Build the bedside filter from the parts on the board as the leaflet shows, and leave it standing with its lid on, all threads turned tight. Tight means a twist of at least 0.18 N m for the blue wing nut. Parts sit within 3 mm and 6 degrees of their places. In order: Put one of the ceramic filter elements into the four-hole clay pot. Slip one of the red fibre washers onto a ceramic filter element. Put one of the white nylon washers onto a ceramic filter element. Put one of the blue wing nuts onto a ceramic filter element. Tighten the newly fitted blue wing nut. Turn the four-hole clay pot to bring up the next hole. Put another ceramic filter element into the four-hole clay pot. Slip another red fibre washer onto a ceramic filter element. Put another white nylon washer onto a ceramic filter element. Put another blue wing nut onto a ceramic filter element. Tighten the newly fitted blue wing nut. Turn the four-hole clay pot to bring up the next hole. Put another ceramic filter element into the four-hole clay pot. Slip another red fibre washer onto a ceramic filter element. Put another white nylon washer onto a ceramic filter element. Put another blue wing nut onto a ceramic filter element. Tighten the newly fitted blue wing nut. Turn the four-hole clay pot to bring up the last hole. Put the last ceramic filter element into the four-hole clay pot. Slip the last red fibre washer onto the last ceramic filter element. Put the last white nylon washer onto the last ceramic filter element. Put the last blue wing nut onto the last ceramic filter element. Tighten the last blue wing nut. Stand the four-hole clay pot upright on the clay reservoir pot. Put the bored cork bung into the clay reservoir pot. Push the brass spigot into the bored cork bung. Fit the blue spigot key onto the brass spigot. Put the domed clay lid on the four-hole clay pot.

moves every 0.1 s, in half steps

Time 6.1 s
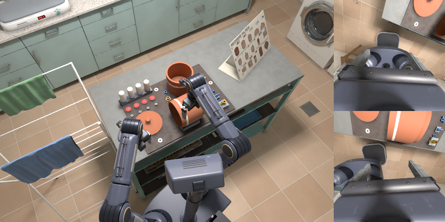C560 R526782415500600500572500569110e563740348 L462779360500600500572500569110e450739285

R500498498 L500498498
R500494498 L500494498
R500480498e500482500 L500480498e500482500
R500462496e500464498 L502462496e500464500
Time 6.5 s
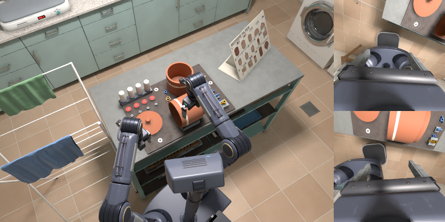C560 R526779415500600500572500569110e563739348 L462776361500600500572500569110e450738285

R500450496e500454500 L502450496e500454500
R502446498e500456502 L500448496e500456502
R500452498e500458502 L500454498e500458500
R500464498e500458498 L500464498e500458498
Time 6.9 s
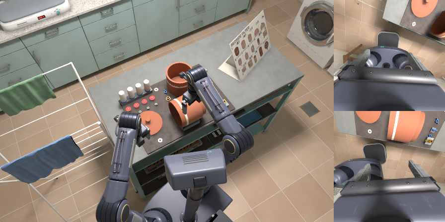C560 R526769415500600500572500569110e563729349 L462766360500600500572500569110e450728286

R500480496e500468496 L500480498e500468496
hold
hold
hold
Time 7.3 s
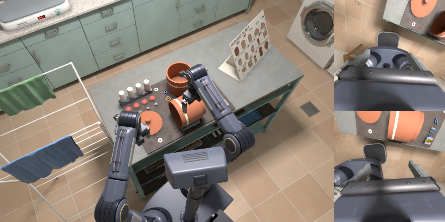C560 R526767415500600500572500569110e563725348 L462765360500600500572500569110e450724285

hold
R496508510500496500460
R489520526502490500460
R473538549502480498460
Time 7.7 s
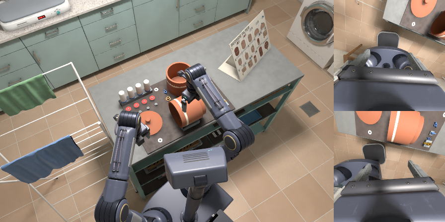C560 R524770419500600500569500573099e563725351 L462765360500600500572500569110e450724285

R459554567504470498460
R450566581504464496460
R444570585504460496500
R442572583504456496500
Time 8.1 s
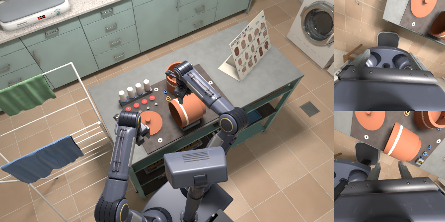C560 R513784436503600502547497588052e561727370 L462765361500600500572500569110e450724285

R442574583504452494500
R444576583504452494500
R446576581504454494500
R448578583502452494500 L502498496
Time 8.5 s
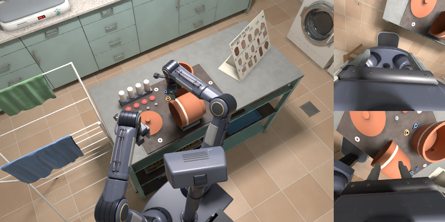C560 R502801453506600505514494599052e554735392 L462765361500600500572500569110e450724285

R452580585502452492500
R458582583502454492500
R462586583500456492500e452574583
R468586585500458492500e452580577
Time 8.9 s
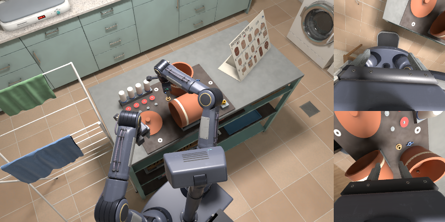C560 R493818471510599506481496598052e544749411 L462765361500600500572500569110e450724285

R474592587500460492500e448586571
R482592584500464492500e445588559
R488594582500466492500e443596553
R492588578500472494500
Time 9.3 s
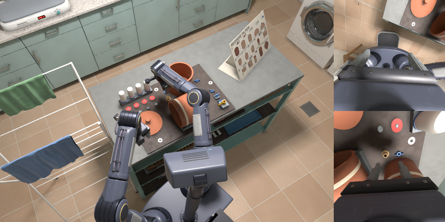C560 R489839489514599508456499590052e533768424 L462765361500600500572500569110e450724285

R497578568500482496500
R501558552500490498500
R503538534
R502514516
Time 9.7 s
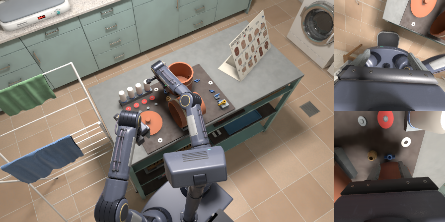C560 R489850499515599508451501587052e524783429 L462765361500600500572500569110e450724285

hold
R500496498
hold
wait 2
R500496496
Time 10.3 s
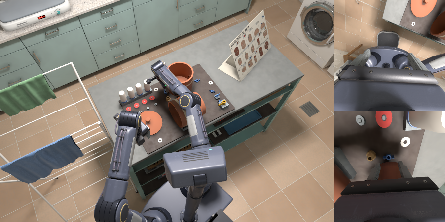C560 R489850499515599508451500587052e523784429 L462765361500600500572500569110e450724285

R500494494
hold
hold
hold
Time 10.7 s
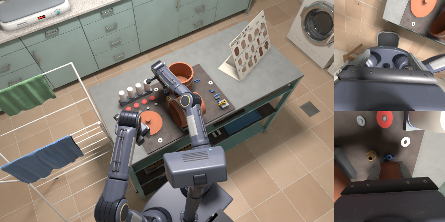C560 R489850499515599508451500587052e524783429 L462765361500600500572500569110e450724285

R500510496504500494500
R502520496508500488500
R500528496508500488500
R500530498506500488500
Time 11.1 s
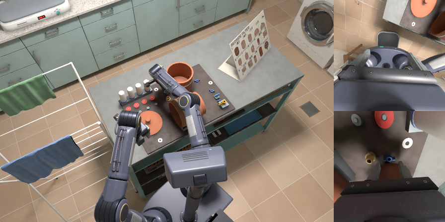C560 R489854499522597512451500587052e522784429 L462765361500600500572500569110e450724285

R502530496504500492500
R500524496
R502516498
R500510498
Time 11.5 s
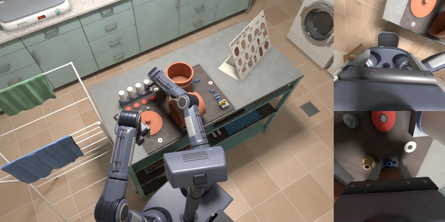C560 R489860499524596513451500587052e521786429 L462765361500600500572500569110e450724285

hold
R500500496
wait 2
R500498498500500500460
R500498498500500500460
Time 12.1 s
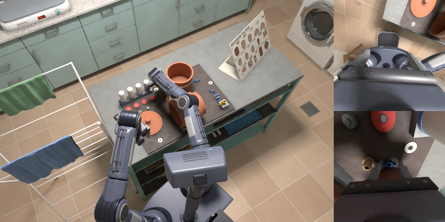C560 R489860499524596513451500587052e521787429 L462765361500600500572500569110e451724285

R500498496500500500460
hold
R502496496500500500460
R502496498500500500490
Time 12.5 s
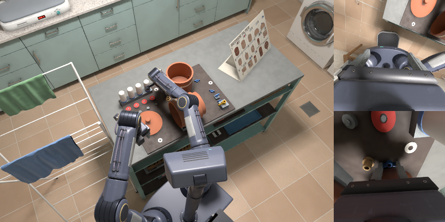C560 R489860499524596513451500587037e521787429 L462765361500600500572500569110e450724285

R500498498500500500490
R500498496502500500490
hold
hold
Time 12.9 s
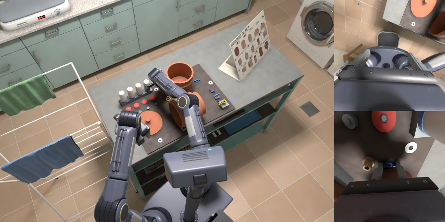C560 R489860499524596514451500587037e521786429 L462765361500600500572500569110e450724285

hold
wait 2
R500488498
R500474498
R498452494500498502500
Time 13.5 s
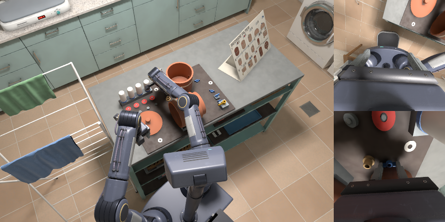C560 R489858499524596514451500587037e521785429 L462765361500600500572500569110e450724285

R494434486500494502500
R485420468500488502500
R475424449500480504500
R471472441500476502500e528452485
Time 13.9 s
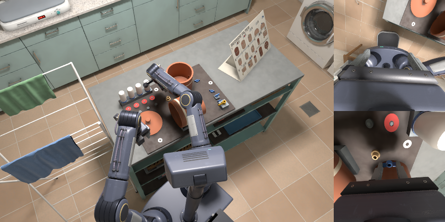C560 R486843493521596516443498582037e525773426 L462765361500600500572500569110e451724285

R471528443500472498500e518482496
R477562460500476496500
R483564476500482496500
R494552490
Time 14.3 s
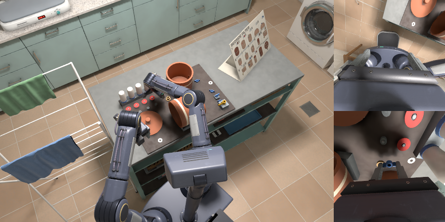C560 R481853485520596520430500572037e527772426 L462765361500600500572500569110e450724285

R500538496500496500500
R502528498
R502520498
R500510498
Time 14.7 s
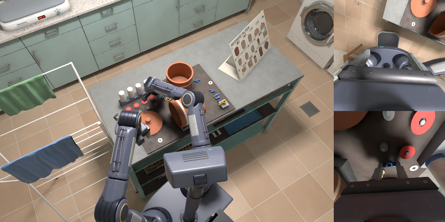C560 R481860485520596520429500571037e526775427 L462765361500600500572500569110e450724285

hold
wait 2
R500498498500500500510
hold
hold
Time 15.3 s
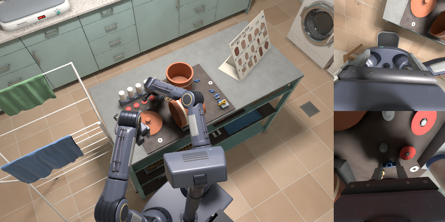C560 R481860485520596520429500571040e526775427 L462765361500600500572500569110e450724285

hold
hold
R502496496
hold
hold
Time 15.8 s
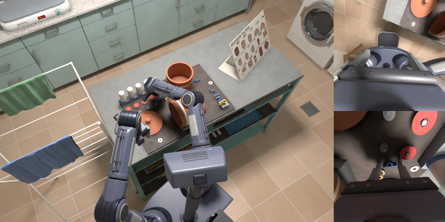C560 R481860485520596520429500571047e526775427 L462765361500600500572500569110e450724285

R500498498
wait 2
R500482498
R500460498
R500426498
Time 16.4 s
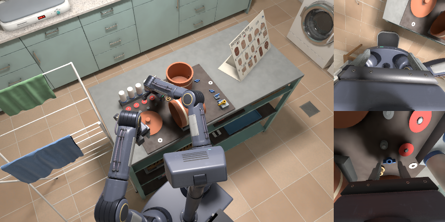C560 R481855485520596520429500571047e526773426 L462765361500600500572500569110e450724285

R500402496
R500382496
R500370496e502462480
R500378496e498470482
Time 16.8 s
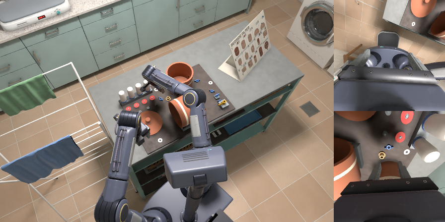C560 R481830485520596520429500571047e528765422 L462765361500600500572500569110e450724285

R500388498e490476484
R500420498
R500448496
R502474496
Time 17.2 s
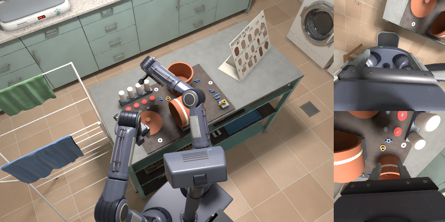C560 R481815485520596520429500571047e526760419 L462765361500600500572500569110e450724285

hold
R500498498
hold
B500499499
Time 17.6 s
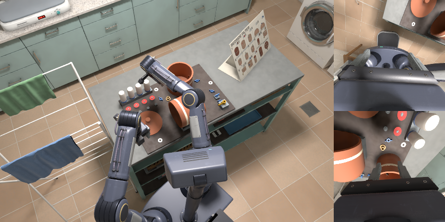C560 R481815485520596520429500571047e526760419 L462765361500600500572500569110e450724285

B501493495
B502480487
B503466478
B503454470
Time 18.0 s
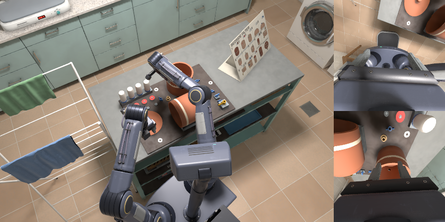C560 R496815493521596519433500574047e535760424 L471765370500600500575500566110e455724293

B504445464
B504439460
B504436458
B504439460
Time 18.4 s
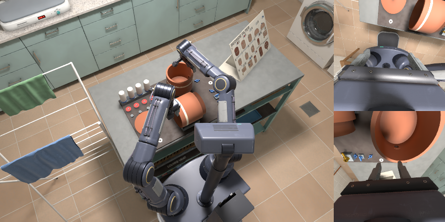C560 R536815513523596516442500581047e565760439 L497765394500600500582500557110e471724318

B504445464
B504453469
B503466477
B502479485
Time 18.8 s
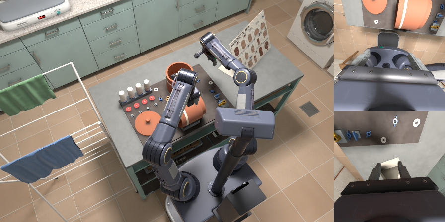C560 R563815524524596514448500585047e591760448 L515765407500600500586500550110e486724336

hold
hold
hold
hold
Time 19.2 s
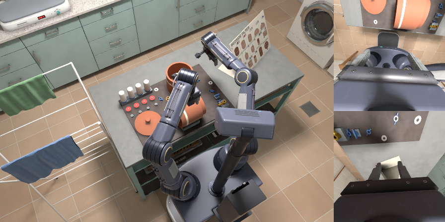C560 R566815524524596514449500586047e593760449 L516764408500600500587500550110e487724338

hold
hold
hold
hold
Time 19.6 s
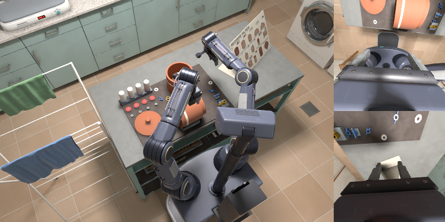C560 R566815524524596514449500586047e593760449 L517765408500600500587500549110e487724338

hold
hold
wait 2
R492496486500508506503 L486508506502500500460
R481494472502520512500 L470518517502500502460
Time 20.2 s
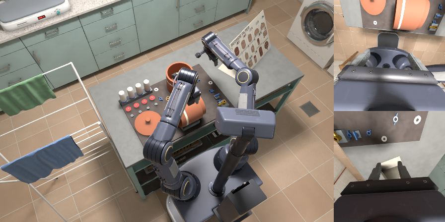C560 R565815523522597513452499588047e594760449 L515766410500600500587500549110e487724338

R469492457502534520500 L447532535504500502460
R461490447501546526500 L427544550506500504500
R459488443499552530500 L409554560510500506460
R457488445495556532500 L401560566512500506464
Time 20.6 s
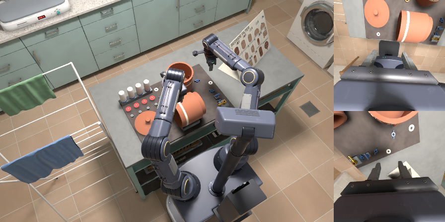C560 R557813512507599509485492599050e598754444 L499776421497600505587500549064e485725341

R459488447493556530500 L399560566512500506500
R459488451491556530500 L399560568512500508500
R459486449489558530500 L398560570514500508500
R461486451485558528500 L401558568514500508500
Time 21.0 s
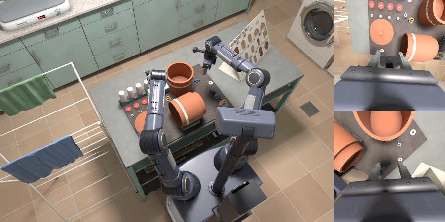C560 R548811502488599503527500596050e603749439 L478789436492599513587500549050e482727348

R459484449483558528500 L398560570514500508500
R459484451481558526500 L400560570514500508500
R459484449477556527500e522486480 L400560570516498510500
R459482445475554525500e522488480 L402558570516500510500
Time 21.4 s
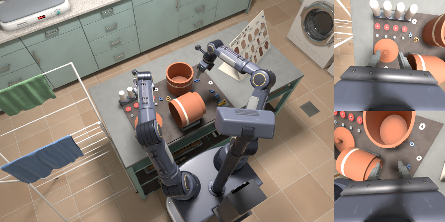C560 R540808492469595497562522575050e607745434 L457802451486596523587500550050e477732359

R459482443473552525500e517484474 L400560570514500508500
R459480443474548523500e513482472 L400560570514500506500
R467484453478536516500e510486478 L400558570514500508500
R477488464484524510500 L400558570514500508500
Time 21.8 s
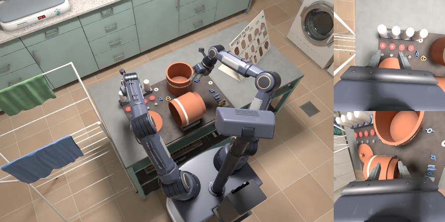C560 R532805482455589494577542548050e610741428 L436815466482593531587500549050e470742373

R488494482492512506500 L407554566512500506500
R496496492 L419548558510500504500
L441536543508500504500
L463522527
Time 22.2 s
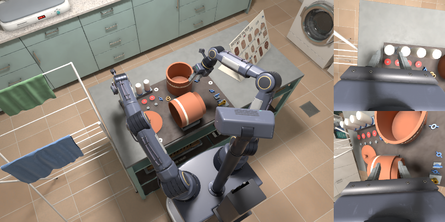C560 R531804481453588493578545544050e611740427 L420824477480591536587500549050e463757384

L484506512
hold
hold
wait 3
R502500498 L502496498
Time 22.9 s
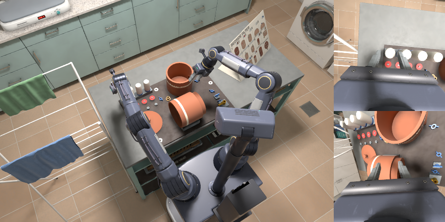C560 R531804481453588493578545544050e611740427 L419825478479591536587500549050e462759385

hold
R502500498
L502498496
hold
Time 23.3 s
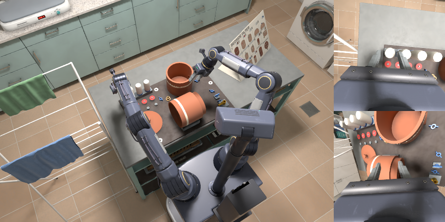C560 R531805481453588493578545544050e611741427 L419825478479591537587500549050e462759385

L500500498
L500510502
L502522504500498500500
L502530504
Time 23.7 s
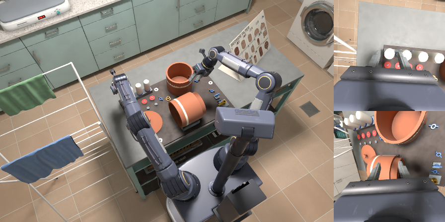C560 R531805481453588493578545544050e611741427 L419827479479591536587500550050e462760386

L500534504
L500534502
L500530498
L502522496
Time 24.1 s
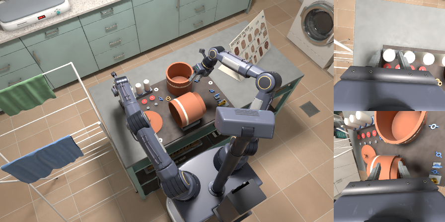C560 R531805481453588493578545544050e611741427 L419835480479591536586500550050e461763388

L500516496
L500508498
hold
hold
hold
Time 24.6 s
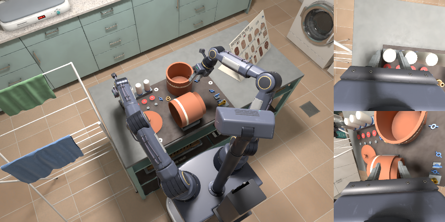C560 R531805481453588493578545544050e611741427 L419836480479591536586500550050e461763388

L502496498500500502460
L502498498500500502460
L502498498500500500460
L500498496500500500460
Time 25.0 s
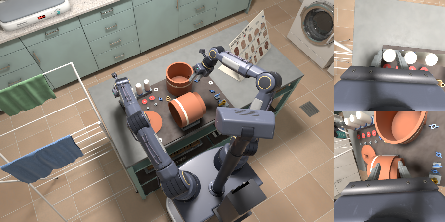C560 R531805481453588493578545544050e611741427 L420836480478591536586500550039e461763388

L500498496500500500490
L500498498500500500490
L500498498500500500490
hold
hold
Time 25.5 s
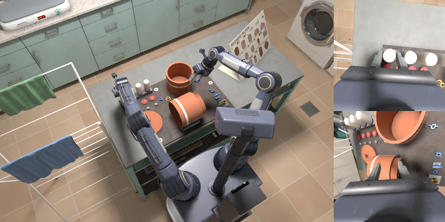C560 R531805481453588493578545544050e611741427 L420836480478591536587501550039e461763388

hold
hold
L500482498
R498500496 L502462496
R486506494502496500500 L504432490
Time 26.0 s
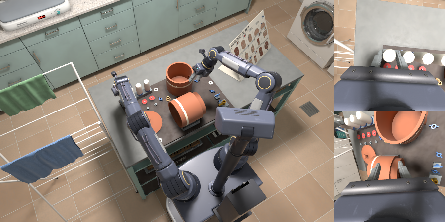C560 R531805481453588493578545545050e611741427 L420831480478591536587501550039e462762387

R470514489508492500500 L505412476
R442528483514486500500 L515406446500498498500
R417540478520480500500 L526418419502494494500
R397546478526474499500 L532428407508486488500
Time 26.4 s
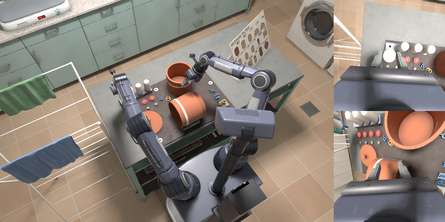C560 R517812478454589497571539558050e606742431 L423813468479591537585498553039e464749377

R384546479530470501500 L536436405514476480500
R380544479530470501500 L540444411519472472500
R378544481530470499500 L542450413523472467500
R380540483528474499500 L542458421525474465500
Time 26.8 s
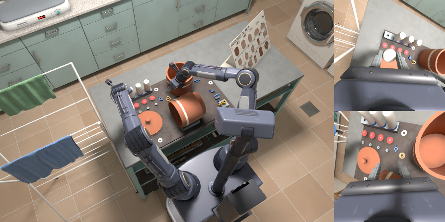C560 R492822474454589506556524579050e590747438 L432802450489587547571473566039e467735354

R378540485526474501500 L542462425527478461500
R378542485524478501500e398542520 L542468431529482459500
R378544485524480501500 L541474437531486459500
R376546483522482502500 L541484439531490459500
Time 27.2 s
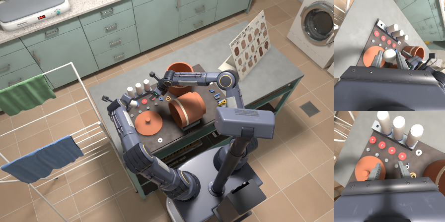C560 R469830471453587512544512589050e569755442 L439797437504578563553445565039e469729332

R378546483518486502500 L537492443531494459500
R380550483514490502500 L533500447531496459500
R384552483512492502500 L531508451529500461500
R392554480508494502500 L529518453531502459500
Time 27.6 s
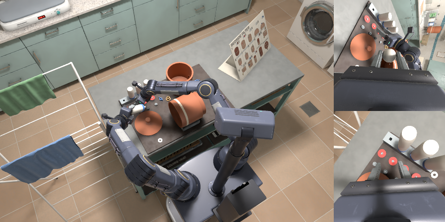C560 R444840468451586517536502593050e545768439 L446797426522559578531420552039e472728321

R406548480506498502500 L525524457531504457500
R432534487 L521530462533506457500
R456522491 L521536464533510457500
R482508498 L517540466533512459500
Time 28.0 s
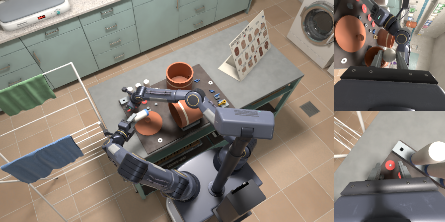C560 R428849464451585518535500594050e531781433 L451804417541526587502404527039e465731324

L515542468533516459500
L511546468531518459500
L507546468529518463500
L507540474523514471500
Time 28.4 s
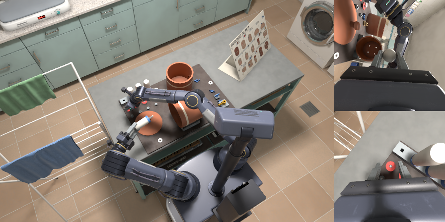C560 R427849464450585518535500594050e530782432 L452813411553497585480403509039e444746333

L508526482516510482500
L508512490508506490500
hold
hold
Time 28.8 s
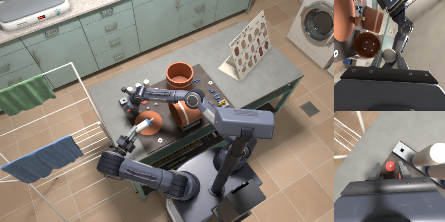C560 R427849465450585518535500594050e530781432 L452817409556485581471404503039e437753336

hold
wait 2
R506498500 L504498500
hold
L504498502502500500500
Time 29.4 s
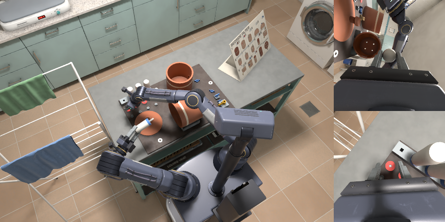C560 R428849465450585518535500594050e530781433 L452817409556486581471404503039e437753336

L504498500
hold
hold
R502508500
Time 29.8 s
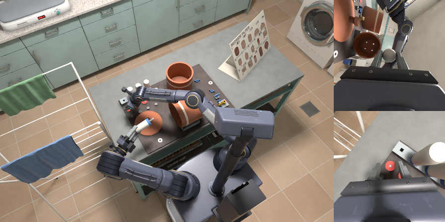C560 R427849465450585518535500594050e530781433 L453817409556485581471404502039e437754336

R502520500
R504530502500498500500
R504530502
R504528500
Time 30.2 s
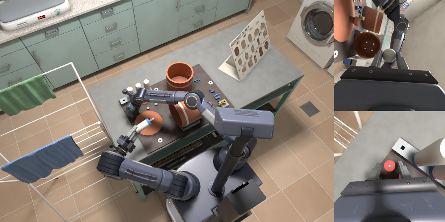C560 R427855465450585518534500594050e530784433 L453817409556485581471404502039e437754336

R504522500
R504516500
R502510500
R502504498
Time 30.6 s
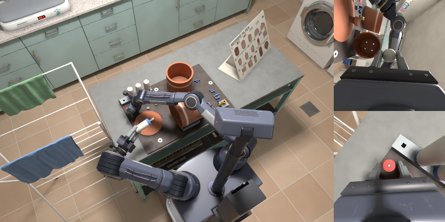C560 R427859465450585518534500594050e529786433 L453817409556485581471404502039e437754336

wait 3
R504498500500500500460
R504498500500500500460
R502498498500500500460
R502498498
hold
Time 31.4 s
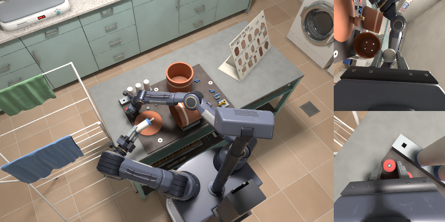C560 R427859465451585518534500594036e529787433 L453817409556485581471404502039e437754336

R504498500500500502464
hold
hold
hold
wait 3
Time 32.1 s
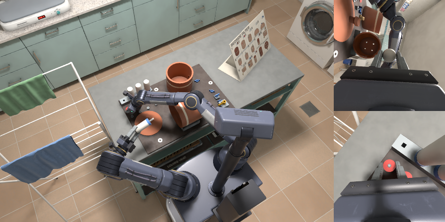C560 R428859465450585518534500594035e529786434 L453817409556485581471404502039e437754336

R502482498
R506462498498502500500
R520438492486512502500e522466510
R536428483472524503500e534456517
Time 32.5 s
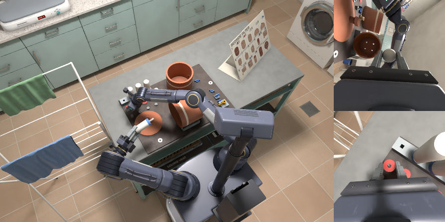C560 R430850464450585515539506592035e531782434 L452817409556485581471404502039e437754336

R553428475460536505500
R565438463454544505500
R567448459452546503500
R565452459450548503500
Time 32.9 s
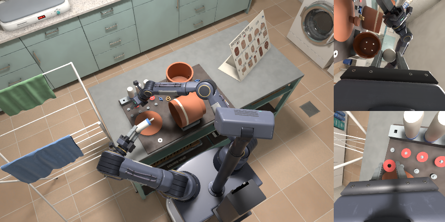C560 R442838457450587503564534569035e544768438 L453817409556485581471404502039e437754336

R561458459450550503500
R563458459450552501500
R561458457450552501500
R559460459452552501500
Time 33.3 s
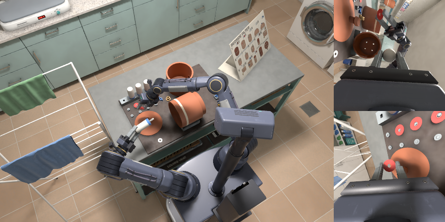C560 R454830448448585492581553525035e557757438 L453817409556485581471404502039e437754336

R557460459450552499500
R557460459450552499500
R555460457452550499500
R559460455452552499500
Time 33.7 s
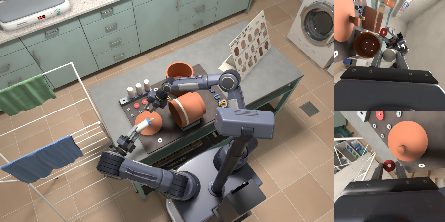C560 R465821439443581483581552475035e569747435 L453817409556485581471404502039e437754336

R559458455452552501500
R559458453452550501500
R557458451454546501500e567470475
R551460449456542501500
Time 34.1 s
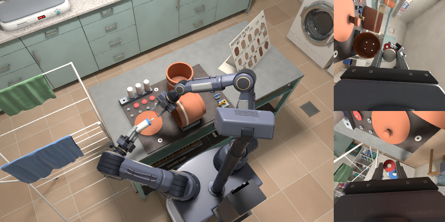C560 R477813429436574479564537432035e584739429 L453817409556485581471404502039e437754336

R533470455466530501500
R515482466476520501500
R504492480488510500500 L502498500
hold
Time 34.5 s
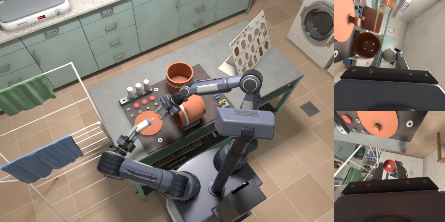C560 R480810423433570477554526420035e590736425 L453817409556485581471404502039e437754336

hold
hold
R496502496
R488504492502500498500
R478508488
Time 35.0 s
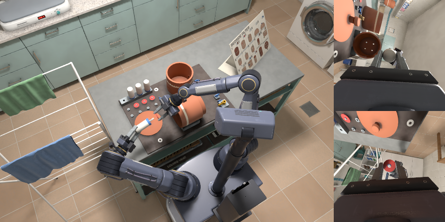C560 R478810423433571477554526420035e588736425 L453817409556485581471404502039e437754336

R476508487502500498500
R478506486
R482504488
R486504488
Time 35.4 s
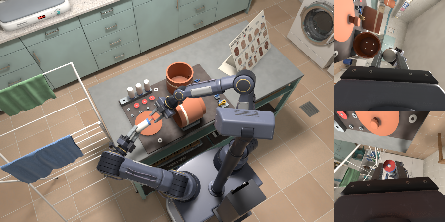C560 R472812420434572478555526420035e582736425 L453817409556485581471404502039e437754336

R486504488
R490502490
R492500492
hold
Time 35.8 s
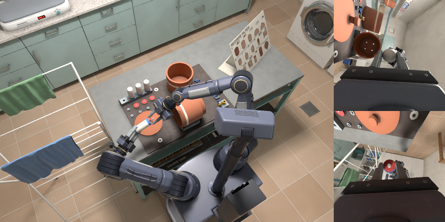C560 R470813419434571478555526420035e580737425 L453817409556485581471404502039e437754336

hold
hold
R504500500500500500511
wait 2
R502498498
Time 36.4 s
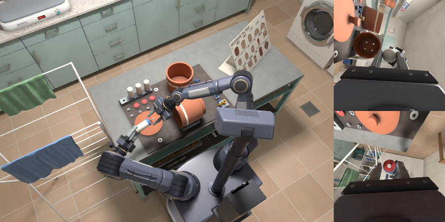C560 R470813419434572478555526420046e579737425 L453817409556485581471404502039e437754336

hold
hold
hold
hold
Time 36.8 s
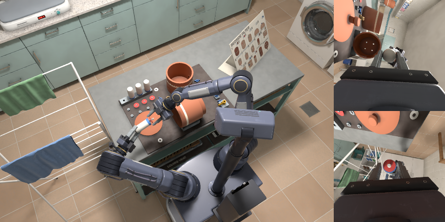C560 R470813418434572478555526420046e579737424 L453817409556485581471404502039e437754336

R516494508500500500495
R532494515502498500500 L500498498
R546506517512486496500 L492498492
R552526515522474490500 L480498484500502500500
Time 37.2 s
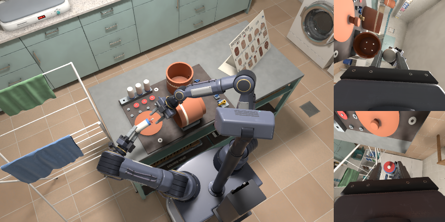C560 R475813421435573478558528423044e583736424 L452817409556485581471404502039e437754336

R540548501532460483500 L470498481
R522564486538450481500 L470498481
R510568480540444479500 L482498486
R508564480538442479500 L496498494500500500500
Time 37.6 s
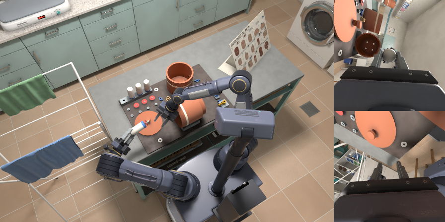C560 R480823420450584478580534450041e577737425 L446817405557485581471404503039e436755334

R508560482536440479500e438520507
R510558482534440479500
R508558482532440477500
R506556480529440475500
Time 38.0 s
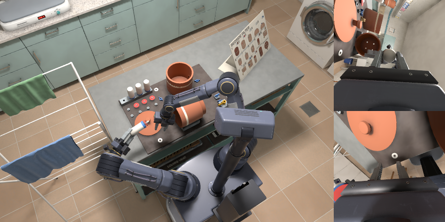C560 R482838416476596486597525504041e563742425 L446817405557485581471404503039e436755334

R506554478527440475500
R503554476525442475500
R502544478520456480500
R502530482512472486500
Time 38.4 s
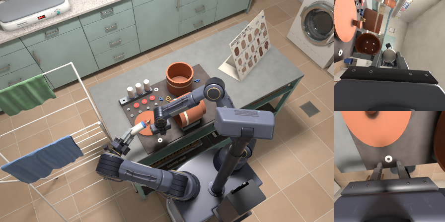C560 R482849411497600497590504544041e549747422 L446817405557485581471404503039e436755334

R504516490506486492500
R504504498502496498500
hold
hold
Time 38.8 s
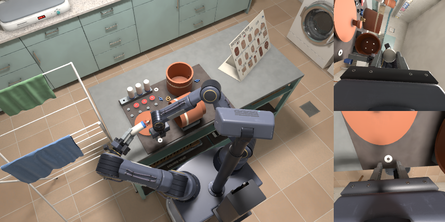C560 R482851410500600500587500550041e546748420 L446817405557485581471404503039e436754334

R502510498
R500522496
R500530496
R500532496
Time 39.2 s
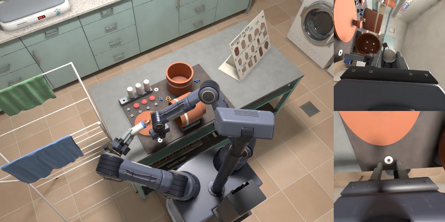C560 R481855410500600500587500550041e544750420 L446817405557485581471404503039e436755334

R502530498
R502526498
R502518500
R504512500
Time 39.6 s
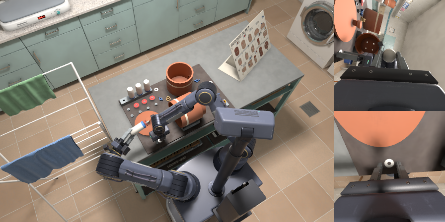C560 R481861409500600500587500550041e541753421 L446817405557485581471404503039e436755334

R502504500
hold
hold
R502500500500500500497
hold
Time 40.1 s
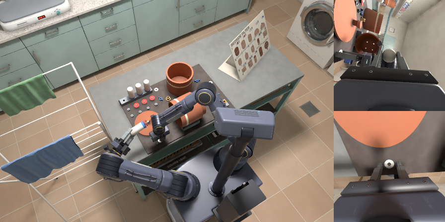C560 R481862410500600500587500550041e540753421 L446817405557485581471404503039e436755334

hold
R504500500500500500497
hold
R504500498500500500497
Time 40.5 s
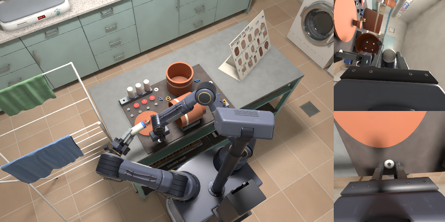C560 R481862410500600500587500550032e540753421 L446817405557485581471404503039e436755334

hold
R504500498500500502497
hold
R502500500500500500497
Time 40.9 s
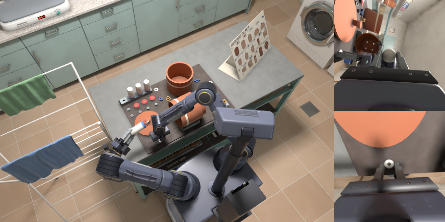C560 R481862410500600500587500550027e541753421 L446817405557485581471404503039e436755334

hold
R502500498500500500497
hold
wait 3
R502482498500500500490e508498506 L508500504502500502500
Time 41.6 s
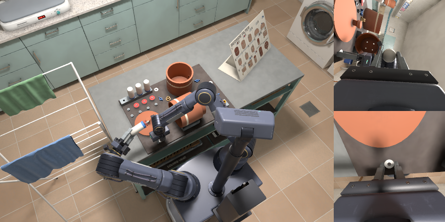C560 R481862410500600500587500550027e541753421 L446817405557485581471404503039e436755334

R504462500500500500490 L512506512504500504500
R516432506498500504490 L520512522506500508500
R534412507494500506500 L527518529508498512500
R554398513490500510500 L537524539512496518500
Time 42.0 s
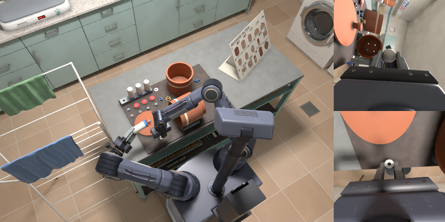C560 R484849410498600498587503550026e550746422 L449820409558485580476403499039e435757337

R568398517488498514500 L543526547514496522500
R577398522486498518500 L545524553519498524500
R581404526484498520500 L543522553519498526500
R585408530485496524500 L543522553519496528500
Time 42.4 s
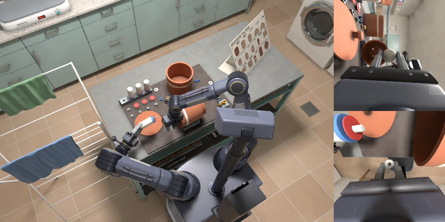C560 R499828415485598489585519550026e578735422 L458825420559485580493401486039e432762343

R585416532485494526500 L547518551519496528500
R585422534487494530500 L553516549519496526500
R583432538487494532500 L557514545517496524500
R581442540489494534500 L563510539512498518500
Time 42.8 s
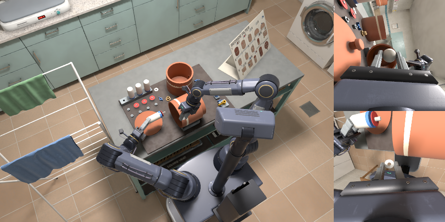C560 R516812422465591479576541550026e606730411 L468829431559486579512404474039e431767350

R579448544489492534500 L571504538508500510500e509510542
R577458550491492536500 L573500536
R575468558491492538500 L573500538500500502500
R575482564491492542500 L571498536
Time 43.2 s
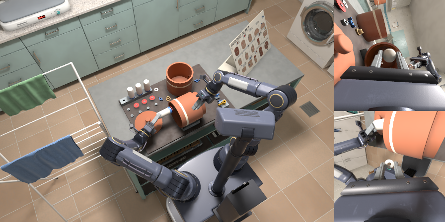C560 R530804431446580472562560550026e615728397 L481830438560486579517406470039e433769359

R572498570493490544500 L567498537
R566516579493490548500 L567498535
R558532583493488550500 L563498533
R544548583493490550500e537572627 L551498525
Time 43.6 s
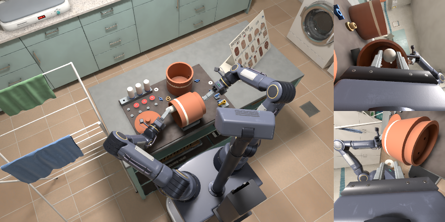C560 R546805449424553462531581549026e618733410 L496830447560486579517406470039e436772367

R532560583495490550500 L536498517
R514568578495492548500 L518496508
R500576570495492548500 L506498502
R477574555495492544500 L500498498
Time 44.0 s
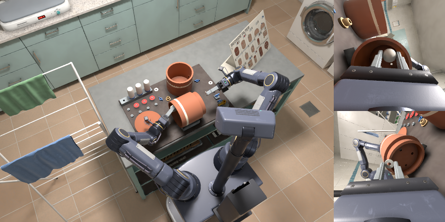C560 R550820466413521455497589546026e625757437 L501830450560486579517406471039e437773370

R463568541497494538500
R458544517497496526500
R464518497498498516500
R478504490
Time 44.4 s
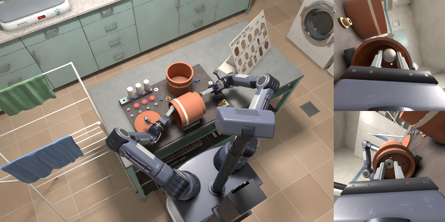C560 R544830472413502451477587544026e624777450 L501830450560486579517406471039e437773370

R490500494500500502500
hold
hold
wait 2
R500498496 L498498496
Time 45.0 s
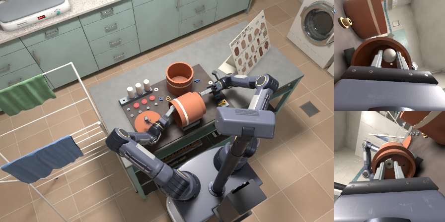C560 R542830471413500451476587544026e624777450 L501830450560486579517406471039e437773370

R498498494 L498498494
hold
hold
hold
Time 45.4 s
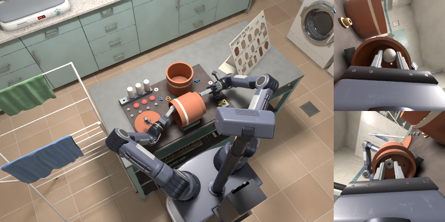C560 R541830471413500451476587544026e624777450 L501830449560486579517406471039e437773370

L504500502
L512500506
L518500510
L522500510
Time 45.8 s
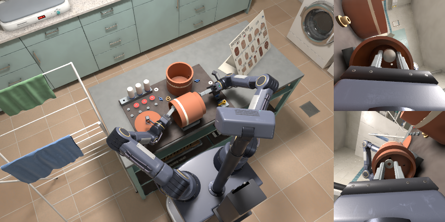C560 R541830471413500451476587544026e624777450 L504831451560486579517406471039e438774372

L522498510
L520498508
L516498508500502498500
L514498506
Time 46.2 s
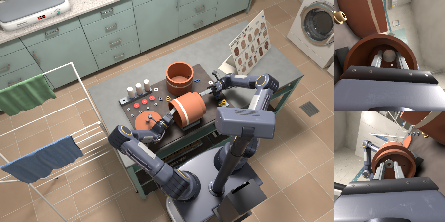C560 R541830471413500451476587544026e624777450 L507831453560486579517406471039e439775375

L514498506
L514498506
L514498506
L514498504
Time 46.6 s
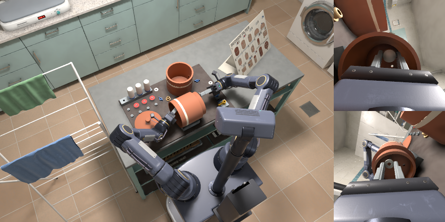C560 R541830471413500451476587544026e624777450 L511831455560486579516406471039e441776377

L512498504
L508498502
L504498500
hold
hold
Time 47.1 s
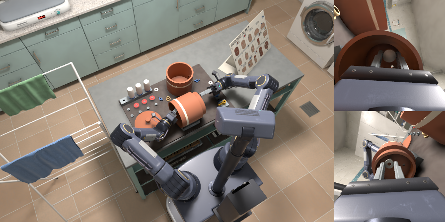C560 R541830471413500451476587544026e624777450 L512831456560486579516406471039e441776378

R494502492
R488504486500498502500
R480506480
R476504479498498502500
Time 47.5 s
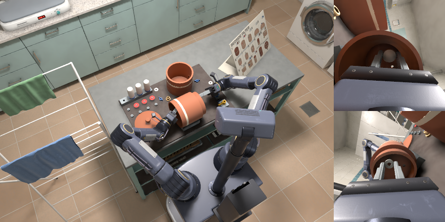C560 R538831468413499450474587543026e623778451 L512831456560486579516406471039e441776378

R476502481
R478500484
R482498486
R484498488
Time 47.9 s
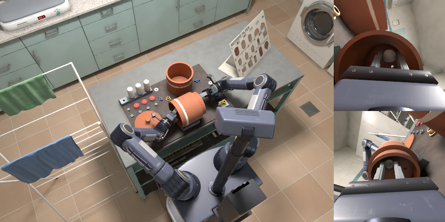C560 R534831465413498450474587542026e622778451 L512831456560486579516406471039e441776378

R488498490
R492498492
R496498496
hold
hold
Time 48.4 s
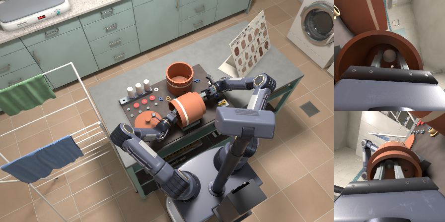C560 R532831465413498450474587542026e621778452 L512831456560486579516406471039e441776378

hold
R500500498500500500510
R500500498500500500507
R500498496
hold
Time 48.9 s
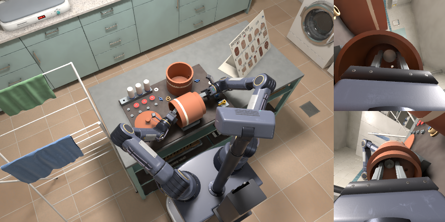C560 R532831465413498450474587542033e621778452 L512831456560486579516406471039e441776378

hold
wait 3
R508498502
R520500508
R536504515
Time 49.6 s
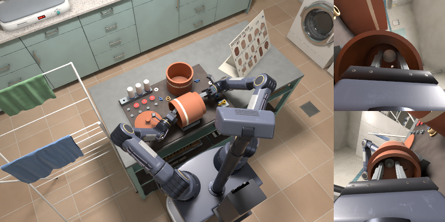C560 R534832466413499450474587542033e622778451 L512831456560486579516406471039e441776378

R548504519504498500500
R555494525524492497500
R551482527544484495500
R525462525556478497500
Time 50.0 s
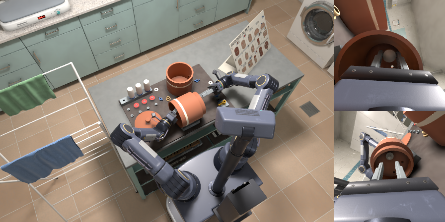C560 R545831471416509446473579554033e624776450 L512831456560486579516406471039e441776378

R496448520560474499500
R476444513562470499500
R470448505560466501500
R466454501558464503500
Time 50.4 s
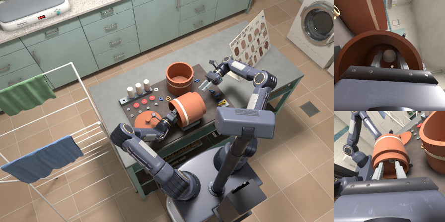C560 R542820475429534439459551576033e617766448 L512831456560486579516406471039e441776378

R462456499558460505500
R458464497554460507500
R456468495552458507500
R454476495550456507500
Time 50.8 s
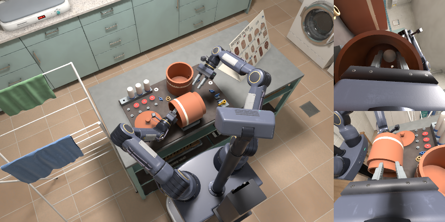C560 R534813475446557439435517574033e608760447 L512831456560486579516406471039e441776378

R450482495550454507500
R446492495548452507500
R444498495548450507500
R442510497546450507500
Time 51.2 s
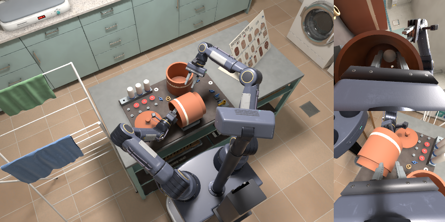C560 R523811474463575446413491548033e597758448 L512831456560486579516406471039e441776378

R440518499546450505500
R442528501544450503500
R442534503544448503500
R444544509542448501500
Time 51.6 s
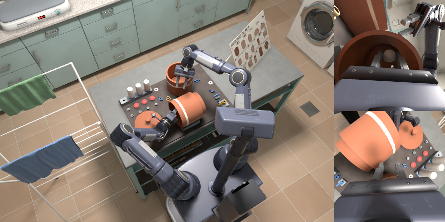C560 R510816475478590462402479507033e584759448 L512831456560486579516406471039e441776378

R442552513542448497500
R440560515540452495500
R438568517540452493500
R438574523536458489500
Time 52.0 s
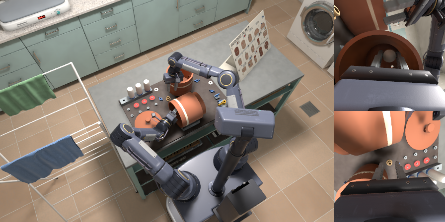C560 R498829479491598483407486466033e570763448 L512831456560486579516406471039e441776378

R435580525534462487500
R436578523522476492500
R440574521512488496500
R458558517
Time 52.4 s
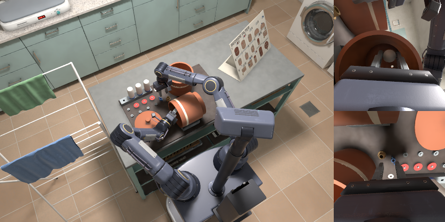C560 R484845484500600499415500447033e552775447 L512831456560486579516406471039e441776378

R474536509
R490516504
R498504500
hold
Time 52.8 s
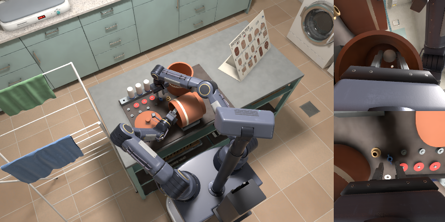C560 R480850486500600499415500447033e547780446 L512831455560486579516406471039e441776378

hold
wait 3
R504498500
hold
hold
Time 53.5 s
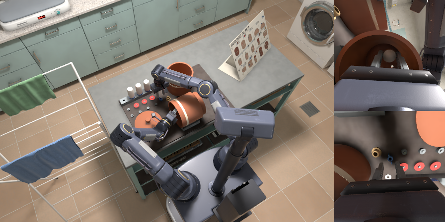C560 R480850486500600499415500447033e547780446 L512831456560486579516406471039e441776378

hold
R500510494
R500522492502502500500
R500532492502504500500
R500532494500506500500
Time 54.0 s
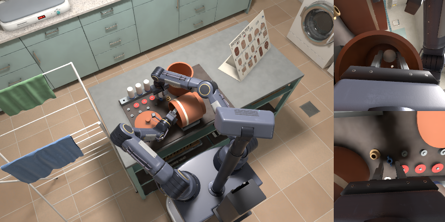C560 R480854485500600500414500448033e547781447 L512831456560486579516406471039e441776378

R502530496
R502524498
R502518498
R502512498
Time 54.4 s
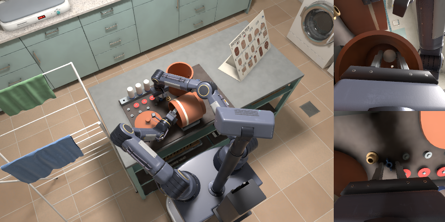C560 R480860485500600500414500450033e547783447 L512831456560486579516406471039e441776378

hold
hold
hold
R502498498502500500467
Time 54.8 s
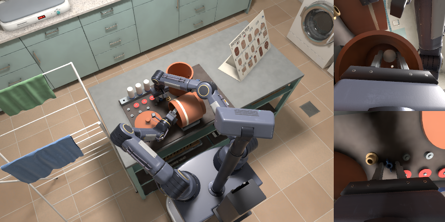C560 R480861485500600500414500450033e547784447 L512831456560486579516406471039e441776378

hold
hold
hold
hold
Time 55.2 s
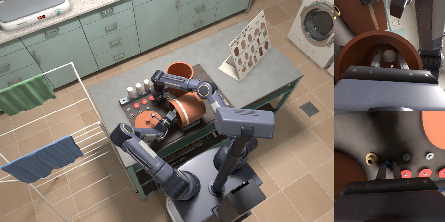C560 R480861485500600501414501450017e547783447 L512831456560486579516406471039e441776378

hold
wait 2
R502482498
R504462498
R510432490
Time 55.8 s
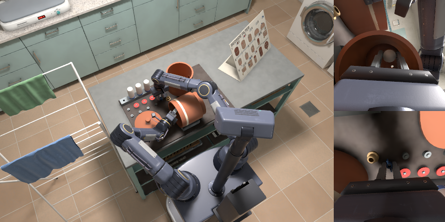C560 R480859485500600501414501450017e547781447 L512831456560486579516406471039e441776378

R522410482498500502500
R537394469494506504500
R555396463486516508500
R563404459476530513500
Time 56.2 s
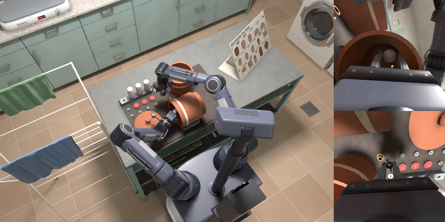C560 R487837479497600497411496454017e558766446 L512831455560486578516406471039e441776378

R565414461466540515500
R565424465460548513500
R565430469456552509500
R563440471454554505500
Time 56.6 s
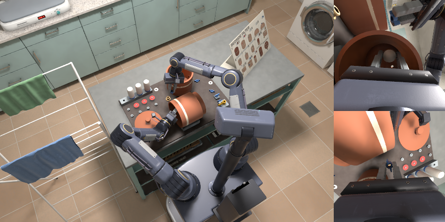C560 R500821472483595475403479489017e577757446 L512831456560486578516406471039e441776378

R562448477454552503500
R564456481454554501500
R564462485452554499500
R562470489452552495500
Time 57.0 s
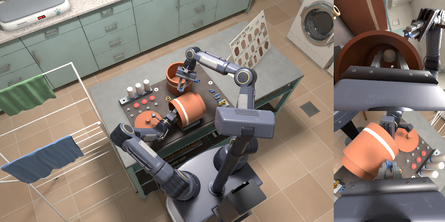C560 R513811468468583455407482533017e592754444 L512831456560486578516406471039e441776378

R562476493450552493500
R562484497448550493500
R562490499448548493500
R560500503448548491500
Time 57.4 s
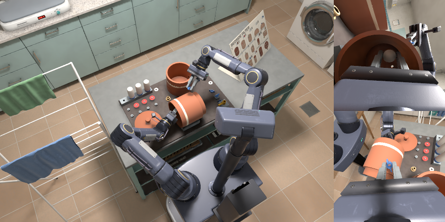C560 R526808468452566442426505567017e604754443 L512831456560486578516406471039e441776378

R556506505446546489500
R554516509444544491500
R550524511444542491500
R544532511442540493500
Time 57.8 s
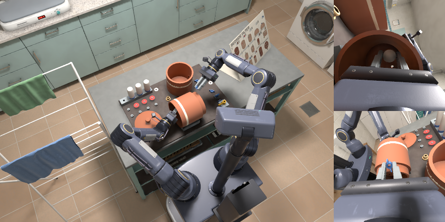C560 R537811470436545438452540578017e613757443 L512831456560486578516406471039e441776378

R540540511440538493500
R534548513440534495500
R524554511440532497500
R510562506438530499500
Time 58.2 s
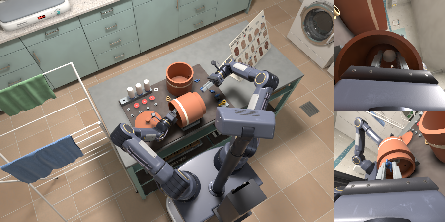C560 R545821473421521442473573563017e620767447 L512831456560486579516406471039e441776378

R494560500442526501500
R480540492458518503500
R476518487472510503500
R482506488486506500500
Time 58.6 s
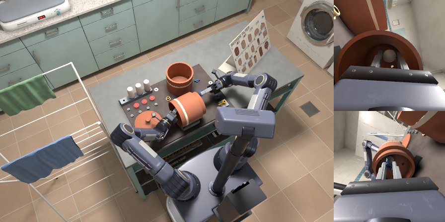C560 R542830472414501450479590539017e622777451 L512831456560486579516406471039e441776378

hold
hold
hold
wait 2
R498498496
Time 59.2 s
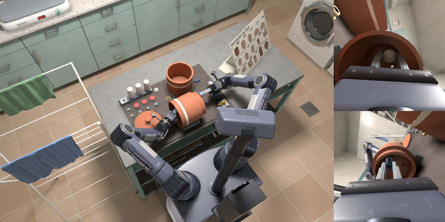C560 R541830472413500451479591537017e622777451 L512831456560486579516406471039e441776378

hold
hold
hold
R494498492
R486500486
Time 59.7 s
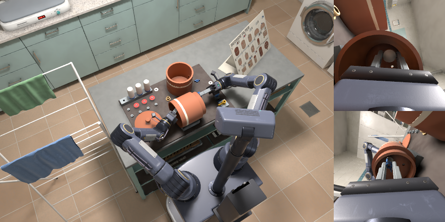C560 R540830471413500451479591537017e622777451 L512831456560486579516406471039e441776378

R480500480
R478500478
R478500480
R482500486
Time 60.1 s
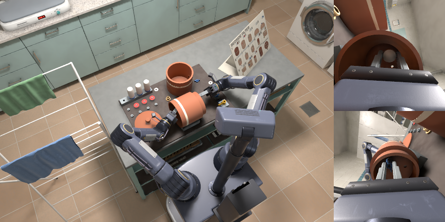C560 R536831468413500451479591537017e621776451 L512831456560486579516406471039e441776378

R484498488
R486498490
R488498492
R492498492498500498500
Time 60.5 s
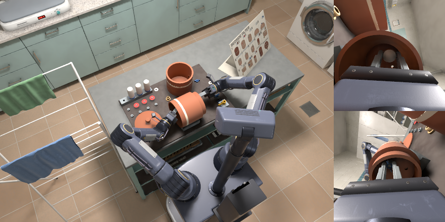C560 R533831466413500451479591537017e620776451 L512831456560486579516406471039e441776378

R494498494480500488500
R496498494457500475500
R496498494429500460500
R496498494407500448500
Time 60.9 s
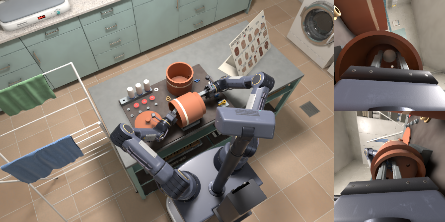C560 R533831466413501451495599509017e617774452 L512831455560486579516406471039e441776378

R496498494395500440500
R496500494395500440500
R496500494391500438500
R496500494393500440500
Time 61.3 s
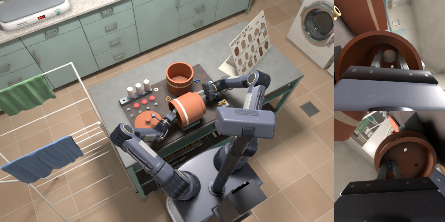C560 R533831466413500451534573440017e611771452 L512831455560486579516406471039e441776378

R498500494391500438500
R498500494391500438500
R498500494393500438500
R498500494393498438500
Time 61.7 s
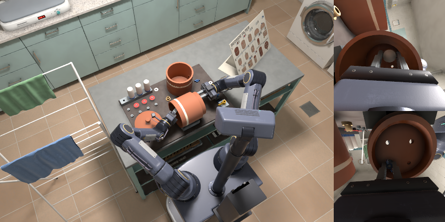C560 R533831466413500451549492413017e606768452 L512831455560486579516406471039e441776378

R498500494393498438500
R498498494395500440500
R498498494393500438500
R498498494393500438500
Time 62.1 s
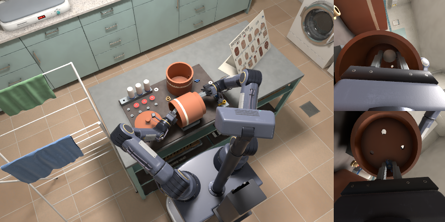C560 R533831466413500451527417451017e600766452 L512831455560486578516406471039e441776378

R498498494393500440500
R498498494399500444500
R498498494433498461500
hold
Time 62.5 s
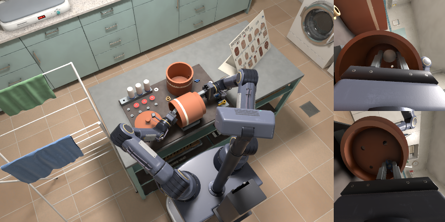C560 R533831466412500452492401513017e596765452 L512831455560486578516406471039e441776378

hold
R498498494498500500500
hold
hold
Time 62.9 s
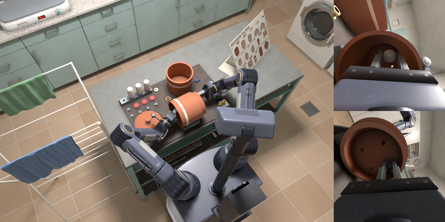C560 R533831466412500452491401515017e596765452 L512831455560486578516406471039e441776378

R498498494500498500510
R498498494500498500505
hold
hold
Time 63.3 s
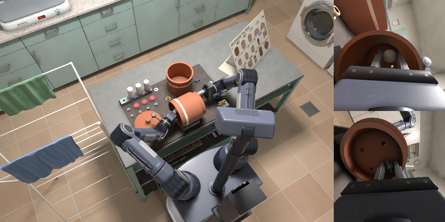C560 R532831465413500451491401515025e596765452 L512831456560486578516406471039e441776378

hold
R500498498
hold
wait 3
R516498508
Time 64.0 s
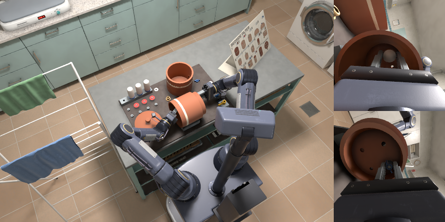C560 R532831465413500451491402515022e596765452 L512831456560486578516406471039e441776378

R530500515508500504500
R524500511543500525500
R510498502581498546500
R500498498603500558500
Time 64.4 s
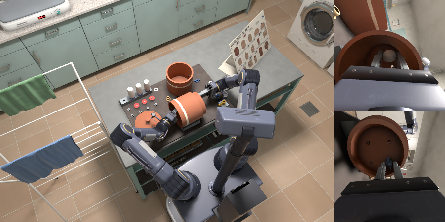C560 R537831468413500451508401485022e599767452 L512831456560486579516406471039e441776378

R500498498607500560500
R500498498609500562500
R500498498609498562500
R500500498607500562500
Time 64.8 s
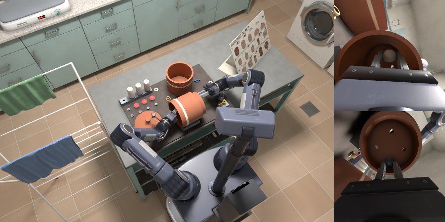C560 R537831468413501451543451424022e605768452 L512831456560486579516406471039e441776378

R500500498607500562500
R502498496607500562500
R500498496609500562500
R500498496609500562500
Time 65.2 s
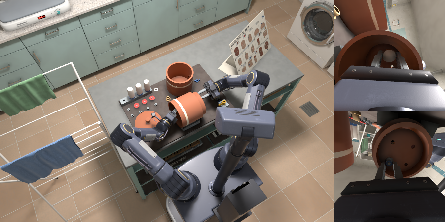C560 R537831468413500451545538419022e612771452 L512831456560486579516406471039e441776378

R500498498607498560500e520512500
R496498496609500562500
R492498494591500552500
R490498492520500512500
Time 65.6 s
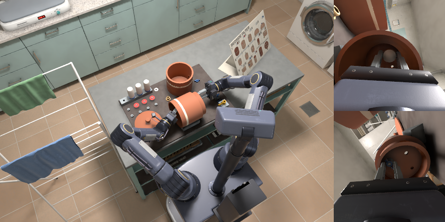C560 R536831468413500451515595472022e616773452 L512831456560486579516406471039e441776378

R490498492443500467500
R492498492403500444500
R496498496393500438500
R498498496391500438497
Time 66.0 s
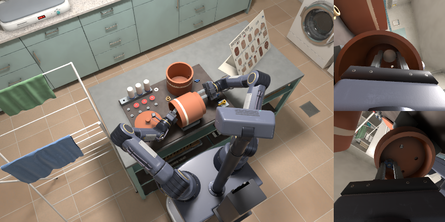C560 R534831467413500451541556428022e611771452 L512831456560486579516406471039e441776378

R500498496395500440496
R500498496393500440509
R500500498391500438500
R498500498393500438500
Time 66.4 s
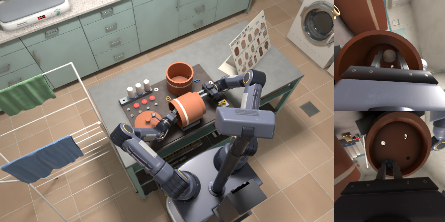C560 R534831467413500451547471417019e605768452 L512831456560486578516406471039e441776378

R498498496393500438500
R500498496393500438500 L500498498502500500500
R500498496393500438500
R500498498395500440500
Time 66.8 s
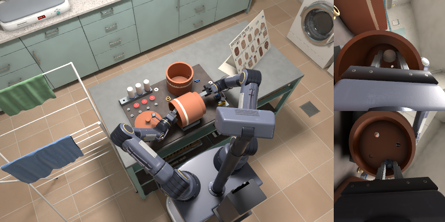C560 R534831467413500451518407468021e600767452 L512831456560486578516406470039e441777378

R500498498401500442500
R500498498435500461500
R500498498474500487500
R500498496496500498500
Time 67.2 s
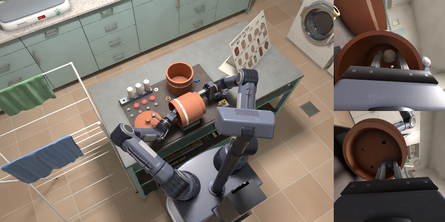C560 R534831467413500451491402515021e597766452 L512831456560485578516406470039e441777378

hold
R500498498508500504500
R506500500543500525500
R510500504583500546500
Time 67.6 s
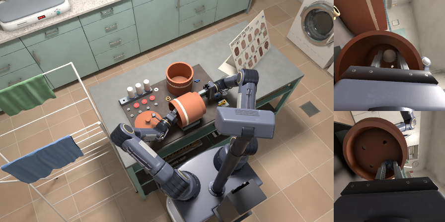C560 R535831467413500451498400503021e598766452 L512831456560486578516406470039e441777378

R512498504603500558500
R510498504609500562500
R506498500609500564500e522510502
R502498498607500562500
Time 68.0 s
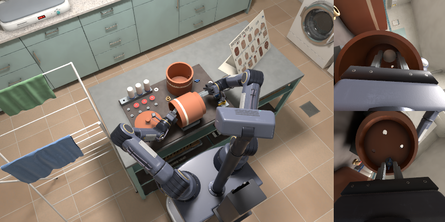C560 R536831468413500451532425442021e604768452 L512831456560486578517406470039e441777378

R500498498607500560500
R500498498607500560500
R500498498609498562500
R500498496605498560500
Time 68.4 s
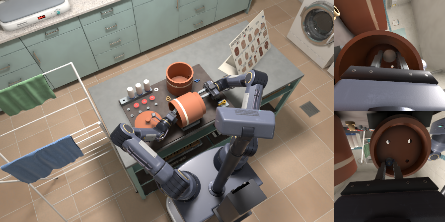C560 R537831468413500451549506413021e609770452 L512831456560486578517406470039e441777378

R500500498605500560500
R500498498607500562500
R500498498607500562500
R500498496609500562500
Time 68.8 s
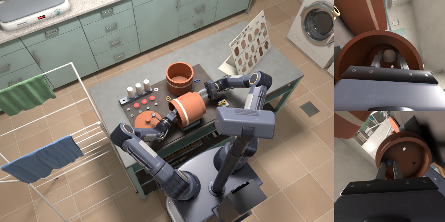C560 R536831468413500451524587458021e615773452 L512831456560486578517406470039e441777378

R496498494605500560500
R492498492593500552500
R490500492520500512500
R490500492443500467500
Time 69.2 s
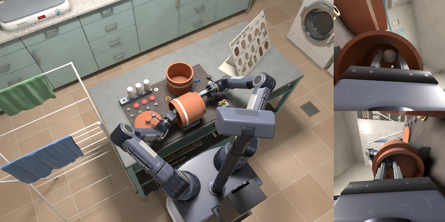C560 R535831467413500451495600508021e620775451 L512831456560486579517406470039e441777378

R492498494403500444500
R496496496395500438500
R498498496393500438500
R500498496391500438500
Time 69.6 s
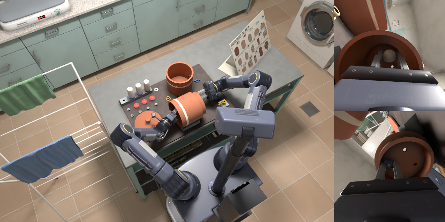C560 R534831467413500451534573441021e613771452 L512831456560486579517406470039e441777378

R500498496393500438500
R500498498395500440500
R498498498391500438500
R498500498393500438500
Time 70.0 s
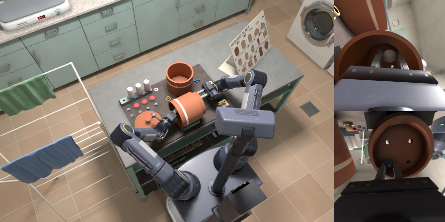C560 R534831467413500451549492413021e607769452 L512831456560486579517406470039e441776378

R500500496395500438500
R500500496393500438500
R500498496391500438500
R500498498395502440500
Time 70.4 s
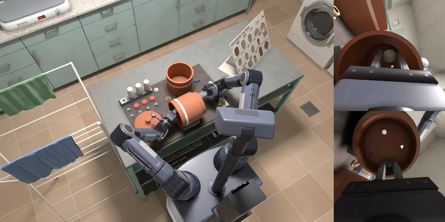C560 R534831467413500451528418450021e601767452 L512831456560486578516406470039e441777378

R500498496393500438500
R500498498401500444500
R500498498435500463500
R500498498476500485500
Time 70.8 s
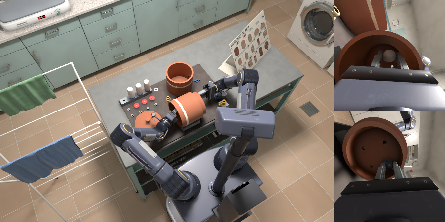C560 R534831467413500451494401511021e597766452 L512831456560486578516406470039e441776378

hold
hold
R506500500545500525500
R510500502587500550500
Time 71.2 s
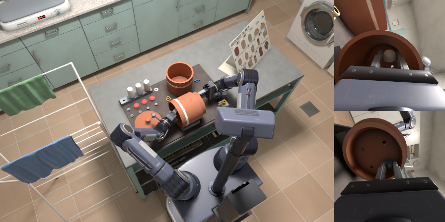C560 R534831467413500451497400505021e598766452 L512831456560486578516406470039e441777378

R512498504607500562500e524508501
R510498504609500562500
R504498502607500560500
R502498498607500560500
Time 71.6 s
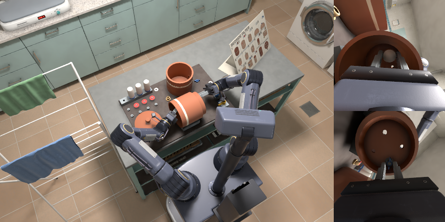C560 R536831468413500451536433435021e603768452 L512831456560486578517406470039e441777378

R500498498607500562500
R500498496609498562500
R500498498609498562500
R500498498605500560500
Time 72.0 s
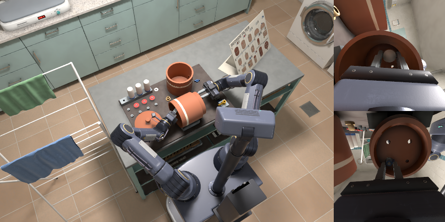C560 R536831468413500451549517414021e609770452 L512831456560486578517406470039e441777378

R500500498605500560500
R500498496609500562500
R500498496607500562500
R500498496607500562500
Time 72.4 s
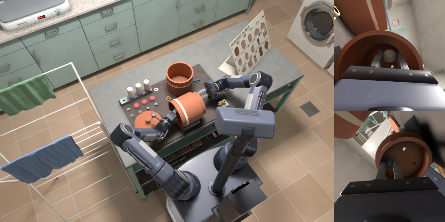C560 R536831468413500451524587458021e616773452 L512831456560486578517406470039e441777378

R498498496607500560500
R494498494595500552500
R490498492520500512500
R488500490443500467500
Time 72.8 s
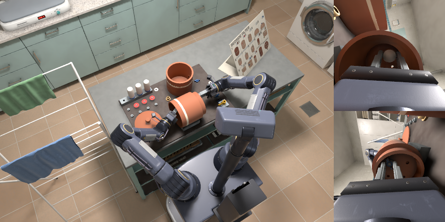C560 R535831467413500451495599509021e620775451 L512831456560486579517406470039e441777378

R492498492403500444500
R496498496393500440500
R500498498391500438500
R500498498393500438500
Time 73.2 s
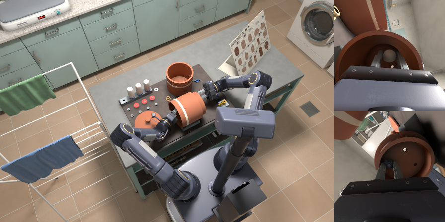C560 R534831466413500451533573441021e613772452 L512831456560486579517406470039e441776378

R500498498393500438500
R500498498391500438500
R500500496393500438500
R500500496395500440500
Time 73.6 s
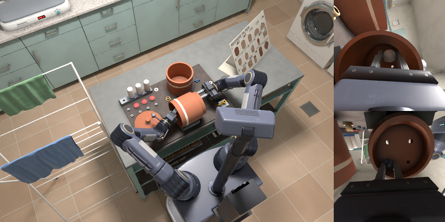C560 R534831467413500451549504413021e607769452 L512831456560486579517406470039e441776378

R500500496393500438500
R498500498393500438500
R498498498393500438500
R500498498393500438500
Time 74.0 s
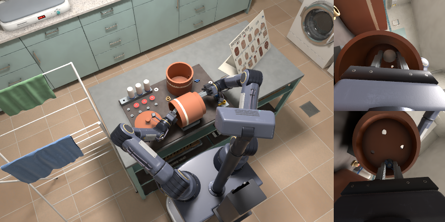C560 R534831467413500451528418451021e601767452 L512831456560486579517406470039e441777378

R500498496393500438500
R500498496399500442500
R500498496437500463500
R500498498478500486500
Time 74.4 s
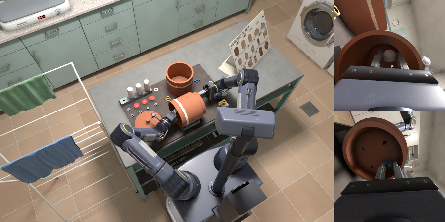C560 R534831466413500451492401513021e597766452 L512831456560486578516406470039e441777378

hold
R500498498500500500500
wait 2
R504500500545500525500e504504502
R510500502587500550500
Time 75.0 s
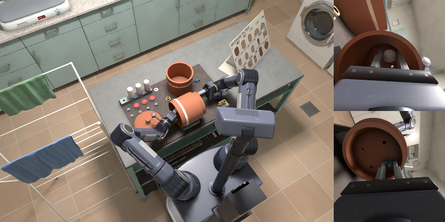C560 R534831467413500451493401513021e597766452 L512831456560485578516406470039e441777378

R512498504605500560500
R510498504605500560500
R506498500607500562500
R502498498609500562500
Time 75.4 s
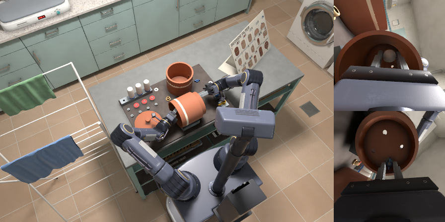C560 R536831468413500451537433435021e603768452 L512831456560486578517406470039e441777378

R500498498607500560500
R500498498607500562500
R500498498609498562500
R500498498607500560500
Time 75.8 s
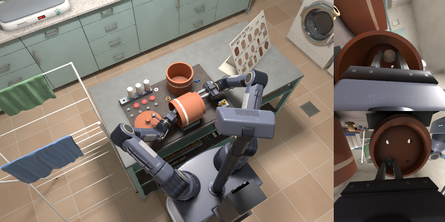C560 R536831468413500451549515414021e609770452 L512831456560486578517406470039e441777378

R500498496609500562500
R500500496607500562500
R500498498607498562500
R500498498605498560500
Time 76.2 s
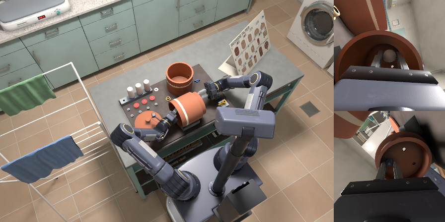C560 R536831468413500451524588458021e616773452 L512831456560486578517406470039e441777378

R496498496605500560500
R492500492593500552500
R490498490522500512500
R490498490443500467500
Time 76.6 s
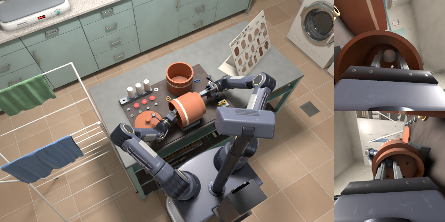C560 R535831467413500451493599513021e620776451 L512831456560486579517406470039e441777378

R492498494401500444500
R496498496393500440500
R498498498393500438500
R500498498393500438500
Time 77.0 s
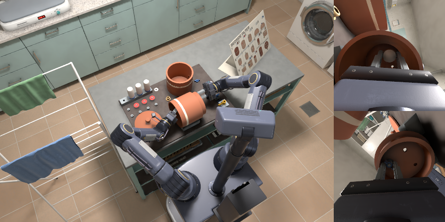C560 R534831466413500451529581449021e613772452 L512831456560486579517406470039e441776378

R500498498393500436500
R500498496393500438500
R500498496393500438500
R500500496391500438500
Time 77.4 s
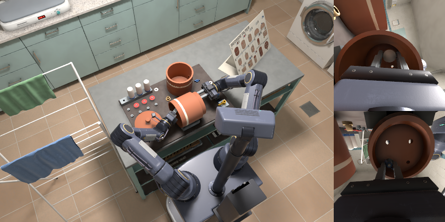C560 R534831466413500450549493413021e607769452 L512831456560486578516406470039e441777378

R498500498393502438500
R498500498395500440500
R500498496393500438500
R500498496393500438500
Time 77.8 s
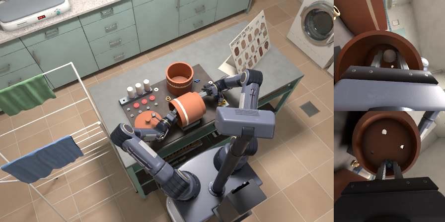C560 R534831466413500451528418450021e601767452 L512831456560486578516406470039e441777378

R500498496393500438500e466492501
R500498498401500442500
R498498498435500463500
hold
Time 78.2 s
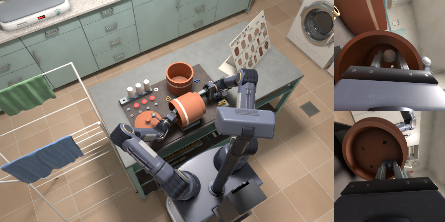C560 R534831466413500451492401513021e596766452 L512831456560485578516406470039e441777378

R500498496496500498500
hold
R500498498508500504500
R504500500545500525500
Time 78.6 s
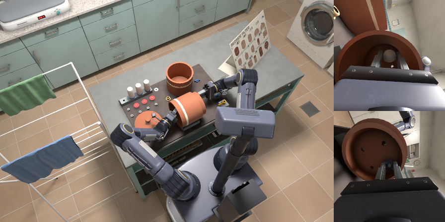C560 R534831466413500451492401513021e596766452 L512831456560485578516406470039e441777378

R510500504583500546500
R514498504603500558500
R510496504607500562500
R506498500607500562500
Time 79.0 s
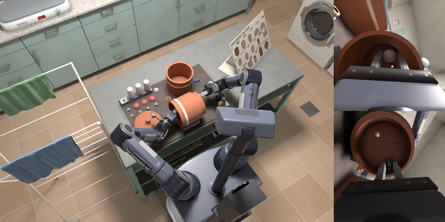C560 R536831467413500451528418450021e602767452 L512831456560486578517406470039e441776378

R502500498609500562500
R500498498605500560500
R500498498609500562500
R500498498605500560500
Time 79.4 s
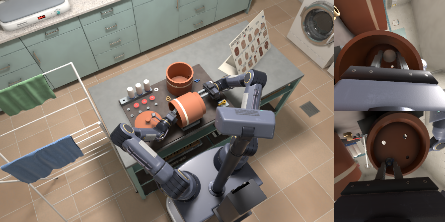C560 R536831468413500451549494413021e608769452 L512831456560486578517406470039e441776378

R500500496607500560500
R500500496607500560500
R500498498607500560500
R500498498609498562500
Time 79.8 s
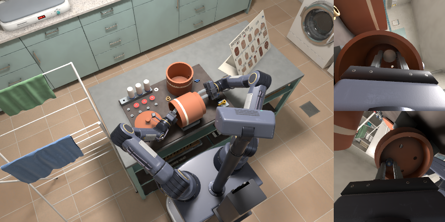C560 R536831468413500451533574442021e614772452 L512831456560486578517406470039e441776378

R500498498607498560500
R496498496605500560500
R492498492593500554500e518516500
R490498490522500514500
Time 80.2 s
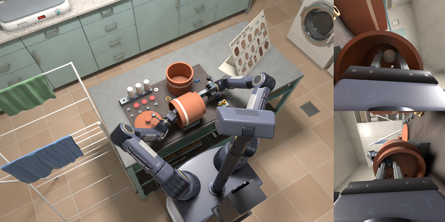C560 R535831467413500451494599510021e620776451 L512831456560486578517406470039e441777378

R490498492445500469500
R492498494403500444500
R496498496397500440500
R498498496395500440500
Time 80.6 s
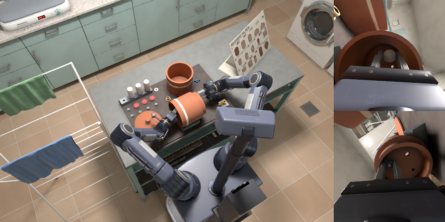C560 R534831466413500451524587458021e614772452 L512831456560486579517406470039e441776378

R500498496395500440500
R500498496395500440500
R500498496397500440500
R500498498397500440500
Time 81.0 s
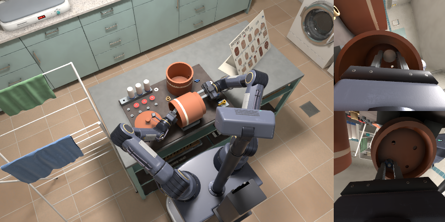C560 R534831466413500451548518414021e608769452 L512831456560486578516406470039e441776378

R500498498397500442500
R500500498395500440500
R500500496395500438500
R500498496397500440500
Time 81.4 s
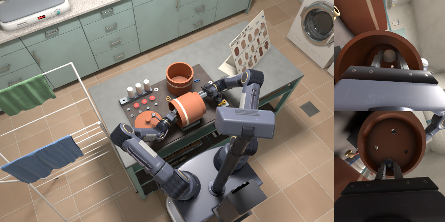C560 R534831466413500451538437432021e603767452 L512831456560486578516406470039e441776378

R498498496395500440500
R498498496397500442500
R498498496403500444500
R500498496437500463500
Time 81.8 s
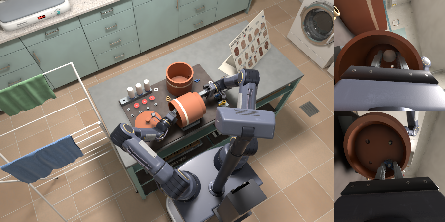C560 R534831466413500451502400497022e598766452 L512831456560486578517406470039e441776378

hold
hold
hold
R500498496484500490500
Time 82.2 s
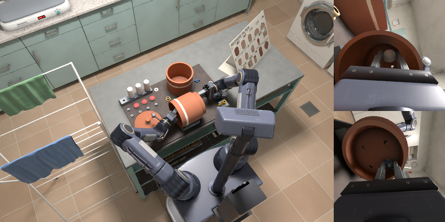C560 R534831466413500451496400507022e597766452 L512831456560486578517406470039e441776378

R500498496472500483500
R500498496476500487500
hold
hold
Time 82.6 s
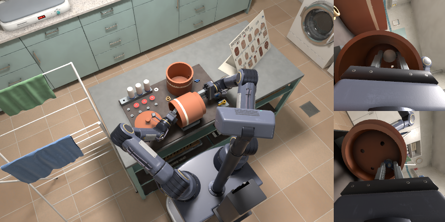C560 R534831466413500451488403521023e596766452 L512831456560486579517406470039e441776378

R502498498522500514503
R506498500543500525500
R516498508534500519504
R526500511520500510500
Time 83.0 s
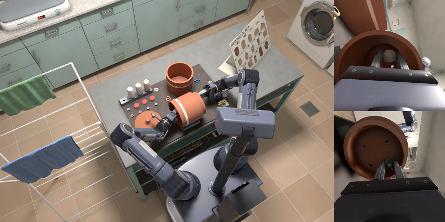C560 R535831467413500451499400501026e598766452 L512831456560486579517406470039e441776378

R532498507541500523500
R532496497573498542500
R524494487591498552500
R516494482597500554500
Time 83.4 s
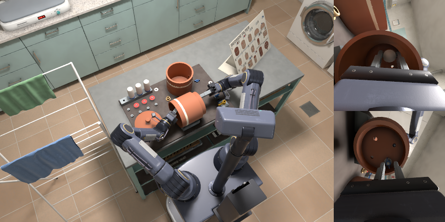C560 R541830467413500451523412459025e604767452 L512831456560486579517406470039e441776378

R512494480597500556500e526494491
R510494482597500556500
R508494482597500554500
R510494480595500554500
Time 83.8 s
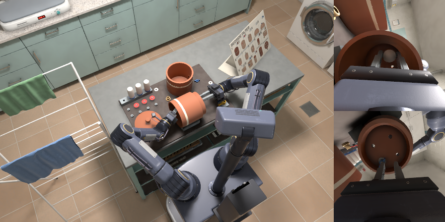C560 R543830464413500451546465418025e610765450 L512831456560486579517406470039e441776378

R510494480595498554500
R510494480597500556500
R510494480595500554500
R510494480597500554500
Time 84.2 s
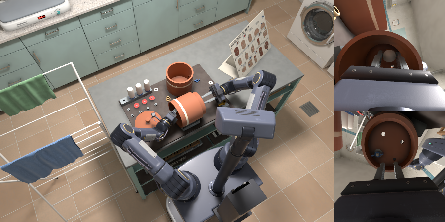C560 R545829460413500451542551425025e617765447 L512831456560486579517406470039e441776378

R510494480597498554500
R510496480595498554500
R510496480595500554500
R510494480597500556500
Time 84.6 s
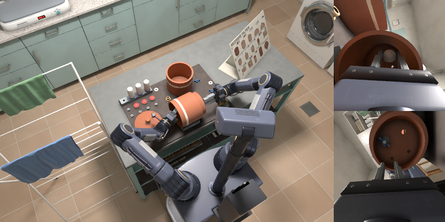C560 R547828456413500451511597480025e625766444 L512831456560486579517406470039e441776378

R510494480597500554500
R510494480597500554500
R510494480597500556500
R508496482589498550500
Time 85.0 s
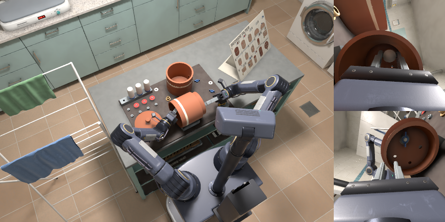C560 R549827453413500451473584548025e633768441 L512831456560486579517406470039e441776378

R500496484557500533500
R490498488522500512500
R482498486
R478498484
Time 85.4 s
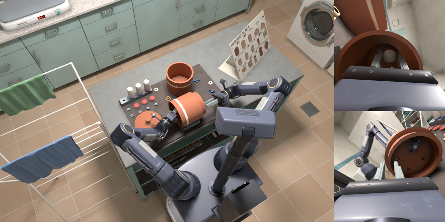C560 R548827450413500451462564567025e635769440 L512831456560486579517406470039e441776378

R476498485
R478498484
R482498486
R486500490
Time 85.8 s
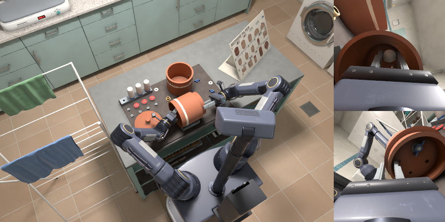C560 R543827447413500451462564567025e634769440 L512831456560486579517406470039e441776378

R492500494
hold
hold
R500498498500500500475
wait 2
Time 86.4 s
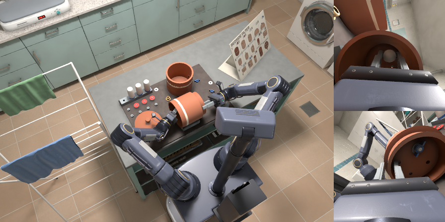C560 R542827447413500451462564567025e633769441 L512831456560486579517406470039e441776378

hold
hold
hold
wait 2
R500494496 L500494498
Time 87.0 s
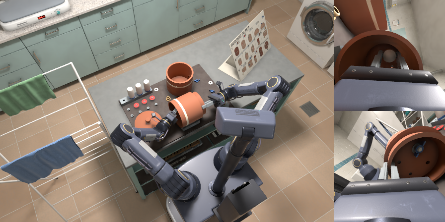C560 R542827447413501451462563567008e633769441 L512831456560486579517406470039e441776378

R500490496 L500488498
R500486496 L500484498
R500484496496500498500 L500482498502500500500
R498482502484500492500 L498490500492498492500
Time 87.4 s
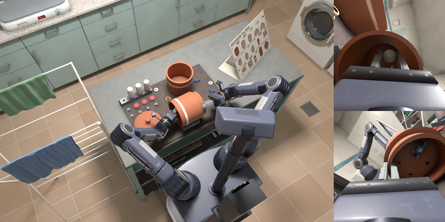C560 R542825447413500451463564567008e633767440 L512829456560487579516405472039e442775377

R494480508472500485500 L496500504478498486500
R490478512466500481500 L494504506472500483500
R490480512466500481500 L494508504470500481500
R490480514466500479500 L496508504470500481500
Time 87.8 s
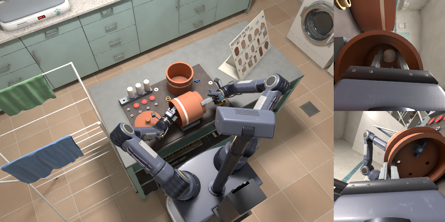C560 R541822450413500451472581551008e630764440 L512831457559497581504400494039e442771376

R490482514466500481500 L496508504472500483500
R488486514466500481500 L496510502470500483500
R488488516464498481500 L496510500470500483500
R488488516464498481500 L496510500470500483500
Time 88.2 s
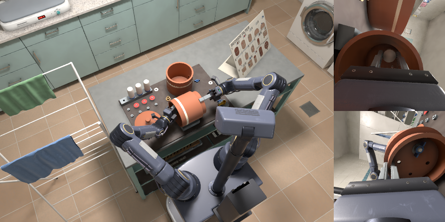C560 R538819454413501451484594529008e626763441 L511834458559508580490402518039e443769374

R488490516464500481500 L498510500470500483500
R488492516464500481500 L498512498470500481500
R488494516464500481500 L498512498468500481500
R488494516466500481500 L498510498470500483500
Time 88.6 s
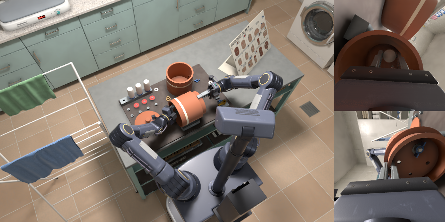C560 R536818458413500451498600505008e623763443 L511837458562519576477412541039e443767373

R488496516464498481500 L500510496468498483500
R488498516464498481500 L500512494468498481500
R488500516464500481500 L500512494468500481500
R488502516464500481500 L500512494468500481500
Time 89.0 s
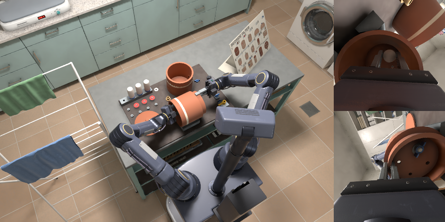C560 R534819463413501451511598481008e619764446 L511841458565529570466428561039e443766373

R488502516464498481500 L502510492468498481500
R488504514464498481500 L502510490468498481500
R488506514464500481500 L502510490468500481500
R490508512464500481500 L502510490468500481500
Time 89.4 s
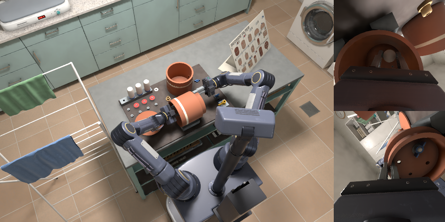C560 R531821467413501451524587458008e615766448 L512843456570536562458450576039e446764374

R492508512464500481500 L504508490468500483500
R494508506476500489500 L502508492480498488500
R498506500 L500508496
R500506496 L498508496
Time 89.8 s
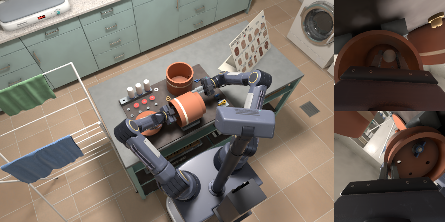C560 R530823469413501451532577445008e613768450 L513846456573539557454466582039e448763376

R500504496 L498506496
R500504496 L498506498
R498502496498500498500 L498506498
hold
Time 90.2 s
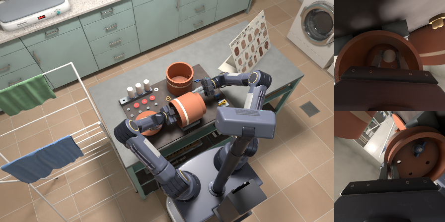C560 R530824469413499451531577445008e613770451 L513846455573539556454466582039e448764377

R496500496
hold
hold
R496502496498500496512 L496504500500500500510
L496504500500500500507
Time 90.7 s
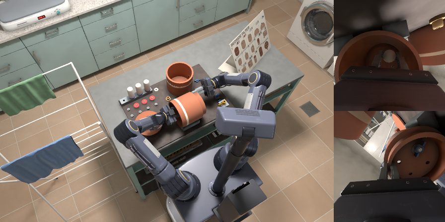C560 R530824469413499450531577445008e613770451 L513847455573538556454466582039e448764377

hold
hold
hold
R500498496500502498500
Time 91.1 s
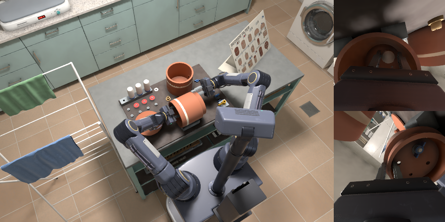C560 R530825469413500450532576444020e612770452 L512847456573538557454466582046e448764377

R502498498
hold
hold
hold
R516498506500500500530 L486490488500500500504
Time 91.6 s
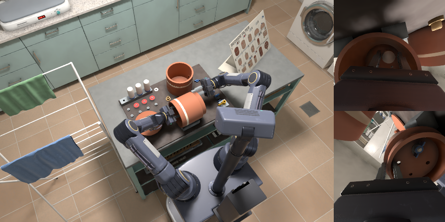C560 R530825469413500451532576444020e612770451 L512847455573538557454466582046e448764377

R534498515504500498500 L470478479
R555500529520502492500 L445464467
R563498535540502485500 L429452458500500504500
R553486533558502479500 L411446456502504516500
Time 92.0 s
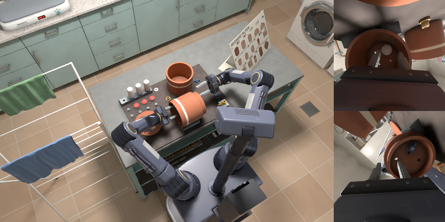C560 R540825475413512453536582455050e615766448 L502841450572539557454465582050e447756368

R529472523565500473500 L407448464505510532500
R502462512569496468500 L404456486505516548500
R482458504567492465500 L406464506507522558500
R468456503567488463500 L411472524509526562500
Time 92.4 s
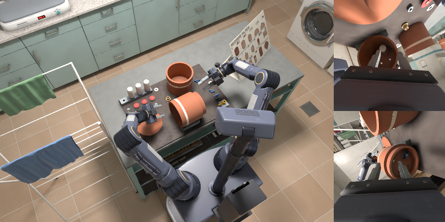C560 R542818479421551466555584497050e613748435 L482831446563558552476451584050e455744359

R464456503563486461500 L417478532509528562500
R460452505557484459500 L421478538509530564500
R460450507551484459500 L423480542509532564500
R468456509537486467500 L425484546509532564500
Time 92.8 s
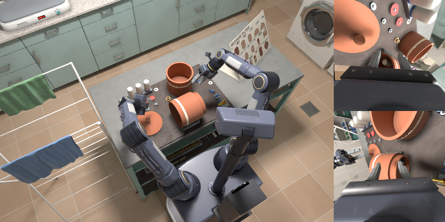C560 R534809480444581486574557536050e605737424 L465827454542579545519444581050e461741363

R480468508524490477500 L427486550507532562500
R492484506512494488500 L431488558503534562500
R498494500504498496500 L431490564501536564500
L433494567499534562500
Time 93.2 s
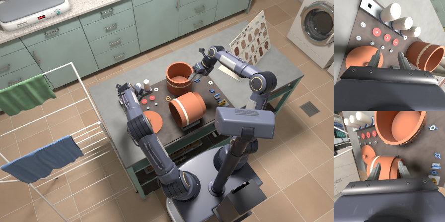C560 R531805482453588493577544545050e602735422 L449825466514590540560460569050e467744373

R500498496 L434498571499532558500
L436500573495530554500
L440502573493526550500
L455502559495518536500
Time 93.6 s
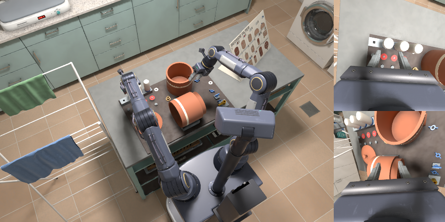C560 R531804482453588493577545545050e602735422 L436825481487592537584491554050e472754387

L473504539498510522500
L486502518500504510500
hold
hold
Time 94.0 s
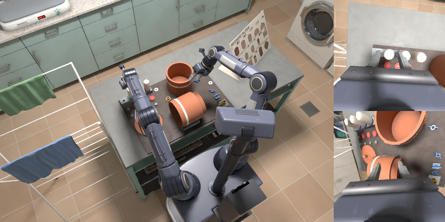C560 R531804482453588493577545545050e602735422 L432825487479591537587500550050e473760393

L502500496500500500500
L502500498
L500510498
L500520498
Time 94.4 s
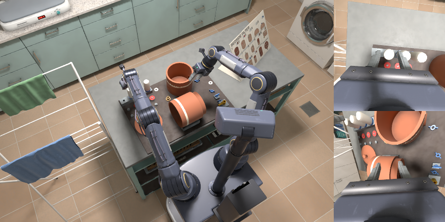C560 R531804482453588493577545545050e602735422 L432827487479591537587500550050e473760393

L500530498
L502532498
L502532498
L500526498
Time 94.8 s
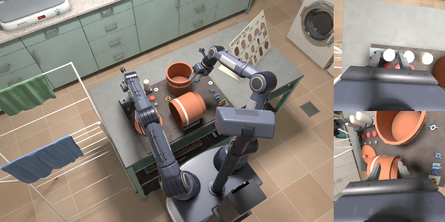C560 R531804482453588493577545545050e602735422 L432833487479591536587500550050e472762394

L500520498
L500516496
hold
hold
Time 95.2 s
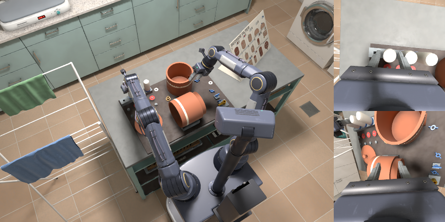C560 R531804482453588493577545545050e602735422 L432836487479591537587500550050e472763394

L502498498
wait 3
L500498498500500500460
L500498498500500500460
L500498498500500500460
hold
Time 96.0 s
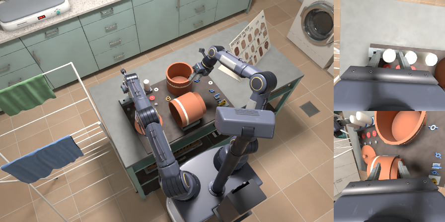C560 R531804482453588493577545545050e602735422 L432836487479591536587500550045e472763395

L500498496
L500498496500500500460
hold
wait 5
R484498500500498500500 L500482498
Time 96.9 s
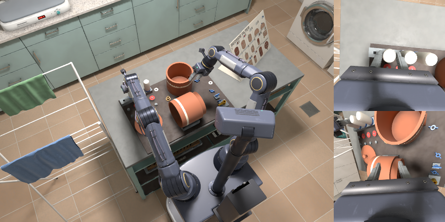C560 R531804482453588493577545545050e602735422 L432836487479591536587500550039e472763394

R462498503502496500500 L502462496
R426504504508488498500 L506434486
R400510502514482496500 L513418472502498498500
R380520497518476496500 L527420441504492488500
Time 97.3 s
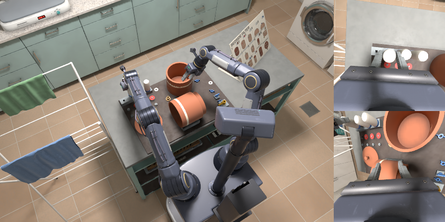C560 R520805483454589493575543551050e594738428 L433827486479591537587500550039e473757391

R374532489522472496500 L540436415510484478500
R376544483522470496500 L544452405513478470500
R380552479524470495500 L546458407515478464500
R379562477524470495500 L544462409519478460500
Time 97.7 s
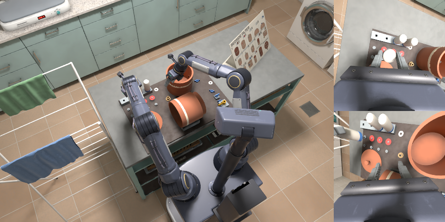C560 R492814480459591498562529573050e576745434 L442814467492590543577478560039e473739371

R383566475524472495500 L542466413523478457500
R385570475524472497500 L538468417525480457500
R389570476522474498500 L534472423525484457500
R389576476522478498500 L532474425527486455500
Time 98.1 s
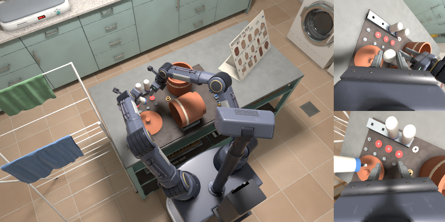C560 R470827476462592504548516586050e556755436 L449808452508582556559451564039e469731347

R392576480522482500500 L528478429527490455500
R398574482518484500500 L527482431529492455500
R410564488514488502500 L523488435529496457500
R436548491510492502500 L519494438529498459500
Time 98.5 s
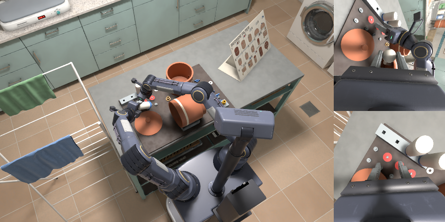C560 R445844472462592512536503593050e536770432 L455804436529561574531421553039e467730330

R460530495508496502500 L515500438529500457500
R484512498 L511508438531502455500
L503514440533504457500e460522517
L497524442535508457500
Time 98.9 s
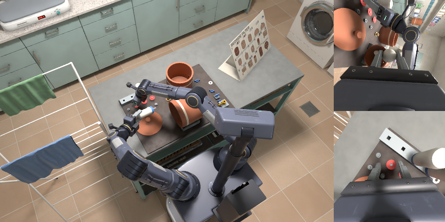C560 R440849471462591514534500594050e531775431 L457805423544531584504406533039e463732327

L493532446535510459500
L485540450533512461500
R502498500 L485542454531512465500
L489534464525510473500
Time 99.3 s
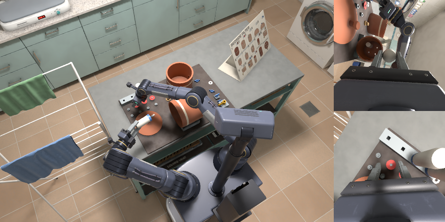C560 R440849471462591514534500594050e531775431 L453813412555497584479403510039e445746335

L493524474518508482500
L500512486510506492500
hold
L504498500500500500500
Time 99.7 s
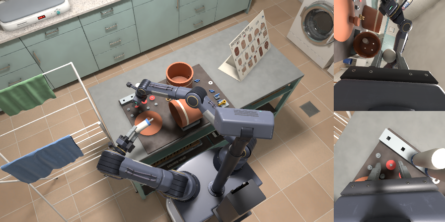C560 R440849471461591514534500594050e531775431 L452817409557485581471404503039e437754337

hold
hold
hold
R504498500 L504498500
R506498500 L506498502
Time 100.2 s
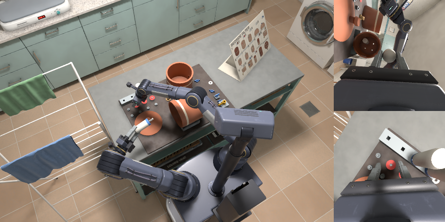C560 R440849471462591514534500594050e531776431 L452817409557485581471404503039e438753337

hold
hold
hold
R504510500
R504522502
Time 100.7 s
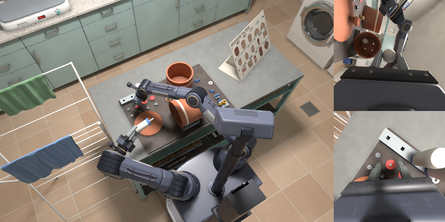C560 R440849471461591514534500594050e532776431 L452817409557485581471404503039e438753337

R504532504
R504534504
R504532502
R504524500500500500500
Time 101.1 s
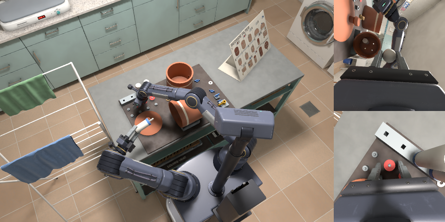C560 R440856472462591514534500594050e531779432 L452817409557485581471404503039e438753337

R502516498
R502510498
hold
R504500500
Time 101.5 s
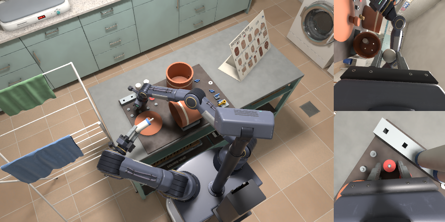C560 R440859472462591514534500594050e530781432 L452817409557485581471404503039e438753337

hold
hold
R502498498500500500460
R502498498500500500460
R502498498500500500460
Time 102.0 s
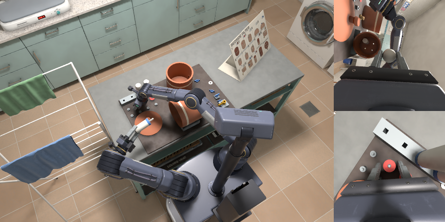C560 R440859472462591514534500594045e530781432 L452817409557485581471404503039e438753337

hold
R504498498500500500462
hold
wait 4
R502482500
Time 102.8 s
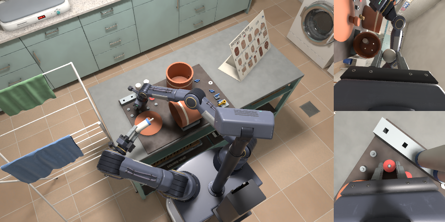C560 R440859472462591514534500594035e530781432 L452817409557485581471404503039e438753337

R504462498498502502500
R514440486488514504500
R525432469476528507500
R537432455466542509500
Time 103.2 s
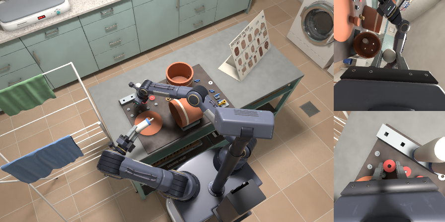C560 R442849469461591510543509590035e534773432 L452817409557485581471404503039e438753337

R547440447460548511500
R549450445456552511500
R549454445454552509500
R547458447454554507500
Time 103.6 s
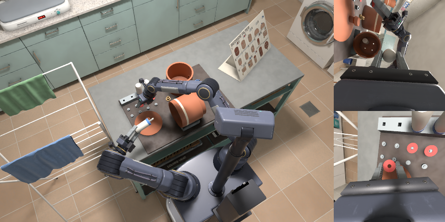C560 R451838458455589499570536562035e546758431 L452817409557485581471404503039e438753337

R545458449454554507500
R545460451452552507500
R545458453452550507500
R545458453450550507500
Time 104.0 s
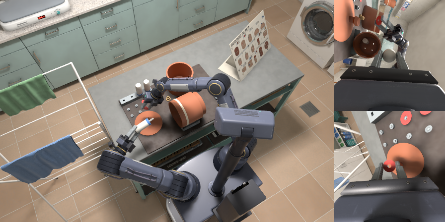C560 R459831449449585489583552522035e558747429 L452817409557485581471404503039e437753337

R543458453450550507500
R543458455450548505500
R545458453448546505500
R547456453446544505500
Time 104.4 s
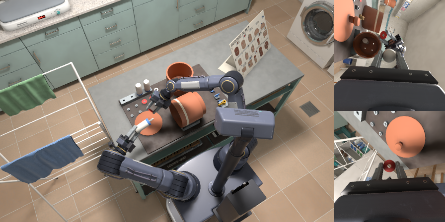C560 R469821438438576479577553466035e571740427 L452817409557485581471404503039e437754337

R549454451446544505500
R547454449448540503500
R543458447450534503500
R527468453460524503500
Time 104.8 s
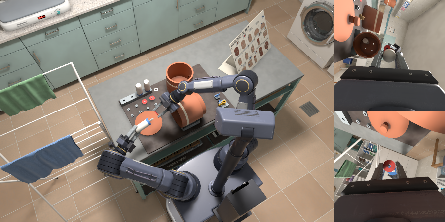C560 R478812428429564472560534427035e585735423 L452817409557485581471404503039e437754337

R511480466474514503500
R504492482488508500500
hold
R502498498500500500500
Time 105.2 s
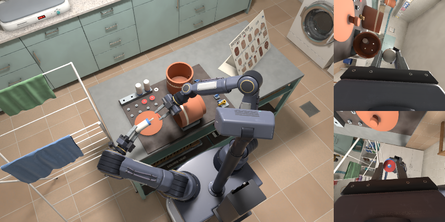C560 R479809423426560470554526420035e588734422 L452817409557485581471404503039e437754337

R502498498
R502500498
R496502496
R486506492500498498500
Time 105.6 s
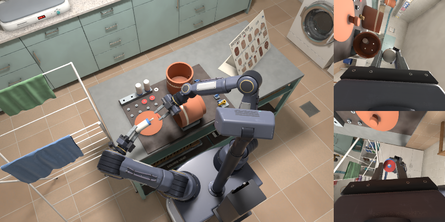C560 R478810423426560469554525420035e587734422 L452817409557485581471404503039e437754337

R478508488502498498500
R476510487502500498500
R478508486
R482504488
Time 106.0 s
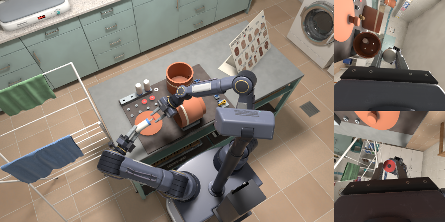C560 R473812420427561470555525420035e582735423 L452817409557485581471404503039e437754337

R484502486
R486502488
R488502490
R492502492
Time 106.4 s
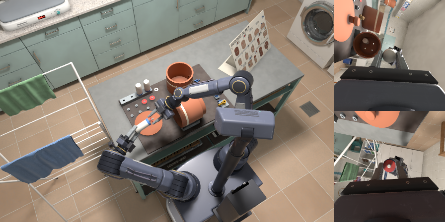C560 R470813418427561470555525420035e578736423 L452817409557485581471404503039e437754337

hold
hold
hold
R502498500500500500511
hold
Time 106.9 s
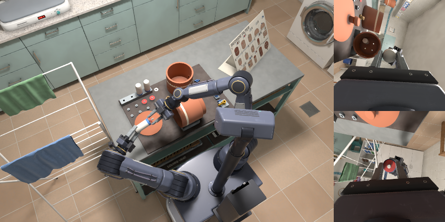C560 R469813418427561470555525420035e578736423 L452817409557485581471404503039e437754337

hold
hold
hold
hold
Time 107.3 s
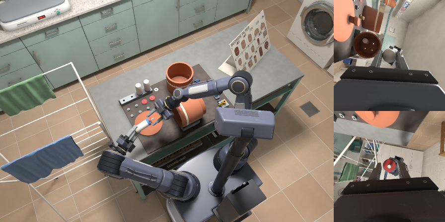C560 R469813418427561469555525420046e578736423 L452817409557485581471404503039e437754337

hold
hold
R518494508500500500495
R532490521502498500500
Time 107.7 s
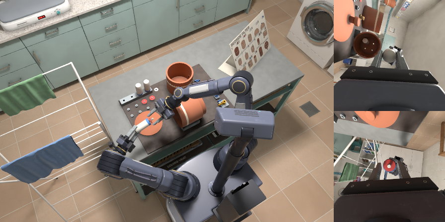C560 R471812419427562469555525420046e579736423 L452817409557485581471404503039e437754337

R543486549514494498500 L508500504502500502500
R540488573530488493500 L514504512504500506500
R520502596544482487500 L523512524508500510500
R496518604552476485500 L529518531512498516500
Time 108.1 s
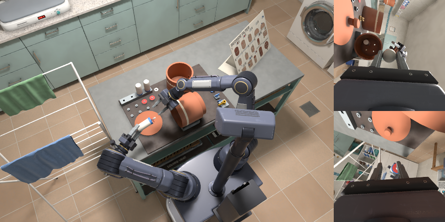C560 R477812436434572478564539434041e581734421 L456819413558485580476403499039e437755339

R484534606556470483500 L533522541516498522500
R484540602556468481500 L537524545521498528500
R488546600558466479500 L539528549523498532500
R490548594556464481500 L535530549523496530500
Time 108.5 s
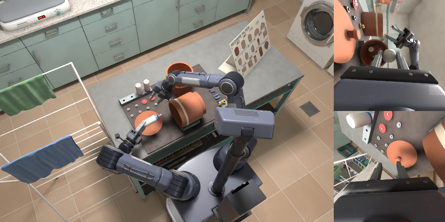C560 R473820455447584493581548465041e568739424 L462824421559485579493401486039e434761345

R492550592554462479500 L539528549521498530500
R494552594554462477500 L543526551519498530500
R496554594552462477500 L555516549517498524500
R496556594552462477500 L567506545510498514500
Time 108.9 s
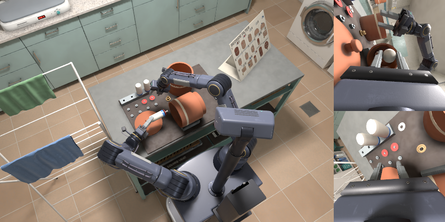C560 R472832478462591516592537512041e556747427 L472830433561485578514405471039e432767353

R498560596551462475500e448554523 L575500540504498506500
R498560596549464475500e450560523 L577498538
R498560596544468477500e452564521 L573498538e515510546
R498558590538472479500 L573498536
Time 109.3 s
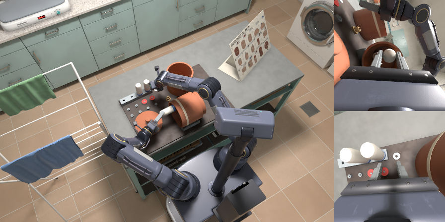C560 R471845498471588538590510543041e546759432 L488830442561486578516406470039e435769362

R499544566528482485500 L569498535
R501530544518490492500 L567498535
R500510518508496498500 L553498527
R502502506 L540498519
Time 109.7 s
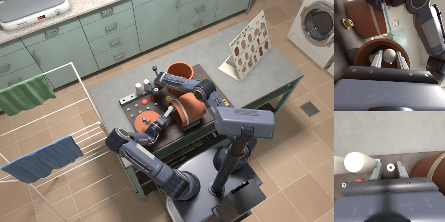C560 R471850506474585545587500550041e541766434 L500830449561486578516406470039e438772370

L522498508
L508498500
hold
hold
R502504498 L508498502
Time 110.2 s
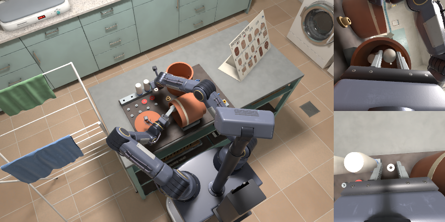C560 R471850506473585545587500550041e541766434 L501830450561486578516406470039e438772371

R504510498 L514500506502502502500
R504518500 L522500510
R504520500 L524500511
R504520500 L524498511
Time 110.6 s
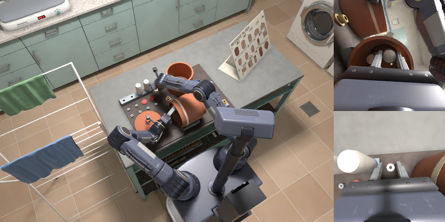C560 R471853506473585545587500550040e541768435 L504830451562486577517406470039e440773374

R504524500 L520498510
R504530500500500498500 L516500510
R504536500 L514500510
R504540500 L516500512
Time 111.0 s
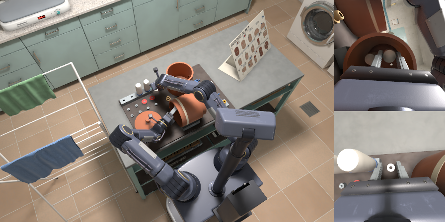C560 R471853506471584546586502550040e541768435 L508830453561486578517406469039e441774376

R506546500 L518500512
R506550500 L518500512
R506554500 L518498512
R506556500 L514498510
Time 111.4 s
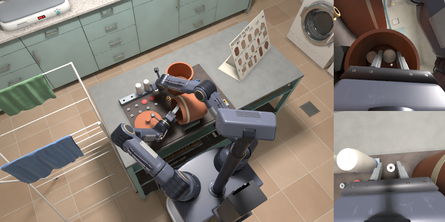C560 R471853506469583546586504550040e541768435 L512830455561486578517406470039e442775379

R506558500 L510498508
hold
hold
hold
R506554500 L496500502
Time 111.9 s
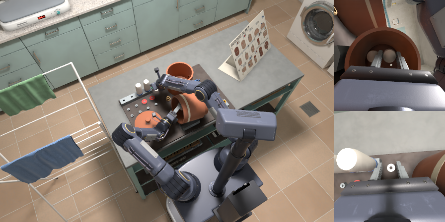C560 R471853506468583546586505551040e542768436 L513830455561486578517406470039e443775379

R506548500 L492500500
R504540500 L488500496
R504530500 L486500494
R504522500 L486500494
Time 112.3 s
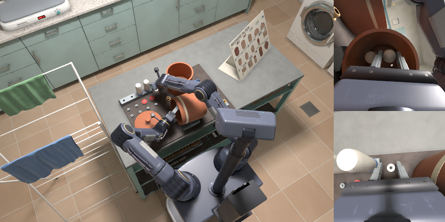C560 R471853506469583546586504551040e542768436 L511830455561486578517406470039e442775378

R504514500 L486498492
R504504500 L486498490
R504496500 L488498490
R504488500 L486498490
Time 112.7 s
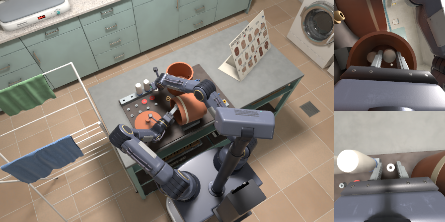C560 R471853507472585545586502551041e541768435 L508830453562486578517406470039e441774376

R504480500 L488498490
R502478498 L490498490
R502484498 L494498494
R502492498
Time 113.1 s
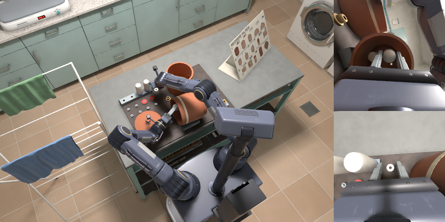C560 R471850507473585546586500550041e541766434 L505830452562486578517406470039e440773374

hold
L502500498
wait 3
L502498498
hold
hold
R502488498
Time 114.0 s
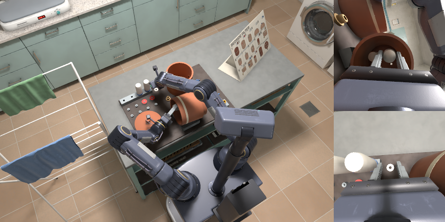C560 R471849507473585546587500550041e541766434 L505830452562486578517406470039e440773374

R502476500 L502500498
R502456500500496498500
R504440500498490496500
R510422506496482494500
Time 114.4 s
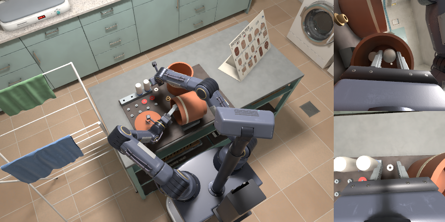C560 R471839507473586544584499554041e544763434 L505830451562486578517406470039e440773374

R518408512494474494500
R532398515492466492500
R546394513490462490500
R562402509492458490500
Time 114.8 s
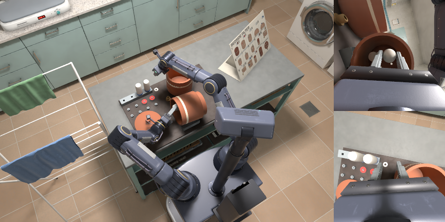C560 R477821510469589533571498571041e553759438 L505830451562486578517406470039e440773374

R576408500492456490500
R590424490492456492500
R598440480492456494500
R607458468492454494500
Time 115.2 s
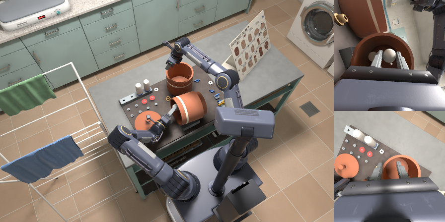C560 R497804508466593516541499591041e568753440 L505830452562486577517406470039e440773374

R613474460492454494500
R615494449492454498500
R613512444494454500500
R607530440494456502500
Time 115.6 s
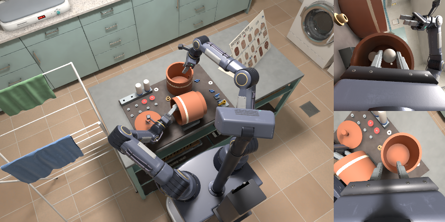C560 R520803498464593500509503600041e588745437 L505830452562486577517406470039e440773374

R599546440494458502500
R591562438496460504500
R585574438496460506500
R575584440496462508500
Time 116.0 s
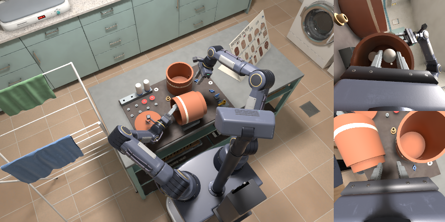C560 R537814487463592489483505598041e604742431 L505830452562486578517406470039e440773374

R565590445498466510500
R557600445500470512500
R549600449500472512500
R541600455500476510500
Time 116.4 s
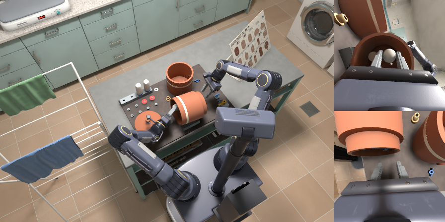C560 R549835476459589479461503592041e613745432 L505830452562486578517406470039e440773374

R533588463502480510500
R523568471502486508500
R514544480502492504500
R506520490
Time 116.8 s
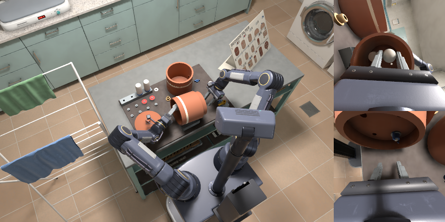C560 R554850470456586475451500587041e617750435 L505830452562486578517406470039e440773374

hold
R502498498500500500500
hold
R500498498
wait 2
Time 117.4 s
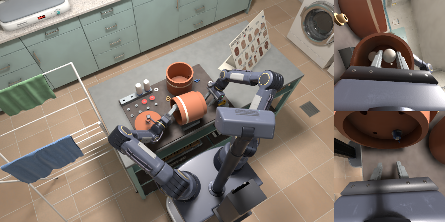C560 R555851470456586475451500587041e618751436 L505830452562486578517406470039e440773374

R498498498
R498498496
R498500496
hold
hold
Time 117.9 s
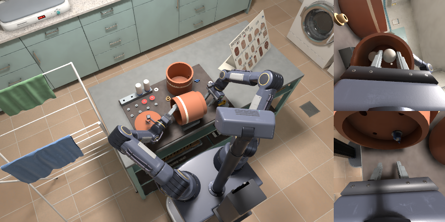C560 R554851470456586475451500587041e618751436 L505830452562486578517406470039e440773374

hold
R496496494500500500540
R492496492500500500540
R490496490500500500540
R490498490500500500540
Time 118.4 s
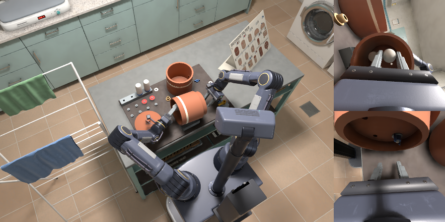C560 R553851469456586475451500587041e617750436 L505830452562486578517406470039e440773374

R490498488500500500540
R490498488500500500540
R490498490500500500534
R490498490
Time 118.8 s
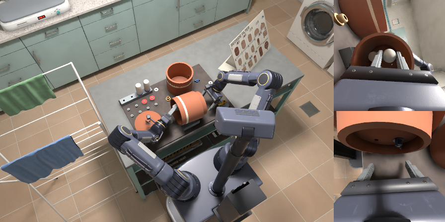C560 R551850467456586475451500587091e616750435 L505830452562486578517406470039e440773374

R490500488
R490500488
R492498492
R492498494
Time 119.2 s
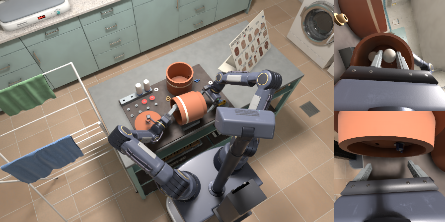C560 R549851465456586475451500587104e615750436 L505830452562486578517406470039e440773374

R490498492
R490498492
R490498494
R490500494
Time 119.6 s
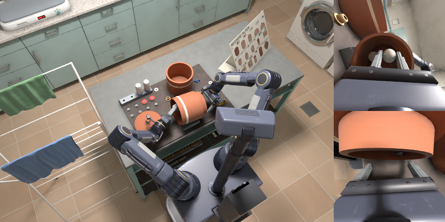C560 R546850464456586475451500587104e615749436 L505830452562486578517406470039e440773374

R490500494
R490498494
R490498494
R490498494
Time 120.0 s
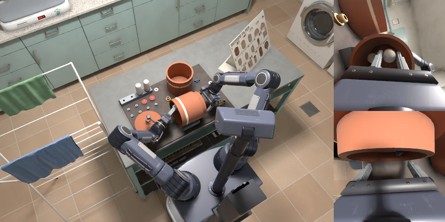C560 R545851464456586475451500587104e614750436 L505830452562486578517406470039e440773374

R492498494
R494498496
hold
hold
hold
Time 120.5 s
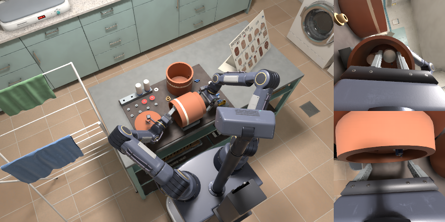C560 R543850464456587475451500587104e613750436 L505830452562486578517406470039e440773374

R512492504500500500460
R528484515500500500460
R545474545502502494460
R552472573506504488500
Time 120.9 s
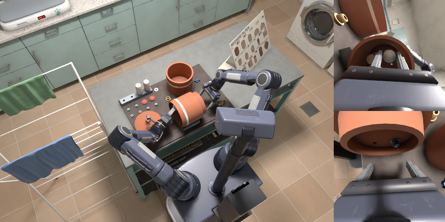C560 R550847470459588476452501588089e615749435 L505830451562486578517406470039e440773374

R548488603509508476460
R543508621513510466460
R541518629517512462473
R543518633519514460500
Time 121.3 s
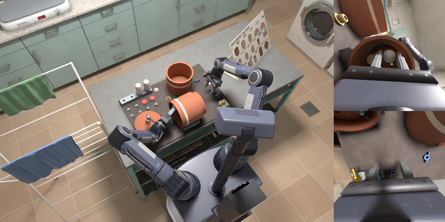C560 R560848496479597488459503591052e607753441 L505831452562486578517406470039e440773374

R541516625519512462500
R532514613517510468500
R524512585514508478500
R513508556510504486500
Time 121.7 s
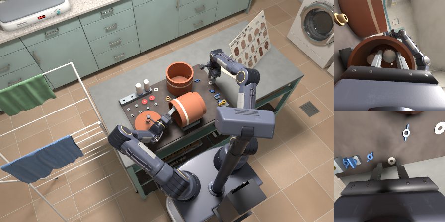C560 R566851517498600498466501594041e596762450 L505831452562486578517406470039e440773374

R507502526506502494500
hold
hold
hold
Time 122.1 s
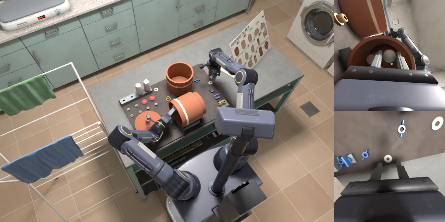C560 R566852519500600500466500594041e595764451 L505830452562486578517406470039e440773374

R500506496 L504498502
R500514494 L508498504
R502520494 L514496506
R502522494 L514498506498500498500
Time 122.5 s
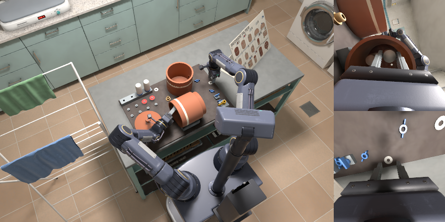C560 R566855519500600500466500594041e595765452 L507830453562486578517406470039e440774375

R500524494 L514498506
R500520494 L512498506500500500500
R500516496 L514498506
R502512498 L514498504
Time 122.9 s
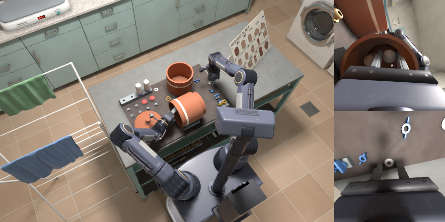C560 R566859518500600500466500594041e595766453 L510830455562486578516406470039e441774377

R502512498 L514498504
R500512498 L514498506
R500510496 L512498504
R500506498 L508498502
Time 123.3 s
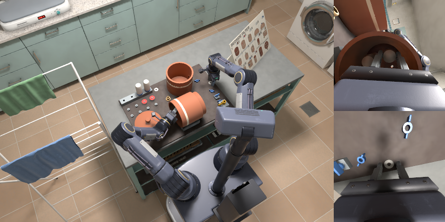C560 R566862518500600500466500594041e594768453 L513830456562486578516406470039e443775379

hold
R500502498
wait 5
L498498498
hold
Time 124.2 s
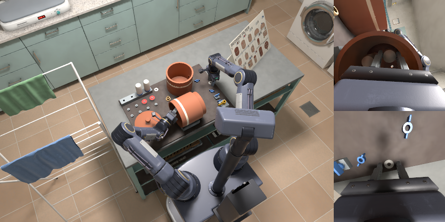C560 R566862518500600500466500594041e594768453 L512830456562486578516406470039e443775379

hold
hold
R500502498500500500497
hold
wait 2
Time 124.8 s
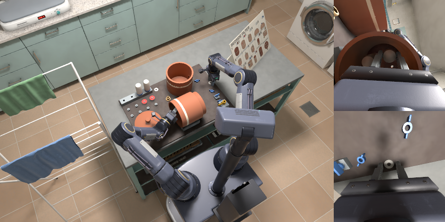C560 R566862518500600500466500594037e594768454 L512830456562486578516406470039e443775379

R500502498500500500497
hold
R500502496500500500497
hold
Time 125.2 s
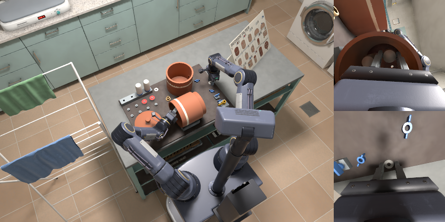C560 R566862518500600500466500594031e594768453 L512830456562486578516406470039e443775379

R500502496500500500497
hold
R500502498500500500497
hold
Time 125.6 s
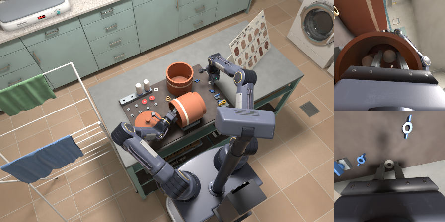C560 R566862518500600500466500594026e594768453 L512830456562486578516406470039e443775379

R500502498500500500497
hold
hold
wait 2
R500486498500500500490
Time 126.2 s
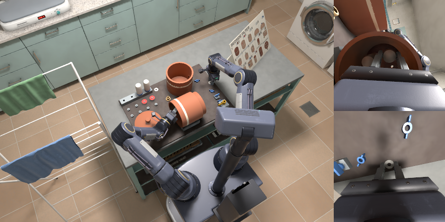C560 R566862518500600500466500594025e594768454 L512830456562486578516406470039e443775379

R500468494498500502490
R494444478488504512490
R487434458477508525500
R481438436465514537500
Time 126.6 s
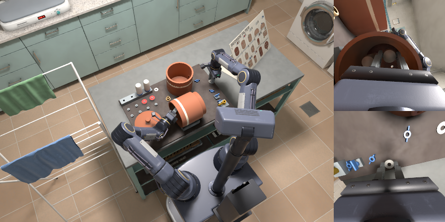C560 R564851513488599489470507595025e598764451 L512830456562486578516406470039e443775379

R476452423455520541500
R474460419449526541500
R472464425447526539500
R472466429447528537500
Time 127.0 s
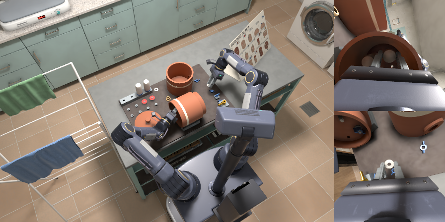C560 R559843497457582461481534592025e607766450 L512830456562486578517406470039e443775379

R472466431445530535500
R472466431443530535500
R473466435443530535500
R471466439445528535500
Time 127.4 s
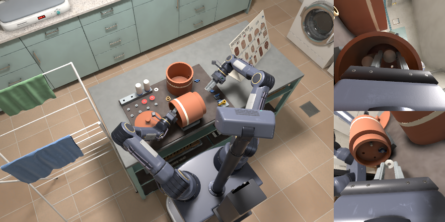C560 R553836484431549447488564576025e616769450 L513830456562486578517406470039e443775379

R467468441445526535500
R459472443445524535500
R455476449447522535500
R461484463461516527500e526540505
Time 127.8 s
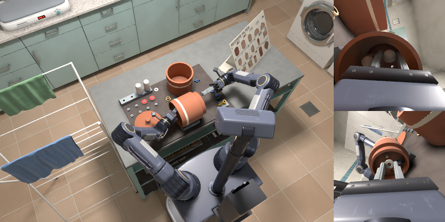C560 R545831473415509449480584550025e624775449 L513830456562486578517406470039e443775379

R469490475474510519500
R482494484
R494498494496502504500 L500498496
hold
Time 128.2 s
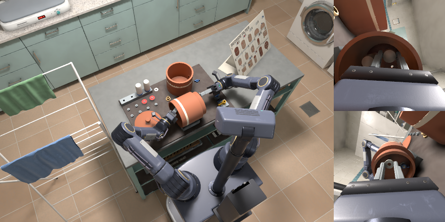C560 R542831471413499452476587543025e627780450 L513830456562486578516406470039e443775379

hold
R494500492498500498500
R486502484494498498500
R478502480490498498500
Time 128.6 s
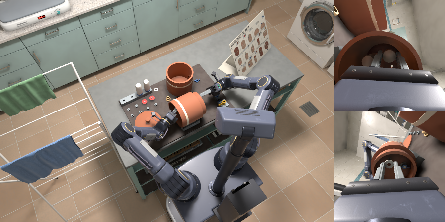C560 R540831470413498451476588540025e626780450 L513830456562486578517406470039e443775379

R474504481490500498500
R476502483
R480498484
R482498486
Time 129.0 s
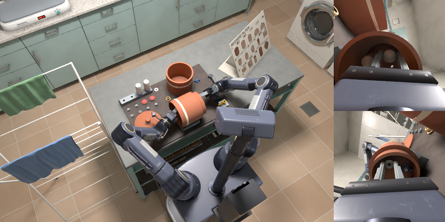C560 R536831467413497451476590537025e625780451 L513830456562486578516406470039e443775379

R484498488
R486498490
R490498492
hold
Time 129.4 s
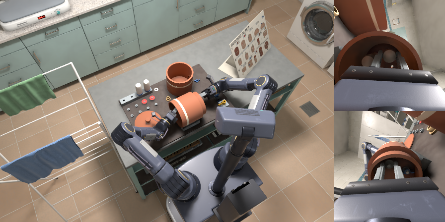C560 R533831465413497451476590537025e624780451 L513830456562486578517406470039e443775379

hold
hold
R500500498500500500510
R500500496500500500508
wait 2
R500498498
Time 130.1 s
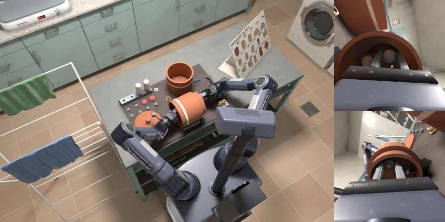C560 R533831465413497451476590537030e624780451 L513830456562487578517406470039e443775379

R500498498
hold
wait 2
R508498502
R520498508
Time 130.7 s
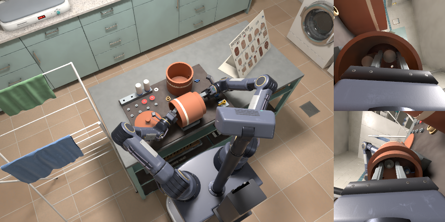C560 R533831465413497451476590537033e624780451 L513830456562486578516406470039e443775379

R536502513
R548508519502500496500
R553516525511500476500
R551524531521500454500
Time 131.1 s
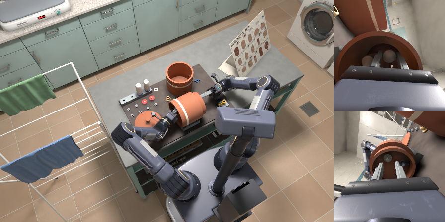C560 R542834470413505451483590540033e626778450 L513830456562486578517406470039e443775379

R541528537529500441500
R533532541531500435500
R527530543531502435500
R527528541531504437500
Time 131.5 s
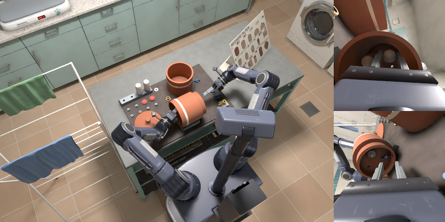C560 R550840479425551458521579557033e619763445 L513830456562486578516406470039e443775379

R529526543533504437500
R531524543533504437500
R533522543531504437500
R537522545533504437500
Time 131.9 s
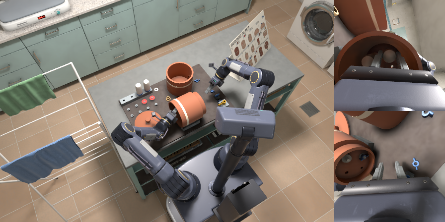C560 R557846488456586475552547571033e608753441 L513830456562486578516406470039e443775379

R539520547533504439500
R541518547531504443500
R535512539525504455500
R525508527519504468500
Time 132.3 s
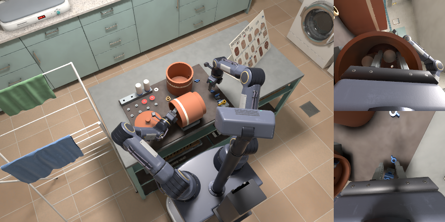C560 R565850498492600496566508575033e596748440 L512830456562486578516406470039e443775379

R514504514510502482500
hold
hold
hold
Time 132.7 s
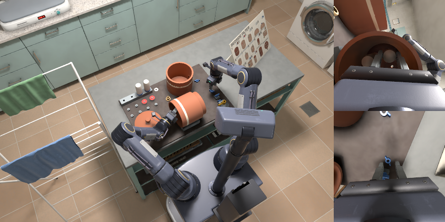C560 R567850500500600500567500575033e593748440 L513830456562486578516406470039e443775379

hold
R500500496
R502502496
hold
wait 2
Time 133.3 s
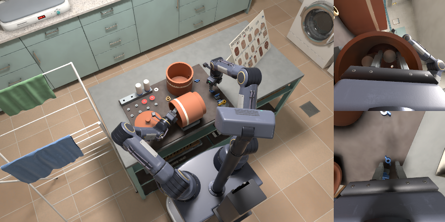C560 R567851500500600500567500575033e593748440 L513830456562486578516406470039e443775379

R500508494502502500500
R500520492502506500500
R498530492500508500500
R498532494500506500500
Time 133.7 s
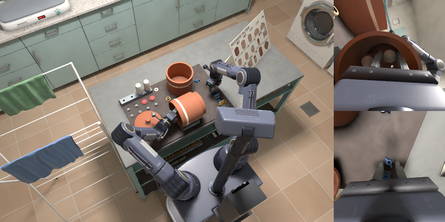C560 R567855499500600500569499572033e592749441 L513830456562486578516406470039e443775379

R500528496
R500524496
R500518496
R500512498
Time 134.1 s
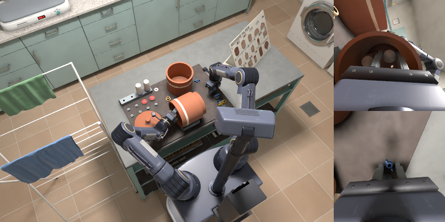C560 R566860499500600500570499572033e591752443 L513830456562486578516406470039e443775379

hold
R502500498
hold
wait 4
R500496500
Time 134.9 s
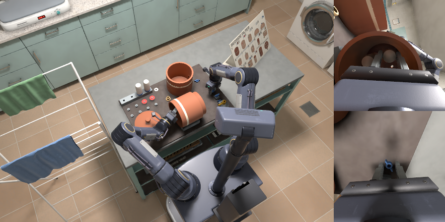C560 R567861499500600500570499572033e591752443 L513830456562486578516406470039e443775379

hold
R500498498
hold
hold
R500498498500500500467
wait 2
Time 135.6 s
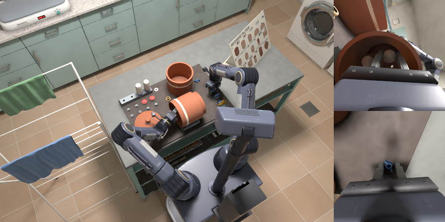C560 R567861499500600500570499572025e591752443 L513830456562486578516406470039e443775379

hold
hold
hold
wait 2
R500482498
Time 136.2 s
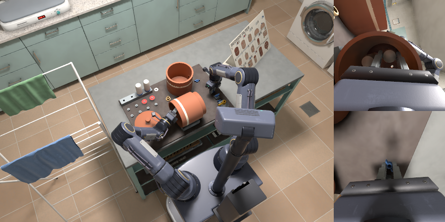C560 R567861499500600500570499572017e591752443 L513830456562486578516406470039e443775379

R498464496498500504500
R490440494490498518500
R480428490481496534500
R464428485473494549500
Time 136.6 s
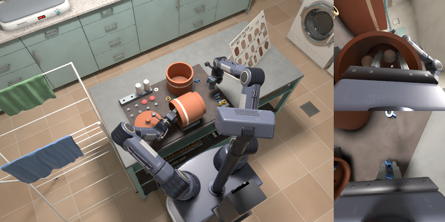C560 R564848498484598491567517572017e597750441 L513830456562486578516406470039e443775379

R452436479469494559500
R447446469467492565500
R451456461467492567500
R459464451467494567500
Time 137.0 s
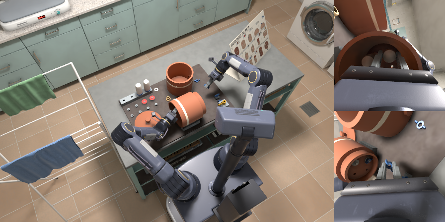C560 R553838492444577469545560566017e608755443 L513830456562486578517406470039e443775379

R465470445469496567500
R471474441469496567500
R475478439469496567500
R473480439469498565500
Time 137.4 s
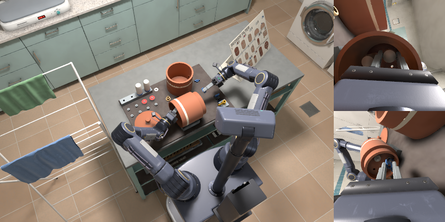C560 R547833480418535454508586551017e619766447 L513830456562486578517406470039e443775379

R469480441471498561500
R469484455477500549500
R473490471485500532500
R486494484492500516500
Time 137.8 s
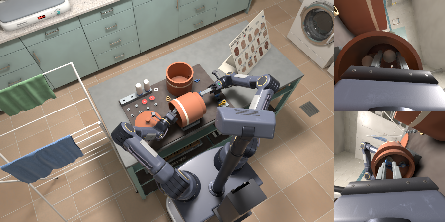C560 R541830472413502451481591538017e625778450 L513830456562486578517406470039e443775379

hold
hold
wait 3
R498500496
hold
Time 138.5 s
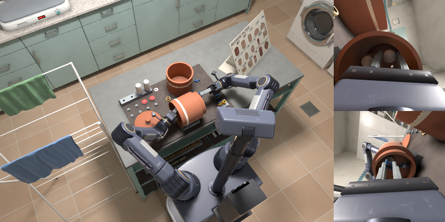C560 R541830472413501451480591537017e625779450 L513830456562486578516406470039e443775379

hold
hold
R492498492
R486500486
R480500482
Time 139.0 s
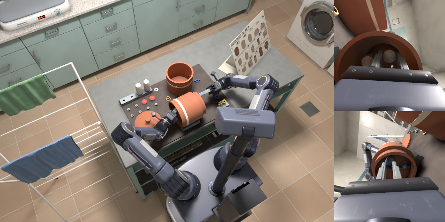C560 R540831470413501451480591537017e625779450 L513830456562486578517406470039e443775379

R476500481
R478498482
R482498486
R486498488
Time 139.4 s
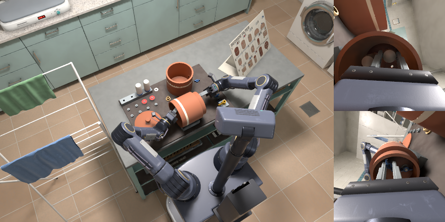C560 R535831467413501451480591537017e624778451 L513830456562486578516406470039e443775379

R486500488
R488500490
R492498492498500498500
R496498496480500488500
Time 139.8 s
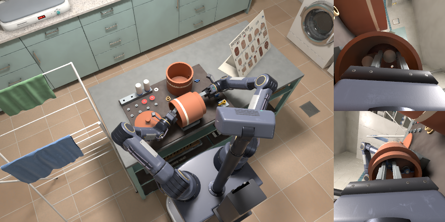C560 R533831466413501451480591537017e623778451 L512830456562486578516406470039e442775379

R496498496457500475500
R496500496429500460500
R496500496409500448500
R498500496395500438500
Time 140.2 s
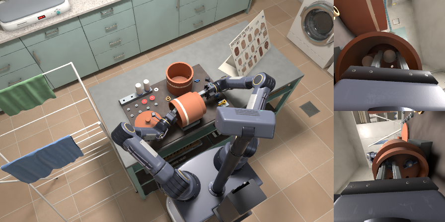C560 R533831466413500451506599491017e619775452 L512830456561487578517406471039e442775379

R498500496395502438500
R498500496393502436500
R498500496393500438500
R498500496395500440500
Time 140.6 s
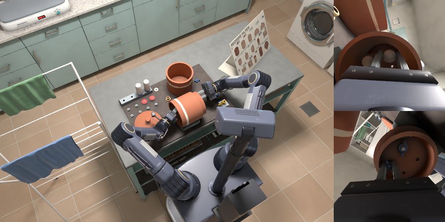C560 R533831466413500451541555428017e612771452 L512830456561486578516406471039e442775379

R498500496393500438500
R498500496393500438500
R498500496393500436500
R498500494393502436500
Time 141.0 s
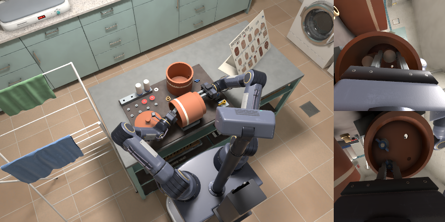C560 R533831466413500450547469417017e606769452 L512830456562487578517406471039e443775379

R498500494395502438500
R498500496393500438500
R498500496393500438500
R498498496393500438500
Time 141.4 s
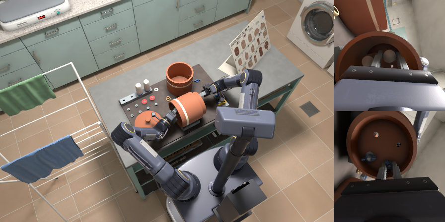C560 R533831466413500451518407469017e601767452 L512830456562486578516406471039e442775379

R498498496403500442500
R498498496437500461500
R498500496474500485500
hold
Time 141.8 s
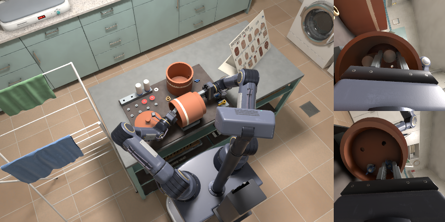C560 R533831466413500451492401515017e598766452 L512830456562486578516406470039e442775379

hold
R500498496500500498510
R500498496500500498505
hold
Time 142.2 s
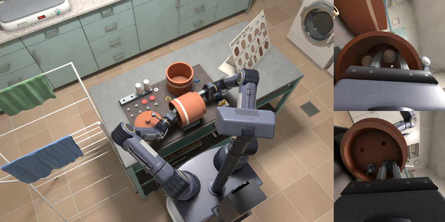C560 R533831466413500451491402515017e598766452 L512830456562486577516406470039e442775379

hold
hold
hold
hold
hold
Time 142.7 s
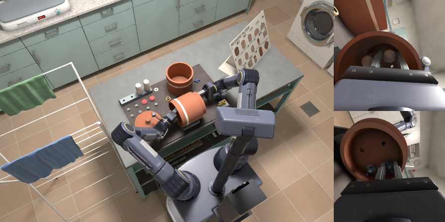C560 R533831466413500451491402515022e597766452 L513830456562486578516406470039e443775379

R516500508
R528500515508500504500
R524498511541500523500
R508498504577500542500
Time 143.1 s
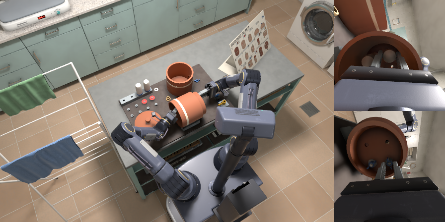C560 R537831468413500451502400496022e600767453 L513830456562486578517406470039e443775379

R500498498595500552500
R500498498599500556500
R500498496599498558500
R500498498599498558500
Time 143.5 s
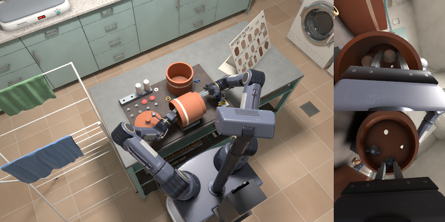C560 R537831468413500451534428440022e605768452 L513830456562486578517406470039e443775379

R500498498599500556500
R500500498599500556500
R500498496597500556500
R500500498601500556500
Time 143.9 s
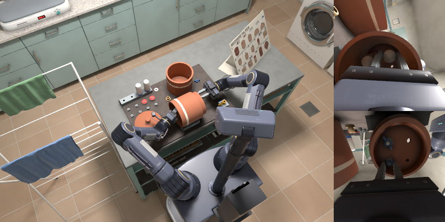C560 R537831468413500451549512413022e611770452 L513830456562486578517406470039e443775379

R500498498601500556500
R500498496597498556500
R500498496599498558500
R500498498599500556500
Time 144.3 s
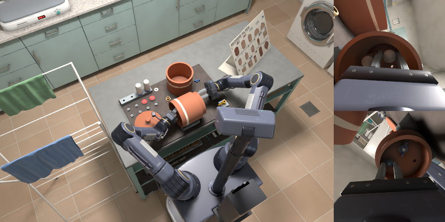C560 R537831468413500451529581449022e616773452 L513830456562486578517406470039e443775379

R498498496599500556500
R494498492585500546500e514512500
R490498490518500510500
R488498490447500469500
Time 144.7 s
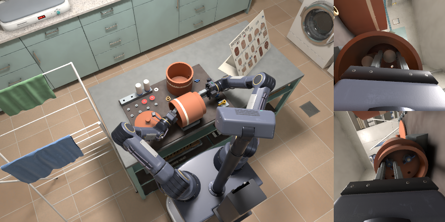C560 R535831467413500451512597480022e619775451 L513830456562486578517406470039e443775379

R492498494409500448500
R496498496401500444500
R500498498403502444497
R500498498403502444509
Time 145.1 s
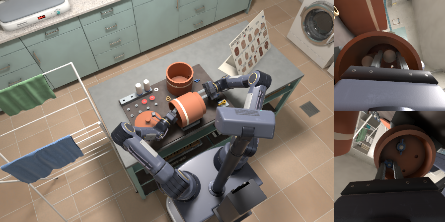C560 R535831467413501451543550425022e613771452 L513830456561487578517406471039e443775379

R500498498401500444500
R498500496399500444500
R498500496401500444500
R498498496403500444500
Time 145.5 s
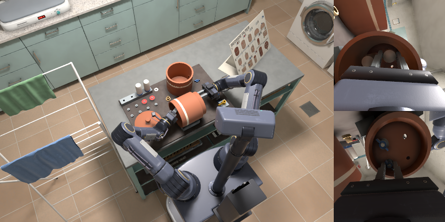C560 R535831467413500451548479415021e608769452 L513830456562487578517406471039e443775379

R500498498403500444500
R500498498401500442500
R500498498401502442500
R500498496403502444500
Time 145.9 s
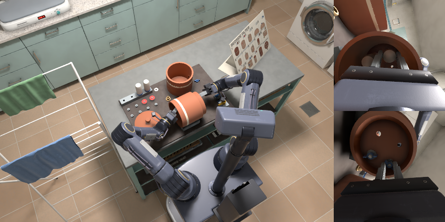C560 R535831467413501451520409463021e602767452 L513830456561486578516406471039e443775379

R500498496401502444500
R500498498409500448500
R498500498441500467500
R500500498478500486500
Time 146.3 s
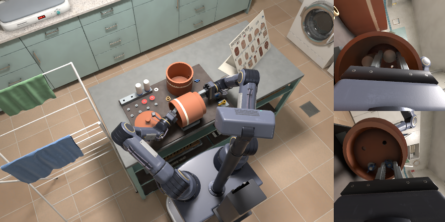C560 R534831467413500451492401514021e598766452 L512830456561487578517406471039e443775379

R500498496496500498500
hold
R500498498508500504500
R504498502545500525500
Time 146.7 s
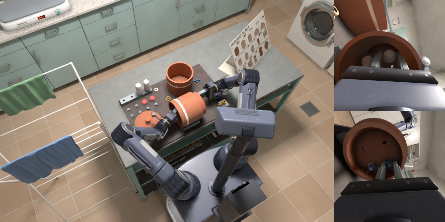C560 R534831467413501451494401510021e598766452 L512830456562486578516406471039e443775379

R510498504583500546500
R512500504603500558500
R510498502609498562500
R506498500609498562500
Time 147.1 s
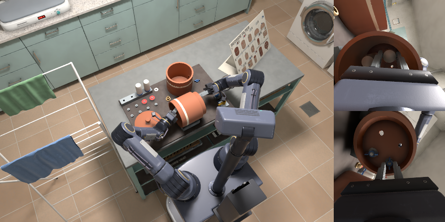C560 R537831468413501451532425442021e604768452 L513830456562486578517406470039e443775379

R502498498607500562500
R500500498607500562500
R500500498607500560500
R500498498605500560500
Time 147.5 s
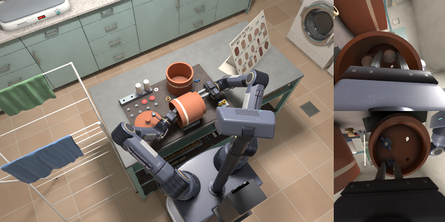C560 R537831468413501451549505413021e610770452 L513830456562486578517406470039e443775379

R500498496609498562500
R500498498607498560500
R500498498607500560500
R500498498607500562500
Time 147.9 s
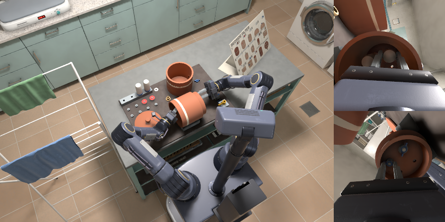C560 R537831468413501451529581450021e616773452 L513830456562486578517406470039e443775379

R500498496607500560500
R496498496605500560500
R492498492593498552500
R490498492520500512500
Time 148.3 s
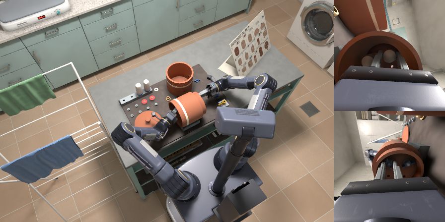C560 R536831468413500451493599514021e622777451 L513830456562486578517406470039e443775379

R490498490443500467500
R492498492401500444500
R496498496393500438500
R500498498391500438500
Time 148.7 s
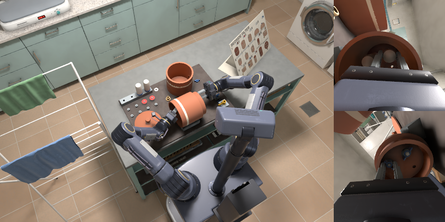C560 R534831467413500451530580448021e617774452 L512830456561487578517406471039e443775379

R500498498393500438500
R500498498393502438500
R498500498395502440500
R498500496393500440500
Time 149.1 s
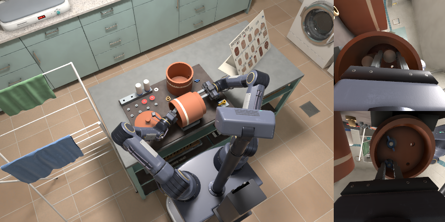C560 R534831467413500451549504413021e611770452 L513830456561487578517406471039e443775379

R498500496393500438500
R500498496395500438500
R500498496395500440500
R500498498393500440500
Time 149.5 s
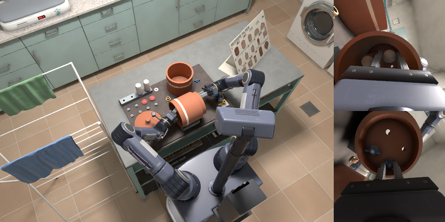C560 R534831467413500451532425443021e605768452 L513830456562486578516406471039e443775379

R500498498393500438500
R500498498393500438500
R500498496401502442500
R498500498435502461500
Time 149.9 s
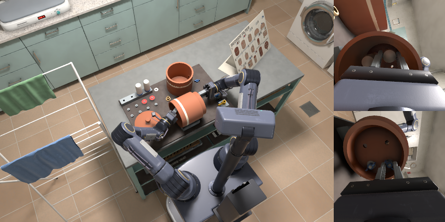C560 R534831467413501451493401510021e599766452 L513830456562486578516406471039e443775379

hold
R500498498496500498500
hold
hold
R504498500545500525500
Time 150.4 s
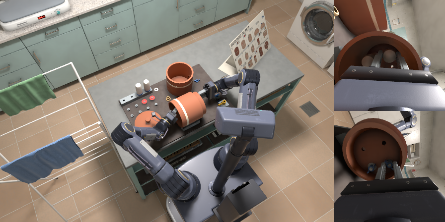C560 R534831467413501451493401512021e598766452 L513830456561486578517406471039e443775379

R510498502587500550500
R512500504605498560500
R510500504609500560500
R506498502609500562500e522508500
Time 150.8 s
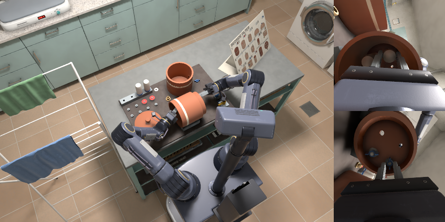C560 R536831468413501451532426441021e604768452 L513830456562486578517406470039e443775379

R502498498605498560500
R500498496607498560500
R500498496607500562500
R500498498605500562500
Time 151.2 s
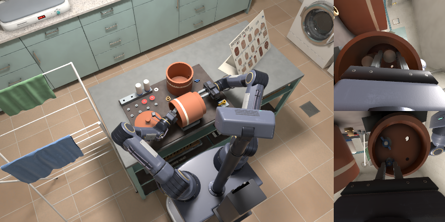C560 R537831468413500451549505413021e609769452 L513830456562486578517406470039e443775379

R500500498609498562500
R500498498607500560500
R500498498607500562500
R500498496607500560500
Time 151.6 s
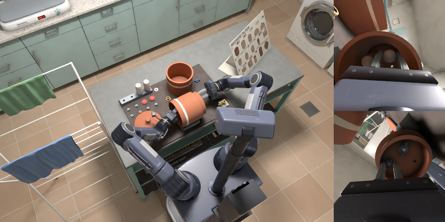C560 R537831468413500451529581449021e616773452 L513830456562486578517406470039e443775379

R500498496607500560500
R496498494609500562500
R492498494595498554500
R490498492522500512500
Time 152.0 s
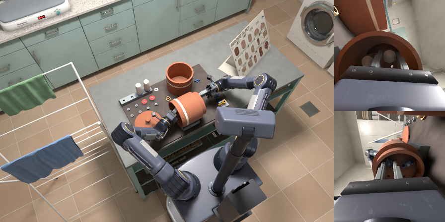C560 R535831467413500451492599514021e622777451 L513830456562486578517406470039e443775379

R490498492441500465500
R492498492403500444500
R496498496393500438500
R498498496393500440500
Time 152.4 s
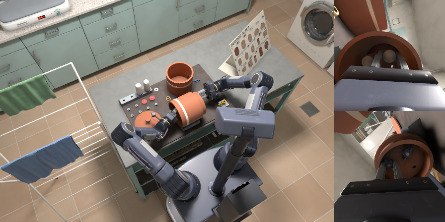C560 R534831467413501451530580448021e616773452 L512830456562487578517406471039e443775379

R498498498391502438500
R500498498395502438500
R500498496395500438500
R500500496391500438500
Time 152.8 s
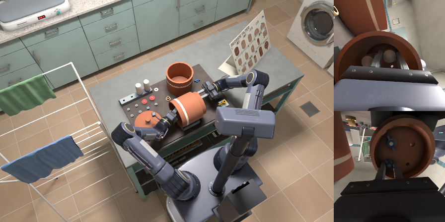C560 R534831467413501451549516414021e610770452 L513830456562486578516406471039e443775379

R498500498391500440500
R498500498395502440500
R500498496395500438500
R500498496393500438500
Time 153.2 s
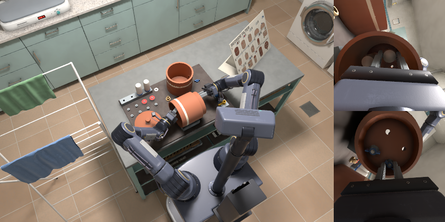C560 R534831467413501451532425443021e604768452 L513830456562486578516406470039e443775379

R500498498395500440500
R498498498393502438500
R498498496401502442500
R500498496435500463500
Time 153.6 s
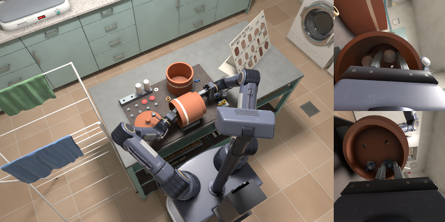C560 R534831467413501451493401510021e599766452 L512830456561486578517406471039e443775379

R500498496474500487500
hold
hold
R504498500545500525500
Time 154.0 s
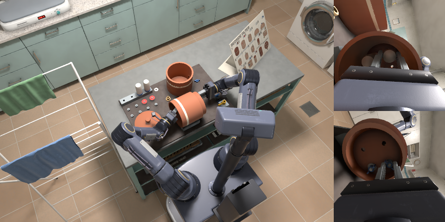C560 R534831467413500451491402515021e598766452 L513830456562486578516406471039e443775379

R510498504587500548500
R512500506607500560500
R510500504609498562500
R506498500605498560500
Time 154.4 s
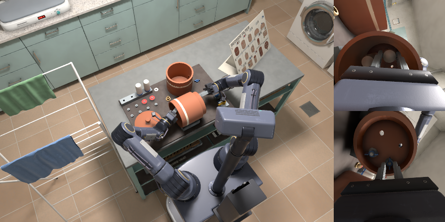C560 R536831468413500451528419449021e604768452 L513830456562486578517406470039e443775379

R502498498605500560500
R500498498609500562500
R500498498607500560500
R500498498609500562500
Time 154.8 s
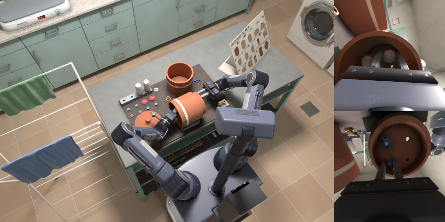C560 R536831468413501451549505413021e610770452 L513830456562486578517406470039e443775379

R500498496607498562500
R500500496607498562500
R500498498607500562500
R500498498609500562500
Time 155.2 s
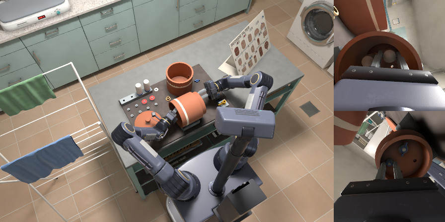C560 R536831468413500451529581449021e616773452 L513830456562486578517406470039e443775379

R500498496609500560500
R496500494607500560500
R492498492593500552500e516518502
R490498492520500512500
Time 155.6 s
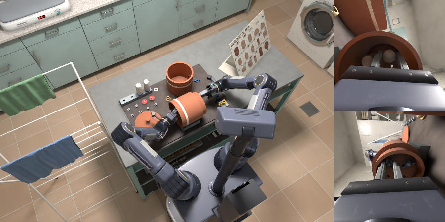C560 R536831467413500451495599510021e622777451 L513830456562486578517406470039e443775379

R490498492443500467500
R492498494401500444500
R496498496393500438500
R498498496391500438500
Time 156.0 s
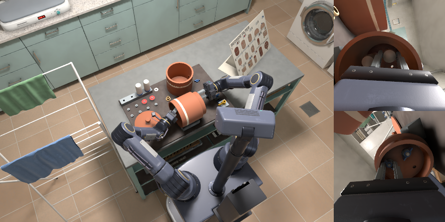C560 R534831467413501451530581449021e616773452 L512830456561487578517406471039e443775379

R500498496393500438500
R500498496393500438500
R500500498395502440500
R498500498395502440500
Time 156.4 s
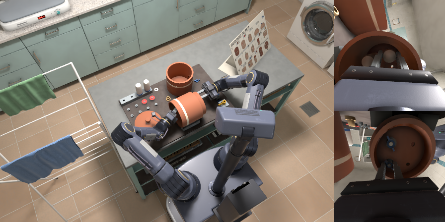C560 R534831467413500451549504413021e610770452 L513830456562487578517406471039e443775379

R498500498393500438500
R500498496393500438500
R500498496395500440500
R500498496395502440500
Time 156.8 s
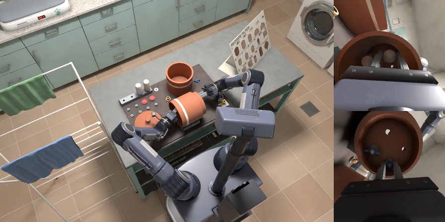C560 R534831467413500451536432436021e604768452 L513830456562486578516406470039e443775379

R498498498393500438500
R498498498393500438500
R498498498401500444500
R500498496437502463500
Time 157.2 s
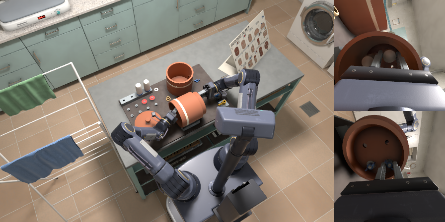C560 R534831467413500451498400503021e598766452 L513830456561487578517406471039e443775379

R500498496474500485500
hold
hold
hold
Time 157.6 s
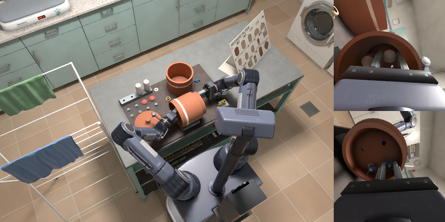C560 R534831467413500451491402515021e598766452 L513830456562486578516406471039e443775379

R504498500545500525500
R510498504587500548500
R512500506607500560500
R510500504607500562500
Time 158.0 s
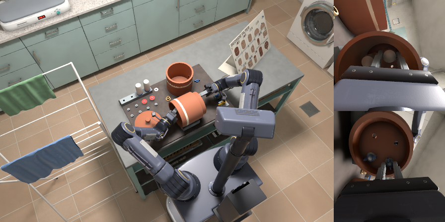C560 R536831468413501451523412458021e602767452 L513830456562486578517406470039e443775379

R506500500609500562500
R502498498607500560500
R500498496605498560500
R500498496607498562500
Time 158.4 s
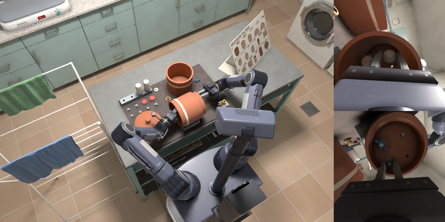C560 R536831468413500451548482414021e608769452 L513830456562486578517406470039e443775379

R500498498607500560500
R500498498609500562500
R500498498607498560500
R500498498607498562500
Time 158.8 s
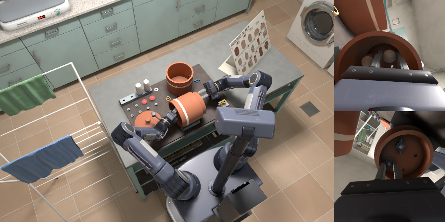C560 R536831468413501451538566435021e614772452 L513830456562486578517406470039e443775379

R500498498607500562500
R500498496609500562500
R496498494607500560500
R492498492595500554500
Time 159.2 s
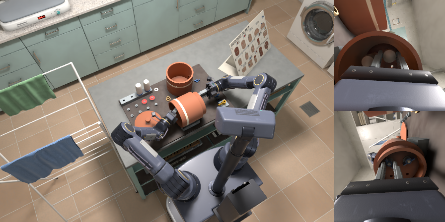C560 R536831467413500451498600504021e621776451 L513830456562486578517406470039e443775379

R490500492522500512500
R490498492447500469500
R492496492409500448500
R496498494399500442500
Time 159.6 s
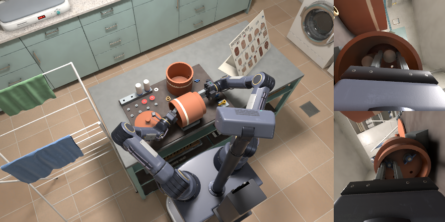C560 R534831467413501451518594470021e619775451 L513830456562486578516406471039e443775379

R498500496399500442500
R498498498399500442500
R498498498403502444500
R498498498403502444500
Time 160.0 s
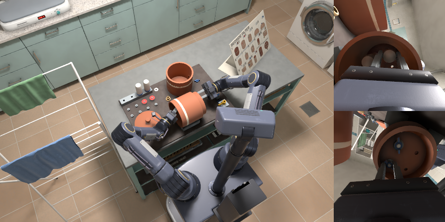C560 R534831467413501451546536419021e612771452 L513830456561487578517406471039e443775379

R500498496401500444500
R500500496401500444500
R500500496399502442500
R498498496399502442500
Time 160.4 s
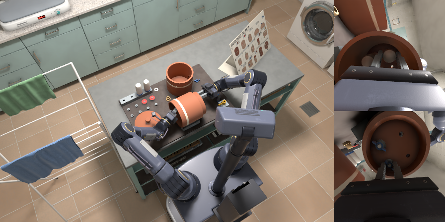C560 R534831467413501451543455422021e607769452 L513830456562487578517406471039e443775379

R498498496399500442500
R498498496401500444500
R498498496401500444500
R498498496407500448500
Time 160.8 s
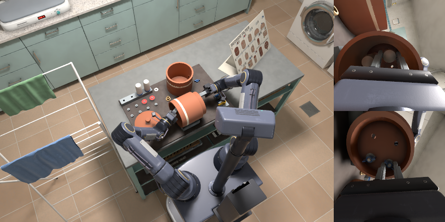C560 R534831467413500451514404475022e602767452 L513830456562486578516406470039e443775379

R498500496439500465500
hold
hold
hold
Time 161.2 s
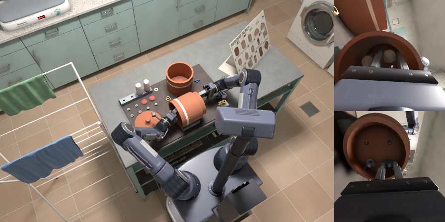C560 R534831467413500451504400493022e600767452 L513830456562486578516406470039e443775379

R500500496484500490500
R500500496472500483500
R498498496478500486500
R498498498492500494500
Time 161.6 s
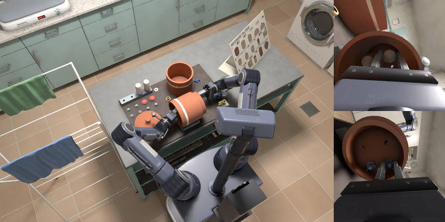C560 R534831466413500451496400506023e599766452 L513830456562486578516406470039e443775379

hold
R498498498498500498500
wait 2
R502498498522500512503
R506498502543500523500
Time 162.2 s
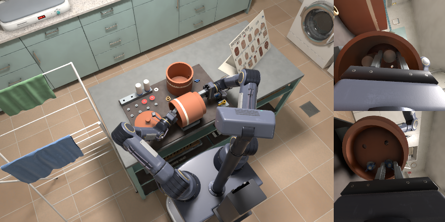C560 R534831467413500451499400501022e599766452 L513830456562486578516406470039e443775379

R516498508534500519503
R526498511520500512500
R532498505538500521500
R532496495571500540500
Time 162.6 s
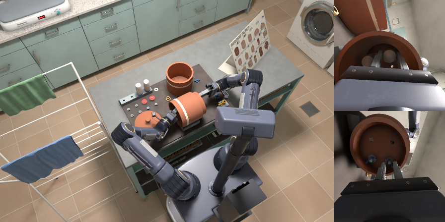C560 R539831469413501451513404476021e603767452 L513830456562486578516406470039e443775379

R524494487589500550500e526498493
R516492482593498552500
R508492480593498552500
R510494480593500554500
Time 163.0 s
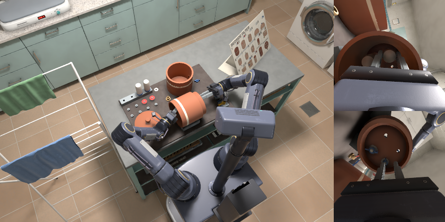C560 R543830466413501451542448426025e609766450 L513830456562486578516406470039e443775379

R510496480593500554500
R510494480591500552500
R508494480593500552500
R510494478595498552500
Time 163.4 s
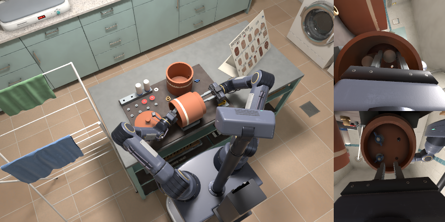C560 R545829462413500451547522415025e616766448 L513830456562486578516406470039e443775379

R510494478595498552500
R510494480593500552500
R510496480591500552500
R510494480593498552500
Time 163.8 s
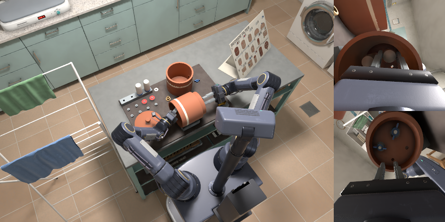C560 R547828458413500451526584453025e623766445 L513830456562486578516406470039e443775379

R508494480593498552500
R508494478593500554500
R510494478593500552500
R510494480593500552500
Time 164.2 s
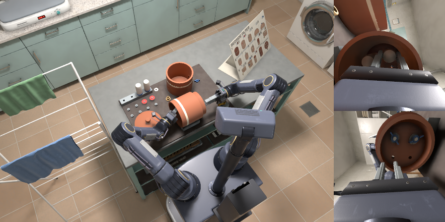C560 R548827454413500451490598517025e630768442 L513830456562486578516406470039e443775379

R510494480593500552500
R508496480585498548500
R500496484557498531500
R490498488522500512500
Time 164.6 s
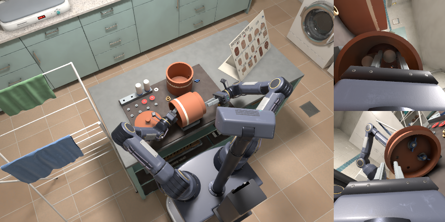C560 R550827451413500451463566566025e637770439 L513830456562486578516406470039e443775379

R482498486
R478498484
R478498484
R478498484
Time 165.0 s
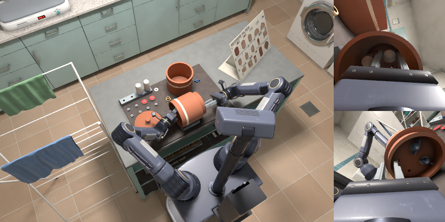C560 R546827449413501451463564567025e636770439 L513830456562486578516406470039e443775379

R482498486
R486498488
R492498492
hold
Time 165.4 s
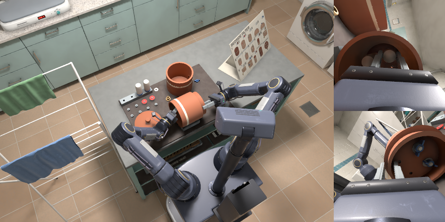C560 R543827447413501451463564567025e635770440 L513830456562486578516406470039e443775379

hold
R500498498500500500475
hold
hold
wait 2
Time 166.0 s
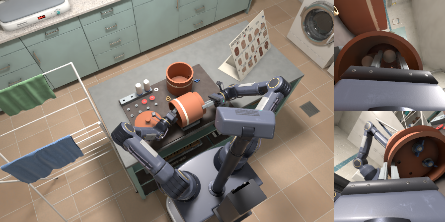C560 R543827447413501451463564567008e635770440 L513830456562486578516406470039e443775379

hold
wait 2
R500494496 L500492498
R498490496 L500486498
R500486496 L500482498
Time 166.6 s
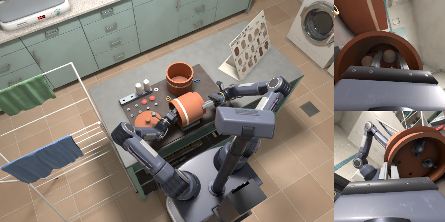C560 R543826447413500451462564567008e635770440 L513830456562487578516405472039e443774379

R500484496496500498500 L500482498502500500500
R496482502486500490500 L498490500492500492500
R492480508472500483500 L494500504480500486500
R490482512466500479500 L494504506474500483500
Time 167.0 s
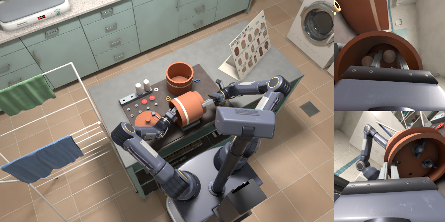C560 R542823448413500451466571561008e634767439 L512830457561491579511402481039e443772377

R490482512464500479500 L494506506470500481500
R490484512466500479500 L496506504472500483500
R490484514466500479500 L496508504470500481500
R488486514466500479500 L496508502470498481500
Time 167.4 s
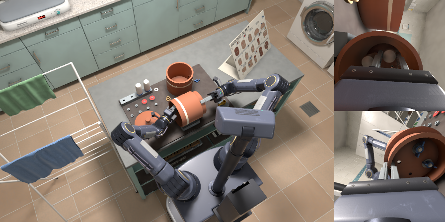C560 R540820452413500451477588541008e630765440 L512833458561503579497400506039e444769376

R488488516466500479500 L496508502470498483500
R488490516466500479500 L496508500472500483500
R488490516464500479500 L498510500470500481500
R488492516464500479500 L498510498470500481500
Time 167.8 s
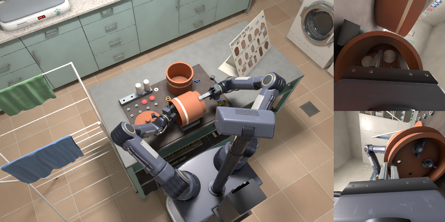C560 R538819456413500451490598518008e626764442 L511836459562513577484406529039e444767375

R488494516464500479500 L498510498468500481500
R486496516464500479500 L498510496468498481500
R486498516466498479500 L500510496470498481500
R488500516466498479500 L500510494470498481500
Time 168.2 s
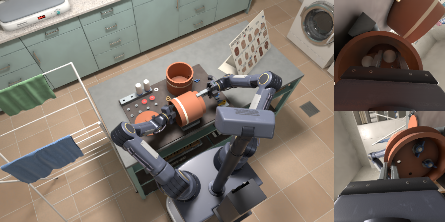C560 R535818461413500451505600493008e622764444 L511839459565523573471419551039e445765374

R488500516464500481500 L502510494468500481500
R488502516464500481500 L502510492468500481500
R488504516466500479500 L502508492468500481500
R488506514464500479500 L504508490468500481500
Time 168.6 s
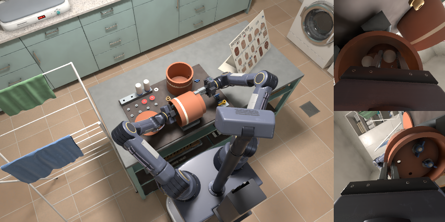C560 R533819465413500451518593469008e618766447 L512842458568531566462439569039e446764375

R490508514464500479500 L504508490468500481500
R490508514466500479500 L504506490468500481500
R490510512468500481500 L504506490470500483500
R494510506478500486500 L502506492482498488500
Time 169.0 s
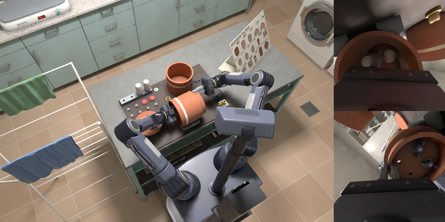C560 R530822469413500451530580448008e615768450 L513845456573537557455462581039e450762377

R498508500 L500506494494498494500
R498506496 L498506496
R500506496 L498504496
R498506496498500498500 L498504498
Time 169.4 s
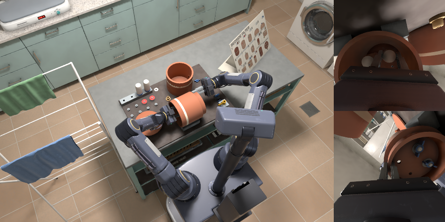C560 R530824469413500451531578445008e614770451 L513846456574537556454466582039e450763378

L498504500
hold
hold
R496502496500500496512 L498502500500498500510
L498502500500498500507
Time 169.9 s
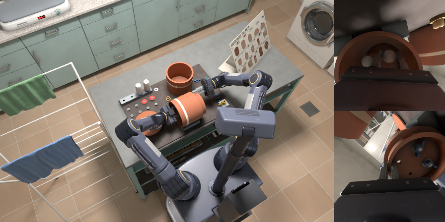C560 R531824469413499451530578445008e614771451 L513847456574537556454466582039e449763378

hold
R498502496 L498504498
hold
hold
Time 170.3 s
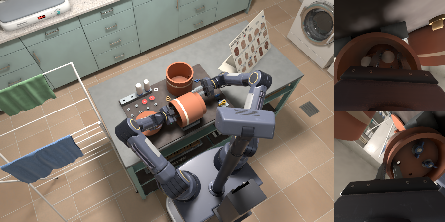C560 R530825469413500451532577445020e614770451 L513847456574537557454466582046e449764378

hold
hold
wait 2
R512498506500500500536 L486488488500500500504
R528498513502500498500 L468476479
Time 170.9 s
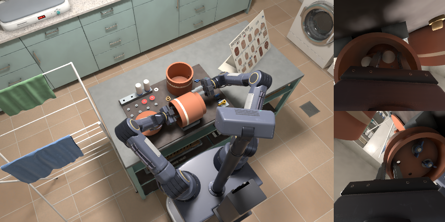C560 R531825470413500451532577445020e614770451 L512847455574537557454466582046e449763377

R549504523512500492500 L443462465
R561510527526498483500 L425452456500502504500
R563518525539494473500 L407448454500506518500
R556526519549490465500 L401452458501514534500
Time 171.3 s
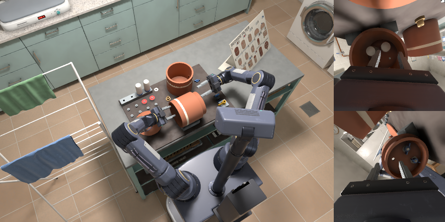C560 R543827475415518451542581458056e616766448 L497838447572541556457464582050e449753366

R550530511555488461500 L401458478503520548500
R550532507555486459500 L404466500503526558500
R548530503553484459500 L414468522505532562500
R548530503551482459500 L425472536507536562500
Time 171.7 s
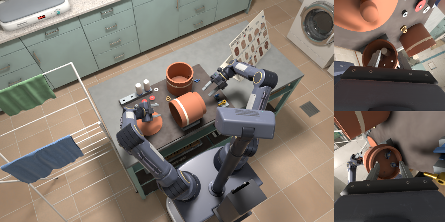C560 R553834477431559458567574494056e613754441 L477830447561565545488451586050e458743361

R550532501551480457500 L433474549511540562500
R552530501547478455500 L439478555511540560500
R552530501545478453500 L445482561511542560500
R554530503543478451500 L451484565511542558500
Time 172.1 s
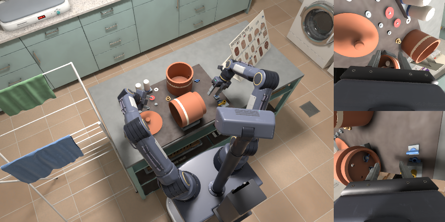C560 R564841478461589476585545528056e609744432 L464826458540584536536449578050e464743369

R556530503539478451500 L454488571511544558500
R558528503535478453500 L456490577511544558500
R548524501525484461500 L456496581511542558500
R536516499517488472500 L456500585511542560500
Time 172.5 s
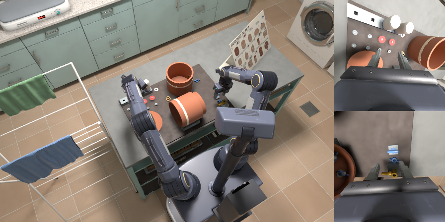C560 R575847479493600496587508548056e604738426 L454824474514593535575468557050e470749381

R518508500510494486500 L458504587509538556500
R508502498 L462504587507532552500
L471504569505522538500
L481504544505514524500
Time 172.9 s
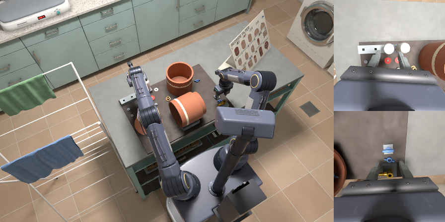C560 R578849479500600500586500550056e603738426 L446825491489592538593496537050e475760394

L490502520502506512500
hold
hold
hold
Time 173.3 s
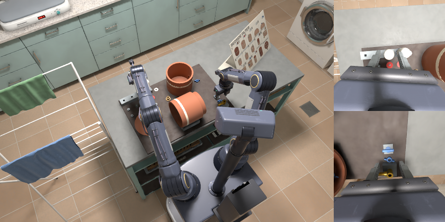C560 R578848479500600500586500550056e603738426 L445825494485591539594500534050e476763396

R500510496500502500500 L500510498
R500524496 L500522498
R502538496500502498500 L500530498
R502542496 L500532498
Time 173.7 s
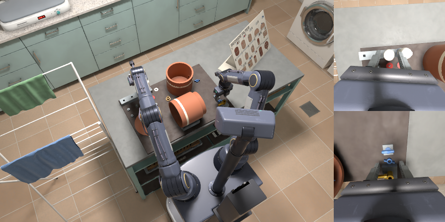C560 R578853479500600500587500549056e602739428 L445829494485591539594500534050e476764397

R500536496 L500532498
R500528496 L500526498
R500520498 L500520496
R500514498 L500516496
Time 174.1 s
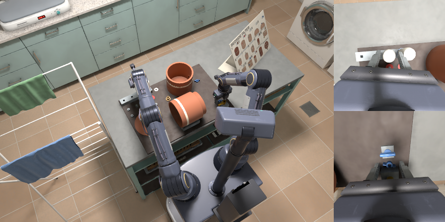C560 R578860479501600500587500549056e601742432 L445835494485591539594500534050e476766397

hold
hold
R500498498
hold
R500498498500500500460 L500498498502500500460
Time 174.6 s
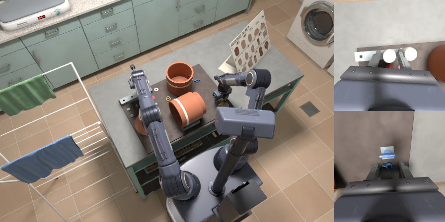C560 R578861479501600500587499549056e600743433 L445836494485591539594500534050e476766398

R500498498500500500460 L500498498502500500460
R500498498500500500460 L500498496500500500460
R500498498500500500460
R500498498500500500462 L500500496500500500461
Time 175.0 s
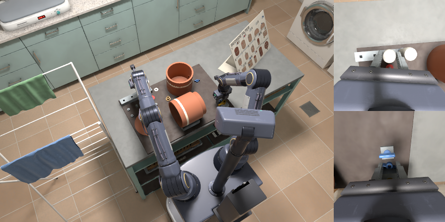C560 R578861479500600500587500549036e600743433 L445836494485591540594500534039e475766397

hold
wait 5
R498488498
R494478500
R484464494
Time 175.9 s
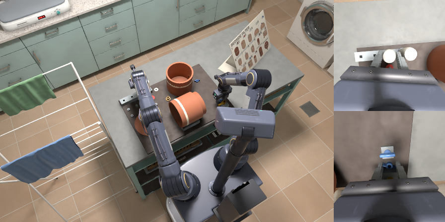C560 R578859479500600500587500549036e601742432 L445836494485591540594500534039e475766397

R470454487500504500500
R460442479502516498500
R452436479504532496500
R445446477504546496500
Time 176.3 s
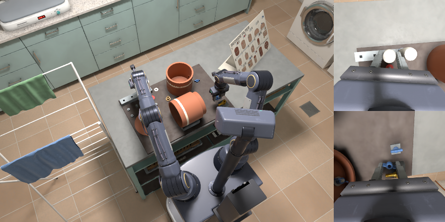C560 R570848476502600501592498539036e599737425 L445836494485591540594500534039e475766397

R444466479502552498500
R454506501500546500500
R469544525498534504500
R483560528496520504500
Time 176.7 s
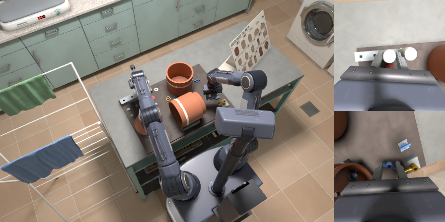C560 R560848477503600501600497508036e591737427 L445836494486591540594500534039e475766397

R492554518498510504500
R496544506
R500536500
R500528498
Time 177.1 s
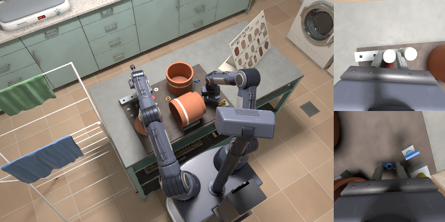C560 R559858479501600499600499503036e588743434 L445836494486591540594500534039e475766397

R500520498
hold
hold
R500500498
hold
R500500498500500500510
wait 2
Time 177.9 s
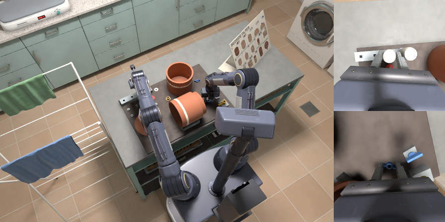C560 R559861479501600500600499503036e587744435 L445836494486591540594500534039e475766397

hold
hold
hold
hold
hold
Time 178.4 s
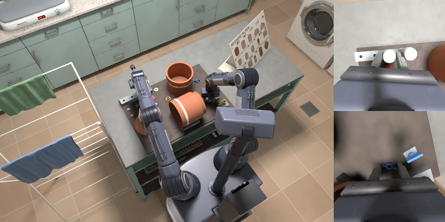C560 R559861479501600499600499503046e587744435 L445836494486591540594500534039e475766397

R500488496500500500504 L500482498
R500474498 L502462496
R498454498 L504430484
R494436500 L507412468502498498500
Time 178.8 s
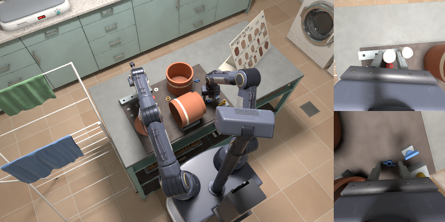C560 R559855480501600499600499503050e589742433 L445827493485590540594500534039e476762396

R480416508 L517416438504492486500
R462404519502498502500 L524430413509482476500
R443398527506490504500 L526442401513476468500
R431398530510482506500 L528448403515474464500
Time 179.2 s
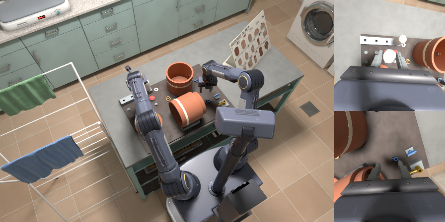C560 R550835484499600502600501508050e590737427 L450813476496589546587481545039e475744378

R417400530512478508500 L526454407517476460500e484440394
R405406528514474510500 L526458409519476458500
R394420522516474510500 L522462411521476456500
R384432519516474510500 L522464415523478453500
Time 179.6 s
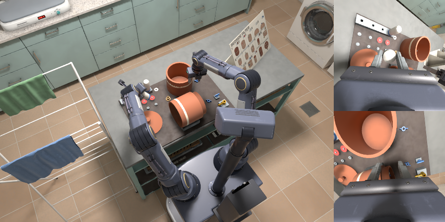C560 R530817490491599512596506526050e585737425 L455805457513580559567450554039e471733355

R374452511514476508500 L518470418525482453500
R370472505514478506500 L514476422525484453500
R368498495514480504500e426532522 L510484422525488453500
R372518489512484504500 L508490426525492453500
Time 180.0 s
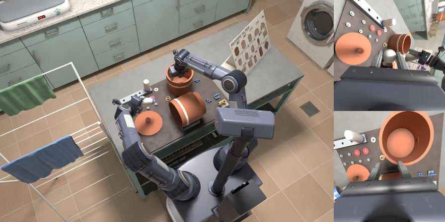C560 R503813490486597519591505541050e572741429 L458801441529561574540422548039e467730334

R378540485510486502500 L506498428525494455500
R382554481508488500500 L502506428527496453500
R393564476506492498500 L497516432529500453500
R397574474506494498500 L491524434531504453500
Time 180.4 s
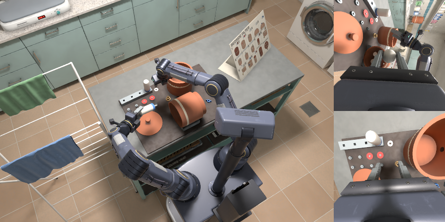C560 R478825486485596522588502548050e554751431 L458803427544533584510406532039e465731327

R403582472504496498500 L487534436531506455500
R407586472502498498500 L485542438531508455500
R415584474 L483548442531510457500
R427576476502500500500 L481550446529512463500
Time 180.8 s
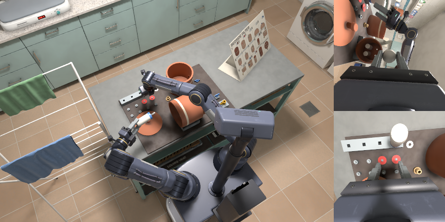C560 R459842481487596523587500550050e535768429 L453812414553499585481402510039e449742333

R450554481 L487540458521512474500
R470534487 L493528470514508482500
R488514494 L500512484508504492500
hold
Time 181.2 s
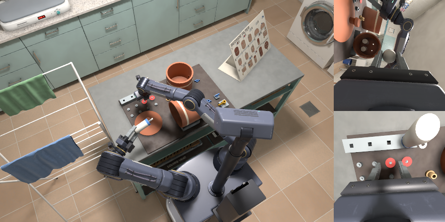C560 R452849479487596524587500549050e528777428 L451817409556485581471404502039e437754336

L504498500
hold
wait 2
R504498500 L504498500
R506498502 L506498502
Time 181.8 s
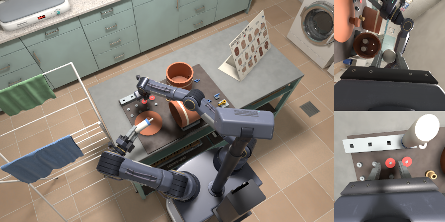C560 R453849479486596524587500550050e528777428 L452817409557485581471404503039e437754336

hold
hold
hold
R504508498
R504520500
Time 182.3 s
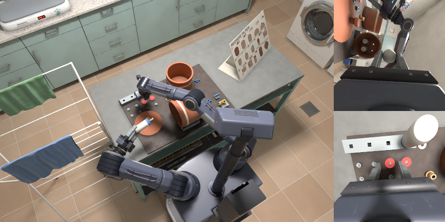C560 R453849479486596524587500550050e529777428 L452817409557485581471404503039e437754336

R506530502
R504534502
R504530500
R504524498
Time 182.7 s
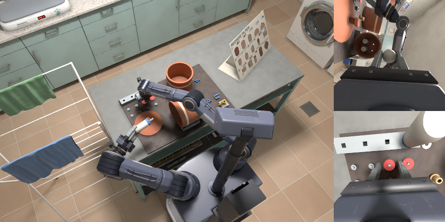C560 R453856480487596524587500550050e528780429 L452817409557485581471404503039e437754336

R504516498
R504512498
R504506500
hold
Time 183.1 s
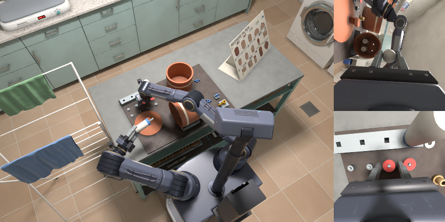C560 R453859480487596524587500550050e528781429 L452817409557485581471404503039e437754336

hold
hold
R502498498500500500460
R502498498500500500460
R502498498500500500460
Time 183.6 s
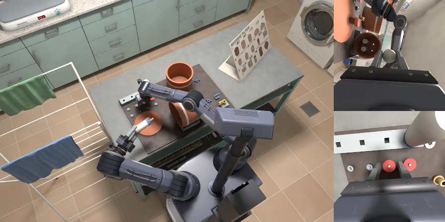C560 R453860480487596524587500550049e527781429 L452817409557485581471404503039e437754336

hold
R504498500500500500460
R504498500500500500490
R504498500500500500490
R504498498500500502490
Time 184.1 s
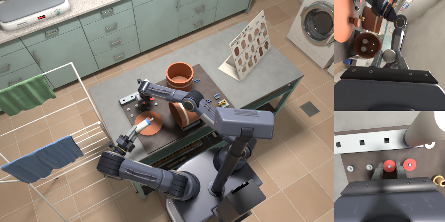C560 R453859480487596524587500549035e527782429 L452817409557485581471404503039e437754336

hold
R504498498500500500500
hold
hold
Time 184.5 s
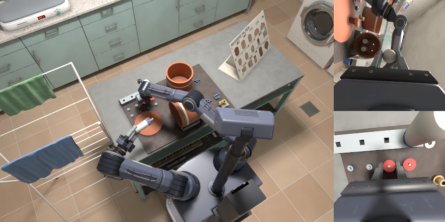C560 R453859480487596524587500550035e528781429 L452817409557485581471404503039e437754336

hold
R502482500
R504464496498500502500
R510444482490508508500
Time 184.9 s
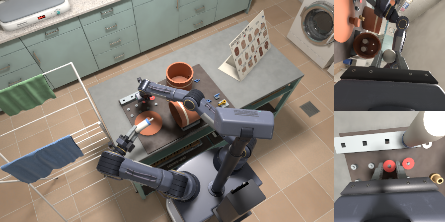C560 R453855479486596523587501549035e528779429 L452817409557485581471404503039e437754336

R517436464478518514500
R527436443468526519500
R534444427460532523500
R536450421456538523500
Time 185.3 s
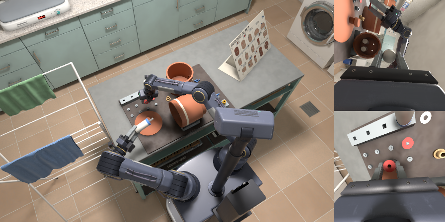C560 R459843467474596504593524527035e539764431 L452817409557485581471404503039e437754336

R534450423454540523500
R532454427452540523500
R533454431452540521500
R533452433452542519500
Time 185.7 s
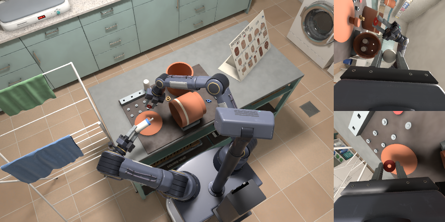C560 R465833452457589484590541488035e555752433 L452817409557485581471404503039e437754336

R533450435452542519500
R533450437450540519500
R535448437450538521500e586480512
R537446437450536521500
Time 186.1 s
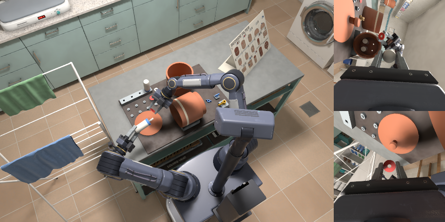C560 R470824441441576472578543454035e572745433 L452817409557485581471404503039e437754336

R539444437450534519500
R539444439452530517500
R535446441456526517500
R525460451468518515500
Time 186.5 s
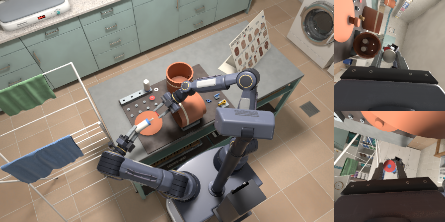C560 R478811426424554464557529423035e589742433 L452817409557485581471404503039e437754336

R511474466478510510500
R504488482
R502496492496500502500
hold
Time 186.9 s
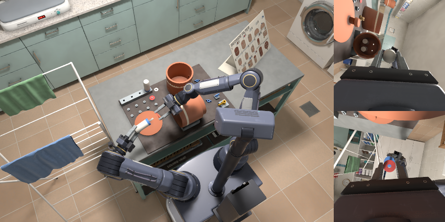C560 R479809423421549463553526419035e593743433 L452817409557485581471404503039e437754336

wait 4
R502498498
hold
hold
hold
R494502496
R486506492502500498500
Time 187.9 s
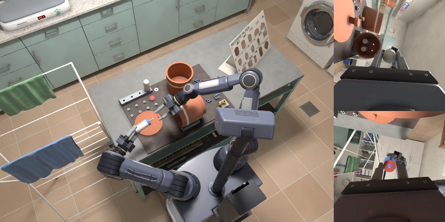C560 R478810423421549463554526420035e593743434 L452817409557485581471404503039e437754336

R478510488
R476510489502500498500
R478510486
R482506486
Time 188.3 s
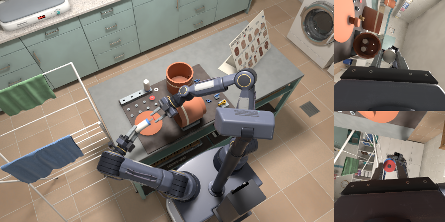C560 R473812420422550463554526420035e587744435 L452817409557485581471404503039e437754336

R484504488
R484502488
R488502490
R494502492
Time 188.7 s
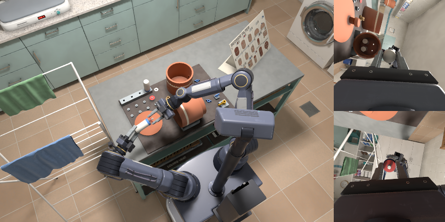C560 R469813418422550463554526420035e584745435 L452817409557485581471404503039e437754336

R498500496
hold
hold
hold
R504500498500498498511
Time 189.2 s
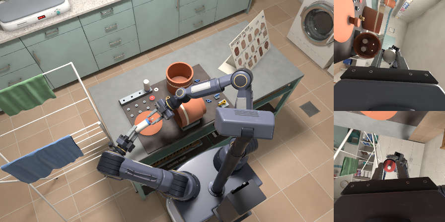C560 R469813418422550463554526420035e583745435 L452817409557485581471404503039e437754336

hold
R502498498500500500500
hold
hold
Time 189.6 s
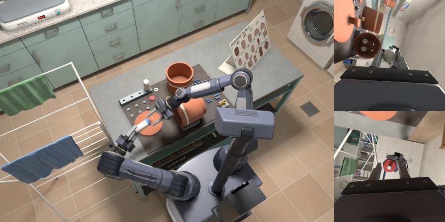C560 R469813418422551463555525420046e583745435 L452817409557485581471404503039e437754336

hold
hold
hold
R516494508500500500495
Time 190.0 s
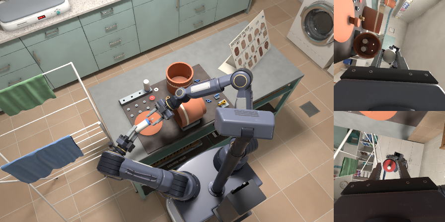C560 R469813418422551463555525420046e583745435 L452817409557485581471404503039e437754336

R534490519
R559482539504498500500 L508500506502500502500
R577476554510498500500 L514504512504500504500
R588474576518494502500 L523510524508500510500
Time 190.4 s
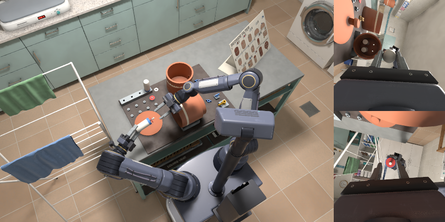C560 R481809427423553465555529422041e592741432 L453818411557485581473404501039e437755337

R588476586526492501500 L529516531512498516500
R590480596532488499500 L535522541516498522500
R588484598536486497500 L537526547521498528500
R584488598538484497500 L537528549521498530500
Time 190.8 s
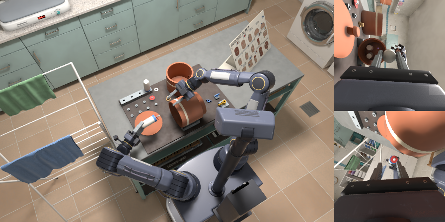C560 R499806447426560471562545436041e603738426 L460823420559484579490401488039e434760342

R582490600540484497500e530502497 L537530551521498532500
R582494600542482497500 L539530549521496532500
R580498602544478497500 L543526551521496530500e497528548
R576504600544476495500 L553518547516498522500
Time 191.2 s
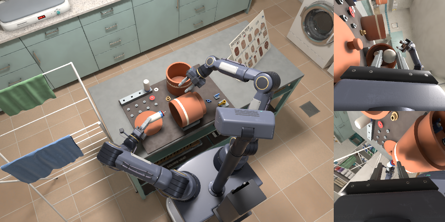C560 R516805468431569481570560462041e608739425 L469829431560485578512404473039e432766351

R574508600544476493500 L565508543510500516500
R570512598544474493500 L573500540
R568514597544472491500 L575496538502500502500
R566520601546468489500 L575498538
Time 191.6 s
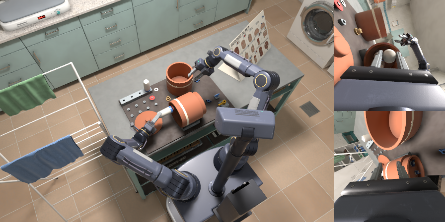C560 R529807487436577490577563492041e610743430 L482830439561486578516406470039e434769359

R560526601546468489500 L571498536
R550532597544468489500 L567498535
R546540599542466487500 L565498533
R536548597542464485500 L553498525
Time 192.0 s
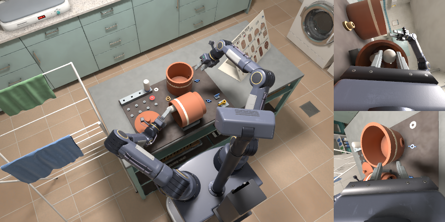C560 R542815511446584502579550535041e609751439 L498830448561486578516406470039e436772368

R524558595542462483500 L538498517
R508566588538464481500 L518498508
R492576584538462481500
R474584577536462481500
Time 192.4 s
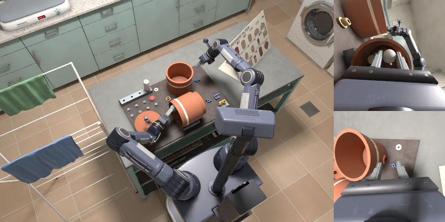C560 R543830530455589511570527567041e602764451 L501830450561486578516406470039e438773371

R461588567534464481500
R453586555530466481500
R451576545526470481500
R459556531518478488500
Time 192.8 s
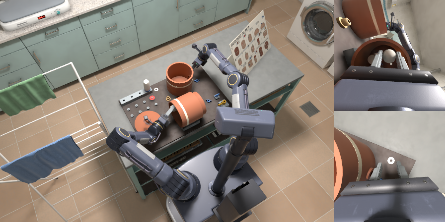C560 R534848542464591518553504584041e588780459 L501830450561486578516406470039e438773371

R470536519512488492500
R486514506
R492504500502498500500
R498498496
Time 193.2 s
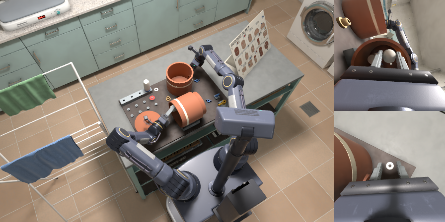C560 R532851544465592520550500586041e583786460 L501830450561486578516406470039e438773371

R498498496
hold
hold
R498496496 L500498496
hold
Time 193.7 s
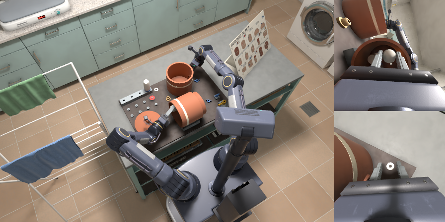C560 R531851544465591520550501587041e583786460 L501830450561486578516406470039e438773371

hold
hold
R500504496 L506498500
R502510496 L512498504
R502516498 L520500508
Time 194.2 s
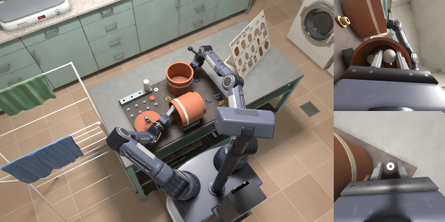C560 R531852544465591520550501586041e583786460 L503830451561486578516406470039e438773371

R502520498502500500500 L524500511
R502520498 L522500512
R504518498 L518498508
R502516498 L516498508
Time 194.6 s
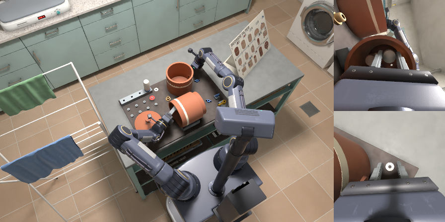C560 R532856544465591521550500587041e583788461 L507830453561486578516406470039e440774375

R500512498 L516498506
R500510498 L516498506500500500500
R502510496 L514498506
R502510496 L514498506
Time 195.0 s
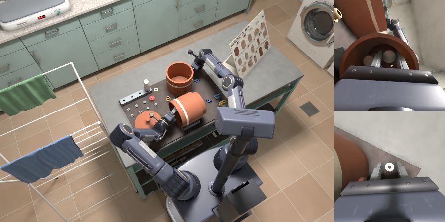C560 R532860544465591521550500586041e583789461 L510830455561486578516406470039e441775377

R500508496 L514498506
R500506496 L512498504
R500504496 L510498502
hold
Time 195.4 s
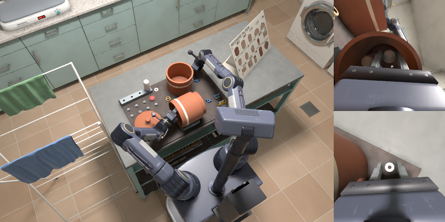C560 R532861544464591521550500586041e584790461 L513830456561486578516406470039e442776379

hold
hold
R500502498500500498497
hold
hold
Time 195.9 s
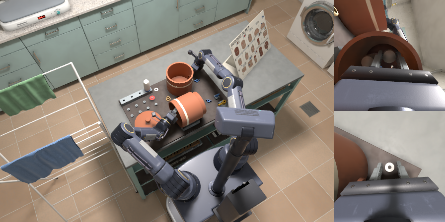C560 R532861544465591520550500586041e583790461 L513830456561486578516406470039e442776379

hold
hold
hold
hold
R500502496500500500497
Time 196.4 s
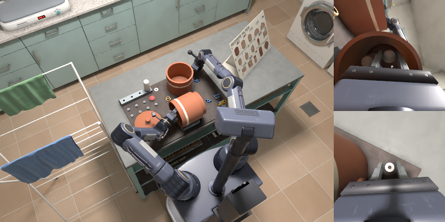C560 R532861544465591520550500586038e583790461 L513830456561486578516406470039e442776379

hold
R500502498500500500497
hold
R500502496500500500497
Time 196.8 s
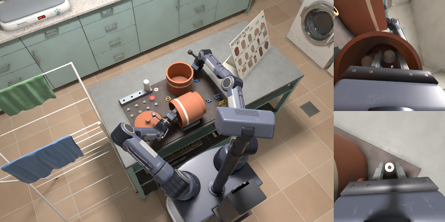C560 R532861544465591520550500586032e583791461 L513830456561486578516406470039e442776379

hold
R500502496500500500497
hold
R500502496500500500497
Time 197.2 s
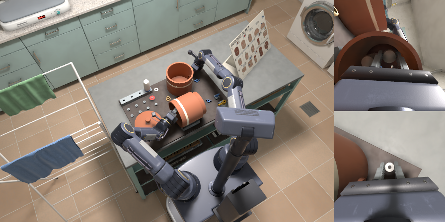C560 R532861544465591520550500586026e583790461 L513830456561486578516406470039e442776379

hold
hold
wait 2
R500492498500500500490
R502480496498502500490
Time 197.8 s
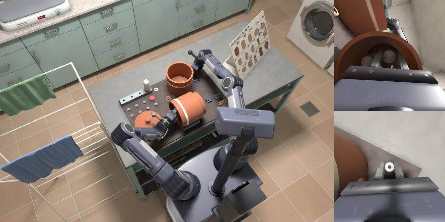C560 R532861544465591520550500586025e583790461 L513830456561486578516406470039e442776379

R506460492494508504490
R514448484484516508500
R525452469470530513500
R533464453458540517500
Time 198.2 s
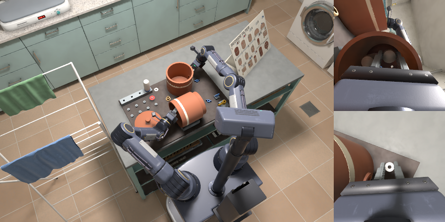C560 R534852541462591514560513579025e586786460 L513830456561486578516406470039e442776379

R537472443452546517500
R533478441448548515500
R527480439446550513500
R521482440446548511500
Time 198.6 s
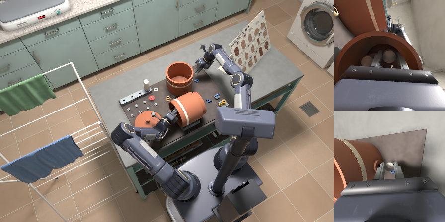C560 R541847530454589496579543543025e595781459 L513830456561486578516406470039e442776379

R519480440444548509500e538496493
R515482442444548509500e536498495
R513482442444546507500
R511482442444544503500
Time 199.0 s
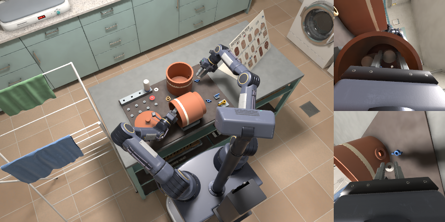C560 R544844518444580480583556494025e603778457 L513830456561486578516406470039e442776379

R509482440440544501500
R507482440440542501500
R505482438438540499500
R505482438436538497500
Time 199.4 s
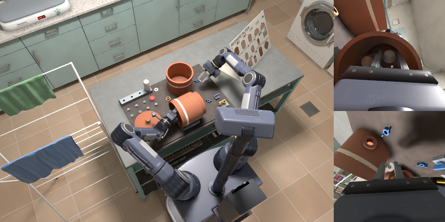C560 R546841507436570468575546452025e608775455 L513830456561486578516406470039e442776379

R503482438436534495500
R503484438436532495500
R503482434434530493500
R503482432432526491500
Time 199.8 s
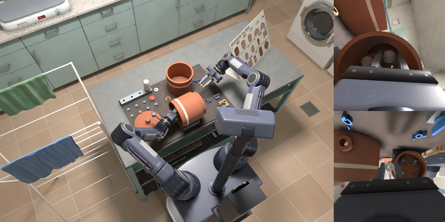C560 R546837493428552454557507418025e613773452 L513830456561486578516406470039e442776379

R500484430432522489500
R500484428430520488500
R498484424432516487500
R492486426438510487500e512500496
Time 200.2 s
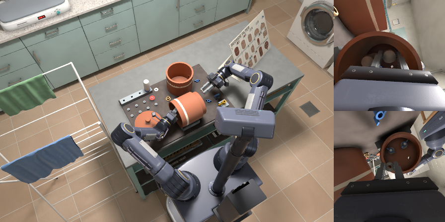C560 R546834478423532444543461419025e615770451 L513830456561486578516406470039e442776379

R485490440452506491500e504502500
R481494460468502493500e496504504
R488496478484500496500
hold
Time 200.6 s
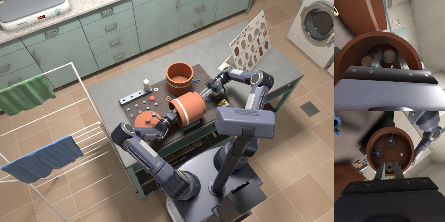C560 R543833469423521439538439431025e616771451 L513830456561486578516406470039e442776379

R500498498500500500500
hold
R498500496
R492498494
R484496492
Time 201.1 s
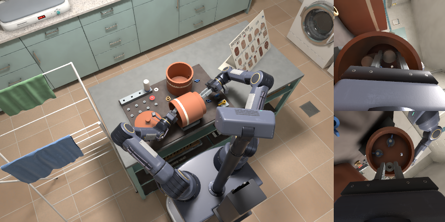C560 R543833469423521439538438431025e616771451 L513830456561486578516406470039e442776379

R476494491
R472496487
R474496485
R478498486
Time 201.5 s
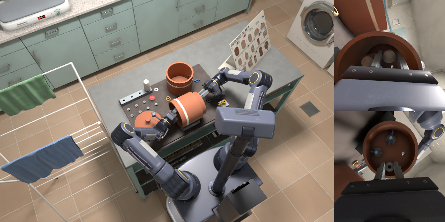C560 R538832467424521439538438431025e614770451 L513830456561486578516406470039e442776379

R482498488
R484498488
R488498490
R492498492
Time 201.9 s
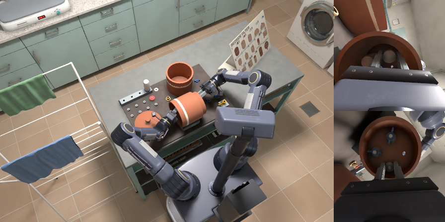C560 R534832465423521439538439431025e612769451 L513830456561486578516406470039e442776379

hold
hold
hold
hold
R500498498500502500510
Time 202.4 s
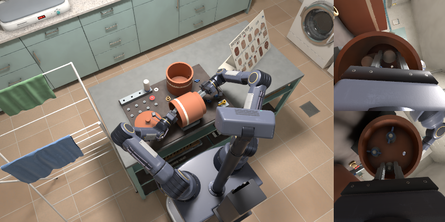C560 R533832465423521439538439431025e612769451 L513830456561486578516406470039e442776379

R500498498500502500508
hold
hold
hold
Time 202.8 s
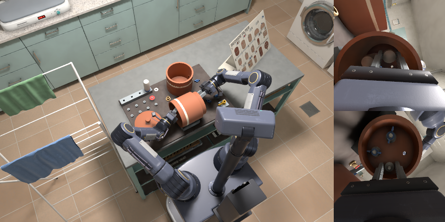C560 R533832465423521440537438431033e613769451 L513830456561486578516406470039e442776379

hold
R514500504
R530502511502498500500
R546508517514494500500
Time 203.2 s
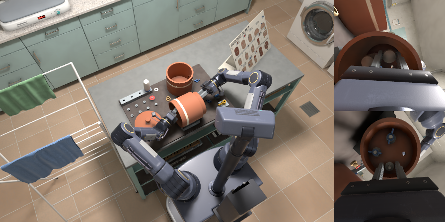C560 R536832466423521440538439430033e613769451 L513830456561486578516406470039e442776379

R552512515528486501500
R546512511544476503500
R532514505556466505500
R522514502560460507500
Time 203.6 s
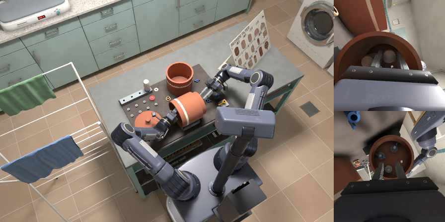C560 R546835469432538437551461423033e614767449 L513830456561486578516406470039e442776379

R520516504558458507500
R518516504556456509500
R516516504556452511500
R514516504552452511500
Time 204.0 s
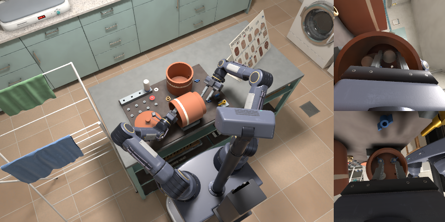C560 R549839470448558438573493432033e612763448 L513830456561486578516406470039e442776379

R512516506548450509500
R510516508548448509500e494490494
R510516508548446509500
R512516508546444509500
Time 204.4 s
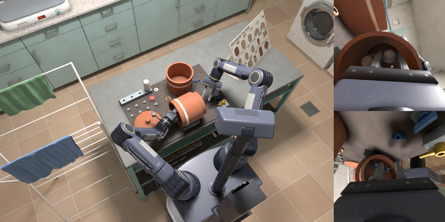C560 R552843472467578447593520470033e611760446 L513830456561486578516406470039e442776379

R510514510544444507500
R510514510544444505500
R510514512544442503500
R512512514544442501500
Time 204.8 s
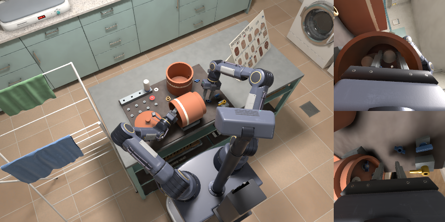C560 R554846475482592464595526519033e609755443 L513830456561486578516406470039e442776379

R514512514542442497500
R516512512542442495500
R516512510540444491500e502480482
R516508508536454491500
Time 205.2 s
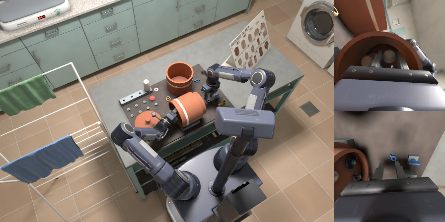C560 R558850478496599488578511562033e609751439 L513830456561486578516406470039e442776379

R512504506526468493500
R508502502514484496500
R504500500504494498500
hold
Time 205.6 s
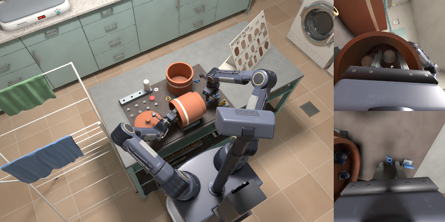C560 R559850479500600500567500574033e609748436 L513830456561486578516406470039e442776379

hold
hold
hold
R500510496
R500522496
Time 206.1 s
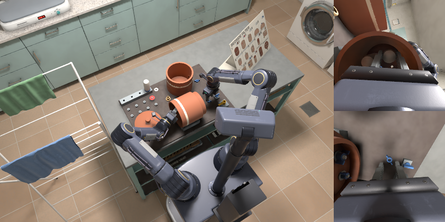C560 R559851479500600500567500574033e609749437 L513830456561486578516406470039e442776379

R500530498
R502532498502502500500
R500530498
R500524498
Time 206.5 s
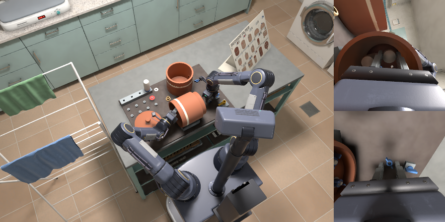C560 R559858479500600500568500573033e608751440 L513830456561486578516406470039e442776379

R500518498
R502512498
R500504498500500500500
hold
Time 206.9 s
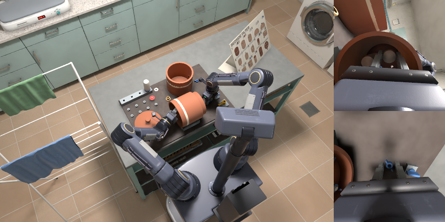C560 R560861479500600500568500573033e608753441 L513830456561486578516406470039e442776379

hold
hold
R500498498500500500467
hold
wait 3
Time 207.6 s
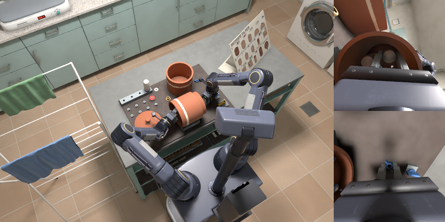C560 R559861479500600500568500573017e607753441 L513830456561486578516406470039e442776379

hold
hold
hold
R502482498
R500464498498500502500
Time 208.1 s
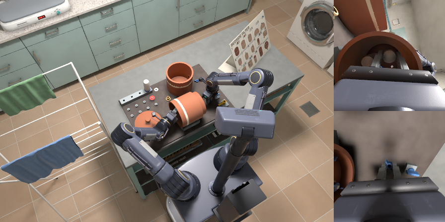C560 R560859479500600500568500573017e608752441 L513830456561486578516406470039e442776379

R496450494490498516500
R492444488479494532500
R488446486469492547500
R482452484463492555500
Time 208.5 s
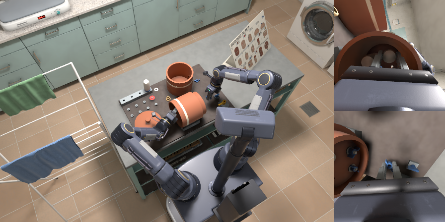C560 R557848477475595483561529573017e617752437 L513830456561486578517406470039e442776379

R478458482463494559500e568558515
R476458483465496561500e566568517
R474458483465498563500e562578519
R472458485465498565500
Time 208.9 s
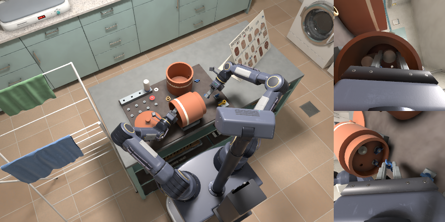C560 R552839474439569461538568562017e630765440 L513830456561486578516406470039e442776379

R472460489467500565500
R470464491469502567500
R464470491471502567500
R462474491473502565500
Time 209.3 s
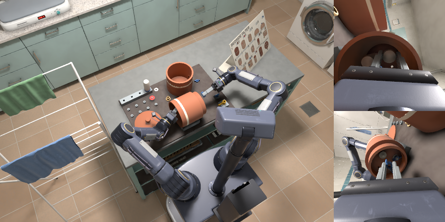C560 R546833473418530452504588547017e639785444 L513830456561486578516406470039e442776379

R466482491479504550500
R474488489485504536500
R486492490492502520500
hold
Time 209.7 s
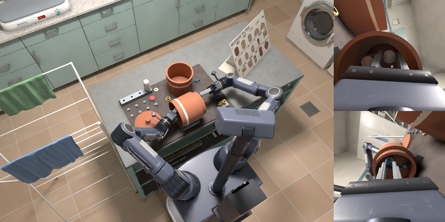C560 R541830472413500452479591537017e641800446 L513830456561486578516406470039e442776379

hold
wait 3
R498500496
hold
hold
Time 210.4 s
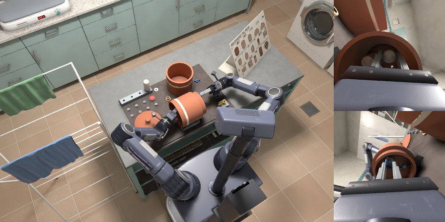C560 R541830471413500452479591537017e641800446 L513830456561486578516406470039e442776379

hold
R492500492
R486500486
R480500482
R478500480
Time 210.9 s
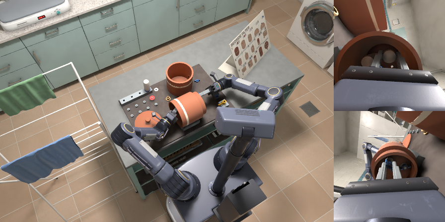C560 R538831470413500452479591537017e640800446 L513830456561486578516406470039e442776379

R478500482500498500500
R482500486
R484498488
R484498486
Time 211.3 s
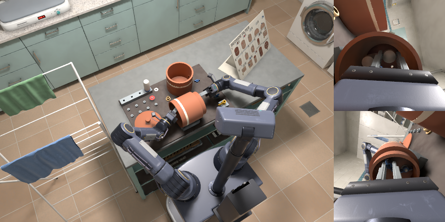C560 R535831468413500451479591537017e639801447 L512830456561486578516406470039e442776378

R484498486500500500500
R484498486496500498500
R486496486480500488500
R486496486457498477500
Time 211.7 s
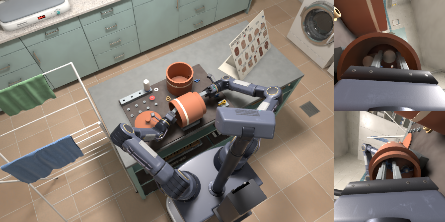C560 R534831467412500452483593531017e639800447 L511830456561486578516406470039e441776378

R486496488429498462500
R488498488407498448500e474458511
R488496488397500442500e470454511
R488498490393500438500e466452511
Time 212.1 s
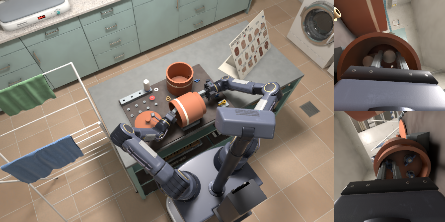C560 R533831466413499451515595471017e634792449 L512830456561486578517406471039e442775378

R494500496395500438500e466454509
R496500494395500438500
R496500494393500438500
R498500494393500438500
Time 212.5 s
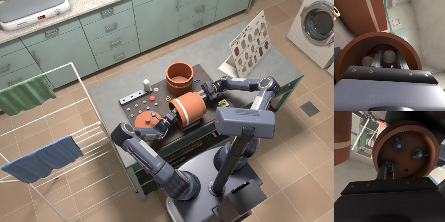C560 R533831466412500452545535418017e628782450 L512830456561486578517406471039e442775378

R498500494393500438500
R498500494391500436500
R496500494393500438500e466478505
R496500494395500438500
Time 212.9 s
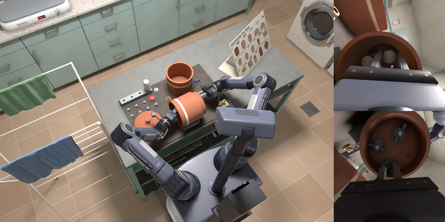C560 R533831466413501451542449425017e620776451 L512830456561486578517406471039e442775378

R498500494395500438500
R498500494395500438500
R496500494395500438500
R496500494399500442500
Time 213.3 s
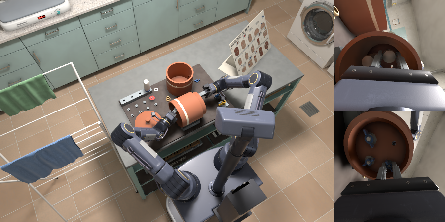C560 R533831466413501450513404476017e613772452 L512830456561486578517406471039e442775378

R498498494435500461500
R498498494474500485500
hold
hold
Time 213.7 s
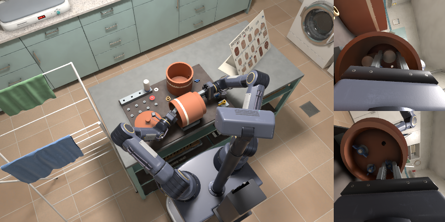C560 R533831466413501450491402515017e611770452 L512830456561486578516406470039e442775378

R498498494500500500510
R496498494500500500505
hold
hold
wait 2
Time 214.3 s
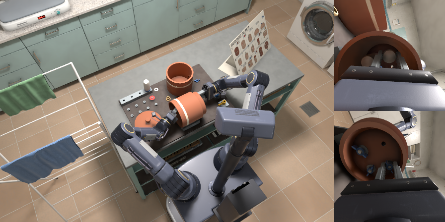C560 R532831465413501450491402515022e610770452 L513830456561486578516406470039e442776379

hold
R502500498
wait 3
R500498498
hold
R502496498
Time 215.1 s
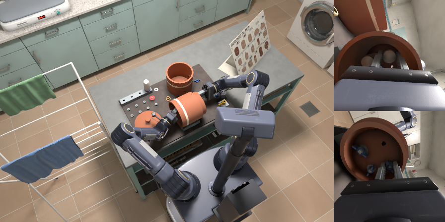C560 R532831466413501450491402515022e611770452 L513830456561486578516406470039e442776379

hold
hold
hold
R516500508
R530500517506502504500
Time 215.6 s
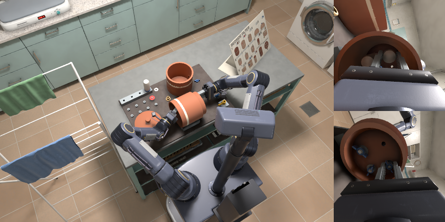C560 R533831466413501450491402515022e611770452 L513830456561486578516406470039e442776379

R526500513539502523500e526514499
R510498504575500544500e530518499
R500498498597500554500e530520499
R498498498597500554500
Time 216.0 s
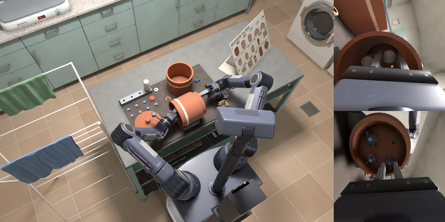C560 R537831468413500451516406471022e617773452 L513830456561486578516406470039e442776379

R500496496599500556500
R500498498599500556500
R500498498597498556500
R500498498597498556500
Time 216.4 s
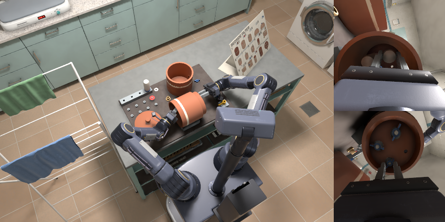C560 R537831468413500451545460420022e622777451 L513830456561486578516406470039e442776379

R500498498599500556500e532528495
R500498496599500556500
R500498496597500556500
R500498498597500554500
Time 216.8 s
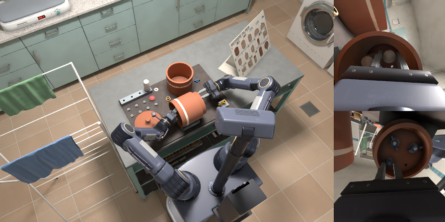C560 R537831468413500451545540420022e629783450 L513830456561486578516406470039e442776379

R500500498597500556500
R500498496597500556500e528540495
R496498494597500554500
R492498494587500548500e522542496
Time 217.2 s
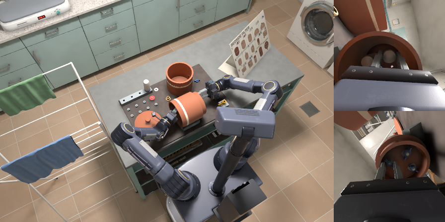C560 R537831468413500451516594472022e635790448 L513830456561486578516406470039e442776379

R490498492518500510500e502514502
R488498492447500469500e482478506
R492498492409500448500
R496500494401500444500
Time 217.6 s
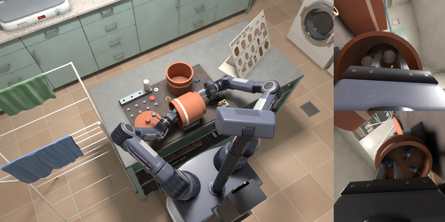C560 R535831467413500451526585454022e633788449 L513830456561486578516406470039e442776379

R500498496401500444497
R500498496403500444509
R500498498401500444500
R498498498403500444500
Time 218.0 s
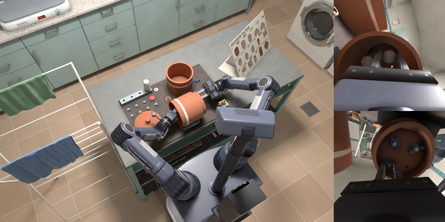C560 R535831467413500451548519415020e626781450 L513830456561486578517406470039e442775379

R498498498403500444500e472478505
R500498496405500444500
R500498496401502444500
R498498496401502444500
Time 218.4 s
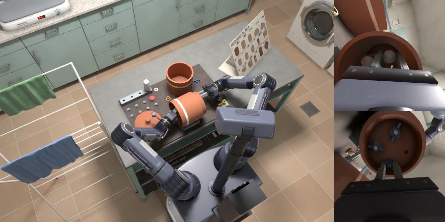C560 R535831467413500451539441430021e620775451 L513830456561486578516406470039e442776379

R498498498403500446500
R498498498403500444500
R500498498401500442500
R500498496407500446500
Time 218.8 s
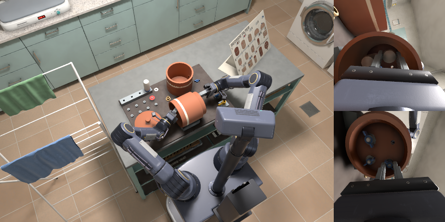C560 R535831467413500451505401490021e613771452 L513830456561486578516406470039e442776379

R500500498443500467500
R500500498478500486500
hold
hold
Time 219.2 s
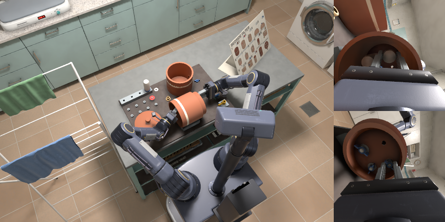C560 R535831467413500451491402516021e611770452 L513830456561486578517406471039e442776379

R504498500545500525500e520512500
R510498504587500550500
R512498506607500562500
R510498502607500560500
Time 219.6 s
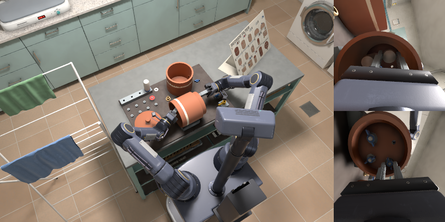C560 R536831468413500451518407468021e616773452 L513830456561486578516406470039e442776379

R506498500609500562500
R502498498607500562500
R500498498607498562500e534530497
R500500496607500560500
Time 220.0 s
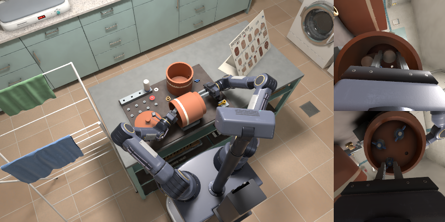C560 R537831468413500451547472416021e623778451 L513830456561486578516406470039e442776379

R500498498607500560500
R498498496605500560500
R500498498607498560500
R500498498607498562500e534546495
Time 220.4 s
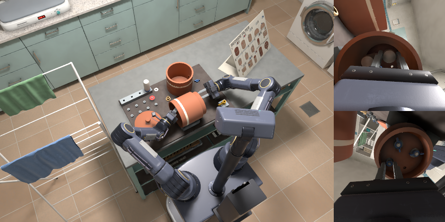C560 R537831468413500451543548423021e630784450 L513830456561486578516406470039e442776379

R500498498607500560500
R500500496605500560500
R496498494607500560500
R492498494593500552500
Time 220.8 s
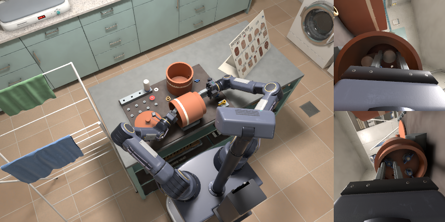C560 R537831468413500451509598484021e637793448 L513830456561486578516406470039e442776379

R490498492522500514500
R490498490441500467500
R492498492401500444500
R496498496393500438500e466458511
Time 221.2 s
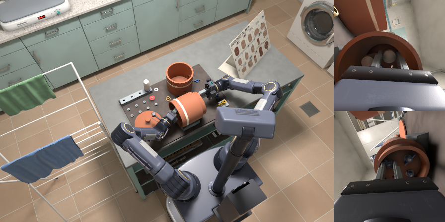C560 R535831467413500451515595474021e634790449 L513830456561486578516406470039e442776379

R498498498393500440500
R498498498393500438500
R498498496393500438500
R498498496393500438500
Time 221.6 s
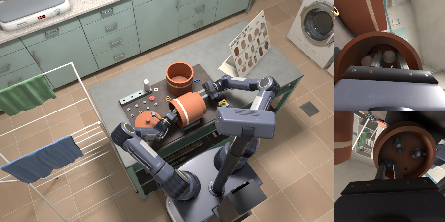C560 R535831467413500451546535419021e627782450 L513830456561486578517406470039e442776379

R500500496395500440500
R500498498395500440500e470478505
R500498498395502438500
R500498498393502438500
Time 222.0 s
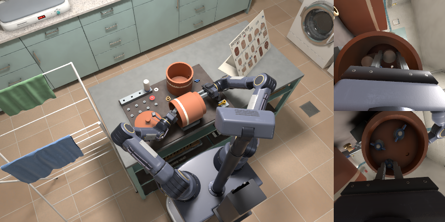C560 R535831467413500451545460420022e620776451 L513830456561486578517406470039e442776379

R498498496395500440500
R498500496393500438500
R498498498393500438500
R500498498399500442500
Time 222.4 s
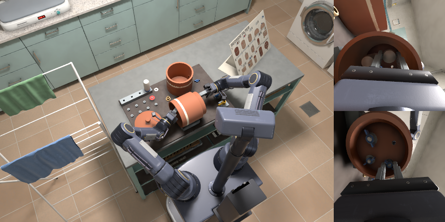C560 R534831467413500451507401486021e613772452 L513830456561486578517406470039e442776379

R500498498435500463500e488496502
hold
hold
R500500496500500500500
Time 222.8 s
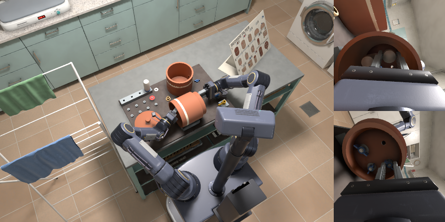C560 R534831467413500451491402515021e612771452 L513830456561486578516406470039e442776379

R500500498508500504500
R504500500543500523500
R510498504583500546500
R512498504603500558500
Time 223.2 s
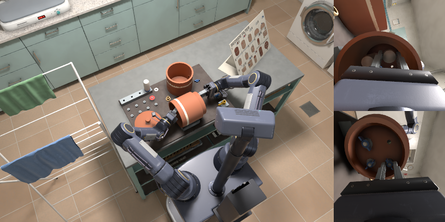C560 R535831467413500451507401486021e614772452 L513830456561486578516406470039e442776379

R510498502609500562500
R506498500605500560500
R502498500607500562500
R500498498609498562500e536530497
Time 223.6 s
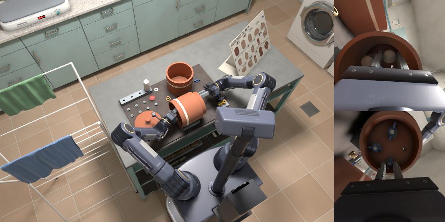C560 R537831468413500451543451424021e621776451 L513830456561486578516406470039e442776379

R500498496607498560500
R500498498607500562500
R500498496605500562500
R500498498607500562500
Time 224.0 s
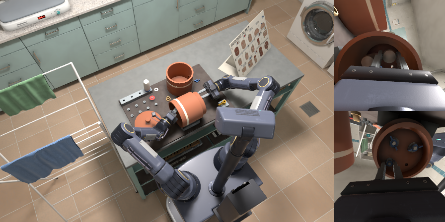C560 R537831468413500451545538419021e628782450 L513830456561486578516406470039e442776379

R500498498607500560500
R500500498609500560500e532542493
R500500496605498560500
R496498494607498560500
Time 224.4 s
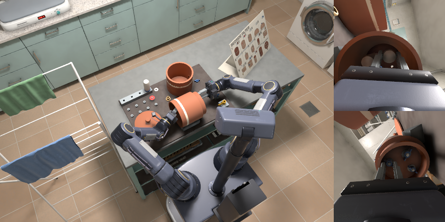C560 R537831468413500451514596475021e635791448 L513830456561486578516406470039e442776379

R492498492593500552500
R490498492522500514500
R490498492441500467500
R492498494401500444500e470458511
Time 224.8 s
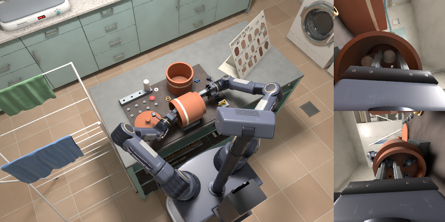C560 R535831467413500451499600502021e635792449 L513830456561486578516406470039e442776379

R496498494395500438500e470460509
R498498496393500438500
R498498496395502440500
R498498496393502440500
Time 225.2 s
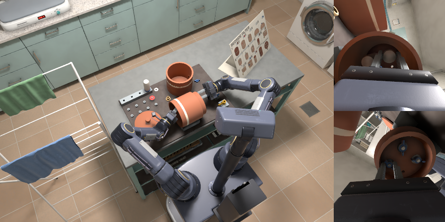C560 R535831467413500451538565434021e629784450 L513830456561486578517406470039e442775379

R500498498395500440500
R500498498395500440500
R500498498395500438500
R500498496393500438500e470480505
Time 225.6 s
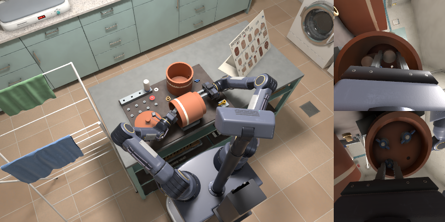C560 R534831467413500451547471417021e621777451 L513830456561486578516406470039e442776379

R498498498393500438500
R498500498395500440500
R498498498395500440500
R500498496393502438500
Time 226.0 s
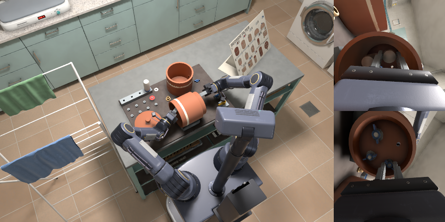C560 R534831467413500450523412459022e615773452 L513830456561486578517406471039e442776379

R500498496401502442500
R500498496437500463500
R498500498476500487500
hold
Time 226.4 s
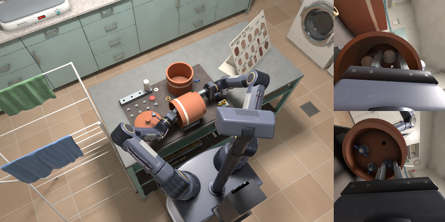C560 R534831467413500451491402515021e611770452 L513830456561486578516406470039e442776379

hold
hold
R500498496
R502498498524500513500
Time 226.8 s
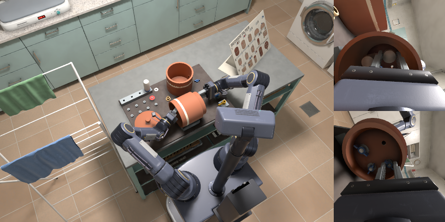C560 R534831467413500451492401514021e611770452 L513830456561486578517406470039e442775379

R508498502565500537500
R512500504595500554500e534520499
R512498504605500560500e538522497
R508498502609500560500e536522497
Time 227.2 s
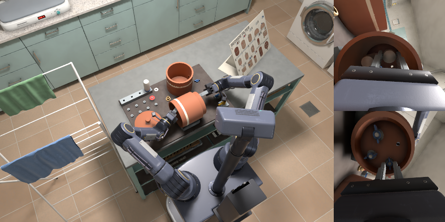C560 R536831468413500451528418449021e617773452 L513830456561486578516406470039e442776379

R502498500607500560500
R500498498605498560500
R500500498607498560500 L500498498
R500498496607500562500
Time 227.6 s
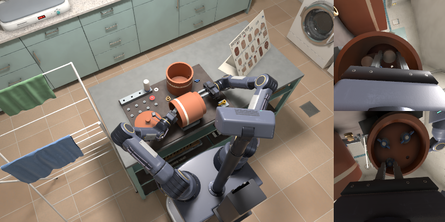C560 R537831468413501451549494413021e623778451 L513830456561486578516406470039e442776379

R500498496607500562500
R500498496605500560500e534538495
R500498498607500560500
R502498498607498560500
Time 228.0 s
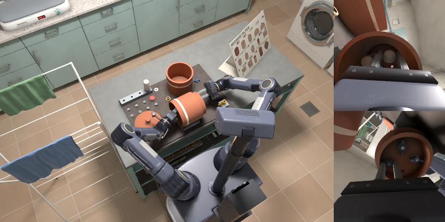C560 R537831468413500451533574441021e631785449 L513830456561486578516406470039e442776379

R500498498607498560500
R498498496607500562500
R494498494605500560500e528552493
R490498492563500535500
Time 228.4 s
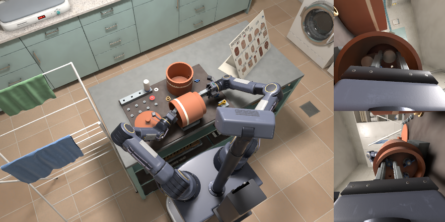C560 R536831468413500451498600503021e637794448 L513830456561486578516406470039e442776379

R488498490480500488500
R490498490417500452500
R494498494393500440500
R498498498391500438500
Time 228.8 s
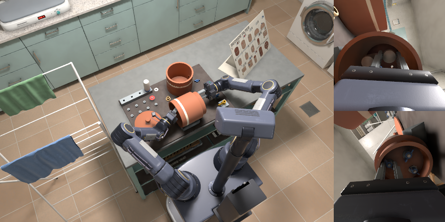C560 R534831467413500451525586456021e633788449 L513830456561486578517406470039e442776379

R500498498395500440500
R500498498393500438500e468466507
R500500498395502438500
R500500498395500438500
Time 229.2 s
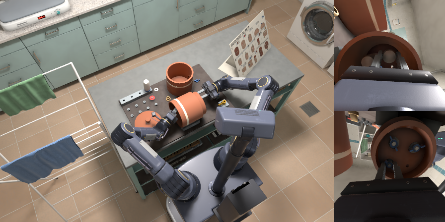C560 R534831467413500451548525416021e626781451 L513830456561486578517406471039e442775379

R500500496393500438500
R500498496393500438500
R498498496393502438500
R498498498395502440500e472484505
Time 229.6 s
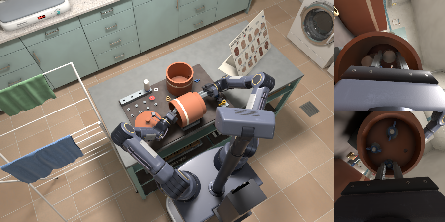C560 R534831467413500451535431436021e619775451 L513830456561486578517406470039e442775379

R500498498391500438500
R500500498395500440500
R498498498395500440500
R498498498417500452500
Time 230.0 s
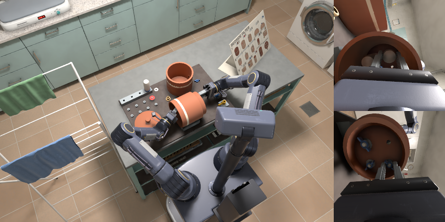C560 R534831467413500451497400505021e612771452 L513830456561486578517406470039e442775379

R500498496459500475500
hold
hold
R498500498500500500500
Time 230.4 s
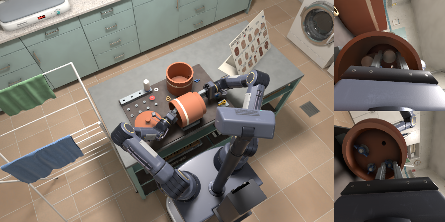C560 R534831467413501451491402515021e611770452 L513830456561486578517406470039e442775379

hold
hold
R500498496
R502498498524500513500
R508498502565500537500
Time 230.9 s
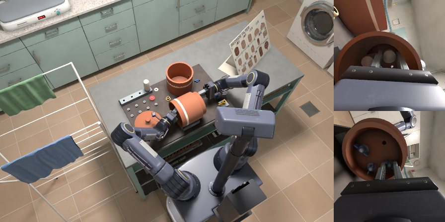C560 R534831467413500451492401514021e611770452 L513830456561486578517406470039e442775379

R512498504595500554500e534520499
R510498504605500560500e538524497
R508498502607500560500
R504498500605500560500
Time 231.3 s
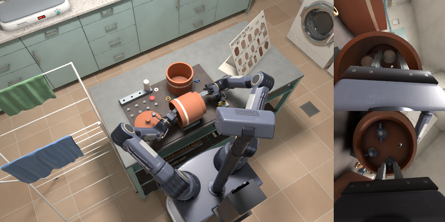C560 R536831468413501451532425442021e618774451 L513830456561486578516406470039e442776379

R500498498607498562500
R500500496607498562500
R500498496609500562500
R500498498609500562500e536532495
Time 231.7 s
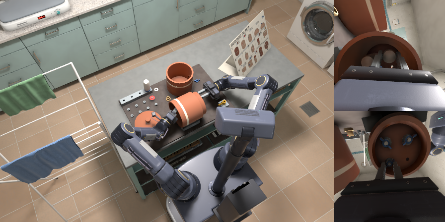C560 R536831468413500451549504413021e624779450 L513830456561486578516406470039e442776379

R500498498607500562500
R500498498605500560500
R500498496607500560500
R500498498609500562500
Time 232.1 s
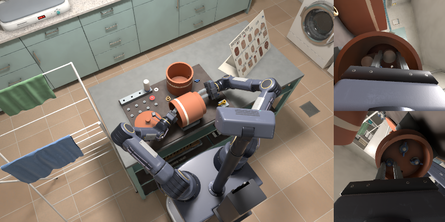C560 R536831468413500451529580448021e632786449 L513830456561486578516406470039e442776379

R498500496609498562500e530548493
R494498494609500562500
R492498492561500535500
R490498490482500488500
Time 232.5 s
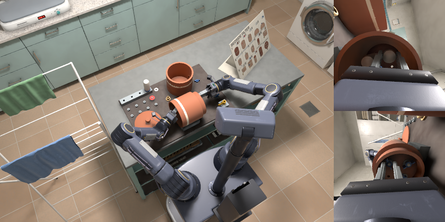C560 R535831467413500451493599512021e637795448 L513830456561486578516406470039e442776379

R490498492423500456500
R494498494403500444500
R498498496397500442500e470464509
R498498498401500444500
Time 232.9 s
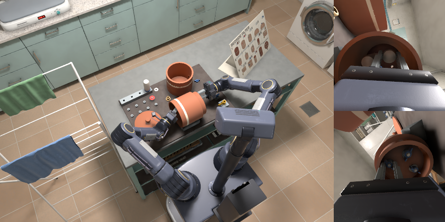C560 R534831467413500451527584452021e631787450 L513830456561486578517406470039e442775379

R498498498399500442500
R498500498401500442500
R500498496401500442500
R500498496399502442500
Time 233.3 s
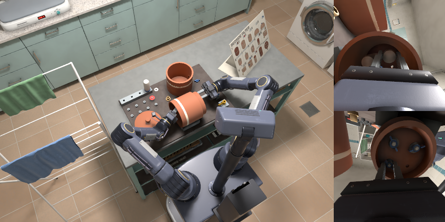C560 R534831467413500451549514414021e624779451 L513830456561486578517406471039e442775379

R500498496401502444500
R498500498399500442500e472482505
R498500498399500442500
R500498498401500444500
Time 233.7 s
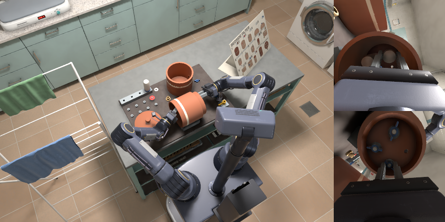C560 R534831467413500451538436433022e618775452 L513830456561486578517406471039e442775379

R500498496401500442500
R500498496399500442500
R500498496421500456500
R498498498461500477500
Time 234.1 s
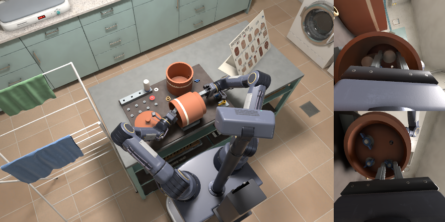C560 R534831467413500451505401491022e612771452 L513830456561486578516406470039e442775379

hold
hold
R500498498462500479500
R500498498429502460500
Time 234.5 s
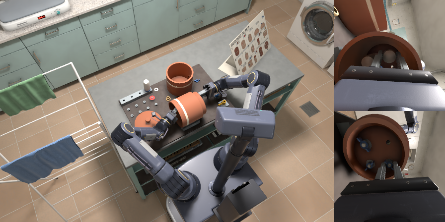C560 R534831467413500451497400505022e611770452 L513830456561486578516406470039e442775379

R500498498445502467500
R500498498478500486500
hold
hold
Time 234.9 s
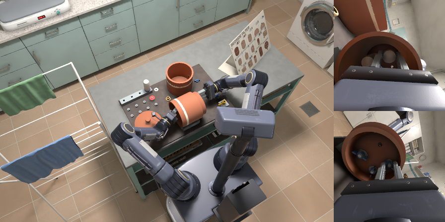C560 R534831467413501451482406530022e609769452 L513830456561486578516406470039e442776379

R500500496486500492500
R500500496472500485500
R500498496478500486500
hold
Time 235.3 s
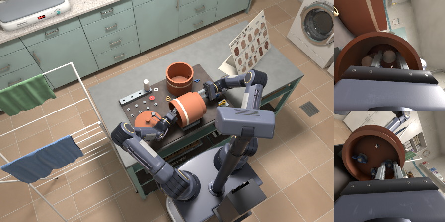C560 R534831467413500451476412542022e608769452 L513830456561486578516406470039e442776379

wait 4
R500500496
hold
hold
R504500498543500525500e520512500
R510500502585500548500
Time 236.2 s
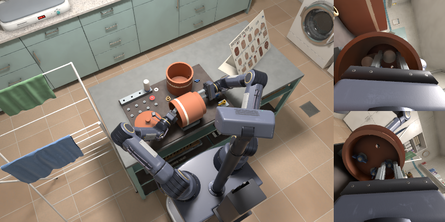C560 R534831467413500451482407532021e609770452 L513830456561486578516406470039e442776379

R512498504605500560500
R508496502585500548500
R504498500541500523500
hold
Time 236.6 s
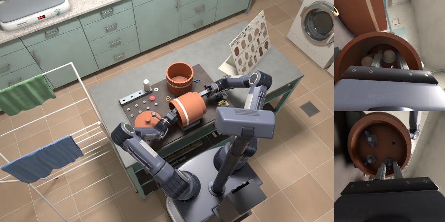C560 R536831468413500451513404477021e615772452 L513830456561486578516406470039e442776379

hold
R500498498500500500500 L500498498
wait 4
R500498498512500506500
R502498498528500515500
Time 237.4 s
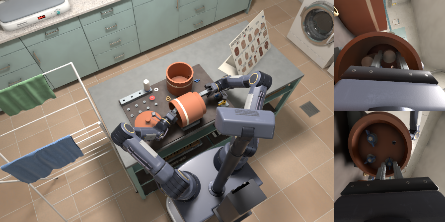C560 R536831468413500451513404476021e615772452 L513830456561486578516406470039e442776379

R502498498561500535500
R500498498589500550500
R500498498603500560500
R500498498605500560500
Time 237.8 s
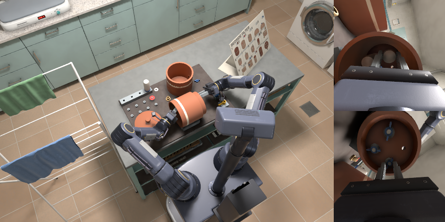C560 R536831468413500451540443428021e619775451 L513830456561486578516406470039e442776379

R500498498605500560500e534528497
R500498496609500562500
R500500498607500560500
R500500498609498560500
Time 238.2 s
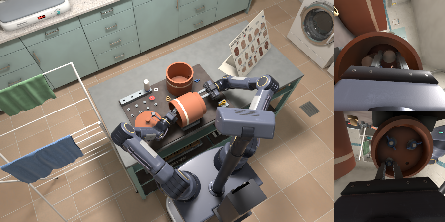C560 R536831468413500451547527416021e626780450 L513830456561486578516406470039e442776379

R500498498607498560500
R500496496605500560500e536542493
R496498494607500562500
R494498492593500552500
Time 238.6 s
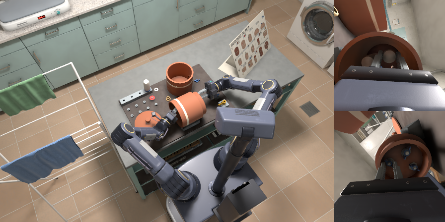C560 R536831468413500451519592466021e633788449 L513830456561486578516406470039e442776379

R490498492522500512500
R488498492443500469500
R492498492403500444500
R496500496399500442500
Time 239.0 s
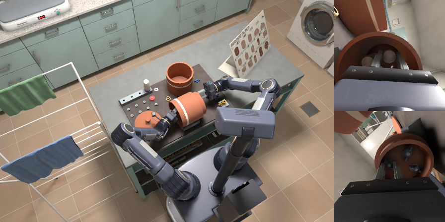C560 R534831467413500451529581449022e631785450 L513830456561486578516406470039e442776379

R498500496435500463500
hold
hold
hold
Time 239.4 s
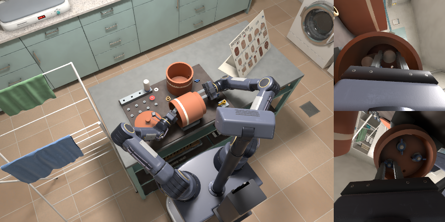C560 R534831467413500451540558429023e628783450 L513830456561486578516406470039e442776379

R500500498522500512500
R504500500543500523500
R516498506532500519503
R528496509518500510500
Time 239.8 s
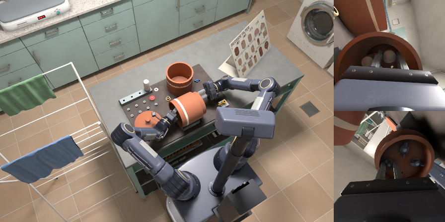C560 R536831467413500451532575442021e630785450 L513830456561486578516406470039e442776379

R538494495540500521500
R542490477573500540500e551512471
R539490461593500552500e561522465
R531488455597498554500e559524463
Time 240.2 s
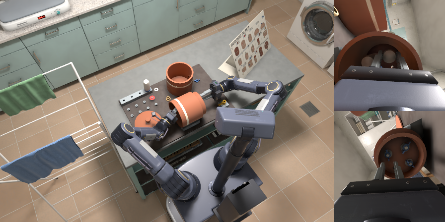C560 R544830464413501451511598481025e639786444 L513830456561486578516406470039e442776379

R525488451597498556500
R523488453593498554500
R523490453595500554500
R521488458587500548500
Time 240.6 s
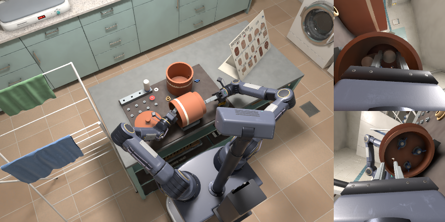C560 R549828455413500451473583548025e651792435 L513830456561486578516406470039e442776379

R507492468557500531500
R494496480
R482500486504498502500
R478500486
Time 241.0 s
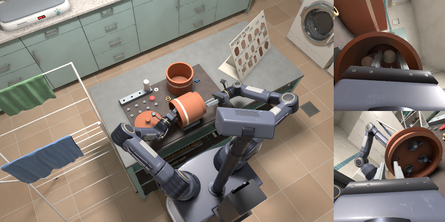C560 R548827450413501451463564567025e654795432 L513830456561486578516406470039e442776379

R476498485
R478498484
R482498486
R488498490
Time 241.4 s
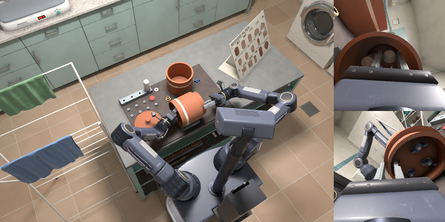C560 R544827448413501451463564567025e653796434 L513830456561486578516406470039e442776379

R492498494
hold
hold
hold
R500498496500500500475
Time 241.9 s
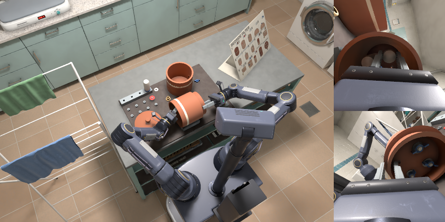C560 R543827447413501451463564567025e653796434 L513830456561486578516406470039e442776379

hold
hold
hold
hold
hold
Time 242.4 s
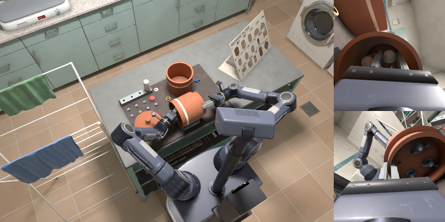C560 R543827447413501451462564567008e653796434 L513830456561486578516406470039e442776379

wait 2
R502494498 L500492498
R502488498 L500488498
R500486496 L500484496
R500484496496500498500 L498482496502500500500
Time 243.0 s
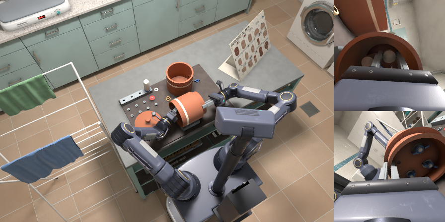C560 R543826447413501451462564567008e653795434 L513830456561487578516405472039e442775378

R496482502484502492500 L496490500492500494500
R494480510472502485500 L494500506480500486500
R492480512466500481500 L494504506472500483500
R490478514464500479500 L494506504472498481500
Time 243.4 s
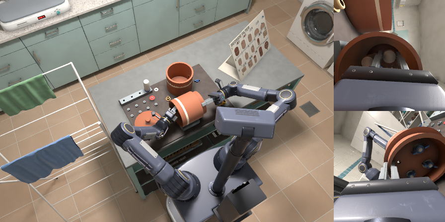C560 R542823449413500451468576556008e651791435 L512830458561494579507401487039e443772377

R490480514464500479500 L494506504472498481500
R488482514466500479500 L494508504472500481500
R488484514466502481500 L494510502470500483500
R490486514466500481500 L496510502470500483500
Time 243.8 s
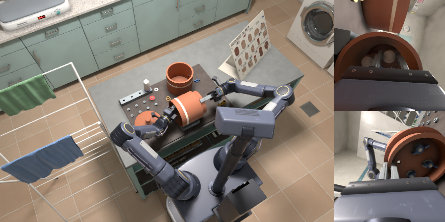C560 R539820453413501451481591536008e646785438 L511833459561505579493401511039e443769375

R490488516464500481500 L498510500470500483500
R488490516464500481500 L496510500470500483500
R488492516464500481500 L496510498470500483500
R488492516466500479500 L498510496470498481500
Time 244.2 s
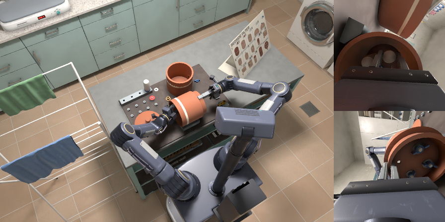C560 R537818457413500451494599512008e641782441 L511837459562516577481408535039e444767374

R488494516466500479500 L498510496470498481500
R488496518464500479500 L498512496468500481500
R488500518464500481500 L498512496468500483500
R488500516466500481500 L500510494470498483500
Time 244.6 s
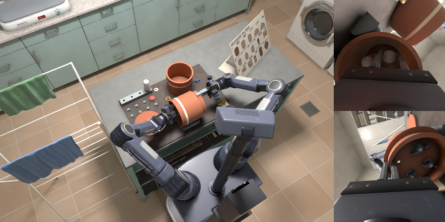C560 R535818462413500451508599487008e636780444 L511840459565525571469423556039e444766374

R488502514464500479500 L502510492468498481500
R488502516464500479500 L502510490468500481500
R488506516464500481500e480510516 L502510490468500481500
R490506516464500481500 L502510490468500481500
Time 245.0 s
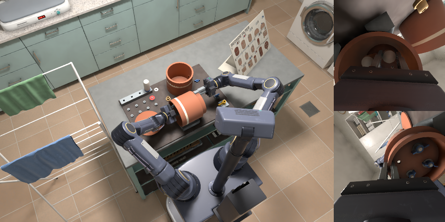C560 R532820466413500451521591464008e632780447 L512843458569533564460444572039e446765375

R490506514464500481500 L504508488468500481500
R490508512466500481500 L504508486468498481500
R494508506478500488500 L502508490480498488500
R498508500 L500506494
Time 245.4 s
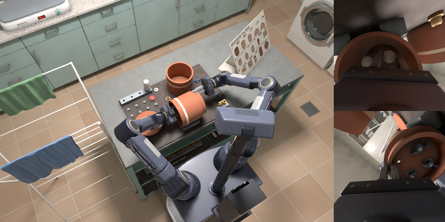C560 R530823469413500451531578446008e628781450 L513846456573537557454464582039e449763377

R500506496496500498500 L498506496500500498500
R500504496 L498504496
R500504496 L498504498
R498502498 L498504498
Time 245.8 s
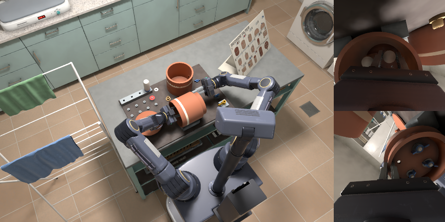C560 R531824469413499451530578445008e628783450 L513847456573537557454465582039e449764378

hold
hold
R498502496500502496512 L496504500500500500510
L496504500500500500507
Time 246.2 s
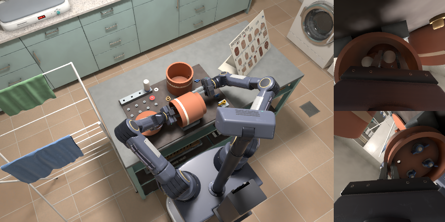C560 R531824469413499451531578445008e628783450 L513847456574537557454465582039e449764378

R498502496
L496504500500498502500
hold
hold
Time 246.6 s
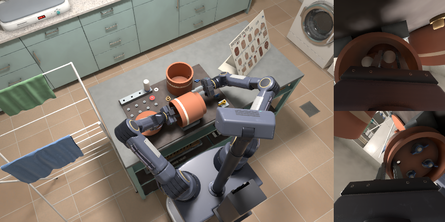C560 R530825469413501451531577445020e628782450 L513847456574537557454465582039e449765378

R500500498500500500500
hold
L500500496
hold
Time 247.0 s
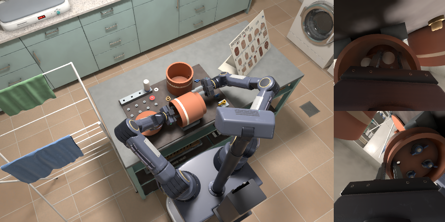C560 R530825469413500451531577445020e628782450 L513848456573537557454465582046e448765378

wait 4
R498498498
hold
hold
hold
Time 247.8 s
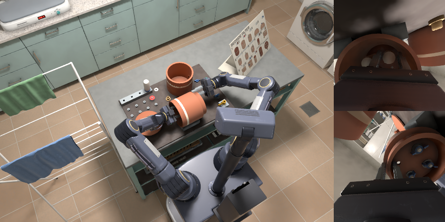C560 R530825469413500451531577445020e628782450 L513848456573537557454465582046e448765378

R516498506500500500530 L486490488500500500504
R532498515502500498500 L470478479
R553498527518500490500 L447464469
R561494533536500479500 L431456461500502502500
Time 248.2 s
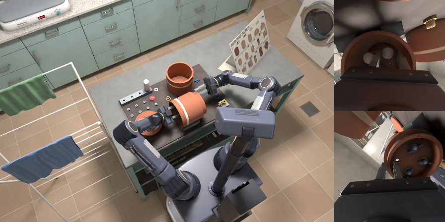C560 R537825473413505451534579449020e629780449 L507844453573537557454465582046e448760373

R551482531551498469500 L417452456500506512500
R533470523561494465500 L407452460501510524500
R508460514567492463500 L406460482503518536500
R490456508567488463500 L410470508505524548500
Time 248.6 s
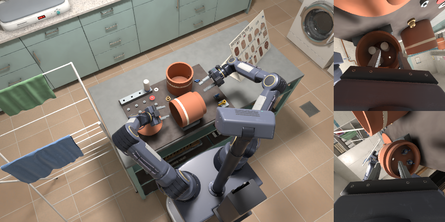C560 R544820478420545460555582485050e626761440 L488834446570548552466458584050e452748362

R478454504565484465500 L423478532509530554500
R468452505563482465500 L431478546511534556500
R460452505559482465500 L445482553513538554500
R452452507555482467500 L453484559515540554500
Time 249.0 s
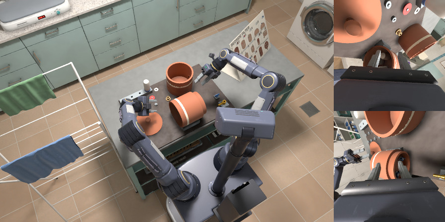C560 R538810480441578479573563527050e617745430 L473830454558570541506446584050e458746367

R458462507541486475500 L461488561515540552500
R468474507526490483500 L467488563515540552500
R484486504512496492500 L473488565517542554500
L475488567517542552500
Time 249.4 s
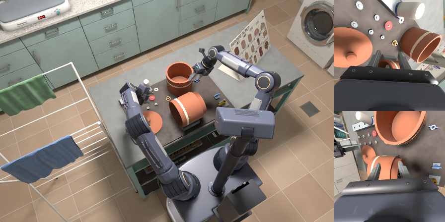C560 R531805482453588493577545544050e610741428 L467828466543583535544446572050e464749377

L477490569517542552500
L478492571517542554500
L480494572515542552500
L482494576513540552500
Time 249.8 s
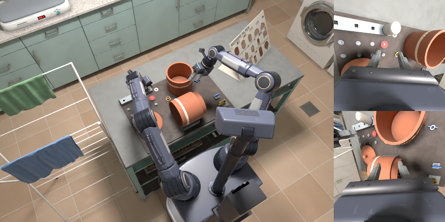C560 R531805482453588493578545544050e610741428 L461826483518592536584467543050e471755387

L482494578511536552500
L484494576511532548500
L487496560509524536500
L493498542505514524500
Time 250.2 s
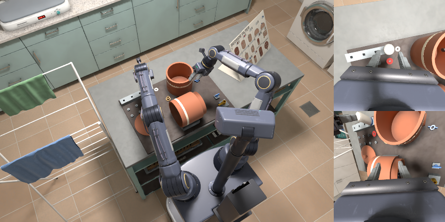C560 R531805482453588493578545544050e610741427 L458825497498592540597492522050e478766398

L496498518502506512500
L498498504
hold
hold
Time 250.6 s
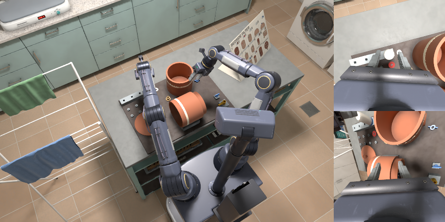C560 R531805482453588493578545544050e610741427 L457825501493591541599500517050e480769401

L500510496
L500522496502500500500
L500530496
L500530498
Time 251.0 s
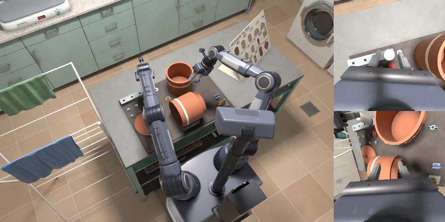C560 R531805482453588493578545544050e610741427 L457829501493591542599500517050e479769400

L500530498
L500528496
L500522496
L502516496
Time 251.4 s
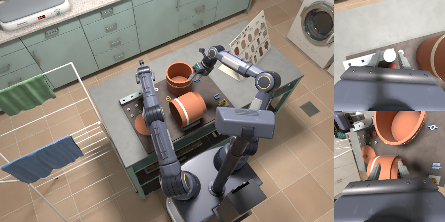C560 R531805482453588493578545544050e610741428 L457835501493591542599500517050e479770401

hold
hold
hold
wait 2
L498498496500500500460
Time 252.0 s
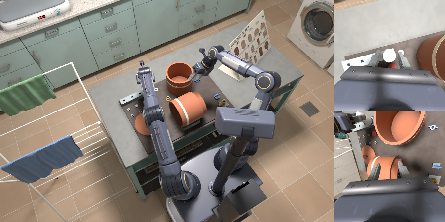C560 R531805482453588493578545544050e610741427 L458836501493591542599500517050e479770401

L500498496500500500460
L500500496500500500460
L500498498500500500460
L500498498500500500490
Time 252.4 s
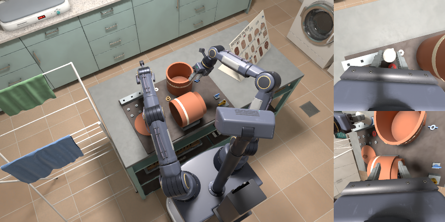C560 R531805482453588493578545544050e610741427 L458836501493591541599500517039e479770401

L500498498500500500490
L500498496502500500490
hold
hold
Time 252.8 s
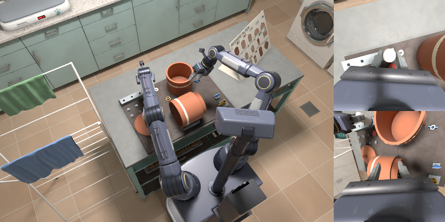C560 R531805482453588493578545544050e610741428 L458836501493590542599500517039e479770401

hold
hold
L500498498500500500500
hold
hold
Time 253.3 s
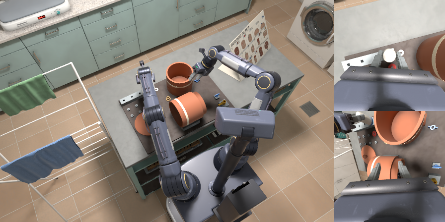C560 R531805482453588493578545544050e610741428 L458836501493591542599500517039e479770401

R482498500502496500500 L500482496
R462496507504492500500 L500462494
R430496516508486500500 L500434486502496496500
R404496520510478502500e439540561 L501420468502492490500
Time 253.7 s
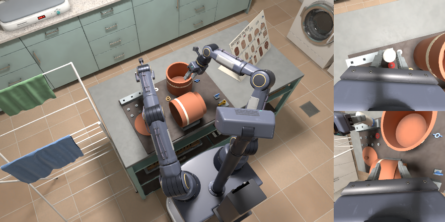C560 R521804485454588493574543552050e606744432 L458827500494590542598498519039e479767399

R380504521514472500500e417550568 L505420438502486482500
R372516517520468500500 L506434410503480474500
R374536505522466498500 L508448396507476468500
R384556497524466495500 L508454392509476464500
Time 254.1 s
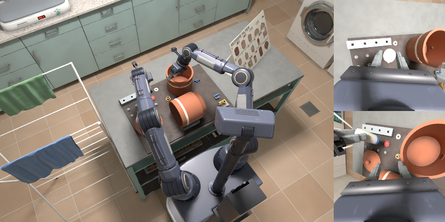C560 R495810488457590493560534573050e587753444 L459814482505589546592478532039e475748383

R398578490526468491500 L510460396511474460500
R412592488528470489500 L508464402513474458500
R424602490526472487500 L508470408515476458500
R430606492524474485500 L506474410517478456500
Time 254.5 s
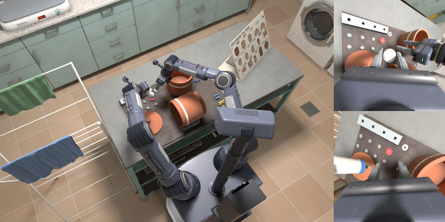C560 R477829486465594501544516588050e568763447 L461807462521579557574449544039e468736359

R436604495522480486500 L506478412519480454500
R444596497520484486500 L504482414521480454500e478488406
R460572501514490490500 L502488418521484454500e484494420
R476544503510494494500 L500494422521488454500
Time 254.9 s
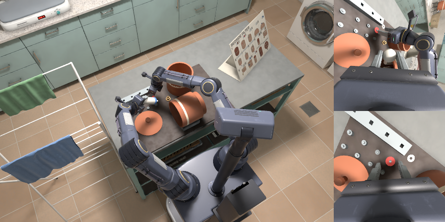C560 R466847486474596508535502594050e551774446 L461805445536560571546422542039e464733339

R490518502 L496498424521490454500
L494504424523492453500
R504500500 L492510426525494451500
L488516428527498451500
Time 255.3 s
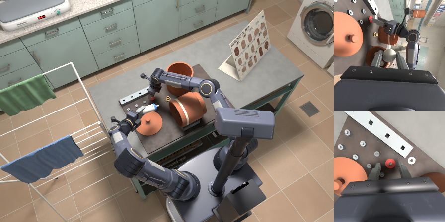C560 R465849486474596510535500594050e549776445 L460806429548532582514405529039e460734330

L482524430527502451500
L478530430527504453500
L479536432527506457500
L479538436527506459500
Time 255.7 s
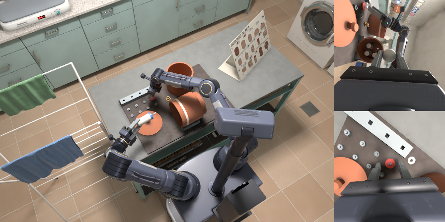C560 R465849486474596510535500594050e549776445 L454813415555499583483402510039e446744331

L483532450519508470500
L489524466512506480500
L498512484506504492500
hold
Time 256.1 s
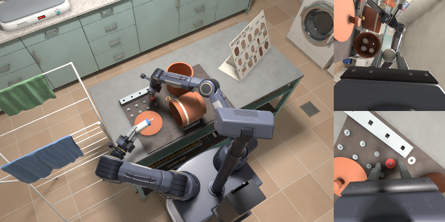C560 R465849486474596510535500594050e549776445 L452817409557485581471404503039e436755332

hold
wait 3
R506498500 L504498502
L506498502
hold
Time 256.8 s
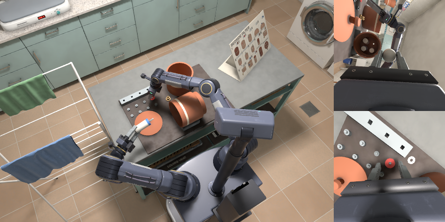C560 R465849486474596510535500594050e549776446 L452817409557485581471404503039e436755332

hold
R502498500
R502500500
R504508500
R504520500
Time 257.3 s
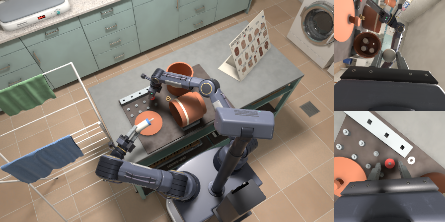C560 R465850486474596510535500594050e549776446 L452817409557485581471404503039e436755332

R504530500
R504534500
R504528500
R504524500
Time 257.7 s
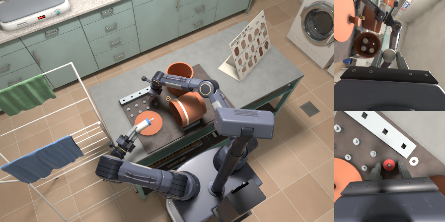C560 R466857487474596510535500594050e549779447 L452817409557485581471404503039e436755332

R504518498
R502512498
hold
hold
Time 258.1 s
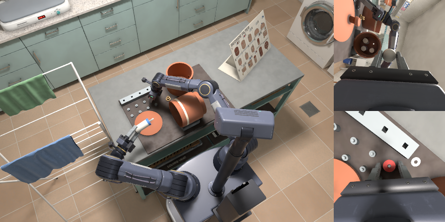C560 R466859486474596510535500594050e548780447 L452817409557485581471404503039e436755332

R504498500
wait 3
R502498498500500500460
R502498498500500500460
R502498498500500500460
R504498500
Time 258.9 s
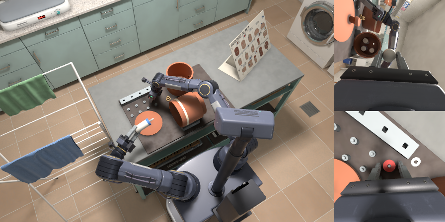C560 R466859486474596510535500594050e548780447 L452817409557485581471404503039e436755332

hold
R504498500500500500462
hold
hold
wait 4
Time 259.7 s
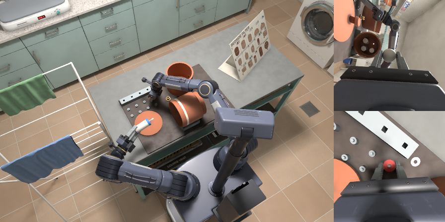C560 R466859486475596510535500594035e548780447 L452817409557485581471404503039e436755332

R502482498
R502462496498502502500
R504438484488514506500e518478502
R505424466476528511500
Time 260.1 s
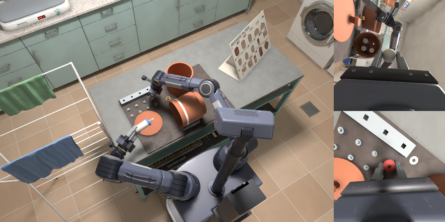C560 R466853485473596508538503592035e550777447 L452817409557485581471404503039e436755332

R507422450466540515500
R509426438460548515500
R509436436456550513500
R511442436456552513500
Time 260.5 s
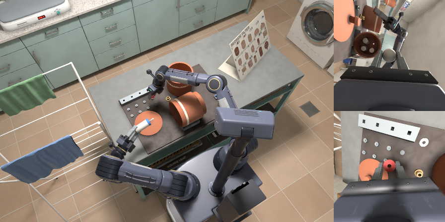C560 R467837474464593493564530571035e559768446 L452817409557485581471404503039e436755332

R513446436454554511500
R515448436452554511500
R517452438452550509500
R519454440450550507500
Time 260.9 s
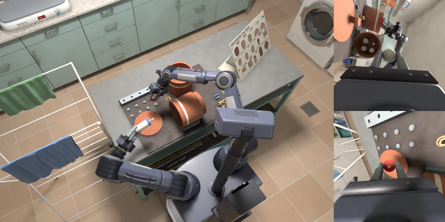C560 R469827460451585480580553528035e569759445 L452817409557485581471404503039e436755332

R521454438448550507500
R521456438448548505500
R525458437448546505500e558476491
R527460435448546505500e560478489
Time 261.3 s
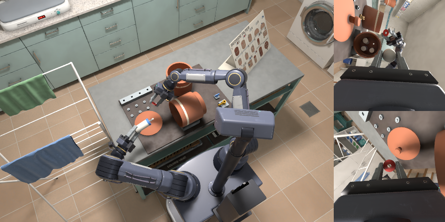C560 R473818448439573470579557478035e581752442 L452817409557485581471404503039e436755332

R531462431444544503500
R530466427442542503500
R528472423444538503500
R524478423450532503500
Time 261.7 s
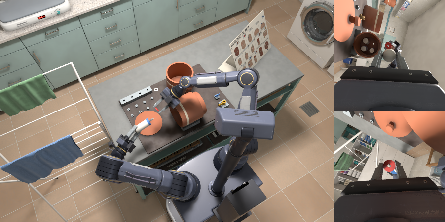C560 R479811433427558464564540434035e593748439 L452817409557485581471404503039e436755332

R513488440460522503500
R499498460474514503500
R496502480486506502500
R498500492496502500500
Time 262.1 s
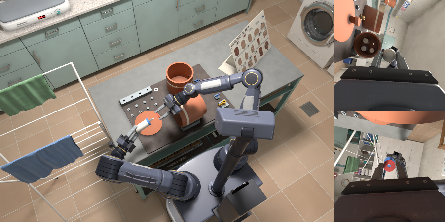C560 R479810423421549462554525420035e597749440 L452817409557485581471404503039e436755332

hold
hold
R496500496502500500500
R486504492502500498500
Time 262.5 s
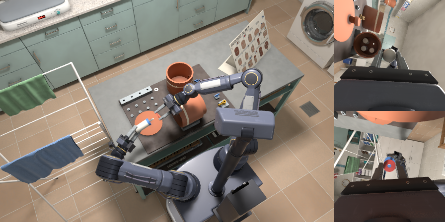C560 R479810423421549463554525420035e596748439 L452817409557485581471404503039e436755332

R478508486504502496500
R476508487
R480506486
R484506488
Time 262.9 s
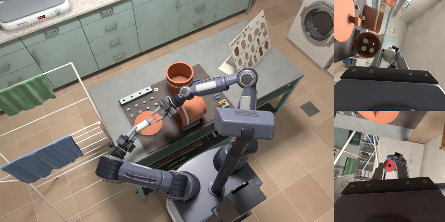C560 R473812421422551464554526420035e590748439 L452817409557485581471404503039e436755332

R484504488
R486504488
R488502490
R492502494
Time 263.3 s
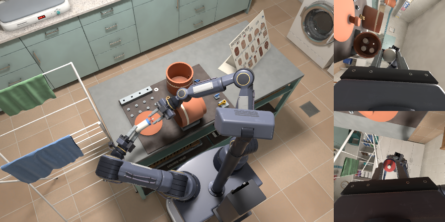C560 R470813419422551464554526420035e586749440 L452817409557485581471404503039e436755332

R498500496
hold
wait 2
R502498498500500500511
hold
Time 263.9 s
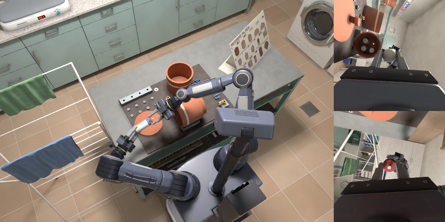C560 R469813418422551464554526420035e586749440 L452817409557485581471404503039e436755332

hold
hold
hold
hold
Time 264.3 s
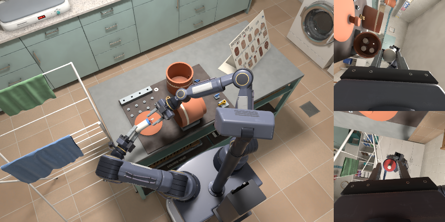C560 R469813418422551464554526420046e586749440 L452817409557485581471404503039e436755332

hold
hold
B500500504
B500500516
B500500533
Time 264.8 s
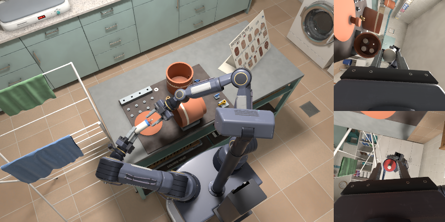C560 R467813416423551462556526421046e584749440 L450817406555485582471404502039e436755330

B500501549
B500501561
B500501568
B500501568
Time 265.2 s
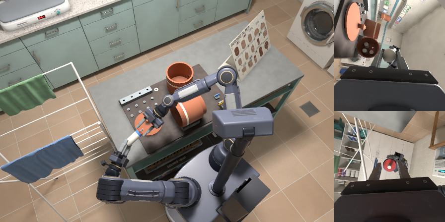C560 R455813399431551449569526433046e567749444 L440817387539485591471404497039e439755311

L504496500502500500500 B500501563
B500501553
B501500538
B501500521
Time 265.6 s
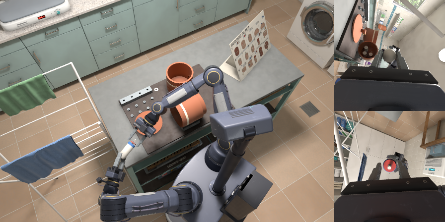C560 R447813384439551440578526443046e550749444 L434817370526484595472404492039e445755293

hold
hold
hold
hold
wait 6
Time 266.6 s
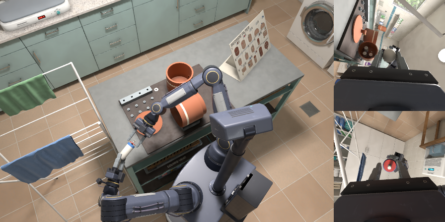C560 R447813384439551440578526443046e549749444 L434817370526484595472404492039e445755292

R512494512500500500495
R525492529 L504498502
R537494557504500496500 L508498506
R544502585508500490500 L512500514502502502500
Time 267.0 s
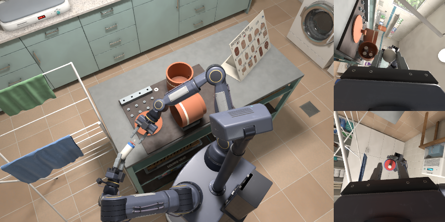C560 R451812390440553440578525443041e555747445 L435817371526484595472404492039e445755292

R540516607512502484500 L519504526502502506500
R533528619514502480500 L523506538502504508500
R527538625515502476500 L531508551502506510500
R523540630519504472500 L537510559504508512500
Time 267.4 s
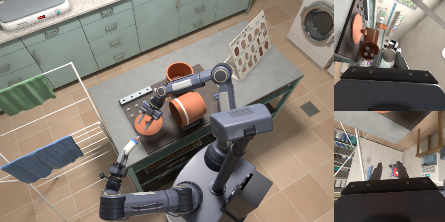C560 R458817415447566447581520444041e560744443 L439819378530484594477403491039e443757295

R521542626521504472500e478510504 L541510563506508514500
R521542628523504471500 L541510567506508518500
R521544628523506471500 L541512567506510518500
R521542626523506471500 L539512565506510518500
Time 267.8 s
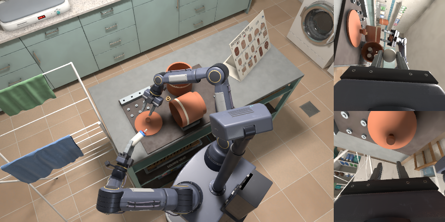C560 R462826441461582459582512444041e555747444 L447821392538484591487402488039e438762303

R521544628525508469500 L539514565508510518500
R521544626525508471500 L539512565508510518500
R521546626525508471500 L539512567508510518500
R521548626525508473500 L540512569508510518500
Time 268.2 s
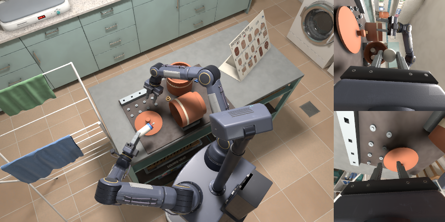C560 R466836468478595476580504441041e545753447 L455824407547484587499402483039e434768313

R519550622525508475500 L537514567508510516500
R519550618523506475500 L537512565508510516500
R518550614522506480500 L539512565508510516500
R514546600520506484500 L539512565508508516500
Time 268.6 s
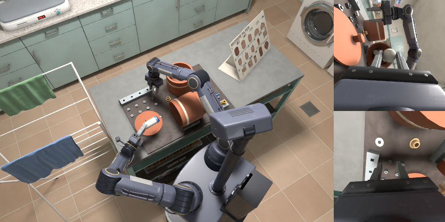C560 R470845491493599491578500438041e533767450 L462827419554485583508403477039e432774325

R512534572514504490500 L543510563508508514500
R507522544508502494500 L549508559508506512500e507524562
R504508520 L559504551506504508500
R502502504 L565502543
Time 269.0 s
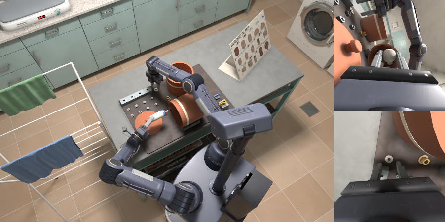C560 R472852505500600499576500435041e529776452 L473830434560486579516406471039e434779336

R502498498502500500500 L571498538
L571498534500500500500
L569498533
R500498498 L565498533
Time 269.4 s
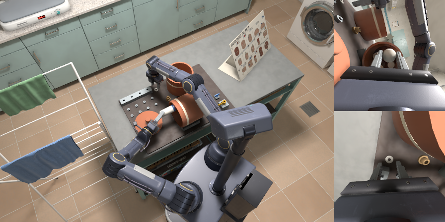C560 R472852505500600500576500435041e529776452 L487830442560486579517406470039e436781344

L565498533
L561496531
L551498525
L536498517
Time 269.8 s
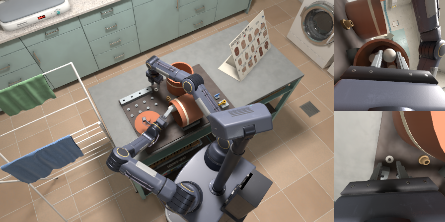C560 R472852505500600500576500435041e528776452 L500830449560486579517406470039e438784352

L518498508
hold
hold
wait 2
R500498496 L500498496
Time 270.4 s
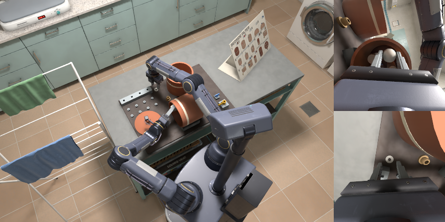C560 R472852505500600500576500435041e528776452 L502830450560486579517406471039e439785353

R500498494 L498498494
hold
hold
hold
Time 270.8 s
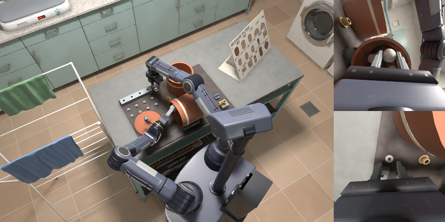C560 R472852505500600500576500435041e528776452 L502830450560486579517406471039e439785353

R500502498 L508498502
R500510498 L514498504502502500500
R502516496 L520498508
R504520496 L524500509
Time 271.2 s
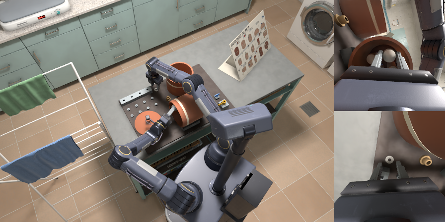C560 R471854505500600500576500435041e528777452 L504830451561485578516406470039e440786354

R502520496 L524500511500500500500
R502518496 L522498510
R502514496 L518498508
R502512498 L516498506
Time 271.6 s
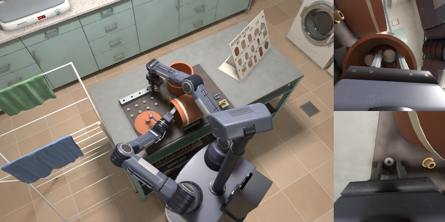C560 R472858504500600500576500435041e528778453 L509830454561486578516406470039e441787358

R500510498 L514498506
R500508498 L516498506
R502508498 L516498504
R502510498 L516498504
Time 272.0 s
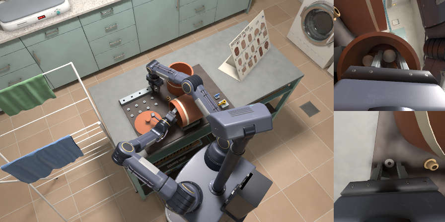C560 R472860504500600500576500435041e527780453 L511830455561486578517406470039e442788360

R502508496 L512496504
R502504496 L510496502
R502500498 L506498500
hold
hold
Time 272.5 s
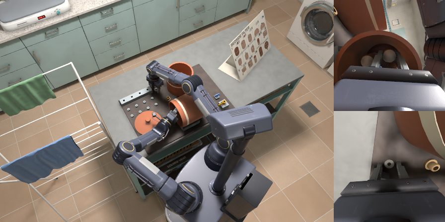C560 R472862504500600500576500435041e527780453 L513830456561486578517406470039e443788361

R500500498500500500497
hold
hold
hold
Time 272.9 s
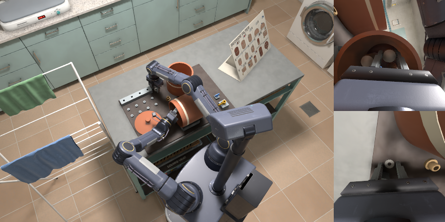C560 R471862504500600500576500435038e527780453 L513830456561486578516406470039e443788361

R502500496500500500497
hold
R502500496500500500497
hold
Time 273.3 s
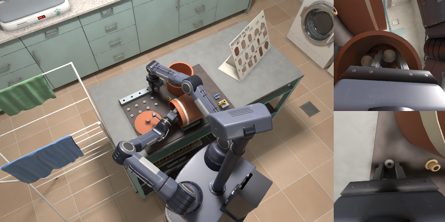C560 R471862504500600500576500435031e527780453 L513830456561486578516406470039e443788361

R502500498500500500497
hold
R502500498500500500497
hold
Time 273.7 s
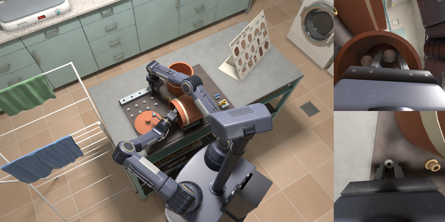C560 R471862504500600500576500435026e527780453 L513830456561486578516406470039e443788361

R502500498500500500497
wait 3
R502490498500500500490
R502478498500500500490
R502456496500500500490
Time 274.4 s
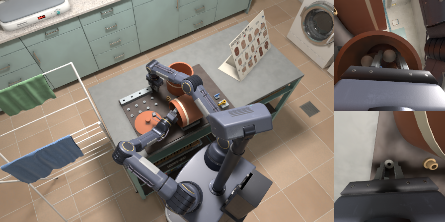C560 R472859504500600500576500435025e527780453 L513830456561485578516406470039e443788361

R506440490e512472496
R514422480e524448489
R525412469500498502500e538426485
R535406459496490514500e566412487
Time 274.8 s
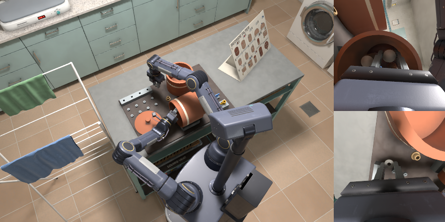C560 R475843500498600500577501437025e533768451 L513830456561486578517406470039e443788361

R543404455491480526500
R551408457489472534500
R555414461491466540500
R561422467495464544500
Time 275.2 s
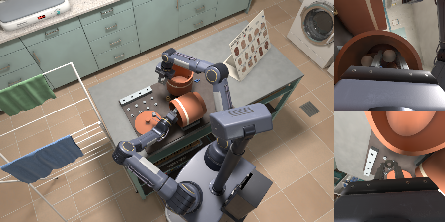C560 R485824492474596491586519453025e555750448 L513830456561486578517406470039e443788361

R563430473497464546500
R566442477499464544500
R568452481503464546500
R570462482507464546500
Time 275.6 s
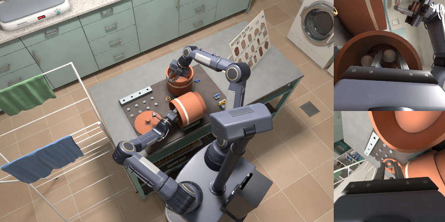C560 R497814488451585483586544473025e578742442 L513830456561486578517406470039e443788361

R570470484509466546500
R570480486511468544500
R570488488511468544500
R572496488513468546500
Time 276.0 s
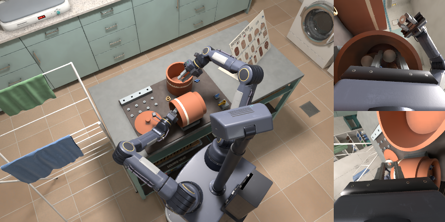C560 R512810485431568475571571497025e592741438 L513830456561486578517406470039e443788361

R574502488515470546500
R572510486519472548500
R574518484519472550500e554540521
R572528482519474550500e559552529
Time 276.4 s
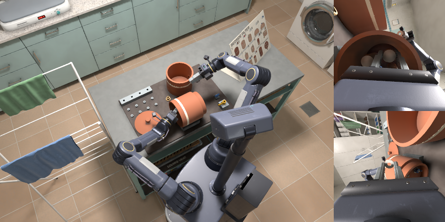C560 R529813482416542465536591521025e602746440 L513830456561486578517406470039e443788361

R574536480521476552500
R566544477521478552500
R561552471521480550500
R545560463519482548500
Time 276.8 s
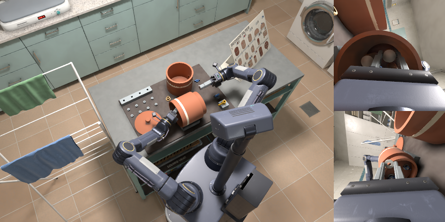C560 R543823478411515457498593538025e615761446 L513830456561486578516406470039e443788361

R525558457517486542500
R501542460513492532500
R485516470506496518500
R486504482504496508500
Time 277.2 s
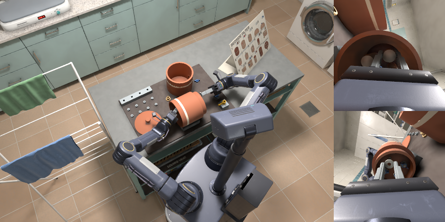C560 R543830471412500452477587543025e621774450 L513830456561486578517406470039e443788361

hold
hold
hold
R494500494498500502500
R486500488498496504500
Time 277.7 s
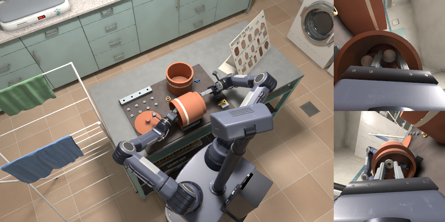C560 R542830471413500452476587544025e621775451 L513830456561486578517406470039e443788361

R478502482
R476502481498496502500
R478500480
R480498484
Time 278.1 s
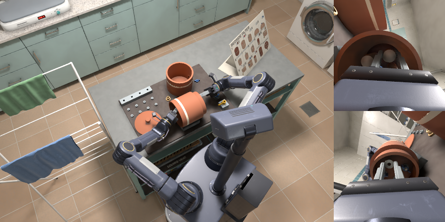C560 R537831467414497449473587541025e620776453 L513830456561486578516406470039e443788361

R482498488
R484498488
R488498490
R492498492
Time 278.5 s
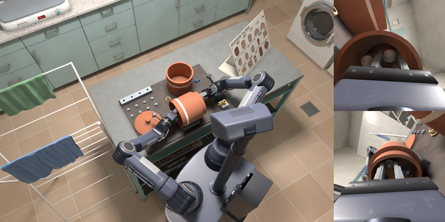C560 R534831465414497449473587541025e619776453 L513830456561486578517406470039e443788361

hold
hold
hold
R502498498500500500510
R502498498500500500508
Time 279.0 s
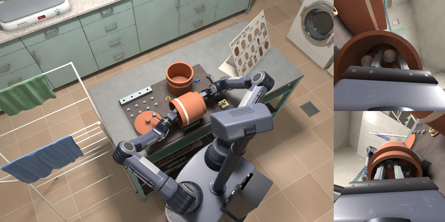C560 R533831465414497449473587541025e619776453 L513830456561486578517406470039e443788361

hold
R500498496
hold
hold
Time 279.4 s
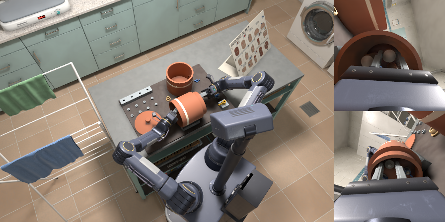C560 R533831465414497449473587541033e619776453 L513830456561486578517406470039e443788361

hold
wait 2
R510498502
R520500508
R538504515502500500500
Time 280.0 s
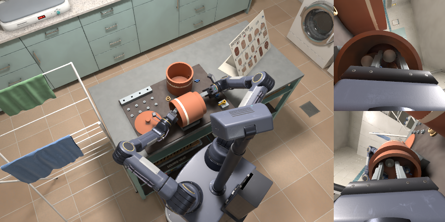C560 R536831466414497449473587542033e619776453 L513830456561486578517406470039e443788361

R552508521506498496500
R553508539522496484500
R541506557539494471500
R524508570549490463500
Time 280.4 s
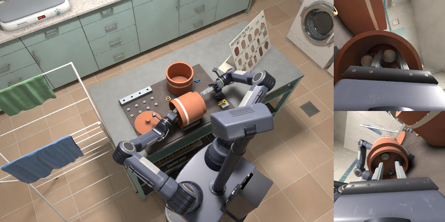C560 R546833476417520448483580557033e619772451 L513830456561486578517406470039e443788361

R510514578555486461500
R500518576557484461500
R500522574557482463500
R500528572557478463500
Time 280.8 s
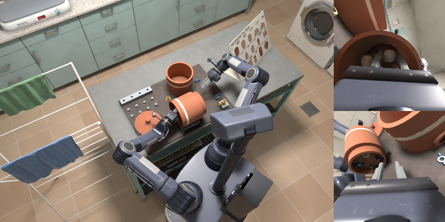C560 R547838493435561455493555584033e609765453 L513830456561486578517406470039e443788361

R498532574557478463500
R496534574557476463500
R494534574555476463500
R490536578553478461500
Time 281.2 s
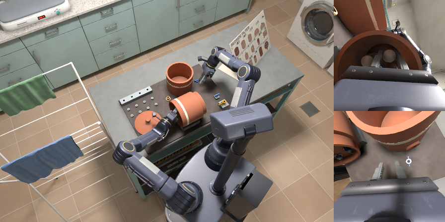C560 R546844507458587473489524596033e598762456 L513830456561486578517406470039e443788361

R486534574547482465500
R483526558535488473500
R485518540524492481500
R492510518512496492500
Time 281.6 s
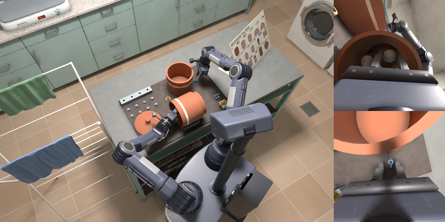C560 R543850521479598495481501598033e588762459 L513830456561486578516406470039e443788361

hold
R500500496502500500500
R500498496
hold
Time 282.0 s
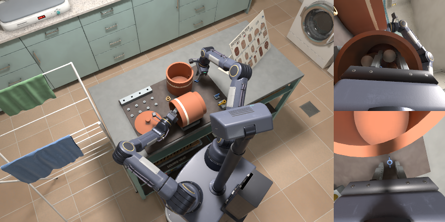C560 R543850521479598496481500598033e588762459 L513830456561486578517406470039e443788361

R500498498
R500508498
R500520498
R502530498
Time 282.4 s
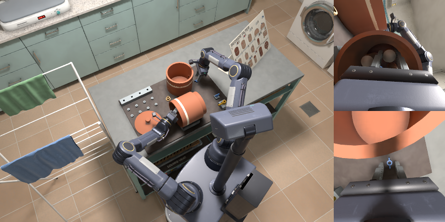C560 R542853521479598496481500598033e588763460 L513830456561486578517406470039e443788361

R502534498
R502530498
R500524498e502518510
R500516498e502516508
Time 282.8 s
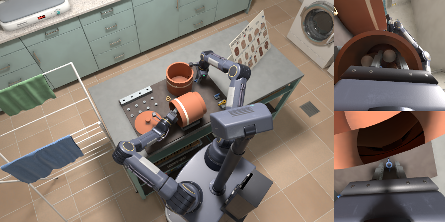C560 R543860521479598496481500598033e588767461 L513830456561486578517406470039e443788361

R500510496e500510506
R500504498
hold
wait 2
R500496496500500500467
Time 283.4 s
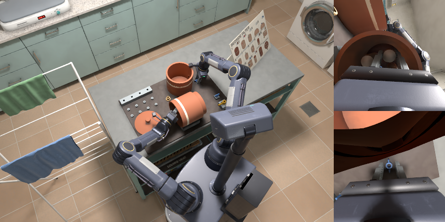C560 R543861521479598496481500598033e588768462 L513830456561486578517406470039e443788361

hold
hold
R502498498
hold
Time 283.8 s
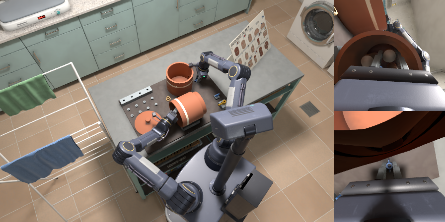C560 R543861521479598496481500598018e588768462 L513830456561486578517406470039e443788361

hold
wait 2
R500482498
R500462494498502502500
R505446476488508512500
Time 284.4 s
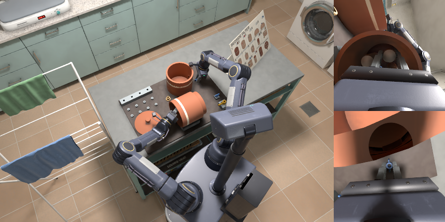C560 R543858521479598495481501598018e588766461 L513830456561486578517406470039e443788361

R513440454477518527500
R517450436465526537500
R516462422457532541500
R512472420451534539500
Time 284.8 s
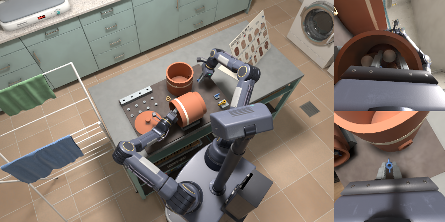C560 R545848509455587480497520598018e600762456 L513830456561486578517406470039e443788361

R508472424447534537500
R504470428445536535500
R502470430443534533500
R503470432441532533500
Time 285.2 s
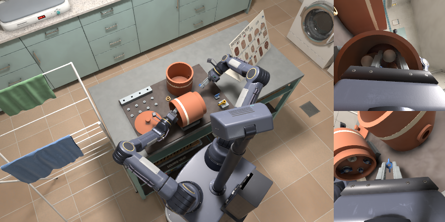C560 R546842495429562466510557582018e610764452 L513830456561486578517406470039e443788361

R501470434441530533500
R499468436441528531500
R497466436441526531500e546522483
R493464438443522533500
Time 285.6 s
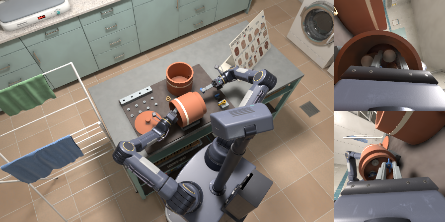C560 R546836482411528464508588548018e619767448 L513830456561486578517406470039e443788361

R487466440445520533500
R479476454457514527500
R477486470470510519500
R484492486484504510500
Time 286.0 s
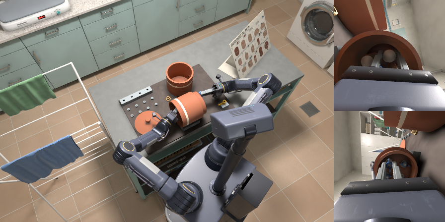C560 R542831472405498470493598517018e625772446 L513830456561486578517406470039e443788361

hold
R500498496
hold
hold
R494500492
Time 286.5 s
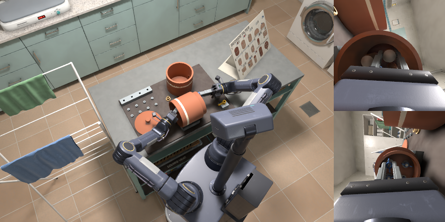C560 R541830472405496471491599515018e625772447 L513830456561486578517406470039e443788361

R488500486
R480500480
R478498478
R478498482
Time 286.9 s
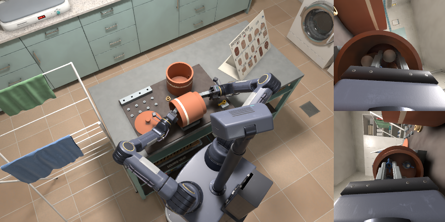C560 R537831468405496471491599515018e624772447 L513830456561486578517406470039e443788361

R484498486
R486500488
R486498488
R488498490
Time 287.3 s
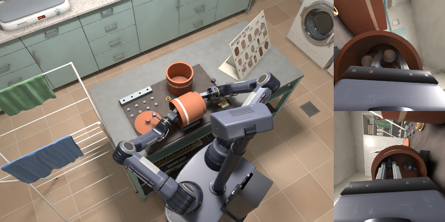C560 R534831467405496470491599515018e624772448 L513830456561486578517406470039e443788361

R492498492498500496500
R494498494480500486500
R494498494457500475500
R494498494431500461500
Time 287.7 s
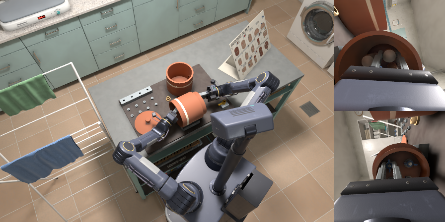C560 R534831467404500471500600500018e621769447 L513830456560486578517406470039e443788361

R496500494413500452500
R496500494405500446500
R496498494403500444500
R496500494403500444500
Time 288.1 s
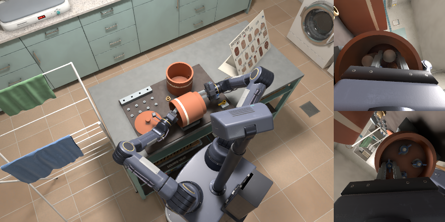C560 R534831467408516464537565434018e611759447 L513830456560486578517406470039e443788361

R496500494401500444500
R496498494401502444500e462494515
R498498494401502442500
R498498492399500442500
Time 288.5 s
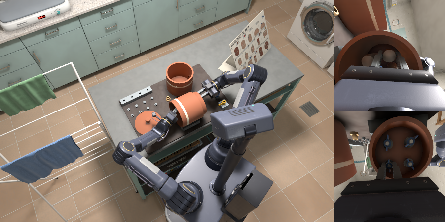C560 R534831466416522451548490413018e603756450 L513830456560486578517406470039e443788361

R496498492399500442500
R496498492401502444500
R496498494399502444500
R496498494401500444500
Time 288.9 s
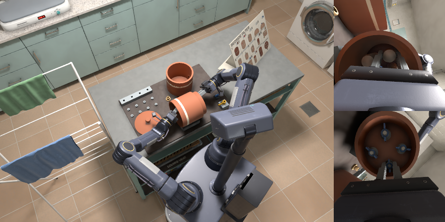C560 R534831466423513438529420447018e596760456 L513830456561486578517406470039e443788361

R496496494401500444500e475534529
R496496494399500442500
R498498494409502448500
R496498494441500465500
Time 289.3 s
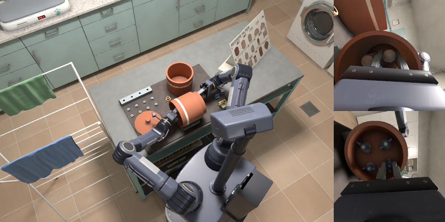C560 R534831466425499434497400505018e591767461 L513830456561486578517406470039e443788361

R496498494478500484500
R496498494496500496500
hold
R498498494500500500510
R496498494500500500504
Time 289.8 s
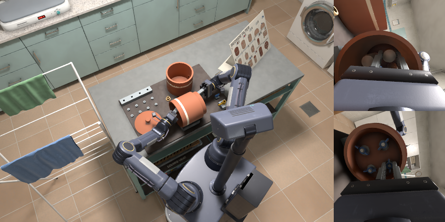C560 R534831466425497434491402515018e590768462 L513830456561486578517406470039e443788361

hold
hold
R500496498
hold
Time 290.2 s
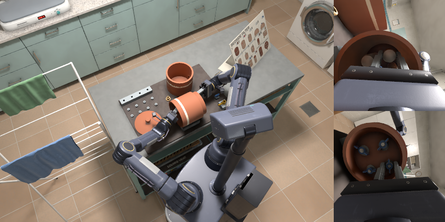C560 R533831466425497434491402515025e590768462 L513830456561486578517406470039e443788361

R502498498
R502498498500500500496
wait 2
R516498508502524496500
R530498515510544498500
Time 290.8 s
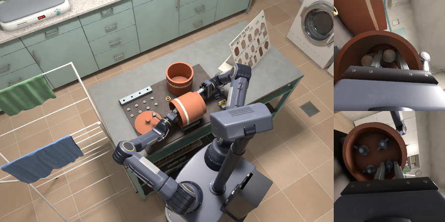C560 R533831466424497435491402515025e591766461 L513830456561486578517406470039e443788361

R530498513542536521500
R512500504571514538500
R500500500553502529500
R498498496522498512500
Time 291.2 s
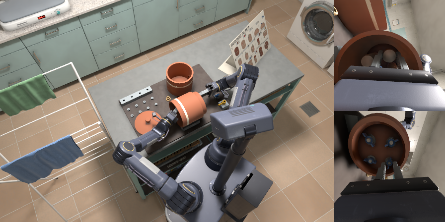C560 R538831469412501452510402482021e597763457 L513830456561486578517406470039e443788361

R500498496
R500498496500500500500
hold
hold
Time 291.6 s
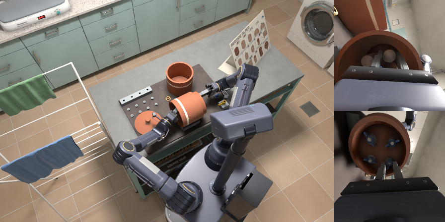C560 R537831468413501451510403480021e597763457 L513830456561486578517406470039e443788361

L500498498
hold
hold
hold
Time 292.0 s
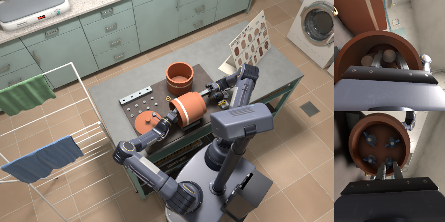C560 R538831468413501451510402480021e597763457 L513830456561486578516406470039e443788361

hold
R500498498541500523500
R500498498581500546500
R500498498599500556500
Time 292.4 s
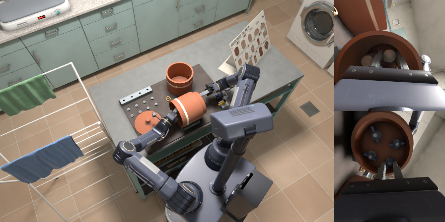C560 R537831468413500451525415454021e599764457 L513830456561486578516406470039e443788361

R500498498597498554500
R500498498597498554500
R500498498597500556500
R502498496597500554500
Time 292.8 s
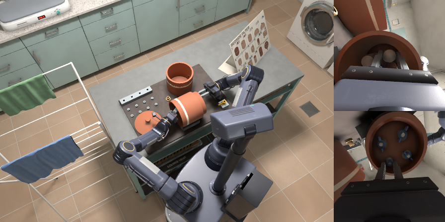C560 R537831469413500451548480415021e604766456 L513830456561486578517406470039e443788361

R502498496597500554500e534514493
R500498498597500554500
R500498498597500556500 L502498496
R496498494599498556500
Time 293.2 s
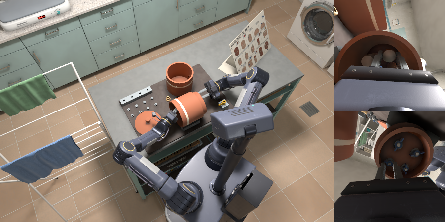C560 R537831469413500451540557428021e611768454 L513830456561486578517406470039e443788361

R494498492585500548500
R490498490518500510500
R490498490447500469500
R492498492409500448500
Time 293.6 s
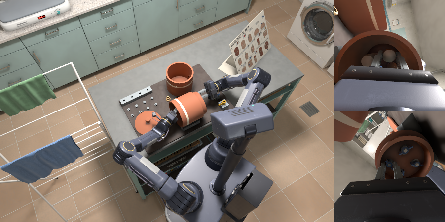C560 R536831468413501451531578445021e611768454 L513830456561486578517406470039e443788361

R498498496403500446500
R500496498403500446500
R500498498403500444500e476490505
R500498498401502444500
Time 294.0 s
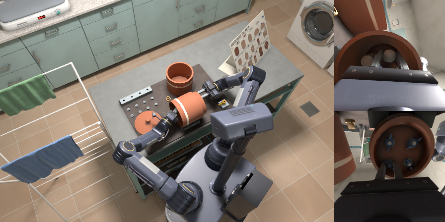C560 R535831467413500451549499413022e605766456 L513830456560485578516406470039e443788361

R500498496403502444500
R500496496403500444500
R500498496401500444500
R498498498403502446500
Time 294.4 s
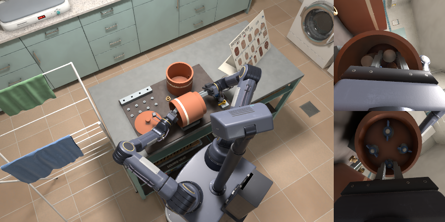C560 R535831467413501451532426442022e599764457 L513830456561486578516406470039e443788361

R500498498405500446500
R500498498403500444500
R500498496407500448500
R500498496443502467500
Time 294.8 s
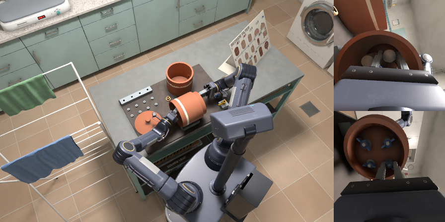C560 R535831467413500451497400505022e594762457 L513830456561486578517406470039e443788361

R500498496478500486500
hold
hold
R504498500545500525500e520508500
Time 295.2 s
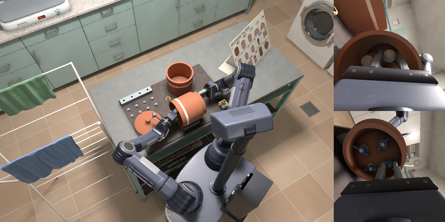C560 R535831467413501451491401515022e593762458 L513830456561486578516406470039e443788361

R510498504587500550500
R514498504605500560500
R510498502607500560500
R504498500607500560500
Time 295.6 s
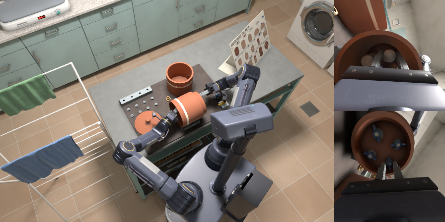C560 R537831468413500451523412458021e600764457 L513830456561486578517406470039e443788361

R502498498607498560500
R500498498609498562500
R500498498607500562500
R500498496607500562500e536518493
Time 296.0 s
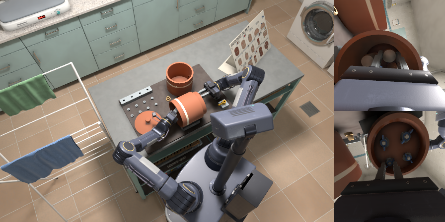C560 R537830469413500451548483414021e605766456 L513830456561486578517406470039e443788361

R502498496607500560500
R502498498607500560500
R500498498609500562500
R500498496609498562500
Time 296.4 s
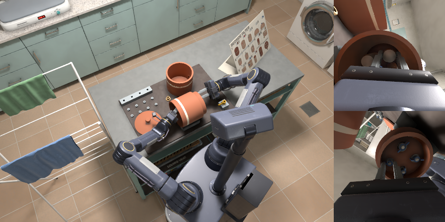C560 R537831469413500451537567435021e612769454 L513830456561486578517406470039e443788361

R500498496607498560500
R496498494607500560500e538528491
R494498494593500552500
R492498492520500512500
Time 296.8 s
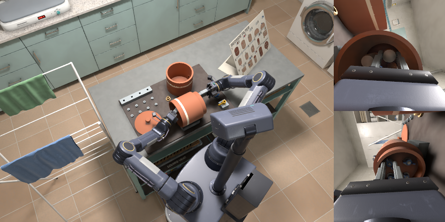C560 R537831468413500451499600503021e619774452 L513830456561486578517406470039e443788361

R490498490443500467500
R492498492401500444500
R496498496393500440500
R500498496393500440500
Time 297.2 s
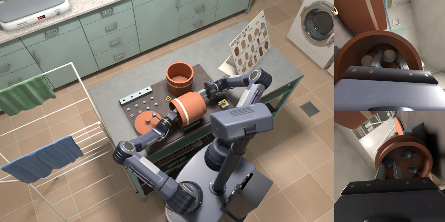C560 R535831467413500451525587456022e613770454 L513830456561486578516406470039e443788361

R500498496393500438500
R500498496393500438500
R500498496393500438500
R500498496391502438500e474490507
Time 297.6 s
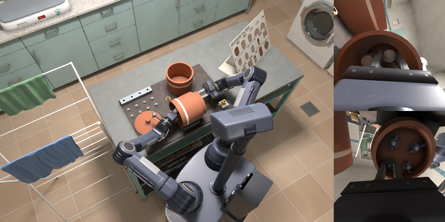C560 R535831467413500451549516414022e606766455 L513830456561486578516406470039e443788361

R498498498393502438500
R498498498393500438500
R500498498393500440500
R500498496393502440500
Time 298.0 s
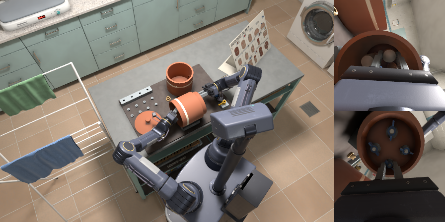C560 R535831467413501451539441430022e600764457 L513830456560486578516406470039e443788361

R500498496395502440500
R500498496393500438500
R500498496399500442500
R498498498437500465500e490500502
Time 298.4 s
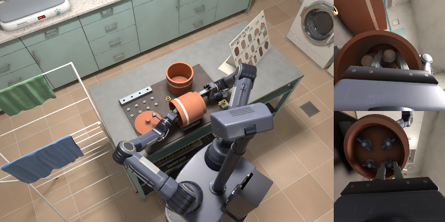C560 R535831467413501451498400503022e594762457 L513830456561486578517406470039e443788361

R500498498474500487500
hold
hold
R506498500545500523500
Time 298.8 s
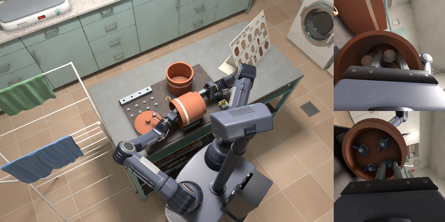C560 R535831467413500451492401515021e594762458 L513830456561486578517406470039e443788361

R510498502587500548500
R512498504605500560500
R510498502607500560500
R506498500609500562500
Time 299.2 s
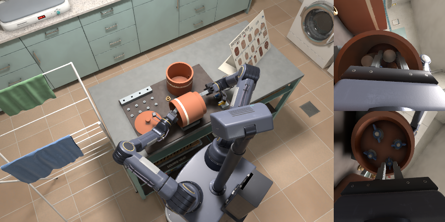C560 R537831468413501451528419449021e599764457 L513830456561486578517406470039e443788361

R502498498605500560500
R500500498607500560500e534514495
R500498498609500562500
R500498496607498562500
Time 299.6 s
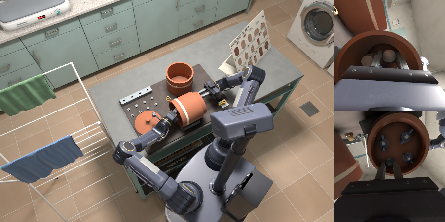C560 R537831469413500451548493413021e606766455 L513830456561486578517406470039e443788361

R500498496609498562500
R500498498607500560500
R502498498607500560500
R502498496605500560500
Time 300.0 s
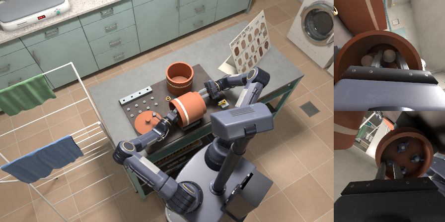C560 R537831468413500451533574442021e612769454 L513830456561486578517406470039e443788361

R500498496607500560500e538526491
R496498494607500560500
R492498492595500554500
R490498490520500512500
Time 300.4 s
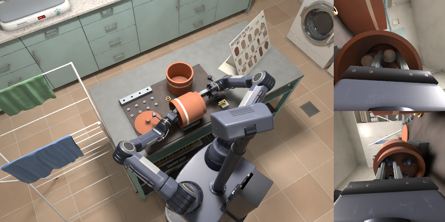C560 R536831468413500451494599510021e619774452 L513830456561486578517406470039e443788361

R490498492443500467500
R494498494401500442500
R496498496391500438500
R500498496393500440500
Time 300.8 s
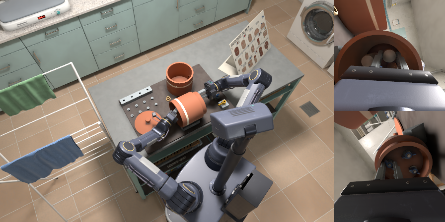C560 R535831467413500451525587456022e613770454 L513830456561486578517406470039e443788361

R500498496393500440500
R500498496395500440500e472486507
R500498496395500440500
R500498496395500440500
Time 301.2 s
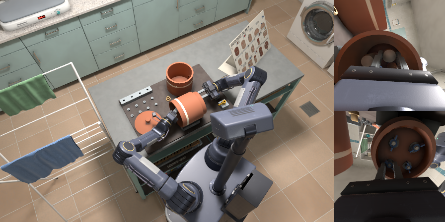C560 R535831467413500451549515414022e606766455 L513830456561486578516406470039e443788361

R500498498393502438500
R498498498393500438500
R500498496393500440500
R500498496395502440500
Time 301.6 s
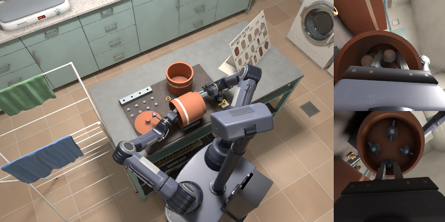C560 R535831467413500451536433435022e600764457 L513830456561486578517406470039e443788361

R500498496393502438500e476494503
R498498498395500440500
R500498498399500442500
R500498498435500463500
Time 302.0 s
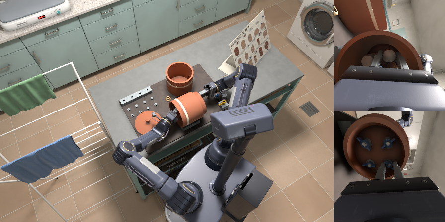C560 R535831467413500451497400504022e594762457 L513830456561486578517406470039e443788361

R500498496
R500498496496500498500
hold
hold
R504498500545500525500
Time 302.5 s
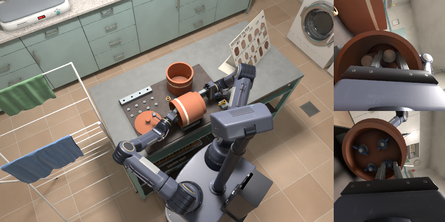C560 R535831467413500451491401515022e593762457 L513830456561486578517406470039e443788361

R510498502587500548500
R512498504607500560500
R510498504609500562500
R506500500609500562500e536514497
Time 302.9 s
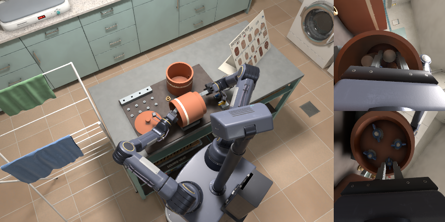C560 R537831468413501451528419449021e599763457 L513830456561486578517406470039e443788361

R502498498605500560500
R502498496607498562500
R500498496607498560500
R500498498607500560500
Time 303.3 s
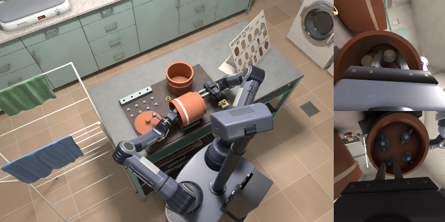C560 R537831468413500451549494413021e605766456 L513830456561486578516406470039e443788361

R500498498609500562500
R500498498609500562500e536520493
R500498496607500560500
R502498496607500560500
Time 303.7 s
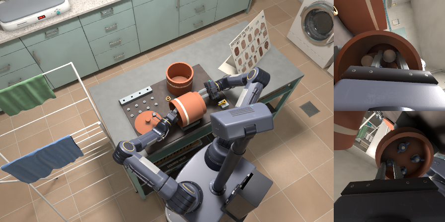C560 R537831468413501451533574441021e612769454 L513830456561486578517406470039e443788361

R500498496607498562500
R496498496607498560500
R494498494593500552500
R490498490522500512500
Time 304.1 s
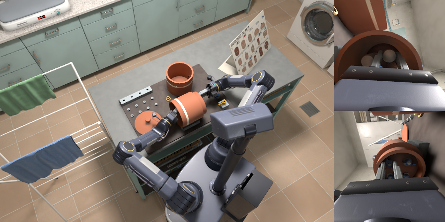C560 R536831468413500451495599510021e619774452 L513830456561486578517406470039e443788361

R490498490443500467500e480488506
R492498492401500444500e468480509
R498498496395502440500e466480509
R500498496391500438500
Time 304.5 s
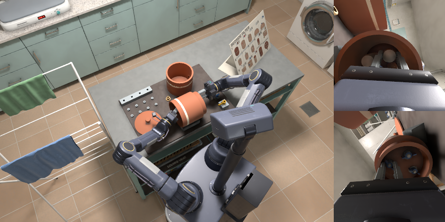C560 R535831467413500451525587457022e613770454 L513830456561486578517406470039e443788361

R500498496393500438500
R500498496391500438500
R500498498395502440500
R500498498395502440500
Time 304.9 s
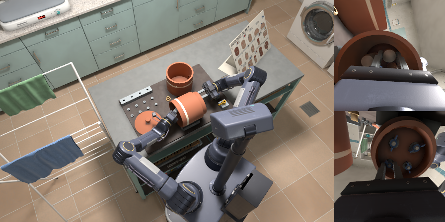C560 R535831467413500451548516414022e606766455 L513830456561486578516406470039e443788361

R500498498393500438500
R500498496393500440500
R500498496393502440500e474494507
R500498496393502440500
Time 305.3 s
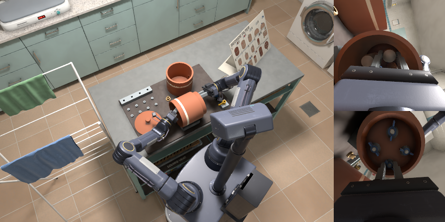C560 R535831467413500451536433435022e600764457 L513830456561486578517406470039e443788361

R500498496391500438500
R498498498395500440500
R498498498399500442500
R500498498437500463500
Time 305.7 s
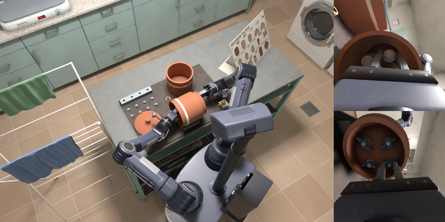C560 R535831467413500451498400504022e594762457 L513830456561486578517406470039e443788361

R500498496
R500498496496500498500
hold
hold
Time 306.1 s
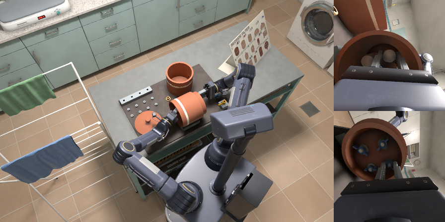C560 R535831467413500451491402515022e593762458 L513830456561486578517406470039e443788361

R504498500545500525500e520506498
R510498504587500548500
R514498504607500560500
R510498502609500562500
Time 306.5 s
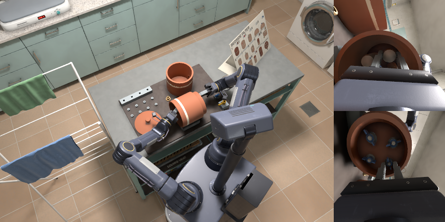C560 R536830468413500451518408466021e598763457 L513830456561486578517406470039e443788361

R506498500607500560500
R502498498605500560500
R500498498607498560500
R500498498609498562500e534516495
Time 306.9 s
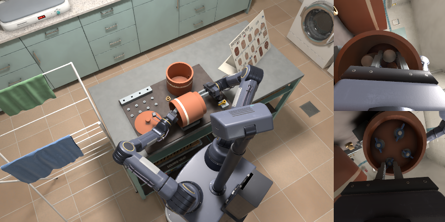C560 R537831468413500451545461420021e603765456 L513830456561486578517406470039e443788361

R500498496609500562500
R502498496607500562500
R500498496605500560500
R500498498607500560500
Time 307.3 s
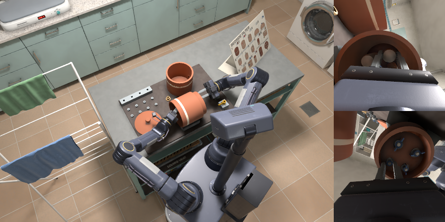C560 R537830468413500451540558429021e610768454 L513830456561486578517406470039e443788361

R500498498607500560500
R500498496609498560500
R498500494609498562500e540530491
R494498492595500554500
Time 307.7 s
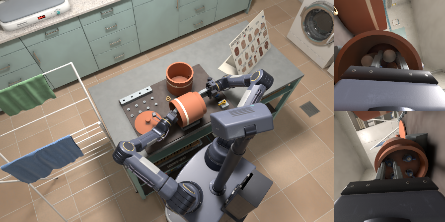C560 R536831468413501451504600495021e617773453 L513830456561486578517406470039e443788361

R490498492520500512500
R488498490443500467500
R492498492401500444500
R498498496395500440500
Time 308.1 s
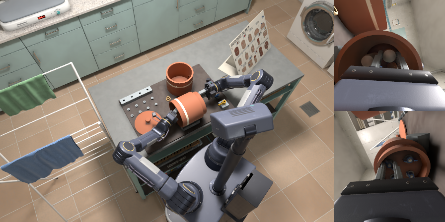C560 R534831467413500451514596475022e615771453 L513830456561486578517406470039e443788361

R500498498391500438500
R500498498395502440500
R500498496393502438500
R500498496393500438500
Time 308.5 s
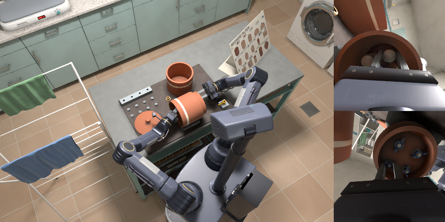C560 R534831467413501451545536419022e607766455 L513830456561486578517406470039e443788361

R500498496393500440500e474492507
R500498498393500440500
R500498498393500440500
R500498498395500438500
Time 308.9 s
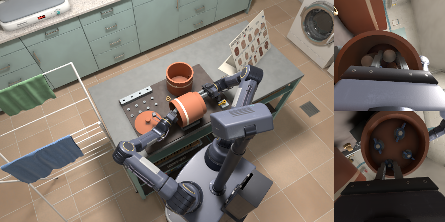C560 R534831467413500451543450424022e601765456 L513830456561486578517406470039e443788361

R500498498395502438500
R500498496393502438500
R500498496391502438500
R500498496399500444500
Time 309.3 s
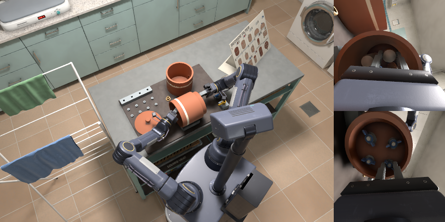C560 R534831467413501451507401486022e595762457 L513830456561486578517406470039e443788361

R500498496435500463500
hold
R500498498496500498500
R500498498500500500500
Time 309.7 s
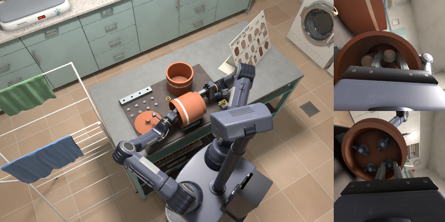C560 R534831467413500451491401515022e593762458 L513830456561486578517406470039e443788361

hold
R500498498508500504500
R504498500543500525500
R510498502583500546500e530510497
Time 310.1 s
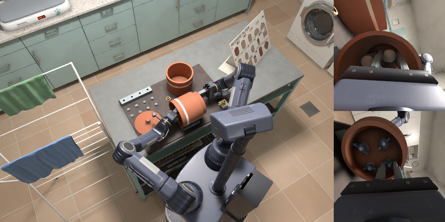C560 R535831467413500451498400502021e594762457 L513830456561486578517406470039e443788361

R512498504603500558500e538510495
R510498502607500560500
R506498500605500560500
R502498498607500562500
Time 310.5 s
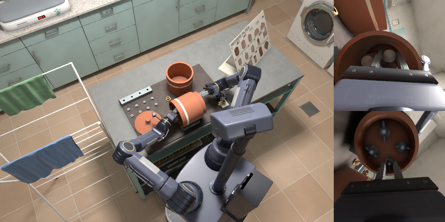C560 R536831468413500451532425442021e601764456 L513830456561486578517406470039e443788361

R502498498609500562500
R502498496609500562500
R500498496607500560500
R500498496609498560500e534518493
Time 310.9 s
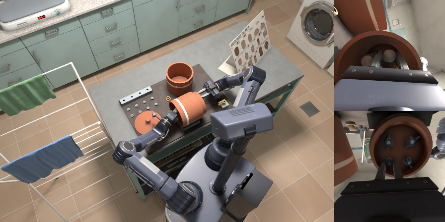C560 R537831468413500451548516414021e607766455 L513830456561486578517406470039e443788361

R500498498609498562500
R502498498607500562500
R500498496605500560500
R500498496609500562500
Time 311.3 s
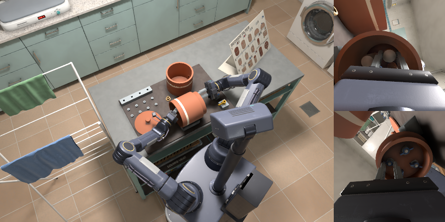C560 R537831468413500451524587458021e614770453 L513830456561486578517406470039e443788361

R496498494607500560500
R494498492595500554500
R490498490534500519500
R490498492470500481500
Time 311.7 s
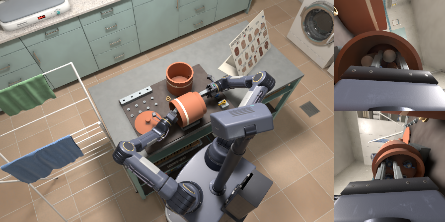C560 R535831467413500451493599513021e619774452 L513830456561486578517406470039e443788361

R492498494435500463500
R498498496429500460500
R500498496427500460500e480488506
R500498498433500461500
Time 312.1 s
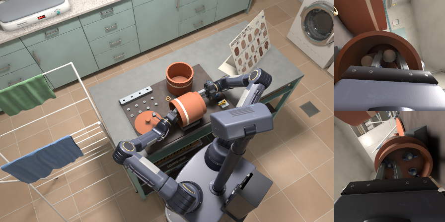C560 R534831467413500451520591465022e614770454 L513830456561486578517406470039e443788361

R500498496457500475500
hold
hold
hold
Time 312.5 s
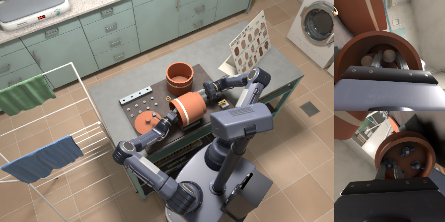C560 R534831467413501451529581449023e612769454 L513830456561486578517406470039e443788361

R502498496484500492500
R502498496472500485500
R502498496478500486500
hold
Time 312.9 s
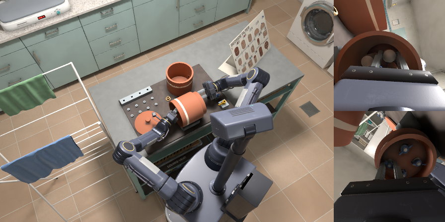C560 R534831467413501451535571439023e611768454 L513830456561486578517406470039e443788361

R500498496496500498500
hold
R502498496500500500500 L502498496500500500510
R502498498512500506500 L502498496500500500507
R506498500522500512500
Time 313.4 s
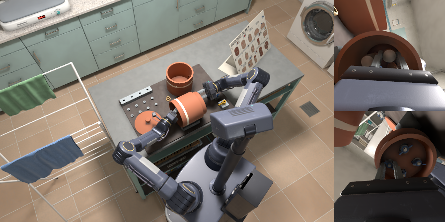C560 R534831467413501451534573441022e611768454 L513830456561486578517406470039e443788361

R516498506518500510500
R526498511
R524498511
R514498506
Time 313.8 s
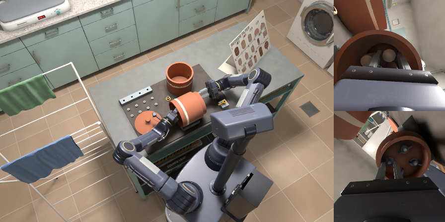C560 R539830469413501451530579447021e613769454 L513830456561486578516406470046e443788361

hold
hold
R510498502
R520498508
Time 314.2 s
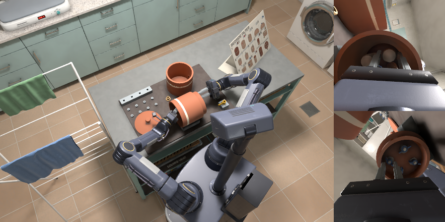C560 R540830470413501451530579447021e613769454 L513830456561486578517406470046e443788361

R518500506 L500496498
hold
hold
hold
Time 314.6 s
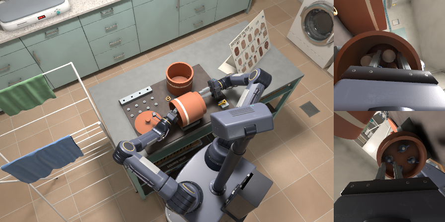C560 R542831471413501451530579447021e614770454 L513830456561486578517406470046e443788361

R512504498504500498500 L486500488
R522506498512500494500 L465500477
R524492499532500483500 L437498461
R516472502549496475500 L421496450500502498500
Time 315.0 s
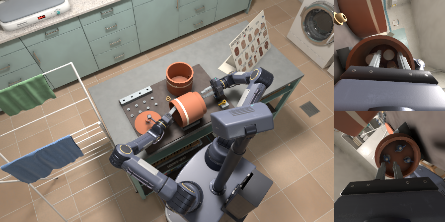C560 R546830471414515452537584460021e614765451 L504830451561486578517406470046e440786356

R506462502557490473500 L421496444492512494500
R500462500559486475500 L437496441480526488500
R498462498562482477500 L467484439470538485500
R496462496562478479500 L499468440466544483500
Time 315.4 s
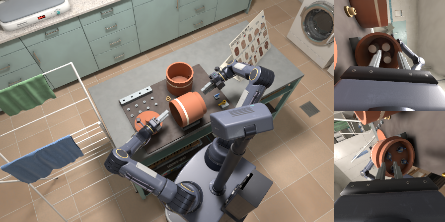C560 R546823472425551458555584502021e606747438 L493828439574492567503401484046e438778347

R494464494562474479500 L531450471468542489500
R494468490560470481500 L552444505474536497500
R494468488558466483500 L551452523486524502500
R494468486556464485500 L532470519494512502500
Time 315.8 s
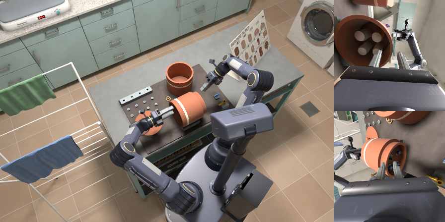C560 R545816470442576470559565548021e599734424 L502818440587499550499400499046e446767351

R490470482554462487500 L514486510498504502500
R490470478552460487500
R491470472552456487500
R491472470550456487500
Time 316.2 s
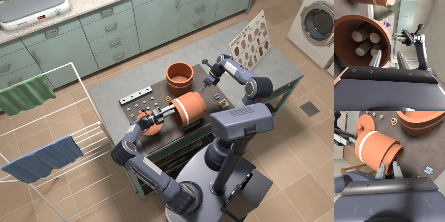C560 R542810466456589487543534584021e592727408 L503817441587500549500400500046e447766352

R493474466550456487500
R495476464546458487500e468484409
R501478468536466489500
R503482476526476491500
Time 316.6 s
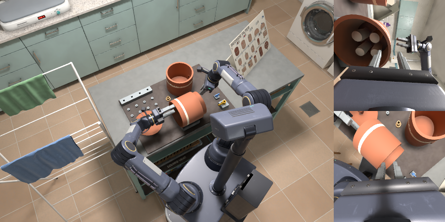C560 R542806460465594503520504598021e586723390 L502817440587500549500400500046e447766352

R504490486514488496500 L502498498
R502496494504496500500
hold
hold
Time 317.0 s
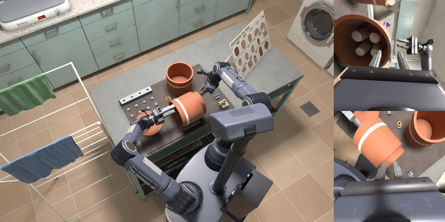C560 R542805459466594506516500599021e585723385 L503817441587500549500400500046e447766352

hold
hold
L508498502500502500480
L518498508
L532496515
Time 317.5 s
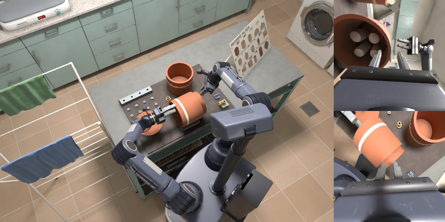C560 R542805459466594506516500599021e585723386 L505817442588500548500400500046e448767353

L542496519e519498524
L549498523
L549500523
L549498523
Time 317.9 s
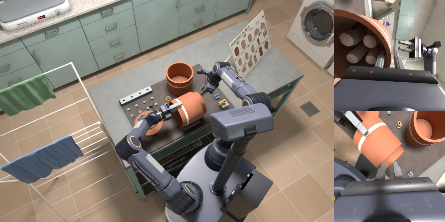C560 R542805459466594505516500599021e585723385 L515817447588500548500400500026e451767359

L547498523
L540498519
L528498513
L514498506
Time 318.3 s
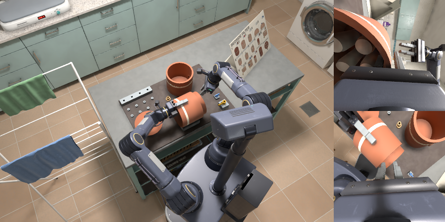C560 R542805459466594505516500599021e585723385 L522817451588500548500400500026e454768363

hold
hold
L500498496500500500474
hold
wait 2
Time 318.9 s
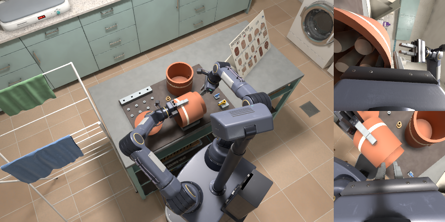C560 R542805459466594505516500599021e585723386 L522817451588500548500400500015e455768363

hold
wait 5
L502494498
hold
hold
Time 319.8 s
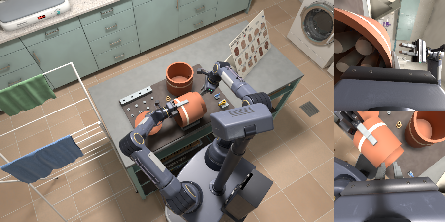C560 R542805459466594505516500599021e585723385 L522817451588500548500400500008e455768364

L502482496
L502468496
L500442494
L498420490502502498500
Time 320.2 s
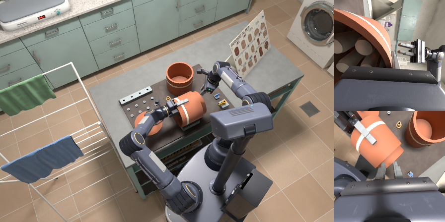C560 R542805459466594505516500599021e585723385 L522813451587504548503400503008e456764361

L483420474498506508500
L469436457492510520500
L459452447489512528500
L463464445489512528500
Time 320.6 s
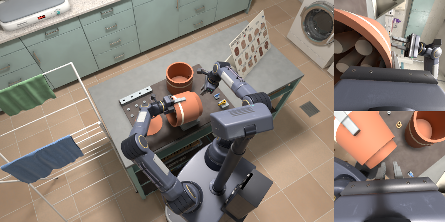C560 R542805459466594505516500599021e585723385 L517801444589522541519402510008e462749351

L467474447491512530500
L469478449491512532500
L471484449491512532500
L473488447491512532500
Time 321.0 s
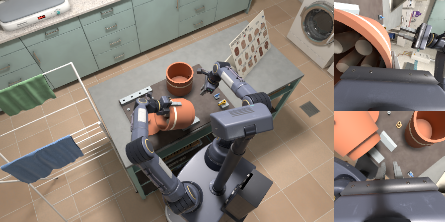C560 R542805459466594505516500599021e585723385 L510798433583547529544412516008e469740343

L471492445489514536500
L473494445491514536500
L471500445493514538500
L469506443493514540500e533474473
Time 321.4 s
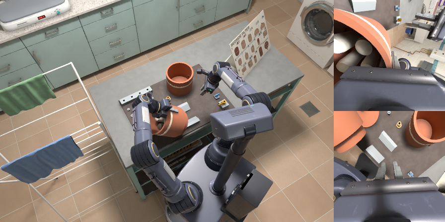C560 R542805459466594505516500599021e585723385 L505799421570569517567428517008e475734337

L467508441493514540500
L465508439495512540500
L463512439495512542500
L459512439495514542500
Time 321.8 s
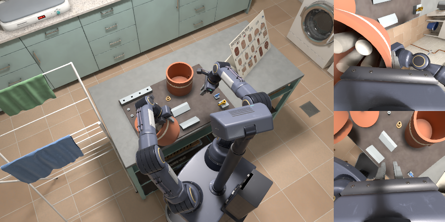C560 R542805459466594505516500599021e585723386 L498803409550586507585449513008e481729330

L453512439495514544500
L447512439497514544500
L441508443497512544500
L437502447499512544500
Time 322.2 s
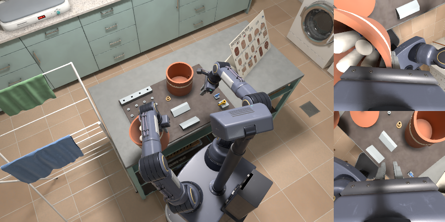C560 R542805459466594505516500599021e585723386 L489807397526597501596474505008e484727322

L435496453499512542500
L441490459501510536500
L453488471501506528500
L464488481500504522500
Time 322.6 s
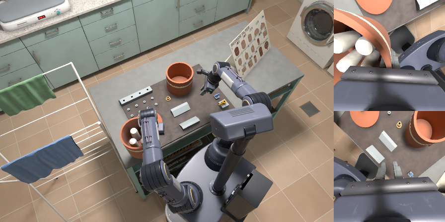C560 R542805459466594505516500599021e585723386 L478808389508600500600492498008e486726314

L482488492
hold
hold
hold
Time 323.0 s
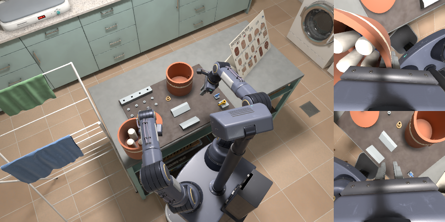C560 R542805459466594505516500599021e585723386 L475808388505600500600495497008e485726314

L498486498500500516500
hold
B500500498
L500488498500500512500 B500500492
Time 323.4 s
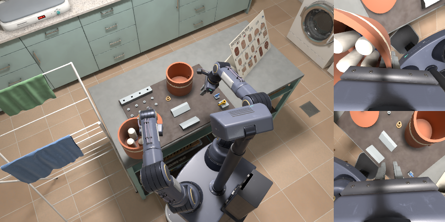C560 R542805459466594506517500599021e585723385 L475808388503600500600497497008e486726314

L498488498500500514500 B500499482
B500498472
B500498463
B500498454
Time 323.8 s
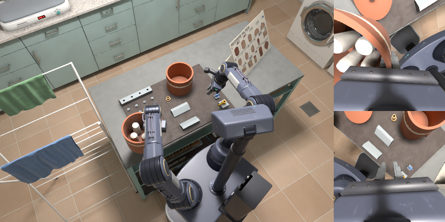C560 R553805460467594509525500597021e589723383 L480808395501600500599499488008e485725319

L500488498500502512500 B501497446
B501497439
B500496432
L500486500502500512500 B500496428
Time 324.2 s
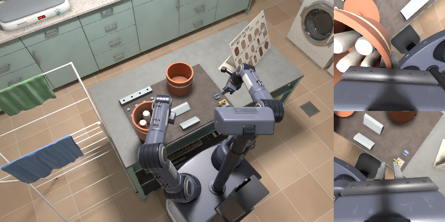C560 R572805460468594514540500592021e597723378 L490808407501600499596499472008e483725333

B500496422
B500496418
B500495416
L498488498 B501496417
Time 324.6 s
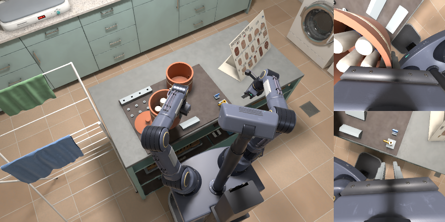C560 R604805452473594522563500578021e605723368 L511808423500600499586500448008e484725351

B501496416
B500496417
B500495419
B500496424
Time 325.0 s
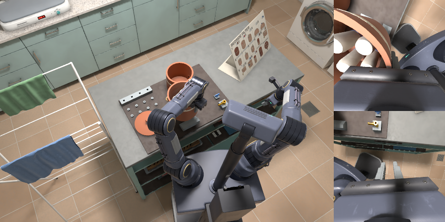C560 R631805438479594527579500561021e611723356 L533808432500600499571500429008e490725368

B501496427
B501497432
B500497439
B500497446
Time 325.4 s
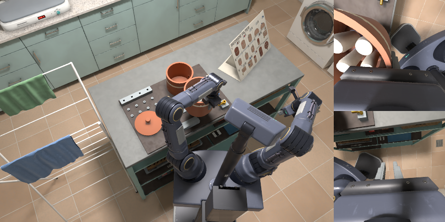C560 R648805423485594531589500545021e614723345 L552808435500600499556500417008e498725382

R500498496 L496488498508500508500 B500497455
B500498463
B500499473
B501499483
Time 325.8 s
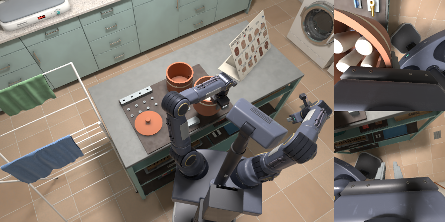C560 R657805413488594532593500536021e615723339 L562808435499600499547500412008e503725389

B500499492
hold
hold
L498486498510500504500
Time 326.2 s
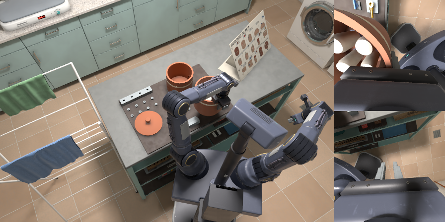C560 R657805412488594532594500535021e615723338 L562808435499600499547500412008e504725389

hold
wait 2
L500488498
hold
L498486498
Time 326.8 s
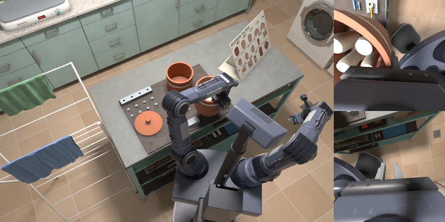C560 R657805413488594532594500535021e615723338 L563808435499600499547500412008e504725389

hold
hold
L492482510
L486476520
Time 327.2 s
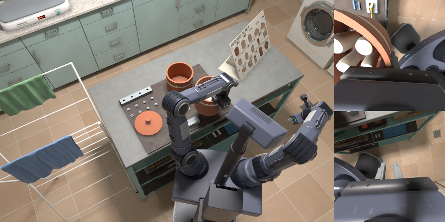C560 R657805413488594532594500535021e615723338 L562808435499600499547499412008e504725389

L475466541
L465456555
L456450571
L450448581
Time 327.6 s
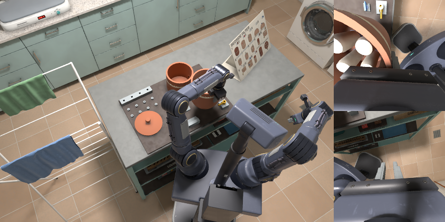C560 R657805413488594532594500535021e615723338 L556802446499600499547499412008e503726391

L444450589512498504500
L442454587
L438462587
L436466589
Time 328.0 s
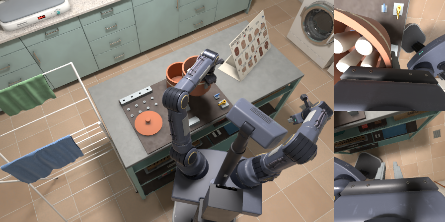C560 R657805413488594532594500535021e615723338 L544795464500600499547499412008e504728397

L436472587
L434476587512498506500
L434482587
L436486583
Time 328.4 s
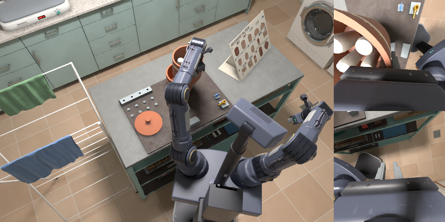C560 R657805413488594532594500535021e615723338 L530793482500600499547499412008e506733408

L444494571512498506500
L455502557
L477506533
L492506512
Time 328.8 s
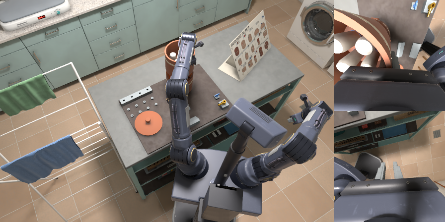C560 R657805413488594532594500535021e615723338 L521797494499600499548500412008e506738417

L502498500
L502488500
hold
hold
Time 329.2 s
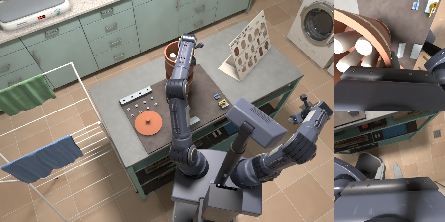C560 R657805413488594532594500535021e615723338 L521798494499600500548500412008e506738417

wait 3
L500486502
hold
L500486502
hold
hold
L500492494
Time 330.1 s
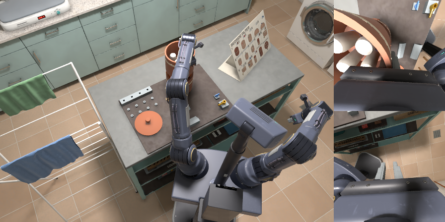C560 R657805413488594532594500535021e615723338 L521798495500600500548500412008e506738417

L502498490
L502496492
hold
hold
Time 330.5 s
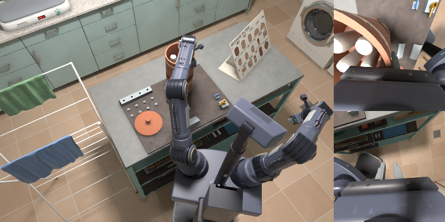C560 R657805413488594532594500535021e615723338 L522800493500600500548500412008e506738416

L498492502
L498500502
L498506502
L500506500
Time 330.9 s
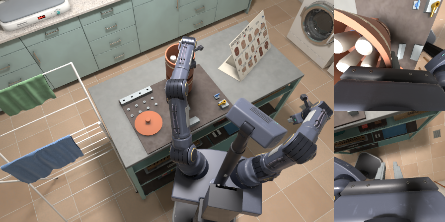C560 R657805413488594532594500535021e615723338 L522803494500600500548500412008e506738417

hold
hold
L498484500
hold
L498488500
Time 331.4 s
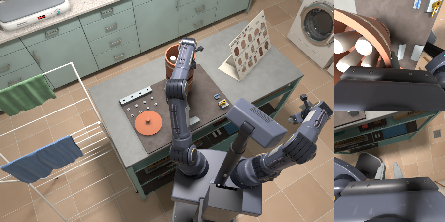C560 R657805413488594532594500535021e615723338 L522804493500600500548500412008e505738417

L500492500
L500496500510500506500
L500502500
L498506502
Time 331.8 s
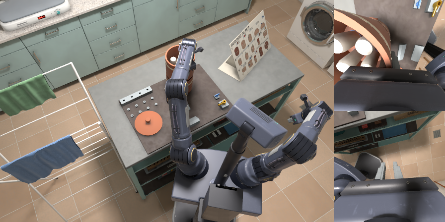C560 R657805413488594532594500535021e615723338 L522806493499600500548500412008e505738417

L498504500
L500500500
L500494500
L500492500
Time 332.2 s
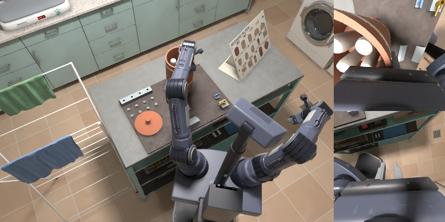C560 R657805413488594532594500535021e615723338 L522809493499600500548501412008e505738417

hold
hold
L500504500500500500523
hold
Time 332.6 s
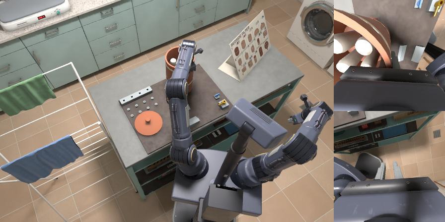C560 R657805412488594532594500535021e615723338 L522809494500600499548500412008e506739418

hold
L498504498
hold
hold
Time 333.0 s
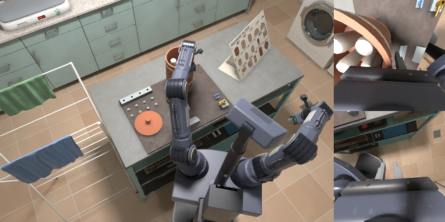C560 R657805413488594532594500535021e615723338 L522810494499600500548501412031e506739418

hold
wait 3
L500500496
L500500494
hold
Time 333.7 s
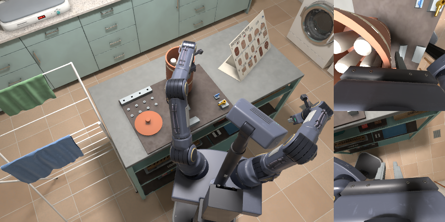C560 R657805413488594532594500535021e615723338 L522810493499600500548501412031e505739418

hold
hold
L498486498500500500509
L498470498
L500448498
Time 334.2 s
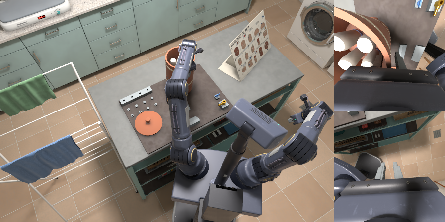C560 R657805413488594532594500535021e615723338 L522806493499600500548501412032e505738417

L500432498
L498408496
L490396492502498500500
L464394479506494500500
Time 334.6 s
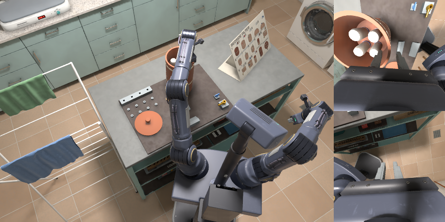C560 R657805413488594532594500535021e615723338 L521790493499600501548501412040e506737416

L431406463508492500500
L403442450510492498500
L393488450512490496500
L409542462512490494500
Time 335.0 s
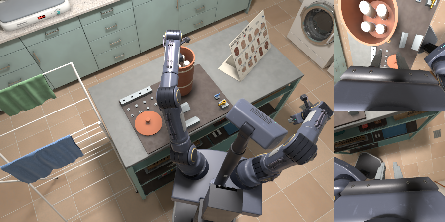C560 R657805412488594532594500535021e615723338 L500778483501600510555508417040e496731402

L433588477510492492500
L460618493510492490500
L480624500510492488500
L490628504508494486500
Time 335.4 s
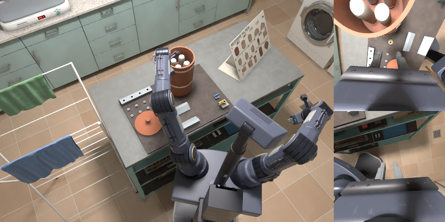C560 R657805413488594532594500535021e616723338 L493803482508598516560508420040e490730396

L496632506508494484500
L500632508506496484500
L502628508506496484500e493526550
L502620506506498484500e489532554
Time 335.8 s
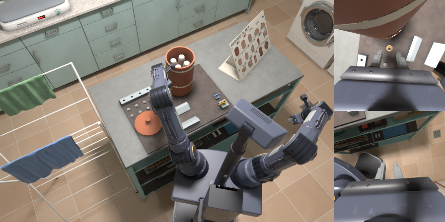C560 R657805413488594532594500535021e616723338 L493831484519596520563504423040e488734404

L500608504504498486500
L500580504504498488500
L500550502
L502520500
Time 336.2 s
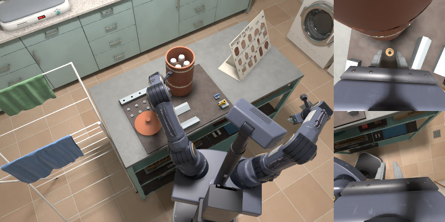C560 R657805413488594532594500535021e615723338 L492846485526594522564501423040e485741412

L502506498
hold
hold
L500510496500500498500
L500520494
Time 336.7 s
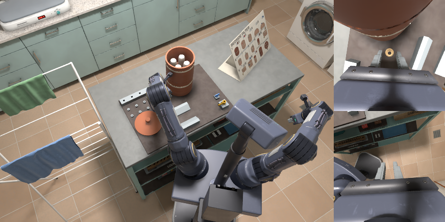C560 R657805412488594532594500535021e615723338 L493848485526594522564500423040e484741413

L498530494
L498532494
L500530496
L500528498500500500500
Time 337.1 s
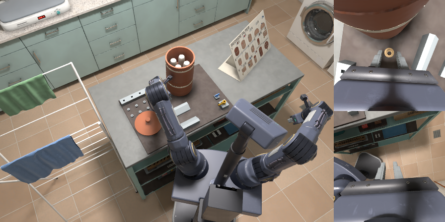C560 R657805413488594532594500535021e615723338 L492855484526594522564500423040e483744416

L500522498
L500514498
L500506498
hold
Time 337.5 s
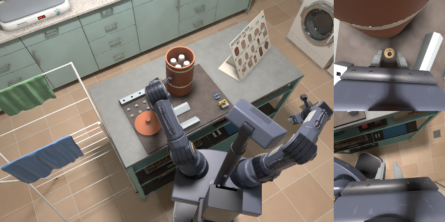C560 R657805413488594532594500535021e615723338 L492858484526594522564500423040e482746417

hold
hold
hold
L500498498500500500460
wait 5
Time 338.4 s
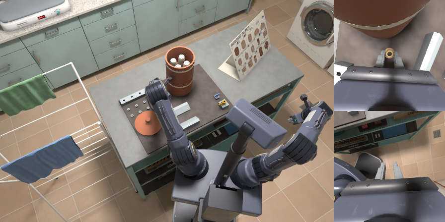C560 R657805413488594532594500535021e615723338 L492858484526594522564500423021e482746418

hold
hold
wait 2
L502482498
L502460496
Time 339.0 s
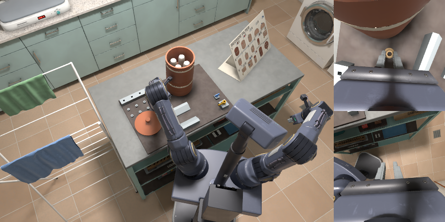C560 R657805413488594532594500535021e615723338 L492856484526594522564500423021e482745417

L504430482
L507412462
L513404432
L518406408
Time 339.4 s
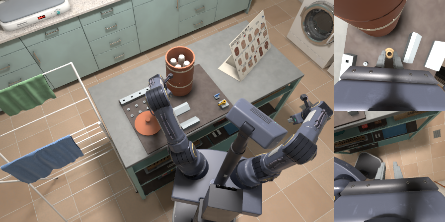C560 R657805413488594532594500535021e615723338 L494838475526594523564500423021e484736403

L522410395
L522412397
L518418408
L516422418
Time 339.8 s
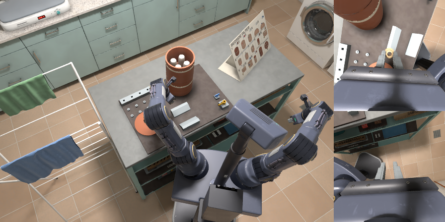C560 R657805412488594532594500535021e616723338 L498820455526594523564501423021e485728376

L513440438
L507460460
L504482480
hold
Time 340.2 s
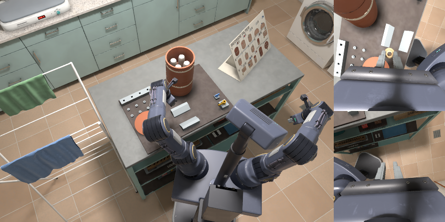C560 R657805412488594532594500535021e616723338 L500813447526594522564500423021e485728363

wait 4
L500498500
hold
hold
L500500500
hold
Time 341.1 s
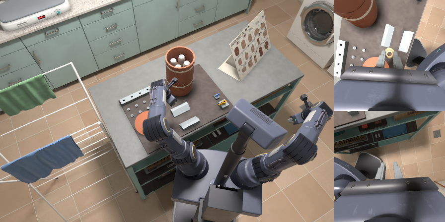C560 R657805412488594532594500535021e615723338 L500813448526594522564500423021e485728363

hold
L500498498 B500500504
B500500510
B500500518
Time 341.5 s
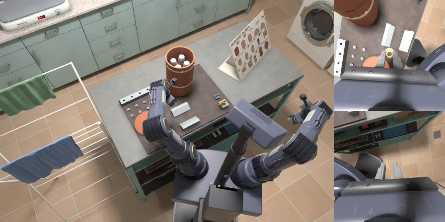C560 R656805414488594532593500536021e616723339 L498813447526594522565500424021e484728362

B500500526
B500500534
B500500541
B501500548
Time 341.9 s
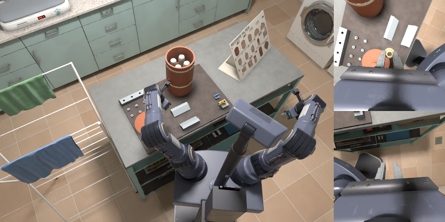C560 R649805422485594531589500545021e616723344 L489813441524594525572500431021e483728355

B501500554
B500501560
B500501566
B501500570
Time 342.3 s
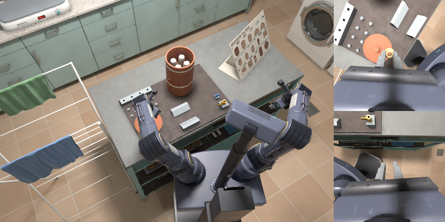C560 R634805437480594528580500559021e615723354 L473813427519594528583500444021e482728342

B501500575
B500500579
B500501581
B501501583
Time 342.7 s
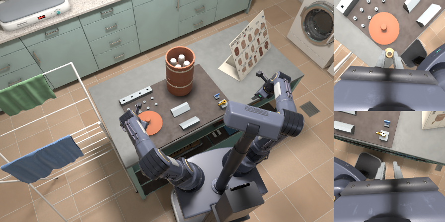C560 R611805451474594522565500576021e611723367 L456813406512594532593500464021e485728324

B501500586
B500500588
B500500586
B501500586
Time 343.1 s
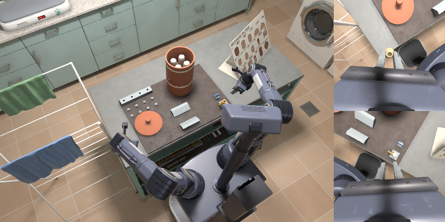C560 R582805461469594515544500590021e603723379 L444813378504594534599500489021e492728306

B501500584
B501501583
B500501580
B500500577
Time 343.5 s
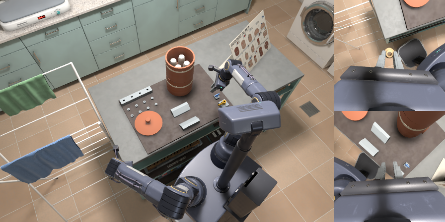C560 R553805463466594507521500598021e593723389 L439813350496594534599500513021e503728291

B500500574
B501500568
B501501564
B501500559
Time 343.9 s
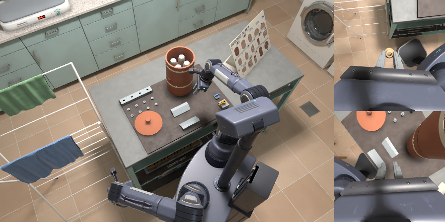C560 R532805460466594501503500600021e584723395 L440813328489594533595500531021e515728281

B500500551
B500500544
B500501538
B500500531
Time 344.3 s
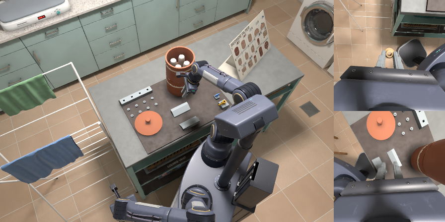C560 R514805455466594496487500599021e577723397 L444813309484594531589500545021e523728275

B500500523
B500500514
B500500507
hold
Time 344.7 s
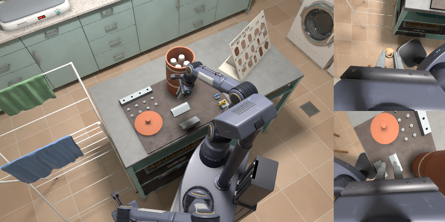C560 R509805452466594494482500598021e574723398 L446813304483594530587500549021e527728274

hold
hold
hold
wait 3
R490508494498496502527 L504502516502498498500
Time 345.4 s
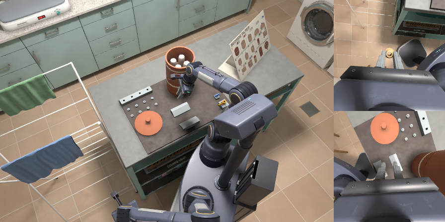C560 R508805452466594494482500598021e574723398 L446813304483594530587500550021e527728274

R474520489496490504500 L507506538506498496500
R452538481492478508500 L508510570512496490500
R431554475488468512500 L512516596518494484500
R421564472486460516500 L515518616522490480500
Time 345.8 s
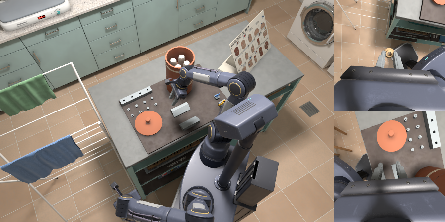C560 R499812449463591484468504595037e574725413 L447816317489592537585490552021e521727275

R419568472486456522500 L517518624525488475500
R419572470485454526500 L517518628527488473500
R419574470485454526500 L515518630529486471500
R423568470489460526500 L515518628529486467500
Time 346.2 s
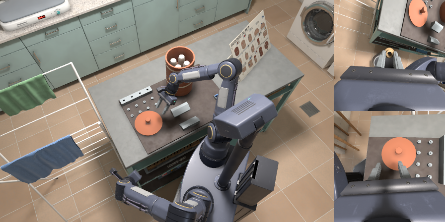C560 R480829442458580458435506576048e568737444 L451820347503584554574461555021e507728280

R431558469491468524500 L515516624529486467500
R447536469494476518500 L517516626531486465500
R465514475496486512500 L517514624531486465500
R484498482 L517514622529488463500
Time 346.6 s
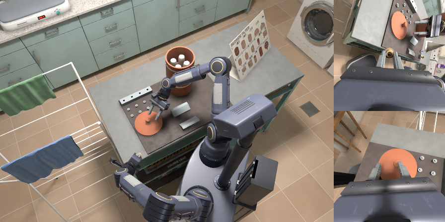C560 R470836437456574449425501566048e561749459 L454824370516570569557436551021e489733288

L515514620527488463500
R502498498 L517514622527490465500
L517512624527490465500
L517512624525492467500
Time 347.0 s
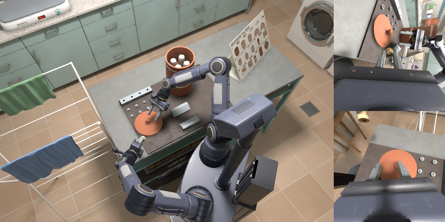C560 R469836436455573448425500566048e560750459 L457827396526551582535416541021e471744298

L517514624523494467500
L516512614521494472500
L516510600518496478500
L512506572514498486500
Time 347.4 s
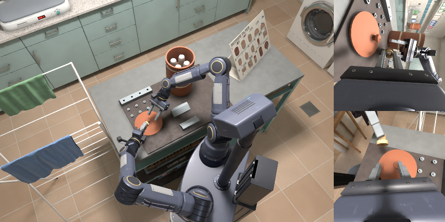C560 R469836436455573448425500566048e561750459 L461830423533531589513405528021e457760311

L507504548508498492500e485532536
L502500520504498496500
hold
hold
hold
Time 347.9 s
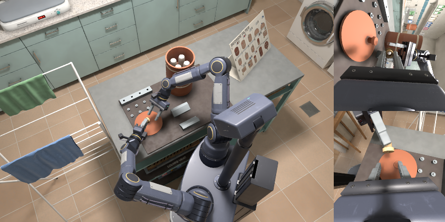C560 R469836436455573448425500566048e561750459 L462831427533527590509404526021e455764315

hold
hold
L500498494
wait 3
R496498492
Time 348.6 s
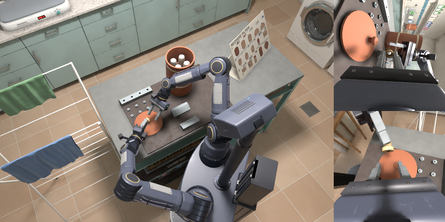C560 R469836436455573448425500566048e561750459 L462831427533527590510404526021e455764315

R490496484
R484494478
R481494474502498500500 L502498498
R483494476
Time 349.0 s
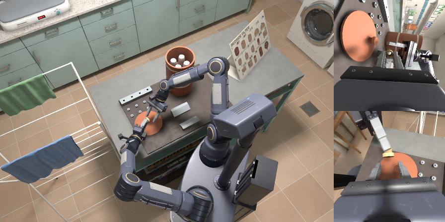C560 R466835433456573448424500565048e558750459 L462831427533527590510404526021e455764315

R488492480
R490492484
R492494488
hold
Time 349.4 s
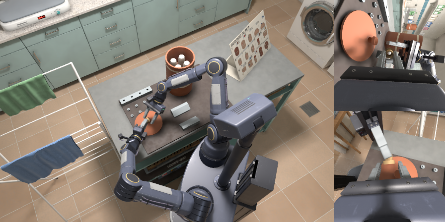C560 R464834430456574449424500565048e556749458 L462831427533527590510404526021e455764315

hold
hold
R502498498500500500460
R502498498500500500460
R502498498500500500460
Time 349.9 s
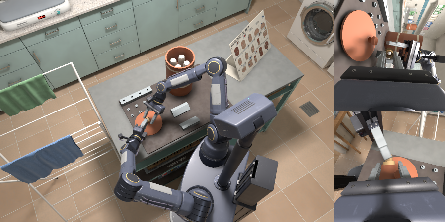C560 R463834429456573448424500565046e556749458 L462831427533527590510404526021e455764315

R502498498500500500460
R502498498500500500468
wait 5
L502500498500500500523
hold
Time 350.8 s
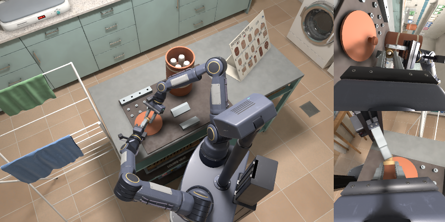C560 R463834429456574448424500565030e556749458 L462831427533527590509404526021e455764315

hold
hold
hold
hold
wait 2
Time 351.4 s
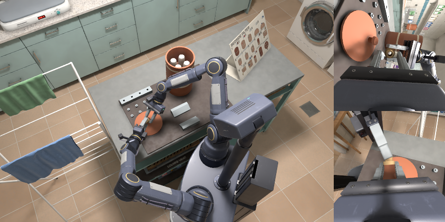C560 R463834429456573448424500565030e556749458 L462831427533527590509404526044e455764315

L492494484
R504498498 L479488470500500502500
R516498502502502502500 L463484445496500506500
R532498507 L454482423490500514500
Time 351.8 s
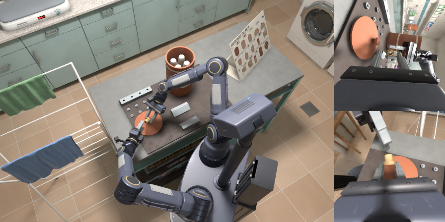C560 R465834430455574449425499566030e557749458 L456829419532530590512405528044e456761311

R554496519504502504500 L454484401485498524500
R573494526504502506500e566482483 L458490387477498533500
R585494534506504506500 L461492379471500539500
R585496534506504504500 L465492383469504539500
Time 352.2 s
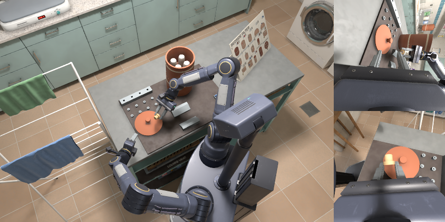C560 R481833436451574453426494568030e569744453 L447826396521552583534417543044e467747300

R583496538506504504500 L461494383467506541500
R581496540504504504500 L461494383465506541500
R583496542504504504500 L461492383465508541500
R581496544506502502500 L461490385463510539500
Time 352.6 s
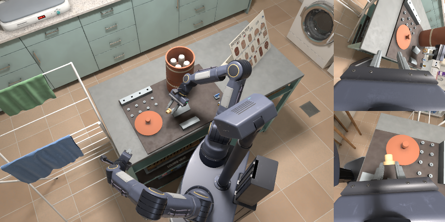C560 R495833444448574457429490569030e579738443 L440825375509572569555438557044e482736293

R579496548506502502500 L459490383461510539500
R575498552506504500500 L461490383461510537500
R573498554504504500500 L461488383463512533500
R573496556504504498500 L461486381463512531500
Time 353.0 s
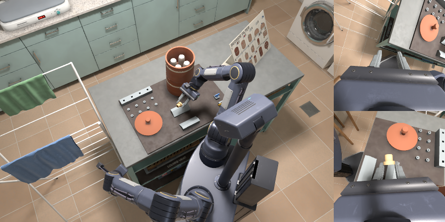C560 R511832455446575461430487570030e581734436 L431823350492588548571472564044e494731289

R573498560504504498500 L463486383465512527500
R571498562506502496500 L468486395468510521500
R569498564504502494500 L476490421478508514500
R568498569504502494500 L485492448486504510500
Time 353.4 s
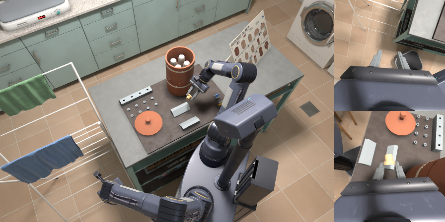C560 R526832468448577465431486572030e583735436 L424820329481594530578497562044e500729285

R564500571504502494500 L493496474
R560500573504502492500e529528529
R556500575502502490500
R552500579502502490500
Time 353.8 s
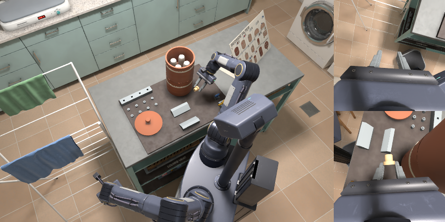C560 R540832486452581467432489572030e588740442 L423820326479594527578500562044e500729284

R544502581502500490500
R538502583502500488500
R528504585502500488500
R520504588502500488500
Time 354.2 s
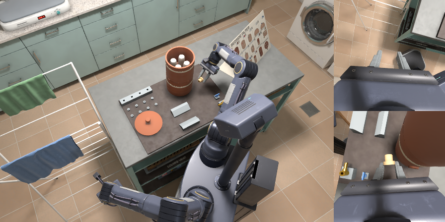C560 R547833504459585467431494572030e591750453 L423820326479594527578500562044e500729284

R506506588502500488500
R492506586502500490500
R480508582502500490500
R472508577502500492500
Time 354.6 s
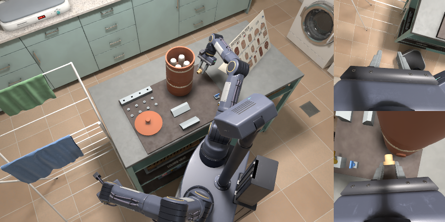C560 R545835523466588467431500572030e585763466 L423820326479594527578500562044e500729284

R471506557
R479504536
R488500516
hold
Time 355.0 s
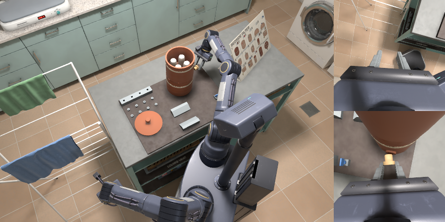C560 R541836530467589468431500572030e578773473 L423820326479594527578500562044e501729284

hold
hold
R504514498
R506534500502500498500
R506550500
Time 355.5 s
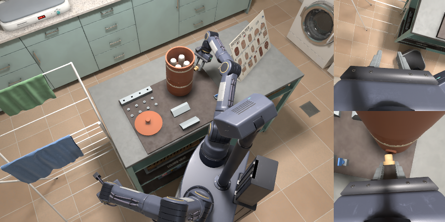C560 R542839530467589468431500572030e579774473 L423820326479594527578500562044e500729284

R504556498
R500554496
R496546496
R494530494
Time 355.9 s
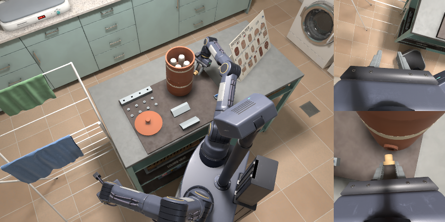C560 R542851530467589468431500572030e579778475 L423820326479594527578500562044e500729284

R492512492
R490502490
R488498490
R488498490
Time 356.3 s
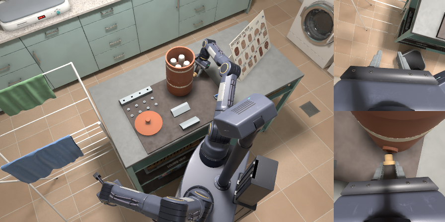C560 R540853529467589469431500572030e579778475 L423820326479594527578500562044e500729284

R488498490
R492498492
R492498494
hold
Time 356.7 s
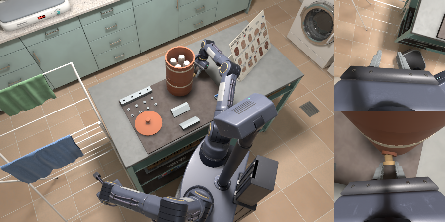C560 R537853527468589469431500572030e579777474 L423820326479594527578500562044e500729284

R496496498
hold
R498496500500504502500
R498496500500510502500
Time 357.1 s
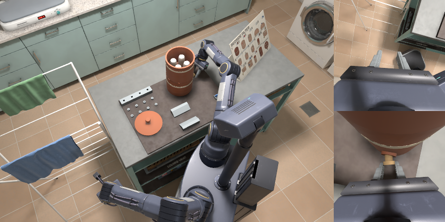C560 R537853527467589469432500573030e579777474 L423820326479594527578500562044e500729284

R500496500500514500500
R500496498500518500500
R500496498500522502500
R500496496502524502500
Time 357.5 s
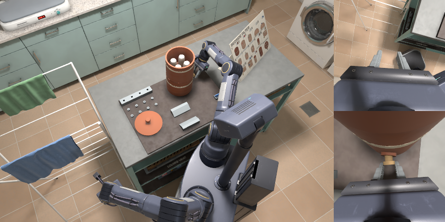C560 R537853527463589473441501581030e581774473 L423820326479594527578500562044e500729284

R502496496502522500500
R500496496500518500500
R500496496500514502500
R500496496
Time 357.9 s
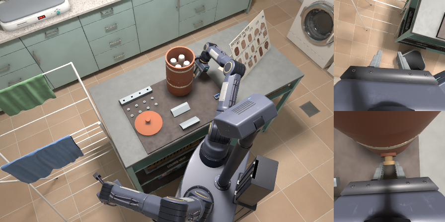C560 R537853526461589477450500587030e583771471 L423820326479594527578500562044e500729284

hold
hold
R494496494500500500504
R488496492
R484496488
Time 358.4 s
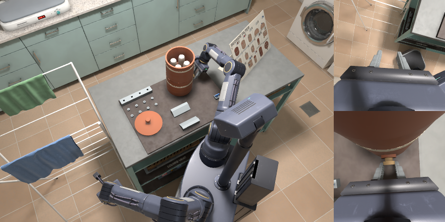C560 R536853525460589477451500587030e583770470 L423820326479594527578500562044e500729284

R484496490
R490496492
R496496496
hold
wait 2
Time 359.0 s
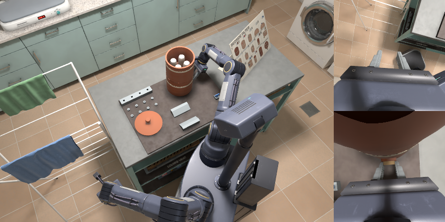C560 R535853524461589478451500587030e582769470 L423820326479594527578500562044e500729284

hold
R496496496500500500516
hold
hold
hold
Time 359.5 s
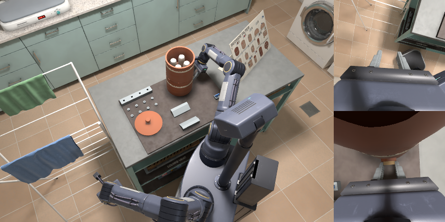C560 R534853524461589478451500587035e582769470 L423820326479594527578500562044e500729284

hold
hold
hold
hold
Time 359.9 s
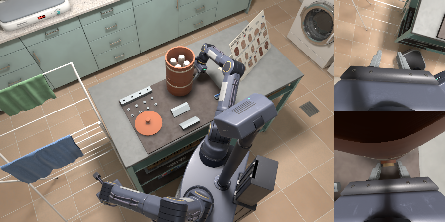C560 R534853524461589477451500587046e582769470 L423820326479594527578500562044e500729284

hold
R510484502
R520468504502500500497
R540450499504500494500e514474484
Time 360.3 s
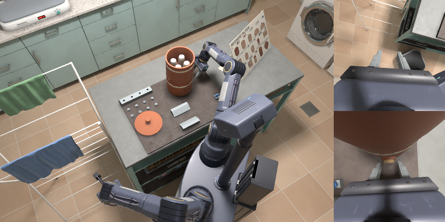C560 R537849525461589478451500587046e583768469 L423820326479594527578500562044e500729284

R558444485504500484500
R573456452505498474500
R578474418507498468500
R578484398509498468500
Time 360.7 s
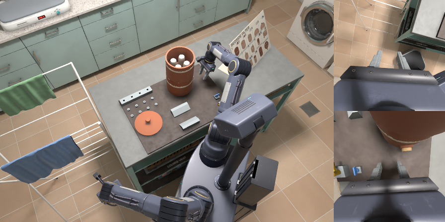C560 R551841514479596483451505587043e585753459 L423820326479594527578500562044e500729284

R574484394507498472500
R574482390506498480500
R570482392504498492500
R572488392502498502500
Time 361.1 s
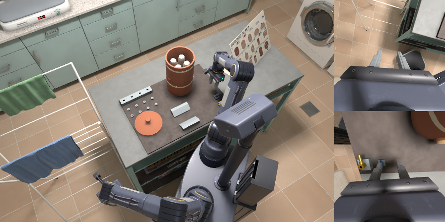C560 R566838491490599487451506587043e581736439 L423820326479594527578500562044e500729284

R570498398500498510500
R568508410498500516500
R562512423498500518500
R549514445498500516500
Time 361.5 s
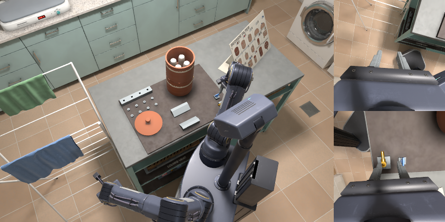C560 R578840475481597487450502587043e576729427 L423820326479594527578500562044e500729284

R531510463498500510500
R516506484
hold
R502498498500500500500
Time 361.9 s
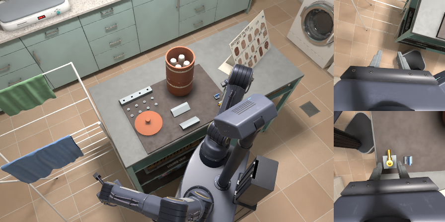C560 R582841471476596486450500587043e577729427 L423820326479594527578500562044e500729284

R500498498
hold
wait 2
R502500500
hold
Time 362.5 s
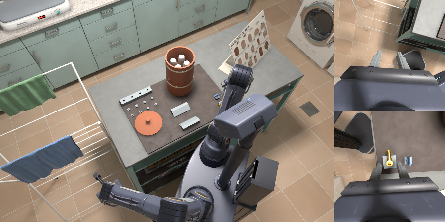C560 R582841471476596486450500587043e577729427 L423820326479594527578500562044e500729284

R500500500
hold
hold
hold
R502510498
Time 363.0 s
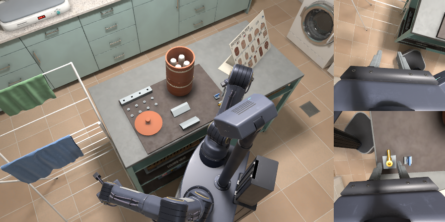C560 R582841471476596486450500587043e577729427 L423820326479594527578500562044e500729284

R502522500
R502530500
R502532500
R500532498
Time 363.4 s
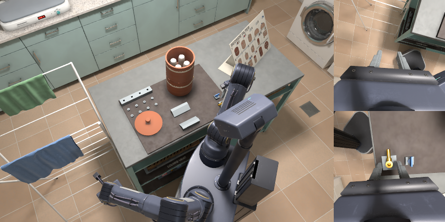C560 R582847471476596486450500587043e580731431 L423820326479594527578500562044e500729284

R500528498
R502522498
R502516498
hold
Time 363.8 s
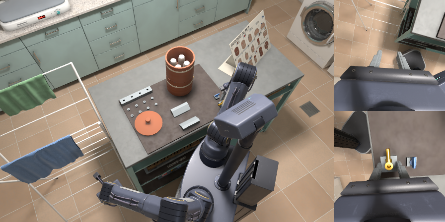C560 R582852471476596486450500587043e583733434 L423820326479594527578500562044e500729284

hold
hold
R502498500500500500460
R502500500500500500460
R502500498500500500460
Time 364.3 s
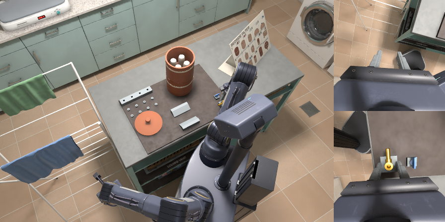C560 R582853471476596486450500587043e583734434 L423820326479594527578500562044e500729284

hold
R500498498500500500463
hold
hold
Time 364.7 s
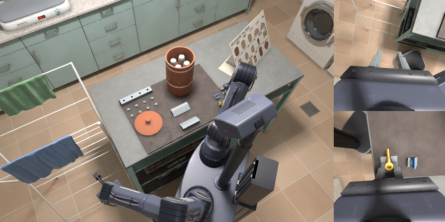C560 R582853471476596486450501587021e583734434 L423820326479594527578500562044e500729284

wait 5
R502488500
R500474500
R496456506
R488446518
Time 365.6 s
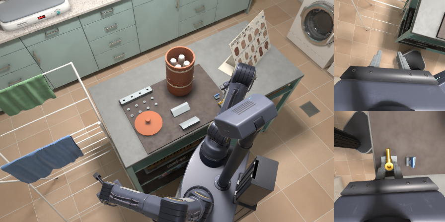C560 R582849471477596486450501587021e580732431 L423820326479594527578500562044e500729284

R467446551
R448458577500500502500
R434472599498502502500
R430484610496502502500
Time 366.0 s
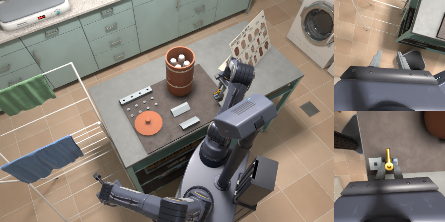C560 R572839486476596485451501587021e581733434 L423820326479594527578500562044e500729284

R431498616
R434510613500502500500
R436526613
R440538609504502500500
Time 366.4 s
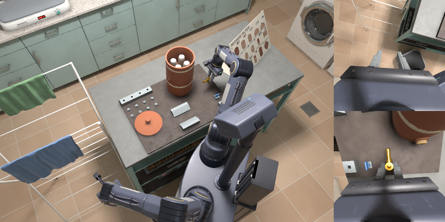C560 R558841510476596484451503587021e584746452 L423820326479594527578500562044e500729284

R446548601
R454550591504500500500
R467540565
R481526538504500500500
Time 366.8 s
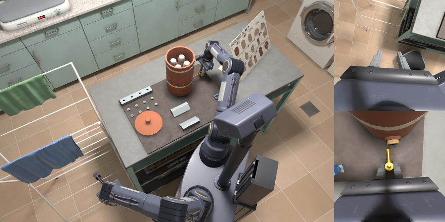C560 R548851529476596485451502587021e579764468 L423820326479594527578500562044e500729284

R494510516
hold
hold
hold
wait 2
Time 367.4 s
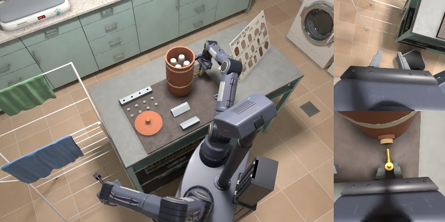C560 R547853531476596486452500588021e578766469 L423820326479594527578500562044e500729284

R502496496
hold
hold
R500496498
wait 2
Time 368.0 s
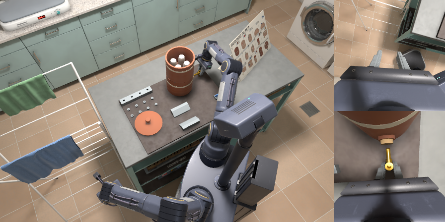C560 R547852531476596486452500588021e578765469 L423820326479594527578500562044e500729284

R498498494500498500500
R494498492
R490498490
R490498492500498502500
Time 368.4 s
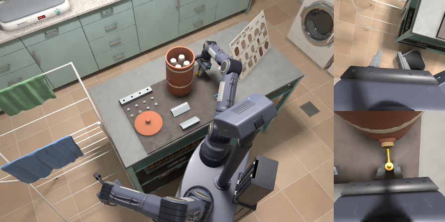C560 R545852530476596486451501587021e578765469 L423820326479594527578500562044e500729284

R492498492
R494498492
R494496494
R494496494
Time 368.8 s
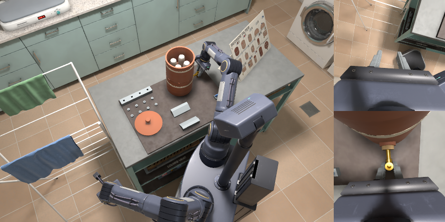C560 R544852530476596486450500587021e578765469 L423820326479594527578500562044e500729284

hold
hold
hold
R498496496
R494496494
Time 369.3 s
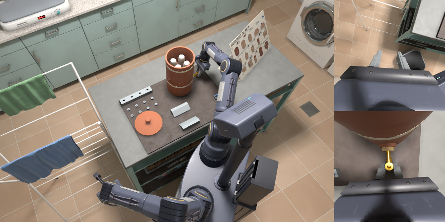C560 R543852529476596486450500587021e577764469 L423820326479594527578500562044e501729284

R488496490
R486496488
R484496488
R484496488
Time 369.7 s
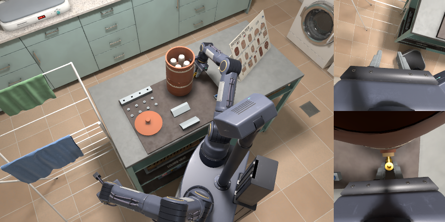C560 R539852527476596486450500587021e576763468 L423820326479594527578500562044e500729284

R486496490
R492496492
R496496494
hold
hold
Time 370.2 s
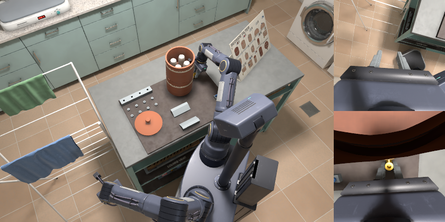C560 R538852527476596486450500587021e576762468 L423820326479594527578500562044e500729284

R496496494500500500523
hold
hold
hold
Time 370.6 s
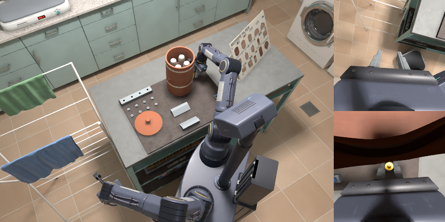C560 R538852527477596487451500587021e576762467 L423820326479594527578500562044e500729284

hold
hold
hold
hold
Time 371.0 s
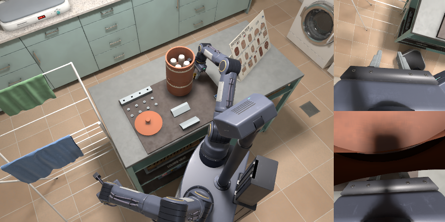C560 R537852526476596486450500587044e575762467 L423820326479594527578500562044e500729284

hold
hold
R502498498
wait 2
R508486502500500500504
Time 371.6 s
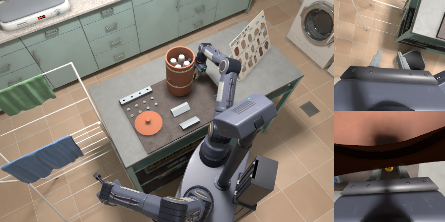C560 R538852526476596486450500587044e576762468 L423820326479594527578500562044e500729284

R518468506
R532444509500508500500
R544428507500520500500
R556430485500538498500
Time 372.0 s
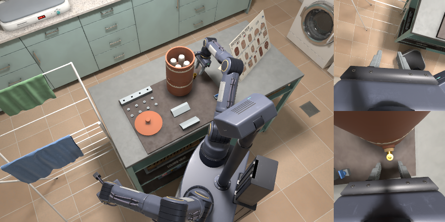C560 R545840528475596488459500591048e577758465 L423820326479594527578500562044e501729284

R557448457498552496500
R557468441498562496500
R553486437498566496500
R549500435498566496500
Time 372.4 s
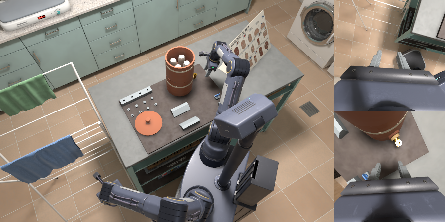C560 R556835516475597499503502600048e580743450 L423820326479594527578500562044e500729284

R545508437500566498500
R541514439500566498500
R539518439500566498500
R539520437500566498500
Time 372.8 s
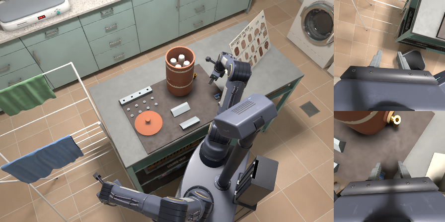C560 R563838505478597509544502590048e578734437 L423820326479594527578500562044e500729284

R539520435502566500500
R537520435502562500500
R533520437502556500500
R525514447502542500500
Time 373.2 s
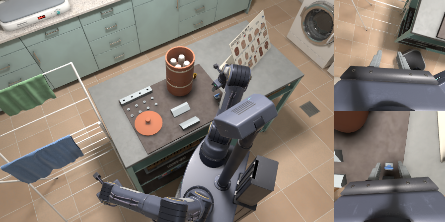C560 R571843491485597520582500557048e574729428 L423820326479594527578500562044e500729284

R519510462502528500500
R510504480502514500500
hold
hold
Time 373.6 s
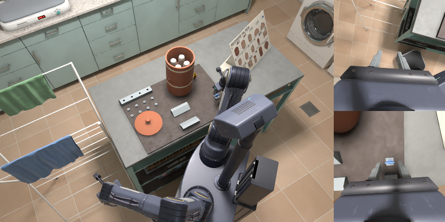C560 R573844487487597523587500549048e573727424 L423820326479594527578500562044e500729284

R502498500
hold
R502500498
R502510500
R502522500
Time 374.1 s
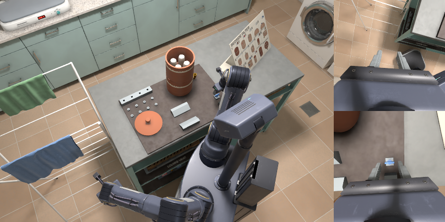C560 R573846487487597523587500550048e573728425 L423820326479594527578500562044e500729284

R502530500
R502532498
R500532498
R500530498500502500500
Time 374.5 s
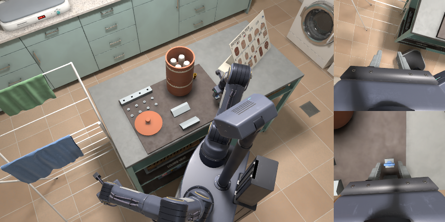C560 R573853487487597522587500550048e575730430 L423820326479594527578500562044e500729284

R502524498
R502514498
R502508498
hold
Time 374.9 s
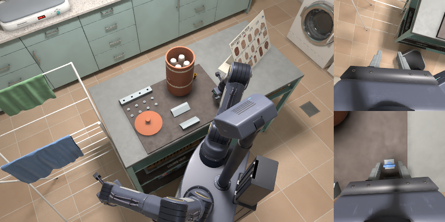C560 R573856487488597522587500549048e577732434 L423820326479594527578500562044e500729284

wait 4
R500498500
hold
R502500500
hold
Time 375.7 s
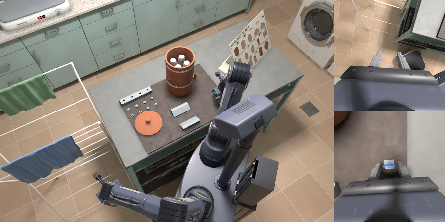C560 R573856487488597523587500549048e577732434 L423820326479594527578500562044e500729284

hold
R502498500500500502460
R500498498500500500460
R500498498500500500460
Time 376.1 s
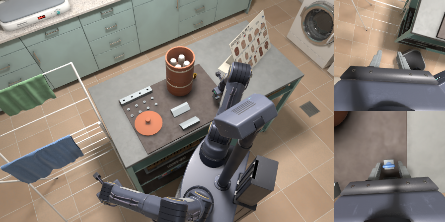C560 R573856488487597522587500549048e577732434 L423820326479594527578500562044e500729284

hold
R502500500500500500463
hold
hold
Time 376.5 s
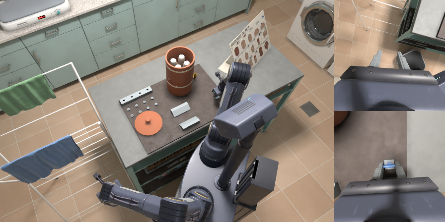C560 R573856488488597522587500549033e577732434 L423820326479594527578500562044e500729284

hold
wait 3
R502488498
R502476498500498500500
R500458502500494500500
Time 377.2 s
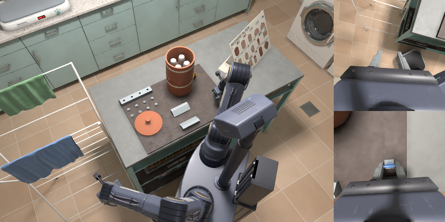C560 R573853487487597522587500549033e576731432 L423820326479594527578500562044e500729284

R494446508498488500500
R481448528496470500500
R465460551494452498500
R455474563494438498500
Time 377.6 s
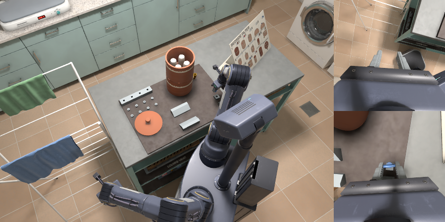C560 R570844492484597518578501562033e575730430 L423820326479594527578500562044e500729284

R453482563496434500500
R451484559496432502500e519534556
R451486555498432504500e519536558
R453486555500430506500
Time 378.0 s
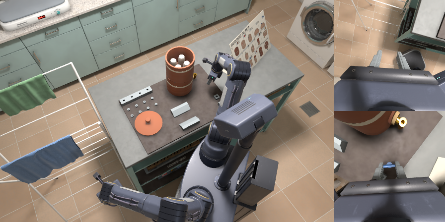C560 R559840506478598504535504594033e578737441 L423820326479594527578500562044e500729284

R453486553500432508500
R451486551500432508500
R449484551502432510500
R449486551504436510500
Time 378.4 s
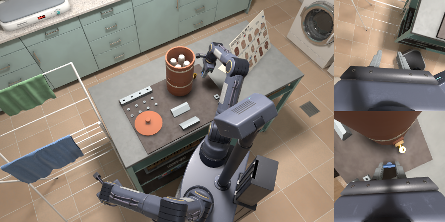C560 R548837518474596491485505599033e579746454 L423820326479594527578500562044e500729284

R449486549504442512500
R461490539504456510500
R473492529502470506500
R488494512
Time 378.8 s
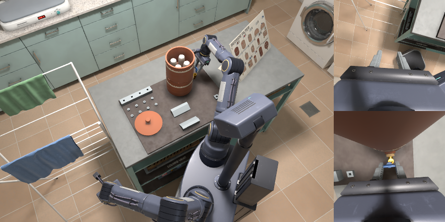C560 R540836526472595485454501589033e577757464 L423820326479594527578500562044e500729284

hold
R502498496502500502500
hold
R502498498500500500500
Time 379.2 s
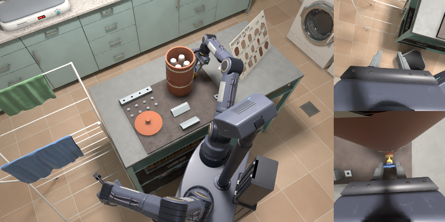C560 R539836527471594484451500587033e577757464 L423820326479594527578500562044e500729284

hold
hold
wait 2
R500496496
hold
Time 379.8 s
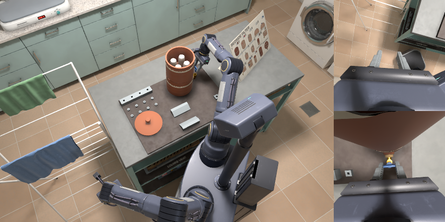C560 R539835527471594484452500587033e577757464 L423820326479594527578500562044e500729284

hold
hold
R500504498
R500510496
R500518496
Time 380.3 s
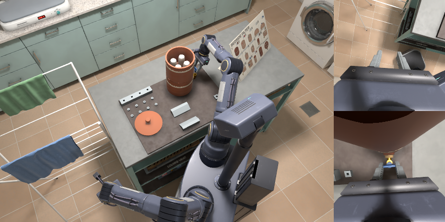C560 R539837527471594484451500587033e577758464 L423820326479594527578500562044e500729284

R500522498500500498500
R500522498
R500518496
R502514496
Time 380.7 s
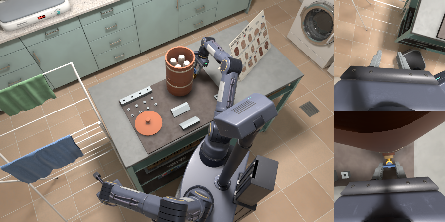C560 R539841527472595483451501587033e576759466 L423820326479594527578500562044e500729284

R502510496
R502506498
R500504498
hold
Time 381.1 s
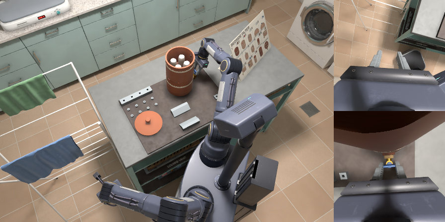C560 R539843527472595484451501587033e576760466 L423820326479594527578500562044e500729284

hold
hold
R502500498
R502502496
R500506496
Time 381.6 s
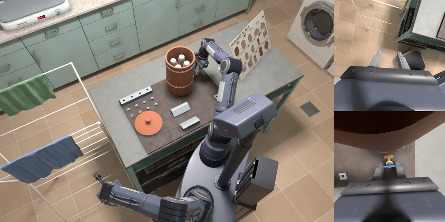C560 R539844527472595484451501587033e576760466 L423820326479594527578500562044e500729284

R500506498
R500508498500500502500
R500506496
R500504496
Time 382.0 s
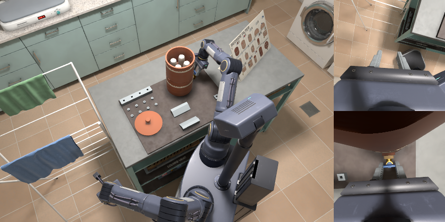C560 R538846527472594484451501587033e577761467 L423820326479594527578500562044e500729284

R500502496
hold
hold
hold
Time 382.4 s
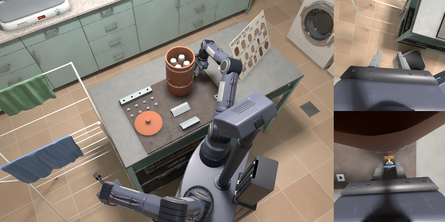C560 R538846527472594484451501587033e577761467 L423820326479594527578500562044e500729284

R500498496502500500515
hold
R500498498500500502500
hold
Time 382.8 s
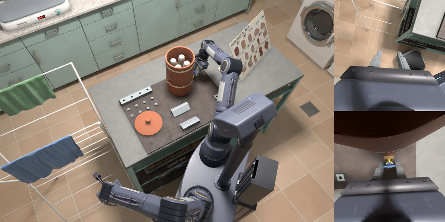C560 R538846527471594484451500587036e577761467 L423820326479594527578500562044e500729284

hold
hold
hold
hold
R510484502500500500508
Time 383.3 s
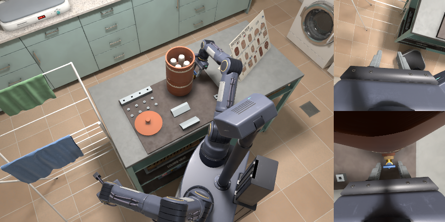C560 R538847527471594484451500587048e577761467 L423820326479594527578500562044e500729284

R520466504
R536442497
R546428483500498502500
R547434441498498504500
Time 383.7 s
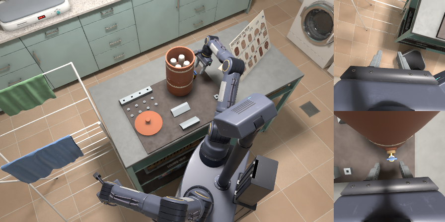C560 R545836526471594484451500587056e579756463 L423820326479594527578500562044e500729284

R536452399496496504500
R519470376496496504500
R499482370496496506500
R479490368496496506500
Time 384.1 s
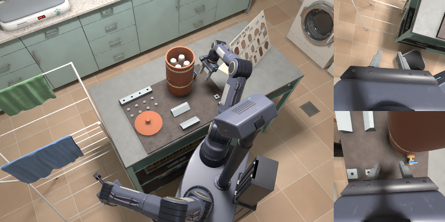C560 R549830507468593482449500586056e581740445 L423820326479594527578500562044e500729284

R463494371496494506500
R443500375496494504500
R429504384496494504500
R416508398496494504500
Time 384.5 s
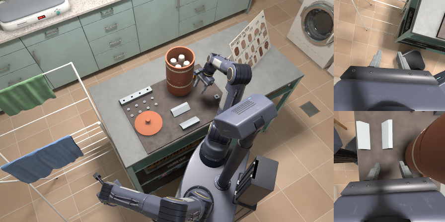C560 R537829478466591478446500584056e575730430 L423820326479594527578500562044e500729284

R406510408496494504500
R396512414498492504500
R392512424
R387514434500494502500
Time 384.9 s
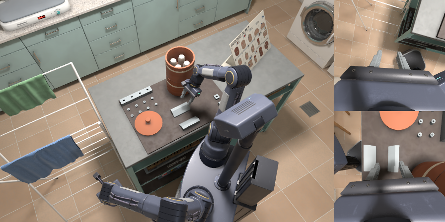C560 R516832460465590475442500582056e574728427 L423820326479594527578500562044e500729284

R387514444500494500500e501530564
R385514449500494500500
R383514453500494502500
R381516457
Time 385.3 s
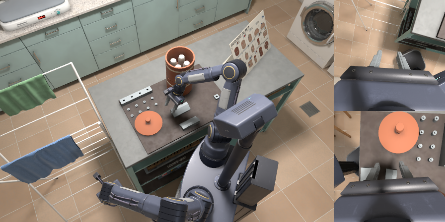C560 R492835449466590474438500579056e571736442 L423820326479594527578500562044e500729284

R381518459500496500500
R385516463500496500500
R395514466502496500500
R423510476
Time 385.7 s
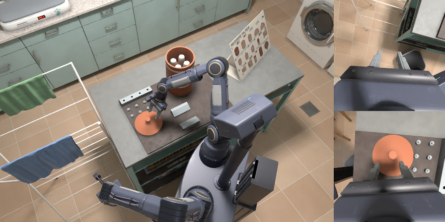C560 R468839441468591473436500577056e554745454 L423820326479594527578500562044e501729284

R454506487
R480502496
R496500498
hold
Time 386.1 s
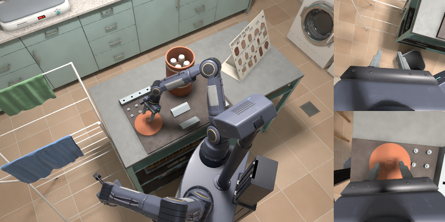C560 R461840439468591473436500577056e548748455 L423820326479594527578500562044e501729284

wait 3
R502498502
hold
hold
R502500500
hold
hold
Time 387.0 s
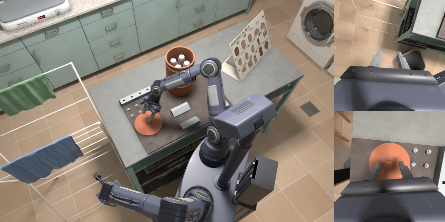C560 R461840439467591473436500577056e548748455 L423820326479594527578500562044e501729284

R502508496
R500520494
R500530494
R502534494
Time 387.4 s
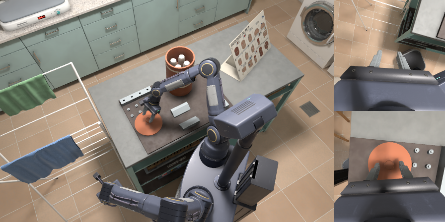C560 R461844439468591473436500577056e547749457 L423820326479594527578500562044e501729284

R502532496
R502528498
R502522500500500500500
R502514500
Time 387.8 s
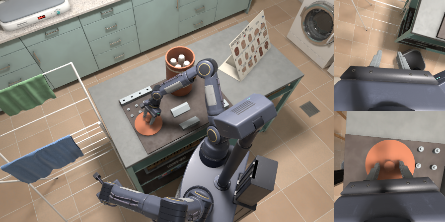C560 R461850439468591473436500577056e544752458 L423820326479594527578500562044e501729284

R502508498
hold
hold
hold
R502498500500500500460
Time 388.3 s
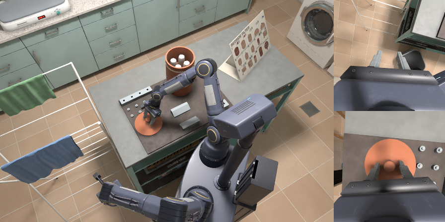C560 R461852438468591473436500577056e544752459 L423820326479594527578500562044e501729284

R502498500500500500460
R500498500500500500460
R500498498500500500460
R502498498500500500467
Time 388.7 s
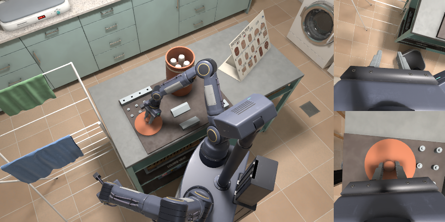C560 R461852439468591473436500577033e544752459 L423820326479594527578500562044e501729284

hold
hold
hold
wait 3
R500482498
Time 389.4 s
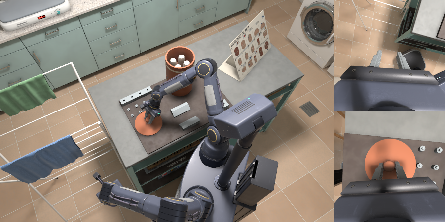C560 R461851438468591473436500577033e544752459 L423820326479594527578500562044e501729284

R502460500
R504428504500504502500
R512400508500508500500
R520380514500512500500
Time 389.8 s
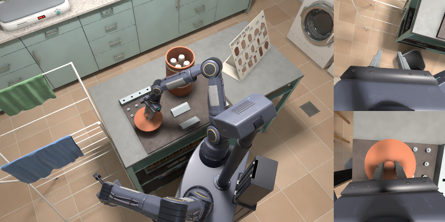C560 R463836440467591474439501579033e549746454 L423820326479594527578500562044e501729284

R526376521500516502500
R533376531500518502500
R535378535500518500500
R537380541500520500500
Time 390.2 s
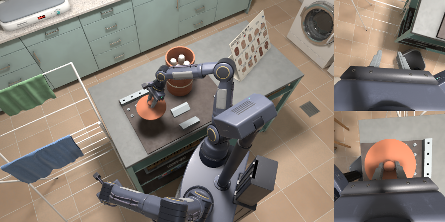C560 R469811446464591478449501586033e562735442 L423820326479594527578500562044e501729284

R539380545500522500500
R541386553500522500500
R543390561500522502500
R548400569500524502500
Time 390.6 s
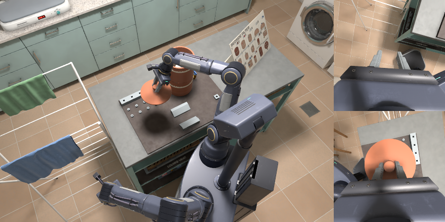C560 R478788458461591484464501593033e569730431 L423820326479594527578500562044e501729284

R552406577500524500500
R556418587502524500500
R560430597502524500500
R564448607500524500500
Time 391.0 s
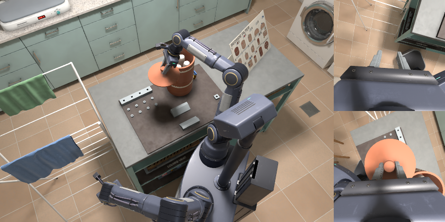C560 R489772476459591491480500598033e571729429 L423820326479594527578500562044e501729284

R564468607500522502500
R566488611500520502500
R570502612500520500500e497522544
R566512605500516500500e499526550
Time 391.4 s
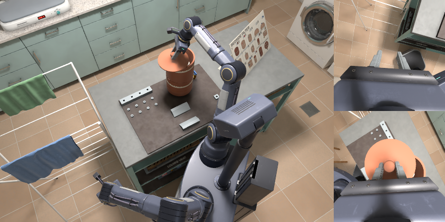C560 R503771499458591497494501600033e570732436 L423820326479594527578500562044e501729284

R560516591502514500500e499526544
R541512561502510500500e499520532
R527508537
R512500516500502500500
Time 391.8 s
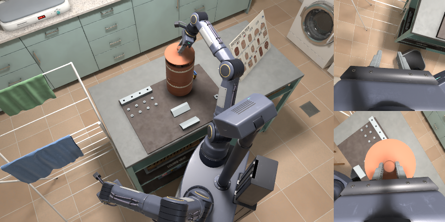C560 R510773511458591499500500600033e570736443 L423820326479594527578500562044e501729284

hold
hold
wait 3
R502494494
hold
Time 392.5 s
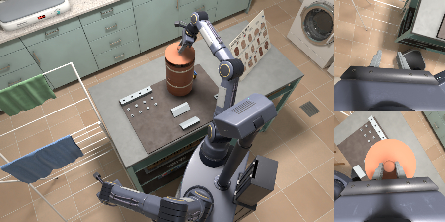C560 R511774512459591499500501600033e570737444 L423820326479594527578500562044e501729284

hold
hold
R502500498500500502500
R502508498
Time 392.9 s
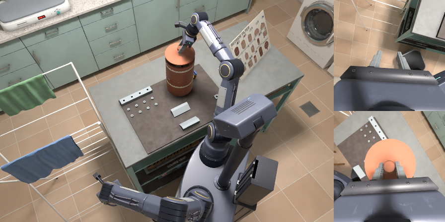C560 R511775512458591499500501600033e570737443 L423820326479594527578500562044e501729284

R504514498
R504518498
R504514498
R504512498
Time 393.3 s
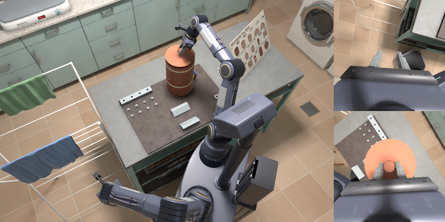C560 R511779512458591499500501600033e570736443 L423820326479594527578500562044e501729284

R504508498
R502508498
R502506496
R502504496
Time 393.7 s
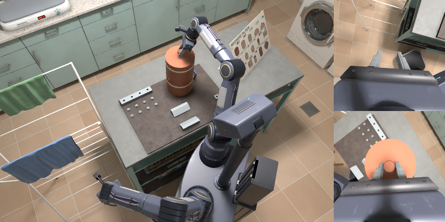C560 R511781512458591500500500600033e571736442 L423820326479594527578500562044e501729284

hold
R502500498500500500500
hold
hold
R502504498500500500523
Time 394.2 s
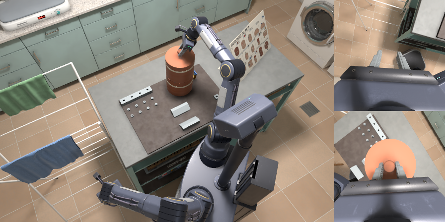C560 R511781512458591500500500600033e571736442 L423820326479594527578500562044e501729284

hold
hold
hold
hold
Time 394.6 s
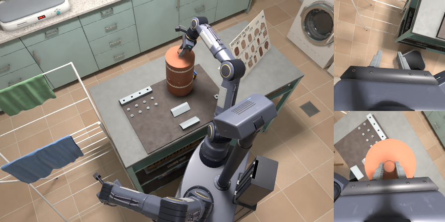C560 R511781512458591500500500600033e571736443 L423820326479594527578500562044e500729284

hold
hold
hold
R502496496
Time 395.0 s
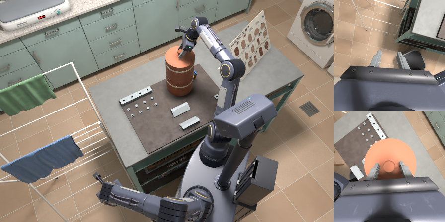C560 R511782512458591500500500600056e571736442 L423820326479594527578500562044e501729284

hold
hold
hold
R506486498
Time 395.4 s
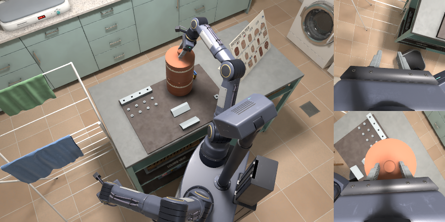C560 R511782512458591500500500600056e571736442 L423820326479594527578500562044e501729284

R510474496
R518466484
R523466465
R529472443
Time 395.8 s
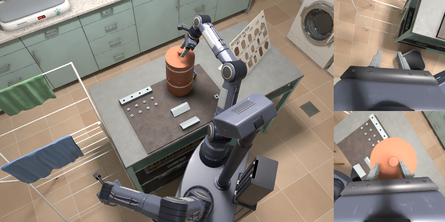C560 R515775508458591500500500600056e572734438 L423820326479594527578500562044e501729284

R528484427
R528488421
R528490421
R530490421
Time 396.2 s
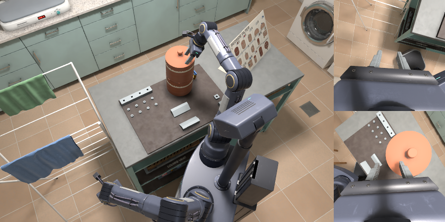C560 R520773492458591500500500600056e573726421 L423820326479594527578500562044e501729284

R528490423
R523492435
R517494454
R511496476
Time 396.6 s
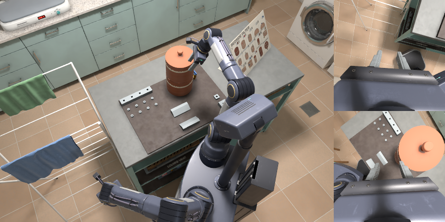C560 R524772480458591500500500600056e572723406 L423820326479594527578500562044e500729284

hold
hold
hold
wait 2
R502500502
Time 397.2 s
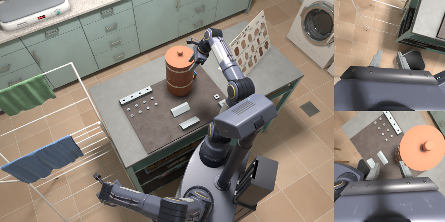C560 R525772480458591500500500600056e572723405 L423820326479594527578500562044e500729284

hold
hold
hold
R516504506
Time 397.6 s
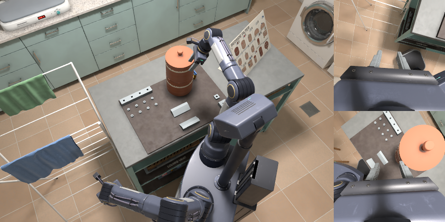C560 R524772480458591500500500600056e572723405 L423820326479594527578500562044e500729284

R530514515500498500500
R551530527498492496500
R567544539498486494500
R573564550498482492500
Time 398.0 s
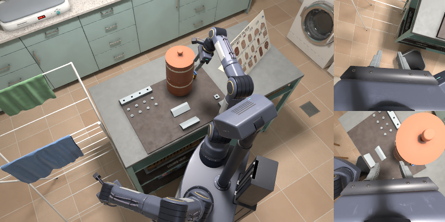C560 R534778485460592497495501600056e572724411 L423820326479594527578500562044e500729284

R567578555498478492500
R555592561498474492500
R539594565500474494500
R524592574500474496500
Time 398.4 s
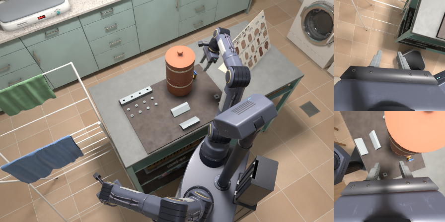C560 R545796498466593488477504597056e573729428 L423820326479594527578500562044e500729284

R514588580502474496500e510554604
R504584588504476498500
R500578590506478500500
R494568588506480500500
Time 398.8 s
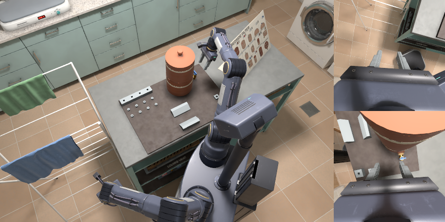C560 R547814516470594484460503592056e575742450 L423820326479594527578500562044e500729284

R494558580506484500500
R493540558506490502500
R497524536504494502500
R498506516
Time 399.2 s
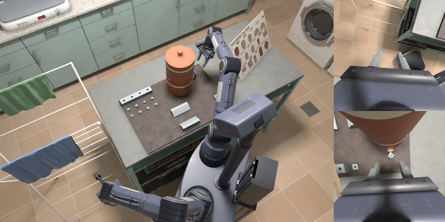C560 R546824529471594483452501588056e573755463 L423820326479594527578500562044e501729284

hold
hold
R500498498
R500500498
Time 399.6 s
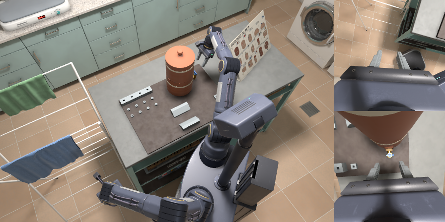C560 R545824530471594484452500588056e573756463 L423820326479594527578500562044e501729284

R498506496500500498500
R494516494
R490526492498500498500
R488534492496500498500
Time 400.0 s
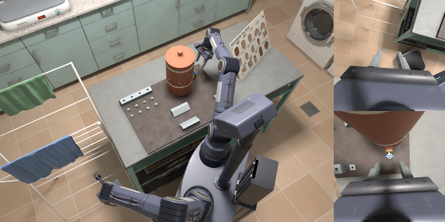C560 R544828530472594483452501588056e572756464 L423820326479594527578500562044e501729284

R488538490496500498500
R486538490496500496500
R486536490496500496500
R486538490496500496500
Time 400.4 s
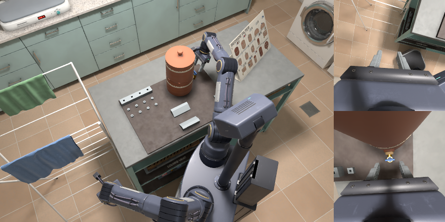C560 R541836528474594480452506587056e570759466 L423820326479594527578500562044e501729284

R490536492496500498500
R490534492496500498500
R494528494
R498522496
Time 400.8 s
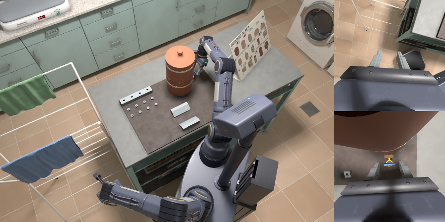C560 R539844527476594477452509587056e569762468 L423820326479594527578500562044e501729284

R500516498
R502510498
hold
hold
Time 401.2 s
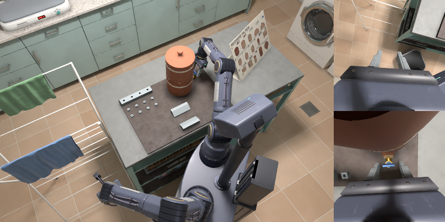C560 R539847527476594477452509587056e569763469 L423820326479594527578500562044e501729284

hold
hold
hold
R498496496
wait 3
R502498498500500500460
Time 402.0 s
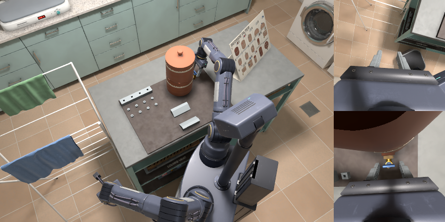C560 R538846527476594477452509587056e569763469 L423820326479594527578500562044e501729284

R502498498500500500460
R502498498500500500460
R502498498500500500460
R500498498500500500465
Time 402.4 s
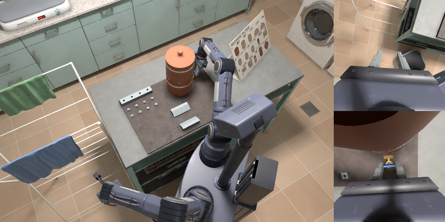C560 R538846527476594477452509587033e569763469 L423820326479594527578500562044e501729284

hold
hold
R502498496
hold
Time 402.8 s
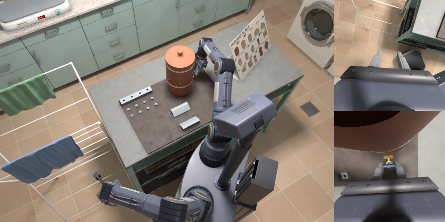C560 R538846527476594477452509587033e569763469 L423820326479594527578500562044e501729284

hold
hold
hold
hold
R500498498504500502500
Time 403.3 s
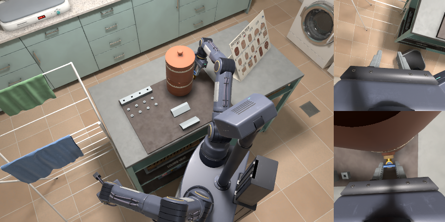C560 R538846527476594477452509587033e569763469 L423820326479594527578500562044e501729284

R500498496506500502500
R500496496508500504500
R500498496508500506500
R500498496508500506500
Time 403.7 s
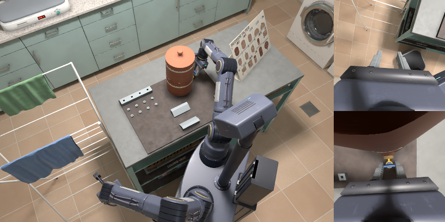C560 R538846527473595482452502588033e571760467 L423820326479594527578500562044e501729284

R500496494508500506500
R500496496508502506500
R500498496506502504500
hold
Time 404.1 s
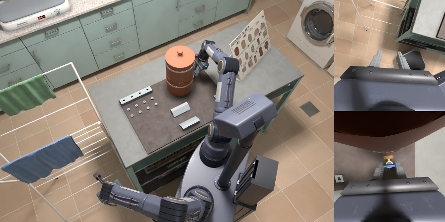C560 R538846527470595488453497588033e572758465 L423820326479594527578500562044e500729284

R500498496
hold
hold
R500498496500498502515
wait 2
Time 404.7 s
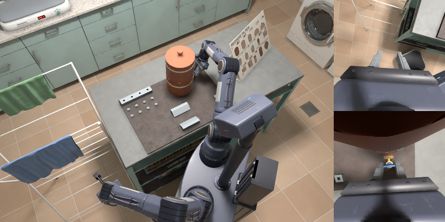C560 R538846527470595487452496588038e572757465 L423820326479594527578500562044e500729284

R500498498
hold
hold
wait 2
R506490500
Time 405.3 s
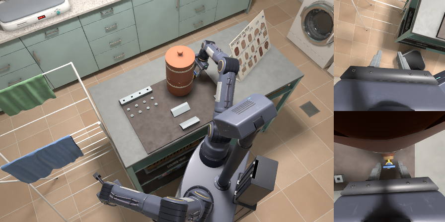C560 R538846527470594487452496588048e572758465 L423820326479594527578500562044e501729284

R512480502
R518468506
R520462508
R518450508
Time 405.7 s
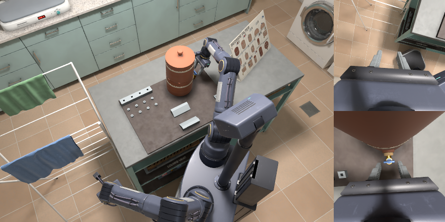C560 R541841528470594487452496588048e573756464 L423820326479594527578500562044e501729284

R516442506
R512434504
R510430502
R508440502
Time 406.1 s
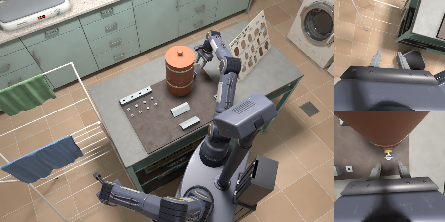C560 R544828530470594487452496588048e573754462 L423820326479594527578500562044e501729284

R506458500
R502476498
hold
hold
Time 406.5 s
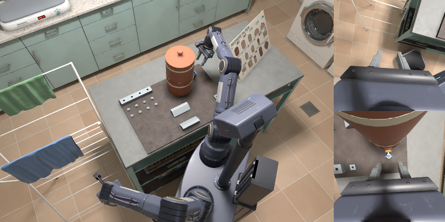C560 R544822530470594487452496588048e573753461 L423820326479594527578500562044e501729284

hold
R510492484
R519484466
R531474447
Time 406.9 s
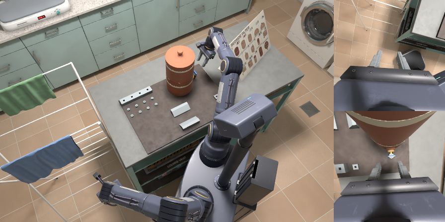C560 R546821526470594487452496588048e574750458 L423820326479594527578500562044e501729284

R537470435
R539470433
R539470433
R539470433
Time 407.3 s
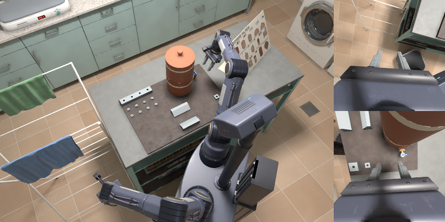C560 R554815512469594488452496588048e576739446 L423820326479594527578500562044e500729284

R541468433
R533474443
R523482459
R512490478
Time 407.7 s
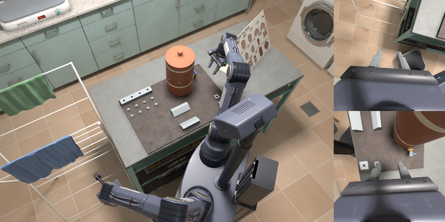C560 R560810502470594488452496588048e576732435 L423820326479594527578500562044e500729284

hold
hold
hold
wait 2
R504500498
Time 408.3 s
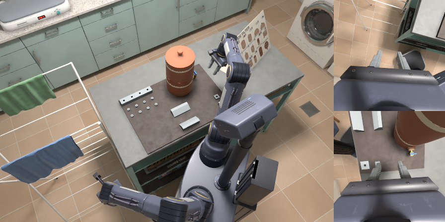C560 R560810502470594487452496588048e576732434 L423820326479594527578500562044e500729284

hold
hold
hold
hold
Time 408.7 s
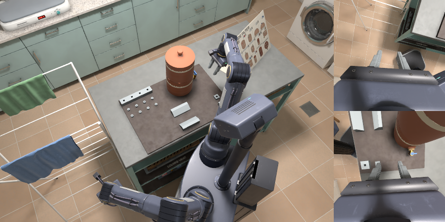C560 R560810502470594487452496588048e576732434 L423820326479594527578500562044e500729284

hold
hold
hold
hold
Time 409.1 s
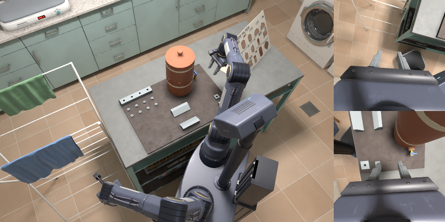C560 R560810502470594487452496588048e576732434 L423820326479594527578500562044e500729284

hold
hold
hold
hold
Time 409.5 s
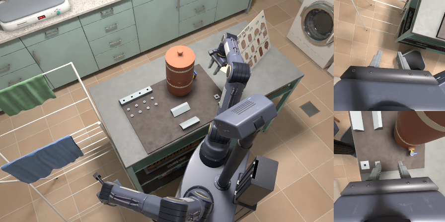C560 R560810502470594487452496588048e576732434 L423820326479594527578500562044e500729284

done
